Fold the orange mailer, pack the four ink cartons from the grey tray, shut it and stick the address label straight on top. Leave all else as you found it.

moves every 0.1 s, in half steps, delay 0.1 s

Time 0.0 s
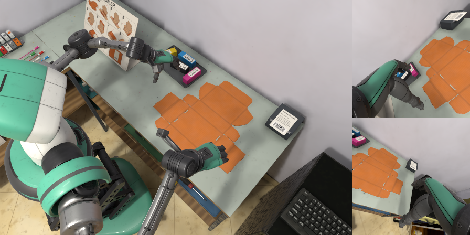C560 R517686316500600500582501557096t515488623i521606624m504606625r487607622l472604602e457656230 L485698417500600500419500442096t515512623i521394624m504394625r487393622l472396602e397680445

hold
R500492500 L500492500e503504496
R497478499e507498497 L497476499e506508489
R496460497e512490497 L497460499e509502481
R496448497e515486499 L498448496502500499500e509492476
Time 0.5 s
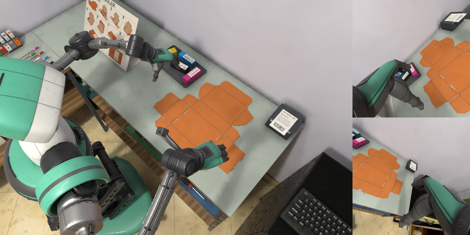C560 R517683316500600500582501557096t515488623i521606624m504606625r487607622l472604602e458656229 L485694417500600500419500442096t515512623i521394624m504394625r487393622l472396602e398681444

R497450499500500500500e518486500 L499448498e507486477
R500454500e519488502 L500452500e505482478
R503456501e517486503 L501458502e503480479
R503460501e516486506 L501462502e503482479
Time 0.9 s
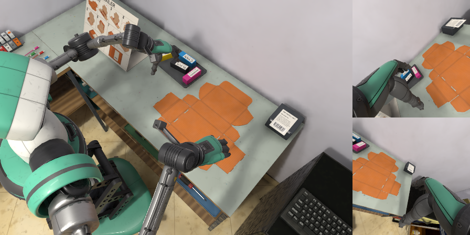C560 R517672316500600500582500557096t515488623i521606624m504606625r487607622l472604602e461653230 L484683417500600500419500442096t515512623i521394624m504394625r487393622l472396602e399678439

R501468502e513486505 L500468500e503486479
R501480502e504476500 L500480500e501496478
Re500484500 L502496499498500501500e503508483
R501500502 Le503510492
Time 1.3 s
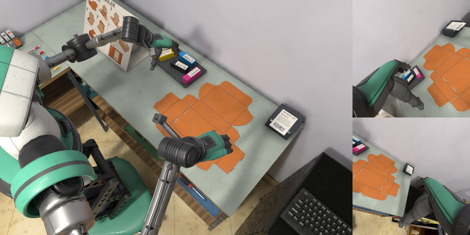C560 R517666316500600500582500557096t515488623i521606624m504606625r487607622l472604602e464649230 L484677417500600500419500442096t515512623i521394624m504394625r487393622l472396602e400675434

L501504502
hold
hold
B500498502
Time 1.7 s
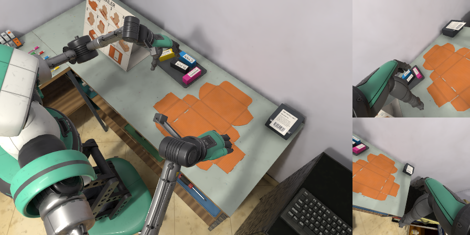C560 R517667316500600500582501557096t515488623i521606624m504606625r487607622l472604602e464649230 L485678418499600499419499442096t515512623i521394624m504394625r487393622l472396602e400676433

B498492513
B497483529
B496473545
B495465557
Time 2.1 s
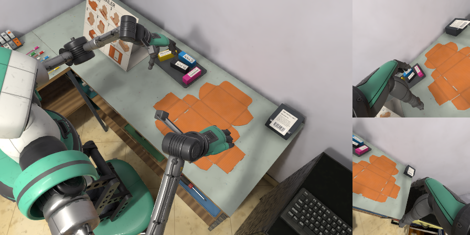C560 R518666320500600500580500560096t515488623i521606624m504606625r487607622l472604602e469649231 L482678419500600499421499439096t515512623i521394624m504394625r487393622l472396602e398676431

B494460565
B495458569
B495459569
B495462563
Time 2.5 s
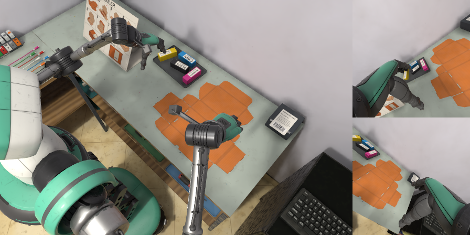C560 R528667331500600500566500576096t515488623i521606624m504606625r487607622l472604602e494649234 L471678421500600500436499424096t515512623i521394624m504394625r487393622l472396602e387676418

B496469553
B497477539
B498487523
hold
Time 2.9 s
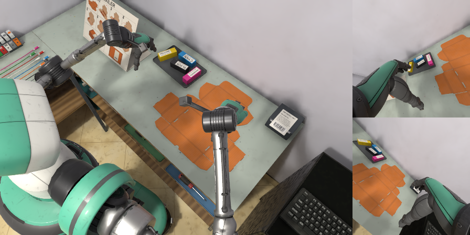C560 R532667341500600500554500584096t515488623i521606624m504606625r487607622l472604602e514649241 L464678422500600499447499415096t515512623i521394624m504394625r487393622l472396602e379676406

hold
hold
hold
hold
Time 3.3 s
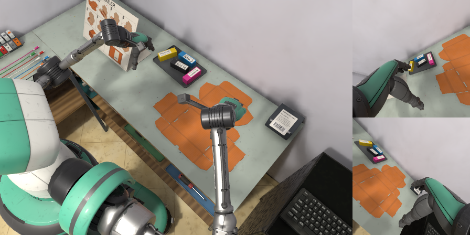C560 R531666342500600500554500584096t515488623i521606624m504606625r487607622l472604602e516649242 L462678423500600499448499415096t515512623i521394624m504394625r487393622l472396602e379676405

hold
hold
hold
hold
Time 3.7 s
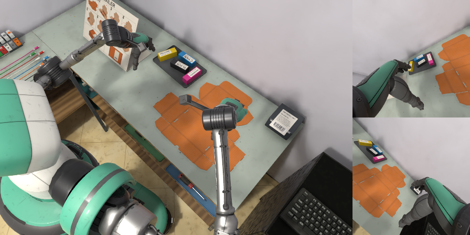C560 R532667341500600500554500584096t515488623i521606624m504606625r487607622l472604602e516649242 L463678422500600499447499415096t515512623i521394624m504394625r487393622l472396602e379676405

Rt504502501i500502499
Rt531521502i501510496m500507499r500502499
Rt555551491i503526485m500518496r499512496l498504498
Rt555579471i505533477m500532489r497520491l494509493
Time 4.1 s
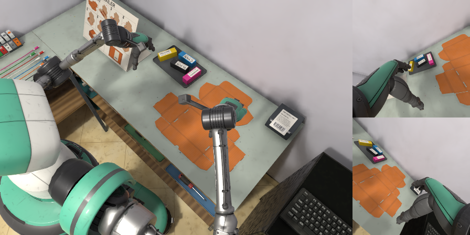C560 R532667342500600500554500584096t533497625i521609623m504610625r487608621l472604602e516649242 L463678422500600499448499415096t515512623i521394624m504394625r487393622l472396602e379676405

Rt522590454i505528477m500537480r496532480l490515487
Rt491570459m501524485r496525482l490516485
Rt479539477m501511491l493511488
Rm500506494r499507493l497506493
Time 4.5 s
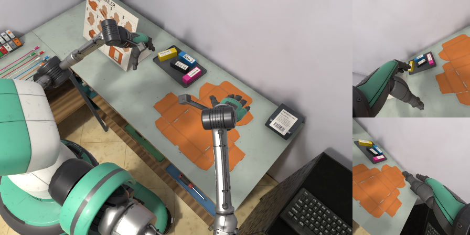C560 R532667342500600500554500584034t569594579i526639602m504648607r483641602l462619590e516649242 L463678422500600499448499415096t515512623i521394624m504394625r487393622l472396602e379676405

Rt490506498i500504495m500505495l499502497
R500500500
R502504504500496500500
R507510506498488501500t499501499
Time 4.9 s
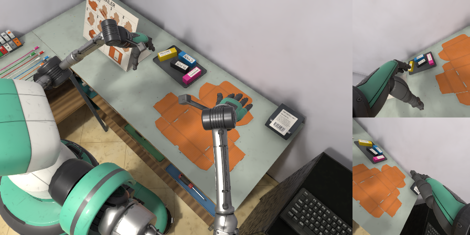C560 R532667342500600500553500584028t556603575i526640601m504653602r483645598l460623586e516649242 L463678422500600499448499415096t515512623i521394624m504394625r487393622l472396602e379676405

R513518509496480502500t501500499
R520528515497474504500
R526540519497468504500t499500500
R534550517500462504500e513546523 Le500500500
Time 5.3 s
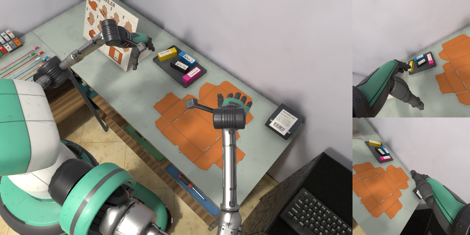C560 R535671344498600498539503592028t557604574i526641601m504653602r483645598l460623585e517653244 L463678422500600499448499415096t515512623i521394624m504394625r487393622l472396602e379676405

R541562516502460504500e509554520
R546578509504460505500e505564520
R550590503508460503500e500570518
R553604495512462503500e491572509
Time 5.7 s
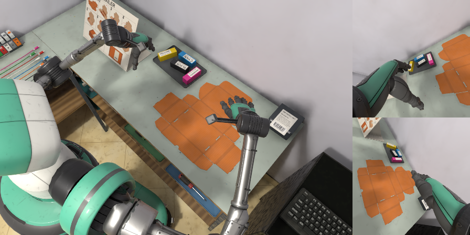C560 R544686347495600499511502599028t555604574i526641601m504653602r483645597l460623585e520664249 L463678422500600499448499415096t515512623i521394624m504394625r487393622l472396602e379676405

R552616484513466500500
R547624473515472499500
R542626463514476498500
R536622454514482496500
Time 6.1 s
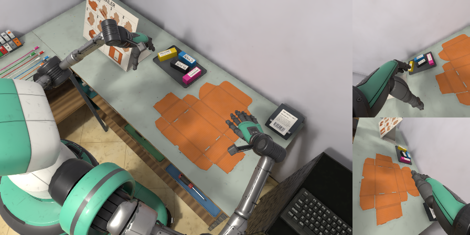C560 R553707344493600506489493599028t555604574i526641601m504653602r483645597l460623585e517679250 L463678422500600499448499415096t515512623i521394624m504394625r487393622l472396602e379676405

R528614451511488495500
R521602450508492494500e473538486
R514582456506494495500e478526486
R508560465505496496500e483518488
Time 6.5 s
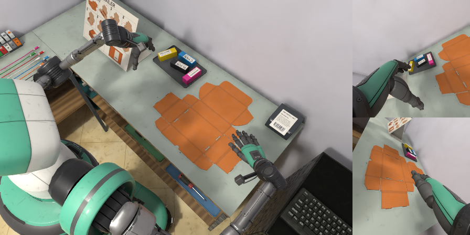C560 R560734333495599515479484596028t555604574i526641601m504653602r483645597l460623585e510691248 L463678422500600499447499415096t515512623i521394624m504394625r487393622l472396602e379676405

R502536477
R499516489
hold
hold
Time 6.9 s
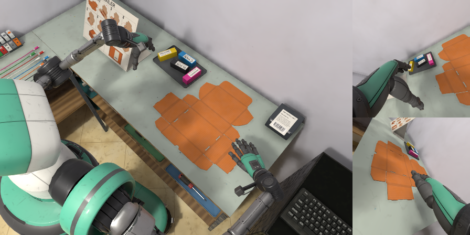C560 R561741329496598517477483596028t555604574i526641600m504653602r483645597l460623585e508694246 L463678422500600499448499415096t515512623i521394624m504394625r487393622l472396602e379676405

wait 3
Lt511493502i500495498m500498500
Lt542468499i502485493m500490498r499495498l499499499
Lt559437483i504470481m500476494r498486495l496494496
Lt546414463i505471479m500462483r496472485l492487489
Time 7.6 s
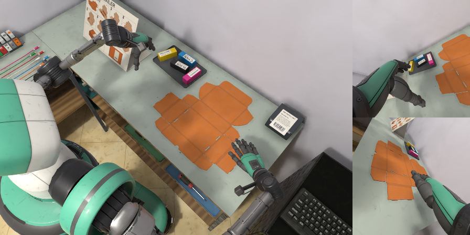C560 R560741329496599517477483596028t555604574i526641600m504653602r483645597l460623585e508693246 L463678422500600499448499415096t529504625i521389622m504391625r487392621l472396602e379676405

Lt503412452i504475478m500465480r496470480l490485487
Lt484442465m500482488r497479484l492487487
Lt480473484i501494493m500491492r499489490l495492492
Lt489492497m501496496r499495495
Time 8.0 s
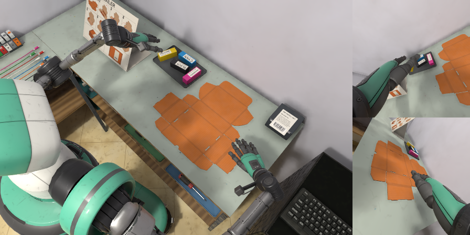C560 R560741329496599517477483596028t555604574i526641600m504653602r483645597l460623585e508693246 L463678422500600499448499415036t568405579i526358599m504351606r483360603l463384593e379676405

L499502498t493497500i500500499l499497496
R501502502 L505520482503510496500i500500499l499498497
R501504502502498499500 L515544462507524492500t497498499i500500499l499498497
R501506502 L523566445509536487500t499499498
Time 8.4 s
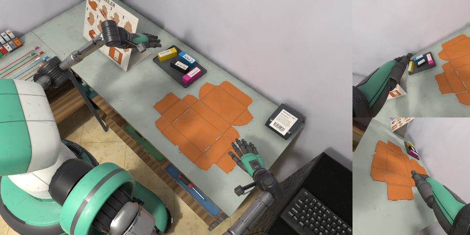C560 R561741329496599517477483596028t555604574i526641600m504653602r483645597l460623585e508694246 L463679421501600500445500416029t556397576i526359601m505347603r482355598l461379587e378678404

R502506504503500501500 L527578436510542484500i501496495
R502508504503500501500 L531588435509544482500
R502510504 L535592437507544481500t501500500
R502510504503498501500 L538596440504544480500
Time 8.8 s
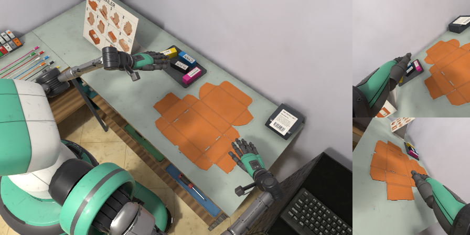C560 R561743330495598518476481595028t555604574i526641600m504653602r483645597l460623585e508695247 L470695409512599506424513436028t555396574i526360601m505347602r482355598l460377585e370690401

R503510505 L542598443504544480500i500497496e463548473
R501512506503500501500 L544602444501544479500e469542472
R503512505 L544606448500542480500
R502514504503500501500 L544610453500540482500
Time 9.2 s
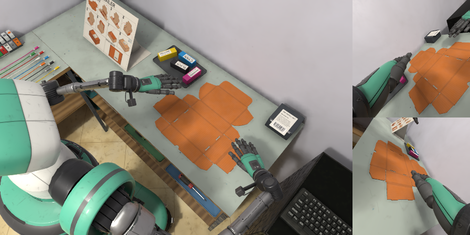C560 R561745331495598520476479595028t555604574i526641600m504653602r483645597l460623585e508696249 L479716396527596503411526464028t556396574i526359601m505347602r482355598l460377585e363701395

R503514505503498501500 L546614456500536482500
R503514505504498500500 L542616463498530486500
R503514507 L535616470497524488500
R503516505503500501500 L525612482498518490500
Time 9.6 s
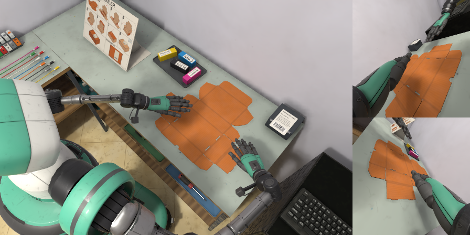C560 R562748333494597522475477594028t555604574i526641600m504653602r483645597l460623585e508698251 L488740386537593494408536488028t556396574i526359601m505347602r482355598l460377585e364707390

R501514506503498501500 L514608491499510494500
R501514506503498501500 L506598499501504497500
R503512505 L504586498
R502512504503500501500 L501566502
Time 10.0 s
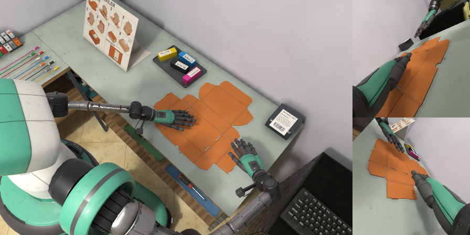C560 R562751334493597524474475593028t555604574i526641600m504653602r483645597l460623585e507700254 L492762383541591489409541497028t556396574i526359601m505347602r482355598l460377585e369709388

R502510504 L501546502
R503510505503500501500 L501530502
R503510505 L498522501
R502508504502500499500 L497520499i500498497
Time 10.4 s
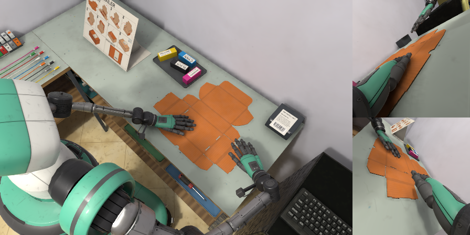C560 R563754335492596526474473593028t555604574i526641600m504653602r483645597l460623585e507701257 L493772383542590490409542497029t556396574i527358599m505346602r482354596l460376584e373708387

Li500499497m499501501r500502503l500502503
Lr500503504l500503504
Li500499498l500503504
Li500499497r500504505l500503503
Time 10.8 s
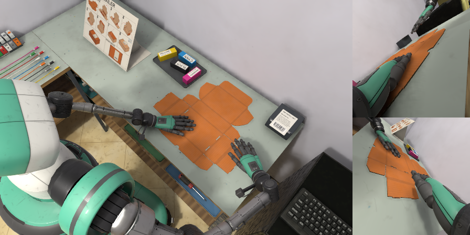C560 R563755335493596527474473593028t555604574i526641600m504653602r483645597l460623585e507701257 L493773383544589491410544497030t556396574i527357597m505345600r482353595l460375582e373708387

Li500499497
Li500500497m499502502r500505505l500503503
R503500501 Ll500505505
Li500501498m499503503l500504505
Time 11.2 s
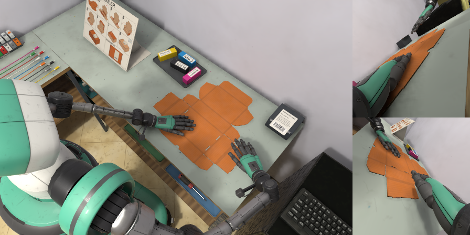C560 R563755335493596527474473593028t555604574i526641600m504653602r483645597l460623585e507701257 L493773383544589491410544497030t556396574i527356596m505345600r482353595l460375582e373708387

R503500501 L496512500i500500499m499503503
Li500499500m499503503r500505505l500504505
Ll500505506
R501502502 L496514500i500500502m499503504l501506507
R501508506503498501500 L496518500m499504504r500505506
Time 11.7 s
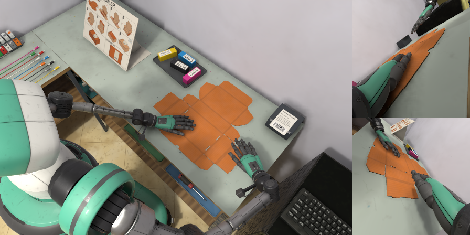C560 R563754335493596527474473593028t555604574i526641600m504653602r483645597l460623585e507701257 L493773383544589491410544497030t556396574i527356595m505346601r482354595l460376583e373708387

R502514510 L491520495l500506507
R506518513503498501500 L481520489m499504504r499505506l500507507
R507520514504498503500 L466518480m499504505
R505520515505498502500 L443518469m499503504r500506507
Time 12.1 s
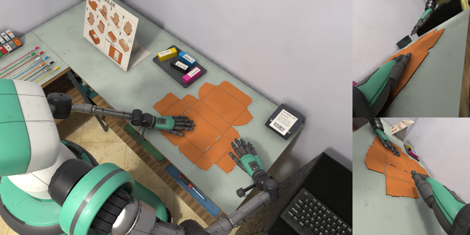C560 R564757337492596528473470592028t555604574i526641600m504653602r483645597l460623585e508702261 L492773383544589492410544497030t556396574i527356596m504346600r482354595l459376583e372709387

R502520514504498500500 L426518460495498509500m500504505l501508508
R501518513504498500500 L414518454r501507508
R503514512 L409518452495498509500m501505505
R503514512503500501500 L408520450r502507508l501508508
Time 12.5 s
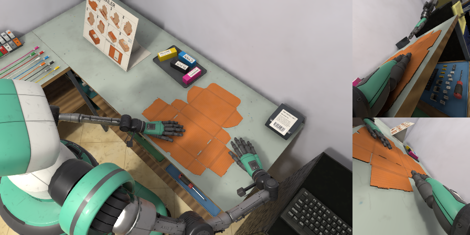C560 R564761340490594532472467590028t555604574i526641600m504653602r483645597l460623585e508704267 L478773375544589492410544497030t556396574i527356596m503346601r481354596l460377584e357717379

R502514510503500501500 L408520450495498509500m502504505l501508508
R502512508503498501500 L408520450m502504505
R502510508 L413520452494498510500r502507508l501507508
R502508508 L423520459494498510500
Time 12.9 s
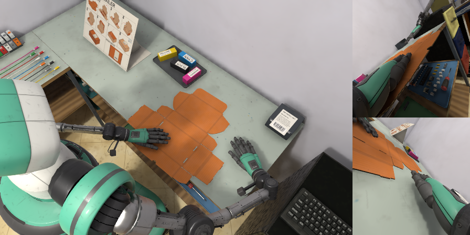C560 R565764342489594534472465589028t555604574i526642600m504653602r483645597l460623585e509704272 L460773365545589492411545496029t556396574i527356597m504347602r482354597l460377584e338719370

R502506504502500499500 L439520469r502507507l501508509
R501502502 L463520482r502508508
hold
hold
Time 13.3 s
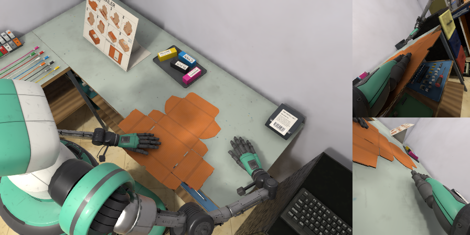C560 R565765343489593534471464589028t555604574i526642599m504653602r483645597l460623585e509704274 L452773360545589492411545495029t556396574i527356597m505347602r483355597l460377585e328718364

Ri500501499 Lr501507507l500508508
R500500504 L494518496498498510500
R496504511501498502500i500502497 L497516495502490510500m500503503
R491508518i500501498 L501512493508484512500r501507507
R487510524503496501500 L504506494514482511500l501508507
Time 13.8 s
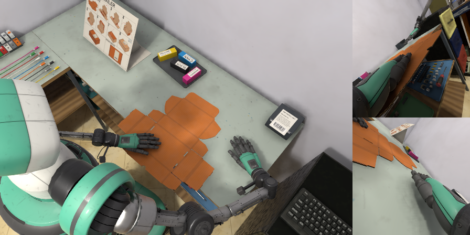C560 R565765344489593535471464589029t555604574i526642599m504653602r483645597l460623585e509704275 L452773359545589495411545494029t556396574i527356597m505347603r483356598l460378586e328719360

R485512529503496501500i500500499 L505504497519480509500
R483514534503494501500i500501499 L505506502523482507500r501506506l502505505
R481514535503494501500i500501499 L503510507525486501500m499501501l502502502
R482514533503496501500 L502516510523492493500r501503503
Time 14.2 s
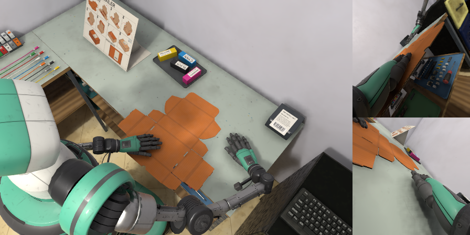C560 R561768350487592536469462587027t555604574i526640602m504653602r483645597l460623585e509704280 L454773359543590513411544489028t556396574i527356597m505349604r483359601l460383591e330724340

R484512527503496501500i501502498 L503520512521498488500m499500500r500502502l500497497
R488510526503496501500i501502497 L503518512519498489500r500501501l499494495
R490508520 L502516510515498491500m499500500r500500501l499494495
R494504511i500501499 Lm499499500r499500500l499496496
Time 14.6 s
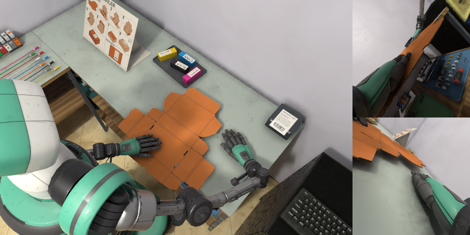C560 R558771356485592537466460585029t555604574i527642599m504653602r483645597l460623585e509704286 L455774361550582527416554494028t556395573i527356596m505348603r483359602l461381589e331725330

R499502503i500501499 Lt500501502r499499499l500498497
Ri500501499 Li500501501r500501501l500500499
Ri500501498 Lm501500500r500499499
Lt501502502m501500499r500499499l500501501
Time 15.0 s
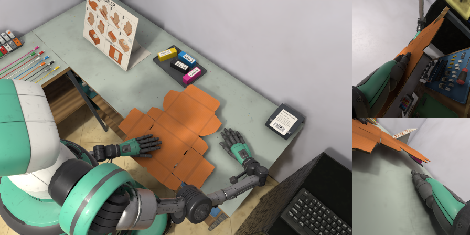C560 R557771357485592537466460585029t555604574i527642599m504653602r483645597l460623585e508704287 L456775361553579530418557496029t555396574i527356596m504346602r483357600l461378587e332725328

R491500509 Li500502502l499498497
R473502524i500501499 Lm500499498r499499499
R455506536i500503496 Lm500501501r499499499
R447506547500498500500 Lt499501502i500502503
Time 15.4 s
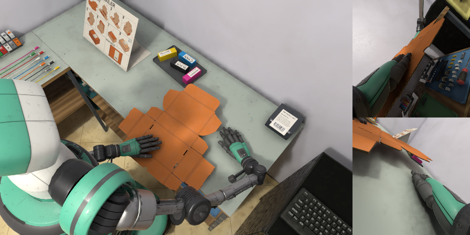C560 R555771359485591537466460585028t555604574i526641601m504653602r483645597l460623585e507706286 L456775361553579530418556496030t556396574i527356596m504346601r482356598l460380589e332725328

R452506543 L497504504499498507500r500500499
R470504525i501502497 L494500501492498515500
R489502510i501502496 L494496501481500520500t500500501
R497502504i501503496 L497494504474504519500t500500501i501502503
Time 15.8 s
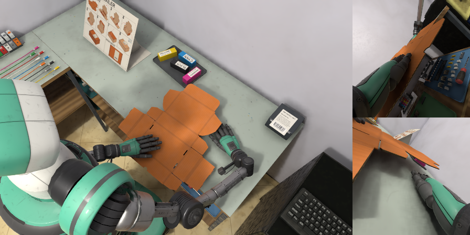C560 R546772367484591537465459585029t555604574i526642599m504653602r483645597l460623585e502711284 L455775361550582528416554494031t555397575i526355596m504346601r482356598l460380588e332725329

R497502504 L502492508467508515500m501501502
Ri501502495 L507488514465510510500i501501501
R499500503i501502495 L508490516468510506500t500500499i500502502m500502502l500498497
R499498503i501502495 L507496514476508505500t500499499i500499499m499500500l500498497
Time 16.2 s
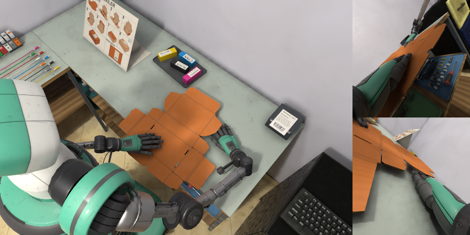C560 R545772368484591537465459585030t555604574i526644597m504653602r483645597l460623585e502711284 L455772360544590507411544488030t556397576i528357598m505346602r482355597l460379588e331724347

R499496503i501502497e504498494 L503508512484506503500i499498497l499498497
Ri501500501e503498492 L501524506i499498497m499500500l499499497
R496496502502500499500 L500534504i499502501m500500499r500500501l498499497
R494492505503498501500i500499502 L497534504496500506500i500500499r500501502l498500499
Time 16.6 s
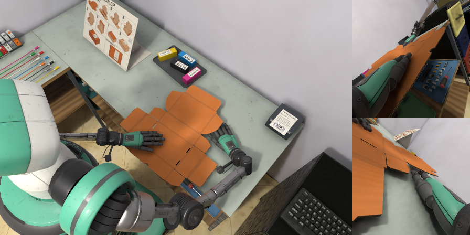C560 R545772368484592537465460585030t555604574i527645594m504654602r483645597l460623585e502711283 L457773362544590495411543487030t556396575i527357597m504345601r482354596l462376585e332722358

R488486512505494502500i500501499 L496532502m500502502l498503502
R479476521509486505500i501500500 Li500501501m500502503r500503504l497504503
R467468524511480504500i501499501 Li500501502m500502503r500504505l497504503
R459464517505476502500t499501500 Lm500503504l496504502
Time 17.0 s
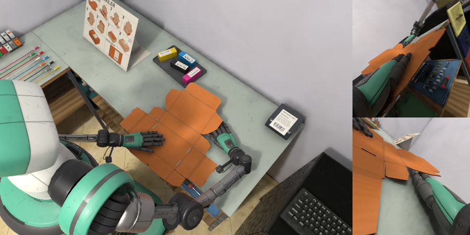C560 R542769370481590540462456581030t555604575i526644596m504653602r483645597l460623585e502711284 L457774362546589497412546488031t556396574i527356595m504344599r482352594l461374581e332722358

R450466506500474500500t502500499i500499502 Lm500504505
R447472496497472499500t503501498i499500500 Li500502503m500505506r500505506l496503501
R447480492494472496500t506499497 Lr500506508l496503501
R457486489489470490500 Lr500507509l496504503
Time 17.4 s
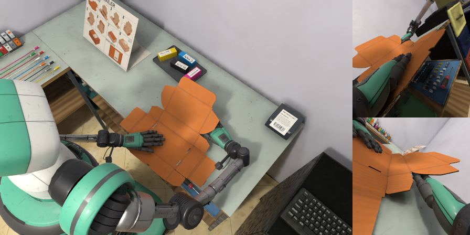C560 R532762372474589537448454572028t551605576i527643597m504653602r483645597l460623585e502711283 L457775362547588496412546488032t555396574i527355595m504344598r482351592l460374579e332722358

R458490486485472487500t509498497 Li500502502m500506507l497504504
R452494483488478488500t509497498 Lm500507508r500508509l498504505
R443502478491484491500t507498499 Lm500507508l498504506
R436508477 Li500503503m500508508l499504506
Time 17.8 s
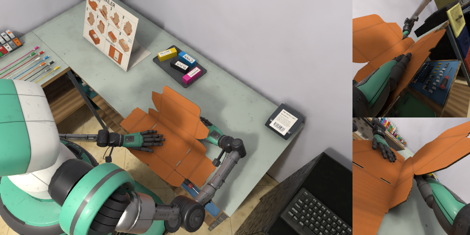C560 R522760369475594524433465565027t553606573i526643597m504653602r483645597l460623585e503711280 L457775362547588496412546488031t556396574i527355595m504344599r482352594l458375579e332722358

R439512478t504498500e484510448 Li500504504m500508509r500509509l499505506
R452516474t506497501 Lm500508509r500510510l499505506
R466520474 Lm500508509r500511511l499505506
R473524475t505497501 Li499503504m500508509r500509510l499505507
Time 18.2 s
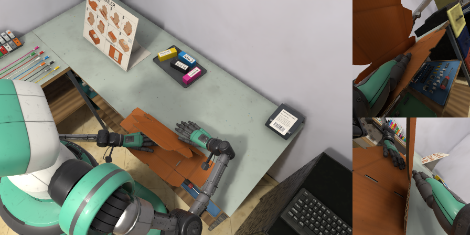C560 R510761364475594522430467563028t553605573i526643597m504653602r483645597l460623585e500713270 L457774362547588496412547488030t556396574i527357596m504345600r482353595l459375581e332722358

R481522483t507497501 Li499503504m500508509r500510510l500505507
R486518489t511495502 Lm500509509
Rt515494503 Lm500508508r500510511
Rt516493503 Lr499510511l500506507
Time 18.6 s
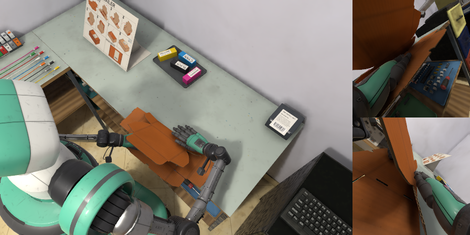C560 R506764360474594522431466564025t547608572i526643597m504653602r483645597l460623585e498714266 L457774362548588496413547488029t556396574i527357598m505346602r483354596l459375582e332722358

Rt517492503 Li499502502m499508507r499511511l500506508
Rt515492503 Lr499511511l500507508
Rt516492504
R504506503t518491504 Lt499500499i499501501m499509508l501508508
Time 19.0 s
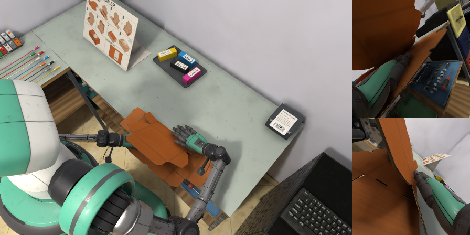C560 R506764360473594522431465564026t548607572i526643597m504653602r483645597l460623585e498714266 L457774362548588497413548488028t556396574i527358598m505348602r483355597l459376584e332722358

R516494515t519490504 Lm499509509
R537488527t518490504
R564490534t516490503 L494530501t502501500i499500500
R584502529t512492501 Lt504501500
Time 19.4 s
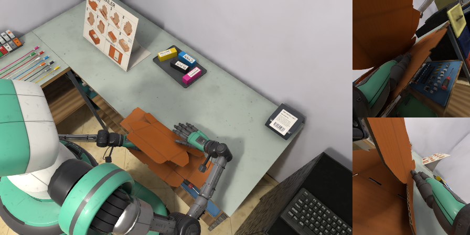C560 R509762363474594521430467564031t560602575i526643597m504653602r483645597l460623585e500713270 L457774362548588497413548489028t554396574i527358598m505348603r483355597l459377584e332722358

R596518517t507495501 Lm498508508l501508508
R599524495 Lt503501500i499500500
R597518472498500496500t497502500 Lt499500501
R592506452497502495500t497502500 Li500499500m498507508
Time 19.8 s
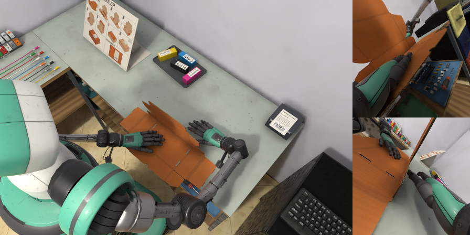C560 R528764366475594522430467563038t570595577i526643597m504653602r483645597l460623585e505708285 L457774362548588497413548489029t558397574i526357598m505348603r483355597l459377584e332722358

R589492440495504494500t489508498 Lr498510510l502508509
R580478436491504491500t490507498 Lt498499500i500500499m498506507
R570468434487506486500t490506498 Lt497499500i500500499
R552460427486506484500t494503499 L494524501i500500499m498506506
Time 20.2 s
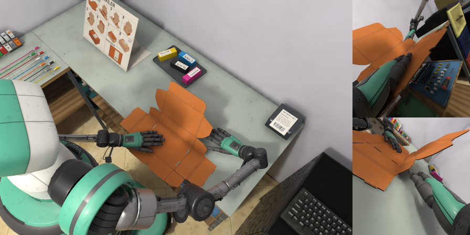C560 R547762354479596519430472565032t562601575i526643597m504653602r483645597l460623585e511700288 L457774362548588497413548489030t557397575i526357597m505347603r483355597l460376584e332722358

R521454417483506483500e506488387 L494514501t497499500m498505506l502508508
R488454413484506485500 L494500501t499499500
R458458416489508490500 L494488501t501500500m498505505
R437466423494508496500e473478371 L489480501494506511500m498503503l502506506
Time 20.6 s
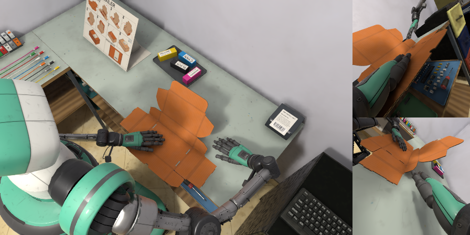C560 R552753336492599509431488571029t556604574i526643597m504653602r483645597l460623585e513697266 L457772362546589496412546488028t554396575i526357597m504349605r482357600l460379587e332722358

R426472431496506497500e457488390 L477478502496518511500m499501500r499507506
R425480438497506499500e448496407 L469480504498524510500m501498497r500503503l501503503
R432488450498506501500 L469484506500526509500m502495495r501501501l499495495
R450494464498506501500 L475492503501520506500m501495495r501494494l499494494
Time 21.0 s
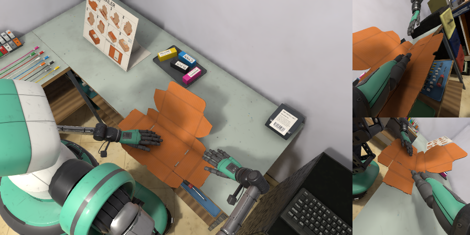C560 R538747322496600506434493575029t556604574i526643597m504653602r483645597l460623585e505694241 L453768362540591491408540497026t555396575i526357597m503352607r481365607l462385593e329716369

R475498481 L488496503499510503500r501493493l499494494
Lr501492492l499496496
L500500500m500500499
Lm501500500
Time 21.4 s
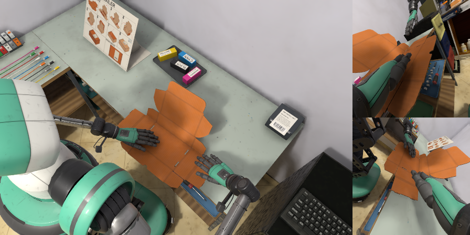C560 R531746317496600505436494576029t556604574i526643597m504653602r483645597l460623585e499694235 L449767362537592487408538506028t555396574i526357597m504349605r482357600l460378586e329710378

Lm500501500 B498502497
Lm500497496 B492508486
Lm500496495 B484518471
B477526458
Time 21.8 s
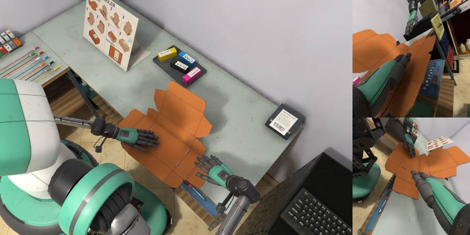C560 R531747315496600505437493577029t556604574i526643597m504653602r483645597l460623585e496694233 L449767361536592486408538507027t555396574i526357597m504351608r482355598l460377585e328710379

B472531452
Lm500501500 B472531451
B476527457
Lm500497496 B483519469
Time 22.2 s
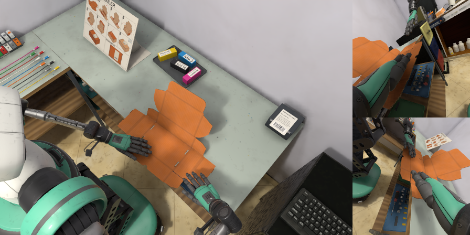C560 R514746295497600506448493585029t556604574i526643597m504653602r483645597l460623585e470694219 L439767352535592482410538519027t555396574i526357597m504350606r482355598l460377585e323710385

Lm500494493 B492509485
hold
hold
Lm500501500
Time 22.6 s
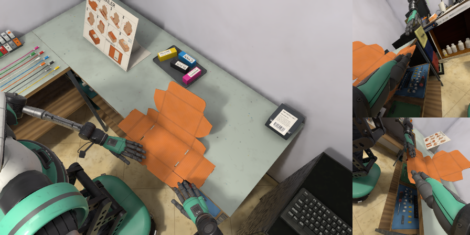C560 R507746287497600506453493588029t556604574i526643597m504653602r483645597l460623585e458694214 L436767349534592480411538524027t555396574i526357597m504350606r482355598l460377585e321710389

Lm500501500
L496498500m500501500
Lm500494493
hold
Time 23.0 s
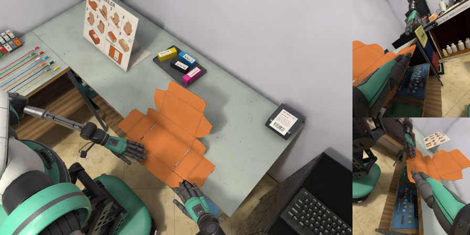C560 R507746287497600506453493588029t556604574i526643597m504653602r483645597l460623585e459694214 L436767349534592480411538524026t555396574i526357597m504353610r482355598l460377585e322710389

hold
Rt501499500i500500501
Rt516486508i497493508m499486512r500495505 Lm500501500
Rt523458526i493480518m499440524r501464522l501485512
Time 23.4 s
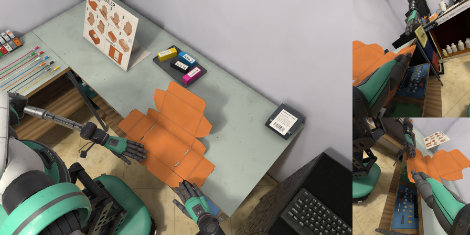C560 R508746287497600506453493588029t556604574i526643597m504653602r483645597l460623585e459694214 L436767349533592480411538524028t555396574i526357597m504349605r482355598l460377585e321710389

Rt507429542i490471522m500402500r505416512l509447518
Rt467410543i492472518m502409465r507403471l517421492 Lm500495494
Rt444422527i495480511m503448450r506433448l515434464
Rt452454510r503477455l515469458 Lm500494493
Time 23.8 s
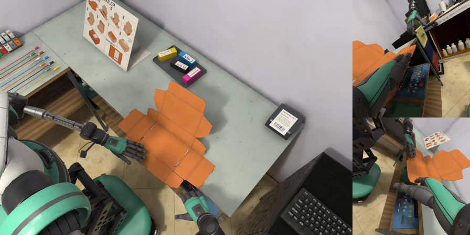C560 R507746287497600506453493588033t568539615i517617619m504558608r487563611l464570603e459694214 L436767349533592480411538524026t555396574i526357597m504352609r482355598l460377585e321710389

Rt475475498
Rt488490497l501500493
R501496511500498500500t493494498l501500497 L499498494
R503488540500492500500 L501494479500498500500m500501500
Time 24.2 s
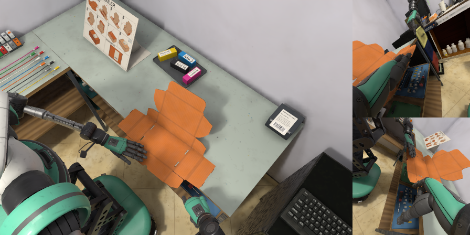C560 R507746287497600506453493588069t520490624i515604624m506543575r490540566l479539561e459694214 L436767349533592480411538524028t555396574i526357597m504349606r482355598l460377585e321710389

R504482569497484499500l500500499 L504490465499494498500
R505478590496480497500t499500500 L506488455499492498500m500501500
R505476599496478497500 L506488451499492498500m500495493
R504478607499478498500 L507490448501492497500
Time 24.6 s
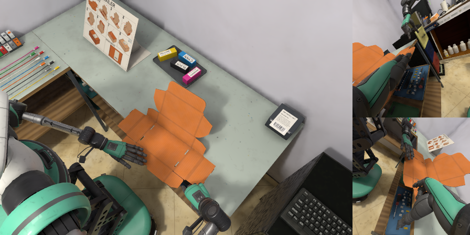C560 R508743300497600504444495583071t515488623i515604624m506543575r490540566l479539560e469692221 L437765342535592480410539521026t555396574i526357597m504353610r482355598l460377585e320715381

R501482610499478498500 L507492448501492497500
R495482613498478496500 L504496447501492497500
R490484611498478496500 L503496450499494498500
R483488610499480498500 L501498451499494498500
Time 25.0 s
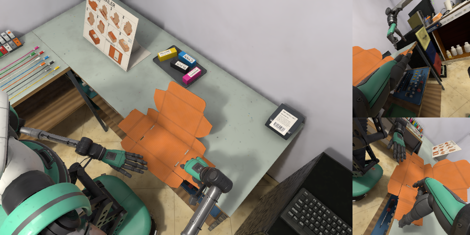C560 R508740322498600501431498573071t515488623i515604624m506543575r490540566l479539560e479697241 L438764331537591483410540516027t555396574i526357597m504350606r482355598l460377585e318722367

R472490604501484497500 L498504454
R458494590501488497500 L495522456
R449502575501492497500 L493540461m500501500
R440516561 L494552468m500497496
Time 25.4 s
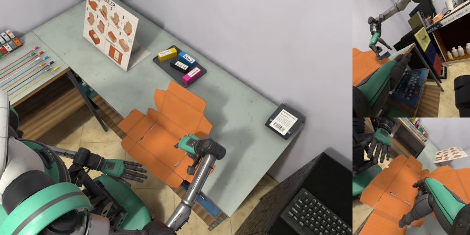C560 R503738344499600500423499564071t515488623i515604624m506543575r490540566l479539560e482700262 L438766321538591483410541514027t555396574i526357597m504350606r482355598l460377585e317725356

R436532552 L497552475m500496495
R438550542 L501538484
R450558535 L509526496
R466556522 L517518508
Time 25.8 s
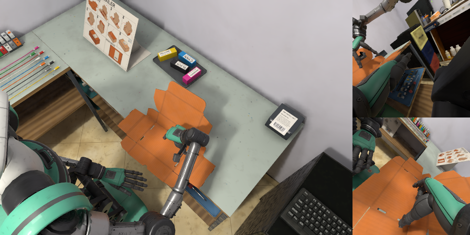C560 R490744356500600500422500562071t515488623i515604624m506543575r490540566l479539560e478705268 L437776316538591483410541514027t555396574i526357597m504350606r482355598l460377585e318726351

R481550511 L525514515
R494544505 L527510520m500501500
R498538501500500500500 L528506522m500497496
R502528499 L529504524
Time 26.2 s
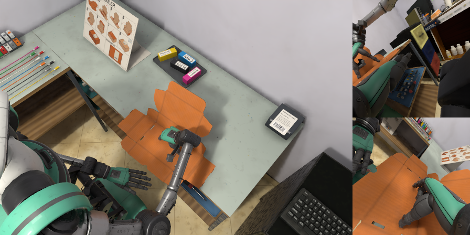C560 R485755359500600500422500562071t515488623i515604624m506543575r490540566l479539560e475708270 L442779319538591483410541514027t555396574i526357597m504350607r482355598l460377585e323727353

R501528497 L528492522
L525470519
L521448517
Rt500503501i501502499 L522438523l500502502
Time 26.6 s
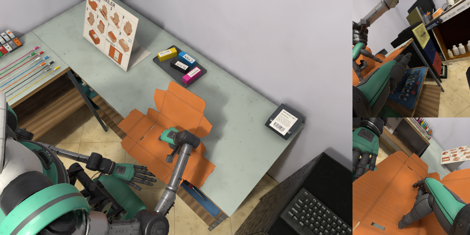C560 R485756359500600501422500562073t515486622i515604624m506543575r490540566l479539560e474708271 L447777323538591483410541514027t555396574i526357597m504350606r483355598l460377585e328727357

Rt500504501 L530436535
Ri501503499 L537444547r499499498
L543460553
Rt500505502 L547478557l496497496
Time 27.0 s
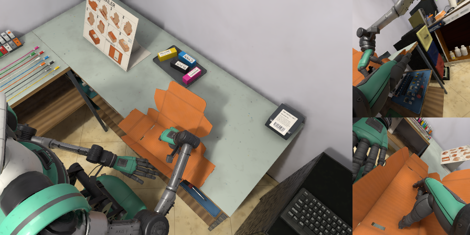C560 R485756359501600501422500563073t515485622i515604624m506543575r490540566l479539560e474709271 L452765328538591484410541514027t555396574i526357597m504350606r483356598l464381590e331727362

Rt500506502i501503499 L547496557
L542510551l494495494
Ri502503499 L533516542r500500501l493495494
Rt501506502 L522516527l493496493
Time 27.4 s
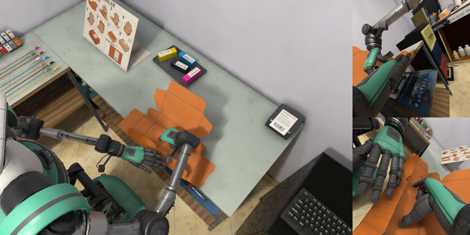C560 R485756359501600501422500563073t515486622i515605624m506543575r490540566l479539560e474708271 L460763338539591484410541514027t555396574i526357597m504350606r482355597l464379587e338725370

Rt500506502 L506506508l493497495
Rt500507502 L483490483l492498496
L465484459l493499497
Ri501503499 L450494440l496499498
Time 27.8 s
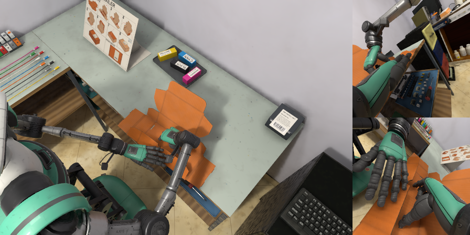C560 R485756359501600501422500563072t515487623i515605624m506543575r490540566l479539560e474708271 L460764338539591484410541514027t555396574i526357597m504350606r482355598l459374580e339725370

L439502440500500504500m500501500l498500500
Rt500507502i501503499 L431492466503504507500m500497496l499501501
Rt500508502 L426476502505508511500m500496495l504504506
L422464532505510515500l505504506
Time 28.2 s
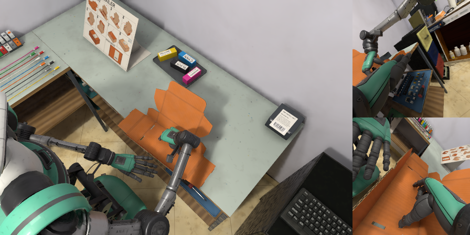C560 R485756359501600501422500563073t515487623i515606624m506543575r490540566l479539560e474708271 L447762327537592485409539516026t555396574i526357597m504352609r482355598l455373579e327726363

L424458549507514519500
R498528496 L426452559509516520500l502501502
L435452568510516522500
L451452578513516523500m500501500
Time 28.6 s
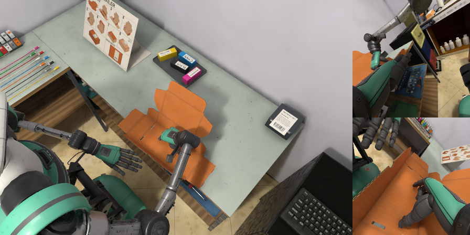C560 R485756359501600501422501563073t515487623i516606623m506543575r490540566l479539560e474708271 L430753336525596487407527526027t555396574i526357597m504350606r482355598l460377585e317716377

Ri501501500 L469452590513516523500m500497496
Rt500507501 L486454597513516523500
Rt500506501 L499458602510516522500
Rt499506501 L511460603509514520500
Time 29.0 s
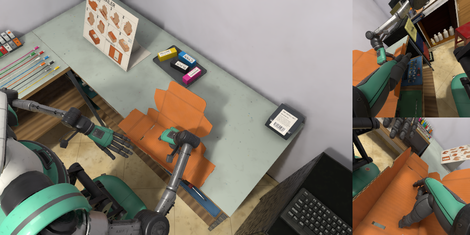C560 R485756359501600501422501563073t515487622i515606623m506543575r490540566l479539560e474708271 L421743354509599495408510538027t555396574i526357597m504351607r482355598l460377585e316703393

L519464597510512517500
Rt499505501 L524470584509510515500
L524478564507508510500
Ri500499500 L514490533503504505500
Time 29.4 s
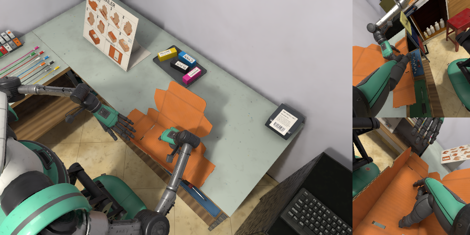C560 R485756359502600500422501563073t515487622i515607623m506543575r490540566l479539560e474708271 L423736374496600502411496546027t555396574i526357597m504350606r482355598l460377585e324697401

L506498513
hold
Ri500498501
hold
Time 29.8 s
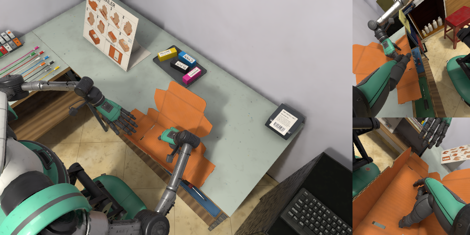C560 R485756359501600500422501563073t515487622i515607623m506543575r490540566l479539560e474708271 L425734378494600503412493548027t555396574i526357597m504350606r482355598l460377585e326696402

Ri501498501
Ri501498501 L506504504
hold
Ri501497501
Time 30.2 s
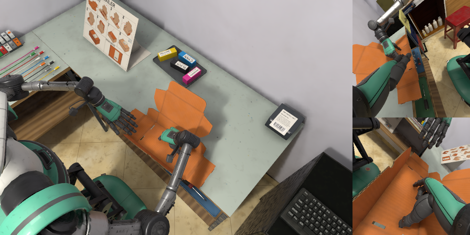C560 R485756359501600500422501563073t515487622i515607623m506543575r490540566l479539560e474708271 L425734378494600503412493548027t555396574i526357597m504350606r482355598l460377585e327696402

L504502503
hold
hold
hold
Ri501496502 Lt506504502i499502504m500498497
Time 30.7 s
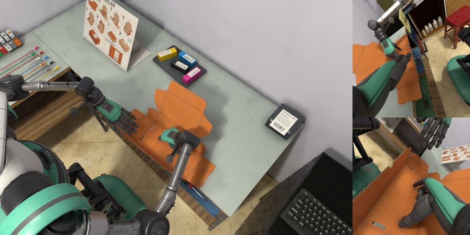C560 R485756359501600500422501563073t515487622i515607623m506543575r490540566l479539560e474708271 L425734378494600503412493548027t555396574i526357597m504350606r482355598l460377585e327697402

Lt521524515i496512513m499529516r501514512l500503503
Lt520553533i492525521m499579513r503556523l503527517
Ri501496501 Lt494580545i491533522m501599481r506594499l513568511
Ri501495501 Lt449592537i493524514m503574452r507587458l518578479
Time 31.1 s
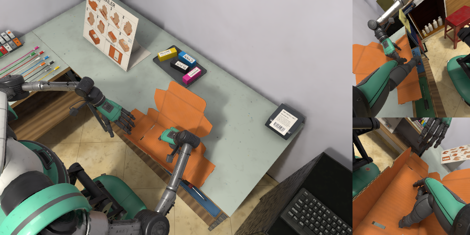C560 R485756359501600500422501563073t515487622i515606623m506543575r490540566l479539560e474708271 L425734378494600503412493548024t577428596i520373613m503404626r484390619l462392597e327697402

Lt442569519i496515507m502532455l514556460
Lt461537504m501507479l508519464
Ri501493502 Lt487516497m500501494l504501487
Ri501491503 Lt492506498r500500494l501499495
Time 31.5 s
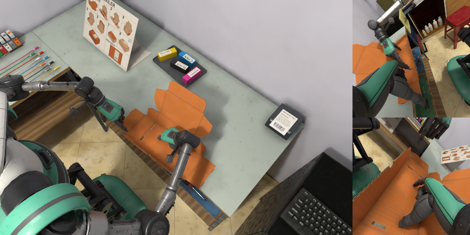C560 R485756359501600501422501563073t515487622i515607623m506543575r490540566l479539560e474708271 L425734378494600503412493548068t521508625i515394623m506456576r490460571l478462563e327697402

Ri501489504 Lt494503499m500500499l501499497
Ri501487504
Ri501486504 Lr500500499
Ri501485504
hold
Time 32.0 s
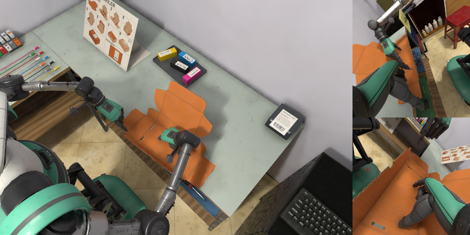C560 R485756359501600501422500563073t515486622i515605624m506543575r490540566l479539560e474708271 L425734378494600503412493548072t515512623i515394623m506456575r490460566l479461560e327697402

hold
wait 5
L492502511513510494500
L479504516524520486500
L470510516532528478500
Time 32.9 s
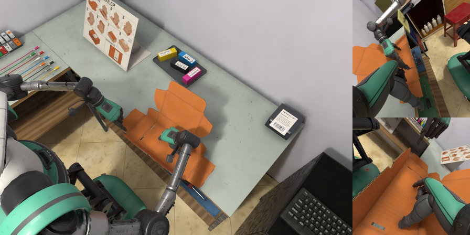C560 R485756359500600501422500563073t515486622i515605624m506543575r490540566l479539560e474708271 L424734379497600509415493551072t515512623i515394623m506456575r490460566l479461560e326696402

L468516513535530475500
Ri502487503 L468534493537526471500
L470550474537522470500
L485564467527514476500
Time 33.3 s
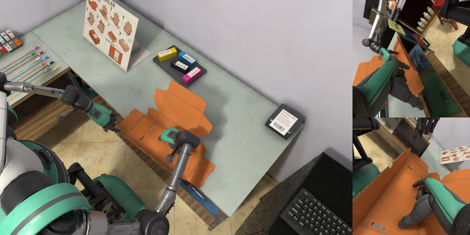C560 R485756359500600501422500563073t515486622i515605624m506543575r490540566l479539560e474708271 L417739380520592533425493566072t515512623i515394623m506456575r490460566l479461560e312690400

Rt498507501 L506568475517508483500
L530556493509504491500
L544534513504500500500
L548510537502498510500
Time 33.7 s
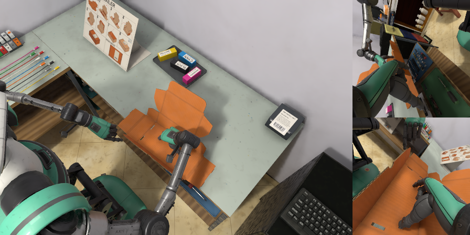C560 R485756359501600501422500563073t515486622i515605624m506543575r490540566l479539560e474709271 L420751377532585542428493569072t515512623i515394623m506456575r490460566l479461560e308694395

Rt498507501 L549492552500496520500
L560482547495490531500
L573478534486482540500
L578480516476476542500
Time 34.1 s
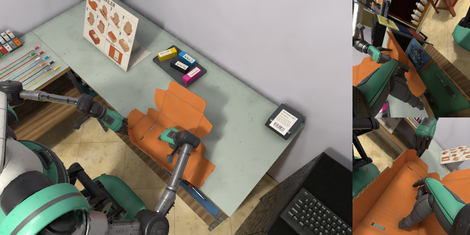C560 R485756359501600501422500563073t515485622i515605624m506543575r490540566l479539560e474709271 L430750385515590541427482565072t515512623i516394624m506456575r490460566l479461560e322700398

L577486499469474541500
L572492475470476534500
L564500457473480524500
Ri501487503 L547506445482484513500
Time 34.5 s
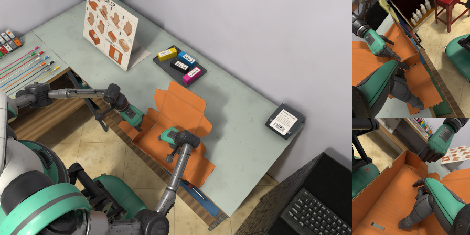C560 R485756359500600501422500563073t515485621i516605624m506543575r490540566l479539560e474709271 L444747382483596521422474557071t515512623i515395624m506456575r490460566l479461560e351704398

L528510443492488506500
L512512446498492501500
L501512455
L498508472
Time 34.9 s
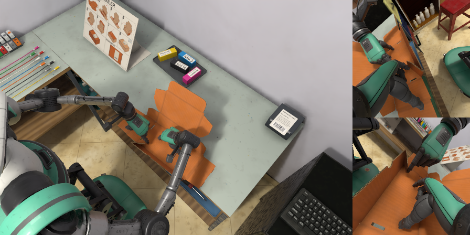C560 R485756359500600501422500563073t515485621i515605624m506543575r490540566l479539560e474709271 L448749370478597514419474552071t515512623i515395624m506456575r490460566l479461560e360707393

L499500489498496501500i501498499
L504484522491482504500i501499499
L508468554484468508500i501500500
L505468573477458513500
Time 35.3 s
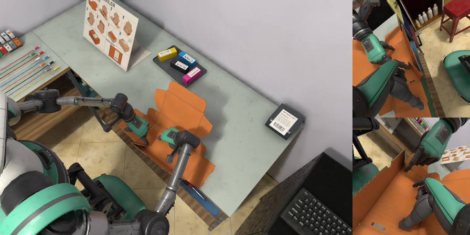C560 R485756359500600501422500563073t515485621i515605624m506543575r490540566l479539560e474709271 L448747370476597508415475546072t515512623i515394623m506456575r490460566l479461560e360708392

L498478576472454515500
L479490583472450515500
L462498589474448515500
L454504590478448515500
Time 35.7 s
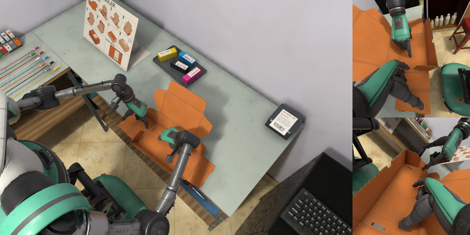C560 R485756359500600501422500563073t515485621i515605624m506543575r490540566l479539560e474709271 L445742385468593480406472519071t515512623i515394623m506456575r490460566l479461560e358706395

L460508589481448516500
L489514589482446517500
L520520585482448517500
L546520565486458513500
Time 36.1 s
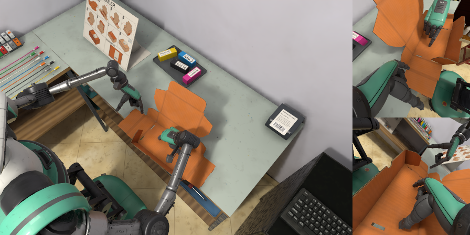C560 R485756359500600501422500563073t515485621i515605624m506543575r490540566l479539560e474709271 L439744403471584454409462487071t515512623i515395623m506456575r490460566l479461560e351705397

L558520539490470507500
L562518500495484503500
L554516468
L520508458503500496500
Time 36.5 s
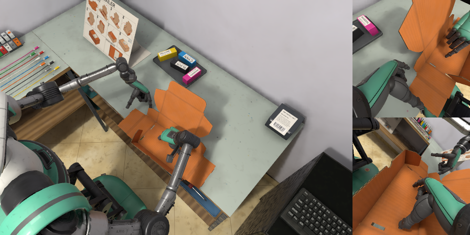C560 R485756359500600501422500563073t515485621i515605624m506543575r490540566l479539560e474709271 L448747409477579443414456474071t515512623i515395623m506456575r490460566l479461560e362702396

L481500460506502493500
L459498455509510482500
L460500444514520473500e413526494
L476500439522530476500
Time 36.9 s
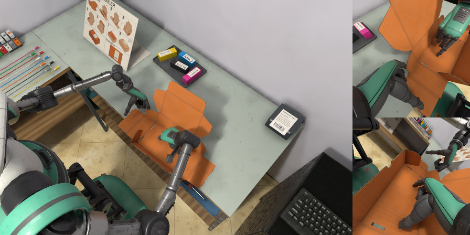C560 R485756359500600501422500563073t515485621i515605624m506543575r490540566l479539560e474709271 L446748398482584448409465475072t515512623i515394623m506456575r490460566l479461560e355707394

L496498440529538482500
L520498444537542489500
L538500449542540496500
L557502456542532500500
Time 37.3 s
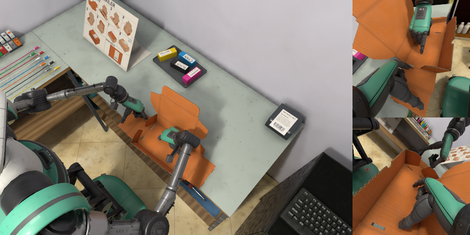C560 R485756359500600501422500563073t515485621i515605624m506543575r490540566l479539560e474708271 L446747387482595475402480495071t515512623i515395623m506456575r490460566l479461560e347709394

L569504468536526501500
L571510487525518501500
L564514505512510501500i501500500
L549514515504504500500i500501500
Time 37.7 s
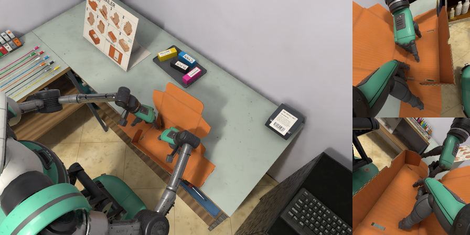C560 R485756359500600501422500563073t515485621i515605624m506543575r490540566l479539560e474708271 L459749382479598501403479507071t515512623i515396624m506456575r490460566l479461560e361707392

L532508516502502499500i500502500
L508494507501504502500i500502501
L488478499499508503500i500502501
L479466492502520499500i500503501
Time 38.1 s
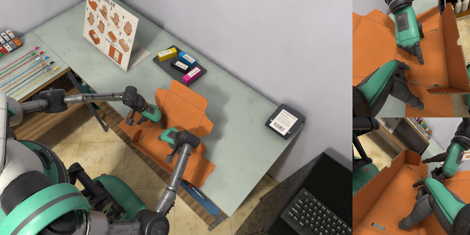C560 R485756359500600501422500563073t515485621i515605624m506543575r490540566l479539560e474708271 L463749384478598503403478510070t515512623i516398625m506456575r490460566l479461560e368706391

L479462488505530496500i500503501
L488470488506534489500
L498486492506532484500i499495499
L503496496501520488500i499494498
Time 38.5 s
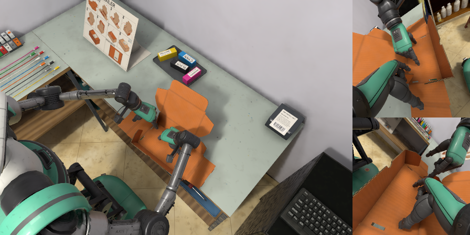C560 R485756359500600501422500563073t515485621i515605624m506543575r490540566l479539560e474708271 L459741381485598510406483529068t515512623i516401626m506456575r490460566l479461560e364705394

Li500494498
hold
L504504503501500502500
hold
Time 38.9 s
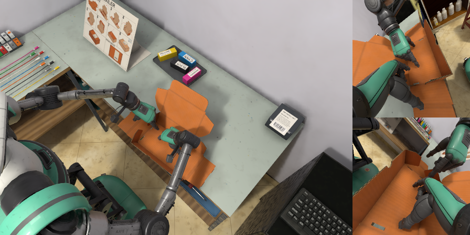C560 R485756359500600501422500563073t515485621i515605624m506543575r490540566l479539560e474708271 L459741381490599511407486535070t515512623i516398625m506456575r490460566l479461560e362705394

hold
hold
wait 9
R502520495 L501498502499500507500
R502510495 L498496501498502514500
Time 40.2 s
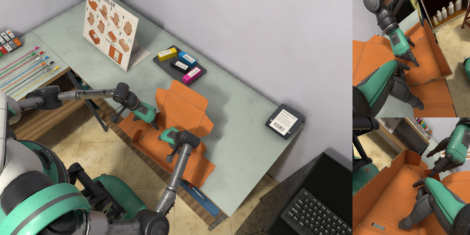C560 R485756359500600501422500563073t515485621i515605624m506543575r490540566l479539560e474708271 L459741381489599512407486535070t515512623i516398625m506456575r490460566l479461560e362705394

R502498495 L500494500496502515500
R502484495 L499494498497504512500
R506464493 L499496498498508510500
R514446487501500497500t501497500i500501500 L502500495498512505500
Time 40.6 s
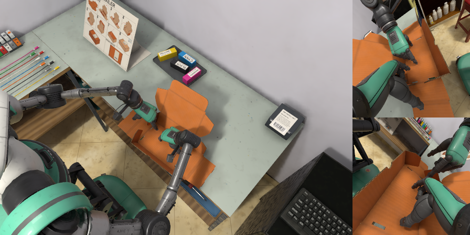C560 R485755359500600500422500562062t513492623i516595626m506543575r490540566l479539560e475708270 L459740381480598510410478537070t515512623i516398625m506456575r490460566l479461560e366703395

R537446461504496489500t502496500i499511498 L517502485497518499500
R562456433507494481500t502496500i499512497 L535508475497524493500
R575466416510494480500i499509497 L549514464492526488500
R574474412512496483500 L556524458490524483500
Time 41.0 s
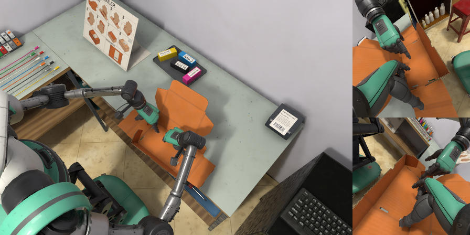C560 R493745351507600503421504561069t515488623i516602625m506543575r490540566l479539560e478704263 L462741378481598511415479549070t515512623i516398625m506456575r490460566l479461560e370702393

R559480415514498487500 L554540459485518478500
R546482419513498490500 L544554466482514475500
R534486422511498490500 L524554480487506482500
R527488421509500491500 L508544494
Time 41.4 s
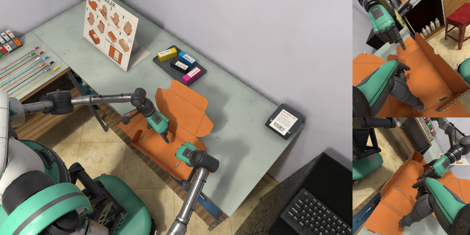C560 R506740333518598513420506560069t515488623i515601625m506543575r490540566l479539560e479699244 L474749370496600502422496562070t515512623i516398625m506456575r490460566l479461560e376705387

R520490415509500491500 L500538500
R514492412510500493500 L500536500
R507494415508498494500 L499530498
R501498427505498496500 L498530501
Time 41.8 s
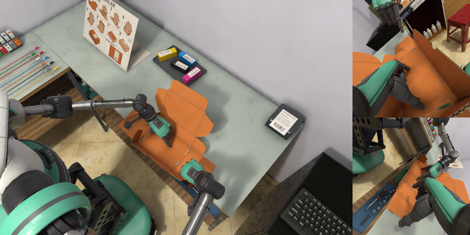C560 R511737316524595521420507560069t515488623i515601625m506543575r490540566l479539560e475691227 L475756369500600500422500562071t515513623i516398625m506456575r490460566l479461560e375708384

R501502455501500497500 L496530502i500495498
Lt501497501i500494498
L497530504i500493498
Lt501496502
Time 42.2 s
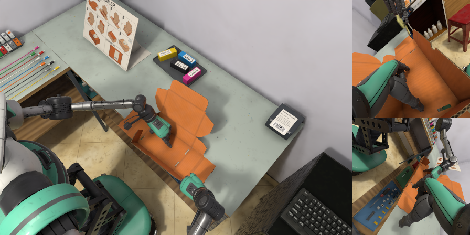C560 R511736306526593524420507559069t515488623i515601625m506543575r490540566l479539560e470687218 L475756368502600500422501562072t514515622i515398625m506456575r490460566l479461560e375708384

Lt501495502i500493498
Li500493497
R504504503 Lt501495502i501492497
R504506505
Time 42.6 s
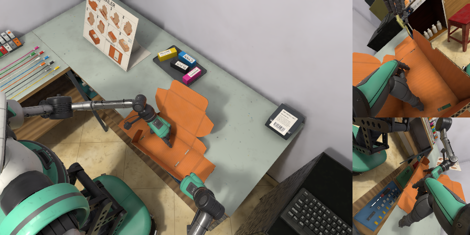C560 R511736306526594523420507559069t515488623i515601625m506543575r490540566l479539560e470687218 L475757369501600500422501562073t515514622i515395624m506456575r490460566l479461560e375708384

Lt501493502
Li501497499
Lt501492502i501498499
Lt501492503i501499500
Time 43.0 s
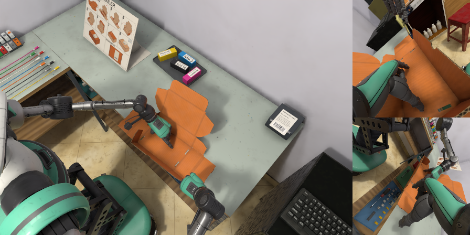C560 R511737306526594523420507560069t515488623i515601625m506543575r490540566l479539560e470687219 L476757368500600501422500562075t515514622i515392623m506456575r490460566l479461560e376708384

hold
Li501500500
Lt502491502i501501500
hold
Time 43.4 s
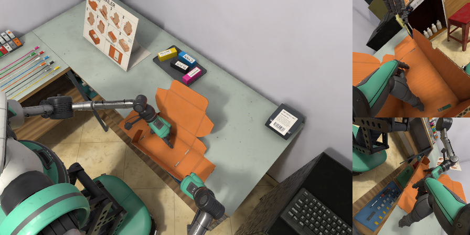C560 R511737306526594523420507560069t515488623i515601625m506543575r490540566l479539560e470687219 L476757368500600501422500562075t515514622i515392623m506456575r490460566l479461560e376707384

Li501502501
Lt501489503
Li500504502
Lt501490503i500505502
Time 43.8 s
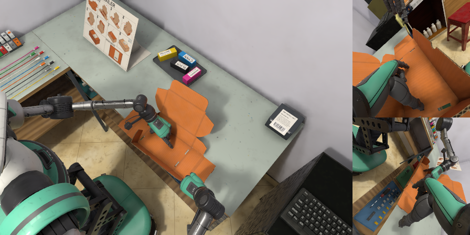C560 R511737307526594523420507560069t515488623i515601625m506543575r490540566l479539560e470687219 L475757369500600501422499562075t515514622i516390622m506456575r490460566l479461560e376707384

R501508497504498498500 Lt501489503i500506502
R487526482514494491500 Li500507502
R475548470520490486500 Lt501487504
R474564477520492486500 Li501508502
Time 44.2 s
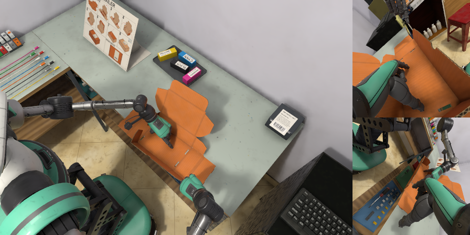C560 R510739305528592528419507558069t515488623i515601625m506543575r490540566l479539560e466690217 L476757369500600501422500562076t515515622i515392623m506456575r490460566l479461560e376707384

R483566501516494488500 Lt501486504i501510503
R495554531510498493500 Li501511503
R509534551502500495500 Lt502485504i501513504
R528506555491500495500 Li501515504
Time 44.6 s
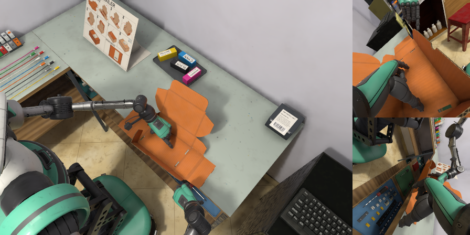C560 R506751305534585540417507555069t515488623i515601625m506543575r490540566l479539560e456698215 L476757368501600501422500562075t515515622i515393622m506456575r490460566l479461560e376708384

R538486557480502496500 Lt502484504i501516504
R531476567468512502500e574490564 Li501516504
R516474576459520506500i500505498e569506589 Lt502483504
R501476577454524515500i499506498e558518610 Lt502482505
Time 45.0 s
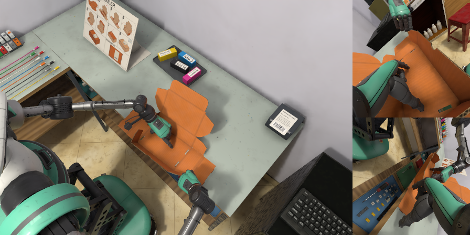C560 R511750317537589527419516556069t515488623i516601625m506543575r490540566l479539560e469697225 L476757368501600500422500562075t515515622i515394623m506456575r490460566l479461560e376708384

R485480576455524521500i499507497
R463490566460522523500i499507497 Lt502481505
R446498554470520521500i499506498 Lt502481505
R438506533484516514500 Lt501480505i501515504
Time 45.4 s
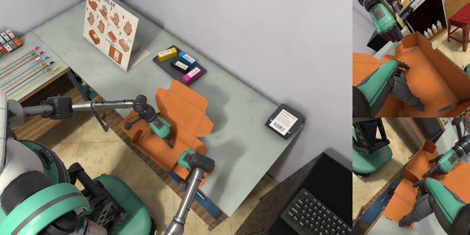C560 R507746330526596491426526563070t515488623i515604624m506543575r490540566l479539560e478701249 L476757368501600500422501562074t515515622i515394623m506456575r490460566l479461560e376708384

R439510516494512507500i500506497
R446512499499508503500
R458514491501504502500 Lt501480505
R475510490501502502500i501501500
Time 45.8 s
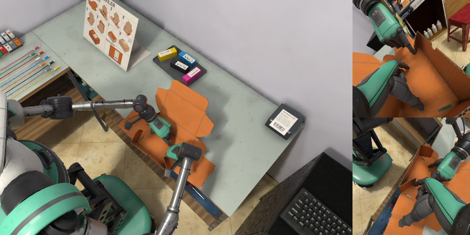C560 R494748333519596482431526567072t515488623i515608622m506543575r490540566l479539560e477704252 L476757368501600500422500562074t515514622i515394623m506456575r490460566l479461560e376708384

R494502496499504503500 Lt502479505
R525484510494518507500i501499501
R554470521489532514500i501498501 Lt502479505
R569468520483542521500i500497501 Lt502479505
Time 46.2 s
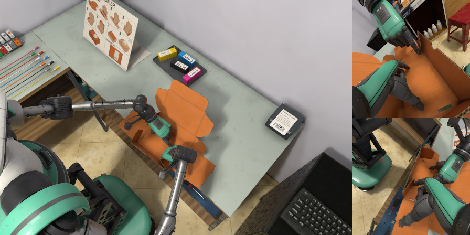C560 R492748332516597479435526571073t515488623i515609622m506543575r490540566l479539560e476704250 L476757368501600501422500562073t515513622i515394623m506456575r490460566l479461560e376708384

R576478511479546525500i500498501
R589490491481550525500i500498501
R602500477486552522500
R604508471491554518500
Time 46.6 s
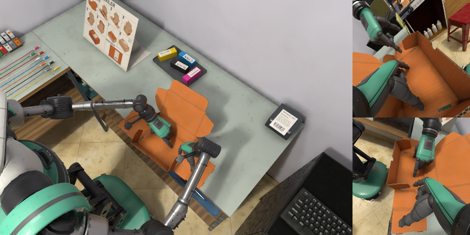C560 R507742333490593466457527586072t515488623i515607623m506543575r490540566l479539560e481701262 L476757369501600500422500562073t515513623i515394623m506456575r490460566l479461560e376707384

R597514481491556513500
R582520506491558509500
R568524532492556506500 Lt501479504
R549526552494544505500
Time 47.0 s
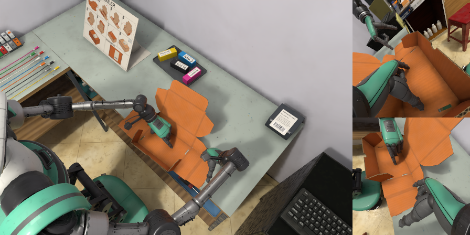C560 R525744330465588469492530595071t515488623i515606624m506543575r490540566l479539560e484696269 L476757368501600501422500562073t515513623i515394623m506456575r490460566l479461560e376708384

R526524561495530504500
R490520558496516502500
R463516544498506501500
R461506507501502502500 Lt501478505
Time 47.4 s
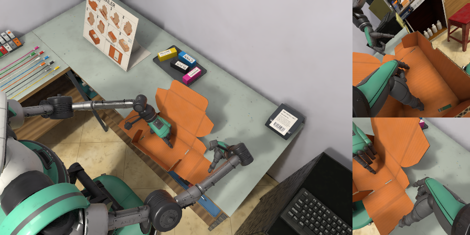C560 R530748341455586475513534593071t515488623i515606624m506543575r490540566l479539560e485692281 L476757369501600500422500562073t515514622i515394623m506456575r490460566l479461560e376707384

R469496472502500504500
R469492453507486501500 Lt501478505
R460492453514472498500
R453494467519460489500
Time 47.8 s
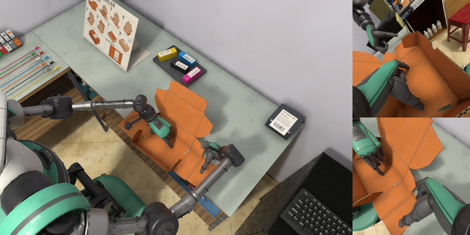C560 R521748338455586476510532594071t515488623i515606624m506543575r490540566l479539560e482699271 L476757368501600500422500562073t515513623i515394623m506456575r490460566l479461560e376707384

R451496485519456480500
R448496507516458468500 Lt501477505
R446498526513462461500
R448502544508468461500
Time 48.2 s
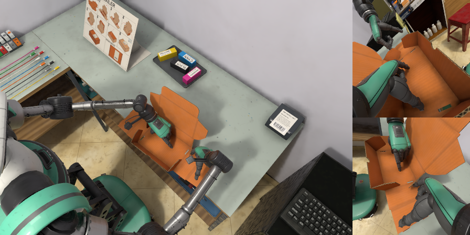C560 R511747334476594477486520597071t515488623i515606624m506543575r490540566l479539560e478704258 L476757368501600500422500562073t515513623i515394623m506456575r490460566l479461560e376707384

R457506560506476466500
R475512565505484478500
R493516561504490489500
R505518548501494497500
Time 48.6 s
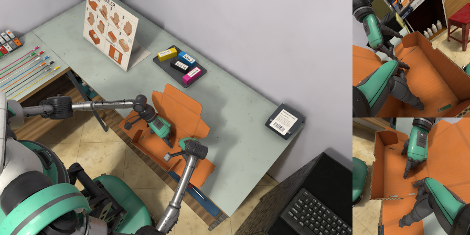C560 R503748345504598480473521594070t515488623i515604624m506543575r490540566l479539560e476707259 L476757368501600501422500562073t515513623i515394623m506456575r490460566l479461560e376707384

R508510532i500502499
R507494506497496499500
R503476483496492497500
R499464474501480497500
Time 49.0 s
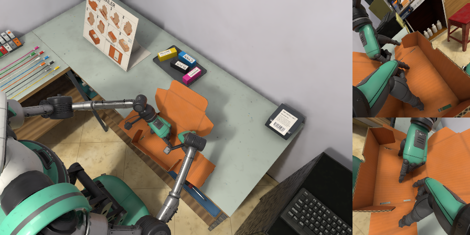C560 R503749351507598479470522593071t515488623i516605624m506543575r490540566l479539560e476707265 L476757369501600500422500562073t515513623i515394623m506456575r490460566l479461560e376707384

R493462477507468497500
R493474486514464498500
R493488494517468499500
R497498499512482501500
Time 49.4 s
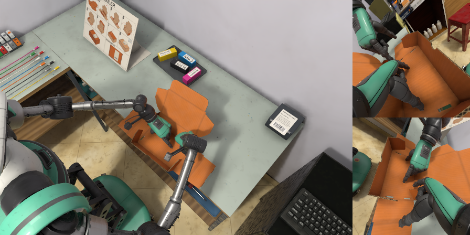C560 R502741346513598486452518586071t515488623i515606623m506543575r490540566l479539560e478705260 L476757369501600501422500562073t515513623i515394623m506456575r490460566l479461560e376707384

R503500501
hold
hold
hold
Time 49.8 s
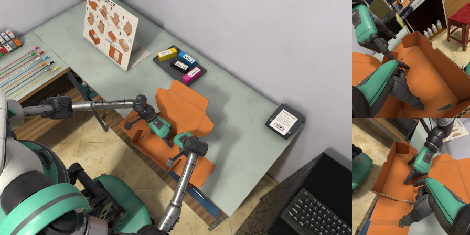C560 R501741346514599493446514583071t515488623i515606623m506543575r490540566l479539560e477705258 L476757369501600501422500562073t515513623i515394623m506456575r490460566l479461560e376707384

R504502503
hold
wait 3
Lt501478505
hold
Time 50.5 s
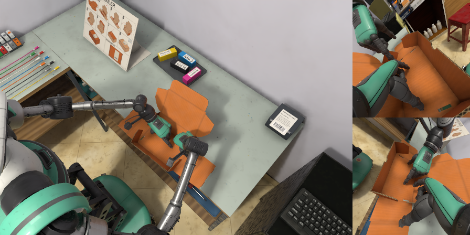C560 R501741346514599493446514583071t515488623i515606623m506543575r490540566l479539560e477705258 L476757368501600501422500562073t515513623i515394623m506456575r490460566l479461560e376707384

hold
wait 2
R506504504500498500500t500506502i500494502 L495520503t501481504i500516504
R510504506503494501500t500512501i500486502 L495508503t500486502i500517503
R511504508504492500500t500516501i500482502 L495488504t500485501i500519502
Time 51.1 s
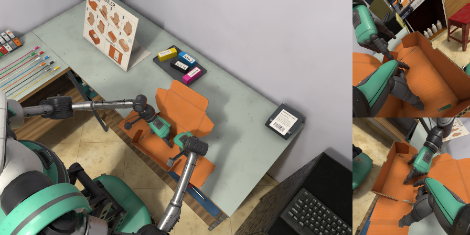C560 R502741346514599493445514583070t515489623i515605624m506543575r490540566l479539560e477705258 L475756369500600501422500562071t515512623i515395624m506456575r490460566l479461560e375708384

R511504508506492499500i500486500 L492470506t500488500
R510504506507492501500t500510500i500488500 L479448508501500497500t500490500i500510500
R508502507507492501500t500512500i500488500 L464436513506498495500t500488500i500510500
R508502507508490498500t500513500i500487500 L448450525510494493500t500485500i500511500
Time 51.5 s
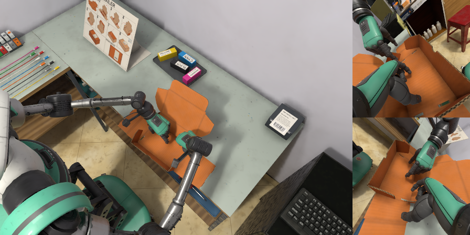C560 R504742348513599498440510580044t515505624i516586625m506543575r490540566l479539560e478705259 L474750370501600501422500562046t515496624i515414626m506456575r490460566l479461560e373707386

R508502507506490499500t500511500i500488500 L440468537512490492500i500511500
R510504506506492499500t500509500i500490500 L441486548510490493500t500490500i500512500
R510504506507492501500t500509500i500495500 L450496552508492494500t500491500i500506500
R510504506507492501500t500498500i500499500 L477502544506494495500t500496500
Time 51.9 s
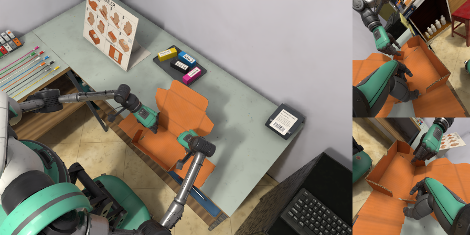C560 R506742350514599503435506576023t515519625i516571626m506543575r490540566l479539560e478705261 L462742377506599509418500557024t515481624i515427626m506457574r490460566l479461560e359708393

R511504508507492501500t501507499i501489498m500501498r500500499l500500499 L504502531507498497500t501489497i501515496m500500498r500500499l500500499
R512504507507492501500t500501500i499498500m500501500r499500500l501500500 L521506526t501499500i500503500m501500500r499500500l500501500
R510502506506492499500t500505500r499500500 L524506524504500498500t500496499i500505499m501500500l501500500
R509502505504492500500t500506499i500497499m501500500r500500499 L522506523t501489497i502509497m500500498r500500498l500500498
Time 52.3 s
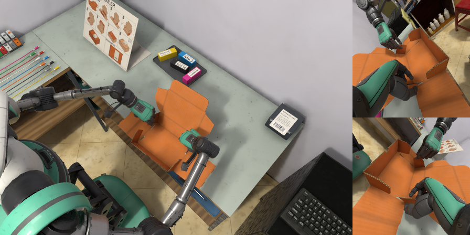C560 R508743352512599510431502572014t516524624i516563625m506544574r490540566l479539559e478705263 L461743385509599514417500555009t515472623i516438624m506457573r490460565l479461559e356707394

R504502505t500502500i500501500m501500500r501500500 L517506518t500501500i500499500m499500500r500500501l501500500
R503502501502498499500 L510504511t500503501i499494501
R500500500r500500501 Lm500500502l500500501
Rt499499500m499500500
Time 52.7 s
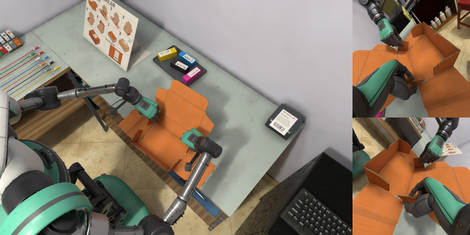C560 R509744353512599512428500569012t516527624i516565625m507544574r491540566l479539560e478705265 L465744389509599514417500555008t515471623i516437624m506457573r490460566l479461559e359706394

hold
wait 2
R497498499 L497500499
L496498497
R497498499
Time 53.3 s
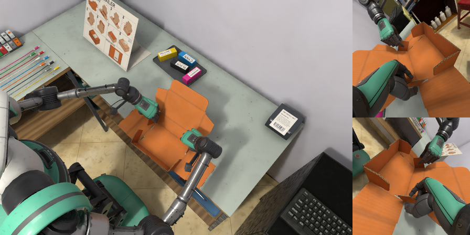C560 R509744353512598512428500569014t515526624i516566625m506544574r490540566l479539560e478705264 L464744389509598514417500555014t515473624i515433625m506457574r490460566l478461559e359706394

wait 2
Rt500501500
Rt500505500i499496500 Lt500496500i500504500
hold
Rt500504500i500496500
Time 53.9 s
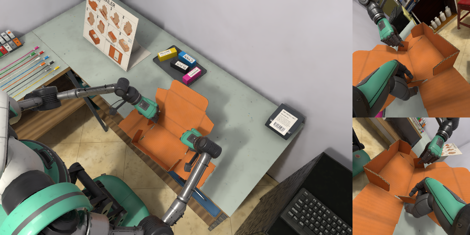C560 R509743353512598512428500569012t515527624i515566625m506544574r490540566l479539560e478705264 L464744389509599514417500555013t515473624i515433625m506457574r490460566l478461559e359706394

Rt500504500i501495500 Lt500497500i500504500
Ri501495500 Lt500497500i500504500
Rt500504500i500495500
Rt500504500i500495500 Lt500497500i501504500
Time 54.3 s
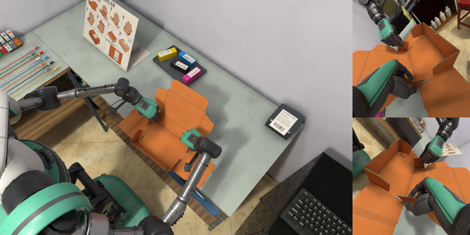C560 R509743353512598512428500569004t515533624i516560625m506544574r490540566l479539560e478705264 L464744389509599514417500555006t515468624i515438625m506457574r490460566l478461559e359706394

Rt500504500i500495500 Lt500497500i501504500
Rt500504500i501495500 Li500504500
Rt500504500i501495500 Lt499497500i500504500
Rt500504500 Lt499497500i500504500
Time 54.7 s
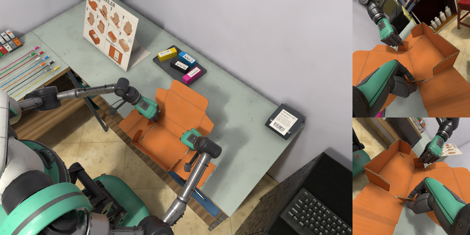C560 R509743353512598512428500569000t515537624i516555626m506544574r490540566l479539560e478705264 L464744389509599514417500555000t516465624i516443625m506457574r490460566l478461559e359706394

Rt501508497i502491496r500500499 Lt500497500i501504500
Rt503520491i504479489m500500497r500500497l500500498 Lt500496500i500504500
Rt504531483i506469481l500500497 Lt500496500
Rt504532483i506469481m500500497r500500497 Lt501492497i502509496m500500499r500500499
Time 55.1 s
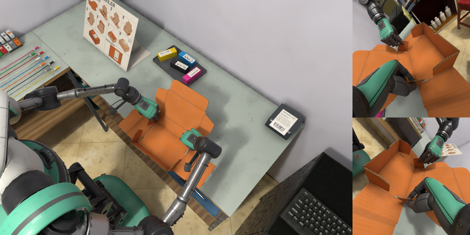C560 R509743353512598512428500569000t515539624i517552625m506544573r490540565l479539559e478705264 L464744389510598514417500555000t515463624i516446626m506457574r490460566l478461559e359706394

Rm500500497r500500497l501500497 Lt502480491i504522489m500500497r500500497l501500498
Rt505531484i506470482m500500497r500500497 Lt505469484i507531481
Rm500500497r500500497l501501498 Lt505468483i506531481m500500497r500500497l501499497
Rm501500497r500500497l500500498 Lm500500497r500500497
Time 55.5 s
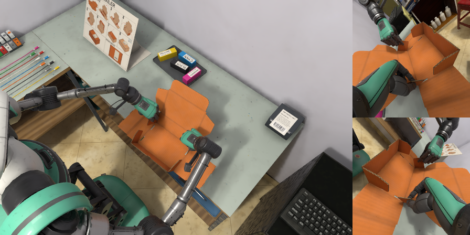C560 R509743353512598513428500569000t515540623i517551625m506544569r490540561l479539556e478705264 L464744389509599514417500555000t515461624i517449625m506457572r490460564l479461558e359706394

Li506530482m500500497l501500498
R494500501499504503500m500500497r500501497l500500498 L497498499498496501500m500500497r500500497l500500498
R486500504497508504500 L497500495496490502500m500500497l500500498
R478504506496514506500m500500497 L498502490496484502500
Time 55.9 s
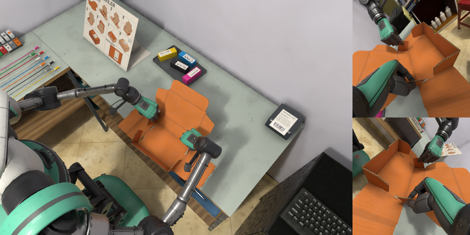C560 R509743353511599512429500570000t515540623i517551625m507544566r490540559l479539553e478705264 L464744389509599514416500554000t515460623i517449625m506456569r490460561l479460555e358706394

R475506507496520506500m500501498r499501499l500501499 L497502488496482502500m500500497r500499497l500499498
R472510506497526508500 L497504488494482501500e493504499
R472512506499532512500 L499504489494484501500m500500497l500499498
R476514505501534513500t505530484r500501499l500501499 L502506490494488501500
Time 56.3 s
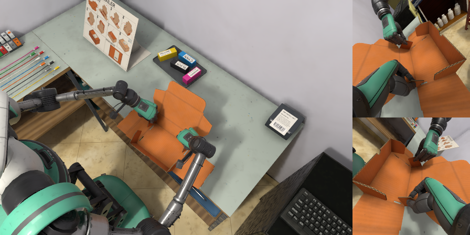C560 R504744354509599509439498580000t515541623i517552625m506545563r490541557l479540552e476707262 L463744386507599511410501544000t515460623i517449625m506456565r490460558l478459553e357708393

R479516503506536513500 L503506492494492501500m500499498r500499499l500499498
R483518501507534510500 L503510492494494501500
R485522501507528510500t505528485i507468481r500501499l500501500 L506514490494496501500
R488524499506518508500 L507516492492496502500r500499499
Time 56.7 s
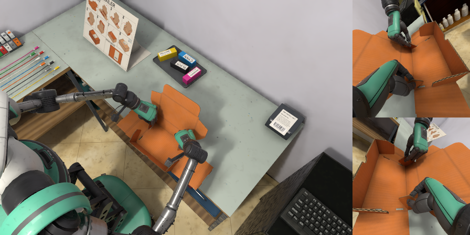C560 R500746355503599511462491592000t515542623i517553625m506545563r490542556l478541551e471711257 L464746384506600508407503537000t515459623i517449625m506456563r490459557l478458551e357709392

R493526499502508504500 L506518495
R498528501 L504516498496498502500
R500532500 L503516501
R502534499 L504516503
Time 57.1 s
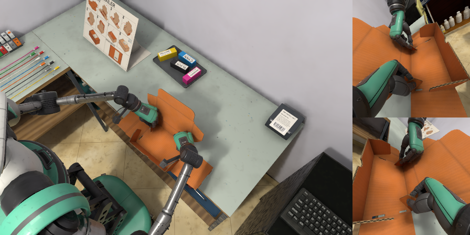C560 R498748356503599515470487595000t516542622i516553625m506545563r490543556l478542551e468713254 L465748382506600504406504535000t516459623i517448625m506455563r490458556l478458551e358710391

R503536501 L504516503
R503536501
L503514505
hold
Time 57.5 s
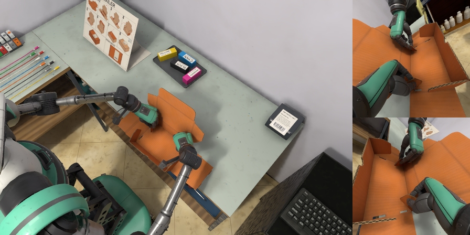C560 R498749355504599516470486594000t516543622i516554625m506545563r490543555l478542550e468713254 L465749382506600504406504534000t516459623i517448625m506455563r490458556l478458551e358710391

hold
hold
Lt503471485i507532481r499499500e499490512
Le497480521
Lt502477490i505525487r500499500e498478523
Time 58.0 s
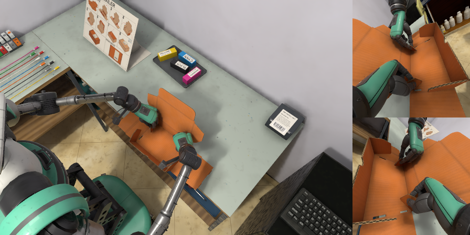C560 R498749355504599516470486594000t516543622i516554625m506545563r490543555l478542550e468713254 L465749382506600504406504535000t516459623i517448625m506455563r490458556l478458551e358709391

Lt501492497i502509496r501500500
R505534502 L503508507t500501500i500499500
L505504506t500501500i500499500r500501500
L504494505t500502500i500499500
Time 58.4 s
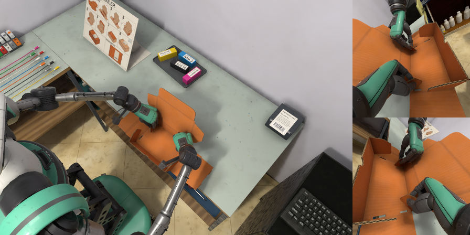C560 R498749355504599516470485594000t516543622i516554625m506545563r490543555l478542550e468714254 L464749382505600504406504535000t516460623i517447625m506455563r491457556l478458551e357706394

L504470503t500502500i500498500
L501446502t500505500i499493500m500500502r500501501l500501501
R502536499 L488442499498496501500t499513500i498487499r500500503l501503503
L469454499495488503500t499517501i498483500m500501507r500501504l500501504
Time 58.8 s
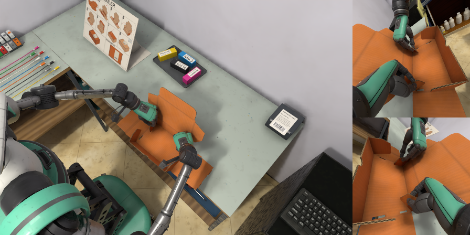C560 R498749356503599516470485594000t517544622i516554626m506545563r490543555l478542550e468714254 L464742382505600504406503535000t516464623i517444625m506455563r490458556l478458551e357705396

L430470502488472503500t499519501i499482500m500501504r500501507l500501503
L398484504482458504500t500518501i500482501m500501507l500500506e391510503
L390494505478452504500t500518500i500482500m500500505r500501504
L397500502478450504500t500511500m500500505r500500502
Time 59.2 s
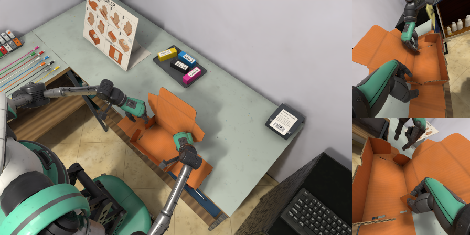C560 R498749356503599516470485594000t517544622i516554626m506545563r490543555l478542550e468714254 L450734381504600498401504516029t515484625i515423625m507457569r490460563l478460555e343705398

L419504496478450501500r500500502
L438512491481448498500t500502500
L452526492483448492500
R504538498 L460538490486450489500
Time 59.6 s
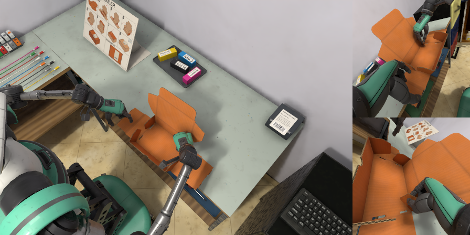C560 R498749356503599516470485594000t517544622i516554626m506545563r490543555l478542550e468714254 L432734380507599486401505484046t515495625i515411625m507457574r490460565l478460559e321704394

L466550489489450485500
L470556488491450482500
L474558481494452478500
L475558474497452475500
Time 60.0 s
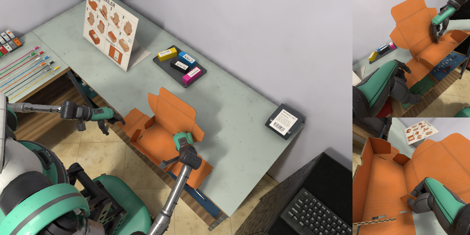C560 R498749356504599517470485594000t517544622i516554626m506545563r490543555l478542550e468714254 L423744377526595483418512444047t515496625i515411625m506457574r490460566l478460559e306706383

L478558466502452472500
L480558463508456470500
L490562469511462473500e488520333
L500570476512470474500e512514351
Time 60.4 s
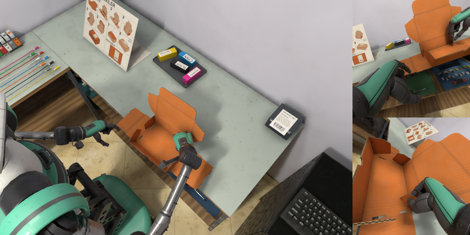C560 R498749356504599517470485594000t517544622i516554626m506545563r490543555l478542550e468714254 L418753371546589494441525423047t515496625i515411625m506457574r490460566l478460559e296713353

L509572487512478479500e530514380
L517570499510486484500e538518427
L518550505507494488500e531516472
L511524506
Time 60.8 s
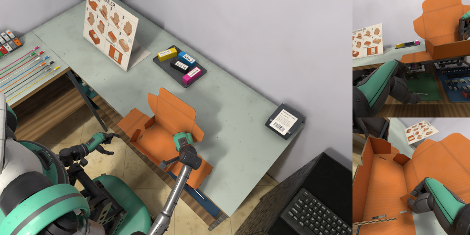C560 R498749356504599517470485594000t517544622i516554626m506545563r490543555l478542550e468714254 L418769367561578513464542416047t515496625i515411625m506457574r490460566l478460559e301716329

hold
hold
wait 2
L506502504
L510502506
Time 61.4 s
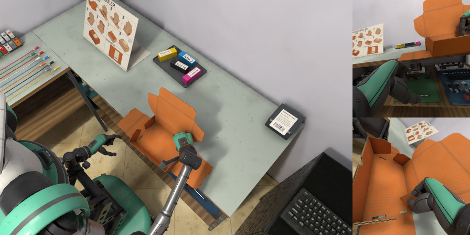C560 R498749356504599517470485594000t517544622i516554626m506545563r490543555l478542550e468714254 L419772367564576514466544417047t515496625i515411625m506457574r490460566l478460559e302717328

L510502506
hold
hold
Le499500507
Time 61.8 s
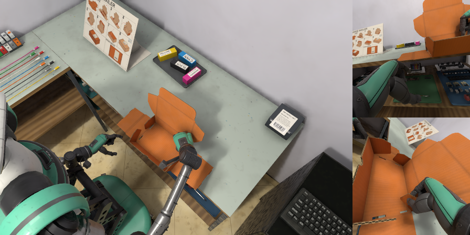C560 R498749356504599517470485594000t517544622i516554626m506545563r490543555l478542550e468714254 L420772368564576514466544417047t515496625i515411625m506457574r490460566l478460559e303718328

Le495502540
L505502502e491504575
Le494504591
Le501502590
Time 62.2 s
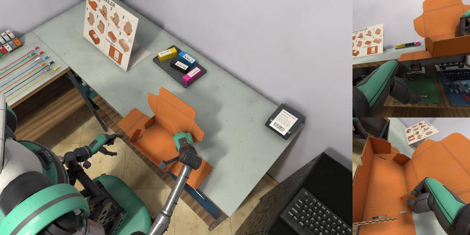C560 R498749356504599517470485594000t517544622i516554626m506545563r490543555l478542550e468713254 L420772367564576514466544417047t515496625i515411625m506457574r490460566l478460559e302718336

Le507498585
L505502502e512496583
Le518494580
Le521492577
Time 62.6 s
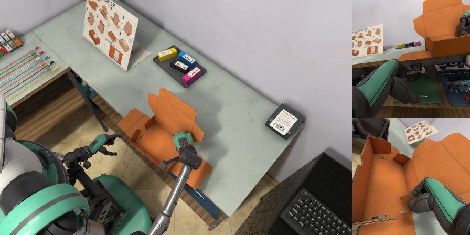C560 R498749356504599517470485594000t517544622i516554626m506545563r490543555l478542550e468713254 L420771368564576515466544417047t515496625i515411625m506457574r490460566l478460559e303718354

L505502502e525490572
Le527490567
Le530488563
L506504504e532488558
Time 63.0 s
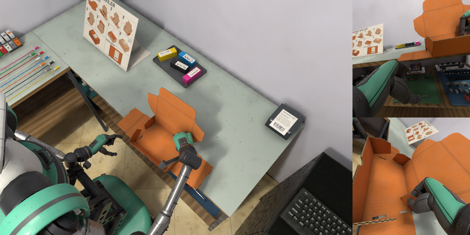C560 R498749356504599517470485594000t517544622i516554626m506545563r490543555l478542550e468714254 L420772368564576515466545417047t515496625i515411625m506457574r490460566l478460559e308716370

L517504517500502500500e528492540
L531506528501502497500e523498520
L538504533502502495500
L538498533500502496500
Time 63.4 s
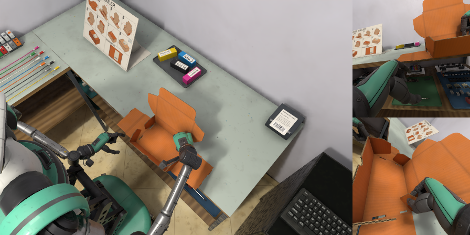C560 R498749356504599516470485594000t517544622i516554626m506545563r490543555l478542550e468714254 L424772371565574515466546418047t515496625i515411625m506457574r490460566l478460559e314715378

L526476523
L514452511
L511434506499498503500
L516432501499496503500
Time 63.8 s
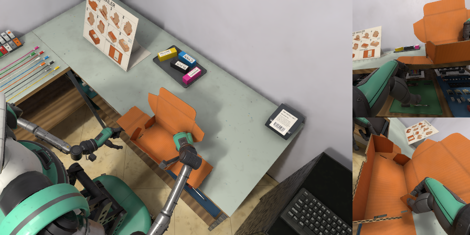C560 R498749356504599517470485594000t517544622i516554626m506545563r490543555l478542550e468713254 L428765375566573515467546418047t515496625i515411625m506457574r490460566l478460559e315714380

R502538499 L526432494503494505500e517506503
L537434489506492508500e534520497
L544442481506490513500e550530485
L549450477505488515500i501498500
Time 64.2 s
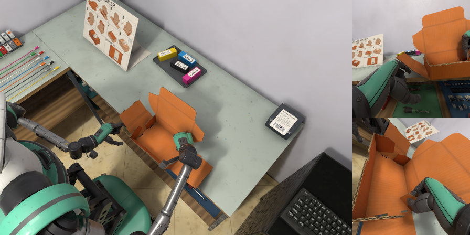C560 R498749356503599516470485594000t516544621i516554626m506545563r490543555l478542550e468714254 L432751373562576520469547417047t515496625i514412625m506457574r490460566l478460559e318715381

L554458479503484521500
L555470485499482525500
L552480493495486527500
L547488500497492526500
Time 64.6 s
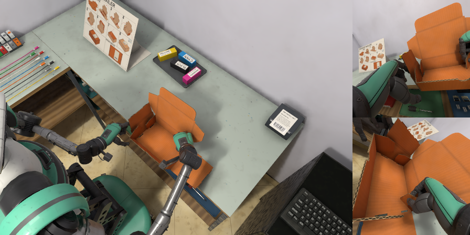C560 R498749356504599516470485594000t516544621i516554626m506545563r490543555l478542550e468713254 L442743369547584527472543414047t515496625i515410625m506457574r490460566l478460559e334723373

L539494499496482520500
L535498495495466513500i501500500e584512454
L530500493497454508500
L528500494499450503500
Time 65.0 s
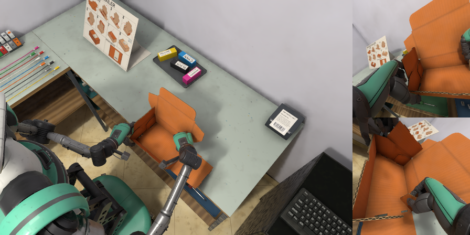C560 R498749356504599517470485594000t516544621i516554626m506545563r490543555l478542550e468714254 L447741368533590529479537410048t515496625i515410625m506457574r490460566l478460559e351726365

L525500497498452501500i500501500
L522502501498460501500t502495500i500506500m500500499r500500499e564488468
L514502502501476502500t502491500i500510500m500500497r500500497l501500497e541488489
Lt503492500
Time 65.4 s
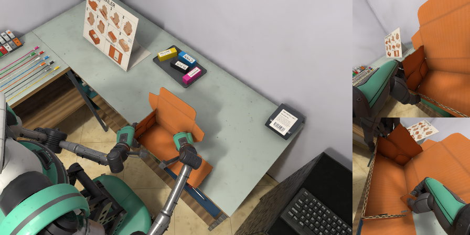C560 R498749356504599516470485594000t516544621i516554626m506545563r490543555l478542550e468714254 L451741366521590537510536407047t513496624i515411625m507457574r490460566l478460559e366725355

L506504504500498500500m500500497r500500497
Lt502498500i500504500m500500497r500500497l500500498
Lt501500500i500503500m500500497
Li500502500r499499499
R501540497 L507504506501500502500t501501500m500500501l500500501
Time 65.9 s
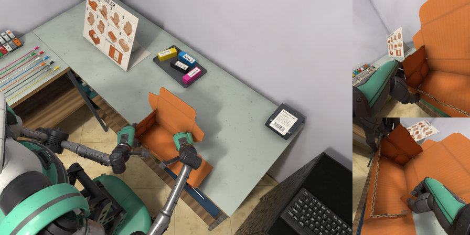C560 R498749356504599516470485594000t516544621i516554626m506545563r490543555l478542550e468714254 L451741366519590539514537408042t514492624i515414625m507456570r491460562l479460556e368725354

R499540494 L507504506504498505500i501501500r500500501
R497542493 L509504505505496506500t501501500m500500502r500500502l500500502e508500483
R497542493 L509504505504496505500m500500502r500500502e506502480
R497542495492498506500 Lm500500502r500500502e503502488
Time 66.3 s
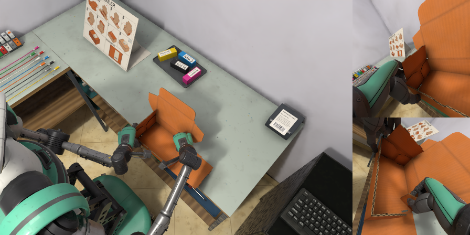C560 R498749355504599517470485594000t516544621i516555626m506545563r490543555l478542550e467714253 L451741367515590541515539409044t514494624i515413625m507456570r490459562l478460557e369724353

L506504504501500502500l501500501
R498540496 Lm500500502
Lt501500500i500500501r500500501
L508502503501500497500l500500501
L508502503504500485500e491502513
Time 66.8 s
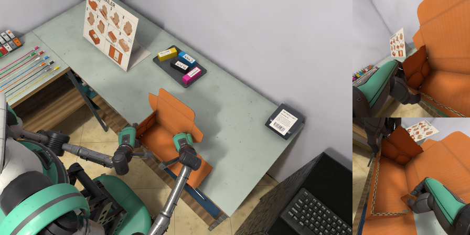C560 R498749355504599517470485594000t516544621i516555626m506545563r490543555l478542550e467714253 L451741367514590542515540409044t514494624i515413625m507457572r490459564l479460558e370725351

L510502502505502473500i500501500e485502525
L514504498508504474500e492498530
L520508491512506483500e507492525
L523514487515508495500e519486522
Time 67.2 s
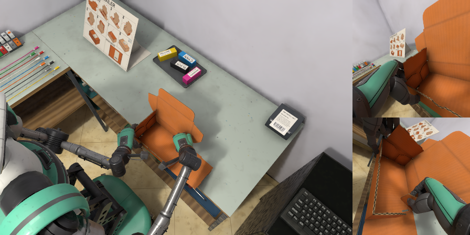C560 R498749355504599517470485594000t516544621i516555626m506545563r490543555l478542550e467714253 L452741366527585545520540411046t512495624i514411626m507456573r490459565l479460558e368725355

L526518485515508504500t504499500i502505500e524486513
L525520488515508508500t503497501i503510501m500500499r500500499l500500499
L522522490516508510500t503495500i504514501m500500497r500500497l500500498
L516524497519512511500t503496501
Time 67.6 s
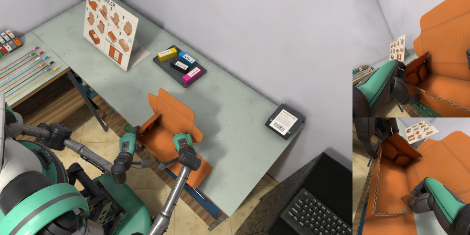C560 R497749355504598517470485594000t515544621i516555626m506545563r490543555l478542550e467714253 L454743364528580553517550415048t512494624i511404624m507457573r490459565l478460558e372722358

L512526501522516509500m500500497r500500497l501499498
L505526506527520505500t504499500i504511501m500500497r500499498l501499498e480506514
L500526509529524504500t503500500e466512512
L495526513529530504500t503500500i502507501m499500500e449516513
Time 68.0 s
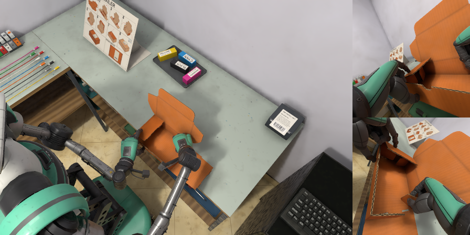C560 R497750355505598517470485594000t515544621i516555626m506545563r490543555l479542550e467714252 L455746363529572563506564423045t513493624i514409625m507456569r490459561l479460556e372723358

L493524514526534503500t501500500i501506501r500500501l500501501e439516520
L492520515521540503500i501505501m500500502r500501502l500501502e435508541
L489516519515544504500t499500500m500500503
L491514522511550506500r500500502
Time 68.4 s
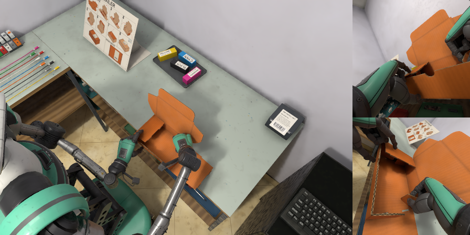C560 R497750355504598517470485594000t515544621i516555626m506545563r490543555l479542550e467714252 L453748364542561567488577437046t515494624i514409625m506456569r490459562l479460556e360725363

L489514523511554508500t500502500i501501500r500500502l500500502
L488512521509556509500m500500503
L489512523508556507500m500500504r500500502l500500502e439448591
L489510523504556505500i500503501m500500504r500500502e445438585
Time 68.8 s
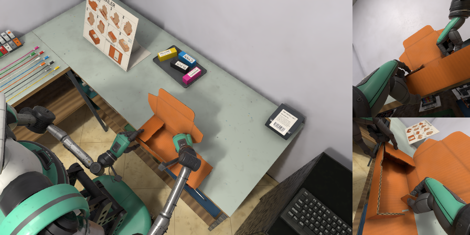C560 R497750355504598517470485594000t515544621i516555626m506545563r490543555l479542550e467714252 L451749366562558553465581453047t515495624i515409625m506456571r490459564l478460558e347720380

L490510520503558505500m500500504
L490508520499556507500i501506501m500499504
L491508522494552511500i501507501
L492506521492546517500i502508501
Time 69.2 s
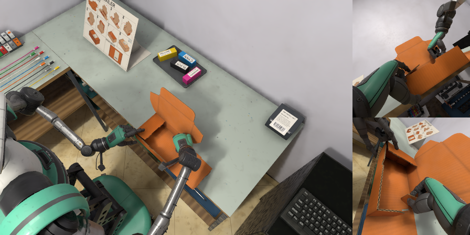C560 R497750355504598517470485594000t516544621i516555626m506545563r490543555l478542550e467714252 L449749369577558528448581474049t515496624i514406625m506457575r490459566l478460559e337707395

L495504518492538521500i501509501
L499506512494522516500m500500501
L501508506i501509501
hold
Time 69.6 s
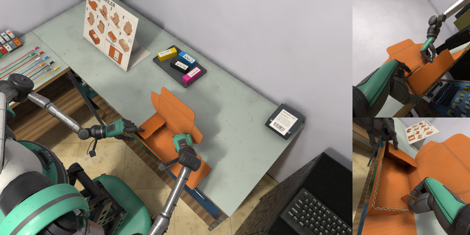C560 R497750355504598517470485594000t516544621i516555626m506545563r490543555l479542550e467714252 L448748371575566507435575486048t515496624i515409625m506456576r490459566l478460559e331697403

Lm501500500
Li501508500
Li501508500m500500499
hold
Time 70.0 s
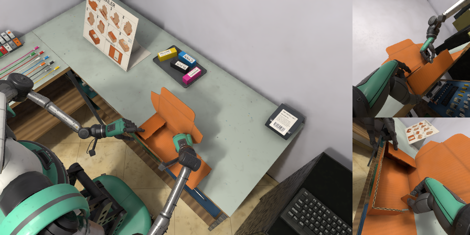C560 R497750355504598517470485594000t516544621i516555626m506545563r490543555l479542550e467714252 L448748371574566506435574486047t515496624i515410626m507456575r490459566l478460559e331697403

Le485512492
Li500507500e471526476
Le462534467
Le462534462
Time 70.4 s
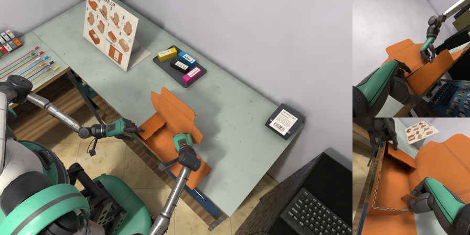C560 R497750355504598517470485594000t516544621i516555626m506545563r490543555l479542550e467714252 L448748371574567506435574486047t515496624i516411625m506456574r490459566l478460559e329699401

L499510503e465534459
Le465534454
Li500506500e468534451
Le472534449
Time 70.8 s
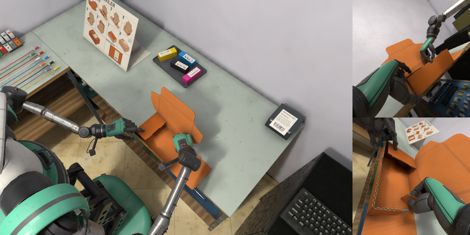C560 R497750355504598517470485594000t516544621i516555626m506545563r490543555l479542550e467714252 L448748371574567506434574486046t515496624i515412625m506456574r490459566l478460559e322706392

L501508502e473534447
L501508502i500505500e475534441
Le478534435
Li500505501e483530435
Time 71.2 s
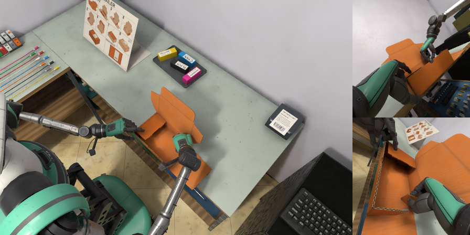C560 R497750355504598517470485594000t516544621i516555626m506545563r490543555l479542550e467714252 L448748371574567506434574486046t515496624i515412625m506457574r490459566l478460559e317714381

L499510503i500504501
hold
hold
L502508504t500499500i499503500
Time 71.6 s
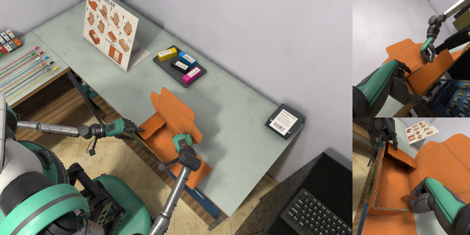C560 R497750355504598517470485594000t516544621i516555626m506545563r490543555l479542550e467714252 L448748371574567506434574485047t515496624i515411626m506456574r490459566l478460559e315718373

L503504505498502505500t500493500i500499500
L503500507499504512500t500488500e504482536
L506496508501504515500t500488500i500499500e510470559
L504496509500504518500t500489500i500499500e517458574
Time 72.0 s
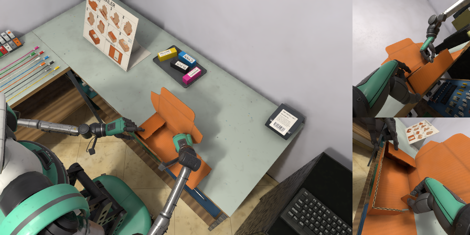C560 R497750355504598517470485594000t516544621i516555626m506545563r490543555l479542550e467714252 L448748371572569505432572486042t515490624i515410626m506456575r490459566l478460559e315716376

L505496511500504518500t500501500i500502500e521452574
L506496513500504518500t500498500i500507501m500500498r500500499l501500499e524452566
L508496512500506520500t500498499i500509500m500500497r500500498e526456556
L508498512500506520500t500496500l500500498e526460550
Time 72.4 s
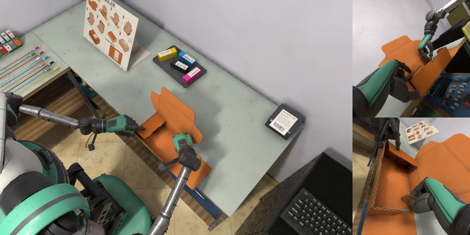C560 R497750355504598517470485594000t516544621i516555626m506545563r490543555l479542550e467714252 L448746373564577504424564488035t515484624i515410626m506456574r490459566l479460559e319707390

L511496510500504520500i500506500m500500498r500500498
L511496508500504520500t501496500i500507500l500500499
L513496509500504520500t500495500i500507500
L513498509500504518500t500493499
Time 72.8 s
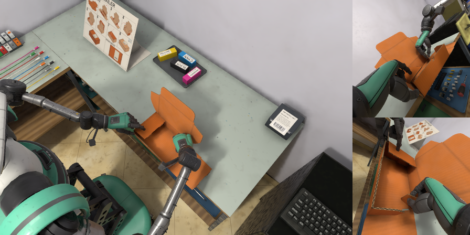C560 R497750355504598517470485594000t516544621i516555626m506545563r490543555l479542550e467714252 L449744374553585503416553492029t515481624i516417626m506456571r490460563l479460557e325699400

L515496508501504517500t500492499i500505500
L514496507502504514500t500491498i500505499
R500530500 L511498504501504511500t500492499i500506499
R500524500 Li500506499
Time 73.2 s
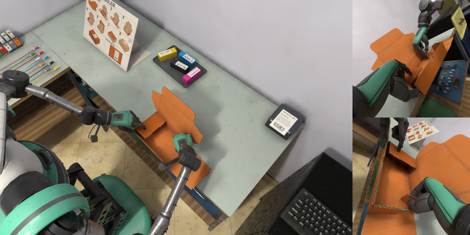C560 R497750355504598517470485594000t516544621i516555626m506545563r490543555l479542550e467714252 L450743375543590503410543495026t516480624i515420626m506456571r490460563l479460557e331693405

R501516502 Li500506500
R501510502
R499504503
R499502503 L505502502501502502500
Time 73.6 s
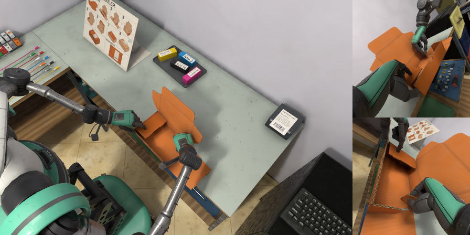C560 R498749355503599515470486595000t516544622i516554626m506545563r490543555l478542550e468713253 L450743375541591502409541495025t516479624i515421625m506456571r490460563l479460557e331692406

R498502501 L513504505500512513500
L523506507499524525500
L528508509502532532500
R496506502 L528510507504538536500
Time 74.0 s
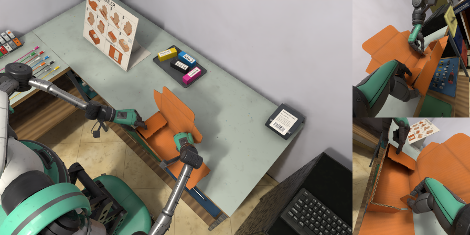C560 R498748355502599514471487595000t515543622i516554626m506545563r490543556l478542551e468713253 L452744376533594499406533503026t515481624i515422625m506456571r490460563l479460557e337686410

L525512506505540535500t500488498i501505499m500500499r500500499l500500499
L524510509508540532500t500486498i501505499e596414501
L521512508511542528500t500484497i501506499m500500498r499499498e579456489
Rt504528486 L519514502512544525500t500483497i501506499l500500499
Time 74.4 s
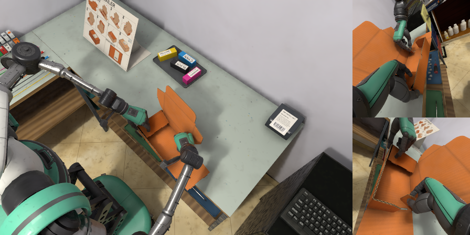C560 R499748355503599514471487595000t515543622i516554626m506545563r490543556l478542551e468713253 L455745377508600498405509530027t516483625i515425625m506456570r491460563l479460556e356666414

L516518497511546524500t500482497i501506500
L516522497511546519500t498479496i501507499m500500499r500500499
L514522496511542515500t496477496l501500499
L512522497509534509500t495476495i500505499m500500499r500500499
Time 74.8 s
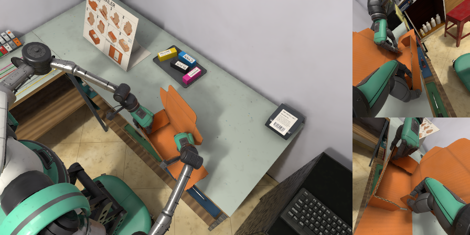C560 R499748355503599514471487595000t515542623i516554626m506545563r490543556l478542551e468713253 L456748378491599506420489558025t520483625i516431624m506456569r490459561l478460556e368665410

L512516497504520505500t497476495i501506499m500500498r500499499l500499499
Lt497478495i501510498r500499498l500499499
Lt495489498i500502500l500499498
Lt493497500i500495501
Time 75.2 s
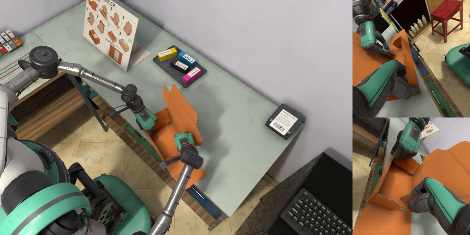C560 R499748355503599514471487595000t516542623i516554626m506545563r490543556l478542550e468713253 L457750378488599512430483569008t523469623i516437623m506456567r490458560l478459554e373667408

L503506496502504504500t493498500i500493501l501500500
L505512496510504511500m500500502r500501502l501501502
L505516496517502517500i500496501m500500503r500501503
L505516496519502517500t494494499i501501501l500501502
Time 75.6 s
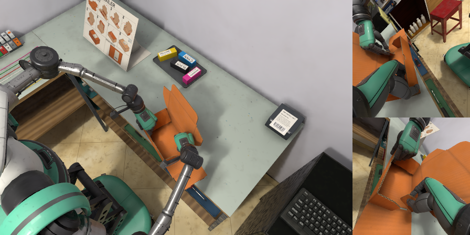C560 R499748355503599514471487595000t516542623i516554626m506545563r490543556l478542550e468713253 L457750378485598514430480569012t522471623i515432624m506456567r490458559l479459554e374667407

L502516499516502515500m500500502e537488480
L498516501509504509500
L497514504
L495514504
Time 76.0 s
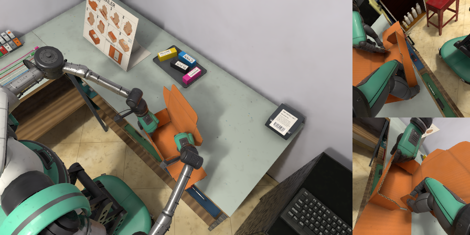C560 R499748354503599514471487595000t516542623i516554626m506545563r490543556l478542551e468713253 L457751379477594523432467566013t522473624i515431625m506457570r490459562l478460556e380664404

Rt504529484i507467481 L494514505
L494516505
L494516505
hold
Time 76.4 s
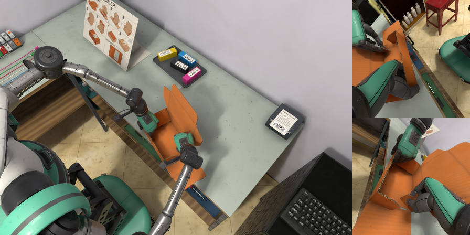C560 R498748354503599514471487595000t516543623i516554626m506545563r490543556l478542551e468713253 L457752379476594523432467566012t522471624i515430625m506457570r490459562l478460556e380664405

hold
hold
L498512501500504500500t494495500m500500501r500500501l501500501
L501510497t494500500i500501500m500500502r500500502l500500502
L504506494499504498500t494505500i500499500m500500502
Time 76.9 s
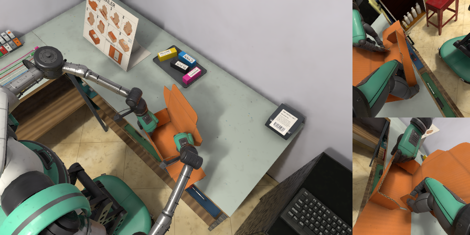C560 R498748354503599514471487595000t516543622i516554626m506545563r490543556l478542551e468713253 L457752379477595523432467566012t522471624i515430625m506457570r490459562l479461556e380664405

L506504493496504497500t494506500i500498501m500500502r500500502l500500502
L506504493t493505500m500500502r500500502
Lt492503500m500500502r500500502l501500502
Lt491501500m500500503
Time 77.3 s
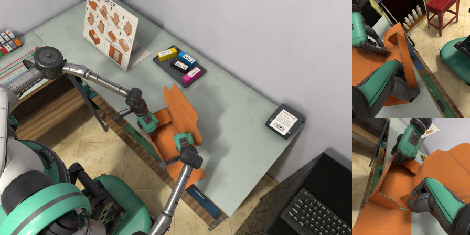C560 R498748355503599514471487595000t516543622i516554626m506545563r490543556l478542550e468713253 L457752378478595521432470567020t520479624i515429626m507457572r490459565l478461558e379665405

Lt490500500m500499503r500501501
Lt493497500i500504500
L504504498504504503500t495494500i500506500m500499501
L504506498507504506500t496493500i500506500
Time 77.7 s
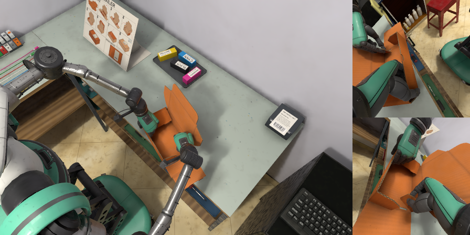C560 R498748355502599514471487595000t516543622i516554626m506545563r490543556l478542550e468713253 L457752378478595521432469566021t519480625i514430626m507457574r490460566l479461560e379665405

L502508499t496493499i501507500
L500508500t496492499i501507500
L498510501i501508500
L496510502i501509499
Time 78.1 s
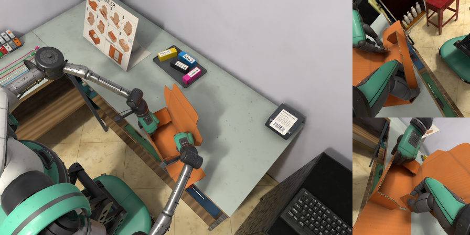C560 R498748355502599514471487595000t516543622i516554626m506545563r490543556l478542551e468713253 L457752379476594523432467566018t520479625i515435626m507456574r490460566l479461560e381664404

L493510503i502510499
L494510505i502511499
L494512505t495492499
L492512506t495496499i502509498
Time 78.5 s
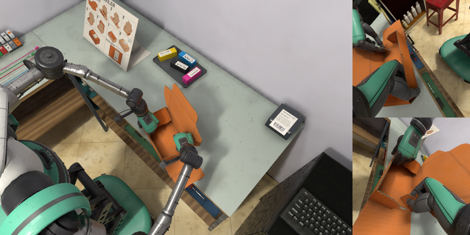C560 R498748355502599514470487595000t517543622i516554626m506545563r490543556l478542551e468713253 L457752379476594524432467565017t520479625i515436628m507456574r490460566l479461560e380664405

Lt496483496i504521493m500500499r500500499l500500499
Lt497470491i506533486m500500497r500500497l500500497
Lt499462486i508541479
Rt502529484i507467482 Lt498469487i508539479m500500497r500500497
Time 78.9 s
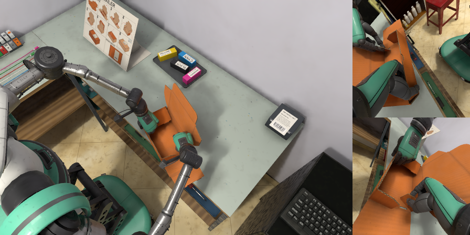C560 R497748355502599514470487595000t517543622i516554626m506545563r490543556l478542551e468713253 L457752380477594524432467565004t522468623i515440626m507456572r490460564l479461558e380665405

Lt496477490m500500497r500500497l501499498
Li507535480m500500497l501499498
Lt496484494i507534482r500500498l500500498
R504512500 L494506501499500503500t494499502i503517494m499500500r500499500l501500500
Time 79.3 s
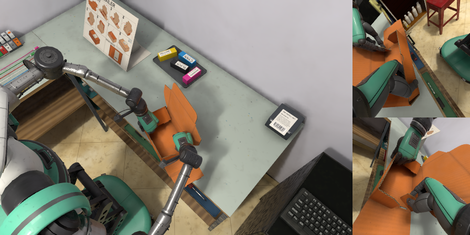C560 R497748355502599514470487594000t517544622i516555626m506545563r490543556l478542551e468713253 L457753380478595523432468565000t526458619i516444625m507456569r490460561l479460555e379665405

R502518499 L496506502496496500500t490530508i499479504m500501503r500500502l501501502
R502524499 L496506502496496500500t489549504i499456500m500501504l500501504
R501528497 L498506501495496498500t490549500i498448496m500501504r500500502
R499532498t503526486i508465480 L502506499496496497500t492538493i501451491m500500503r500500502
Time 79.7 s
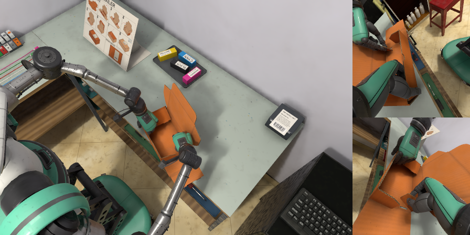C560 R497748355503599515470487594000t517544622i516555626m506545563r490543556l478542551e468713253 L456752380478595520429470563034t519491627i515427628m507457571r490460563l479461558e378665406

R502534499 L504512498496496497500t495526491i502458487m500499504r500500502l500500501
R503534501 L506514499497496499500t498510496i503471487r500500502l500500501
L507510501497496499500t501497501
L507508501496494497500t502491504i501493496m499499503r500500501
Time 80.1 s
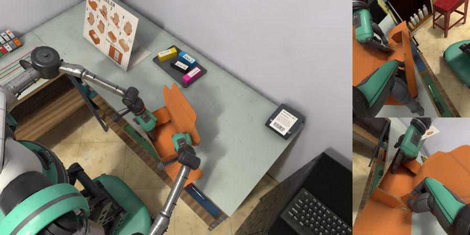C560 R496749355504599516470486594000t517544622i516555626m506545563r490543556l478542550e467713253 L456752379480597517426474562087t513521619i517381618m507457574r490460565l479461559e376666407

R504532498 L505506502496494497500i500504502e493498503
L505506502496494497500i499513507
L507506501496496497500i498514507m500500501
L505506502495498498500i498510504
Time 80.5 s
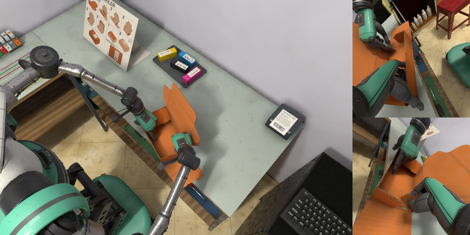C560 R496749355504599516470486594000t517544622i516555626m506545563r490543556l478542550e467713253 L457753379483597514423477559076t515513623i516387621m506456576r491460566l478461560e375666407

L505506502496498495500i499508503
L504506505496500495500m500500499
L504504505496500497500i500502501
L506504504496500497500
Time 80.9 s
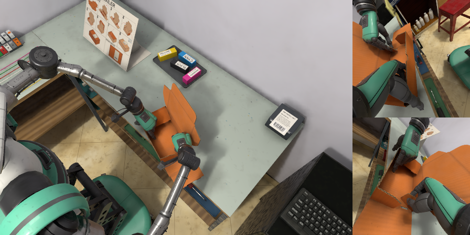C560 R496749355504599516470486594000t517544622i516555626m506545563r490543556l478542550e467713253 L457753379486598511422482560071t515513623i515397625m506456575r491460566l478461560e373667408

L506504504496500497500i500499500
L504504505496500497500i500498499m500501500
L504502505496500497500i500498499
L503502507496500495500
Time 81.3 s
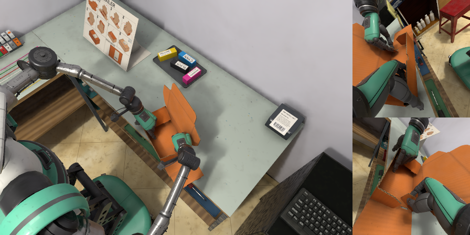C560 R496749355504599516470486594000t517544622i516555626m506545563r490543556l478542550e467713253 L457753379488599509421485560070t515512623i515398625m506456574r491460566l478461560e372668408

L503502507496502495500i500496499
L503502507496502497500m501500500
L503500507496500497500
L502500508496500497500
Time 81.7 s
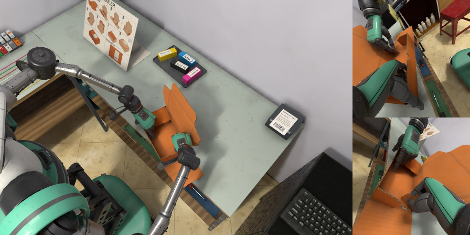C560 R496749355504599516470486594000t517544622i516555626m506545563r490543556l478542550e467713253 L457752379491599507422489561071t515512623i515396624m506457574r491460566l478461560e370669409

L502502508496500497500
L503502507496502497500
L503502507
L502500510497504499500
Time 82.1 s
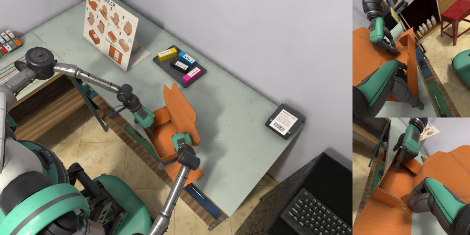C560 R496749355504599516470486594000t517544622i516555626m506545563r490543556l478542550e467713252 L457752380494600506422492562071t515512623i515396624m507456574r491460566l478461560e368670410

L502500510496506497500m499501500
L503502507496506497500
L503502505495504498500
L502502508496504500500
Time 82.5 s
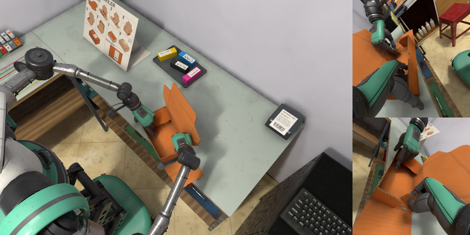C560 R496749355504599516470486594000t517544622i516555626m506545563r490543556l478542550e467713253 L457751381496600504424495565071t515513623i515396624m506457574r491460566l478461560e366671410

L502502508497506499500
L503502507
hold
Lm500499500
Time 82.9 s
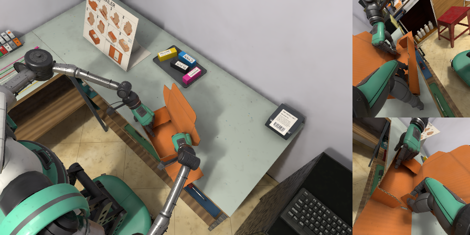C560 R496749355504599516470486594000t517544622i516555626m506545563r490543556l478542550e467713252 L456751382497600503426496567071t515513623i515396624m506457574r491460566l478461560e365672410

hold
hold
L505502506497508499500
L507502510497518499500
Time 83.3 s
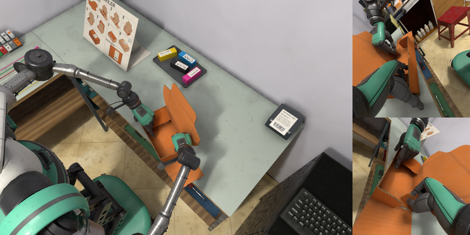C560 R496749355504599516470486594000t517544622i516555626m506545563r490543556l478542550e467713253 L456751382498600503426496568072t515513623i515396624m506456574r491460566l478461560e365672410

R504534500 L510502511497526499500m501501501
L512502512496528497500e520512491
R504534498 L516504510495528498500
R504536498 L519504513497524499500
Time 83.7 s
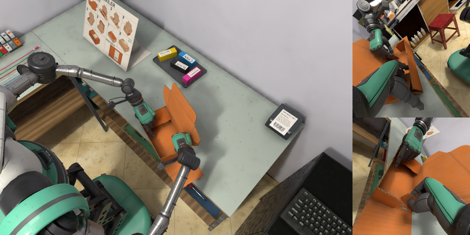C560 R496749355504599516470486594000t517544622i516555626m506545563r490543556l478542550e467714253 L457750383500600501438499578071t515513623i515396624m507457574r491460566l478461560e368675409

L519504511498518501500
R504536500 L518504509498512501500
L514504507498508501500m499500501
L514504507501504502500
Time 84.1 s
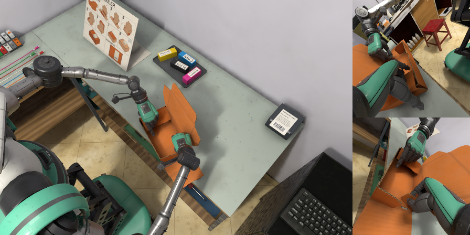C560 R496749355504599516470486594000t517544622i516555626m506545563r490543555l479542550e467714252 L460750385501600499450501587071t515513623i515396624m507457574r491460566l478461560e373677406

R504538498 L511504506501502502500
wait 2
R504536500
Lt500497501i500503501
Lt500492501i500508501
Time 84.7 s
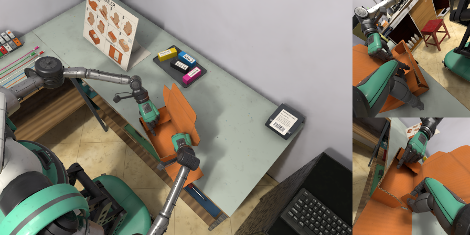C560 R496749355504599516470486594000t517544622i516555626m506545563r490543555l479542550e467714252 L461750385500600500452500588071t515513623i515396624m506457574r491460566l478461560e374677405

L506506504t500489501i500512501m500499500
Lt500489501i500510500
Lt500488500
L506504504t500488500i500507499
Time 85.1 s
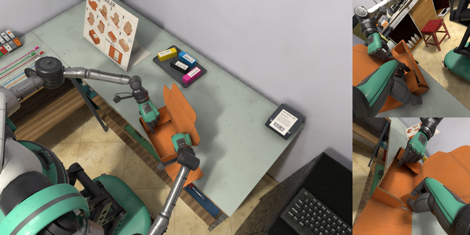C560 R496749355504599516470486594000t517544622i516555626m506545563r490543555l479542550e467714252 L461750385500600500452500587053t515501624i515409626m506456574r491460566l478461560e375677405

Lt500489500i500511500
Lt500503500i500512500
L506504504t499500500i500507500m500501500
Lt500489500i501506500m500501499l500500499
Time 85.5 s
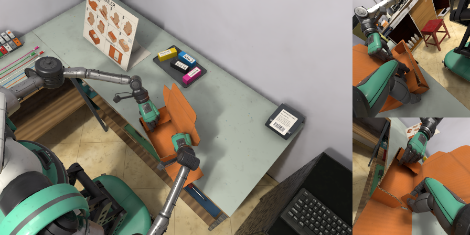C560 R496749355504599516470486594000t517544622i516555626m506545563r490543555l479542550e467714252 L461750385500600500452500587042t516495625i515419626m506456574r491460566l478461560e375677405

Lt501472497i502518497m500500497r500500498l501500497
Lt502461493i503530493m500500497r500500497
Li503531492m500500497
Lt502460490i503532491m500500497r500500497l501500497
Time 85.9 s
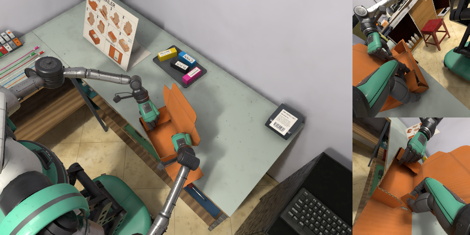C560 R496749355504599516470486594000t517544622i516555626m506545563r490543555l479542550e467714252 L461751386500600501451499587034t516490624i516424625m506456571r491460563l479461557e375677405

L508502498m500500497r500500497
Lt503463491i503529492m500500497
L509504496t502466492i502525493m501500497r499500497l500500498
Lt502471494i502519495m501500497l500500498
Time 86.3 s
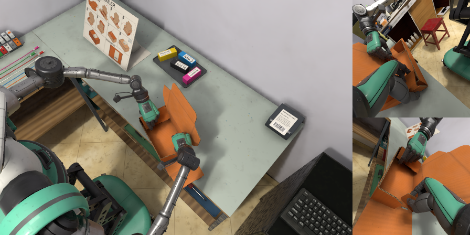C560 R496749355504599516470486594000t517544622i516555626m506545563r490543555l479542550e467714252 L461751387499600502451498587029t516487624i516429624m506456568r491460560l480461554e375677405

Lt501476496i501514497m500500497r500499497l500499498
L509502496t500480497i501510498m500500497r500499498
L507504497t500483498i500507499l500499499
Lt500485499i500505500m500499498r500499499l500499499
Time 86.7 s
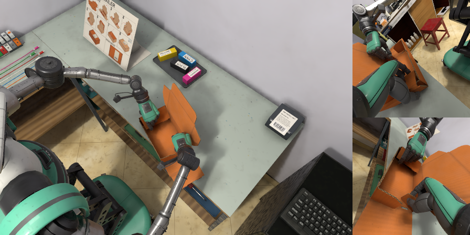C560 R496749355505599516470486594000t517544622i516555626m506545563r490543555l479542550e467714252 L461751386499600501451498587030t516487624i516428624m506456564r490460558l479460552e375677405

L508504498
R504536498 L507506501i501507499r500499499l500499499
Lt500481498i501510498r499499499
R504532498 L505506502i501511498
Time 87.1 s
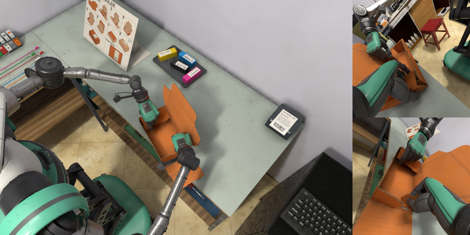C560 R496749355505599516470486594000t517544622i516555626m506545563r490543555l479542550e467714252 L461751387500600501451499587032t516487624i516426625m506455563r490459557l478459551e375677405

R504528500 L505506502t500480497i501513497r499498499
R504522500 L505506502t501479497i501514497
R504518500 L504506503
R505512502 L504506505t500478496i501515497
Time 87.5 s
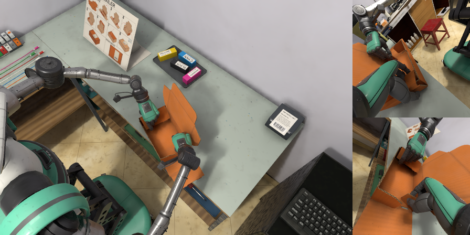C560 R496749355504599515470486594000t516544622i516555626m506545563r490543555l479542550e467714252 L461751387500600501452499587030t516486624i516427624m506455563r490457556l478459551e374677405

R505510502 L503504505t501478496
R504510500 L503502505
L501502506t501481497
L501500506
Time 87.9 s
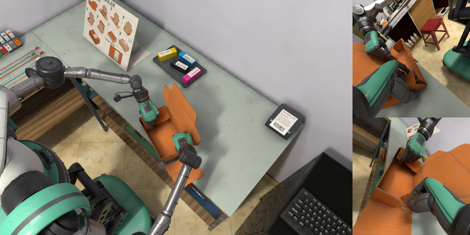C560 R497749355502599514470487595000t517544622i516555626m506545563r490543556l478542551e468713253 L461752387499600501452499588029t516484624i515426624m506455563r490457556l478459551e374677405

L498498505
L498498505t502483498i502514498
L498498505
Lt502484498
Lt502485498i501515498
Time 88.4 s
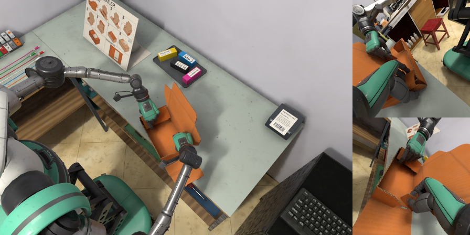C560 R497749355502599514470487594000t517544622i516555626m506545563r490543556l478542551e468713253 L461751388499600501452499588029t515483624i516424625m506455563r490457556l478459551e374677405

Lt502486498i501515498
hold
Lt502490499i501511499
R500514500 L501500502t500497500i500504500
R500516500 L503502501496498500500t500501500i501500500
L506502499495496503500t500501500i500499500
R500518500 L507502497494496505500t500501500i500499500
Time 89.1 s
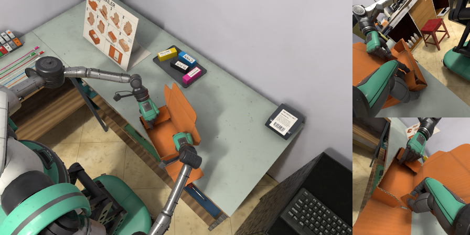C560 R497749355502599514470487595000t517544622i516555626m506545563r490543556l478542551e468713253 L461751388499600500451500587032t515486624i515422625m506455563r490457556l478459551e374677405

L509500496490494507500t500501500i500499500
R500520500 L507500497485494511500t500503500i500495500m500501502r500501501l500501501
R500522500 L505502497484492514500t500506500i499491500m500501506r500501502l501503503
L505502496483492515500i499490500m500502507r500502506l501502505
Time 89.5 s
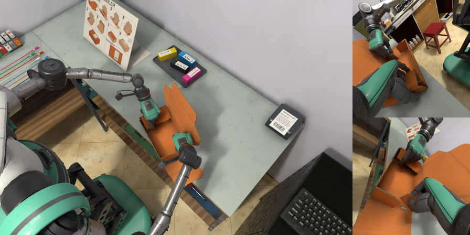C560 R497749355503599515470487595000t517544622i516555626m506545563r490543556l478542550e468713253 L462751387494600493448503585038t515490624i516419625m506455563r490457556l478459551e377679403

R501524497 L504502498483492515500i500496500m500501506r500501504
L504502500481492516500t501501500m500500505l500500503
R502526499 L505502502481492516500i500502500m500500505r500502503
R502526499 L505504502483492515500t501498500m500499506r500502504l500500502
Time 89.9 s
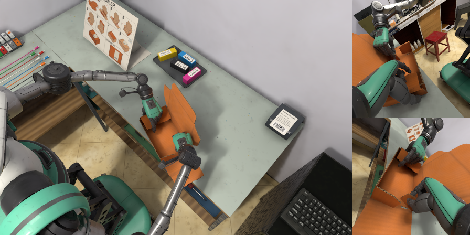C560 R497749355503599515470486594000t517544622i516555626m506545563r490543556l478542550e468713253 L462750386485597479442508581047t514496624i515411625m507457569r490459561l479461556e382681399

L504506503484492514500m499499507
R502528499 L504506505485494511500t502496500m500499503r500500504l501500502
L502506504t503495501m499500500r500500504l501500502
L502506504497498504500t503494501m500500498r500499505
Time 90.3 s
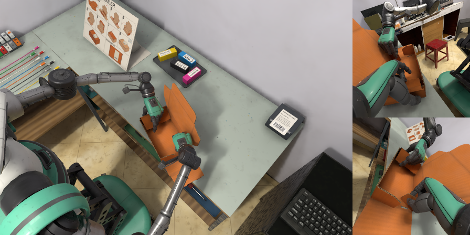C560 R497749355503599515470486594000t517544622i516555626m506545563r490543556l478542550e468713253 L462749385478592468437512577048t513498624i515412625m506456576r490460564l478461558e387683394

Lt503494501l500500501
Lt503494500r500499503
Lt502498500i500503500r500499500
L502506504t502500500i500508500r500500498
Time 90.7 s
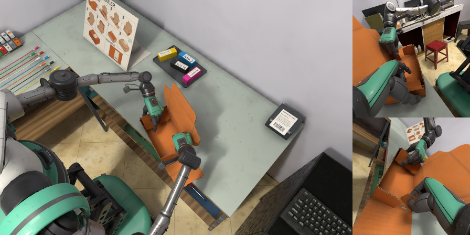C560 R497749355504599516470486594000t517544622i516555626m506545563r490543556l478542550e467713253 L462749385478592467437512577047t514496624i515413625m506456574r490459568l479461559e388683393

L501504506t501500500i500512500
L500504509t501500500i500512500
L496504511t501495501i500502500
L495504513502500499500t501483500i501509499m500500498r500500497l500500498
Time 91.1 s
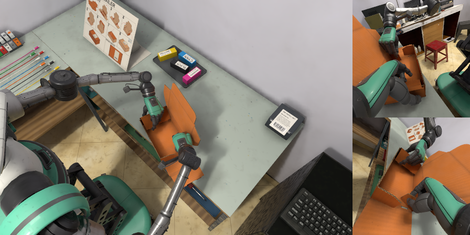C560 R497749355504599516470486594000t517544622i516555626m506545563r490543556l478542550e467713253 L462749385477592467437512577041t514497624i515425625m506456574r490459567l479461559e388683393

R502526499 L495502513505502496500t502470497i502520495m500500497
R502522499 L495502513513504490500t503463494i504529491m500500497r500500497l501500497e469486532
R502518499 L494502511519506484500i503521493m500500497r500500497l501500498e460480541
R503514501 L495500509523508483500t503460489i502518493m500500497r500500497l501500498
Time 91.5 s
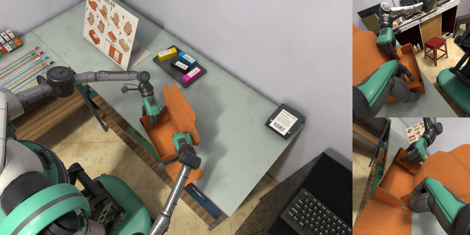C560 R497749355503599515470487594000t517544622i516555626m506545563r490543556l478542550e468713253 L460749387481595475441510580020t516486625i518447620m506456571r490458565l479460558e385682397

R503512501 L498498505525508484500t501469492i500506499m500500497r500500497l500500498
R502512499 L499498503525510482500t499480496i500498502m500500497r500500497l500500498
L500498500525510482500t496490498i499491504m500500497r500500497l500500498
L500500500522508485500t495497499i499489504m500500497l500500498
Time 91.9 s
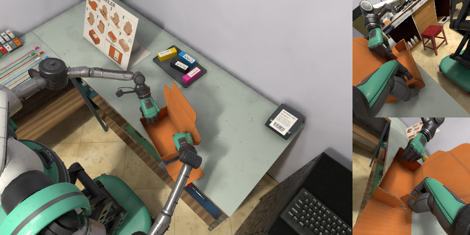C560 R497749355502599514470487595000t516544622i516555626m506545563r490543556l478542551e468713253 L459750389491599495449500586008t519476624i518450620m506456568r490457563l479460556e378677403

L501502497517506490500t495500500i498490503m500500497r500500497l500500498
R500512500 L504502498511504495500t497502500i499493502l500499498
Lt498496500i499501501r500500498
Lt499496500i500502501m500500502r500501499
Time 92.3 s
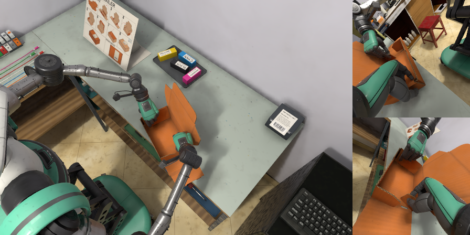C560 R497749355502599514470487595000t516544622i516555626m506545563r490543556l478542551e468713253 L460750389497600506452493588017t515479624i516437624m506456564r490457560l479459553e374675406

Li500502500m500500503r500502500l500501502
Lt500497500i499500500m500500505r500502502
L502504499503500501500t500494499i500505498m500500504r500501503l501501503
L505510502512502507500t501485497i503517494m500500502r500500502
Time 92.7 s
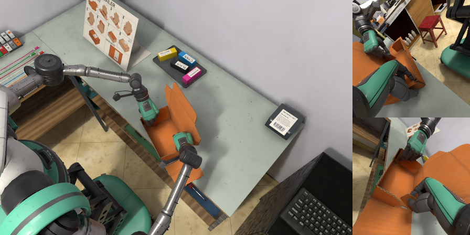C560 R497749355502599514470487595000t516544622i516555626m506545563r490543556l478542551e468713253 L460750389497600506452493588016t514479625i516438625m506456568r490459561l478460555e374675406

L506514504521502512500t502473492i505528486m500500499r500500499l501500500
L505514502527502514500t503468489i506530483m500500497r500500497l500500498e536474487
L503514501527502514500t502469489i504523487
L502512504521500512500t502469489m500500497r500499497l500499498
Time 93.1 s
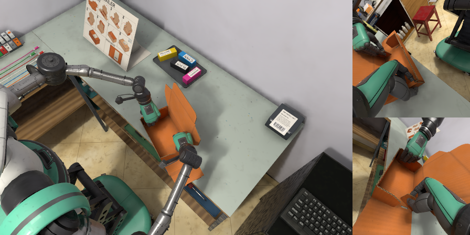C560 R497749355502599514470487595000t516544622i516555626m506545563r490543556l478542551e468713253 L460752390489597522454476586002t516472623i518453619m506456567r490459560l479460554e379672404

L502510504515500508500t501470489i503516491m500500497r500499497l500499498
L499512507l500499498
L498512510m500499498r500499498l500499498
L498512510
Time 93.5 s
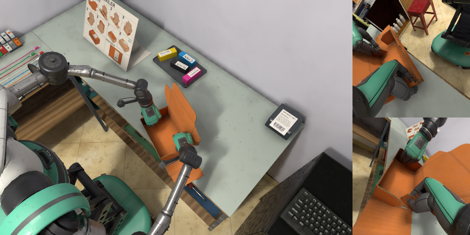C560 R497749355503599514470487595000t516544622i516555626m506545563r490543556l478542551e468713253 L460752390485594529456467583001t516471623i518453620m506456564r490458557l478459552e382669402

L498512510
R500512500
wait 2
L498510510501500502500t501475491i503514492m500500499
L498506510498500501500t500481494i502509496
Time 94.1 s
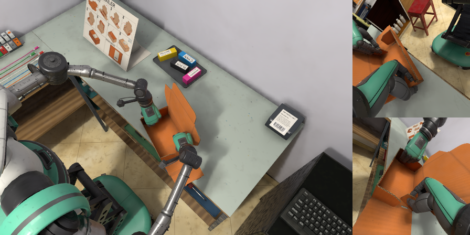C560 R497749355503599514470487595000t516544622i516555626m506545563r490543556l478542551e468713253 L460752390485595529456468584002t516471623i518453620m506455563r490457556l478458551e382669403

L500500509494500496500t500486496i501506498
L499496507488500493500t499490498i500504499
L496496506481500491500t498493499i497502499
L498494505477502489500t499496499i499501499
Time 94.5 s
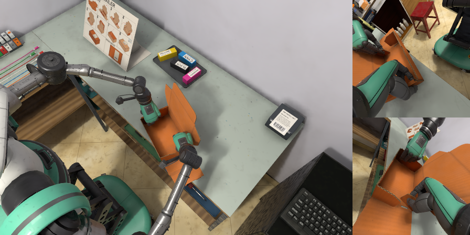C560 R497749355502599514470487595000t516544622i516555626m506545563r490543556l478542551e468713253 L460751391489597522454476586002t516470623i518450622m506455562r490457556l478458551e380670404

L498494505477500489500t499499499i499499500
L500494504480500490500t499500500i499498501m500500501
L500498504i500501500
Lt501493498i500500501
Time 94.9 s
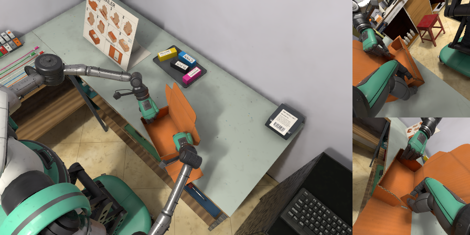C560 R497749355502599514470487595000t516544622i516555626m506545563r490543556l478542551e468713253 L460750391497600507453492588005t514472624i517448622m506454563r490457556l478458551e375675406

Lt501493498
Lt501491498i500501500
Lt501493499i500501500
Lt501495499i500499500m500501501l500500501
L499502498t501496500i500498501m500501502r500500501l501501501
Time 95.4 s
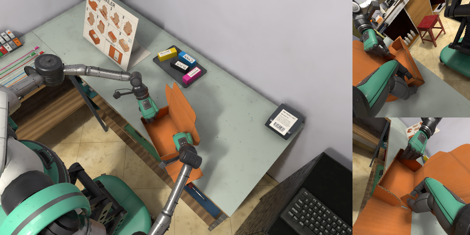C560 R497749355502599514470487595000t516544622i516555626m506545563r490543556l478542551e468713253 L459750391497600507453492588004t515470624i517448623m506454563r490457556l478458551e374675406

L498502496t500498500i499497502m500502503r500501503l501501502
Li498491502m500502511r500503509l501502507
Lt501496500m500501511r500502508
Lm500500511l500501505
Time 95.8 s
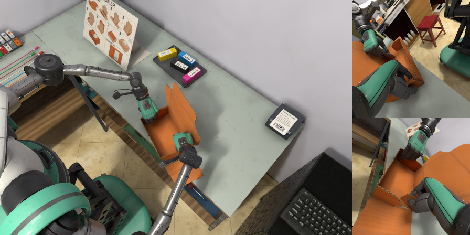C560 R497749355502599514470487595000t516544622i516555626m506545563r490543556l478542551e468713253 L459750391497600507454492588007t514472625i516442625m507457568r490460562l479460556e374675406

Lt502494500r500500502
Rt503523489i506469484m500500499 L500504500t501497499i500504500m500500501l500500501
R500510500t502519491i505473487 L500510500497500499500t501498499m500500499
R500508500t502516493i505476489 L500514500i501505500m500500498
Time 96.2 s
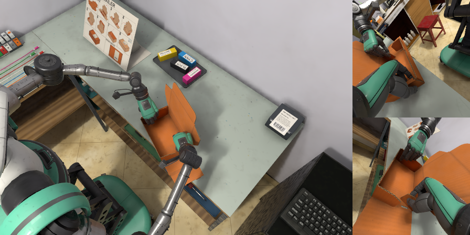C560 R497749355502599514470487595000t516543622i516555626m506545563r490543556l478542551e468713253 L459750391497600507453493588008t514471625i516440625m507456576r490460565l479461559e374675406

R503506501t502515494i504478490 L501518502i501505500
R503504501t502514494i504480491 L499522503498500501500t501498500i501505500
R503502501t502513495i504481492 L497524504496500502500i500505500e505508496
R504502503t502513495i504482493 L497524504t500495499i500502499
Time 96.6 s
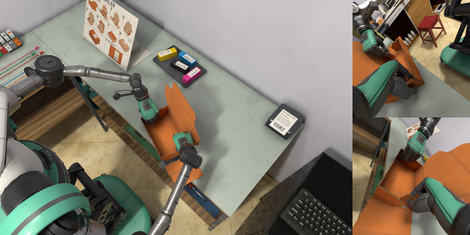C560 R497748355502599514470488595000t516542623i516554626m506545562r490543556l478542551e468713254 L460751390498600506454494588008t515474625i517446626m507456575r490459562l479461559e374676406

R504502503t502512495i503483493 Lt501490498i501505498m500500498r500501503
Lt502484496i502509496m500500497r500500498l500500497
L499506503497498499500t502479494i502512494m500500497l501500497
Rt504513495i502485494 Lm500500497r500500497
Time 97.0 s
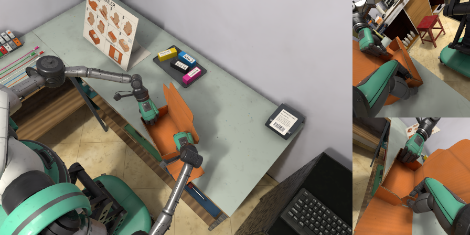C560 R498748355502599513470488595000t514541623i516553626m506545562r490543556l478542551e469713254 L459754391497600506454494589004t515473625i518452623m507456572r490458564l478460558e375676405

Li501507497m500500497r500500497l501499498
Lt501481495i501506498m500500497
Lm500500497r500500497l500500498
Rt505513495 L500502500i501507497m500500497r500500497l500500498
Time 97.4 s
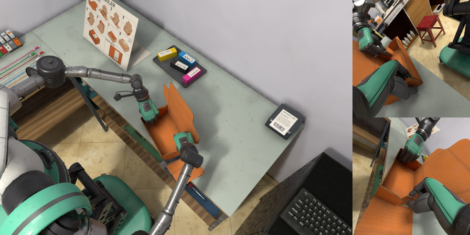C560 R498748355502599513470488595000t515541623i519554626m506545562r490543556l478542551e469713254 L459754391497600506454493589003t515473625i518453623m507455569r490457562l479459556e375676405

Rt503506498i500493498 L500504500m500500497l500500498
R498500501t499500500i499500500 L500508500m500500497r500500497l500500498
R498496501t500499500i500501500 L500510500i501506497m500500497l500499498
R498492501t500498500i500501499 L500514500m500500497r500500497
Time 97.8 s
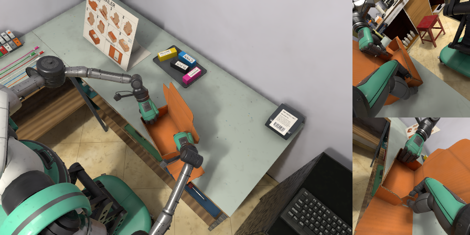C560 R498748355501599513470488595000t514541623i518555627m506545562r490543556l478542551e469713254 L459754391497600506454493589003t515473625i518454623m507455566r490456561l479459554e375677405

R500484500t501498500i501502500 L500516500l500499498
R500470500t500497500i500503500 L500516500l500500498
R500454500t500489501i498510500m500499505r500499502l500500502 L500518500
R499442498t500484501i497514499m500498507r500498506l501498505 L499520498m500500499r500500498
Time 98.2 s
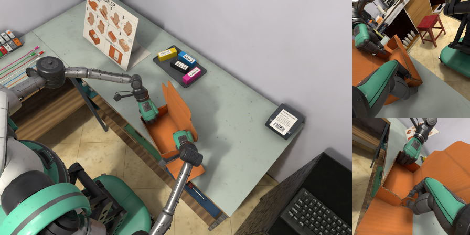C560 R497743355501599513470488595000t515537623i519558626m506545562r490543556l478542551e469712254 L459755391497600506453494588003t515473625i518454623m507455563r490456558l478458552e375677405

R493452477501506502500t500480501i497518499m500498508r500499504l501497505 L499522498
R486478442504514505500m500500506r500499507l501498505 L499522498
R482498409508520507500t501492500m500501505l500500503 L499522498
R480504388511524510500r500499505l500500502e433492377 L499524498
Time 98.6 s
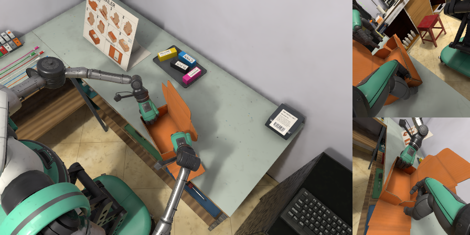C560 R495735347501599515477485596027t514518624i516576625m506543571r490541562l479539557e469710247 L459755391498600505453494588003t515473625i518454622m507455563r490456557l478458551e375678405

R477510380514524511500r500500502l500500502e391512390 L500526500
R472524379519522507500m500500501r500500501e354520405 L498526501
R469548382522518505500e335514423 L496528502
R470576395526514503500e338506452
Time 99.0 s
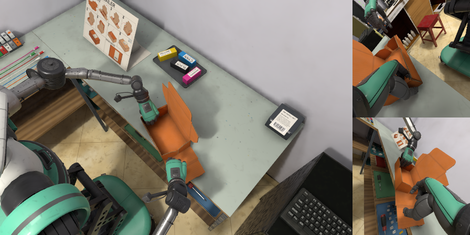C560 R489738322499596528493472596029t515516624i516577625m506544574r490540566l478540559e448712223 L460756391498600506453494588004t515474625i518456621m507455563r490456557l478458551e375678404

R478600415529510502500
R490614441531510501500
R500610467531508501500
R505596487527506501500
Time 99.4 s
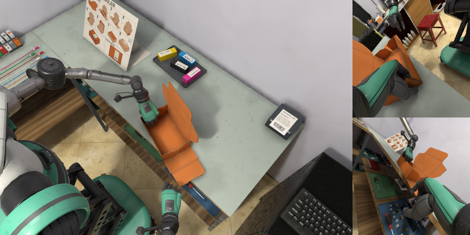C560 R484758307500587550501450587029t515516624i516577625m506544574r490540566l478540559e419714219 L460756391498600506453494588004t515474625i518456621m507455563r490456557l478458551e375678404

R505568497517504499500
R504534500506502499500
L497528504
hold
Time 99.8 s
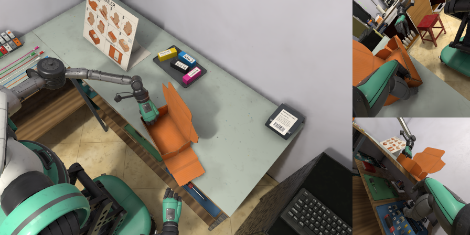C560 R485769306502581559503441580029t515516624i516577625m506544574r490540566l478540559e415719227 L460756391498600506453494588004t515474625i518456621m507455563r490456557l478458551e375678404

hold
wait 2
R504502505
R505502506
hold
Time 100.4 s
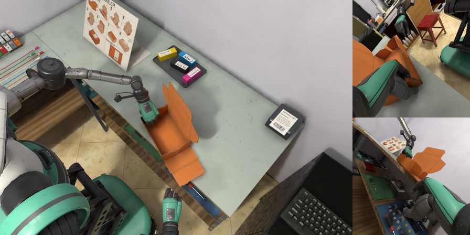C560 R485769306502581559503441581029t515516624i516577625m506544574r490540566l478540559e415719227 L460756391498600506453494588004t515474625i518456621m507455562r490456557l478458551e375678404

hold
L497530504
L497532504
L497536504
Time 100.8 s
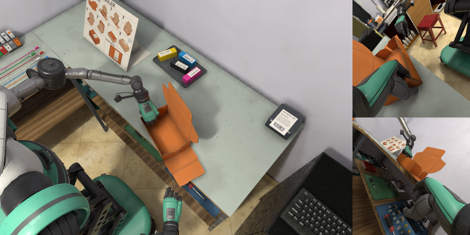C560 R485769306502581559503441581029t515516624i516577625m506544574r490540566l478540559e415719227 L460756391498600506453494588004t515475625i518456621m507455562r490456557l478458551e375678404

L497538504
L495540504
hold
L495540504
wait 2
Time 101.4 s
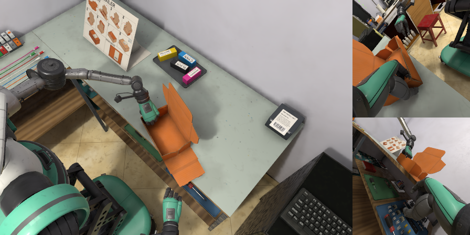C560 R485769306502581559503441581029t515516624i516577625m506544574r490540566l478540559e415719227 L460756390498600506453493588004t515475625i518457621m507455562r490456557l478458551e376678404

L495534504t500489498i500501500
L495528504t501500500i500501500
L495520504t500501500i500499500
L495512504t500501500i500498500
L495506504t500502500i500496501
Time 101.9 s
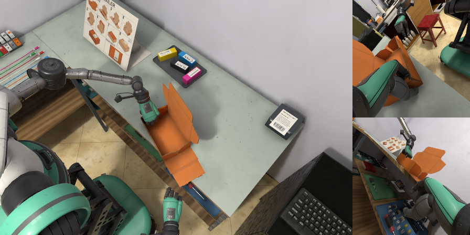C560 R486770306502581559503441581029t515516624i516577625m506544574r490540566l478540559e415719227 L460756390497600506454494588006t515477625i518457621m507455562r490456557l478458551e376678404

L495502504t500503500i499496501
L495498504t500507499i497481503m500501504r500501502l500501501
L499492503t500511499i496468504r500504505l501502505
L500470500t500507499i497462502m500501508r500502505l500501504e497480508
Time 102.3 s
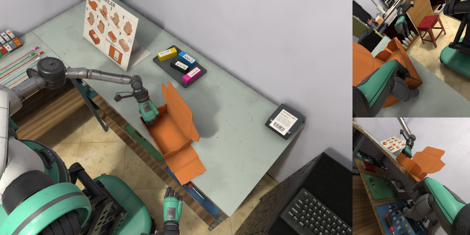C560 R486769306502581559503441581029t515516624i516577625m506544574r490540566l478540559e415719227 L459755391497600505453494588015t515482625i517448622m507456564r490457558l478459552e375678405

L500446500t500501500i498467500m500500505r500503507l500501503e491468513
L500432500t500496500i500491500m500500506l500500502e489464514
L502434499i501505501m500500504r500501503e492468511
L515450499497500499500i501511502l500500502
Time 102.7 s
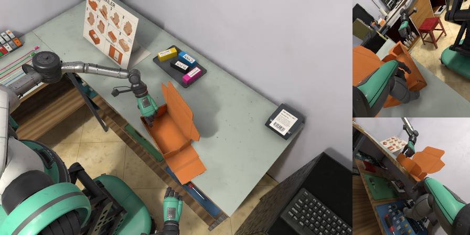C560 R486769306502581559503441581029t515516624i516577625m506544574r490540566l478540559e415719227 L459744391498600505453495588034t515484624i515414624m507456572r490460565l478460556e373673407

L533470500496498500500
L559486494495496498500l500500502
L574498487494496496500
L560522472
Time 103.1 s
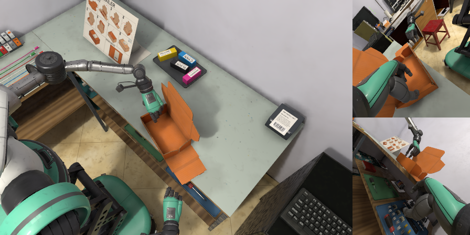C560 R486769306502581559503441581029t515516624i516577625m506544574r490540566l478540559e415719227 L468738390499600501452498588028t515483624i515423626m507456574r490460566l478460558e378671405

L538542462
L518556467499500498500
L510558480l501501501e518526476
L504552489
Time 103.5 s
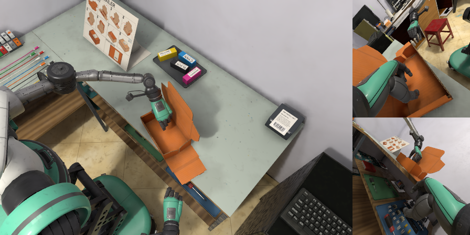C560 R486770306502581559503441581029t515516624i516577625m506544574r490540566l478540559e415719227 L475746384500600500451500587027t515483624i515424626m507456574r490460566l478460559e388676397

L503542496
L500536500
L499534498
L498532501
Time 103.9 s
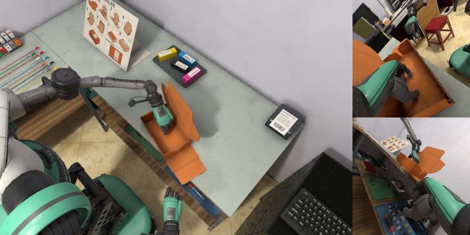C560 R486769306502581559503441581029t515516624i516577625m506544574r490540566l478540559e415719227 L476755383500600499451501587028t515483624i516425625m507456574r490460566l479461560e390681393

L496538502i499499500
L497540504
Lt499497501i499497501
hold
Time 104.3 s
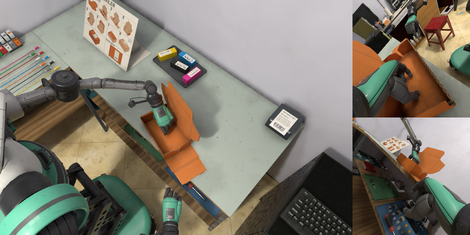C560 R485769306502581559503441581029t515516624i516577625m506544574r490540566l478540559e415719227 L477755382501600500451501587029t515485624i516426625m507456574r490460566l479461560e391681391

Lt500496501i500501501
R507502506 Lt500492500i500505500m500500498r500499498l500500498
R520502515500498500500 Li500504500m500500497r500500497
R504502505500500500500 L506504504t500494500i500502500m500500497l501500497
Lm500500497r500500497
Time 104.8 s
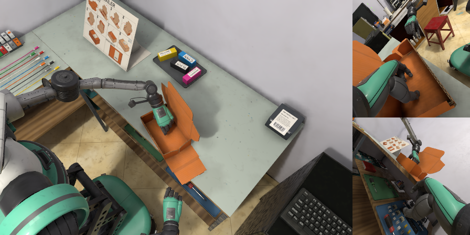C560 R486769307502581559502441581029t515516624i516577625m506544574r490540566l478540559e417720228 L477755382501600500451500587028t516485624i516427625m507456572r490460564l479461558e391681391

Lt500496500m500500497l500499498
R500498500 Lr500499498
Ll500499499
Lr500499499
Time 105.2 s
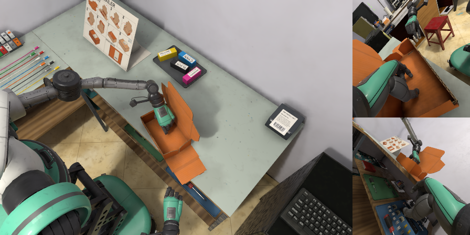C560 R486770307502581559503441581029t515516624i516577625m506544574r490540566l478540559e415720228 L478755383500600500451500587022t516480624i516428625m507456568r490460561l479460556e392681391

R512500507498498501500 L498506501t499500500i500499500
R528500518498496501500 L498510501i500498500m500500501r500500501
R541500527500494500500 L498514501t500501500m500500502l500501501
R551500533500494500500 L498520501t500502500r500500502l500501502
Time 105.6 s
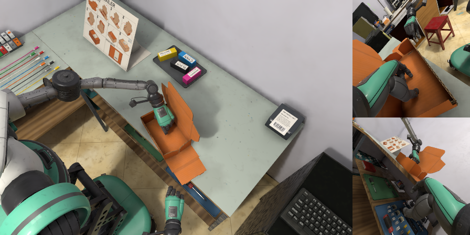C560 R488769308501581558502442581029t515516624i516577625m506544574r490540566l478540559e419720228 L477755382500600500451500587022t516479624i516428625m507456568r490459561l479460555e392681391

R548496532500494500500 L498524501i500497500m500500502r500500502
R539492526 L499528503m500500502
R525474519500498500500 L496528502i500497501r500500502l500500501
R514452511 Lm500500502
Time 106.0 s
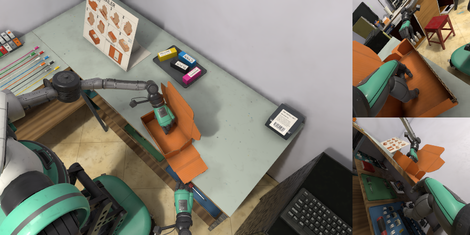C560 R497769314499581559498441581029t515516624i516577625m506543574r490540566l478540559e429722233 L478755383501600500451500587023t516480624i515428624m507456571r490459563l479461557e392681390

R507434510501498502500 Lt499501501
R506428513505494502500m500501501 Ll501500501
R503428521512486501500 L494528501
R502434532517476503500i499502500
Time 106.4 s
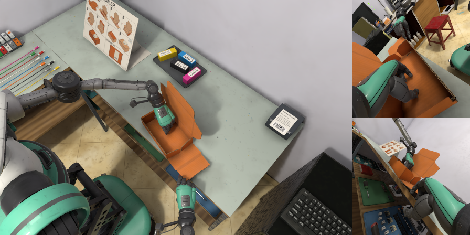C560 R498756316497580560496440580028t515516624i516575625m506544574r490540566l478540559e432721231 L478755383501600500451500587023t516480624i515427625m507456573r490459564l479461558e392681390

R503440549520470504500i498504500
R506446565520468504500i498506501
R507458576516466506500i498509501m500499500 Lt500501500
R508470583513466505500i498509501 Li500498500
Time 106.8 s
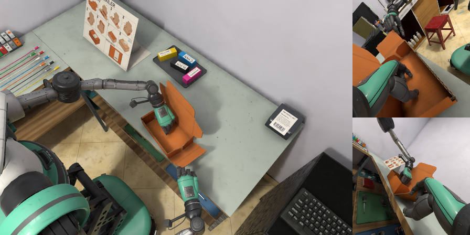C560 R498743325483571568483430569027t515516624i516572625m506544575r490540566l478540559e442721236 L478755382501600500451500587024t514481624i515427625m507456573r490459564l479461558e392681390

R504482584511468506500i498507500
R499490582509470505500
R493500574504478503500i500503500
R488510563500488500500
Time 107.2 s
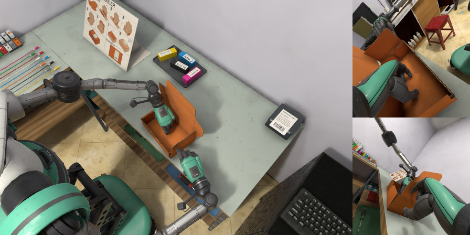C560 R497738341464565567470424557030t515516624i514580626m506543575r490540566l478540559e456721252 L478755383501600500451500587025t514481624i515426625m507456573r490459564l479461558e392681390

R484518552496494497500i501501500
R483522543489498494500i500501500
R485520534480500490500i501500500e506496495
R489514523473502484500i500499500
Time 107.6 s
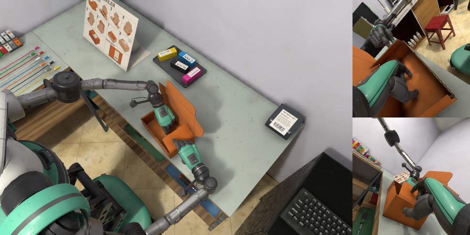C560 R494741352461567563465426557031t515516624i515581625m506543575r490540566l478540559e459720261 L478755382501600500451500587025t514481624i515426624m507456573r490459564l479461558e392681390

R494508516468502480500t500502500
R494508516466500480500t500508499i501493499m500500498r500500499l501500499
R494508516466500480500m500500497r500500497l501500498
R494510516466500480500m500500497
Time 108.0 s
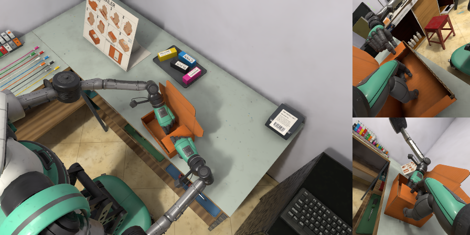C560 R492743354471583547457445571030t515516624i515579625m506543574r490540566l479540559e463718258 L478755382501600500451500587025t514481624i514426624m507456573r490459564l479461558e392681390

R493510514466500480500i500496500m500500497r500500497l500500498
R493512514466500480500i500498500m500500497r500500497l500500498
R493512514466500480500m500500497l500500498
R493512514466500480500t501506500i500502501m500500497r500500497l500500498
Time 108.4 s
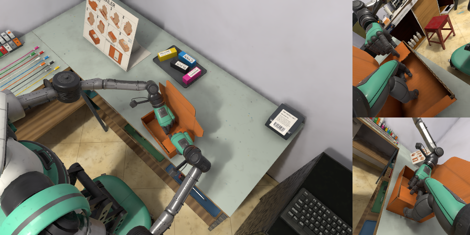C560 R492745355485596525450471582027t515517624i515573625m506543570r490540562l479540556e468714258 L478755382501600500451500587025t514482624i514426624m507456573r490459564l479461558e392681390

R493514514470500483500t501505500i500503501r500501498l500501498
R495514513473500486500t501504500i500504501r500501499l500501499
R496512511482500491500t501504500m500500501r500501501l500500501
R499508507491500495500t501504500m500500502r500500502
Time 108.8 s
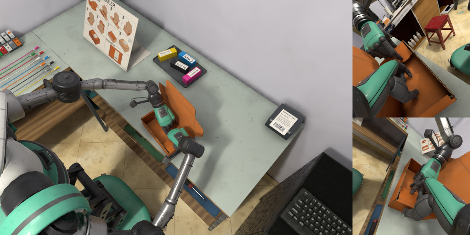C560 R491746356498600504448496585030t515515624i515576625m506543567r490541559l479541554e472711262 L478755382501600500451500587025t514481624i514426624m507456573r490459564l479461558e392681390

Rt500504500i499502500m500500503r500500503l500499502
Rt501506500i500501500
Rt501509500i500499500r499500501
R501510502495498498500t501514498i501494499m500500499r499500499
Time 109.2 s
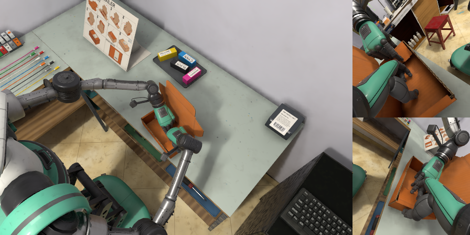C560 R491747356500600500448501586032t515513624i515578625m506543570r491541562l478540556e473710263 L478755382501600500451500587025t514481624i514426624m507456573r490459564l479461558e392681390

R502514499483494492500t501514498i501493499
R502518499476492487500t501515498i501491499r500500499l501500499
R501522502473492484500t501514498i501490499
R498522501473492484500t501515498i501489498
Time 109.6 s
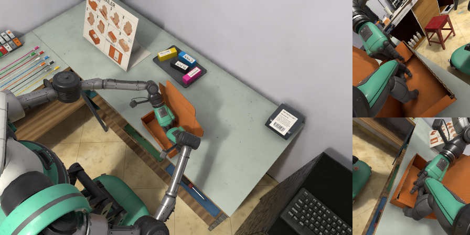C560 R492748356506599490446512583025t516519624i515575625m506543569r490541562l478540556e475709266 L478755382501600500451500587025t514481624i514426624m507456573r490459564l479461558e392681390

R500520500474492483500t501516497i501489498m500500499
R500518500481492487500t501517497i501490498r500501499l500501499
R500514500489494494500t501518496i501491498
R501512497495494498500t501518496i501491498m500501499
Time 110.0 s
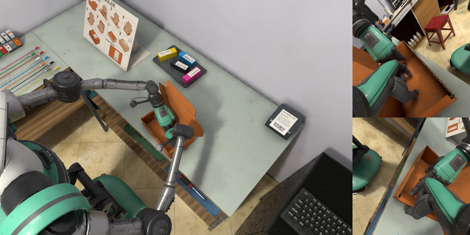C560 R493751354519595474444532576016t516524623i516566624m506543568r490541561l479540555e476706272 L478755382501600500451500587025t514481624i514426624m507456573r490459564l479461558e392681390

R503510496t501519495i501490498r500500499
R503510496t502520495i502489497m500501499
R505512496t502520495i502486497m500500499r500500499l500500499
R506514495t502521494i502485496r500500499
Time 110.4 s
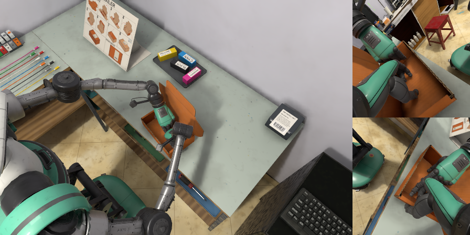C560 R493751354521594473443534575013t516527623i516566624m506544567r490541560l478541555e476706272 L478755382501600500451500587025t514481624i514425624m507456573r490459564l479461558e392681390

R506514493i502483495m500500499
R506516493t502522493i502481494r500501499
R506516495
R506516495t503523492i503480493m500500499r500501499l501501499
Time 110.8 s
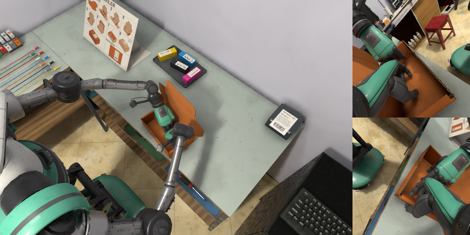C560 R493751353521594474442533575011t515529623i515566624m506544566r490542559l478541554e477706271 L478755383501600500451500587025t514481624i514425624m507456573r490459564l479461558e392681390

Rt503524492i504479493r500500499
hold
Rt503526491i504477492m500500499r500500499l500500499
Rt503526490i503477491
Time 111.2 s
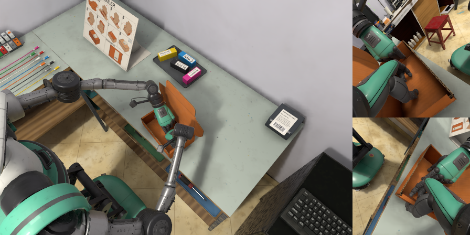C560 R494751353521594474442534575006t516532623i516563623m506544565r490542558l479541553e477706271 L478755383501600500451500587025t514481624i514425624m507456573r490459564l479461558e392681390

Rt503527489i503478491m500501499r500501499
Rt503527488i503481492m500501499l500500499
Rt504528487i504481492r500501499
R499506503501500502500t503525489i502483492m500500499
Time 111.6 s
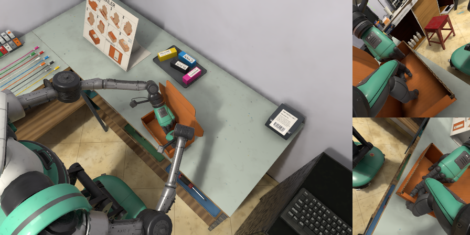C560 R494752352521594473443534574000t516536622i518555622m506545564r490543557l478541552e477706271 L478755382501600500451500587025t514481624i514426624m507456573r490459564l479461558e392681390

R498502501503500505500t501522491i498485493r499500499
R502498504506500508500t502519493i501491496m500500499
R504494503511500510500t502514495i500495498
R504490503517500512500t502511497i500499500r500500499
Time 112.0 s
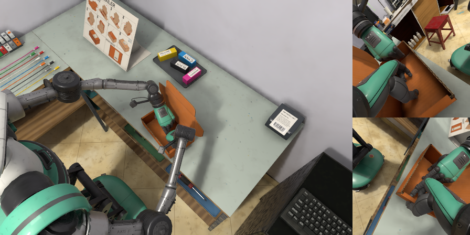C560 R494752352519595475442531575000t516535623i517555622m506545564r490543556l478541551e477706270 L478755382501600500451500587025t514481624i514426624m507456573r490459564l479461558e392681390

R504488500521500517500t502509498i499502501
R504490500522500518500t502508498i499504501
R504492500521500517500t500506498i500502500
R503498501514500511500t499503499i500502501m500499501r500500501
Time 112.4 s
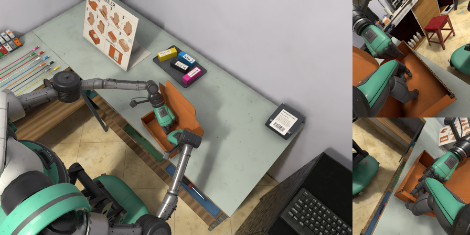C560 R494750352509599488439515578002t517534624i516557623m506546563r490543556l478541551e476707266 L478755383501600500451500587025t514481624i515425624m507456573r490459564l479461558e392681390

Rt498497501i499504502m500498511r500497509l501498507
Rt498497501
R502502504t498497501m500499511
Rm499501509l500500503
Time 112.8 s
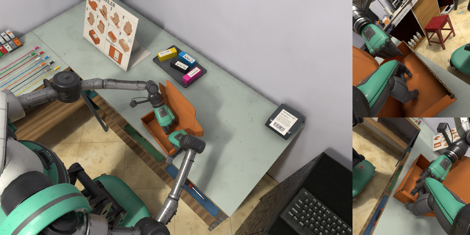C560 R494749353504600495439507579005t516532624i515561625m507543568r490540563l479539556e475708264 L478755382501600500451500587025t514481624i514425624m507456573r490459564l479461558e392681390

Rt499500500m499501507r500500502
Rm499501506
R504510500t500502499i500496500m500500501
R503512501501500502500i501495500m500500497
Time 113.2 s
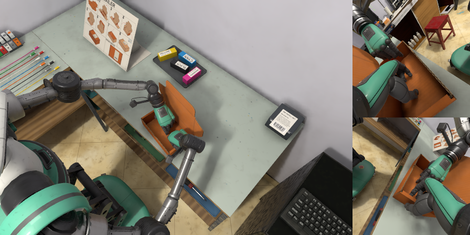C560 R494749353504600494439507579008t514530625i515562625m506544577r490540566l479539559e475708264 L478755383501600500451500587025t514481624i514425624m507456573r490459564l479461558e392681390

R503514501
R503518501t501500500i501495500
R504522498i500495500
R504526498499500503500i500495500
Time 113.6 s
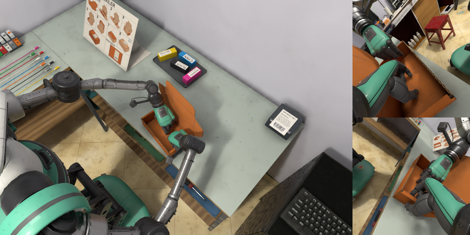C560 R494750353504600495439506579006t515530624i516557626m506544575r490540564l479539559e475708264 L478755383501600500451500587025t514481624i514425624m507456573r490459564l479461558e392681390

R505526497t500502500
R505524496t501507498i501496498m500499500r500500503
R505524496498502505500t501513497i502491496m500499497r500500501l501500498
R505522496498502505500t501518495i502487494m500500497r500501498
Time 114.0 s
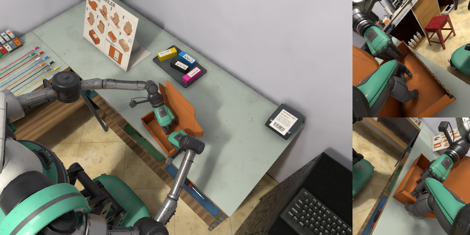C560 R494751353505600496438506579004t515529625i517552625m506544574r490540562l478539559e474709264 L478755383501600500451500587025t513480624i514425625m507456573r490459564l479461558e392681390

Ri502489495m500500497r500501498l501501497
R505522496m500500497r500501498
R505524496m500500497r500501498l500500498
R505528496r500500498l500500498
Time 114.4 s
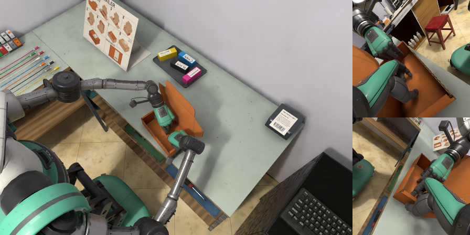C560 R494751353504600496439506579002t515530624i517549624m506545571r490543559l479540556e474709264 L478755383501600500451500587025t514480624i514425625m507456573r490459564l479461558e392681390

R505532496t502517495m500500497l500500498
R506534493
R506536493m500500497r500499499l500501498
hold
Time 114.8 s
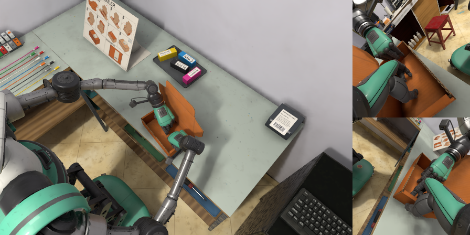C560 R494752354505600496439506579003t515529625i518548623m506546568r490544556l478540554e474709265 L478755383501600500451500587024t513480623i514425625m507456573r490459564l479461558e392681390

hold
Rm501500497l500501498
hold
hold
R507536492
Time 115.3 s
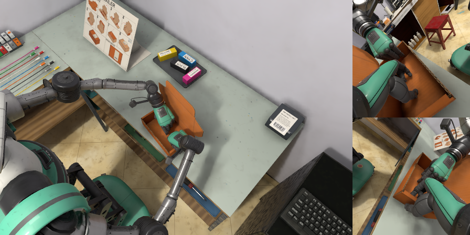C560 R494753354505600496438507578003t515528625i518547623m507546565r490544555l478542551e474709265 L478755383501600500451500587024t513480623i514425625m507456573r490459564l479461558e392681390

R506538490
R506538490
R506540490
Ri501493497m500499498
hold
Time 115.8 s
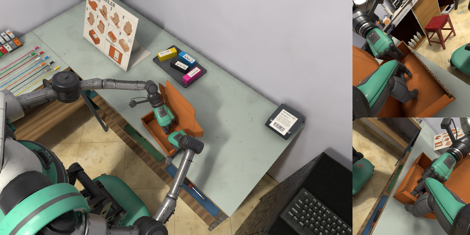C560 R494753354506600496438507578004t516528625i518546623m507546565r490543554l478542551e474709265 L478755383501600500451500587024t513480623i514424625m507456573r490459564l479461558e392681390

hold
R506534490 L496526500
R508528489 L496524500
R508522489 L498520501
R506516490 L498518501
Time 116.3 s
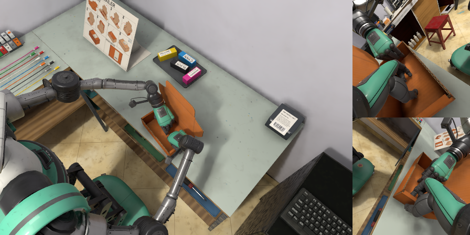C560 R493753354506600496438507578004t516527625i518546623m507546564r490543554l478542551e474709265 L478755383501600500451500587024t513480623i514424625m507456573r490459564l479461558e392681390

R506510490 L498516501
R505508491501500506500 L493514499
R496506491502494504500 L478514495501492502500
R484506490502486504500 L459514488501484502500
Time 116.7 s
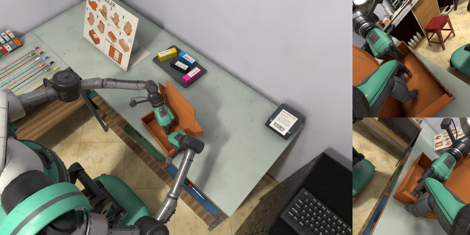C560 R494753354505600495438507578004t515528625i518547623m507546565r490544555l478542551e474709265 L478755383501600500451500587024t513479623i514424625m507456573r490459564l479461558e391681391

R476506491502482504500 L447514485498480501500e431492555
R473506495502482504500 L446514483498482501500
R481506498502488504500 L462514489499488503500r500500501
R491506500
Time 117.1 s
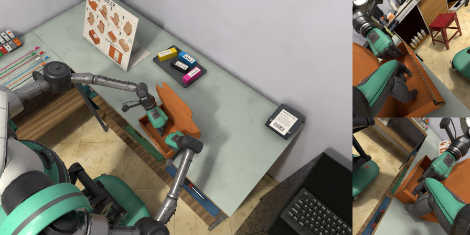C560 R490753352505600496429506571004t516528625i518547623m507546564r490543555l478542551e474709264 L470755380502600500441501580024t511480623i514424625m507456573r490459564l479461558e379679401

hold
L496514500
B501500499
B504502492
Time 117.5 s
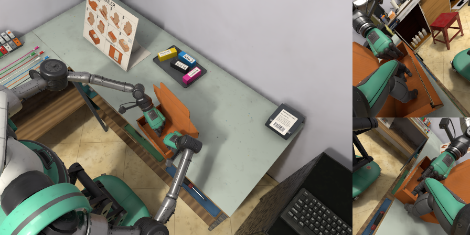C560 R489753352504600496428506569004t516528625i518547623m507546564r490543555l478542551e474709264 L468755379501600500439500579025t512480624i514424625m507456573r491459565l479461559e378679403

B511505478
B518508461
B525509447
B531511437
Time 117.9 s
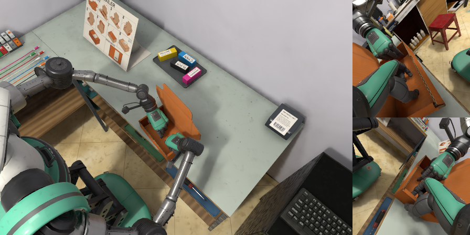C560 R492753349504600496432506573004t516528625i518548623m507546564r490543555l478542551e473709263 L473755377501600500444500583026t516482624i515426625m507456573r491459565l479461559e385679407

Rt500518495 B535512430
B535513428
B533512430
B530511437
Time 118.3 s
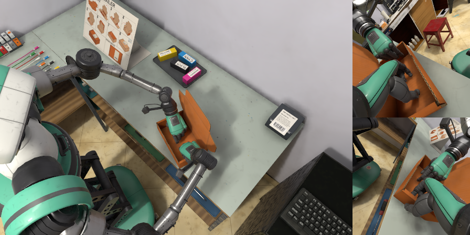C560 R507753340503600495448506585004t516528625i518548623m507546564r490543555l478542551e471709258 L494755371500600500461500592026t518482624i515425625m507456573r491459565l479461559e413679416

B526510447
B519508460
B512505475
hold
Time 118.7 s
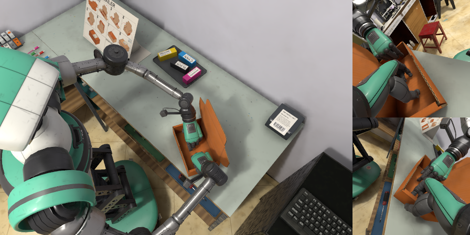C560 R517753330502600495462506592004t516528625i518548623m507547564r490544555l478542551e468709255 L509755362500600500476500597026t518483624i515426625m507456573r491459565l479461559e436678420

hold
Lr500500499
Rt499518495i501491496
hold
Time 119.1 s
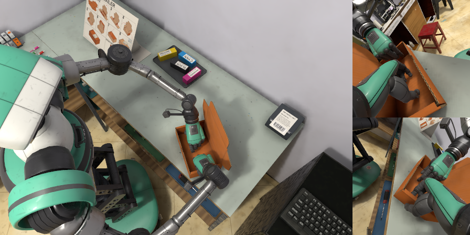C560 R518753328502600495463506593004t516528625i518548623m507546564r490543555l478542551e468709255 L510755361500600500478500597026t517482624i515425625m507456573r491459565l479461559e438679420

hold
R503502501500500500500t499512497i501494497m500499499 L502502499
Rt500503499i500499499m500499500
Rt500499500i500501500m500501500
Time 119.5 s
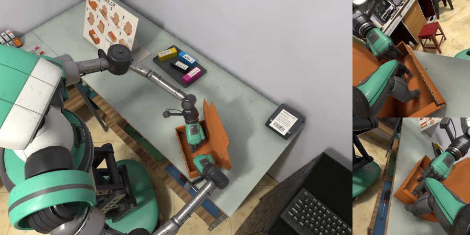C560 R518753328502600494463506593004t516528625i517548623m507546564r490543555l478542551e468709255 L510755361500600500478500597026t517482624i515425625m507456573r491459565l479461559e439679420

Rt500499500i500502500m500501500 L501502502
Rt500499500i500502500
Rt500498500i500503500
Rt500494499i498512501m500499502r500499502l500499501
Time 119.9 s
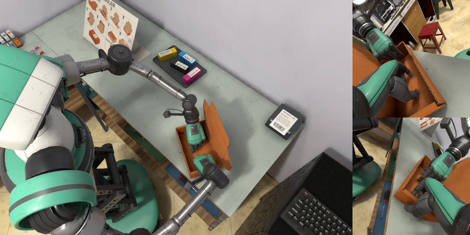C560 R518753328503600494463506593007t516526625i517550623m507547564r490543555l478542551e468709255 L511755361500600500478500598026t516482624i515425625m507456573r491459565l479461559e439679420

Rt500489499i498519502m500497505r500497504l501497503
Rt499488499i498523502m500496506r500499505l500499504 Lr500500501
Rt499493500i499517501m500498505r500499506l501499503
Rt500499500r500499510l501499506
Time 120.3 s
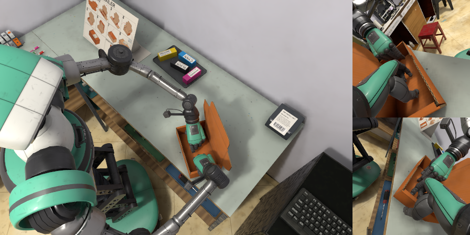C560 R518753328503600495463506593024t516516624i515567625m507544568r490541558l478540553e468709255 L511755361500600500478500598026t515481624i515425625m507456573r491459565l479461559e439679420

Rt500502500m500500504r500499509
Rr500499508
Ri500501500r500500501
Rr500500498 L498502501
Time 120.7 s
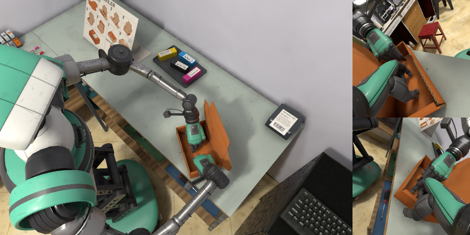C560 R518753328502600494463506593029t515516624i515577625m507543573r490540568l479539559e468709255 L511755361500600500478500598026t515481624i515425625m507456573r491459565l479461559e439679420

Rr500500498 L498500501
Rr500500498 L498498501
L498490501
R502498499 L500480500t500501500i500499500m500500502l500500501
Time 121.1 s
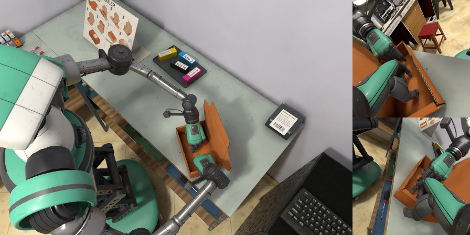C560 R518753328502600495463506593029t515516624i515577625m507543574r490540567l479539559e468709255 L511755361500600500478500598026t515481624i515425625m507456573r491459565l479461559e438679420

R503494501 L500474500t500501500
R505492502 L500474500
R506492504 L500478500
R505494502 L500484500
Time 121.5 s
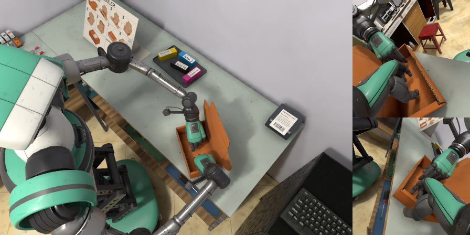C560 R519752328502600495463506593029t515516624i515577625m507543574r490540566l479539559e468709255 L511750361500600500478500598027t515482624i515424625m507456574r491459566l479461559e438676422

L500492500
L500496500
hold
hold
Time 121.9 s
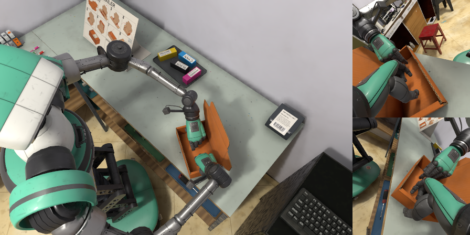C560 R520751329502600495463506593029t515516624i515577625m507543574r490540566l479539559e469708256 L511748361500600500478500598027t515482624i515424625m507456575r491459566l479461559e438675422

hold
hold
R497500499
R495500498 L498498501
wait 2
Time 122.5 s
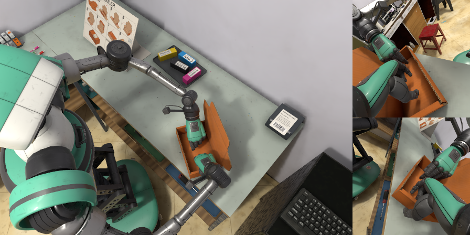C560 R519751328502600495463506593029t515516624i515577625m507543574r490540566l479539559e469708255 L511748361500600500478500598027t515482624i515424625m507456575r491459566l479461559e438675422

hold
R504474500t500499500i500502500 L503480501t500503500i500498500
R508450503 L507458501
R511432504 L510444502e506468504
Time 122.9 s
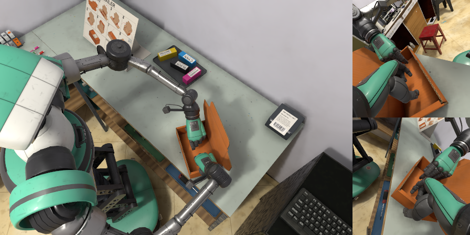C560 R520748328502600495463506593030t515516624i515578625m507543574r490540566l479539559e469708255 L511745361500600500478500598029t515483624i515423625m507456575r491459566l479461559e438675423

R511428504 L509442505500498500500
R507448501 L510452511501494497500
R502474499 L508468521500486496500
R501490497 L503476539502472490500
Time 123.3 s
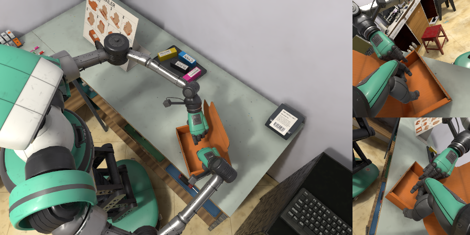C560 R521736329502600495464506593031t515515624i515579625m507543574r490540566l479539559e473704256 L513735363501600500475500597031t515485624i515422625m507456575r491459566l479461559e438669424

R501494497500502500500 L497480559504460485500
R501496497 L491486566506452484500e446458559
R498496496500502500500 L488490568506450484500e447450552
R499496494500502500500 L488492568507450486500
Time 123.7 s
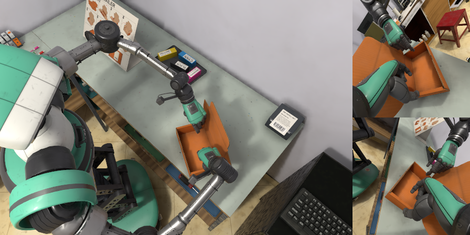C560 R522735328502600495464506593031t515515624i515579625m507543574r490540566l479539559e473704256 L513731375511599506447501585031t515485624i515422625m507456575r491459566l479461559e429662435

R501498493 L487494566507448488500
R504496494500502500500 L487492566507448488500
R502498495500504500500 L487494566508448489500
R501498493 L488496568509446491500
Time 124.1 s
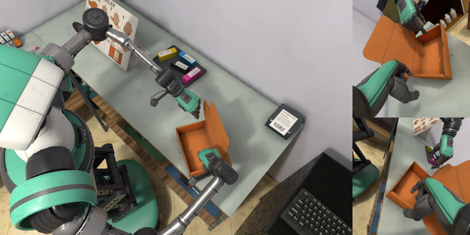C560 R522734327502600495466506594031t515515624i515579625m507543574r490540566l479539559e473704255 L510729390517597516420504560031t515485624i515422625m507456575r491459566l479461559e420654442

R501498493498504501500 L488496570509446491500
R502496490498504501500 L489496571507446492500
R502496490500504500500 L486498573506446495500e480508509
R501498488500504500500 L484498574503446496500e482502509
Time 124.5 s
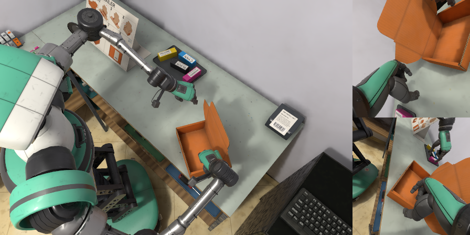C560 R522734325502600494469506595031t515515624i515579625m507543574r490540566l479539559e472704254 L507729405513595527403506525031t515485624i515422625m507456575r491459566l479461559e413657446

R500498487499506498500 L482500575501446497500
R501498484499508498500 L482502575501444497500
R502498486500508500500 L483500577501444497500
R504498485498506501500 L483500577501446497500
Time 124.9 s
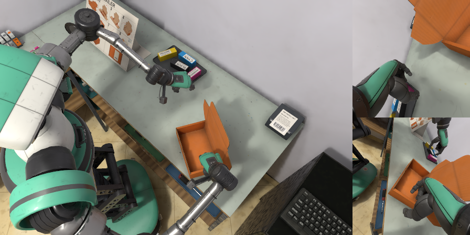C560 R523733322502600493473507596031t515515624i515579625m507543574r490540566l479539559e471704251 L503729421504595531401509485031t515485624i515422625m507456575r491459566l479461559e409658448

R503498483498506501500 L481502577501446497500e498500501
R502498481500508500500 L481504577501446497500
R500498480500510500500 L482502579501446497500
R501498479500510500500 L482504579501446497500
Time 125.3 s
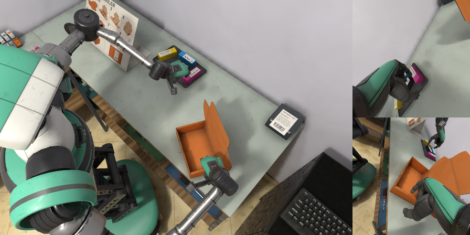C560 R523733319501600493478507597031t515515624i515579625m507543574r490540566l479539559e470703248 L498729438494595530415511448031t515485624i515422625m507456575r491459566l479461559e408659448

R501498478498508501500 L482504579501446497500
R501500478498508501500 L480506580501448497500e509504496
R502500477497510499500 L478506581502448495500e509502496
R501500475499510498500 L479506583501446493500e511506495
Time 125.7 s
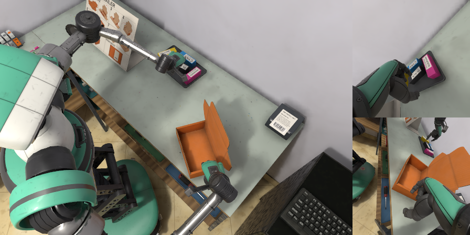C560 R523733314501600492485508599031t515515624i515579625m507543574r490540566l479539559e468703244 L494730455485595526442513420031t515485624i515422625m507456575r491459566l479461559e409661448

R500498476500510500500 L479508583501446493500e513510494
R501498475498510501500 L479510583501446493500e516510492
R501498473498512501500 L479510583501448493500
R500500471498512501500 L478510585502448490500
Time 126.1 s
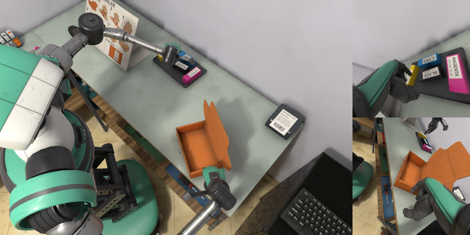C560 R524733309501600491493509599031t515515624i515579625m507543574r490540566l479539559e466702240 L489732472481596519479515403031t515485624i515422625m507456575r491459566l479461559e411662447

R500500471498512501500 L476510584504448489500
R500498471499512498500 L477512584506448489500
R500498471499512498500 L477514582506450489500
R499500474498510501500 L479512572506456489500
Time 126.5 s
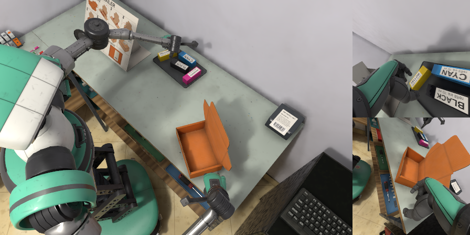C560 R524732303500600490502510599031t515515624i515579625m507543574r490540566l479539559e462701235 L484735490482597514518517403031t515485624i515422625m507456575r491459566l479461559e416666444

R499500478498508501500 L483510559506464490500
R499500487500506500500 L490506536506480495500
hold
hold
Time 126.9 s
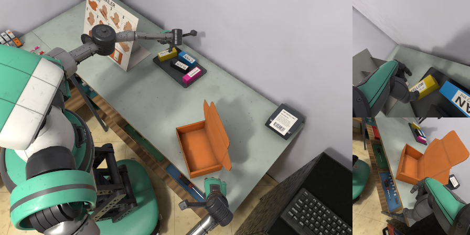C560 R523733299499599490507510599031t515515624i515579625m507543574r490540566l479539559e460700232 L481737500484598514539519410031t515485624i515422625m507456575r491459566l479461559e422670439

L500498500500500500500
hold
hold
hold
Rt516508501i500511500m499500506r500500501
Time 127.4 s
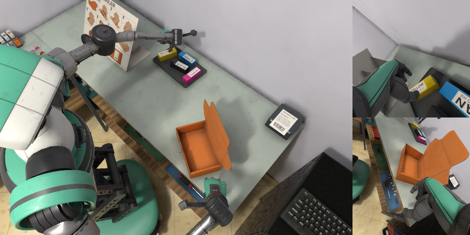C560 R523733299499599490507510599031t515515624i515579625m507543574r490540566l479539559e460700232 L481737500484598514539519410031t515485624i515422625m507456575r491459566l479461559e422670439

Rt540527494i503529496m498510531r500500517l500499504
Rt552549479i507550483m497553551r496527548l497508529
Rt538565461i508548477m498597530r491578547l487542544
Rt502567454i509535476m500599497r493598517l478576526
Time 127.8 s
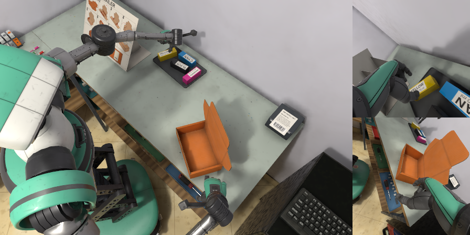C560 R523733299499599490507510599031t563547614i519617617m504569619r488548601l480540577e460700232 L481737500484598514539519410031t515485624i515422625m507456575r491459566l479461559e422670439

Ri506517486r496576488l481571502
Rt484522484i504508493m501522483l493543486
Rm500506494r500510491l501514490
Rt497501501r500506494l502507493 L498502501
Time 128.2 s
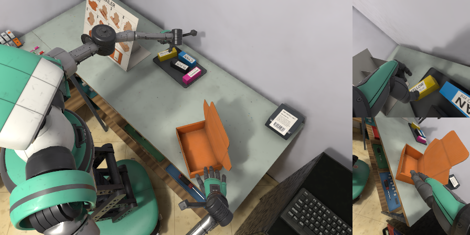C560 R523733299499599490507510599029t557603574i527644597m504652604r482639603l458616592e460700232 L481737500484598514539519410031t515485624i515422625m507456575r491459566l479461559e422670439

Ri500502498l501506494 L496516500
Rt499500501r500503497 L496532500
Rr500502499 L497542499500498500500
Rt500500499 L499540498
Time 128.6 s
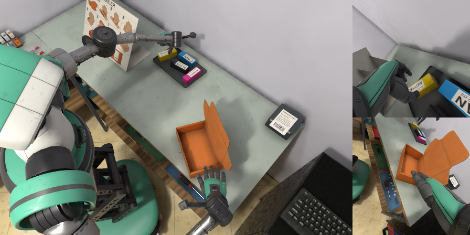C560 R523733299499599490507510599030t555604575i527645596m504654602r482644598l460623585e460700232 L480742500484598514539519410031t515485624i515422625m507456575r491459566l479461559e423672439

Ri500499501 L499538498
Ri500499501r500500499 L500534500
Ri500499501r500501498 L500528500
L500520500
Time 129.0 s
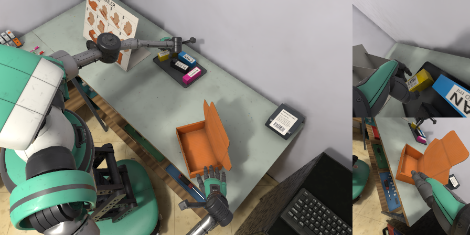C560 R523733299499599490507510599030t555604575i527644596m504654602r482644598l460623585e460700232 L480749500484598514540519410031t515485624i515422625m507456575r491459566l479461559e426677435

Rr500501498 L498512501
Rr500502497
hold
Rr500503497
Lt500497500i500502500
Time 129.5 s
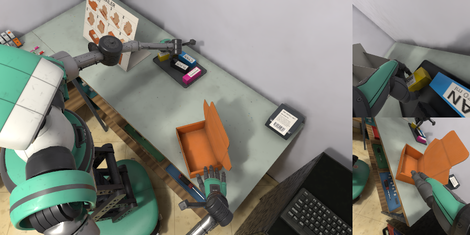C560 R523733299499599490507510599030t555604575i527644597m504654602r482643601l460623585e460700232 L480752500484598514540519410031t515485624i515422625m507456575r491459566l479461559e427679433

Rr500503497 Lt500494500i500505500
Rr500502497
Lt500496500i500504500
Lt500496500i500504500
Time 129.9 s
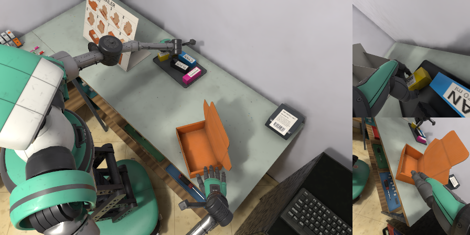C560 R523733299499599490507510599030t555604575i527644597m504654602r482645598l460623585e460700232 L480752500484598514540519410024t515481624i515426625m507456575r491459566l479461559e427679433

Rr500501498 Li500504500
Rr500501498 Lt500496500
Rr500502497 Lt501500500i501500500
Rr500502497 Lt501495499i501505499m500500499l500500499
Lt501490498i502510498m500500497r499500497l500500497
L500496500t500486497i501514497
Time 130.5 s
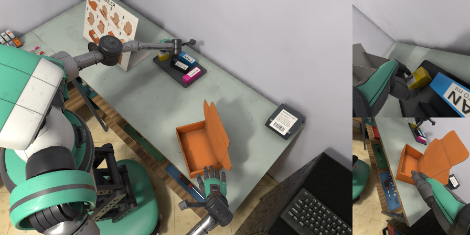C560 R523733299499599490507510599030t555604575i527644597m504654602r483642601l460623585e460700232 L480752500484598514540519410020t515478624i516429625m507456574r491459565l479461559e427679433

L499476498m500500497e492478515
L500452500t501486497m500500497r500500497l501499498
L500436500m500500497l501499498
L499434498500502500500m500500497r500500497l501499498
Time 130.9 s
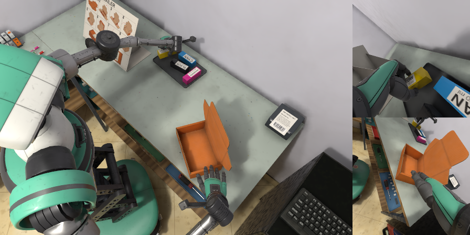C560 R523733299499599490507510599030t555604575i527644597m504654602r483642601l460623585e460700232 L480747500484598514540519410018t515477624i515431625m507456571r490460562l479460556e425675436

L502448490500506500500m500500497r500499497l500500498
L505466478500512500500
L510478460498522501500m500500497r500499497l500500498
L516480444497534499500
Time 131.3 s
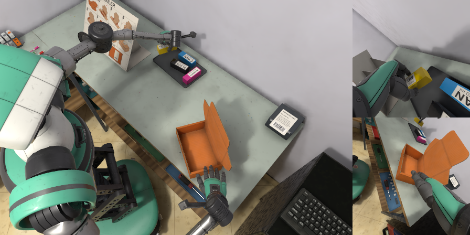C560 R523733299499599490507510599030t555604575i527644597m504654602r483642601l460623585e460700232 L481736497485598515534519408018t515477624i515431625m507456567r490459559l479460553e419669441

L519484427497544499500m500500497r500499498l500499498
L519484418497548499500e458478524
L521488413498552501500e460478519
L521490413498552501500m500499499r500499499l500499499e469484514
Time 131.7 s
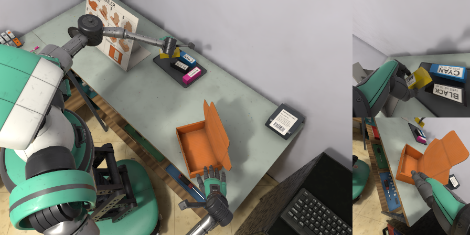C560 R523733299499599490507510599030t555604575i527644597m504654602r483642601l460623585e460700232 L486732482491598518503518402018t515477624i515431625m507456564r490458557l478459551e410664447

L522490415496552502500
L521492417496552502500
L521492417497552499500
L521492417497552499500
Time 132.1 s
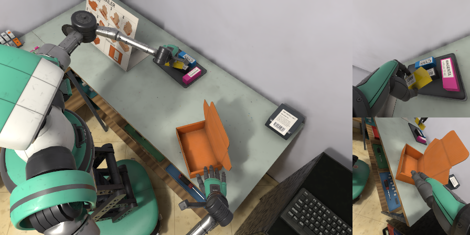C560 R523733299499599490507510599030t555604575i527644597m504654602r483642601l460623585e460700232 L491731464497598519465517408019t515477624i515431625m507455563r490457556l478458551e404662450

L520494420498552501500
L520494420498552501500e488492503
L521496422498552501500e490492502
L520494424498552501500e496490502
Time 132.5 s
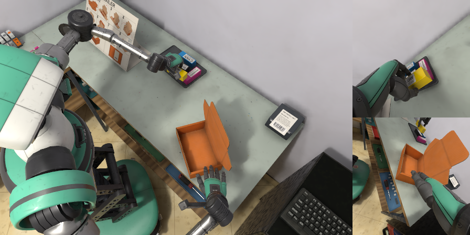C560 R523732299499599490507510599030t555604575i527644597m504654602r483642601l460623585e460700232 L495729447504598518433516427019t515477624i515431625m507455563r490457556l478458551e401661451

L517496423498552501500
L518496425498554501500
L521494426498554501500
L520496429498552501500
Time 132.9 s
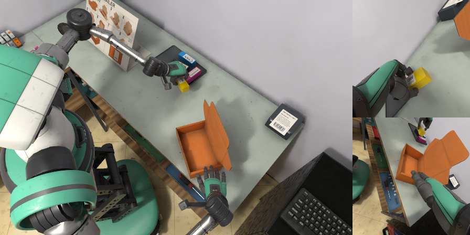C560 R523733299499599490507510599030t555604575i527644597m504654602r483642601l460623585e460700232 L500729431509598515410515458019t515477624i515431625m507455563r490457556l478458551e400660451

L519498432498552501500
L518498434498552501500e512490497
L517498437498552501500e514490496
L514496440497552499500e517486494
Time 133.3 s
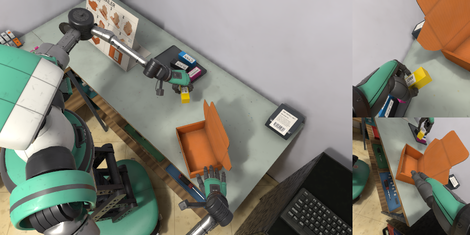C560 R523732299499599490507510599030t555604575i527644597m504654602r483642601l460623585e460700232 L504729416513599510401513495019t515477624i515431625m507455563r490457556l478458551e402659450

L510500447498552501500
L509500454500552500500
L508500461500552500500
L504500465500552500500
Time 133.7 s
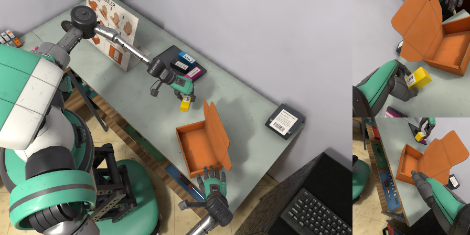C560 R523733299499599490507510599030t555604575i527644597m504654602r483642601l460623585e460700232 L507729405515599504406513533019t515477624i515431625m507455563r490457556l478458551e406656449

L501500469500552500500
L499500470499552498500
L501500469499554498500
L500502467498554501500
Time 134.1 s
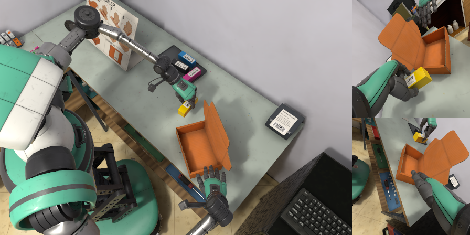C560 R523733299499599490507510599030t555604575i527644597m504654602r483642601l460623585e460700232 L507729398516599498425513565019t515477624i515431625m507455563r490457556l478458551e410655447

L500502462498554501500
L500500458499552498500
L504502447499548498500e543522473
L509502438500540500500e551514467
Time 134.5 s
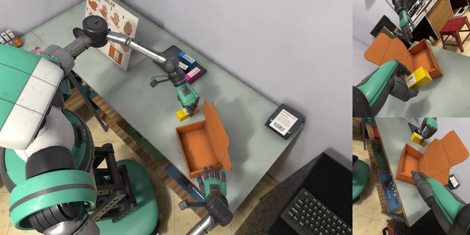C560 R523733299499599490507510599030t555604575i527644597m504654602r483642601l460623585e460700232 L508729389514599491455514588019t515477624i515431625m507455563r490457556l478458551e416664444

L516504426500526500500e554510464
L522504415500514500500e552508460
L527504403497506499500e554506455
L532504394496504497500e555506448
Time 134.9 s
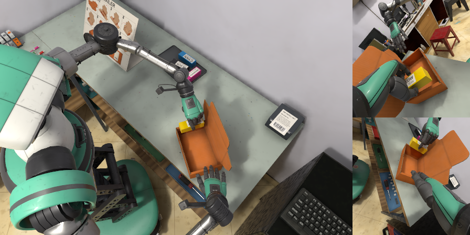C560 R523733299499599490507510599030t555604575i527644597m504654602r483642601l460623585e460700232 L511730372512599489471514595019t515477624i515431625m507455563r490457556l478458551e427666437

L533508392495502498500e556512441
L533506396495502498500e552512436
L530506409
L526502424496500497500
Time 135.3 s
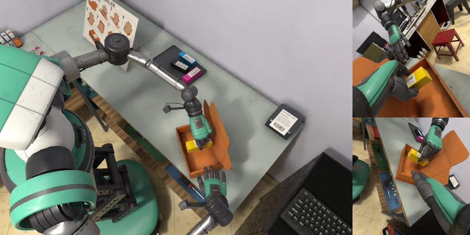C560 R523732299499599490507510599030t555604575i527644597m504654602r483642601l460623585e460700232 L519732350512598485473518595019t515477624i515431625m507455563r490457556l478458551e439668424

L514502456
hold
L501498502
hold
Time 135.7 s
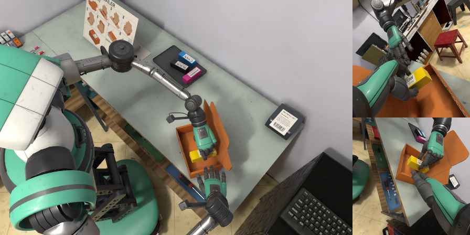C560 R523733299499599490507510599030t555604575i527644597m504654602r483642601l460623585e460700232 L522733342513598484473519594019t515477624i515431625m507455563r490457556l478458551e443670417

L500502500
L502518495
L503536492
L503552492
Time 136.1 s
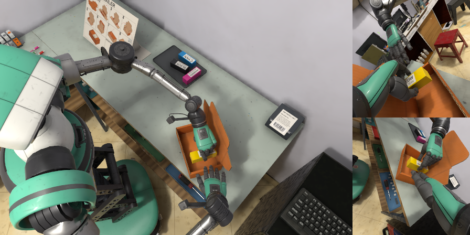C560 R523733299499599490507510599030t555604575i527644597m504654602r483642601l460623585e460700232 L522735341513598484473519594019t515477624i515431625m507455563r490457556l478458551e443671416

L501560497e502530481
L500554500
L500542500
L500530500
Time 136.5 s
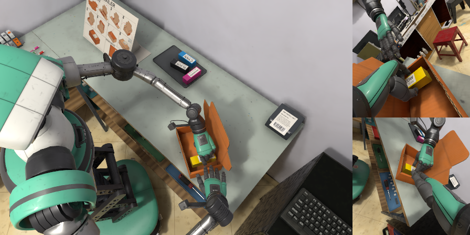C560 R523733299499599490507510599030t555604575i527644597m504654602r483642601l460623585e460700232 L522747341513598484473519594019t515477624i515431625m507455563r490457556l478458551e444678412

L500520500
L498510501
hold
hold
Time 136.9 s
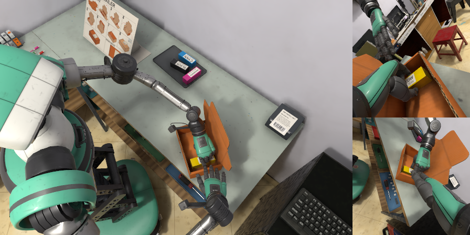C560 R523733299499599490507510599030t555604575i527644597m504654602r483642601l460623585e460700232 L522751341513598484473519594019t515477624i515431625m507455563r490457556l478458551e443681410

hold
L500500500t500489498i501509498
Lt500496499i501503499
Lt500501500i500499500
Lt500501500i500499500
Lt500502500i500498500
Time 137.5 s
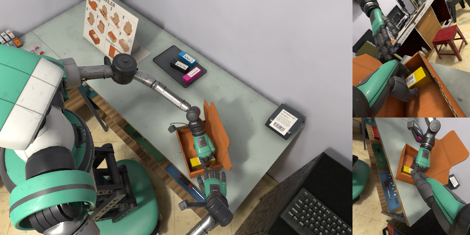C560 R523733299499599490507510599030t555604575i527644597m504654602r483643601l460623585e460700232 L522751341513598484473519594020t515478624i515429625m507455563r490457556l478458551e443681410

Lt500502500i500498500
hold
Lt500502500m500500501
L500496500i500499500m500501505r500501502l500501501
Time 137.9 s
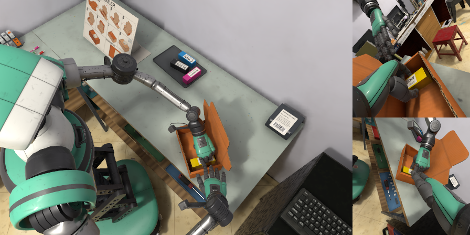C560 R523733299499599490507510599030t555604575i527644597m504654602r483643601l460623585e460700232 L522751341513598484473519594023t515480624i515427625m507455563r490457556l478458551e443681410

L500486500m500500506r500502506l501502505
L500472500m500500506r500502505l500502504
L501458502i500499500m499500506l501502506
L498446501m499501505r500502503e504462518
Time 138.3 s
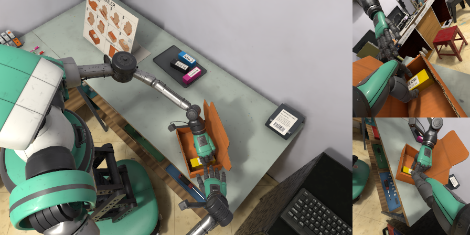C560 R523733299499599490507510599030t555604575i527644597m504654602r483643601l460623585e460700232 L522747341514598484473519594025t515481624i515426625m507456569r490459561l478460555e443679411

L494434507505500502500r500502503l501501504
L489428519511500504500m500500502r500501503
L478444557508498503500
L467472599503496501500r500499501e453474575
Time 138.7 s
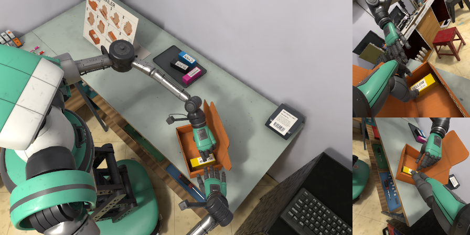C560 R523733299499599490507510599030t555604575i527644597m504654602r483643601l460623585e460700232 L521733344513599488473515595025t515481624i515425625m506457574r490461564l479461559e444669416

L462490626500494500500r500499501e436488585
L460494631500494500500r500499501e431494579
L459496630499492503500r500499501e427498570
L465492623499488503500e427494561
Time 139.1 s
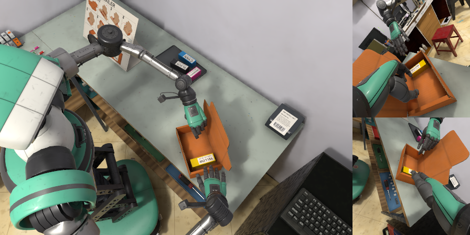C560 R523733299499599490507510599030t555604575i527644597m504654602r483643600l460623585e460700232 L513731370513599490468514594025t515481624i515425625m506456574r490460565l479461559e432666433

L471492608501476502500e431488550
L482494593501462502500e434482542
L491490575500454500500e445472533
L494494562500450500500
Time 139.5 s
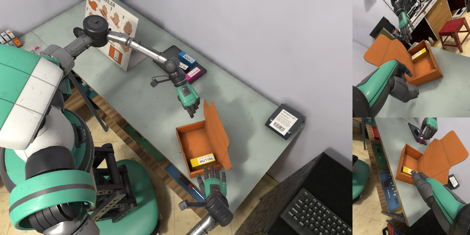C560 R523732299499599490507510599030t555604575i527644597m504654602r483643600l460623585e460700232 L507729392515599492449514585025t515481624i515425625m506456574r490460566l479461559e417663444

L499494554501448502500
L500494551501448502500
L500496555500448500500
L496498562500448500500
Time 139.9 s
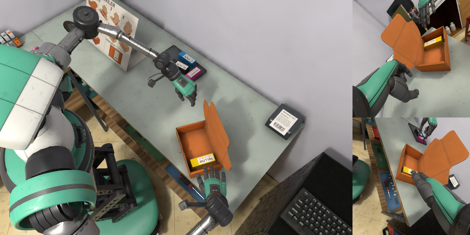C560 R523733299499599490507510599030t555604575i527644597m504654602r483643600l460623585e460700232 L507728404516599498421514560025t515481624i515425625m506456574r490460566l479461559e408656448

L492500568502448499500
L492500572503448501500e475486507
L493502574503448501500e473500508
L496504575504448500500
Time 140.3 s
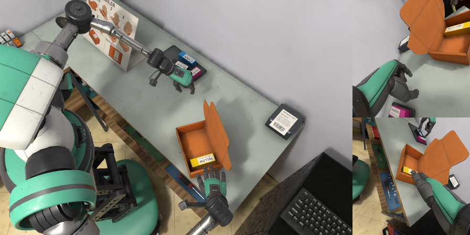C560 R523733299499599490507510599030t555604575i527644597m504654602r483643600l460623585e460700232 L505728419515599505405513527025t515481624i515425625m506456574r490459566l479461559e403651450

L496504577506446499500
R500500500 L495504578509446500500
L495506578510448502500
L495508578510448502500
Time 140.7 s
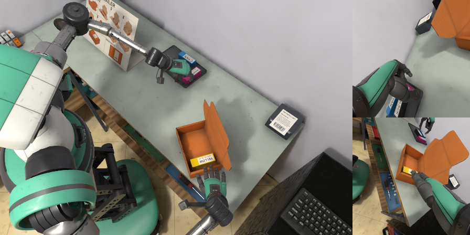C560 R523733299499599490507510599030t555604575i527644597m504654602r483643600l460623585e460700232 L504729435511598515401513490025t515481624i515425625m506456574r490459566l479461559e399654451

L495510578511448504500e522502494
L495512578511450506500
L495512580512450507500
L494514580511450508500
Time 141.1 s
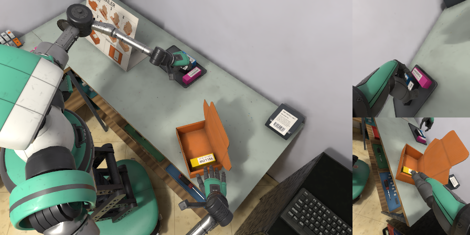C560 R523733299499599490507510599030t555604575i527644597m504654602r483643600l460623585e460700232 L502731452501597524411512455025t515481624i515425625m506456574r490459566l479461559e402655450

L495516580511450508500
L495516578510452511500e548506480
Rr499503497 L496516571508458512500e549506477
L497512559506466508500
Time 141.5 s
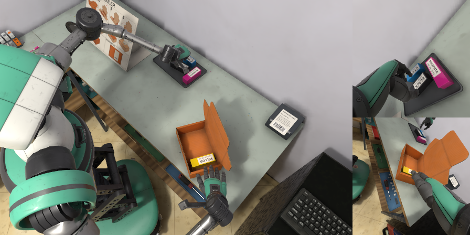C560 R523733299499599490507510599030t555604575i527644597m504654602r483643600l460623585e460700232 L500735469485595528432510428025t515481624i515425625m506456574r490459566l479461559e411657447

L497508532504480505500
Rr500501498
Rr501500500 L500498500
Rr500499501
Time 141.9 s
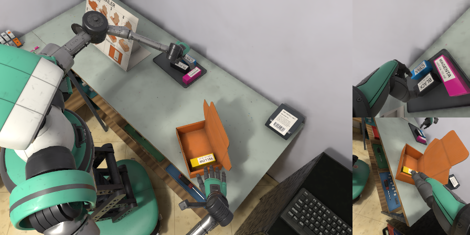C560 R523733299499599490507510599030t555604575i527644597m504654602r482646597l460623585e460700232 L499736475478594528441510420025t515481624i515425625m506456574r490459566l479461559e416659444

Rr500499501 L500502500t500504500i500496500
L497518504
L497534508
L497542508500498500500
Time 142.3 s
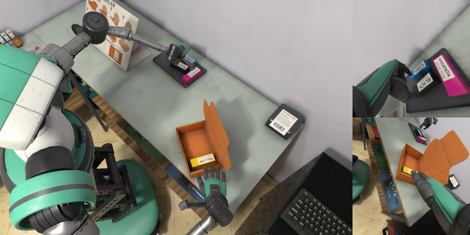C560 R523733299499599490507510599030t555604575i527644597m504654602r482645598l460623585e460700232 L499738476478594528441510420030t515484624i515422625m506456574r490459566l479461559e416659444

L497540504
L498538501
L500534500
L500528500
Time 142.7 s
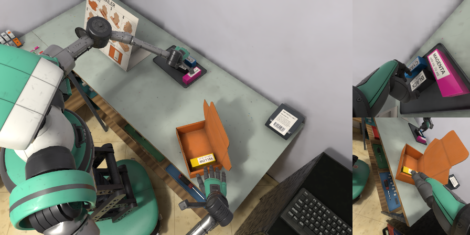C560 R523733299499599490507510599030t555604575i527644597m504654602r482645598l460623585e460700232 L499747477478594528441510420031t515485624i515421625m506456574r490459566l479461559e418664443

L498522501
L500512500
hold
hold
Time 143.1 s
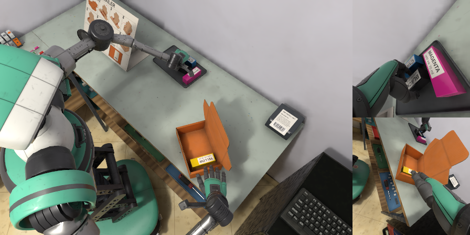C560 R523733299499599490507510599030t555604575i527644597m504654602r482645598l460623585e460700232 L499751477478594528441510420031t515485624i515421625m506456574r490459566l479461559e419667442

hold
Lt500494500i500505500
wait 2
Lt500496500i500504500
Lt500496500
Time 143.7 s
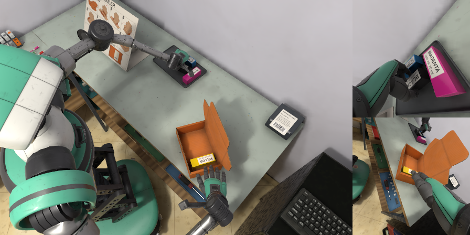C560 R523733299499599490507510599030t555604575i527644597m504654602r482645598l460623585e460700232 L499751477478594528441510420024t515480624i515426625m506456574r490459566l479461559e419667442

Li500503500
L500500500t500496500i500503500
Lt500501500i500503500
Lt500496499
Lt501490498i501508499m500500497r500500498l500499498
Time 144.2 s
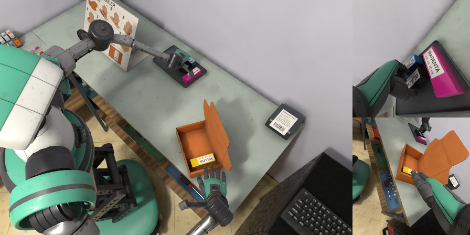C560 R523733299499599490507510599030t555604575i527644597m504654602r482645598l460623585e460700232 L499751477478594528441510420020t515478625i515428625m506456574r490459566l479461559e419667442

Lt501485496i501512497r500500497l501500497
Lt501486497i501512497m500500497
L500486500t501486497i502514497m500500497r499500497l501500497e501486502
L500464500m500500497r499500497
L500442500m500500497l500500498
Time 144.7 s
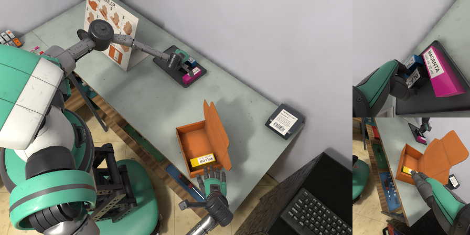C560 R523733299499599490507510599030t555604575i527644597m504654602r482645598l460623585e460700232 L499750477478594528441510420017t515475624i515429625m506456570r490460563l479461556e420666442

L500432500m500500497r500499497l500500498
L499438494500504500500
L500456480500512500500i501513497m500500497r500499497l500499498
L503470459501524502500
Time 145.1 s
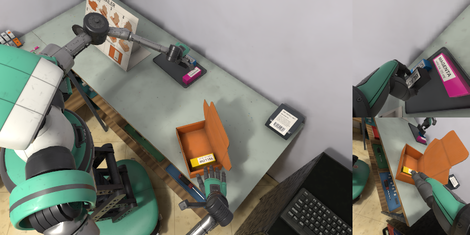C560 R523733299499599490507510599030t555604575i527644597m504654602r482645598l460623585e460700232 L499738476479594528441510420017t515475624i516430625m506456567r490459559l479461554e416660445

L503476437501536502500m500500497r500499498e471478514
L506478420500546500500m500499498l500499499e471480514
L506484413498550501500e468482513
L505488412498552501500m500499499r500499499l500499499e472488511
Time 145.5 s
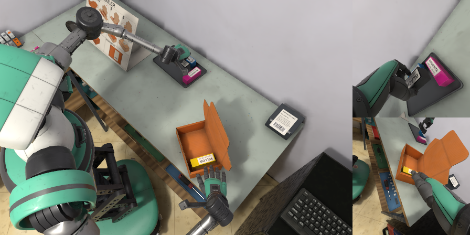C560 R523733299499599490507510599030t555604575i527644597m504654602r482645598l460623585e460700232 L500732464486593533423511437017t515475624i515430625m506456564r490458557l478460552e410656447

L506488413499552498500e476490509
L504492414500552500500
L505490416498552501500
L507492415498552501500
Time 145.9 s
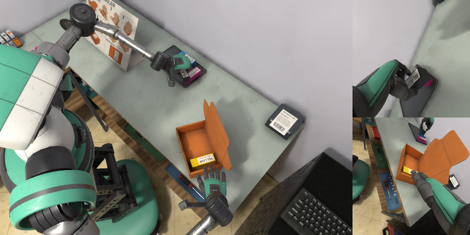C560 R523733299499599490507510599030t555604575i527644597m504654602r482645598l460623585e460700232 L502730446499593536405511471018t515475624i515430625m506455563r490457556l478459551e405654449

L506494418499552498500
L506494418499552498500e498490501
Re500498500 L504496419498552501500e505486497
R499502498498502501500 L505496420498552501500e507488497
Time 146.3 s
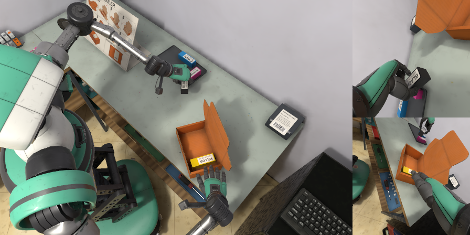C560 R523733299499599490507510599030t555604575i527644597m504654602r482645598l460623585e460700232 L504729428513593534401511509018t515475624i515430625m506455563r490457556l478459551e404653450

R499502494498506501500 L505492422498552501500e511486495
R496516491495512503500 L503502426500552500500e522482490
R499516487492518502500 L504500429500552500500e524482489
R498520486491522500500 L503498437498552501500e522486490
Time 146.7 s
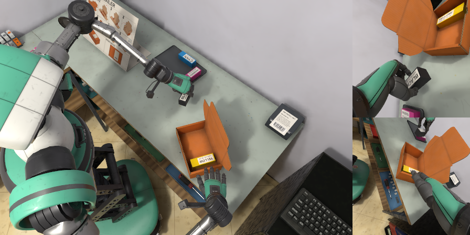C560 R523734298498599488512512599030t555604575i527644597m504654602r482645598l460623585e459700231 L505729411524593526411510545018t515475624i515430625m506455563r490457556l478459551e406650449

R495526485492522502500 L498506444498552501500e523488492
R497520488494518501500 L502500453499550498500e522490490
R498518492494514501500 L502500457500546500500e515514495
R499516494496512500500 L506496455500544500500e509540500
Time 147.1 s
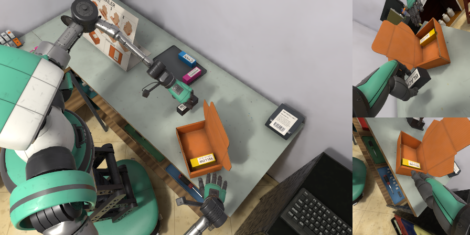C560 R522739295495598482526518595030t555604575i527644597m504654602r482645598l460623585e457701229 L506729399532594516434510575018t515475624i515430625m506455563r490457556l478459551e411647446

R496524497496508502500 L502506444498546501500e516556497
R498524501 L507504430497546499500e533550485
R499526503 L516504413499536498500
R498526505 L524506400500522500500
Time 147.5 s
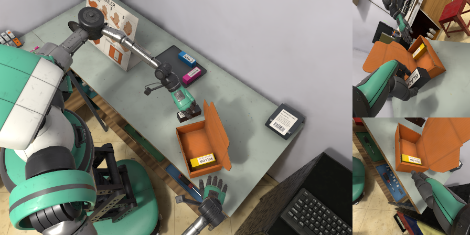C560 R522743294493598480532521592030t555604575i527644597m504654602r482645598l460623585e455701230 L508729386535594504462511592018t515475624i515430625m506455563r490457556l478459551e416656445

R497526508 L530510395500510500500
R496520511 L534508398500506500500e574490441
R495514513 L531508410e562490444
R495510513 L524506429e550494450
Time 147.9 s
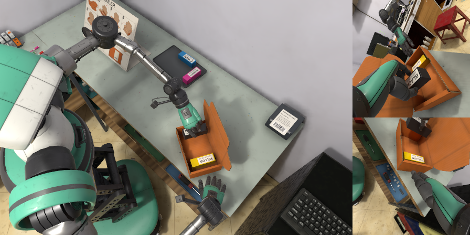C560 R522748296493598480532521593030t555604575i527644597m504654602r482645598l460623585e455703231 L514731365535594500472510595018t515475624i515430625m506455563r490457556l478459551e430658434

L514502460
R499500503
L498498501
hold
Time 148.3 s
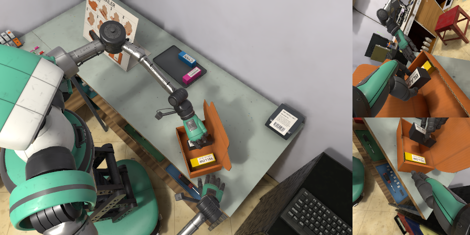C560 R521750297493598480532521593030t555604575i527644597m504654602r482645598l460623585e455704232 L518732355535594500472510596018t515475624i515430625m506455563r490457556l478459551e437657428

L500502500
R498500501 L502518499
R499500503 L503532496
R500500504 L503544496
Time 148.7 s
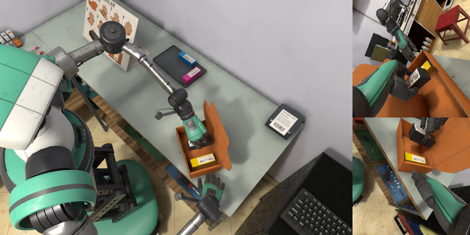C560 R521750298493598480532521593030t555604575i527644597m504654602r482645598l460623585e455704232 L518734355535594500472510596018t515475624i515430625m506455563r490457556l478459551e437658427

R500500504 L501548497
R497502504 L500550500
R497502504 L500546500
R497502504 L500538500
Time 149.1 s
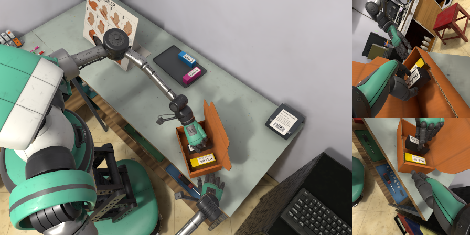C560 R521750298493598480532521593030t555604575i527644597m504654602r482645598l460623585e455704232 L518744355535594500472510596018t515475624i515430625m506455563r490457556l478459551e438665425

R498500505 L499528498e503512492
R498500505 L500520500
L500514500
R498502501
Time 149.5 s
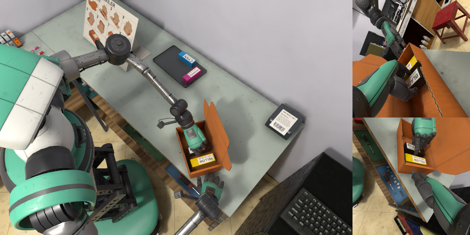C560 R521750299493598480531521593030t555604575i527644597m504654602r482645598l460623585e455704233 L519751354535594500473510596018t515475624i515430625m506455563r490457556l478459551e439669424

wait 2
Lt502487497
Lt501494499i501506499
L498504501t500501500i500499500
hold
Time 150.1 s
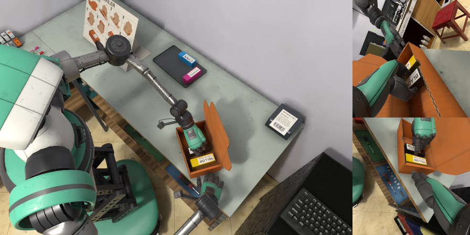C560 R520751299493598480532521593030t555604575i527644597m504654602r482645598l460623585e455704233 L519751354535594500472510596018t515476624i515429625m506455563r490457556l478459551e438670424

Lt500502500i500498500
Lt500502500i500498500
Lt500503500i500498500
L500498500t500502500
hold
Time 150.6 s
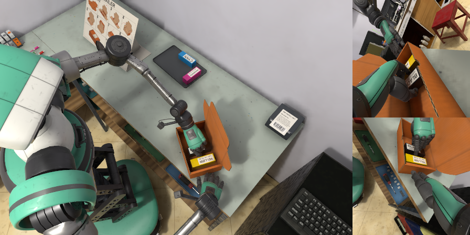C560 R520751299493598480532521593030t555604575i527644597m504654602r482645598l460623585e455704233 L518752355535594500472510596023t514479624i515426625m506455563r490457556l478459551e438670424

L500496500492500497500
L500492504477500493500t500502500m500501504r500501502l500500502
L500490509464500490500m500501505l500500503
L501488513456500487500m500500506r500503503l500501503
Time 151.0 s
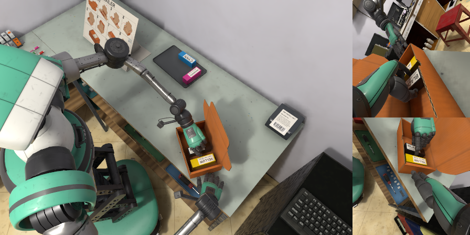C560 R520751299493598480532521593030t555604575i527644597m504654602r482645598l460623585e455704233 L518751355538592490473521594024t514480624i515425625m506456564r490458557l478459552e435675426

L501490513456500486500t501501500m500500506r500501506l500500503
L503492512458500486500m500500505r500501505l501503504
L504496500469500490500m500501504l501502503
L507500481480500494500m500500503r500500502l501501503
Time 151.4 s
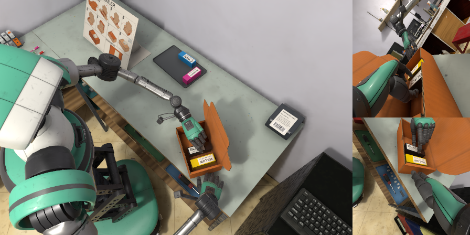C560 R520751299493598480532521593030t555604575i527644597m504654602r482645598l460623585e455704233 L519749356546581464476550583025t515481624i515425625m506456572r490460563l478461556e422696426

L510500469489498496500m500500502r500500502
L511502462495500498500r500500502e515508480
L508500465l500500501
L508496474503500501500
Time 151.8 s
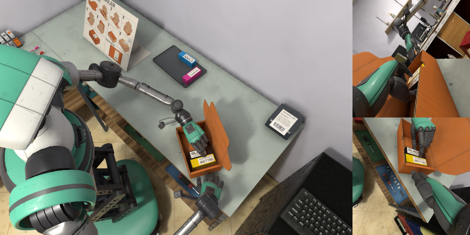C560 R520751299493598480531521593030t555604575i527644597m504654602r482645598l460623585e455704233 L521749349547578458477557579026t515482624i515425625m506456574r490460565l479461559e421702421

L503478488512500503500
L496456502526500508500
L485436525536498510500t500498500
L476430547538494511500t500499500e530334563
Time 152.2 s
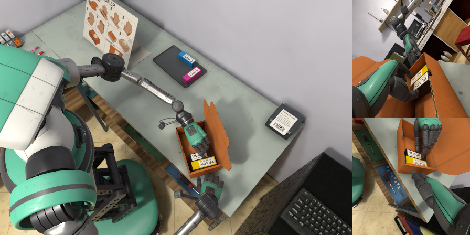C560 R520751299493598480532521593030t555604575i527644597m504654602r482645598l460623585e455705233 L521743348544584469475545586026t515482624i515425625m506456574r490460566l479461559e426694424

L467442575536492512500
L462462602535494512500
L459478619530494512500e457418545
L459486625523494511500e443450544
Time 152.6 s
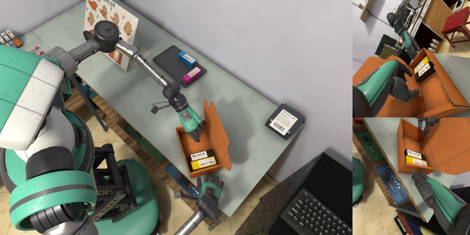C560 R520751299493598480532521593030t555604575i527644597m504654602r482645598l460623585e455705233 L514732366539592494469520593025t515481624i515425625m506456574r490460566l479461559e428664436

L467488617514486507500e441464539
L474490605506472504500
L485490586502460504500
L493492565501454502500e472462511
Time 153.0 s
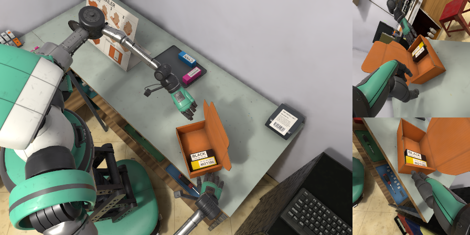C560 R520751299493598480532521593030t555604575i527644597m504654602r482645598l460623585e455704233 L507730391535593507454511588025t515481624i515425625m506456574r490460566l479461559e415654445

L498494552501452502500e477482508
L501496550501450502500e475510512
L503494558500448500500
L502498570499446498500
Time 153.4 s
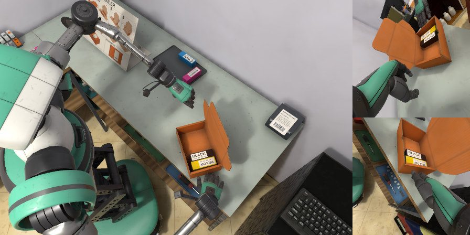C560 R520751299493598480532521593030t555604575i527644597m504654602r482645598l460623585e455704233 L507729403530594519426510567025t515481624i515425625m506456574r490460566l479461559e409650447

L503496581501446497500
R500498500 L501500586502446499500
L502502590502446499500
L503504591502448499500e490510502
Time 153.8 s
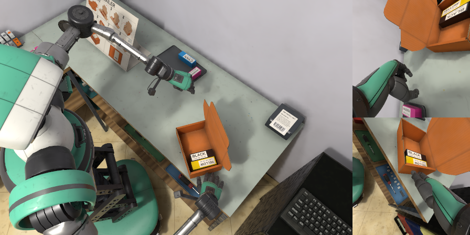C560 R520751299493598480532521593030t555604575i527644597m504654602r482645598l460623585e455704233 L506729420521593529406510534025t515481624i515425625m506456574r490460566l479461559e403656450

L505504595501448497500e498504501
L507506599501448497500e508504498
L506510603502448499500e512510497
L509508604504448498500e519508493
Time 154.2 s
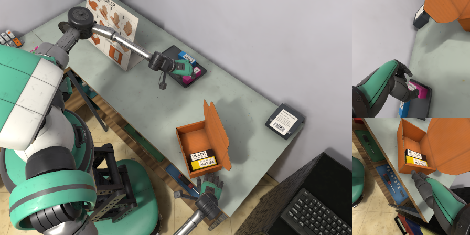C560 R520751299493598480531521593030t555604575i527644597m504654602r482645598l460623585e455705233 L507730441509593535401512496025t515481624i515425625m506456574r490460566l479461559e402658450

L511512608504448498500
L512516609504448498500
L511516612504448498500
L513518613504450498500
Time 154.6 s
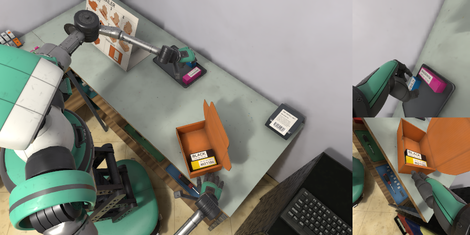C560 R520751299493598480532521593030t555604575i527644597m504654602r482645598l460623585e455704233 L508733465496593538410513459025t515481624i515425625m506456574r490460566l479461559e407661448

L513516609504454498500e557516471
L513516598504460498500
L510510573504470498500
L505506535
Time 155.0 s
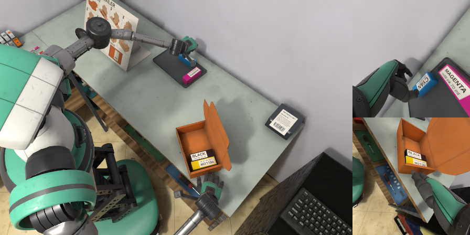C560 R520751299493598480532521593030t555604575i527644597m504654602r482645598l460623585e455704233 L510736487485592536427515433025t515481624i515425625m506456574r490460566l479461559e418664443

L502502508503496501500
hold
hold
L497516499t500504500i500496500
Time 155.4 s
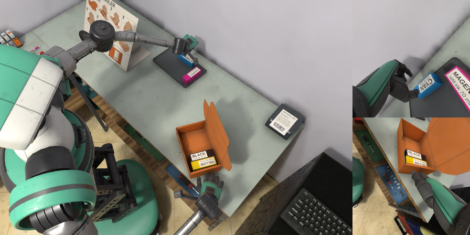C560 R520751299493598480532521593030t555604575i527644597m504654602r482645598l460623585e455704233 L510737489483592537430515430025t515481624i515425625m506456574r490460566l479461559e422666440

L496532502
L496542502
L498540501
L500536500
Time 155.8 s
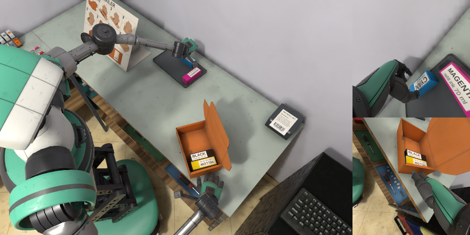C560 R520751299493598480532521593030t555604575i527644597m504654602r482645598l460623585e455704233 L509744489483591537430515430030t515484624i515422625m506456574r490460566l479461559e423669439

L499532498
L499528498
L498522501
L500510500
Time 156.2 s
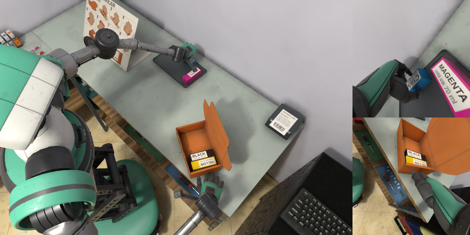C560 R520751299493598480532521593030t555604575i527644597m504654602r482645598l460623585e455704233 L509750489483591537430515430031t515485624i515421625m506456574r490460566l479461559e424673437

hold
L500500500
hold
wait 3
Le495510503
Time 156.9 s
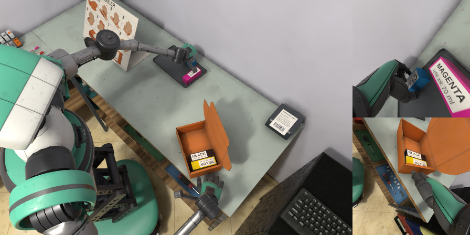C560 R520751299493598480532521593030t555604575i527644597m504654602r482645598l460623585e455704233 L509751489483591537430515430031t515485624i515421625m506456574r490460566l479461559e425674436

L500498500e490518502
Le489518501
hold
hold
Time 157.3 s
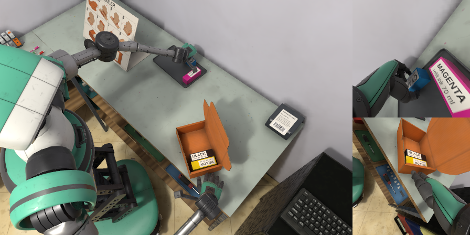C560 R520751299493598480532521593030t555604575i527644597m504654602r482645598l460623585e455705233 L509751489483592537430515430031t515485624i515421625m506456574r490460566l479461559e423677437

hold
Lt500498500i500501500
Lt500494500i500505500
hold
Li500505500
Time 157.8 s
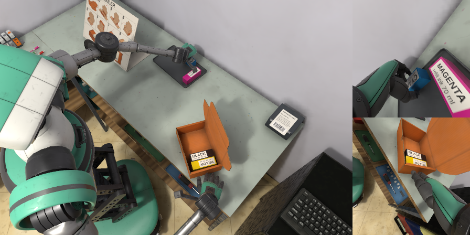C560 R520751299493598480532521593030t555604575i527644597m504654602r482645598l460623585e455705233 L509751489483591537430515430026t515481624i515424625m506456574r490460566l479461559e423677437

Lt500496500i500504500
Li500504500
Lt500496500i500504500
Lt500501500i500505500
Lt500496499i500504499
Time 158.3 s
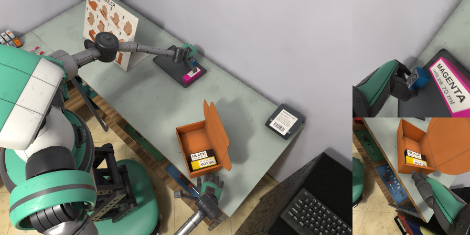C560 R520751299493598480532521593030t555604575i527644597m504654602r482645598l460623585e455705233 L509751489483591537430515430020t515478624i515429626m506456574r490460566l479461559e423677437

Lt501491498i501509498m500500497r500500498l500500498
L500498500t501484497i501512497r500500497l501500497
L500480500m500500497
L500458500i502513497m500500497r500500497l501499497
L498440501i502514497m500500497r500500497
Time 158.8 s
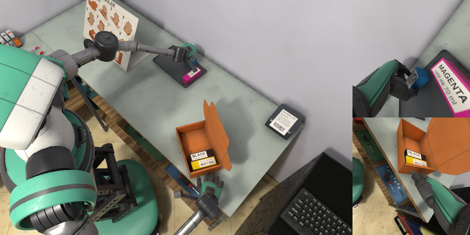C560 R520751299493598480532521593030t555604575i527644597m504654602r482645598l460623585e455705233 L510749489483591537430515430018t515476624i515430625m506456571r490460563l479461556e423677437

L497432499m500500497l500500498
L498442486500506500500m500500497r500500497l500500498
L496458469500514500500
L493472437500528500500m500500497r500499497l500499498
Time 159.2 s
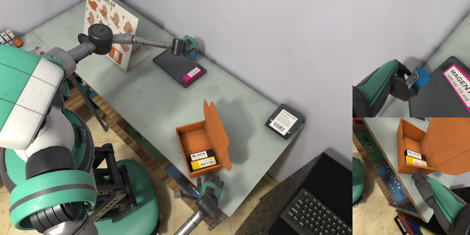C560 R520751299493598480532521593030t555604575i527644597m504654602r482645598l460623585e455705233 L509737487485591537428516432018t515476624i515431625m506456567r491460559l479460554e418671442

L489476410500540500500
L487480393498548501500m500500497e445480528
L487484389498550501500m500499498r499499499l500499499e448482522
L487488389498550501500e455488517
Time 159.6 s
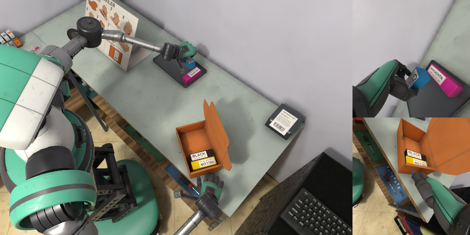C560 R520751299493598480532521593030t555604575i527644597m504654602r482645598l460623585e455705233 L508732471494591540413516452018t515476624i515431625m506456564r491459557l479459552e408667448

L487492389498552501500e464490513
L490494390498552501500r500499499e471490509
L491494392500552500500e477494507
L493492395500552500500e485494505
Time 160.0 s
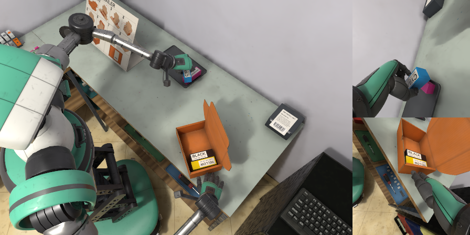C560 R520751299493598480532521593030t555604575i527644597m504654602r482645598l460623585e455704233 L506730445511591539402516492018t515476624i515431625m506455563r490458556l478459551e400665451

L491496396498552501500e493492503
L493496400498552501500
L496496402498552501500
L499496408498552501500
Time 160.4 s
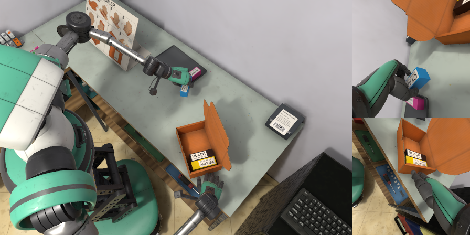C560 R520751299493598480531521593030t555604575i527644597m504654602r482645598l460623585e455705233 L505729423525591532405515529018t515476624i515431625m506455563r490458556l478459551e398664451

L500498411498552501500
L500500420498552501500
L501500431498552501500
L502500444500550500500
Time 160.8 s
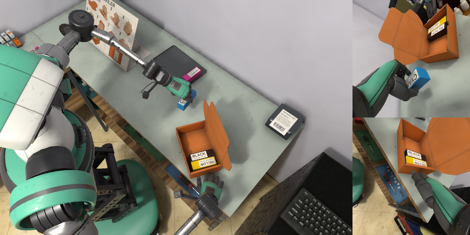C560 R520751299493598480532521593030t555604575i527644597m504654602r482645598l460623585e455705233 L506729405534592520423515562018t515476624i515431625m506455563r490458556l478459551e401662451

L501502451499548498500
L503502450500548500500e530496488
L505502445500548500500e530524488
L508504428498546501500e540534481
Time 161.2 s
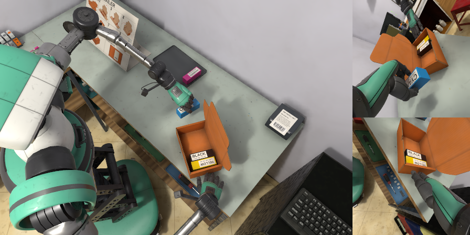C560 R520750299493598480532521593030t555604575i527644597m504654602r482645598l460623585e455704233 L507729393539592507449515585018t515476624i515431625m506455563r490458556l478459551e408657448

L516508413498538501500e553532473
L527502403499524498500e564516463
L529510398499514498500e570506456
L530508404
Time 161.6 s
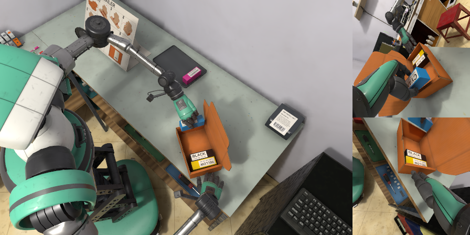C560 R520751299493598480532521593030t555604575i527644597m504654602r482645598l460623585e455704233 L511731374540592497470516594018t515476624i515431625m506455563r490458556l478459551e418663443

L530508418500502500500
L521506446
L509502476
hold
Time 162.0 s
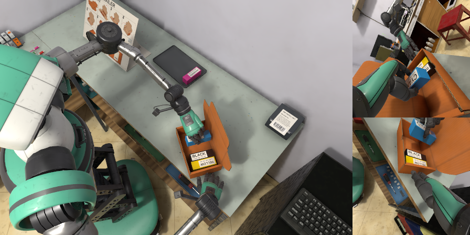C560 R521751299493598480531521593030t555604575i527644597m504654602r482645598l460623585e455704233 L516733359539592497472515595018t515476624i515431625m506455563r490458556l478459551e431663433

hold
hold
hold
L502520499
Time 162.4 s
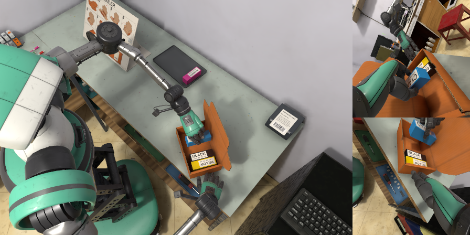C560 R520751299493598480532521593030t555604575i527644596m504654602r482645598l460623585e455704233 L516733359540592496472516595018t515476624i515431625m506455563r490458556l478459551e431663433

L502540499
L500558500e507534488
L500562500e504534489
L499556498e505538487
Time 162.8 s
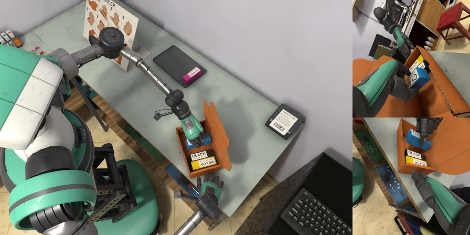C560 R520751299493598480532521593030t555604575i527644597m504654602r482645598l460623585e455704233 L517742359540592496472516595018t515476624i515431625m506455563r490458556l478459551e432667432

L499544498e502532490
L500532500e501522493
L498524501e500516496
Le499506498
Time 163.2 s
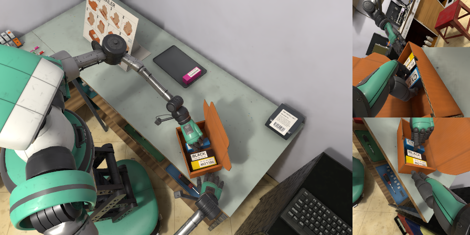C560 R520751299493598480532521593030t555604575i527644597m504654602r482645598l460623585e455705233 L517751359540592496472516595018t515476624i515431625m506455563r490458556l478459551e432674430

L500502500
hold
hold
Lt500489498i501510498r500499500
Lt500496499i500503499r500499500
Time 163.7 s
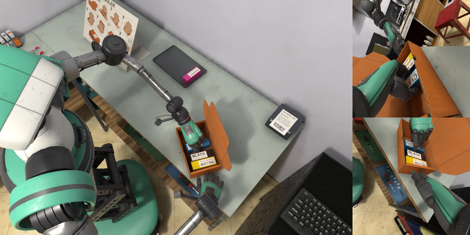C560 R520751299493598480532521593030t555604575i527644597m504654602r482645598l460623585e455705233 L517752359540592497472516595018t515476624i515430625m506455563r490458556l478459551e432675429

Lt500501500i500499500r500501500
Lt500502500i500499500r500501500
Lt500502500i500499500
Lt500503500i500498500
Lt500503500i500497500
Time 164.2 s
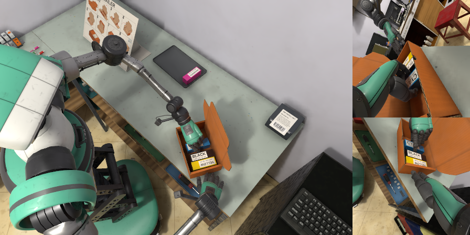C560 R520751299493598480532521593030t555604575i527644597m504654602r482645598l460623585e455705233 L517752359540592497472516595022t515478624i515428625m506455563r490458556l478459551e432675429

hold
Li501497500
hold
L500498500497500499500
L501494502485500496500i500498500
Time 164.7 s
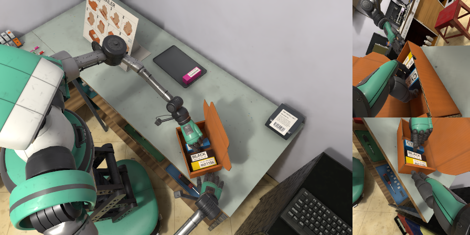C560 R520751299493598480532521593030t555604575i527644597m504654602r482645598l460623585e455705233 L517752359540592496472516595025t515481624i516426625m506455563r490458556l478459551e432675429

L501490506472500493500
L501490511462500489500i499500500m500500502r500500501l500501501
L503488512456500486500m500501505r500502503l500501504
L504492509460500486500m500500506r500501506l500501503
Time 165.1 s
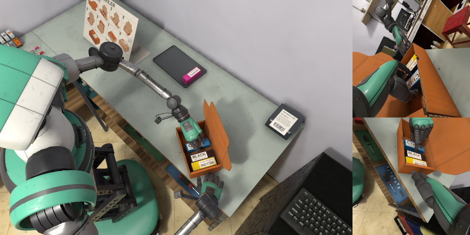C560 R520751299493598480532521593030t555604575i527644597m504654602r482645598l460623585e455705233 L517750359544588480474533590026t515481624i516424625m506455563r490458557l478459551e424688431

L506496499468500488500m500500506
L507500481480500494500m500501505r500501503l500500502
L508500470490500498500r500500502e508514479
L507488477505500502500r500500502e517480503
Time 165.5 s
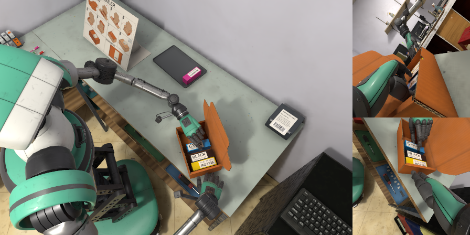C560 R520751299493598480532521593030t555604575i527644597m504654602r482645598l460623585e455705233 L518749358550577461477555580026t515482624i515425625m506456571r490460562l478460555e416702426

L501472493518500505500l500500502e524448528
L492450515525498506500e521414554
L481434535528496509500m500500501r500500501
L471436560531494510500r500500501l501500501
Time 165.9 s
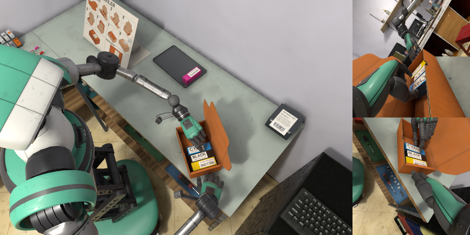C560 R520751299493598480531521593030t555604575i527644597m504654602r482645598l460623585e455705233 L518744357548582469475547585025t515482624i515425625m506457572r490460564l478460557e420693430

L465446581534494511500m500500502r500500502
L460464603532492512500e468398546
L460476618527492511500l500501501e453426540
L467482628518490509500e436464537
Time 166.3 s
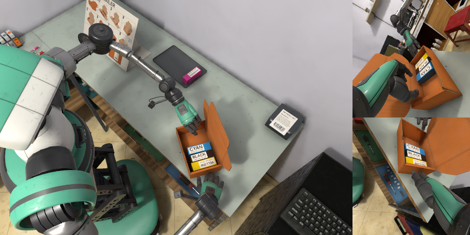C560 R520751299493598480532521593030t555604575i527644597m504654602r482645598l460623585e455704233 L511732374543590491468524592025t515482624i515425625m506457574r490460566l479460558e418668443

L474486632507490506500e431492532
L482490635501488502500l500500501
L490494635501486502500
L499498633503484501500
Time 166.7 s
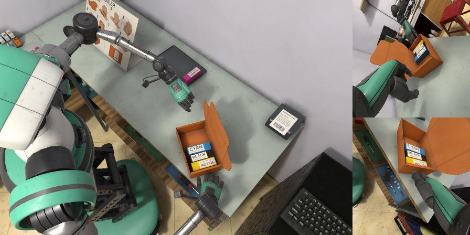C560 R520751299493598480531521593030t555604575i527644597m504654602r482645598l460623585e455705233 L505729402540592501460516590025t515481624i515425625m506457574r490460566l478461559e403664450

L503504629504484503500e474500506
L511510627506482504500e498498501
L521512625509480505500
L530518621512480507500
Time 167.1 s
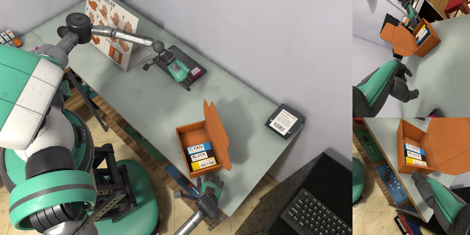C560 R520750299493598480532521593030t555604575i527644597m504654602r482645598l460623585e455704233 L506730430538592508449513585025t515482624i515425625m506457574r490460566l478461560e398665451

L534522614513478509500
L537524598512480507500
L537522578510482506500
L523514544509488505500
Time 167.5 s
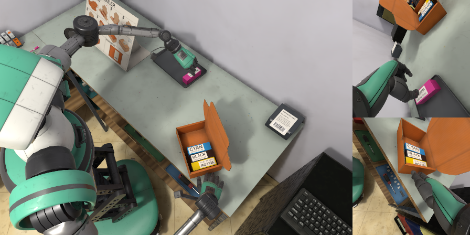C560 R520751299493598480532521593030t555604575i527644597m504654602r482645598l460623585e455704233 L512734454531593520437504577025t515482624i515425625m506457574r490460566l478461560e406667448

L509504514505496502500
hold
hold
hold
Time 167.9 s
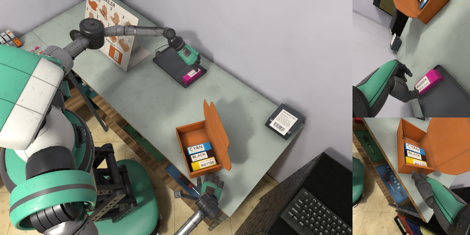C560 R520751299493598480532521593030t555604575i527644597m504654602r482645598l460623585e455704233 L515736460528593525433500574025t515481624i515425625m506457574r490460566l478461560e410668446

hold
L500518500t500504500i500496500
L498536501e508510494
L498544501
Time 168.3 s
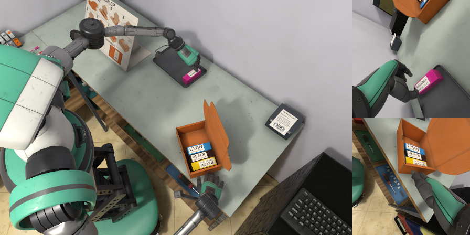C560 R520751299493598480532521593030t555604575i527644597m504654602r482645598l460623585e455704233 L515737460528593525433500574026t515482624i515424625m506457574r490460566l478461560e410669446

L500538500
L499538498
L500534500500498500500
L500528500
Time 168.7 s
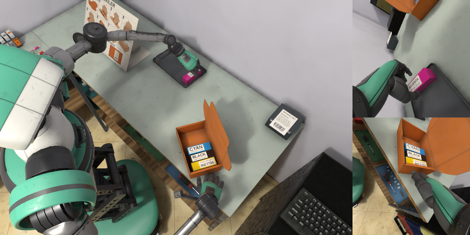C560 R520751299493598480532521593030t555604575i527644597m504654602r482645598l460623585e455704233 L514746460528593525433500574031t514485624i515421625m506457574r490460566l478461560e413672444

L500520500
L498512501
hold
hold
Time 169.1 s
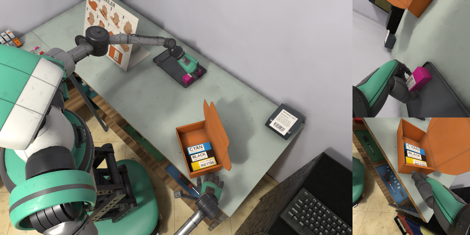C560 R520751299493598480532521593030t555604575i527644597m504654602r482645598l460623585e455704233 L514751460527593525433500574031t514485624i515421625m506457574r490460566l478461560e414675443

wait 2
Lt500496500i500503500
Lt500494500i500505500
hold
Lt500495500i500505500
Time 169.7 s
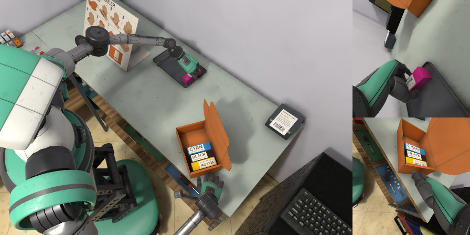C560 R520751299493598480532521593030t555604575i527644597m504654602r482645598l460623585e455704233 L514751460527593525433500574025t515481624i515424625m506457574r490460566l478461560e414675443

Lt500496500i500505500
Li500505500
Lt500496500i500505500
Lt500499500i500502500
Lt501493499i501507499m500499499r500500498l501500499
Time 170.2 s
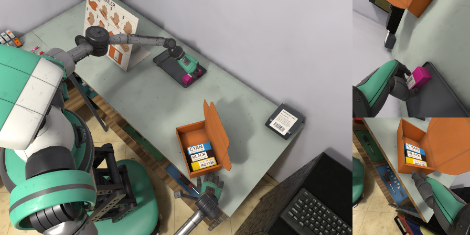C560 R520751299493598480532521593030t555604575i527644597m504654602r482645598l460623585e455704233 L514751460527593525433500574020t515478624i515429625m506457574r490460566l478461560e414675443

Lt502488497i502512497m500500497r500500497l501500497
L500496500t502486497i502514497
L500476500t501485496i501515496m500500497r500500497
L500454500m500500497r500500497l501500498
L500436500m500500497l501500498
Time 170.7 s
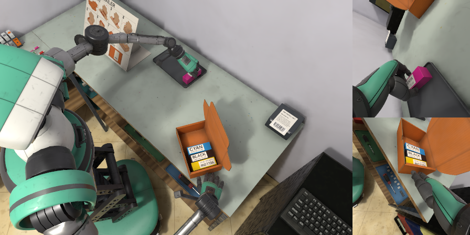C560 R520751299493598480532521593030t555604575i527644597m504654602r482645598l460623585e455704233 L514749460527593525433500574017t515476624i515431625m506457571r490460563l479461557e413674444

L497432493500502500500m500500497r500500497l500500498e483462517
L486442467497506499500m500500497r500500497l500500498e472464520
L478456435495512498500e458472520
L470466404494518496500m500500497r500499497l500499498e456480519
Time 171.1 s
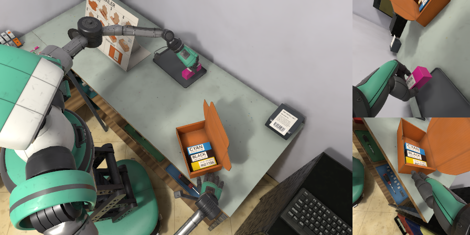C560 R520751299493598480531521593030t555604575i527644597m504654602r482645598l460623585e455705233 L513735456529593524435501576017t515476624i514431625m507457567r491460559l479460554e409667447

L465474384493520494500e457484516
L465480375493522494500e468490511
L469486373491522495500t500486497i503514497m500499498r499499499l500499499e483494506
L480488372492522497500
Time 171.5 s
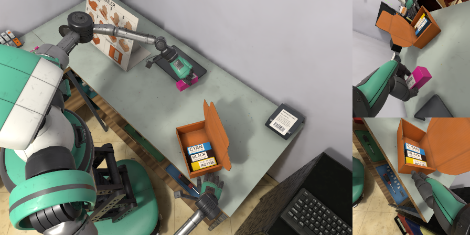C560 R520751299493598480532521593030t555604575i527644597m504654602r482645598l460623585e455704233 L506730431535592515447507584017t515476624i514431625m507457564r491459557l479460552e400663451

L489492373495520498500
L503494375497518499500m500499499r500498499l500499499
L515498380498518501500e556494483
L522502386501516502500e568492475
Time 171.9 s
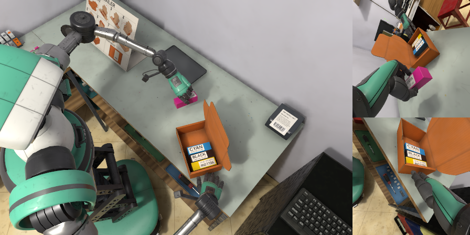C560 R520751299493598480532521593030t555604575i527644597m504654602r482645598l460623585e455704233 L505729404538592507459510591018t514476624i516431625m507455563r490458556l478458551e402663450

L523504390505514502500e571490469
L524506391507512501500e575488462
L524512396508510503500e578486454
L523514408508508503500e574486450
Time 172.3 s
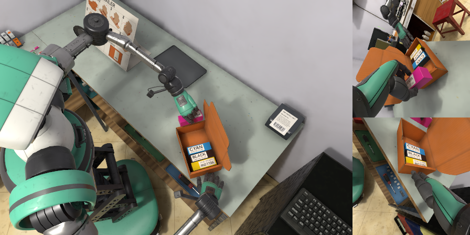C560 R520751299493598480531521593030t555604575i527644597m504654602r482645598l460623585e455704233 L511731381537593507468505595018t514476624i516431625m507455562r490457556l478458551e418661443

L520512424510506502500
L511508457
L502502486
hold
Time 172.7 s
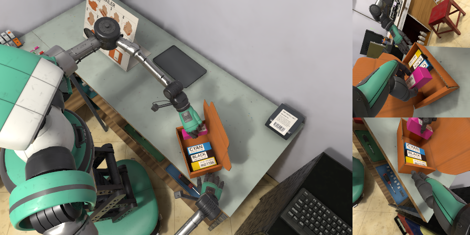C560 R521751299493598480531521593030t555604575i527644597m504654602r482645598l460623585e455704233 L514733368536593511472500596018t514476624i516431625m507455562r490457556l478458551e430658434

hold
Lt502486497
L499498498500502500500
L500508500
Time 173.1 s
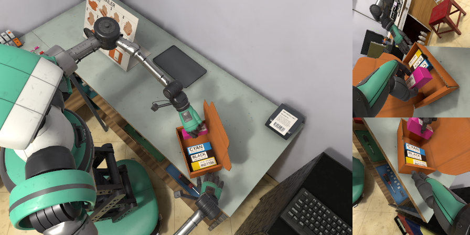C560 R520751299493598480532521593030t555604575i527644597m504654602r482645598l460623585e455704233 L514733368536593510472500596018t515476624i516431625m507455562r490457556l478458551e430658434

L501528502500500500500
L503546501
L503556501
L501556502
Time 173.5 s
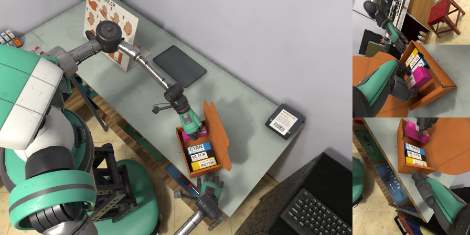C560 R520751299493598480532521593030t555604575i527644597m504654602r482645598l460623585e455704233 L515740368536593510472500596018t515476624i516431625m507455562r490457556l478458551e431662434

L498548501e508520489
L499536498e506514493
L500524500e504512494
L499516498
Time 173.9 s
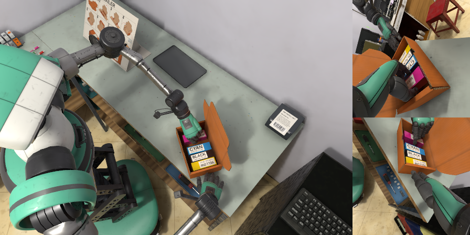C560 R520751299493598480532521593030t555604575i527644597m504654602r482645598l460623585e455704233 L515750368536593510472500596018t515476624i516431625m507455562r490457556l478458551e432667432

hold
hold
hold
Lt502489498i501511497
Lt500496499i500504499
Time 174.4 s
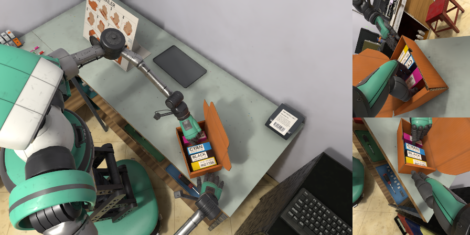C560 R520751299493598480532521593030t555604575i527644597m504654602r482645598l460623585e455704233 L515751368536593510472500596018t515476624i516431625m507455562r490457556l478458551e433668431

Lt500501500i500499500
Li500499500
Lt500502500i501498500
Li500498500
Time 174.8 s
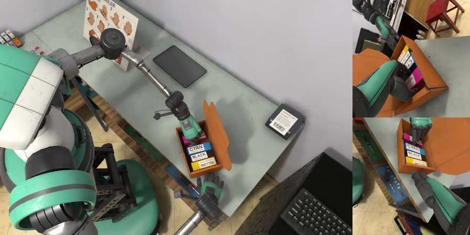C560 R520751299493598480532521593030t555604575i527644597m504654602r482645598l460623585e455704233 L515751368536593510472500596021t515478624i516429626m507455562r490457556l478458551e433668431

Lt500502500
hold
R499498498
R502494490 L499488503t499502500
R505490482 L499474503
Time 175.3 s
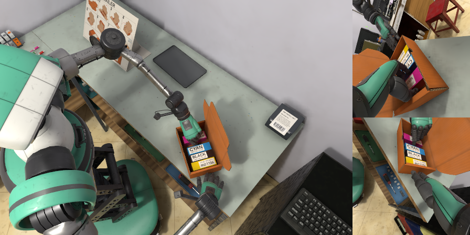C560 R520751299493598480532521593030t555604575i527644597m504654602r482645598l460623585e455704233 L515751368536593510472500596022t515478624i516428625m507455562r490457556l478458551e433668431

R507486477 L500460500t499503500
R507482477 L497452499497500499500
R505476478 L494438505488500497500t501500500m500501503r500501502l500501501
R505472478502498499500 L486432509479498497500m500501506r500503504l501502505
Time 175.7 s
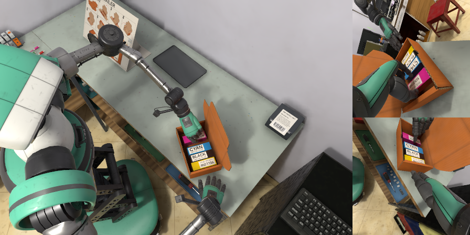C560 R522748295493598480532521593030t555604575i527644597m504654602r482645598l460623585e455702230 L515744368536593510472501596025t515481624i516427626m507455562r490457556l478458551e431664433

R506470475507494497500 L469452510477492502500t500499500r500501505l500501503e457492536
R504468471515488495500 L451482510480484509500t500499500i499500500m500500506r500501503l501502506
R503472470522484494500 L440498508483474519500m500500506r500499504
R504476471524484495500 L433500507483466526500
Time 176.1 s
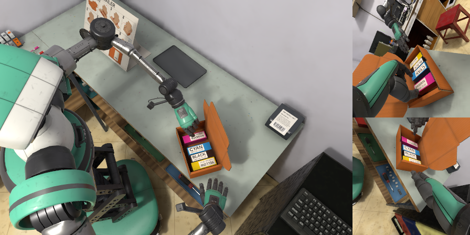C560 R523743291495599484529517594030t555604575i527644597m504654602r482645598l460623585e453699226 L510734370536593499468513594023t515480624i516427626m507456568r490459560l478459554e423662440

R505480478524484495500 L432500506481464526500m500500503r500500503l500500502
R504482485522484496500 L434502505481466525500
R502486490519486498500 L440502504484470523500r500500502l500500501
R501488493514488498500 L451502503487476519500r500501502e469496514
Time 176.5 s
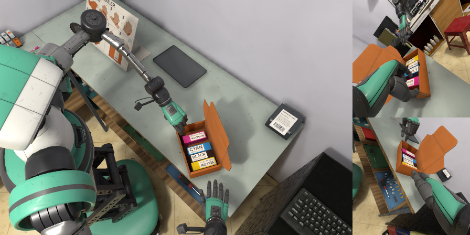C560 R524737286500600504516496599030t555604575i527644596m504654602r482645598l460623585e449699224 L494734371519598492442518579023t515480624i515427626m507456573r490459564l478461559e414657445

R500494496 L472500502492486511500e482496509
L491500500495494504500
R500500500
Lm500500501
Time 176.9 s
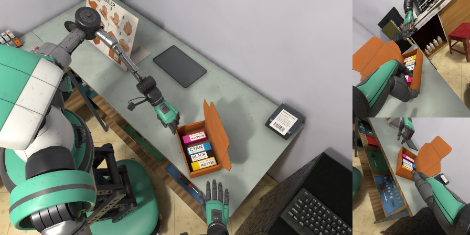C560 R524736285501599510510490599030t555604575i527644596m504654602r482645598l460623585e449700224 L487735371512598487432518571023t515480624i515427626m507456574r490460566l478461559e410657448

Li500499500
Lt515495501i500489500m499501506r500500501
Lt540474493i502466496m498491530r499500517l501502505
Lt552453477i505447484m496449551r496473548l497493528
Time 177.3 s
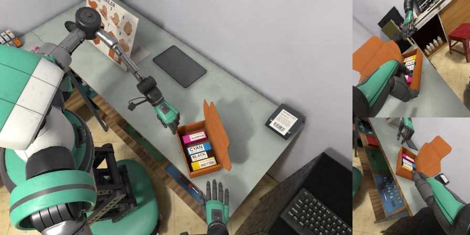C560 R524736285501599510511490599030t555604575i527644596m504654602r482645598l460623585e449700224 L487735371512598487431518571023t518479625i515424626m506456575r490460566l478461559e410657448

Lt537437461i508448477m498404531r491422547l487458544
Lt503437454i509465478m500404501r493402517l477425526
L500498500i507481485r496424488l482427501
Lt488481485i504491491
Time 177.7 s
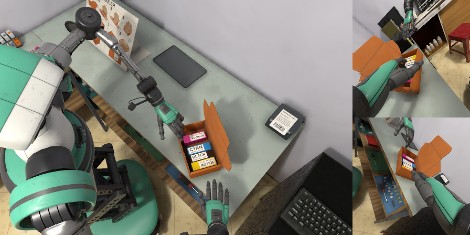C560 R524736285501600510511490599030t555604575i527644596m504654602r482645598l460623585e449700224 L487735371512598487431517571033t571417589i522365606m503372621r483393620l464426605e410657448

Lt493494496m500491491r500489491l499483487
R500498500 Lt497498500r500494495l502493493
L498498501i501501500r500495495
R500496500e504510498 Li500501500e495508504
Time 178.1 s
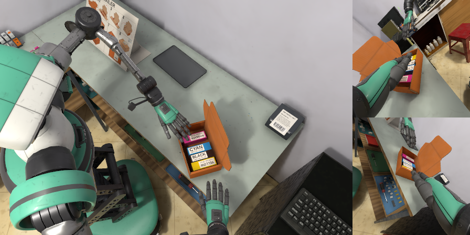C560 R524736285501600510511490599030t555604575i527644596m504654602r482645598l460623585e449700224 L487734371512598487431518571028t557397574i526359600m504348603r482358600l459379587e410657448

Re505520496 L500498500t501501501i500501500e494516507
Re506526493 Lt501500500i501496494e494524507
Re507524492 L503496501e493522508
R500498500e508524494 Le494522507
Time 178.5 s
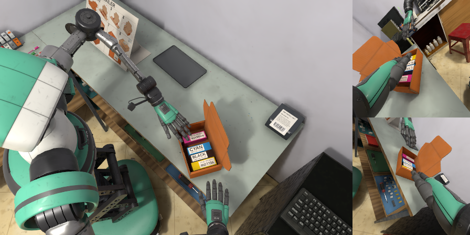C560 R524735285501600510511490599030t555604575i527644596m504654602r482645598l460623585e449703224 L487735371512598487431518571027t557397575i526362604m504347602r482355597l460377585e409660449

Re506522495 L500498500t497499500i500496495e496522506
R500500500e505516497 L500500500t496499500e498516505
R500500500 Li500501500e499508503
Li500497496
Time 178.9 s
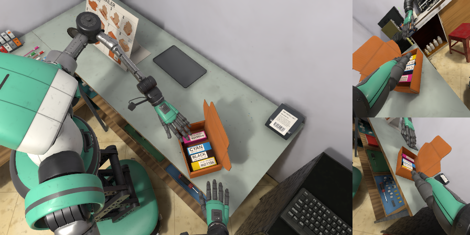C560 R524736285501600510511490599030t555604575i527644596m504654602r482645598l460623585e451708223 L487735371512598487431518571028t556396574i526359601m504347602r482355597l460377585e408664450

Lt501500500
hold
hold
R500500500503498501500 L500502500499498498500
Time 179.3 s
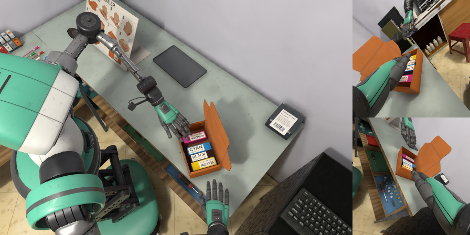C560 R524735285501600510511490599030t555604575i527644596m504654602r482645598l460623585e451708223 L487734371512598487431518571027t555396574i526359601m504347602r482355597l460377585e408664450

R504500500506496499500 L505510491494490492500i500501500
R511500499508496498500 L510518480487480486500i501497496
R515502499511494499500 L517522470484476479500
R518502500512494501500 L520524468483474477500
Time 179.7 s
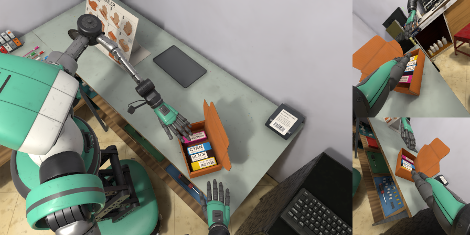C560 R525735285501599514509486599030t555604575i527644596m504654602r482645598l460623585e451709223 L488736369518597484428524565027t555396574i526361603m504347602r482355597l460377585e408668450

R523498502511494499500 L530526466481472474500
R528494507506494499500 L542526463481470469500
R535492508502494499500 L554526464483470468500i500501500
R547492511502496499500 L565522469485478474500i500497496
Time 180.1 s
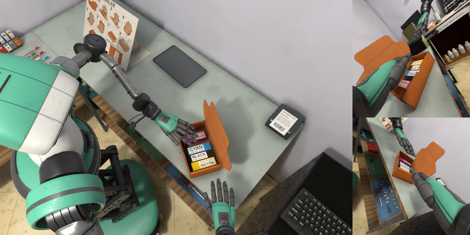C560 R530735286500598521504479598030t555604575i527644596m504654602r482645598l460623585e456710227 L495742361539589477423545545028t555396574i527359600m504347602r482355597l461377585e405693447

R556492516502498499500 L570522476490488478500i500497496
R559494517500498500500 L569526478494494483500e525556451
R554494517500496500500 L558530482496498486500e520550453
R546494518500494500500 L542534487493500486500e497558451
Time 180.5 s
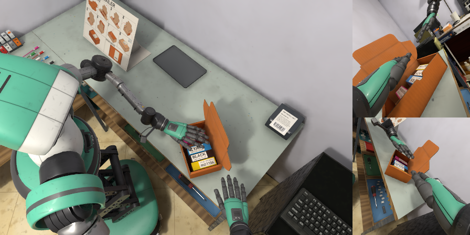C560 R541734289500598521501479598030t555604575i527644596m504654602r482645598l460623585e466709234 L510747356554580476427560533027t555396574i526360601m504347602r482355597l461377585e408711436

R537496522499496498500 L525538493492500484500
R525496530499496498500 L514534496495498485500
R513500538499496498500 L505528497497498488500
R503500543 L504526498
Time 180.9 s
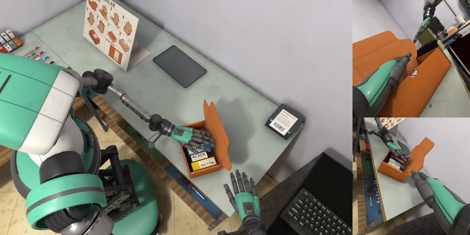C560 R549733293499598521498479598030t555604575i527644596m504654602r482645598l460623585e475707242 L517752354562574472433568530027t555396574i526360601m504347602r482355597l461377585e405722427

R490502536500498500500
R475504516500496500500
R461504496500492500500
R456504486500490500500i503501498
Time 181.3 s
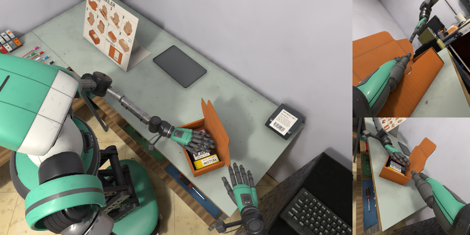C560 R547733300499598522496478598029t555604575i525642598m504654602r482645598l460623585e475708244 L516755353563574474433568530027t555396574i526360601m504347602r482355597l461377585e404723425

R455504484500490500500i501500500 Lt501501500
R454506491500490500500m503500500
R456506501500490500500i499500500
R460506519m505500499 Lt500500501
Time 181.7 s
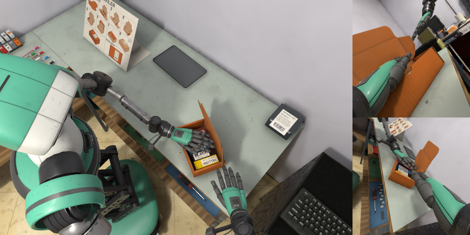C560 R537734297498598521490478597030t555604575i527644597m500653603r482645598l460623585e469710237 L516755354563574474433568530028t555396574i526360601m504347602r482355597l461377585e405723426

R465502534498500501500m506500499 Lt503501500
R468500544498510501500m506501498 Lt501500500
R467498547500522500500m506501499
R462496547500536500500m505501499 Lt499500500
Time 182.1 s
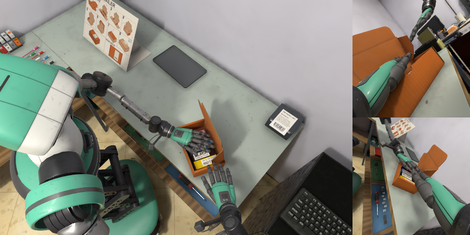C560 R529734303498598521491479597029t555604575i526643597m504653602r482645598l460623585e464712235 L516755354563574474433568530028t557397574i526360601m504347602r482355597l461377585e405723425

R460496543501544502500e451504466
R460496537501544502500m501500500e452500468
R455496526502536499500 Lt499500500
R439496507504526498500m499500500 Lt501500500
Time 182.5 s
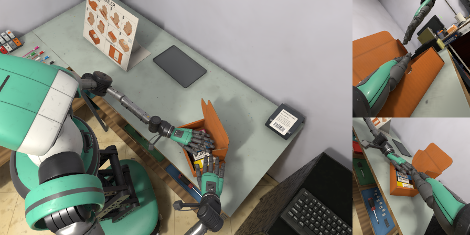C560 R521733312504598521520479596029t555604575i526643597m507653602r482645598l460623585e454714229 L516755354562574474433568531028t555396574i526360601m504347602r482355597l461377585e405723426

R428496492504516500500m498501500
R433498485504508500500m497500500
R452500487m498500500 Lt499500501
R477502493500500500500
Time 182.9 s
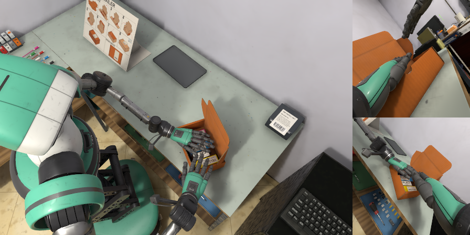C560 R507732311508597523533476591030t555604575i526643597m506654602r482645598l460623585e439714223 L516755354562574474433568531028t557396574i526360601m504347602r482355597l461377585e405723425

Lt498499501
hold
hold
Lt498499500
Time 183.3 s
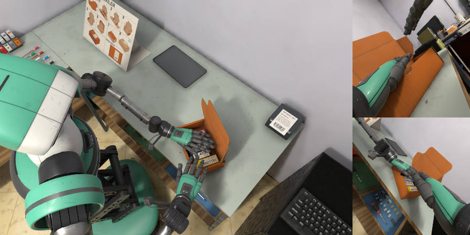C560 R504732310508597523533475591030t555604575i526643597m505653602r482645598l460623585e435714222 L516755353563574474433568531028t556396575i526359601m504347602r482355597l461377585e405723425

Lt500500499
R504502503
R504502505 Lt497499500
Lt498499500
hold
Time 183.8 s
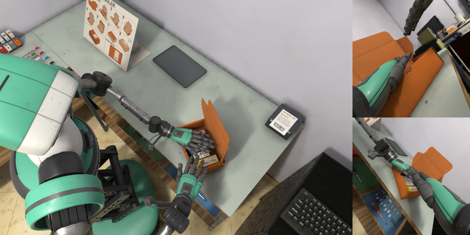C560 R504732311508597523533475591030t555604575i526643597m505653602r482645598l460623585e436714222 L516755353563573474433568531028t556396574i526359601m504347602r482355597l461377585e405723425

hold
R503502501 L497486504496496502500t499500500
R504504503502500499500 L483466510501490511500i500501500
R503506505506502499500 L453446518502492514500i500497496
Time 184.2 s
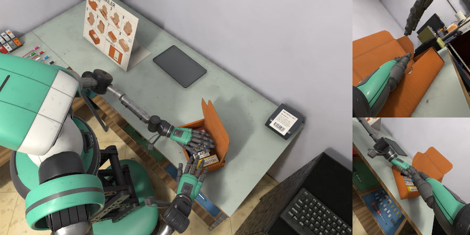C560 R504733311508597523533475591030t555604575i526643597m505653602r482645598l460623585e436714222 L515753355561576476430565530027t555396574i526359601m504347602r482355597l461377585e405721427

R498506505508502498500 L420446527506496517500t501500500
R495506509509502496500 L401454544509504520500e460412579
R494508511511504495500 L401468562511512524500
R497510512509504496500 L427482570511518524500
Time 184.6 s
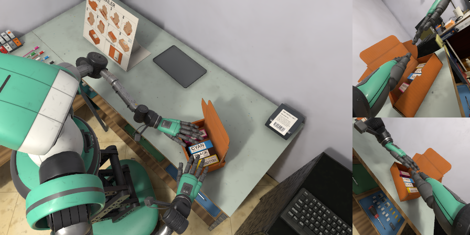C560 R504734313511595529534469589030t555604575i526643597m505653602r482645598l460623585e433716223 L499743361551584480422554532027t556396574i526359601m504347602r482355597l461377585e401708440

R501508511507502497500 L455488570509524520500t501501500i500501500
R502508508507502497500 L471490569509526518500i501497496
R499506507507502497500 L477490564508522516500t500500501
R498504510505502497500 L486492551505514511500
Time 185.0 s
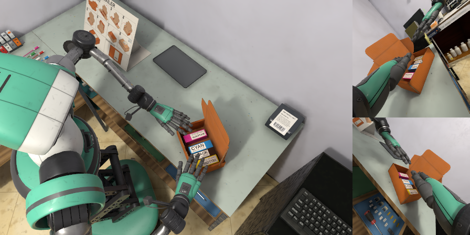C560 R504736315514593534535463586030t555604575i526643597m505653602r482645598l460623585e429719225 L489740375536591479423541548027t556396574i526361602m504347602r483355597l461377585e393687452

R499504512504502498500 L492494539503510507500
R501504511504502498500 L494496534503510505500i500501500e498454505
R501504511504502498500 L494496529503510505500i500497496e504450503
R501504511504502498500 L495496531505508506500e507446501
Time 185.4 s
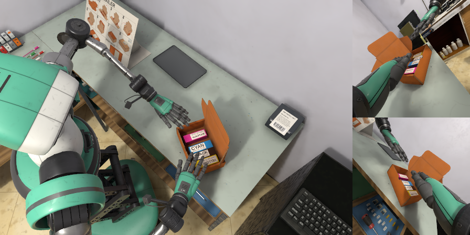C560 R504737317515592537535460584030t555604575i526643597m505653602r482645598l460623585e427721226 L486739383530593479425537555027t556396575i526361602m504347602r483355597l461377585e392674454

R500504509504502498500 L496494533505508506500e504458498
R500504509504502498500 L497496530503508505500e496476500
R499502512505502497500 L496494529502508504500i500501500
R504514538508506498500 L497496546505512506500i500497496
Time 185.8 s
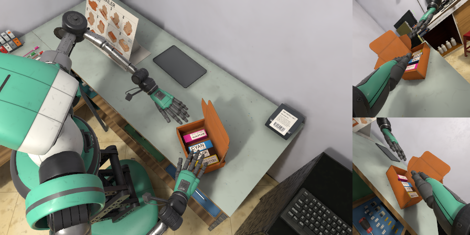C560 R504737319517590539536457583030t555604575i526643597m505653602r482645598l460623585e426722228 L485738390526594480428533561028t556396575i526359600m504347602r483355597l461377585e392665454

R512526583514514493500e499548560 L501490577509518509500
R521534616520516491500e499566591 L508488598509522509500
R527534624519514489500 L518488604509522509500
R535530607515510491500 L532488591508520507500
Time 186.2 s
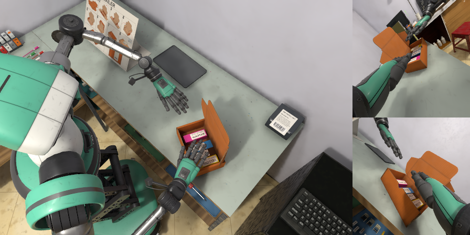C560 R508743338525585547541447574030t555604575i526643597m505653602r482645598l460623585e426731239 L486736406517597482434525571028t556396575i526359600m504347602r483355597l461377585e387669454

R540526581514506491500 L547490566504516505500i500501500
R538528553514502491500 L567492548504512503500i501497496
R528536536514500491500 L588488541503508501500i501497496
R517540523514500491500 L594486526503506501500e595502473
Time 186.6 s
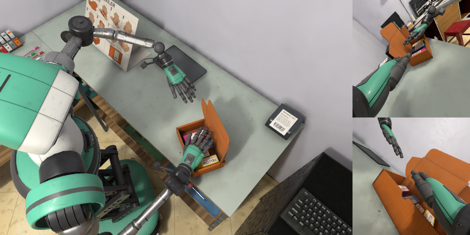C560 R515749354531578554540437567030t555604575i526643597m505653602r482645598l460623585e431737254 L497734421512598483442521579027t556396575i526360602m504347602r483355597l461377585e397670453

R511538515514500491500e526488479 L587492512502506499500e593502467
R507528506512500492500e525488477 L568496490502506499500e571510469
R503522501t502500500e515492484 L544500466e543516480
R501518502503500501500e510494489 L515502462500502500500i500497496
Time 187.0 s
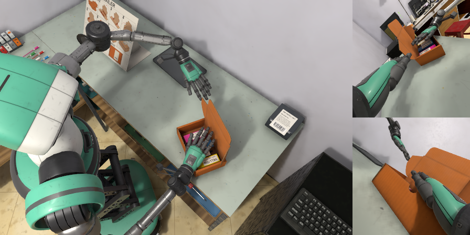C560 R518753356536572560536430562030t555604574i526643597m505653602r482645598l460623585e436736252 L513732421511598483446521582028t555396575i526360601m504347602r483355597l461377585e416672447

Rt501500500 L489502472500504500500
R497514508t498501500 L469504486502506499500
Rt498501500 L458504491502508499500
L456506487500510500500
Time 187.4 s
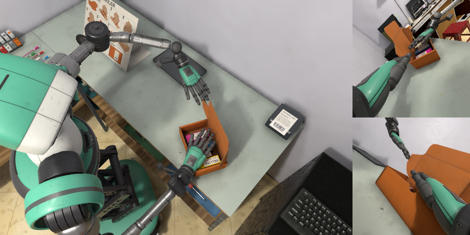C560 R517754356532573560541432561030t557604574i526643597m505653602r482645598l460623585e434737253 L509733416511598483449521583028t555396575i526359601m503347602r483355597l461377585e415673447

L458508482498510501500m503500500
L467508471499510503500
Rr498500500 L479504459501508502500
Rt501500500 L491502449500500500500m506500501e495490503
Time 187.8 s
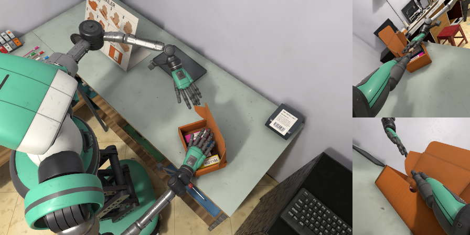C560 R517754356531574560541433561029t556604574i526643597m505653602r484645597l460623585e434737253 L501734411510598482454521586028t555396575i526359601m500346601r483355597l461377585e408673450

Rr498500500 L500500443500490500500m506500501
Rr498500500 L502498439500478500500m506500500
Rt498500500 L499498436503462501500i500501500m505499499
Rt499500500 L494498441502456499500i501497496m504499499
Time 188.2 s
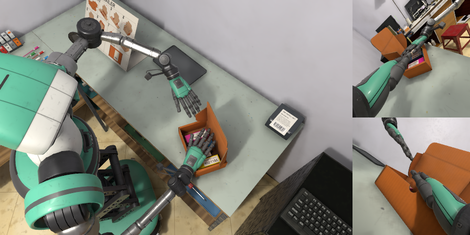C560 R517754356531574560541433561030t557604574i526643597m505653602r482645597l460623585e434737253 L500734400512598483444520580028t555396575i526359601m506347603r483355597l461377585e407671451

Rt499500500r501500500 L491496447499458498500m502499498e496444500
Rt499500500 L481496454497464499500m501502502e495436498
Rt501500500 L456496459497474499500m500499498e473462504
L440494462496484497500i500497496m499498496e452504511
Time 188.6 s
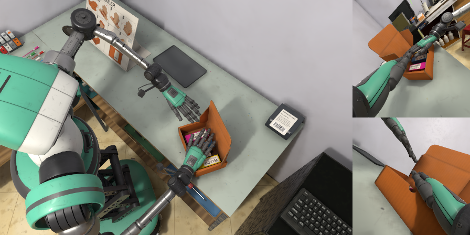C560 R517754356531574560542433561029t555604574i526643597m505653602r482645597l460623585e434738254 L496733389517598487423521560026t555396575i527359601m508350606r482355597l461377585e405660451

L438498472496492497500m497500499e443530516
Rt498500500 L451500481498496496500i500501500e452526511
L478502491i500497496e474514506
Rt498501500 L498500496m499495493
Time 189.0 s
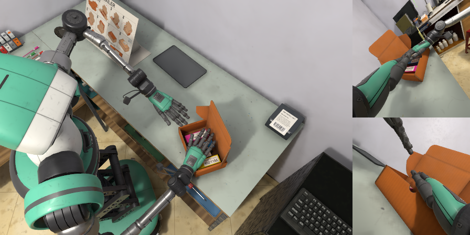C560 R517754356531574560542433561029t556604574i526643597m505653602r482645597l460623585e434737253 L483732384521597487421525555024t555396575i526361602m505353609r482355597l461377585e394663454

Rt501500501
hold
Rt499500500 Li500501500
Li500497496
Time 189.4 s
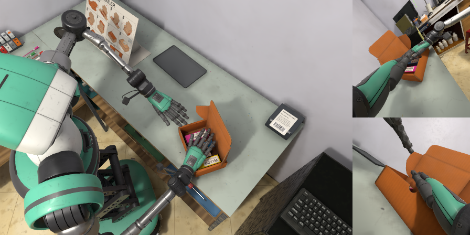C560 R517754356531574560542433561030t556604575i526643597m505653602r482645597l460623585e434737253 L483732384521597487421525556026t555396575i526359600m504350606r482355597l461377585e393664454

L506502499
L508504498
Rt498501500
L506502499i500501500
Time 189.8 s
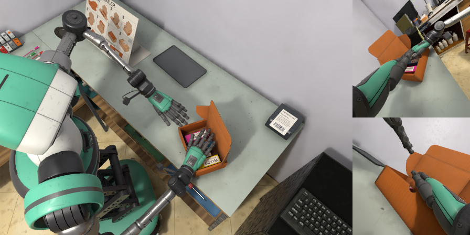C560 R517754356531574560542433561029t555604574i526643597m505653602r482645597l460623585e434737253 L484733383521597487421525556026t555396575i526359601m504350606r482355597l461377585e394664454

Li501497496
Rt501500500 Li501497496
R502510508 L508486503497502499500
R499504507t502499500 L518456509495506494500e485496501
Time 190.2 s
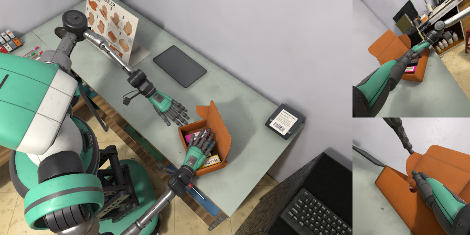C560 R517754356531574560542433561029t554605574i526643597m505653602r482645597l460623585e434737254 L484732383521597486421525556026t555396575i526360601m504350606r482355597l461377585e394664454

R499498507t502499500 L529424506493506490500e486486502
R499492507t501499500 L536398492495498494500
R499484507505496491500 L543390469499486498500e531470494
R506478504501498502500 L555398443500476500500e564468481
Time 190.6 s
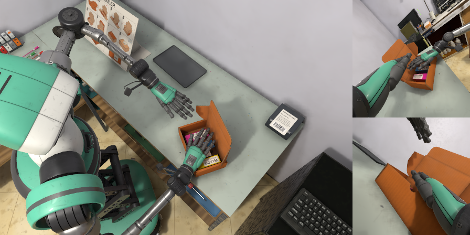C560 R518754356535574558538432563030t556604574i526643597m505653602r482645597l460623585e434737253 L490715383525595483422531555026t555396575i527360601m504350606r482355597l461377585e392661454

R512486497497502504500 L568428433500472500500
R510500498t500501500 L581464438500476500500
R505512502504500498500 L593490449501482502500
R503522507507500497500 L599502458501486502500
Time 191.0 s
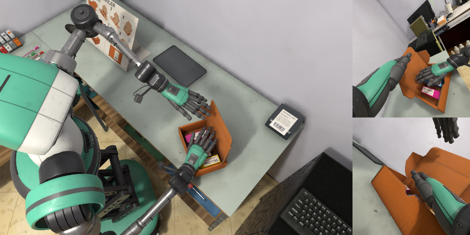C560 R519752356534574557539433564030t556604574i526643597m505653602r483645597l460623585e435737255 L505702370527596488414530541026t555396575i527360601m504350606r483355597l461377585e410654448

R504524505509500496500e509496491 L587510468501490502500e580494449
R503530505508500498500e523488478 L556522483501494502500
L528532494
R509526509 L510534498501500497500
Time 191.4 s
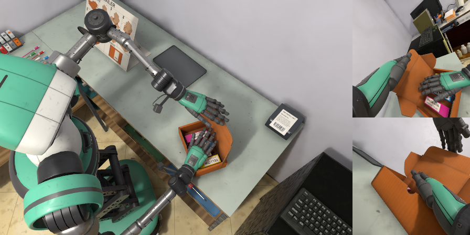C560 R519753356533572560542431559029t556604574i526643597m505653602r483645597l460623585e435737254 L519704365526596490411528535027t555396575i527360601m504349606r483355597l461377585e426653438

L495532498499500494500
L481532493496500491500m501500499
R505520511 L477534489493500486500
Rt499500500 L478538486491500482500m501504504
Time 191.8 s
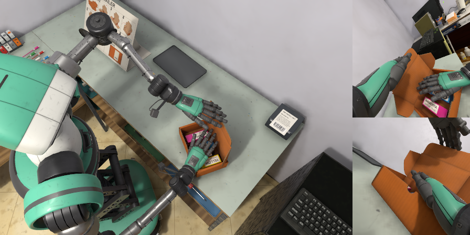C560 R519754355532573561544432559029t556604574i526643597m505653602r483645597l460623585e434737255 L517708363534593488413536534029t555396575i527360601m504345600r483355597l461377585e425658440

Rr498500500 L484542485489500476500m501504504
Rt499500501 L496552486486502469500m502505504
Rr496500500 L501558488487502468500m501502500
L496560491492500484500m501505503l500501501
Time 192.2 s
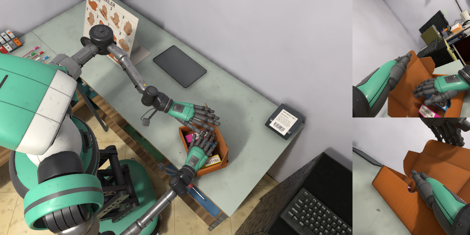C560 R519754355532573561543432559029t555604574i526643597m505653602r484645598l460623585e434737255 L514714360554582480424558530029t555396575i527360601m505345601r483355597l460376584e420675444

Rr496500500 L490558494m501504501r500501501l499501502e488538499
R508518512500498482500t501500500 L488558497501500513500m501502500l499502503
L488548503505500524500l498503504
Rt501500499r501500500 L489522505510498535500r499502503l498504505
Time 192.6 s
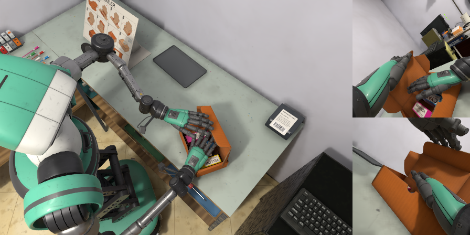C560 R519753355532573561543432559030t556604575i526643597m505653602r481645598l460623585e435737255 L511722359557580480426560530028t555396575i527360601m505347600r483354596l461374581e417685444

R503520512 L488500508515496546500m500501502r499502503l498505506
Rr502500500 L488484508518494551500r499503504l499505506
Rt499500500 L491478504517490556500r499503504
Rt499500500 L494480501517486556500m498503504l500503503
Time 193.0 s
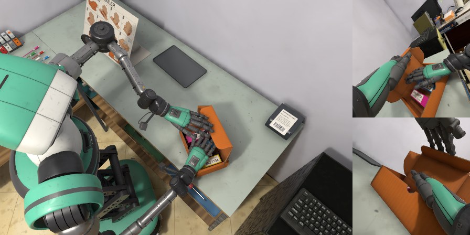C560 R520753355532572561544432558029t556604574i526643597m505653602r482645598l460623585e434738255 L506720360531594490411533532029t555396575i527360601m506345598r483354596l459378587e423670443

L498488496516484552500m497503504r498504504l501499499
Rt498500500 L502498495511484543500m496503505r498505505l501498497e541452456
L505506496507486534500m496503505l501497497
L505512502505488524500m496504505r498503503
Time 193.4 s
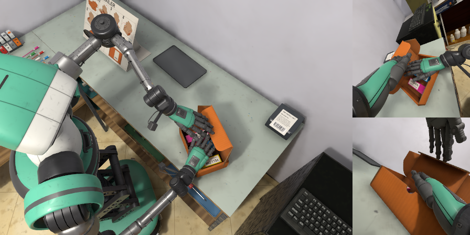C560 R520753355532572561544431558029t555604574i526643597m505653602r483645598l460623585e434738255 L504717359501600501403501525029t555396575i527359601m506345599r483355597l460378586e431655435

L495512503m496504505
Rt501500500 L472504502499500503500m496504505
L450498501498506496500m497504506
L439496507497510493500m498504506r501499499
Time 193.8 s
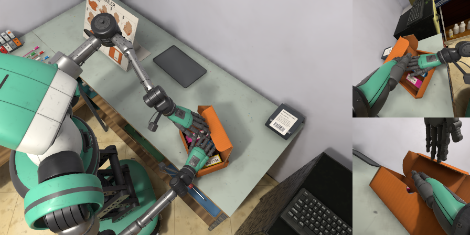C560 R520753355532572562545431557029t554604574i526643597m505653602r483645598l460623585e434738256 L499717360496600502403495522028t555396575i527359601m503346601r481357599l460377585e432654434

Rt499501501 L439500516497512493500m500503504r501498498
L443504525496514491500m502498497
L457506522497514493500i500501500r501499499
Rt501500500 L481504511i500497496m502497496
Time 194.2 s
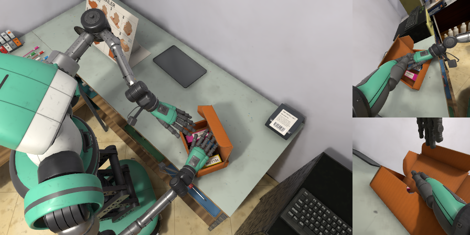C560 R520753355532572561545431557029t554604575i526643597m505653602r483645598l460623585e434738255 L485717364503600500405503531027t555396575i527359601m503349605r482355598l460377585e420656443

hold
L508502498
Rt502499500
R496512511494492483500 L504504518499504498500
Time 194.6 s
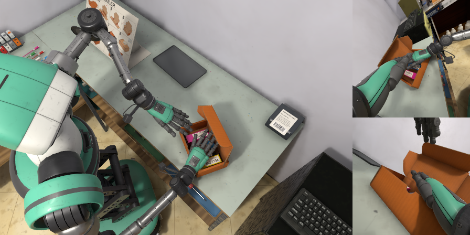C560 R520753355532572561544431557029t556604574i526643597m505653602r483645598l460623585e434737255 L484717364504600499406504533028t555396575i526359601m504346602r482355598l460377585e416657446

R491494500487490486500t501500500 L499510554497514493500i500501500e431512532
R481470483481492489500t499500500 L493516587494522487500i500497496
R464442457483494492500t498501500 L487516608491528485500
R446440432489496510500 L486518611491528485500
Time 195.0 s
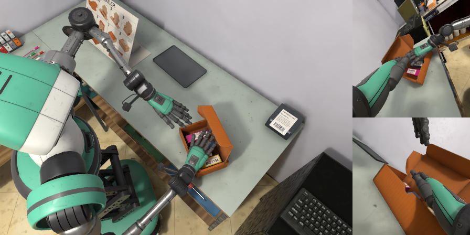C560 R518750352533579552540438568030t557603574i526643597m505653602r483645598l460623585e434737254 L484719377510599496411511544027t555396575i526361602m504346602r483355598l460377585e403659451

R455456409487498510500t495502500 L496516604490526483500
R475474390486494513500t498501500 L505518590491524485500i501497496
R510488376484486514500t499500500e518432401 L513516574491522486500i500501500
R537494368481478511500t501499500e537428414 L517514556492518488500i501497496
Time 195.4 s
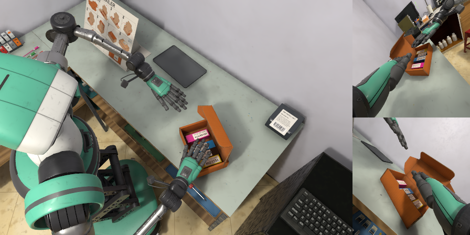C560 R510742335526585546541447574029t554605575i526643597m505653602r483645598l460623585e429730238 L482722396519597486421523557028t555396575i526359600m504346602r483355598l460377585e382666454

R552494365480472509500t502499500e544436439 L521514541493514490500
R555494368482468509500t502500500e547450464 L524512528491514491500
R558494375486466507500e558462482 L537514522490514489500
R563494400489466505500 L554516521488512488500i500501500
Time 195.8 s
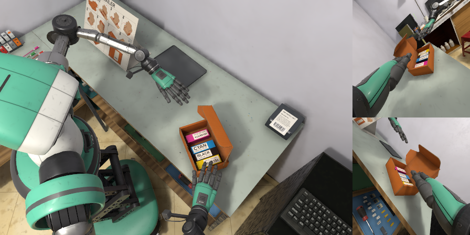C560 R520741305511592537525461589030t556604575i526643597m505653602r483645598l460623585e438716224 L488725406525594477431534564028t555396575i527359600m504346602r483355598l460377585e381669454

R575486452499470503500t497501500 L580518524488512488500i500497496
R589476502507478501500t495502500 L596518530489512490500i500497496
R604472533513486500500 L595518528491508491500e585550480
R611466543517492499500t501500500 L584514524494504492500e572552475
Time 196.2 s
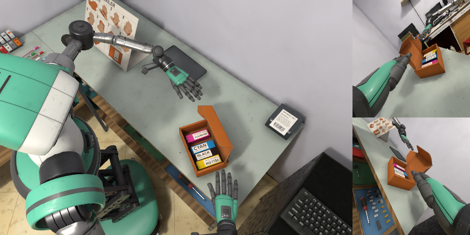C560 R536737297503592539508461592029t554605574i526643597m505653602r483645598l460623585e455713228 L505728411530589466440545566028t555396575i526360601m504346602r483355598l460377585e396676453

R601464545519496498500t501500500 L568512519495502494500e561546474
R577472537514498498500 L551508514496500495500e547534478
R541484521508498498500t499500500 L526504508
R512494507t502499500
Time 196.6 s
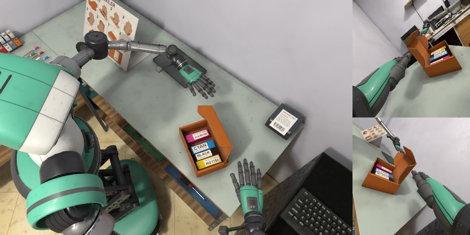C560 R555731306502587550504450587029t554605574i526643597m505653602r483645598l460623585e475710246 L518731414532587462443550565028t555396575i526360601m504346602r483355598l460377585e409685448

Rt502499500 L498498501
hold
hold
hold
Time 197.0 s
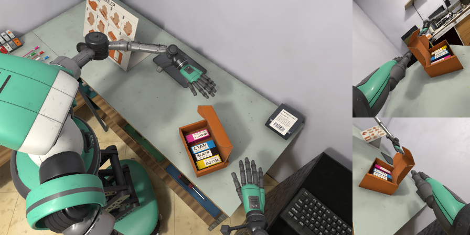C560 R556731306502586550504450586029t556604574i526643597m505653602r483645598l460623585e476710248 L518730415533587463443550565028t555396575i526360601m504346602r483355598l460377585e410686448

R499500498 L498500501
L496498502
R497498499
hold
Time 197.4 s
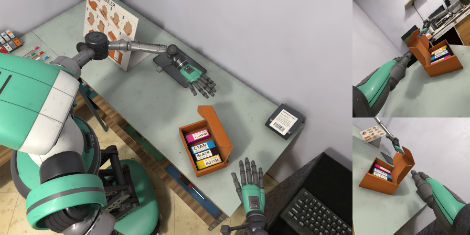C560 R556731306502586550504450586030t556604574i526643597m505653602r483645598l460623585e476710247 L518730415533587463443550565028t555396575i526360601m504346602r483355598l460377585e409685448

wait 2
Lt501500500i501497496
Lt505504502i503496495m500499499r499499499l499500500
Lt509508505i506495493m501498498r498498498l497500499
Lt512514510i507495493m501497497r496498497l494499498
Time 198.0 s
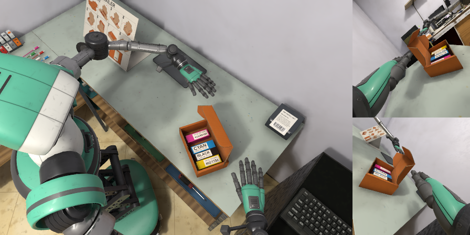C560 R555731306502586550504450586030t556604574i526643597m505653602r483645598l460623585e476710247 L518730415533587463443550565031t559398576i528359600m504346601r482355597l460377585e409685448

Lt511512509m501498497r496498497l492499497
Lt506509507r497499498l493499497
Lt502503502l496500499
Lt500502502
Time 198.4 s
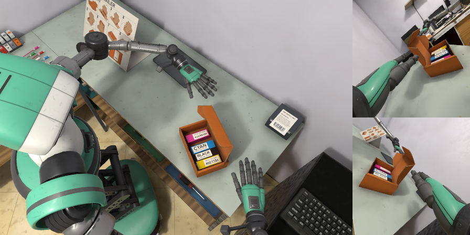C560 R555731306502586550504450586030t556604574i526643597m505653602r483645598l460623585e476710247 L518730415533587463443550565045t570412586i534356596m505346601r478352594l451376582e409685448

Lt499501501
Rt501500500i501500500
Rt505496502i503501499m500501499r499500499
Rt508493505i506502497m500502498r498501498l498500499
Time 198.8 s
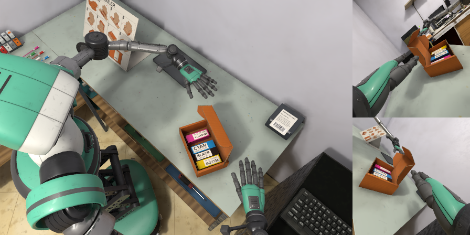C560 R555731306502586550504450586030t557604574i527643597m505653602r483645598l460623585e476710247 L518730415533587463443550565046t569413587i534356596m505346602r478352594l451376582e409685448

Rt510488509i507502497m501503496r496503497l495501498
Rt508489509r495503496l492501497
Rt504493506m501502498l493501498
Rt501496504
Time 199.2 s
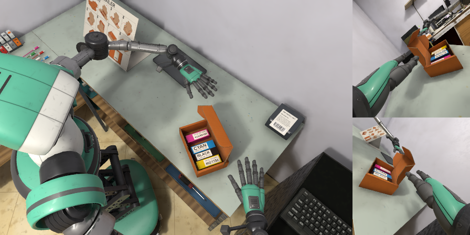C560 R555731306502586550504450586044t567592584i534646593m505656598r478647594l454624582e476710247 L518730415533587463443550565046t569413587i534356596m505346602r478352594l451376582e409685448

Rt501497503
Rt502497501 L500500500
R506500522 L516500486
R515500550 L537500467e534520479
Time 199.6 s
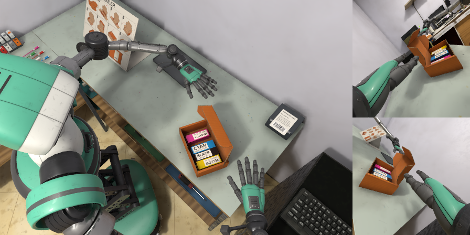C560 R556731306502586550504450586048t568588587i534646593m506657598r477648593l451623583e476710247 L518731415533587463443550565046t569413587i534356596m505346602r478352594l451376582e409685448

R506500570 L544500448e536528474
R490500573 L534502436
R477500559 L519500438
R475500545 L509498449
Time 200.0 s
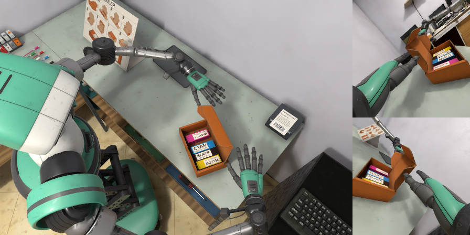C560 R556731321502587550504450586049t569587586i534646593m506657598r477648593l451623583e478711253 L526731403532587463443550565046t569413587i534356596m505346602r478352594l451376582e416689443

R478500533 L502500462
R480502527 L500502467t500499499
R483504517 L498506477i501498496
R486506507t499501500 L492506484i502497496
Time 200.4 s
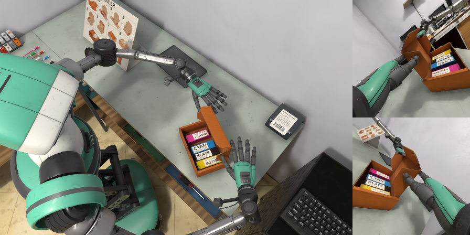C560 R551731327502586550504450586050t570587587i534646593m506657598r477648593l451623583e476714254 L527731396533587463443550565047t570413587i533356596m505346602r478352594l451376582e418690442

R480514494 L479514488i502497495
R468526488t499501500 L467526487i502497495
R460536486t499501500 L460536486t499499500i502498496
R460540486 L458542486i502497495
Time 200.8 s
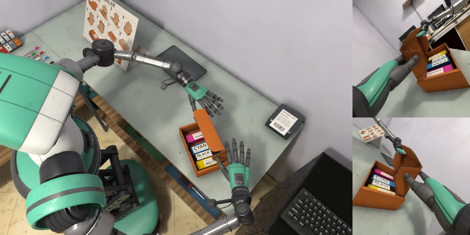C560 R546735326502586550504450586048t569588586i534646593m506657598r477648593l451623583e472717251 L522735393533587462443550565046t569412586i534354594m505346602r478352594l451376582e415692443

R467544487t500500501 L466546489i502497494e474512506
R473550490 L474552492e482516500
R483550492 L481552498t500501501e488520497
R490548494t497502500 L487550500t500501501i502499497e493520494
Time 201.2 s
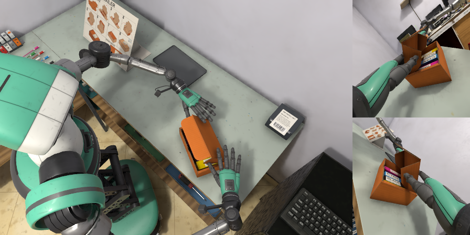C560 R539745323502586551504449586048t569588587i534646593m506657598r477648593l451623583e465721247 L516745391533587462443550565047t568411586i535352591m505346602r478352594l451376582e410695444

R496534495t499500500 L495534503
L499516503
Rt499500500 Li500499497
Rt500499500 Li500499497
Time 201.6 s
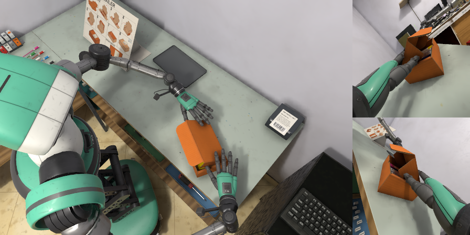C560 R538751323502586551504449586049t569588587i534646593m506657598r477648593l451623583e463722247 L514750391533586462443550565049t569413587i536352589m505346602r478352594l451376582e409698443

Li500499497
R502478490498498501500 Li500499498
R501450479497492499500t500501500
R489426472496490500500
R471414472494490501500 Lt499499499i500500498
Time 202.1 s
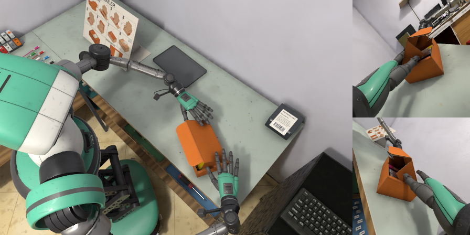C560 R538746320501587550501450587049t569587587i534646593m506657598r477648593l451623583e464721246 L514750391533587462443550565049t569413587i535351588m505346602r478352594l451376582e409698443

R446420483491494500500 L498498501499500507500i499500498
R423432501489498501500e470476441 L495496503497504517500i499499498
R415454516489500501500e467478449 L493492503492506526500
R421472524489500501500e473484462 L490492502491508533500
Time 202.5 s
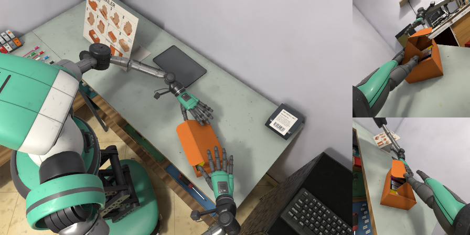C560 R528730317499590544498456590049t569588587i534646593m506657598r477648593l451623583e461715236 L513750391528588460441548565049t568412587i534351589m505346602r478352594l451376582e410697443

R432486530491500500500 L489490501488508536500
R439494531492502502500 L487492501488508536500i501499497
R441494534490504502500 L487490501486508535500t501500500i501499496
R439496540489506501500 L487492501485506534500i502499496
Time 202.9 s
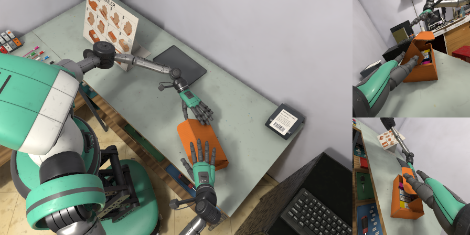C560 R513726322500593537498463593049t569588587i534646593m506657598r477648593l451623583e456713229 L510748391503588452434538565048t568412586i534351589m505346602r478352594l451376582e416694442

R433498549489508501500 L487498500484506532500
R423502558487510501500 L487504500483506530500i502499496
R423508558489512501500 L487512500487506519500i501498496m501496494
R428514554491512500500 L487522501493506508500
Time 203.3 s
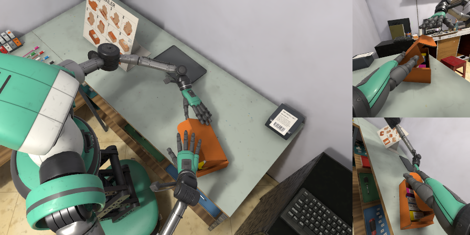C560 R498726332501596528504472596049t569588587i534646593m506657598r477648593l451623583e457711228 L507747391481579442429530564049t569412586i535351589m505344599r478352594l451376582e421694439

R433524549494512501500 L489520501498506501500m500498497
R439532549495514503500 Lr499501501
R453542540496512502500 Li499499497r499502503
R467550529497508499500 Li499499497m499501501
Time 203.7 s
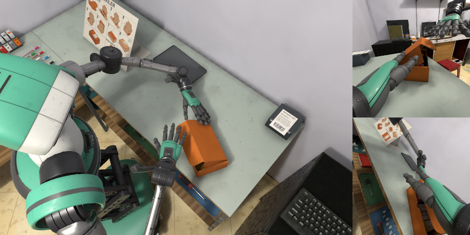C560 R484731343503597522514477596049t569588587i534646593m506657598r477648593l451623583e457716233 L506749391478576439430531564051t569412586i536350588m506341594r477350591l451376582e423696437

R491552518 Li499499497m499502502r499503505
R513550514 Li499499498m499503503
R525544510 Li499500498m499504504r500504505
R529540511l499501498 L496512500i500501500m499504503
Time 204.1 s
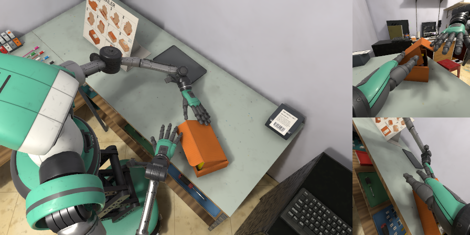C560 R481742347504598521517479596049t569588587i534646593m506657598r477648593l451623583e453721236 L506748391478576439430531564051t569412586i535351588m506341595r477350591l451376582e422696437

R524532509l498501497 L496520500506502493500i500502503m499502501
R515524504 L498528501509502482500i500502503r499502503
R508518503 L501536502514502473500m499502501
R503512501 L503540501516502468500i500501501m500503503r499503503
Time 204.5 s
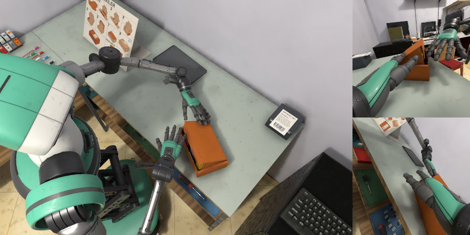C560 R485748349504597522517478596048t569588587i534646593m506657598r477648593l452624583e453722238 L506750391484579441433535565049t569412586i534353591m505343596r477351592l451376582e421697437

R502508499l496501496 L508540503517502466500m500503504r499504505
R499504498499502503500 L509540505517502466500r499505505
R489498492l495502494 L509540505518500467500i500503505m500503505r499504505
R475492481l494504491 L511540504517500470500i500504505m500504506
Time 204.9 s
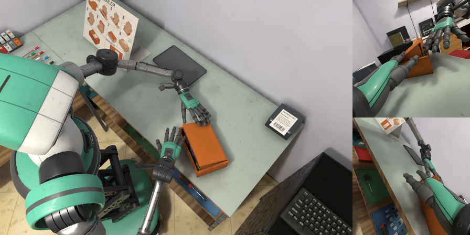C560 R485751349503598521517479596048t569588587i534646593m506657598r477648593l453621586e452723237 L509755392506585448443546568050t569412586i534351588m505343596r477352593l451376582e417701438

R480488458506502499500l494504490e469470448 L511536506517500474500i500505507
R492488435513504499500l498503493e463440420 L511530506516500477500i500507508m500504506
R504488428516504497500l502501499 L509526505514500482500
R513490434518504496500 L508522503510500489500i500506506r499506507
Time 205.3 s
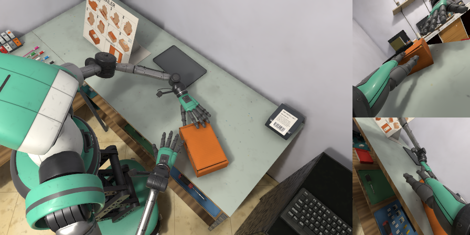C560 R481749340505597525519474595048t569588587i534646593m506657598r477648593l448624581e447716227 L512760393524586455454551572049t569412586i535353591m506343596r477351591l451376582e414705437

R514492458513504499500l502500500 Li500506507
R508496483504502500500 L502518504507500501500i500507509r499506507
Li500508510
Li500507509r499505507
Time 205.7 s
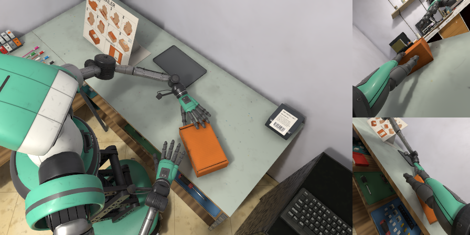C560 R483747331507594534520465592048t569588587i534646593m506657598r477648593l451622585e444701216 L513760393530585456458553573049t569412586i534353591m506343597r477352593l451376582e413706436

R503502501l500502498
Rt502495502i499498503m500499501
Rt505473517i495488514m499493508r501497505
R503500501t490439534i491479521m499474521r504488514l504497504
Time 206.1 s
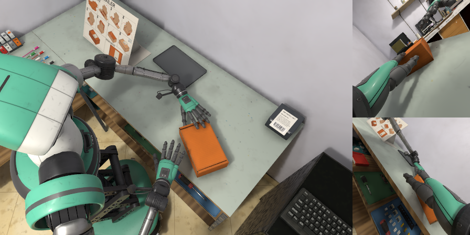C560 R483747331507594534520465592049t569587587i534645594m506657598r477648593l451623584e444701216 L514760393531584456458553573048t569412586i534354592m506344598r477352593l451376582e413706437

Rt456414534i489469524m498462523r508471524l510494509
Rt444425520i491471518m499464518r509469521l514487515 Li500507509m500502503
Rt455456504m499473508r506478513l514487513 Lr500506506
Rt479480496i498491504r503485506l511491508
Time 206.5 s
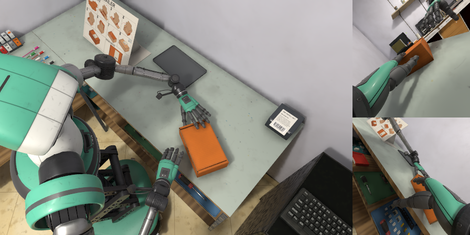C560 R483747331507594534520466592095t537507626i523615620m504621622r484623616l460617592e445701216 L514760393531584456458553573048t569412586i534353592m506343598r477352593l451376582e413706437

Rt492493498m500493501r501491503l506496503
Rt497496499l504496503 Lr500504505
Lr500505506
hold
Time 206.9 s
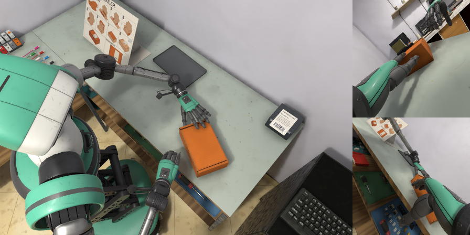C560 R483747331507594534520466592096t515488623i521606624m504607625r487607621l471607600e445701216 L514760393531584456458553573048t569412586i535353592m506343598r477353594l451376582e413706437

R508494498t500503501i500492502m500496500r500496500l500497502 L499518503r500504505
R529474486504504498500t500509502i500486502m500491500r500491500l500493504 L496506502505498506500m500502502
R554452474505510497500t500511501i500485501m500488500r500488500l500491504 L496492502i499508509
R574432470508514498500t500512501i500489500m500488500r500488500l501491504 L496478502505498506500i499507508r500503504
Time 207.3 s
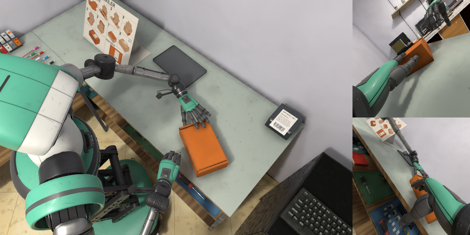C560 R485745330508593535521465591095t515490624i521599626m504603625r487603621l472602603e446698215 L513760393530585456457553573048t569412586i534354594m505344599r477353595l451376582e413706437

R587422473510516498500t500511500i500490500m500488500r500488500l501492503e515450489 L496466502506498508500m500499499
R595418482512518497500t500511500i500489500m500488500r500488500l500492503e515478499 L495454504511500510500i500501502m500498498r500498498
R598424492514522496500t500510500i500489500m500488500r500488500l500488502e521496508 L497446504519502513500i501495495m500498498r500496496
R592442503513522494500t500510500i500489500m500488500r500488500l500485501e527514516 L499440503531502519500i501494493e519424526
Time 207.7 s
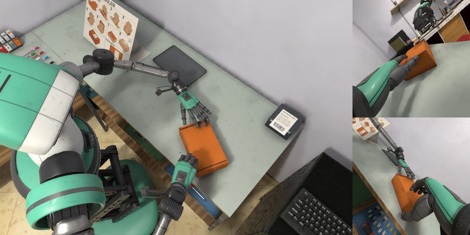C560 R503729325513591540530458586065t515505625i521584626m504587625r487587621l473591608e449688212 L512753394525588460454547575044t569412586i534361601m505344599r477356598l451376582e412701440

R586462513511520495500t500510500i500489500m500488500r500488500l500488500e524544524 L501434502542502524500i500495494r500498497
R581482522510520493500t500509500i500494500m500489500r500490500l500490500 L503434501546502527500i500497496
R579496536512522492500t500509500i500496500m500495500r500495500l500496500 L503438501543502526500
R581504559514526491500t500501500i500497500m500499500r500497500l500497500 L501450502536504521500
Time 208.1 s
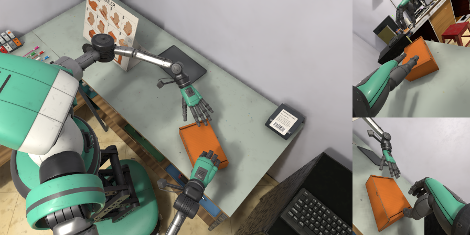C560 R522720327523587544541450576040t515517625i521571626m504573625r487573622l472575609e455696218 L512740395509599486450517585048t569412586i534355594m505343598r477354596l451376582e418683444

R583506583515528489500t500505499i500495499m500498499 L495466509527504514500
R578510605514530487500i500499500m500499500 L474482525516504510500
R571512617513530485500t500505499i500499499 L452490543507502506500
R559514625511528486500t500509498i500497499m500498499 L431492561504502503500
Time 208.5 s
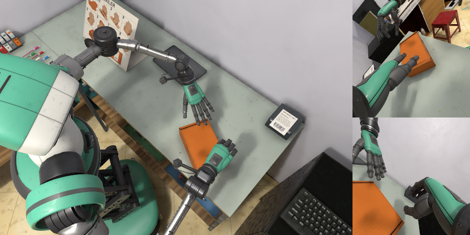C560 R541721343538580547551440562031t515523624i521567625m504570625r487570621l472572609e461719240 L509733398497600506451493587048t569412586i534355594m505343598r477354596l451376582e423675443

R550516629509528487500t499500500i500501500m500499500 L420494569504504503500e425488538
R543520630509526487500t500499501e483536671 L414498571504504503500e415488536
R536522624507524488500i500503501m500501501e489508646 L416500570e412494528
R529520613506520489500e496490619 L425500566501502502500e419496520
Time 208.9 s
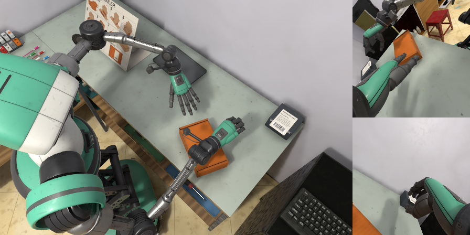C560 R553724370553572544556431546027t515526624i521568625m504569625r487570621l472572609e461732276 L493732412496599509453490588048t569412586i534355594m505343598r477354596l451376582e407673451

R519518593504516489500e497486597 L439502553
R509512553503510492500e493490556 L465502530
R501506517e494498520
Re495502503
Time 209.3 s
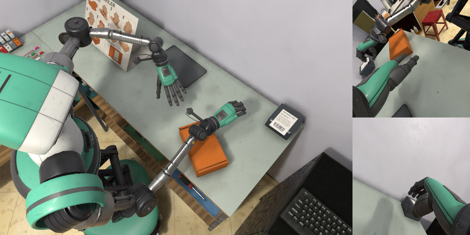C560 R558727388563567540555426538029t515525625i521569626m504569626r487570621l472572609e461729296 L481732423496599510454489588048t569412586i534355595m505343598r477354596l451376582e393672454

hold
hold
hold
R496500502
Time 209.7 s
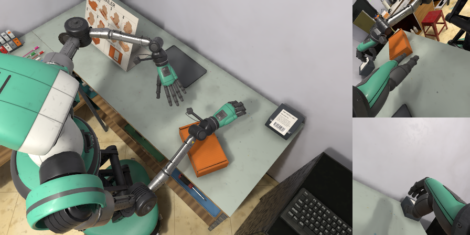C560 R558727388563567540555425537029t515525625i521569626m504569626r487570621l472572609e461729296 L481732423495599510454489588048t569412586i534355595m505343598r477354596l451376582e393672454

hold
L499498498
hold
hold
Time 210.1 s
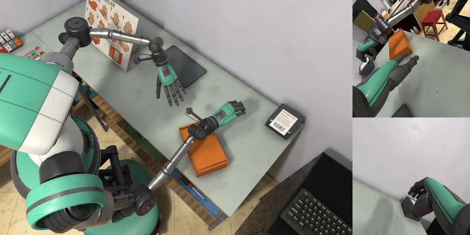C560 R558727388563567540555425537029t515525625i521569626m504569626r487570621l472572609e461729296 L481732423495599510454489588048t569412586i534355595m505343598r477354596l451376582e393672454

hold
B501496500
B506486502
B512473504
B517461505
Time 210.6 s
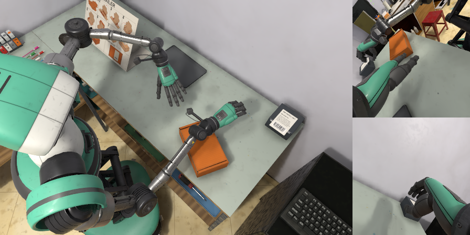C560 R559726387563566540555425538029t515525625i521569626m504569626r487570621l472572609e462729295 L482732422496599509454490588048t569412586i534355595m505343598r477354596l451376582e395672452

B521452505
B524445506
B525443507
B524445508
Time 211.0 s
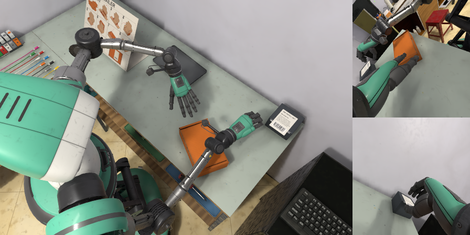C560 R576727372562567541555425538029t515525625i521569626m504569626r487570621l472572609e478729281 L498732406495599510452489587048t569412586i534355595m505343598r477354596l451376582e408672437

B522450507
B519458505
B514469504
B508481502
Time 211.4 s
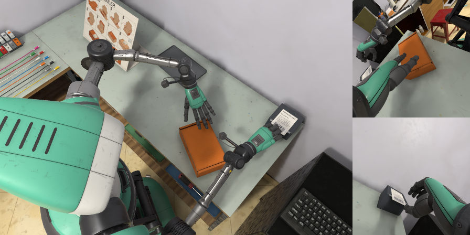C560 R591727360561567542554425539029t515525625i521569626m504569626r487570621l472572609e495729266 L512732392495599510451489586048t569412586i534355595m505343598r477354596l451376582e422672421

hold
hold
hold
hold
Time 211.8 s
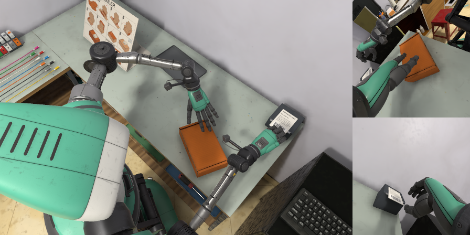C560 R592727359561567542554425540029t515525625i521569626m504569626r487570621l472572609e499729262 L514732390495599510451489586048t569412586i534355595m505343598r477354596l451376582e426672417

hold
hold
hold
hold
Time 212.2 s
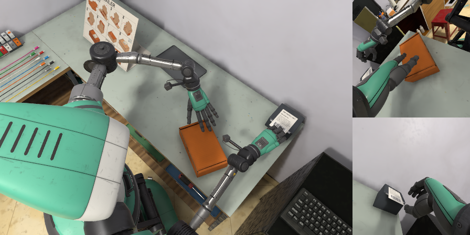C560 R593727358561567542554425539029t515525625i521569626m504569626r487570621l472572609e499729263 L514732390495599510451489586048t569412586i534355595m505343598r477354596l451376582e425672417

hold
hold
hold
Re516494486
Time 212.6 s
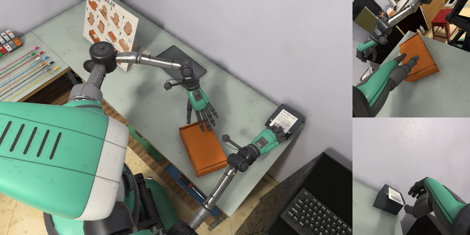C560 R593727358561567542554425540029t515525625i521569626m504569626r487570621l472572609e499729263 L514732390495599510451489586048t569412586i534355595m505343598r477354596l451376582e425672417

Re535486470
R500498500e545480464
Re549474464
Re549470464
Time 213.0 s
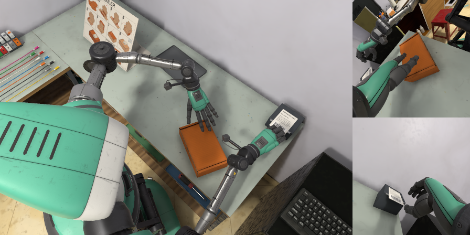C560 R593727359562567542554425539029t515525625i521569626m504569626r487570621l472572609e505727258 L514732390495599510451489586048t569412586i534355595m505343598r477354596l451376582e425672417

R500498500e548464466
Re548460471
Re547454473
Re544452477
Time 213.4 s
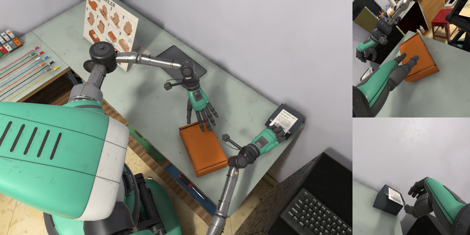C560 R593727359562566542554425539029t515525625i521569626m504569626r487570621l472572609e515720251 L514732390495599510451489586048t569412586i534355595m505343598r477354596l451376582e425672417

Re542448482
R498500501e540446486
R499502503e534450493
R504514505503498496500e514476502
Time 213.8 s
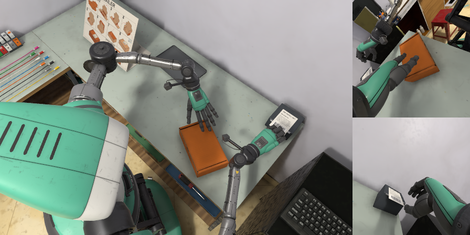C560 R593727358562566542554425539029t515525625i521569626m504569626r487570621l472572609e524709247 L514732390495599510451489586048t569412586i534355595m505343598r477354596l451376582e425672417

R510528506506500495500
R510540513507500492500
R512544516507500492500
R518540520507500492500
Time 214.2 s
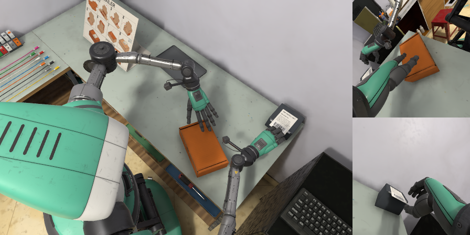C560 R595733361565562545550421536029t515525625i521569626m504569626r487570621l472572609e524708250 L514732390495599510451489586048t569412586i534355595m505343598r477354596l451376582e425672417

R522534523506500493500
R522522523e497492546
R522508523e502482541
R522500523502500499500
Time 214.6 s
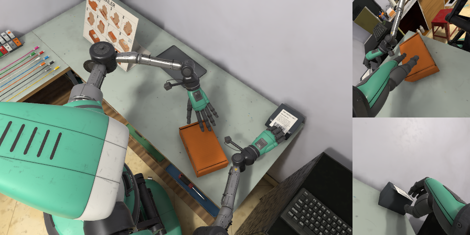C560 R600739365567558547547418534029t515525625i521569626m504569626r487570621l472572609e521710259 L514732390495599510451489586048t569412586i534355595m505343598r477354596l451376582e425672417

R521500521
R518500520
R517498517
R509498509
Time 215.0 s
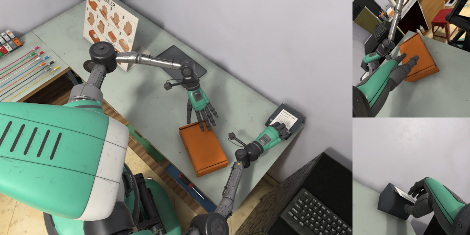C560 R604740370567557548547418533029t515525625i521569626m504569626r487570621l472572609e520707268 L514732390495599510451489586048t569412586i534355595m505343598r477354596l451376582e425672417

hold
hold
hold
R500500500
Rt500503500i500496500m500497500r500497500l500497500
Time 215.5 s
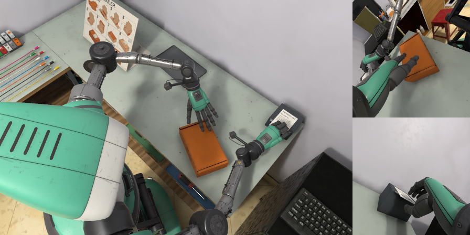C560 R605739371567557548547418533029t515525625i521569626m504569626r487570621l472572609e520706271 L514732390495599510451489586048t569412586i534355595m505343598r477354596l451376582e425672417

Rt500506500i500494500m500494500r500495500l500495500
Ri500494500r500495500l500495500
Rt500505500i500494500m500494500r500495500l500495500
Rt500504500i500494500m500494500r500495500l500495500
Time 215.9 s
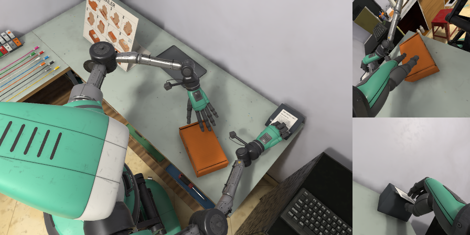C560 R605740371567557548547418533018t515530625i521563626m504564626r487565622l472568609e519706271 L514732390495599510451489586048t569412586i534355595m505343598r477354596l451376582e425672417

Rt500504500i500494500m500494500r500495500l500494500
Rt500505500i500494500m500494500r500495500l500494500
Rt500505500i500494500m500494500r500495500l500494500
Rt500505500i500493500m500494500r500495500l501494500
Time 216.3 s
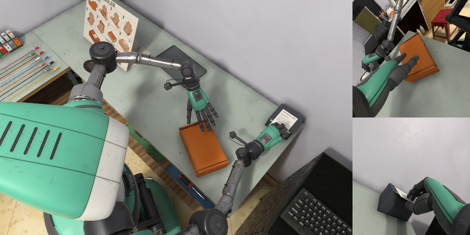C560 R605739371567557548547418533006t516535625i521556626m504557626r487559622l472561609e519706271 L514732390495599510451489586048t569412586i534355595m505343598r477354596l451376582e425672417

Rt499505500m500495500r500495500l501494500
Rt500506499i500498499m500499499r500495500l500495500
Rt500508497i500495498m500497498r500492500l500493500
Rt501514495i499491497m500495497
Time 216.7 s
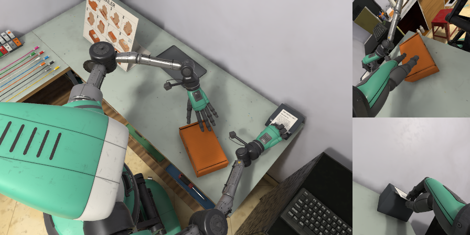C560 R604739371567557548547418533003t515536626i521553626m504554627r487554622l473554610e519706271 L514732390495599510451489586048t569412586i534355595m505343598r477354596l451376582e425672417

Rt502518492i499487495m500492496r501495499
Rt502519493i499489496m501494497
R501500497t502519493m501494497r501496498
R502496495
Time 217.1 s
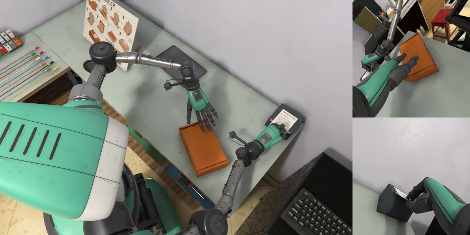C560 R605739371567557547546418533000t516538624i521552626m504553625r487551622l472549610e520706271 L514732390495599510451489586048t569412586i534355595m505343598r477354596l451376582e425672417

R503486496t501517494i499489496
R504474498 L499500498
R503458496
R500448496 L499500498
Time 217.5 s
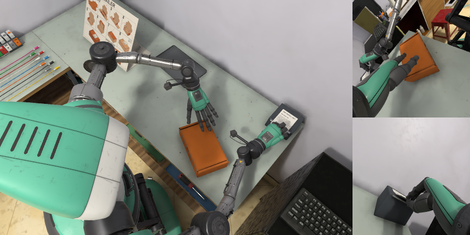C560 R605735371567557547546418533000t516541624i521551626m504552625r487549622l472549610e521706269 L514732390495599509451489586048t569412586i534355595m505343598r477354596l451376582e425672417

R496440495502500499500 L501500497
R491436491505500496500e518488467
R483438483507500492500
R473446475510500489500 L499500498
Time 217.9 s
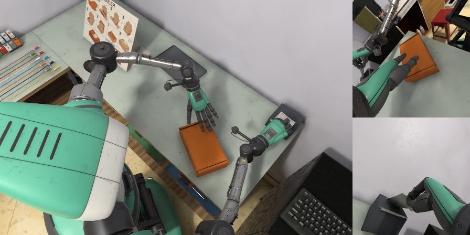C560 R604722369568555548545416531000t515541624i521551626m504552625r488547621l472549610e524704263 L514732390495599510451489586048t569412586i534355595m505343598r477354596l451376582e426672417

R452468463508504489500t501513495i499488495 L499502498
R432486455505510491500
R417498451501514493500e490530441 L499500498
R409498448499514494500e487526444
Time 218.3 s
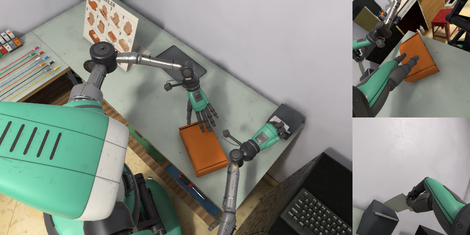C560 R593716361574548547540412526000t516541624i522551626m504552625r488547621l472549610e524708251 L514732390495599510451489586048t569412586i534355595m505343598r477354596l451376582e426672417

R405500448499514494500e483528450 L500500500500498500500
R405500448497516495500e480528457 L500500500
R405502448497516495500e477528465
R405500449498516496500e477526471
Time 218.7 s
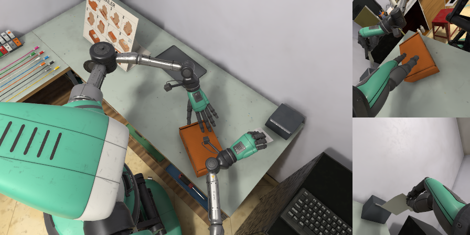C560 R573716349580545539539411522000t516541624i522551626m504552625r488547621l472549610e521713240 L514733389495599509450489586048t569412586i534355595m505343598r477354596l451376582e425672417

R404502450498516496500e476526476 L499500498
R404502450496516495500e474526481
R404500450496516495500e471526485
R404502450496516497500e469528490
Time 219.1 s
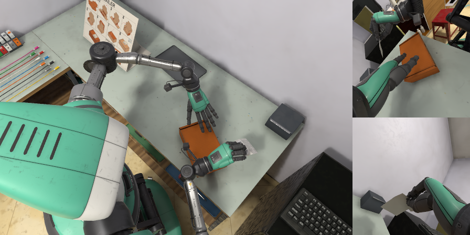C560 R553716338585544529539410520000t516541624i522551626m504552625r488547621l472549610e516718235 L514733389495599509450489586048t569412586i534355595m505343598r477354596l451376582e425672417

R404502450498516496500e469530495
R404500450497516495500e469530499
R405500452497516495500e464532504 L499500498
R411500456497516495500e445542500 L499500498
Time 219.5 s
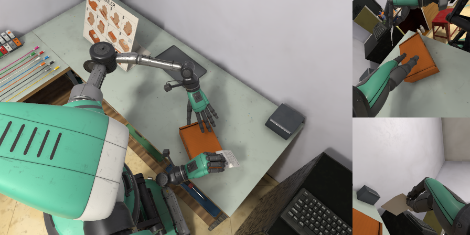C560 R533716327589541518539409517000t516541624i522551626m504552625r488547621l472549610e510724233 L514733389495599509450489586048t569412586i534355595m505343598r477354596l451376582e425672417

R433502470497512495500e437542497
R457504489499508494500t502513495e445534501 L500502500
R475508527501504493500
R481514562503502492500 L502502499
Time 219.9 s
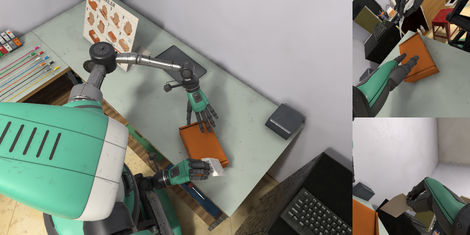C560 R521716322592538511536408515000t516541624i522551626m504552625r488547621l472549610e498732232 L514733389495599509450489586048t569412586i534355595m505343598r477354596l451376582e425672417

R482518584
R482522588502500495500
R482524584502498495500
R482530575502498495500 L499500498
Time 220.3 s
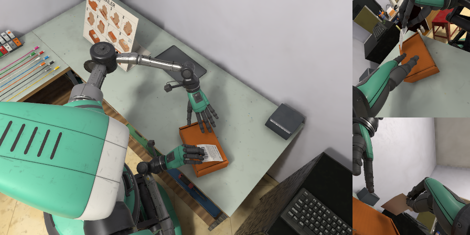C560 R517720339594533511532406513000t516541624i522551626m504552625r488547621l472549610e493735248 L514733389495599509450489586048t569412586i534355595m505343598r477354596l451376582e426672417

R487534548e486498544
R494538520 L499502498
R499538503
R497536499
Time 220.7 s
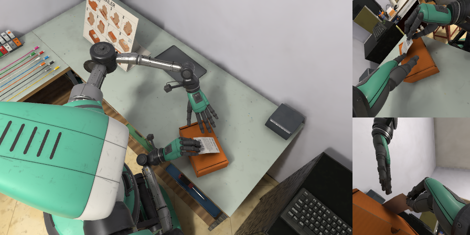C560 R515728347594531511530405513000t516541624i522551626m504552625r488547621l472549610e489735257 L514734389495599509450489586048t569412586i534355595m505343598r477354596l451376582e426672417

R495530498 L499500498500498500500
R495524498t502513495i497488495
R496522497
R496520497
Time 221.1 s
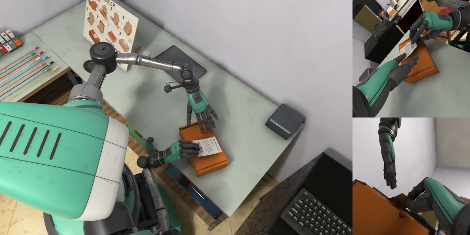C560 R514734347594532512530406513000t516541624i521551626m504552625r488547621l472549610e488736257 L514734389495599509449489585048t569412586i534355595m505343598r477354596l451376582e425672417

R495516498
R496512500
R497508499
hold
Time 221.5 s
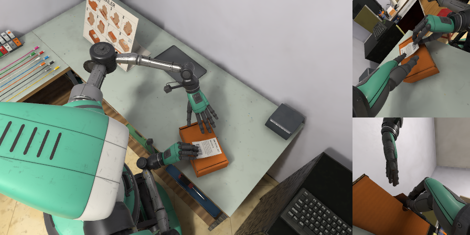C560 R513737347594532512530406513000t515541624i519551626m504552625r488547621l472549610e486737257 L514734389495599509449489585048t569412586i534355595m505343598r477354596l451376582e425672417

L501500497
hold
hold
hold
R502498499m500496499r501498499
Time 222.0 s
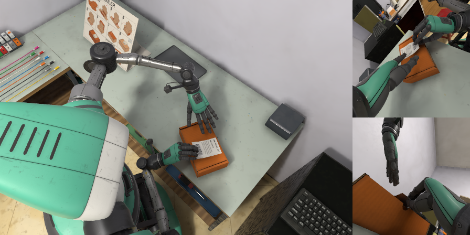C560 R513737347594532512530406513000t515541624i519551626m504552625r488547621l472549610e486737257 L514734388495599509449489585048t569412586i534355595m505343598r477354596l451376582e425672417

R504498498 L500498500
hold
hold
hold
R502494499 L500500496
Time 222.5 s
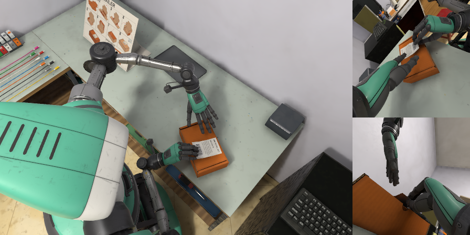C560 R513737347594532512530406513000t516541624i519551626m504551625r488547621l472549610e486737257 L514734388495599509449489585048t569412586i534355595m505343598r477354596l451376582e425672417

R502486499 L501500493
R502482499 L504502489503500501500
R499484498t502512495i501488495r499501500 L504502485504502503500
R496490500500492500500 L503502483
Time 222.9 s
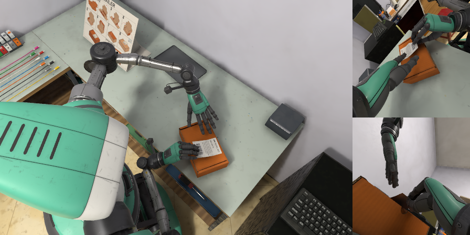C560 R514735347594532512530406513000t516541624i519551626m504552625r489546620l472549610e487737256 L514734387494599510449488585048t569412586i534355595m505343598r477354596l451376582e426672417

R495498503500486500500 L502502486503500501500
R496506502500488500500 L502504486503500501500
R498512501 L504502485503500501500
R501516502 L504502489503500501500
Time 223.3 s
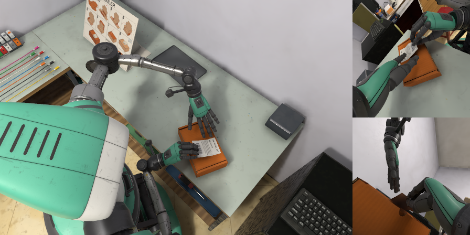C560 R513734347593532518530406515000t516541623i521551626m504551625r487547620l472549610e489736254 L515735384493599512450486585048t569412586i534355595m505343598r477354596l451376582e428673417

R501514502 L502502495
R500508500 L501500497
hold
hold
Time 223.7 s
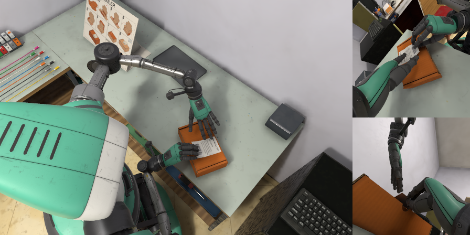C560 R513737347593532518529406516000t516541623i521551626m504551625r487548621l472549610e488737254 L515735383493599513450485585048t569412586i534355595m505343598r477354596l451376582e429673417

R500500500
Rt500512496r501498499 L501502497501500502500
L503510483
L506520471503502501500
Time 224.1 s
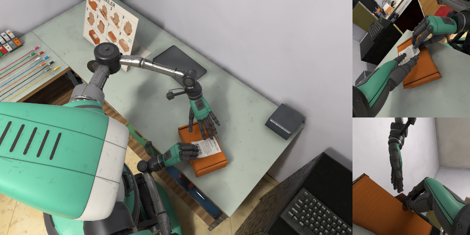C560 R513737347593532518529406516000t516541623i521551626m504551625r487548621l472549610e488737254 L515735382492599514450484585048t569412586i534355595m505343598r477354596l451376582e430673417

L503526474503502501500
L502526486
L501528493
L501528497
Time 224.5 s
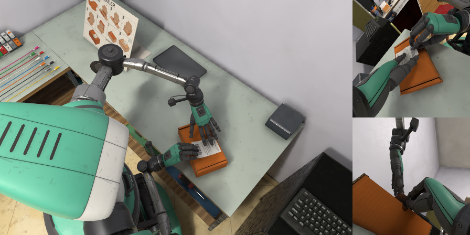C560 R513737347593532518529406516000t516540624i521551626m504551625r488548621l472549610e488737254 L516740378491598515451483585048t569412586i534355595m505343598r477354596l451376582e433674416

L500524500
L499522498i500499498
L499520498i500499498r500498497
Lm499503504
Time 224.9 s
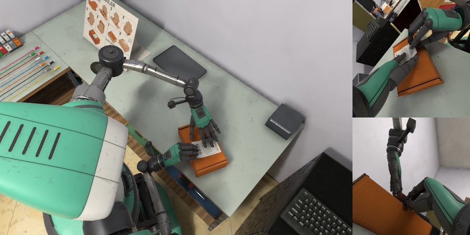C560 R513737347593532518529406516000t516540624i521551626m504551625r488548621l472549610e488737254 L517743377494599513450486586049t569412586i534354593m506341595r477353595l451376582e432676416

Lm499504505r500498497
Lr500498497
Rt500509497i499492497m500498499 Li500499498m499505506r500498496
Rt500503499i500497499m500499500r500499500 Li500499497m499505507
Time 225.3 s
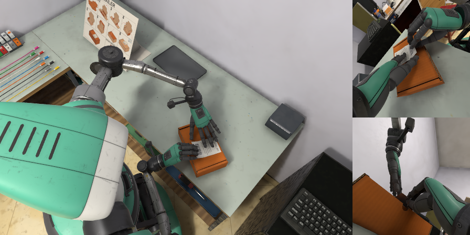C560 R513737347593532518529406516000t516540624i521551626m504551625r488548621l472549610e488737254 L517744377495599511450488586049t569412586i534354593m506341594r477353594l451376582e432676416

Rt500499500i500501500m500501500r500501500 Li500499497m499506508r500498496
Rt500499500i500501500r500501500l500502500 Li500499497r500498496
Rt500498500i500502500m500502500r500502500l500503500 Li500499496m499507509r500498495
Rt500498500i500503500m500503500r500503500l500504500 Li500498496m498507510
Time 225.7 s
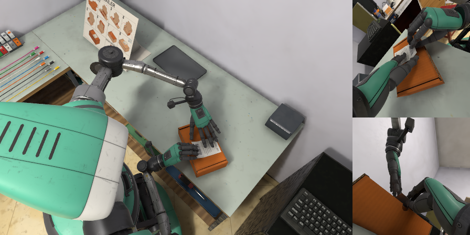C560 R513737347593532518529406516000t516538624i521552626m504551625r488549621l472549609e488737254 L517744377495599511450488586049t569412586i534354594m506341594r477352594l451376582e432676416

Rt500494500i500508500m500508500r500508500l500506500 Li500498495m498508510
Rt499489500i500512501m500510500r500509500l499512500 Li500499500m498508511r500500501
Rt499488500i500509500r500508500l500509500 Li500501503m498509512r500502505
Rt499488500m500505500r500508501 Lm498510512r500502504
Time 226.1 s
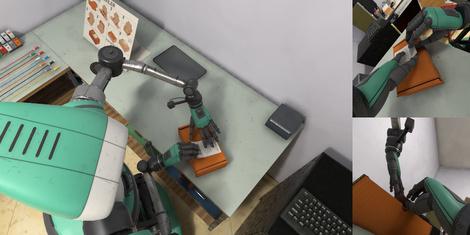C560 R513737347593532518529406515008t516535624i521559626m504559625r488556621l472556609e488737254 L517744377495599511450488586051t569412586i535352589m506341594r477350589l451376582e432676416

Rt499488500l501505500
Rt499487501l500504500 Lm498510512
Rt499487501 Lm498510512r500498497
R493504494t498486502 Lm498510512r500497496
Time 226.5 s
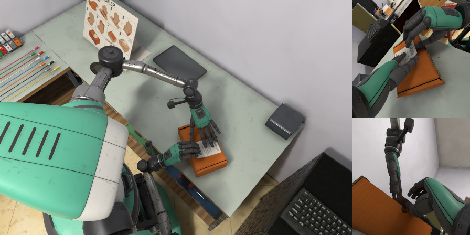C560 R513736347593532519530406515016t516532623i521563626m504563625r488563622l473565609e488736254 L517744377495599511451488586049t569412586i534354593m506342596r477353595l451376582e432676416

R485498492t498485502e503500496 Lr500497495
R470494488 Lm498511513
R455490484t496488500 Lr500500499
R442486476e466514483 L496510502m494512514r500500499
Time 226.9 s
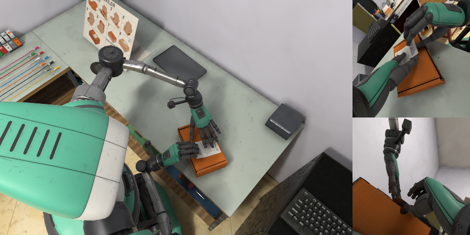C560 R511735346593532518530406515023t517525625i521563626m504563625r488564622l472566609e489737254 L517744377495599511451488586049t569412586i534354593m509341595r477352594l451376582e432676416

R441480468t496495499e460516472 L497504504508496507500m489512515
R464472446t498503500 L498492505504496505500m487512515
R500470425t501511500 L498484505500496500500m488512514
R519472409t502512500e506496404 L492490502494494496500m492510510
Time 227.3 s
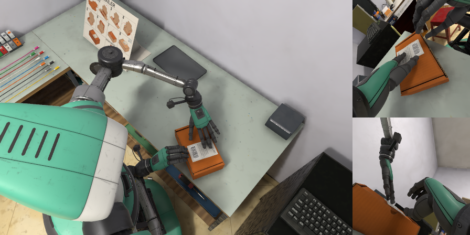C560 R501730339593532519529406515030t513518624i521563626m504563625r488564622l472566609e483739248 L516743376495599510452489587048t569412586i534354593m508345600r478355597l451376582e432676416

R523472403e504490396 L482500495489492492500m496505505
R521472404 L464510484489486485500m498500500
R521474413 L451518476486482480500m503494494
R516482440t500501500 L452528474483478477500m505491490
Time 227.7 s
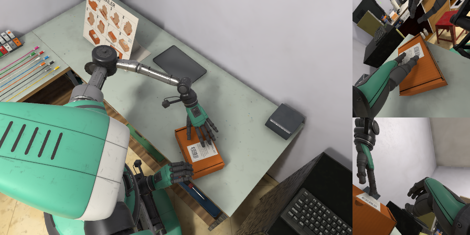C560 R505725319593533519530406516019t515529624i521563626m504563625r488564622l472566609e486737227 L513742375501600503446498584043t569412586i534354593m500353609r478355597l451376582e423676417

R510492469 L462536476484478479500m505492491
R504498489 L476540482489482485500m503495494
L489540490494490492500
L496536495498496496500
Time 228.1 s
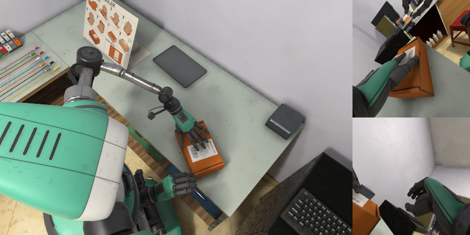C560 R508722311593532519530406516018t515530624i521563626m504563625r488564622l472566609e488733218 L505749370516598494435515574047t569411585i534354593m505344599r478355597l451376582e409677416

L496536497
L497534499t500506507
L498534501t500507509
Lt501509511r500497496
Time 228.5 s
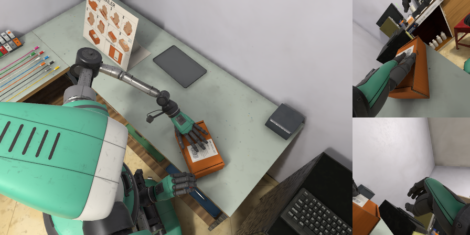C560 R507722311593532518529406516018t515530624i521563626m504563625r488564622l472566609e488733219 L505752368519598489434521572041t567405577i534354593m505342597r477354596l451376582e409678416

Lt502511513m501501501r500497496
Lt502512514r500497496
Lt502514516m502501502r500499498
R504500500 Lt502515517i500501501r500501500
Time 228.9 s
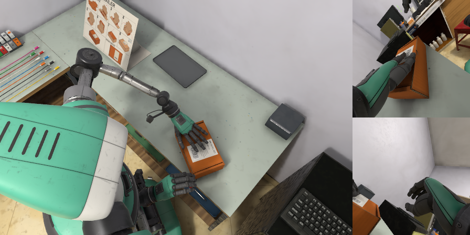C560 R507722311593532518529406515018t515530624i521563626m504563625r488564622l472566609e488733219 L505753368520597488435522573041t567404576i534353593m505342596r477351593l451376582e409679416

Lt502516518r500501501
R507502501 Lt502517519m501502502
R507502501 Lt502519520
Lt501520521
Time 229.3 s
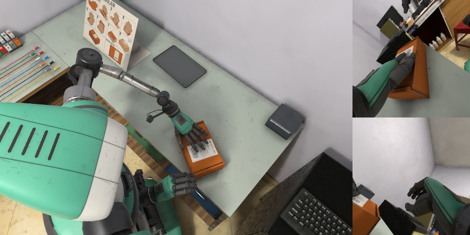C560 R507722311593532518529406515018t515530624i521563626m504563625r488564622l472566609e488733219 L505753368520597488436522573041t567405577i534354593m506343597r477352593l451376582e409679416

R505500502 Lt501521522
hold
Lt501522522
R504500498t500495500i500505500m500505500r500505500l500505500 L497526504t502523523
R503498492t500490500i500511500m500511500r500510500l500510500 L498514505510496506500m500500501
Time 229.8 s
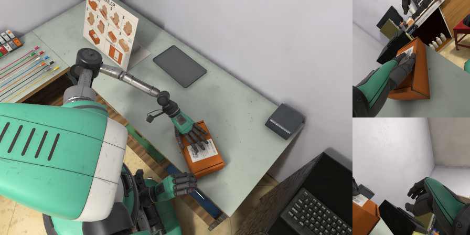C560 R508722311593532518529406515018t515530624i521563626m504563625r488564622l472566609e488733219 L505752368520597488436522573042t567406578i534354593m506344598r477352593l451376582e409679416

R502498486t500485500i500515500m500514500r500512500l500514500 L497500508510498506500t502523523
R501496479t500482500i500517500m500516500r500516500l500517500 L495490513511500506500t503524520m499499499
R500494476t500483500i500516500m500516500r500513500l501514500 L493478523511502504500
R499494474r500513500 L487470533508502503500t503519513
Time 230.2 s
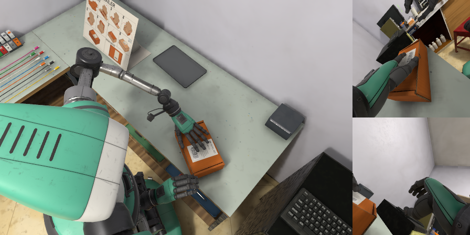C560 R508722307593532518530406515047t515516625i521578626m504578625r488576622l472581610e488732215 L505749368516598487434521572050t567415590i534354593m506343598r477352593l451376582e408677416

R499494474l501503499 L479466545503502501500t503512506
R499496474l500503499 L470462563500502500500t501498498
R500496476m500501500 L464466574498502501500t500486490
R499496478 L461472578496502502500t499484488
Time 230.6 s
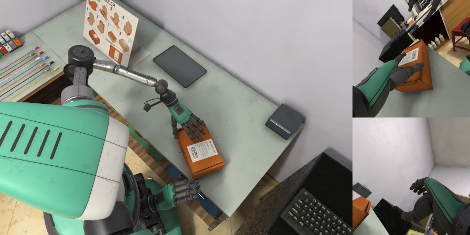C560 R508720302593532519530406516069t515505624i521589626m504589625r488589622l473588610e489729210 L500742377515598488434519573068t570432602i534354593m506344599r477352593l451376582e401674415

R499498483 L464478574t498486490
R500498487 L467484566496500502500t498491492
R500498491 L476490547
R499500494 L489496523498500501500
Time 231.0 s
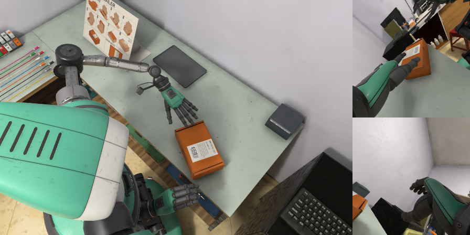C560 R508720298593532519530406515070t515504624i521589626m504589625r488589622l473592608e489727206 L492737392514598485435520573050t569415589i534354593m506344599r477352593l451376582e393670413

L496498506
L500500500
hold
hold
hold
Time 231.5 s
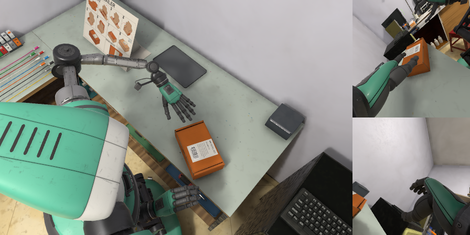C560 R508720297593532518530406515070t515504624i521589626m504589625r488589622l473592608e489726206 L491736395514598485434521573048t568412586i534354593m506344599r477352593l451376582e392669413

R498500501
R496500500e504500505
hold
hold
L506508471504500498500
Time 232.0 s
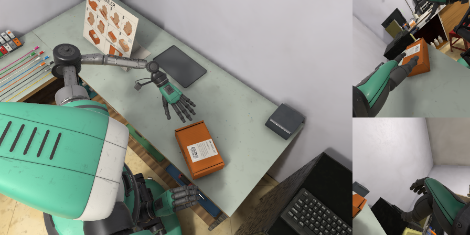C560 R507720297593532518530406515070t515504624i521589626m504589625r488589622l473592608e490726206 L491736395514598485434521573048t568412586i534354593m506344599r477352593l451376582e392669413

L514516440507498497500
L519524418508498498500
L523528412509498496500
L524530420
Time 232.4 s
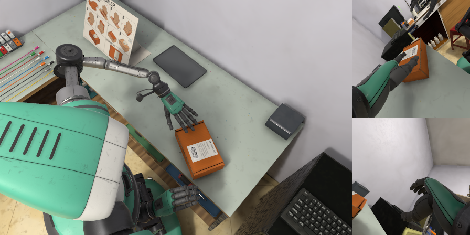C560 R507720297593532518530406515070t515504624i521589626m504589625r488589622l473592608e490726206 L494740383515598490434518573048t568412586i534354593m506344599r477352593l451376582e394670413

L522530434503498496500
L519530447503500496500
L516530455
R500498500 L512528468
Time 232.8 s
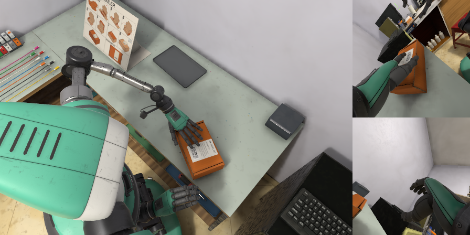C560 R507720297593532518530406515070t515504624i521589626m504589625r488589622l473592608e490726206 L499747370518598493434517573048t568412586i534354593m506344599r477352593l451376582e401674415

L505528482
L502528495
L500526500
L498524501m500500499
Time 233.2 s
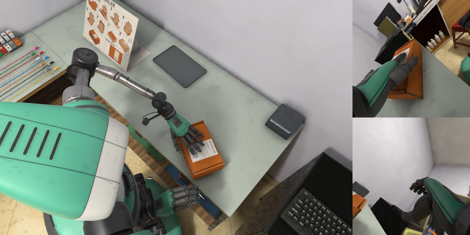C560 R507720297593532518530406516070t515504624i521589626m504589625r488589622l473592608e490726206 L500752366519598492434518573049t568412586i534353592m506342596r477352593l451376582e405678416

L498524501
L500520500504500505500
Li500503505r500501502
L498516501i500504506m501502503
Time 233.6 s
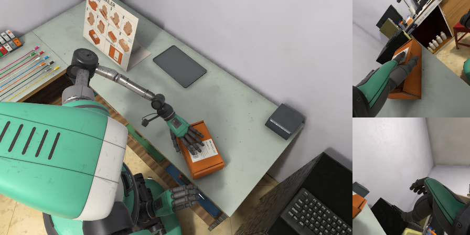C560 R507720297593532518529406516070t515504624i521589626m504589625r488589622l473592608e490726206 L500754366521597491434522572051t568412586i534351589m505340593r477351592l451376582e405678416

Lm501503504
L499510503i500505507
L499498503507500510500i501506508m501504505r501502503
L497482504505500511500m501504505
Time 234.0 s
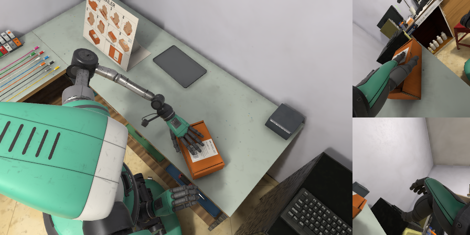C560 R507720297593532518529406516070t515504624i521589626m504589625r488589622l473592608e490726206 L500754366522597490434522572051t568412586i534352590m505341594r477351593l451376582e404678416

L496466506503502512500i500506507m501503504
L495456513502502510500m501501500r500500499
L486448531499500507500i500498498m500499497
L472448549498500505500i500496495m499497495
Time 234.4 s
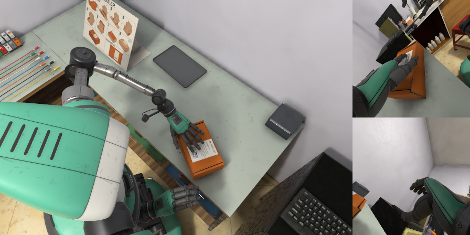C560 R507720297593532518530406515070t515504624i521589626m504589625r488589622l473592608e490726206 L499747368516598490434518573044t568412586i534358598m506347603r478354596l451376582e403676415

L462452569497502504500
L452458582495502503500r499497496
L450466590i500498497
L450472590496500502500
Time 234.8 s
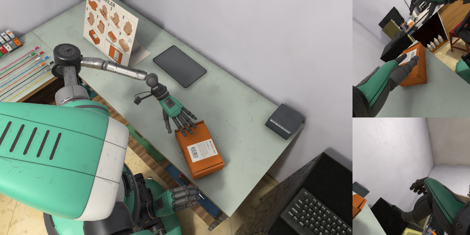C560 R507720297593532518530406515070t515504624i521589626m504589625r488589622l473592608e490726206 L490737383514598487434519572045t568412586i534357597m505346602r477354596l451376582e392669413

L454478581496500502500e461490483
L463484566
L478490539498500501500
hold
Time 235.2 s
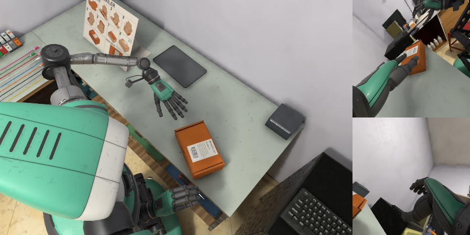C560 R507720297593532518530406516070t515504624i521589626m504589625r488589622l473592608e490726206 L481732398514598485434521572046t568412586i534356596m505346602r477353594l451376582e384666409

hold
hold
hold
hold
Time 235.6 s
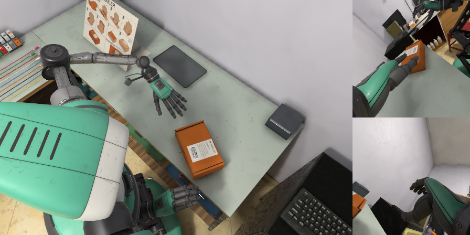C560 R507720297593532518530406515070t515504624i521589626m504589625r488589622l473592608e490726206 L481732399514598485434521572046t568412586i534356596m505346602r477353594l451376582e383666409

hold
hold
hold
hold
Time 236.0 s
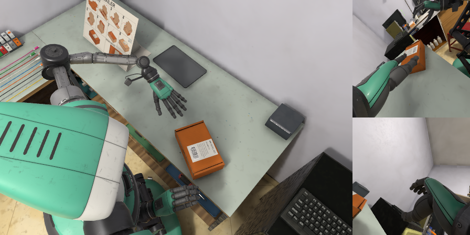C560 R507720297593532518530406515070t515504624i521589626m504589625r488589622l473592608e490726206 L481732399514598485434521572046t568412586i534356596m505346602r477353594l451376582e384666409

R500500500
hold
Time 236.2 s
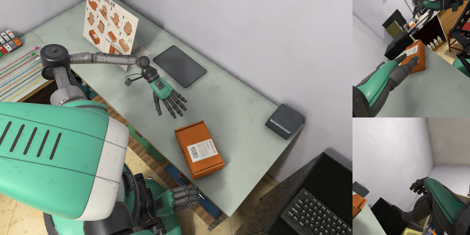C560 R507720297593532518530406515070t515504624i521589626m504589625r488589622l473592608e490726206 L481732399514598485434521572046t568412586i534356596m505346602r477353594l451376582e384666409

L500500500
done
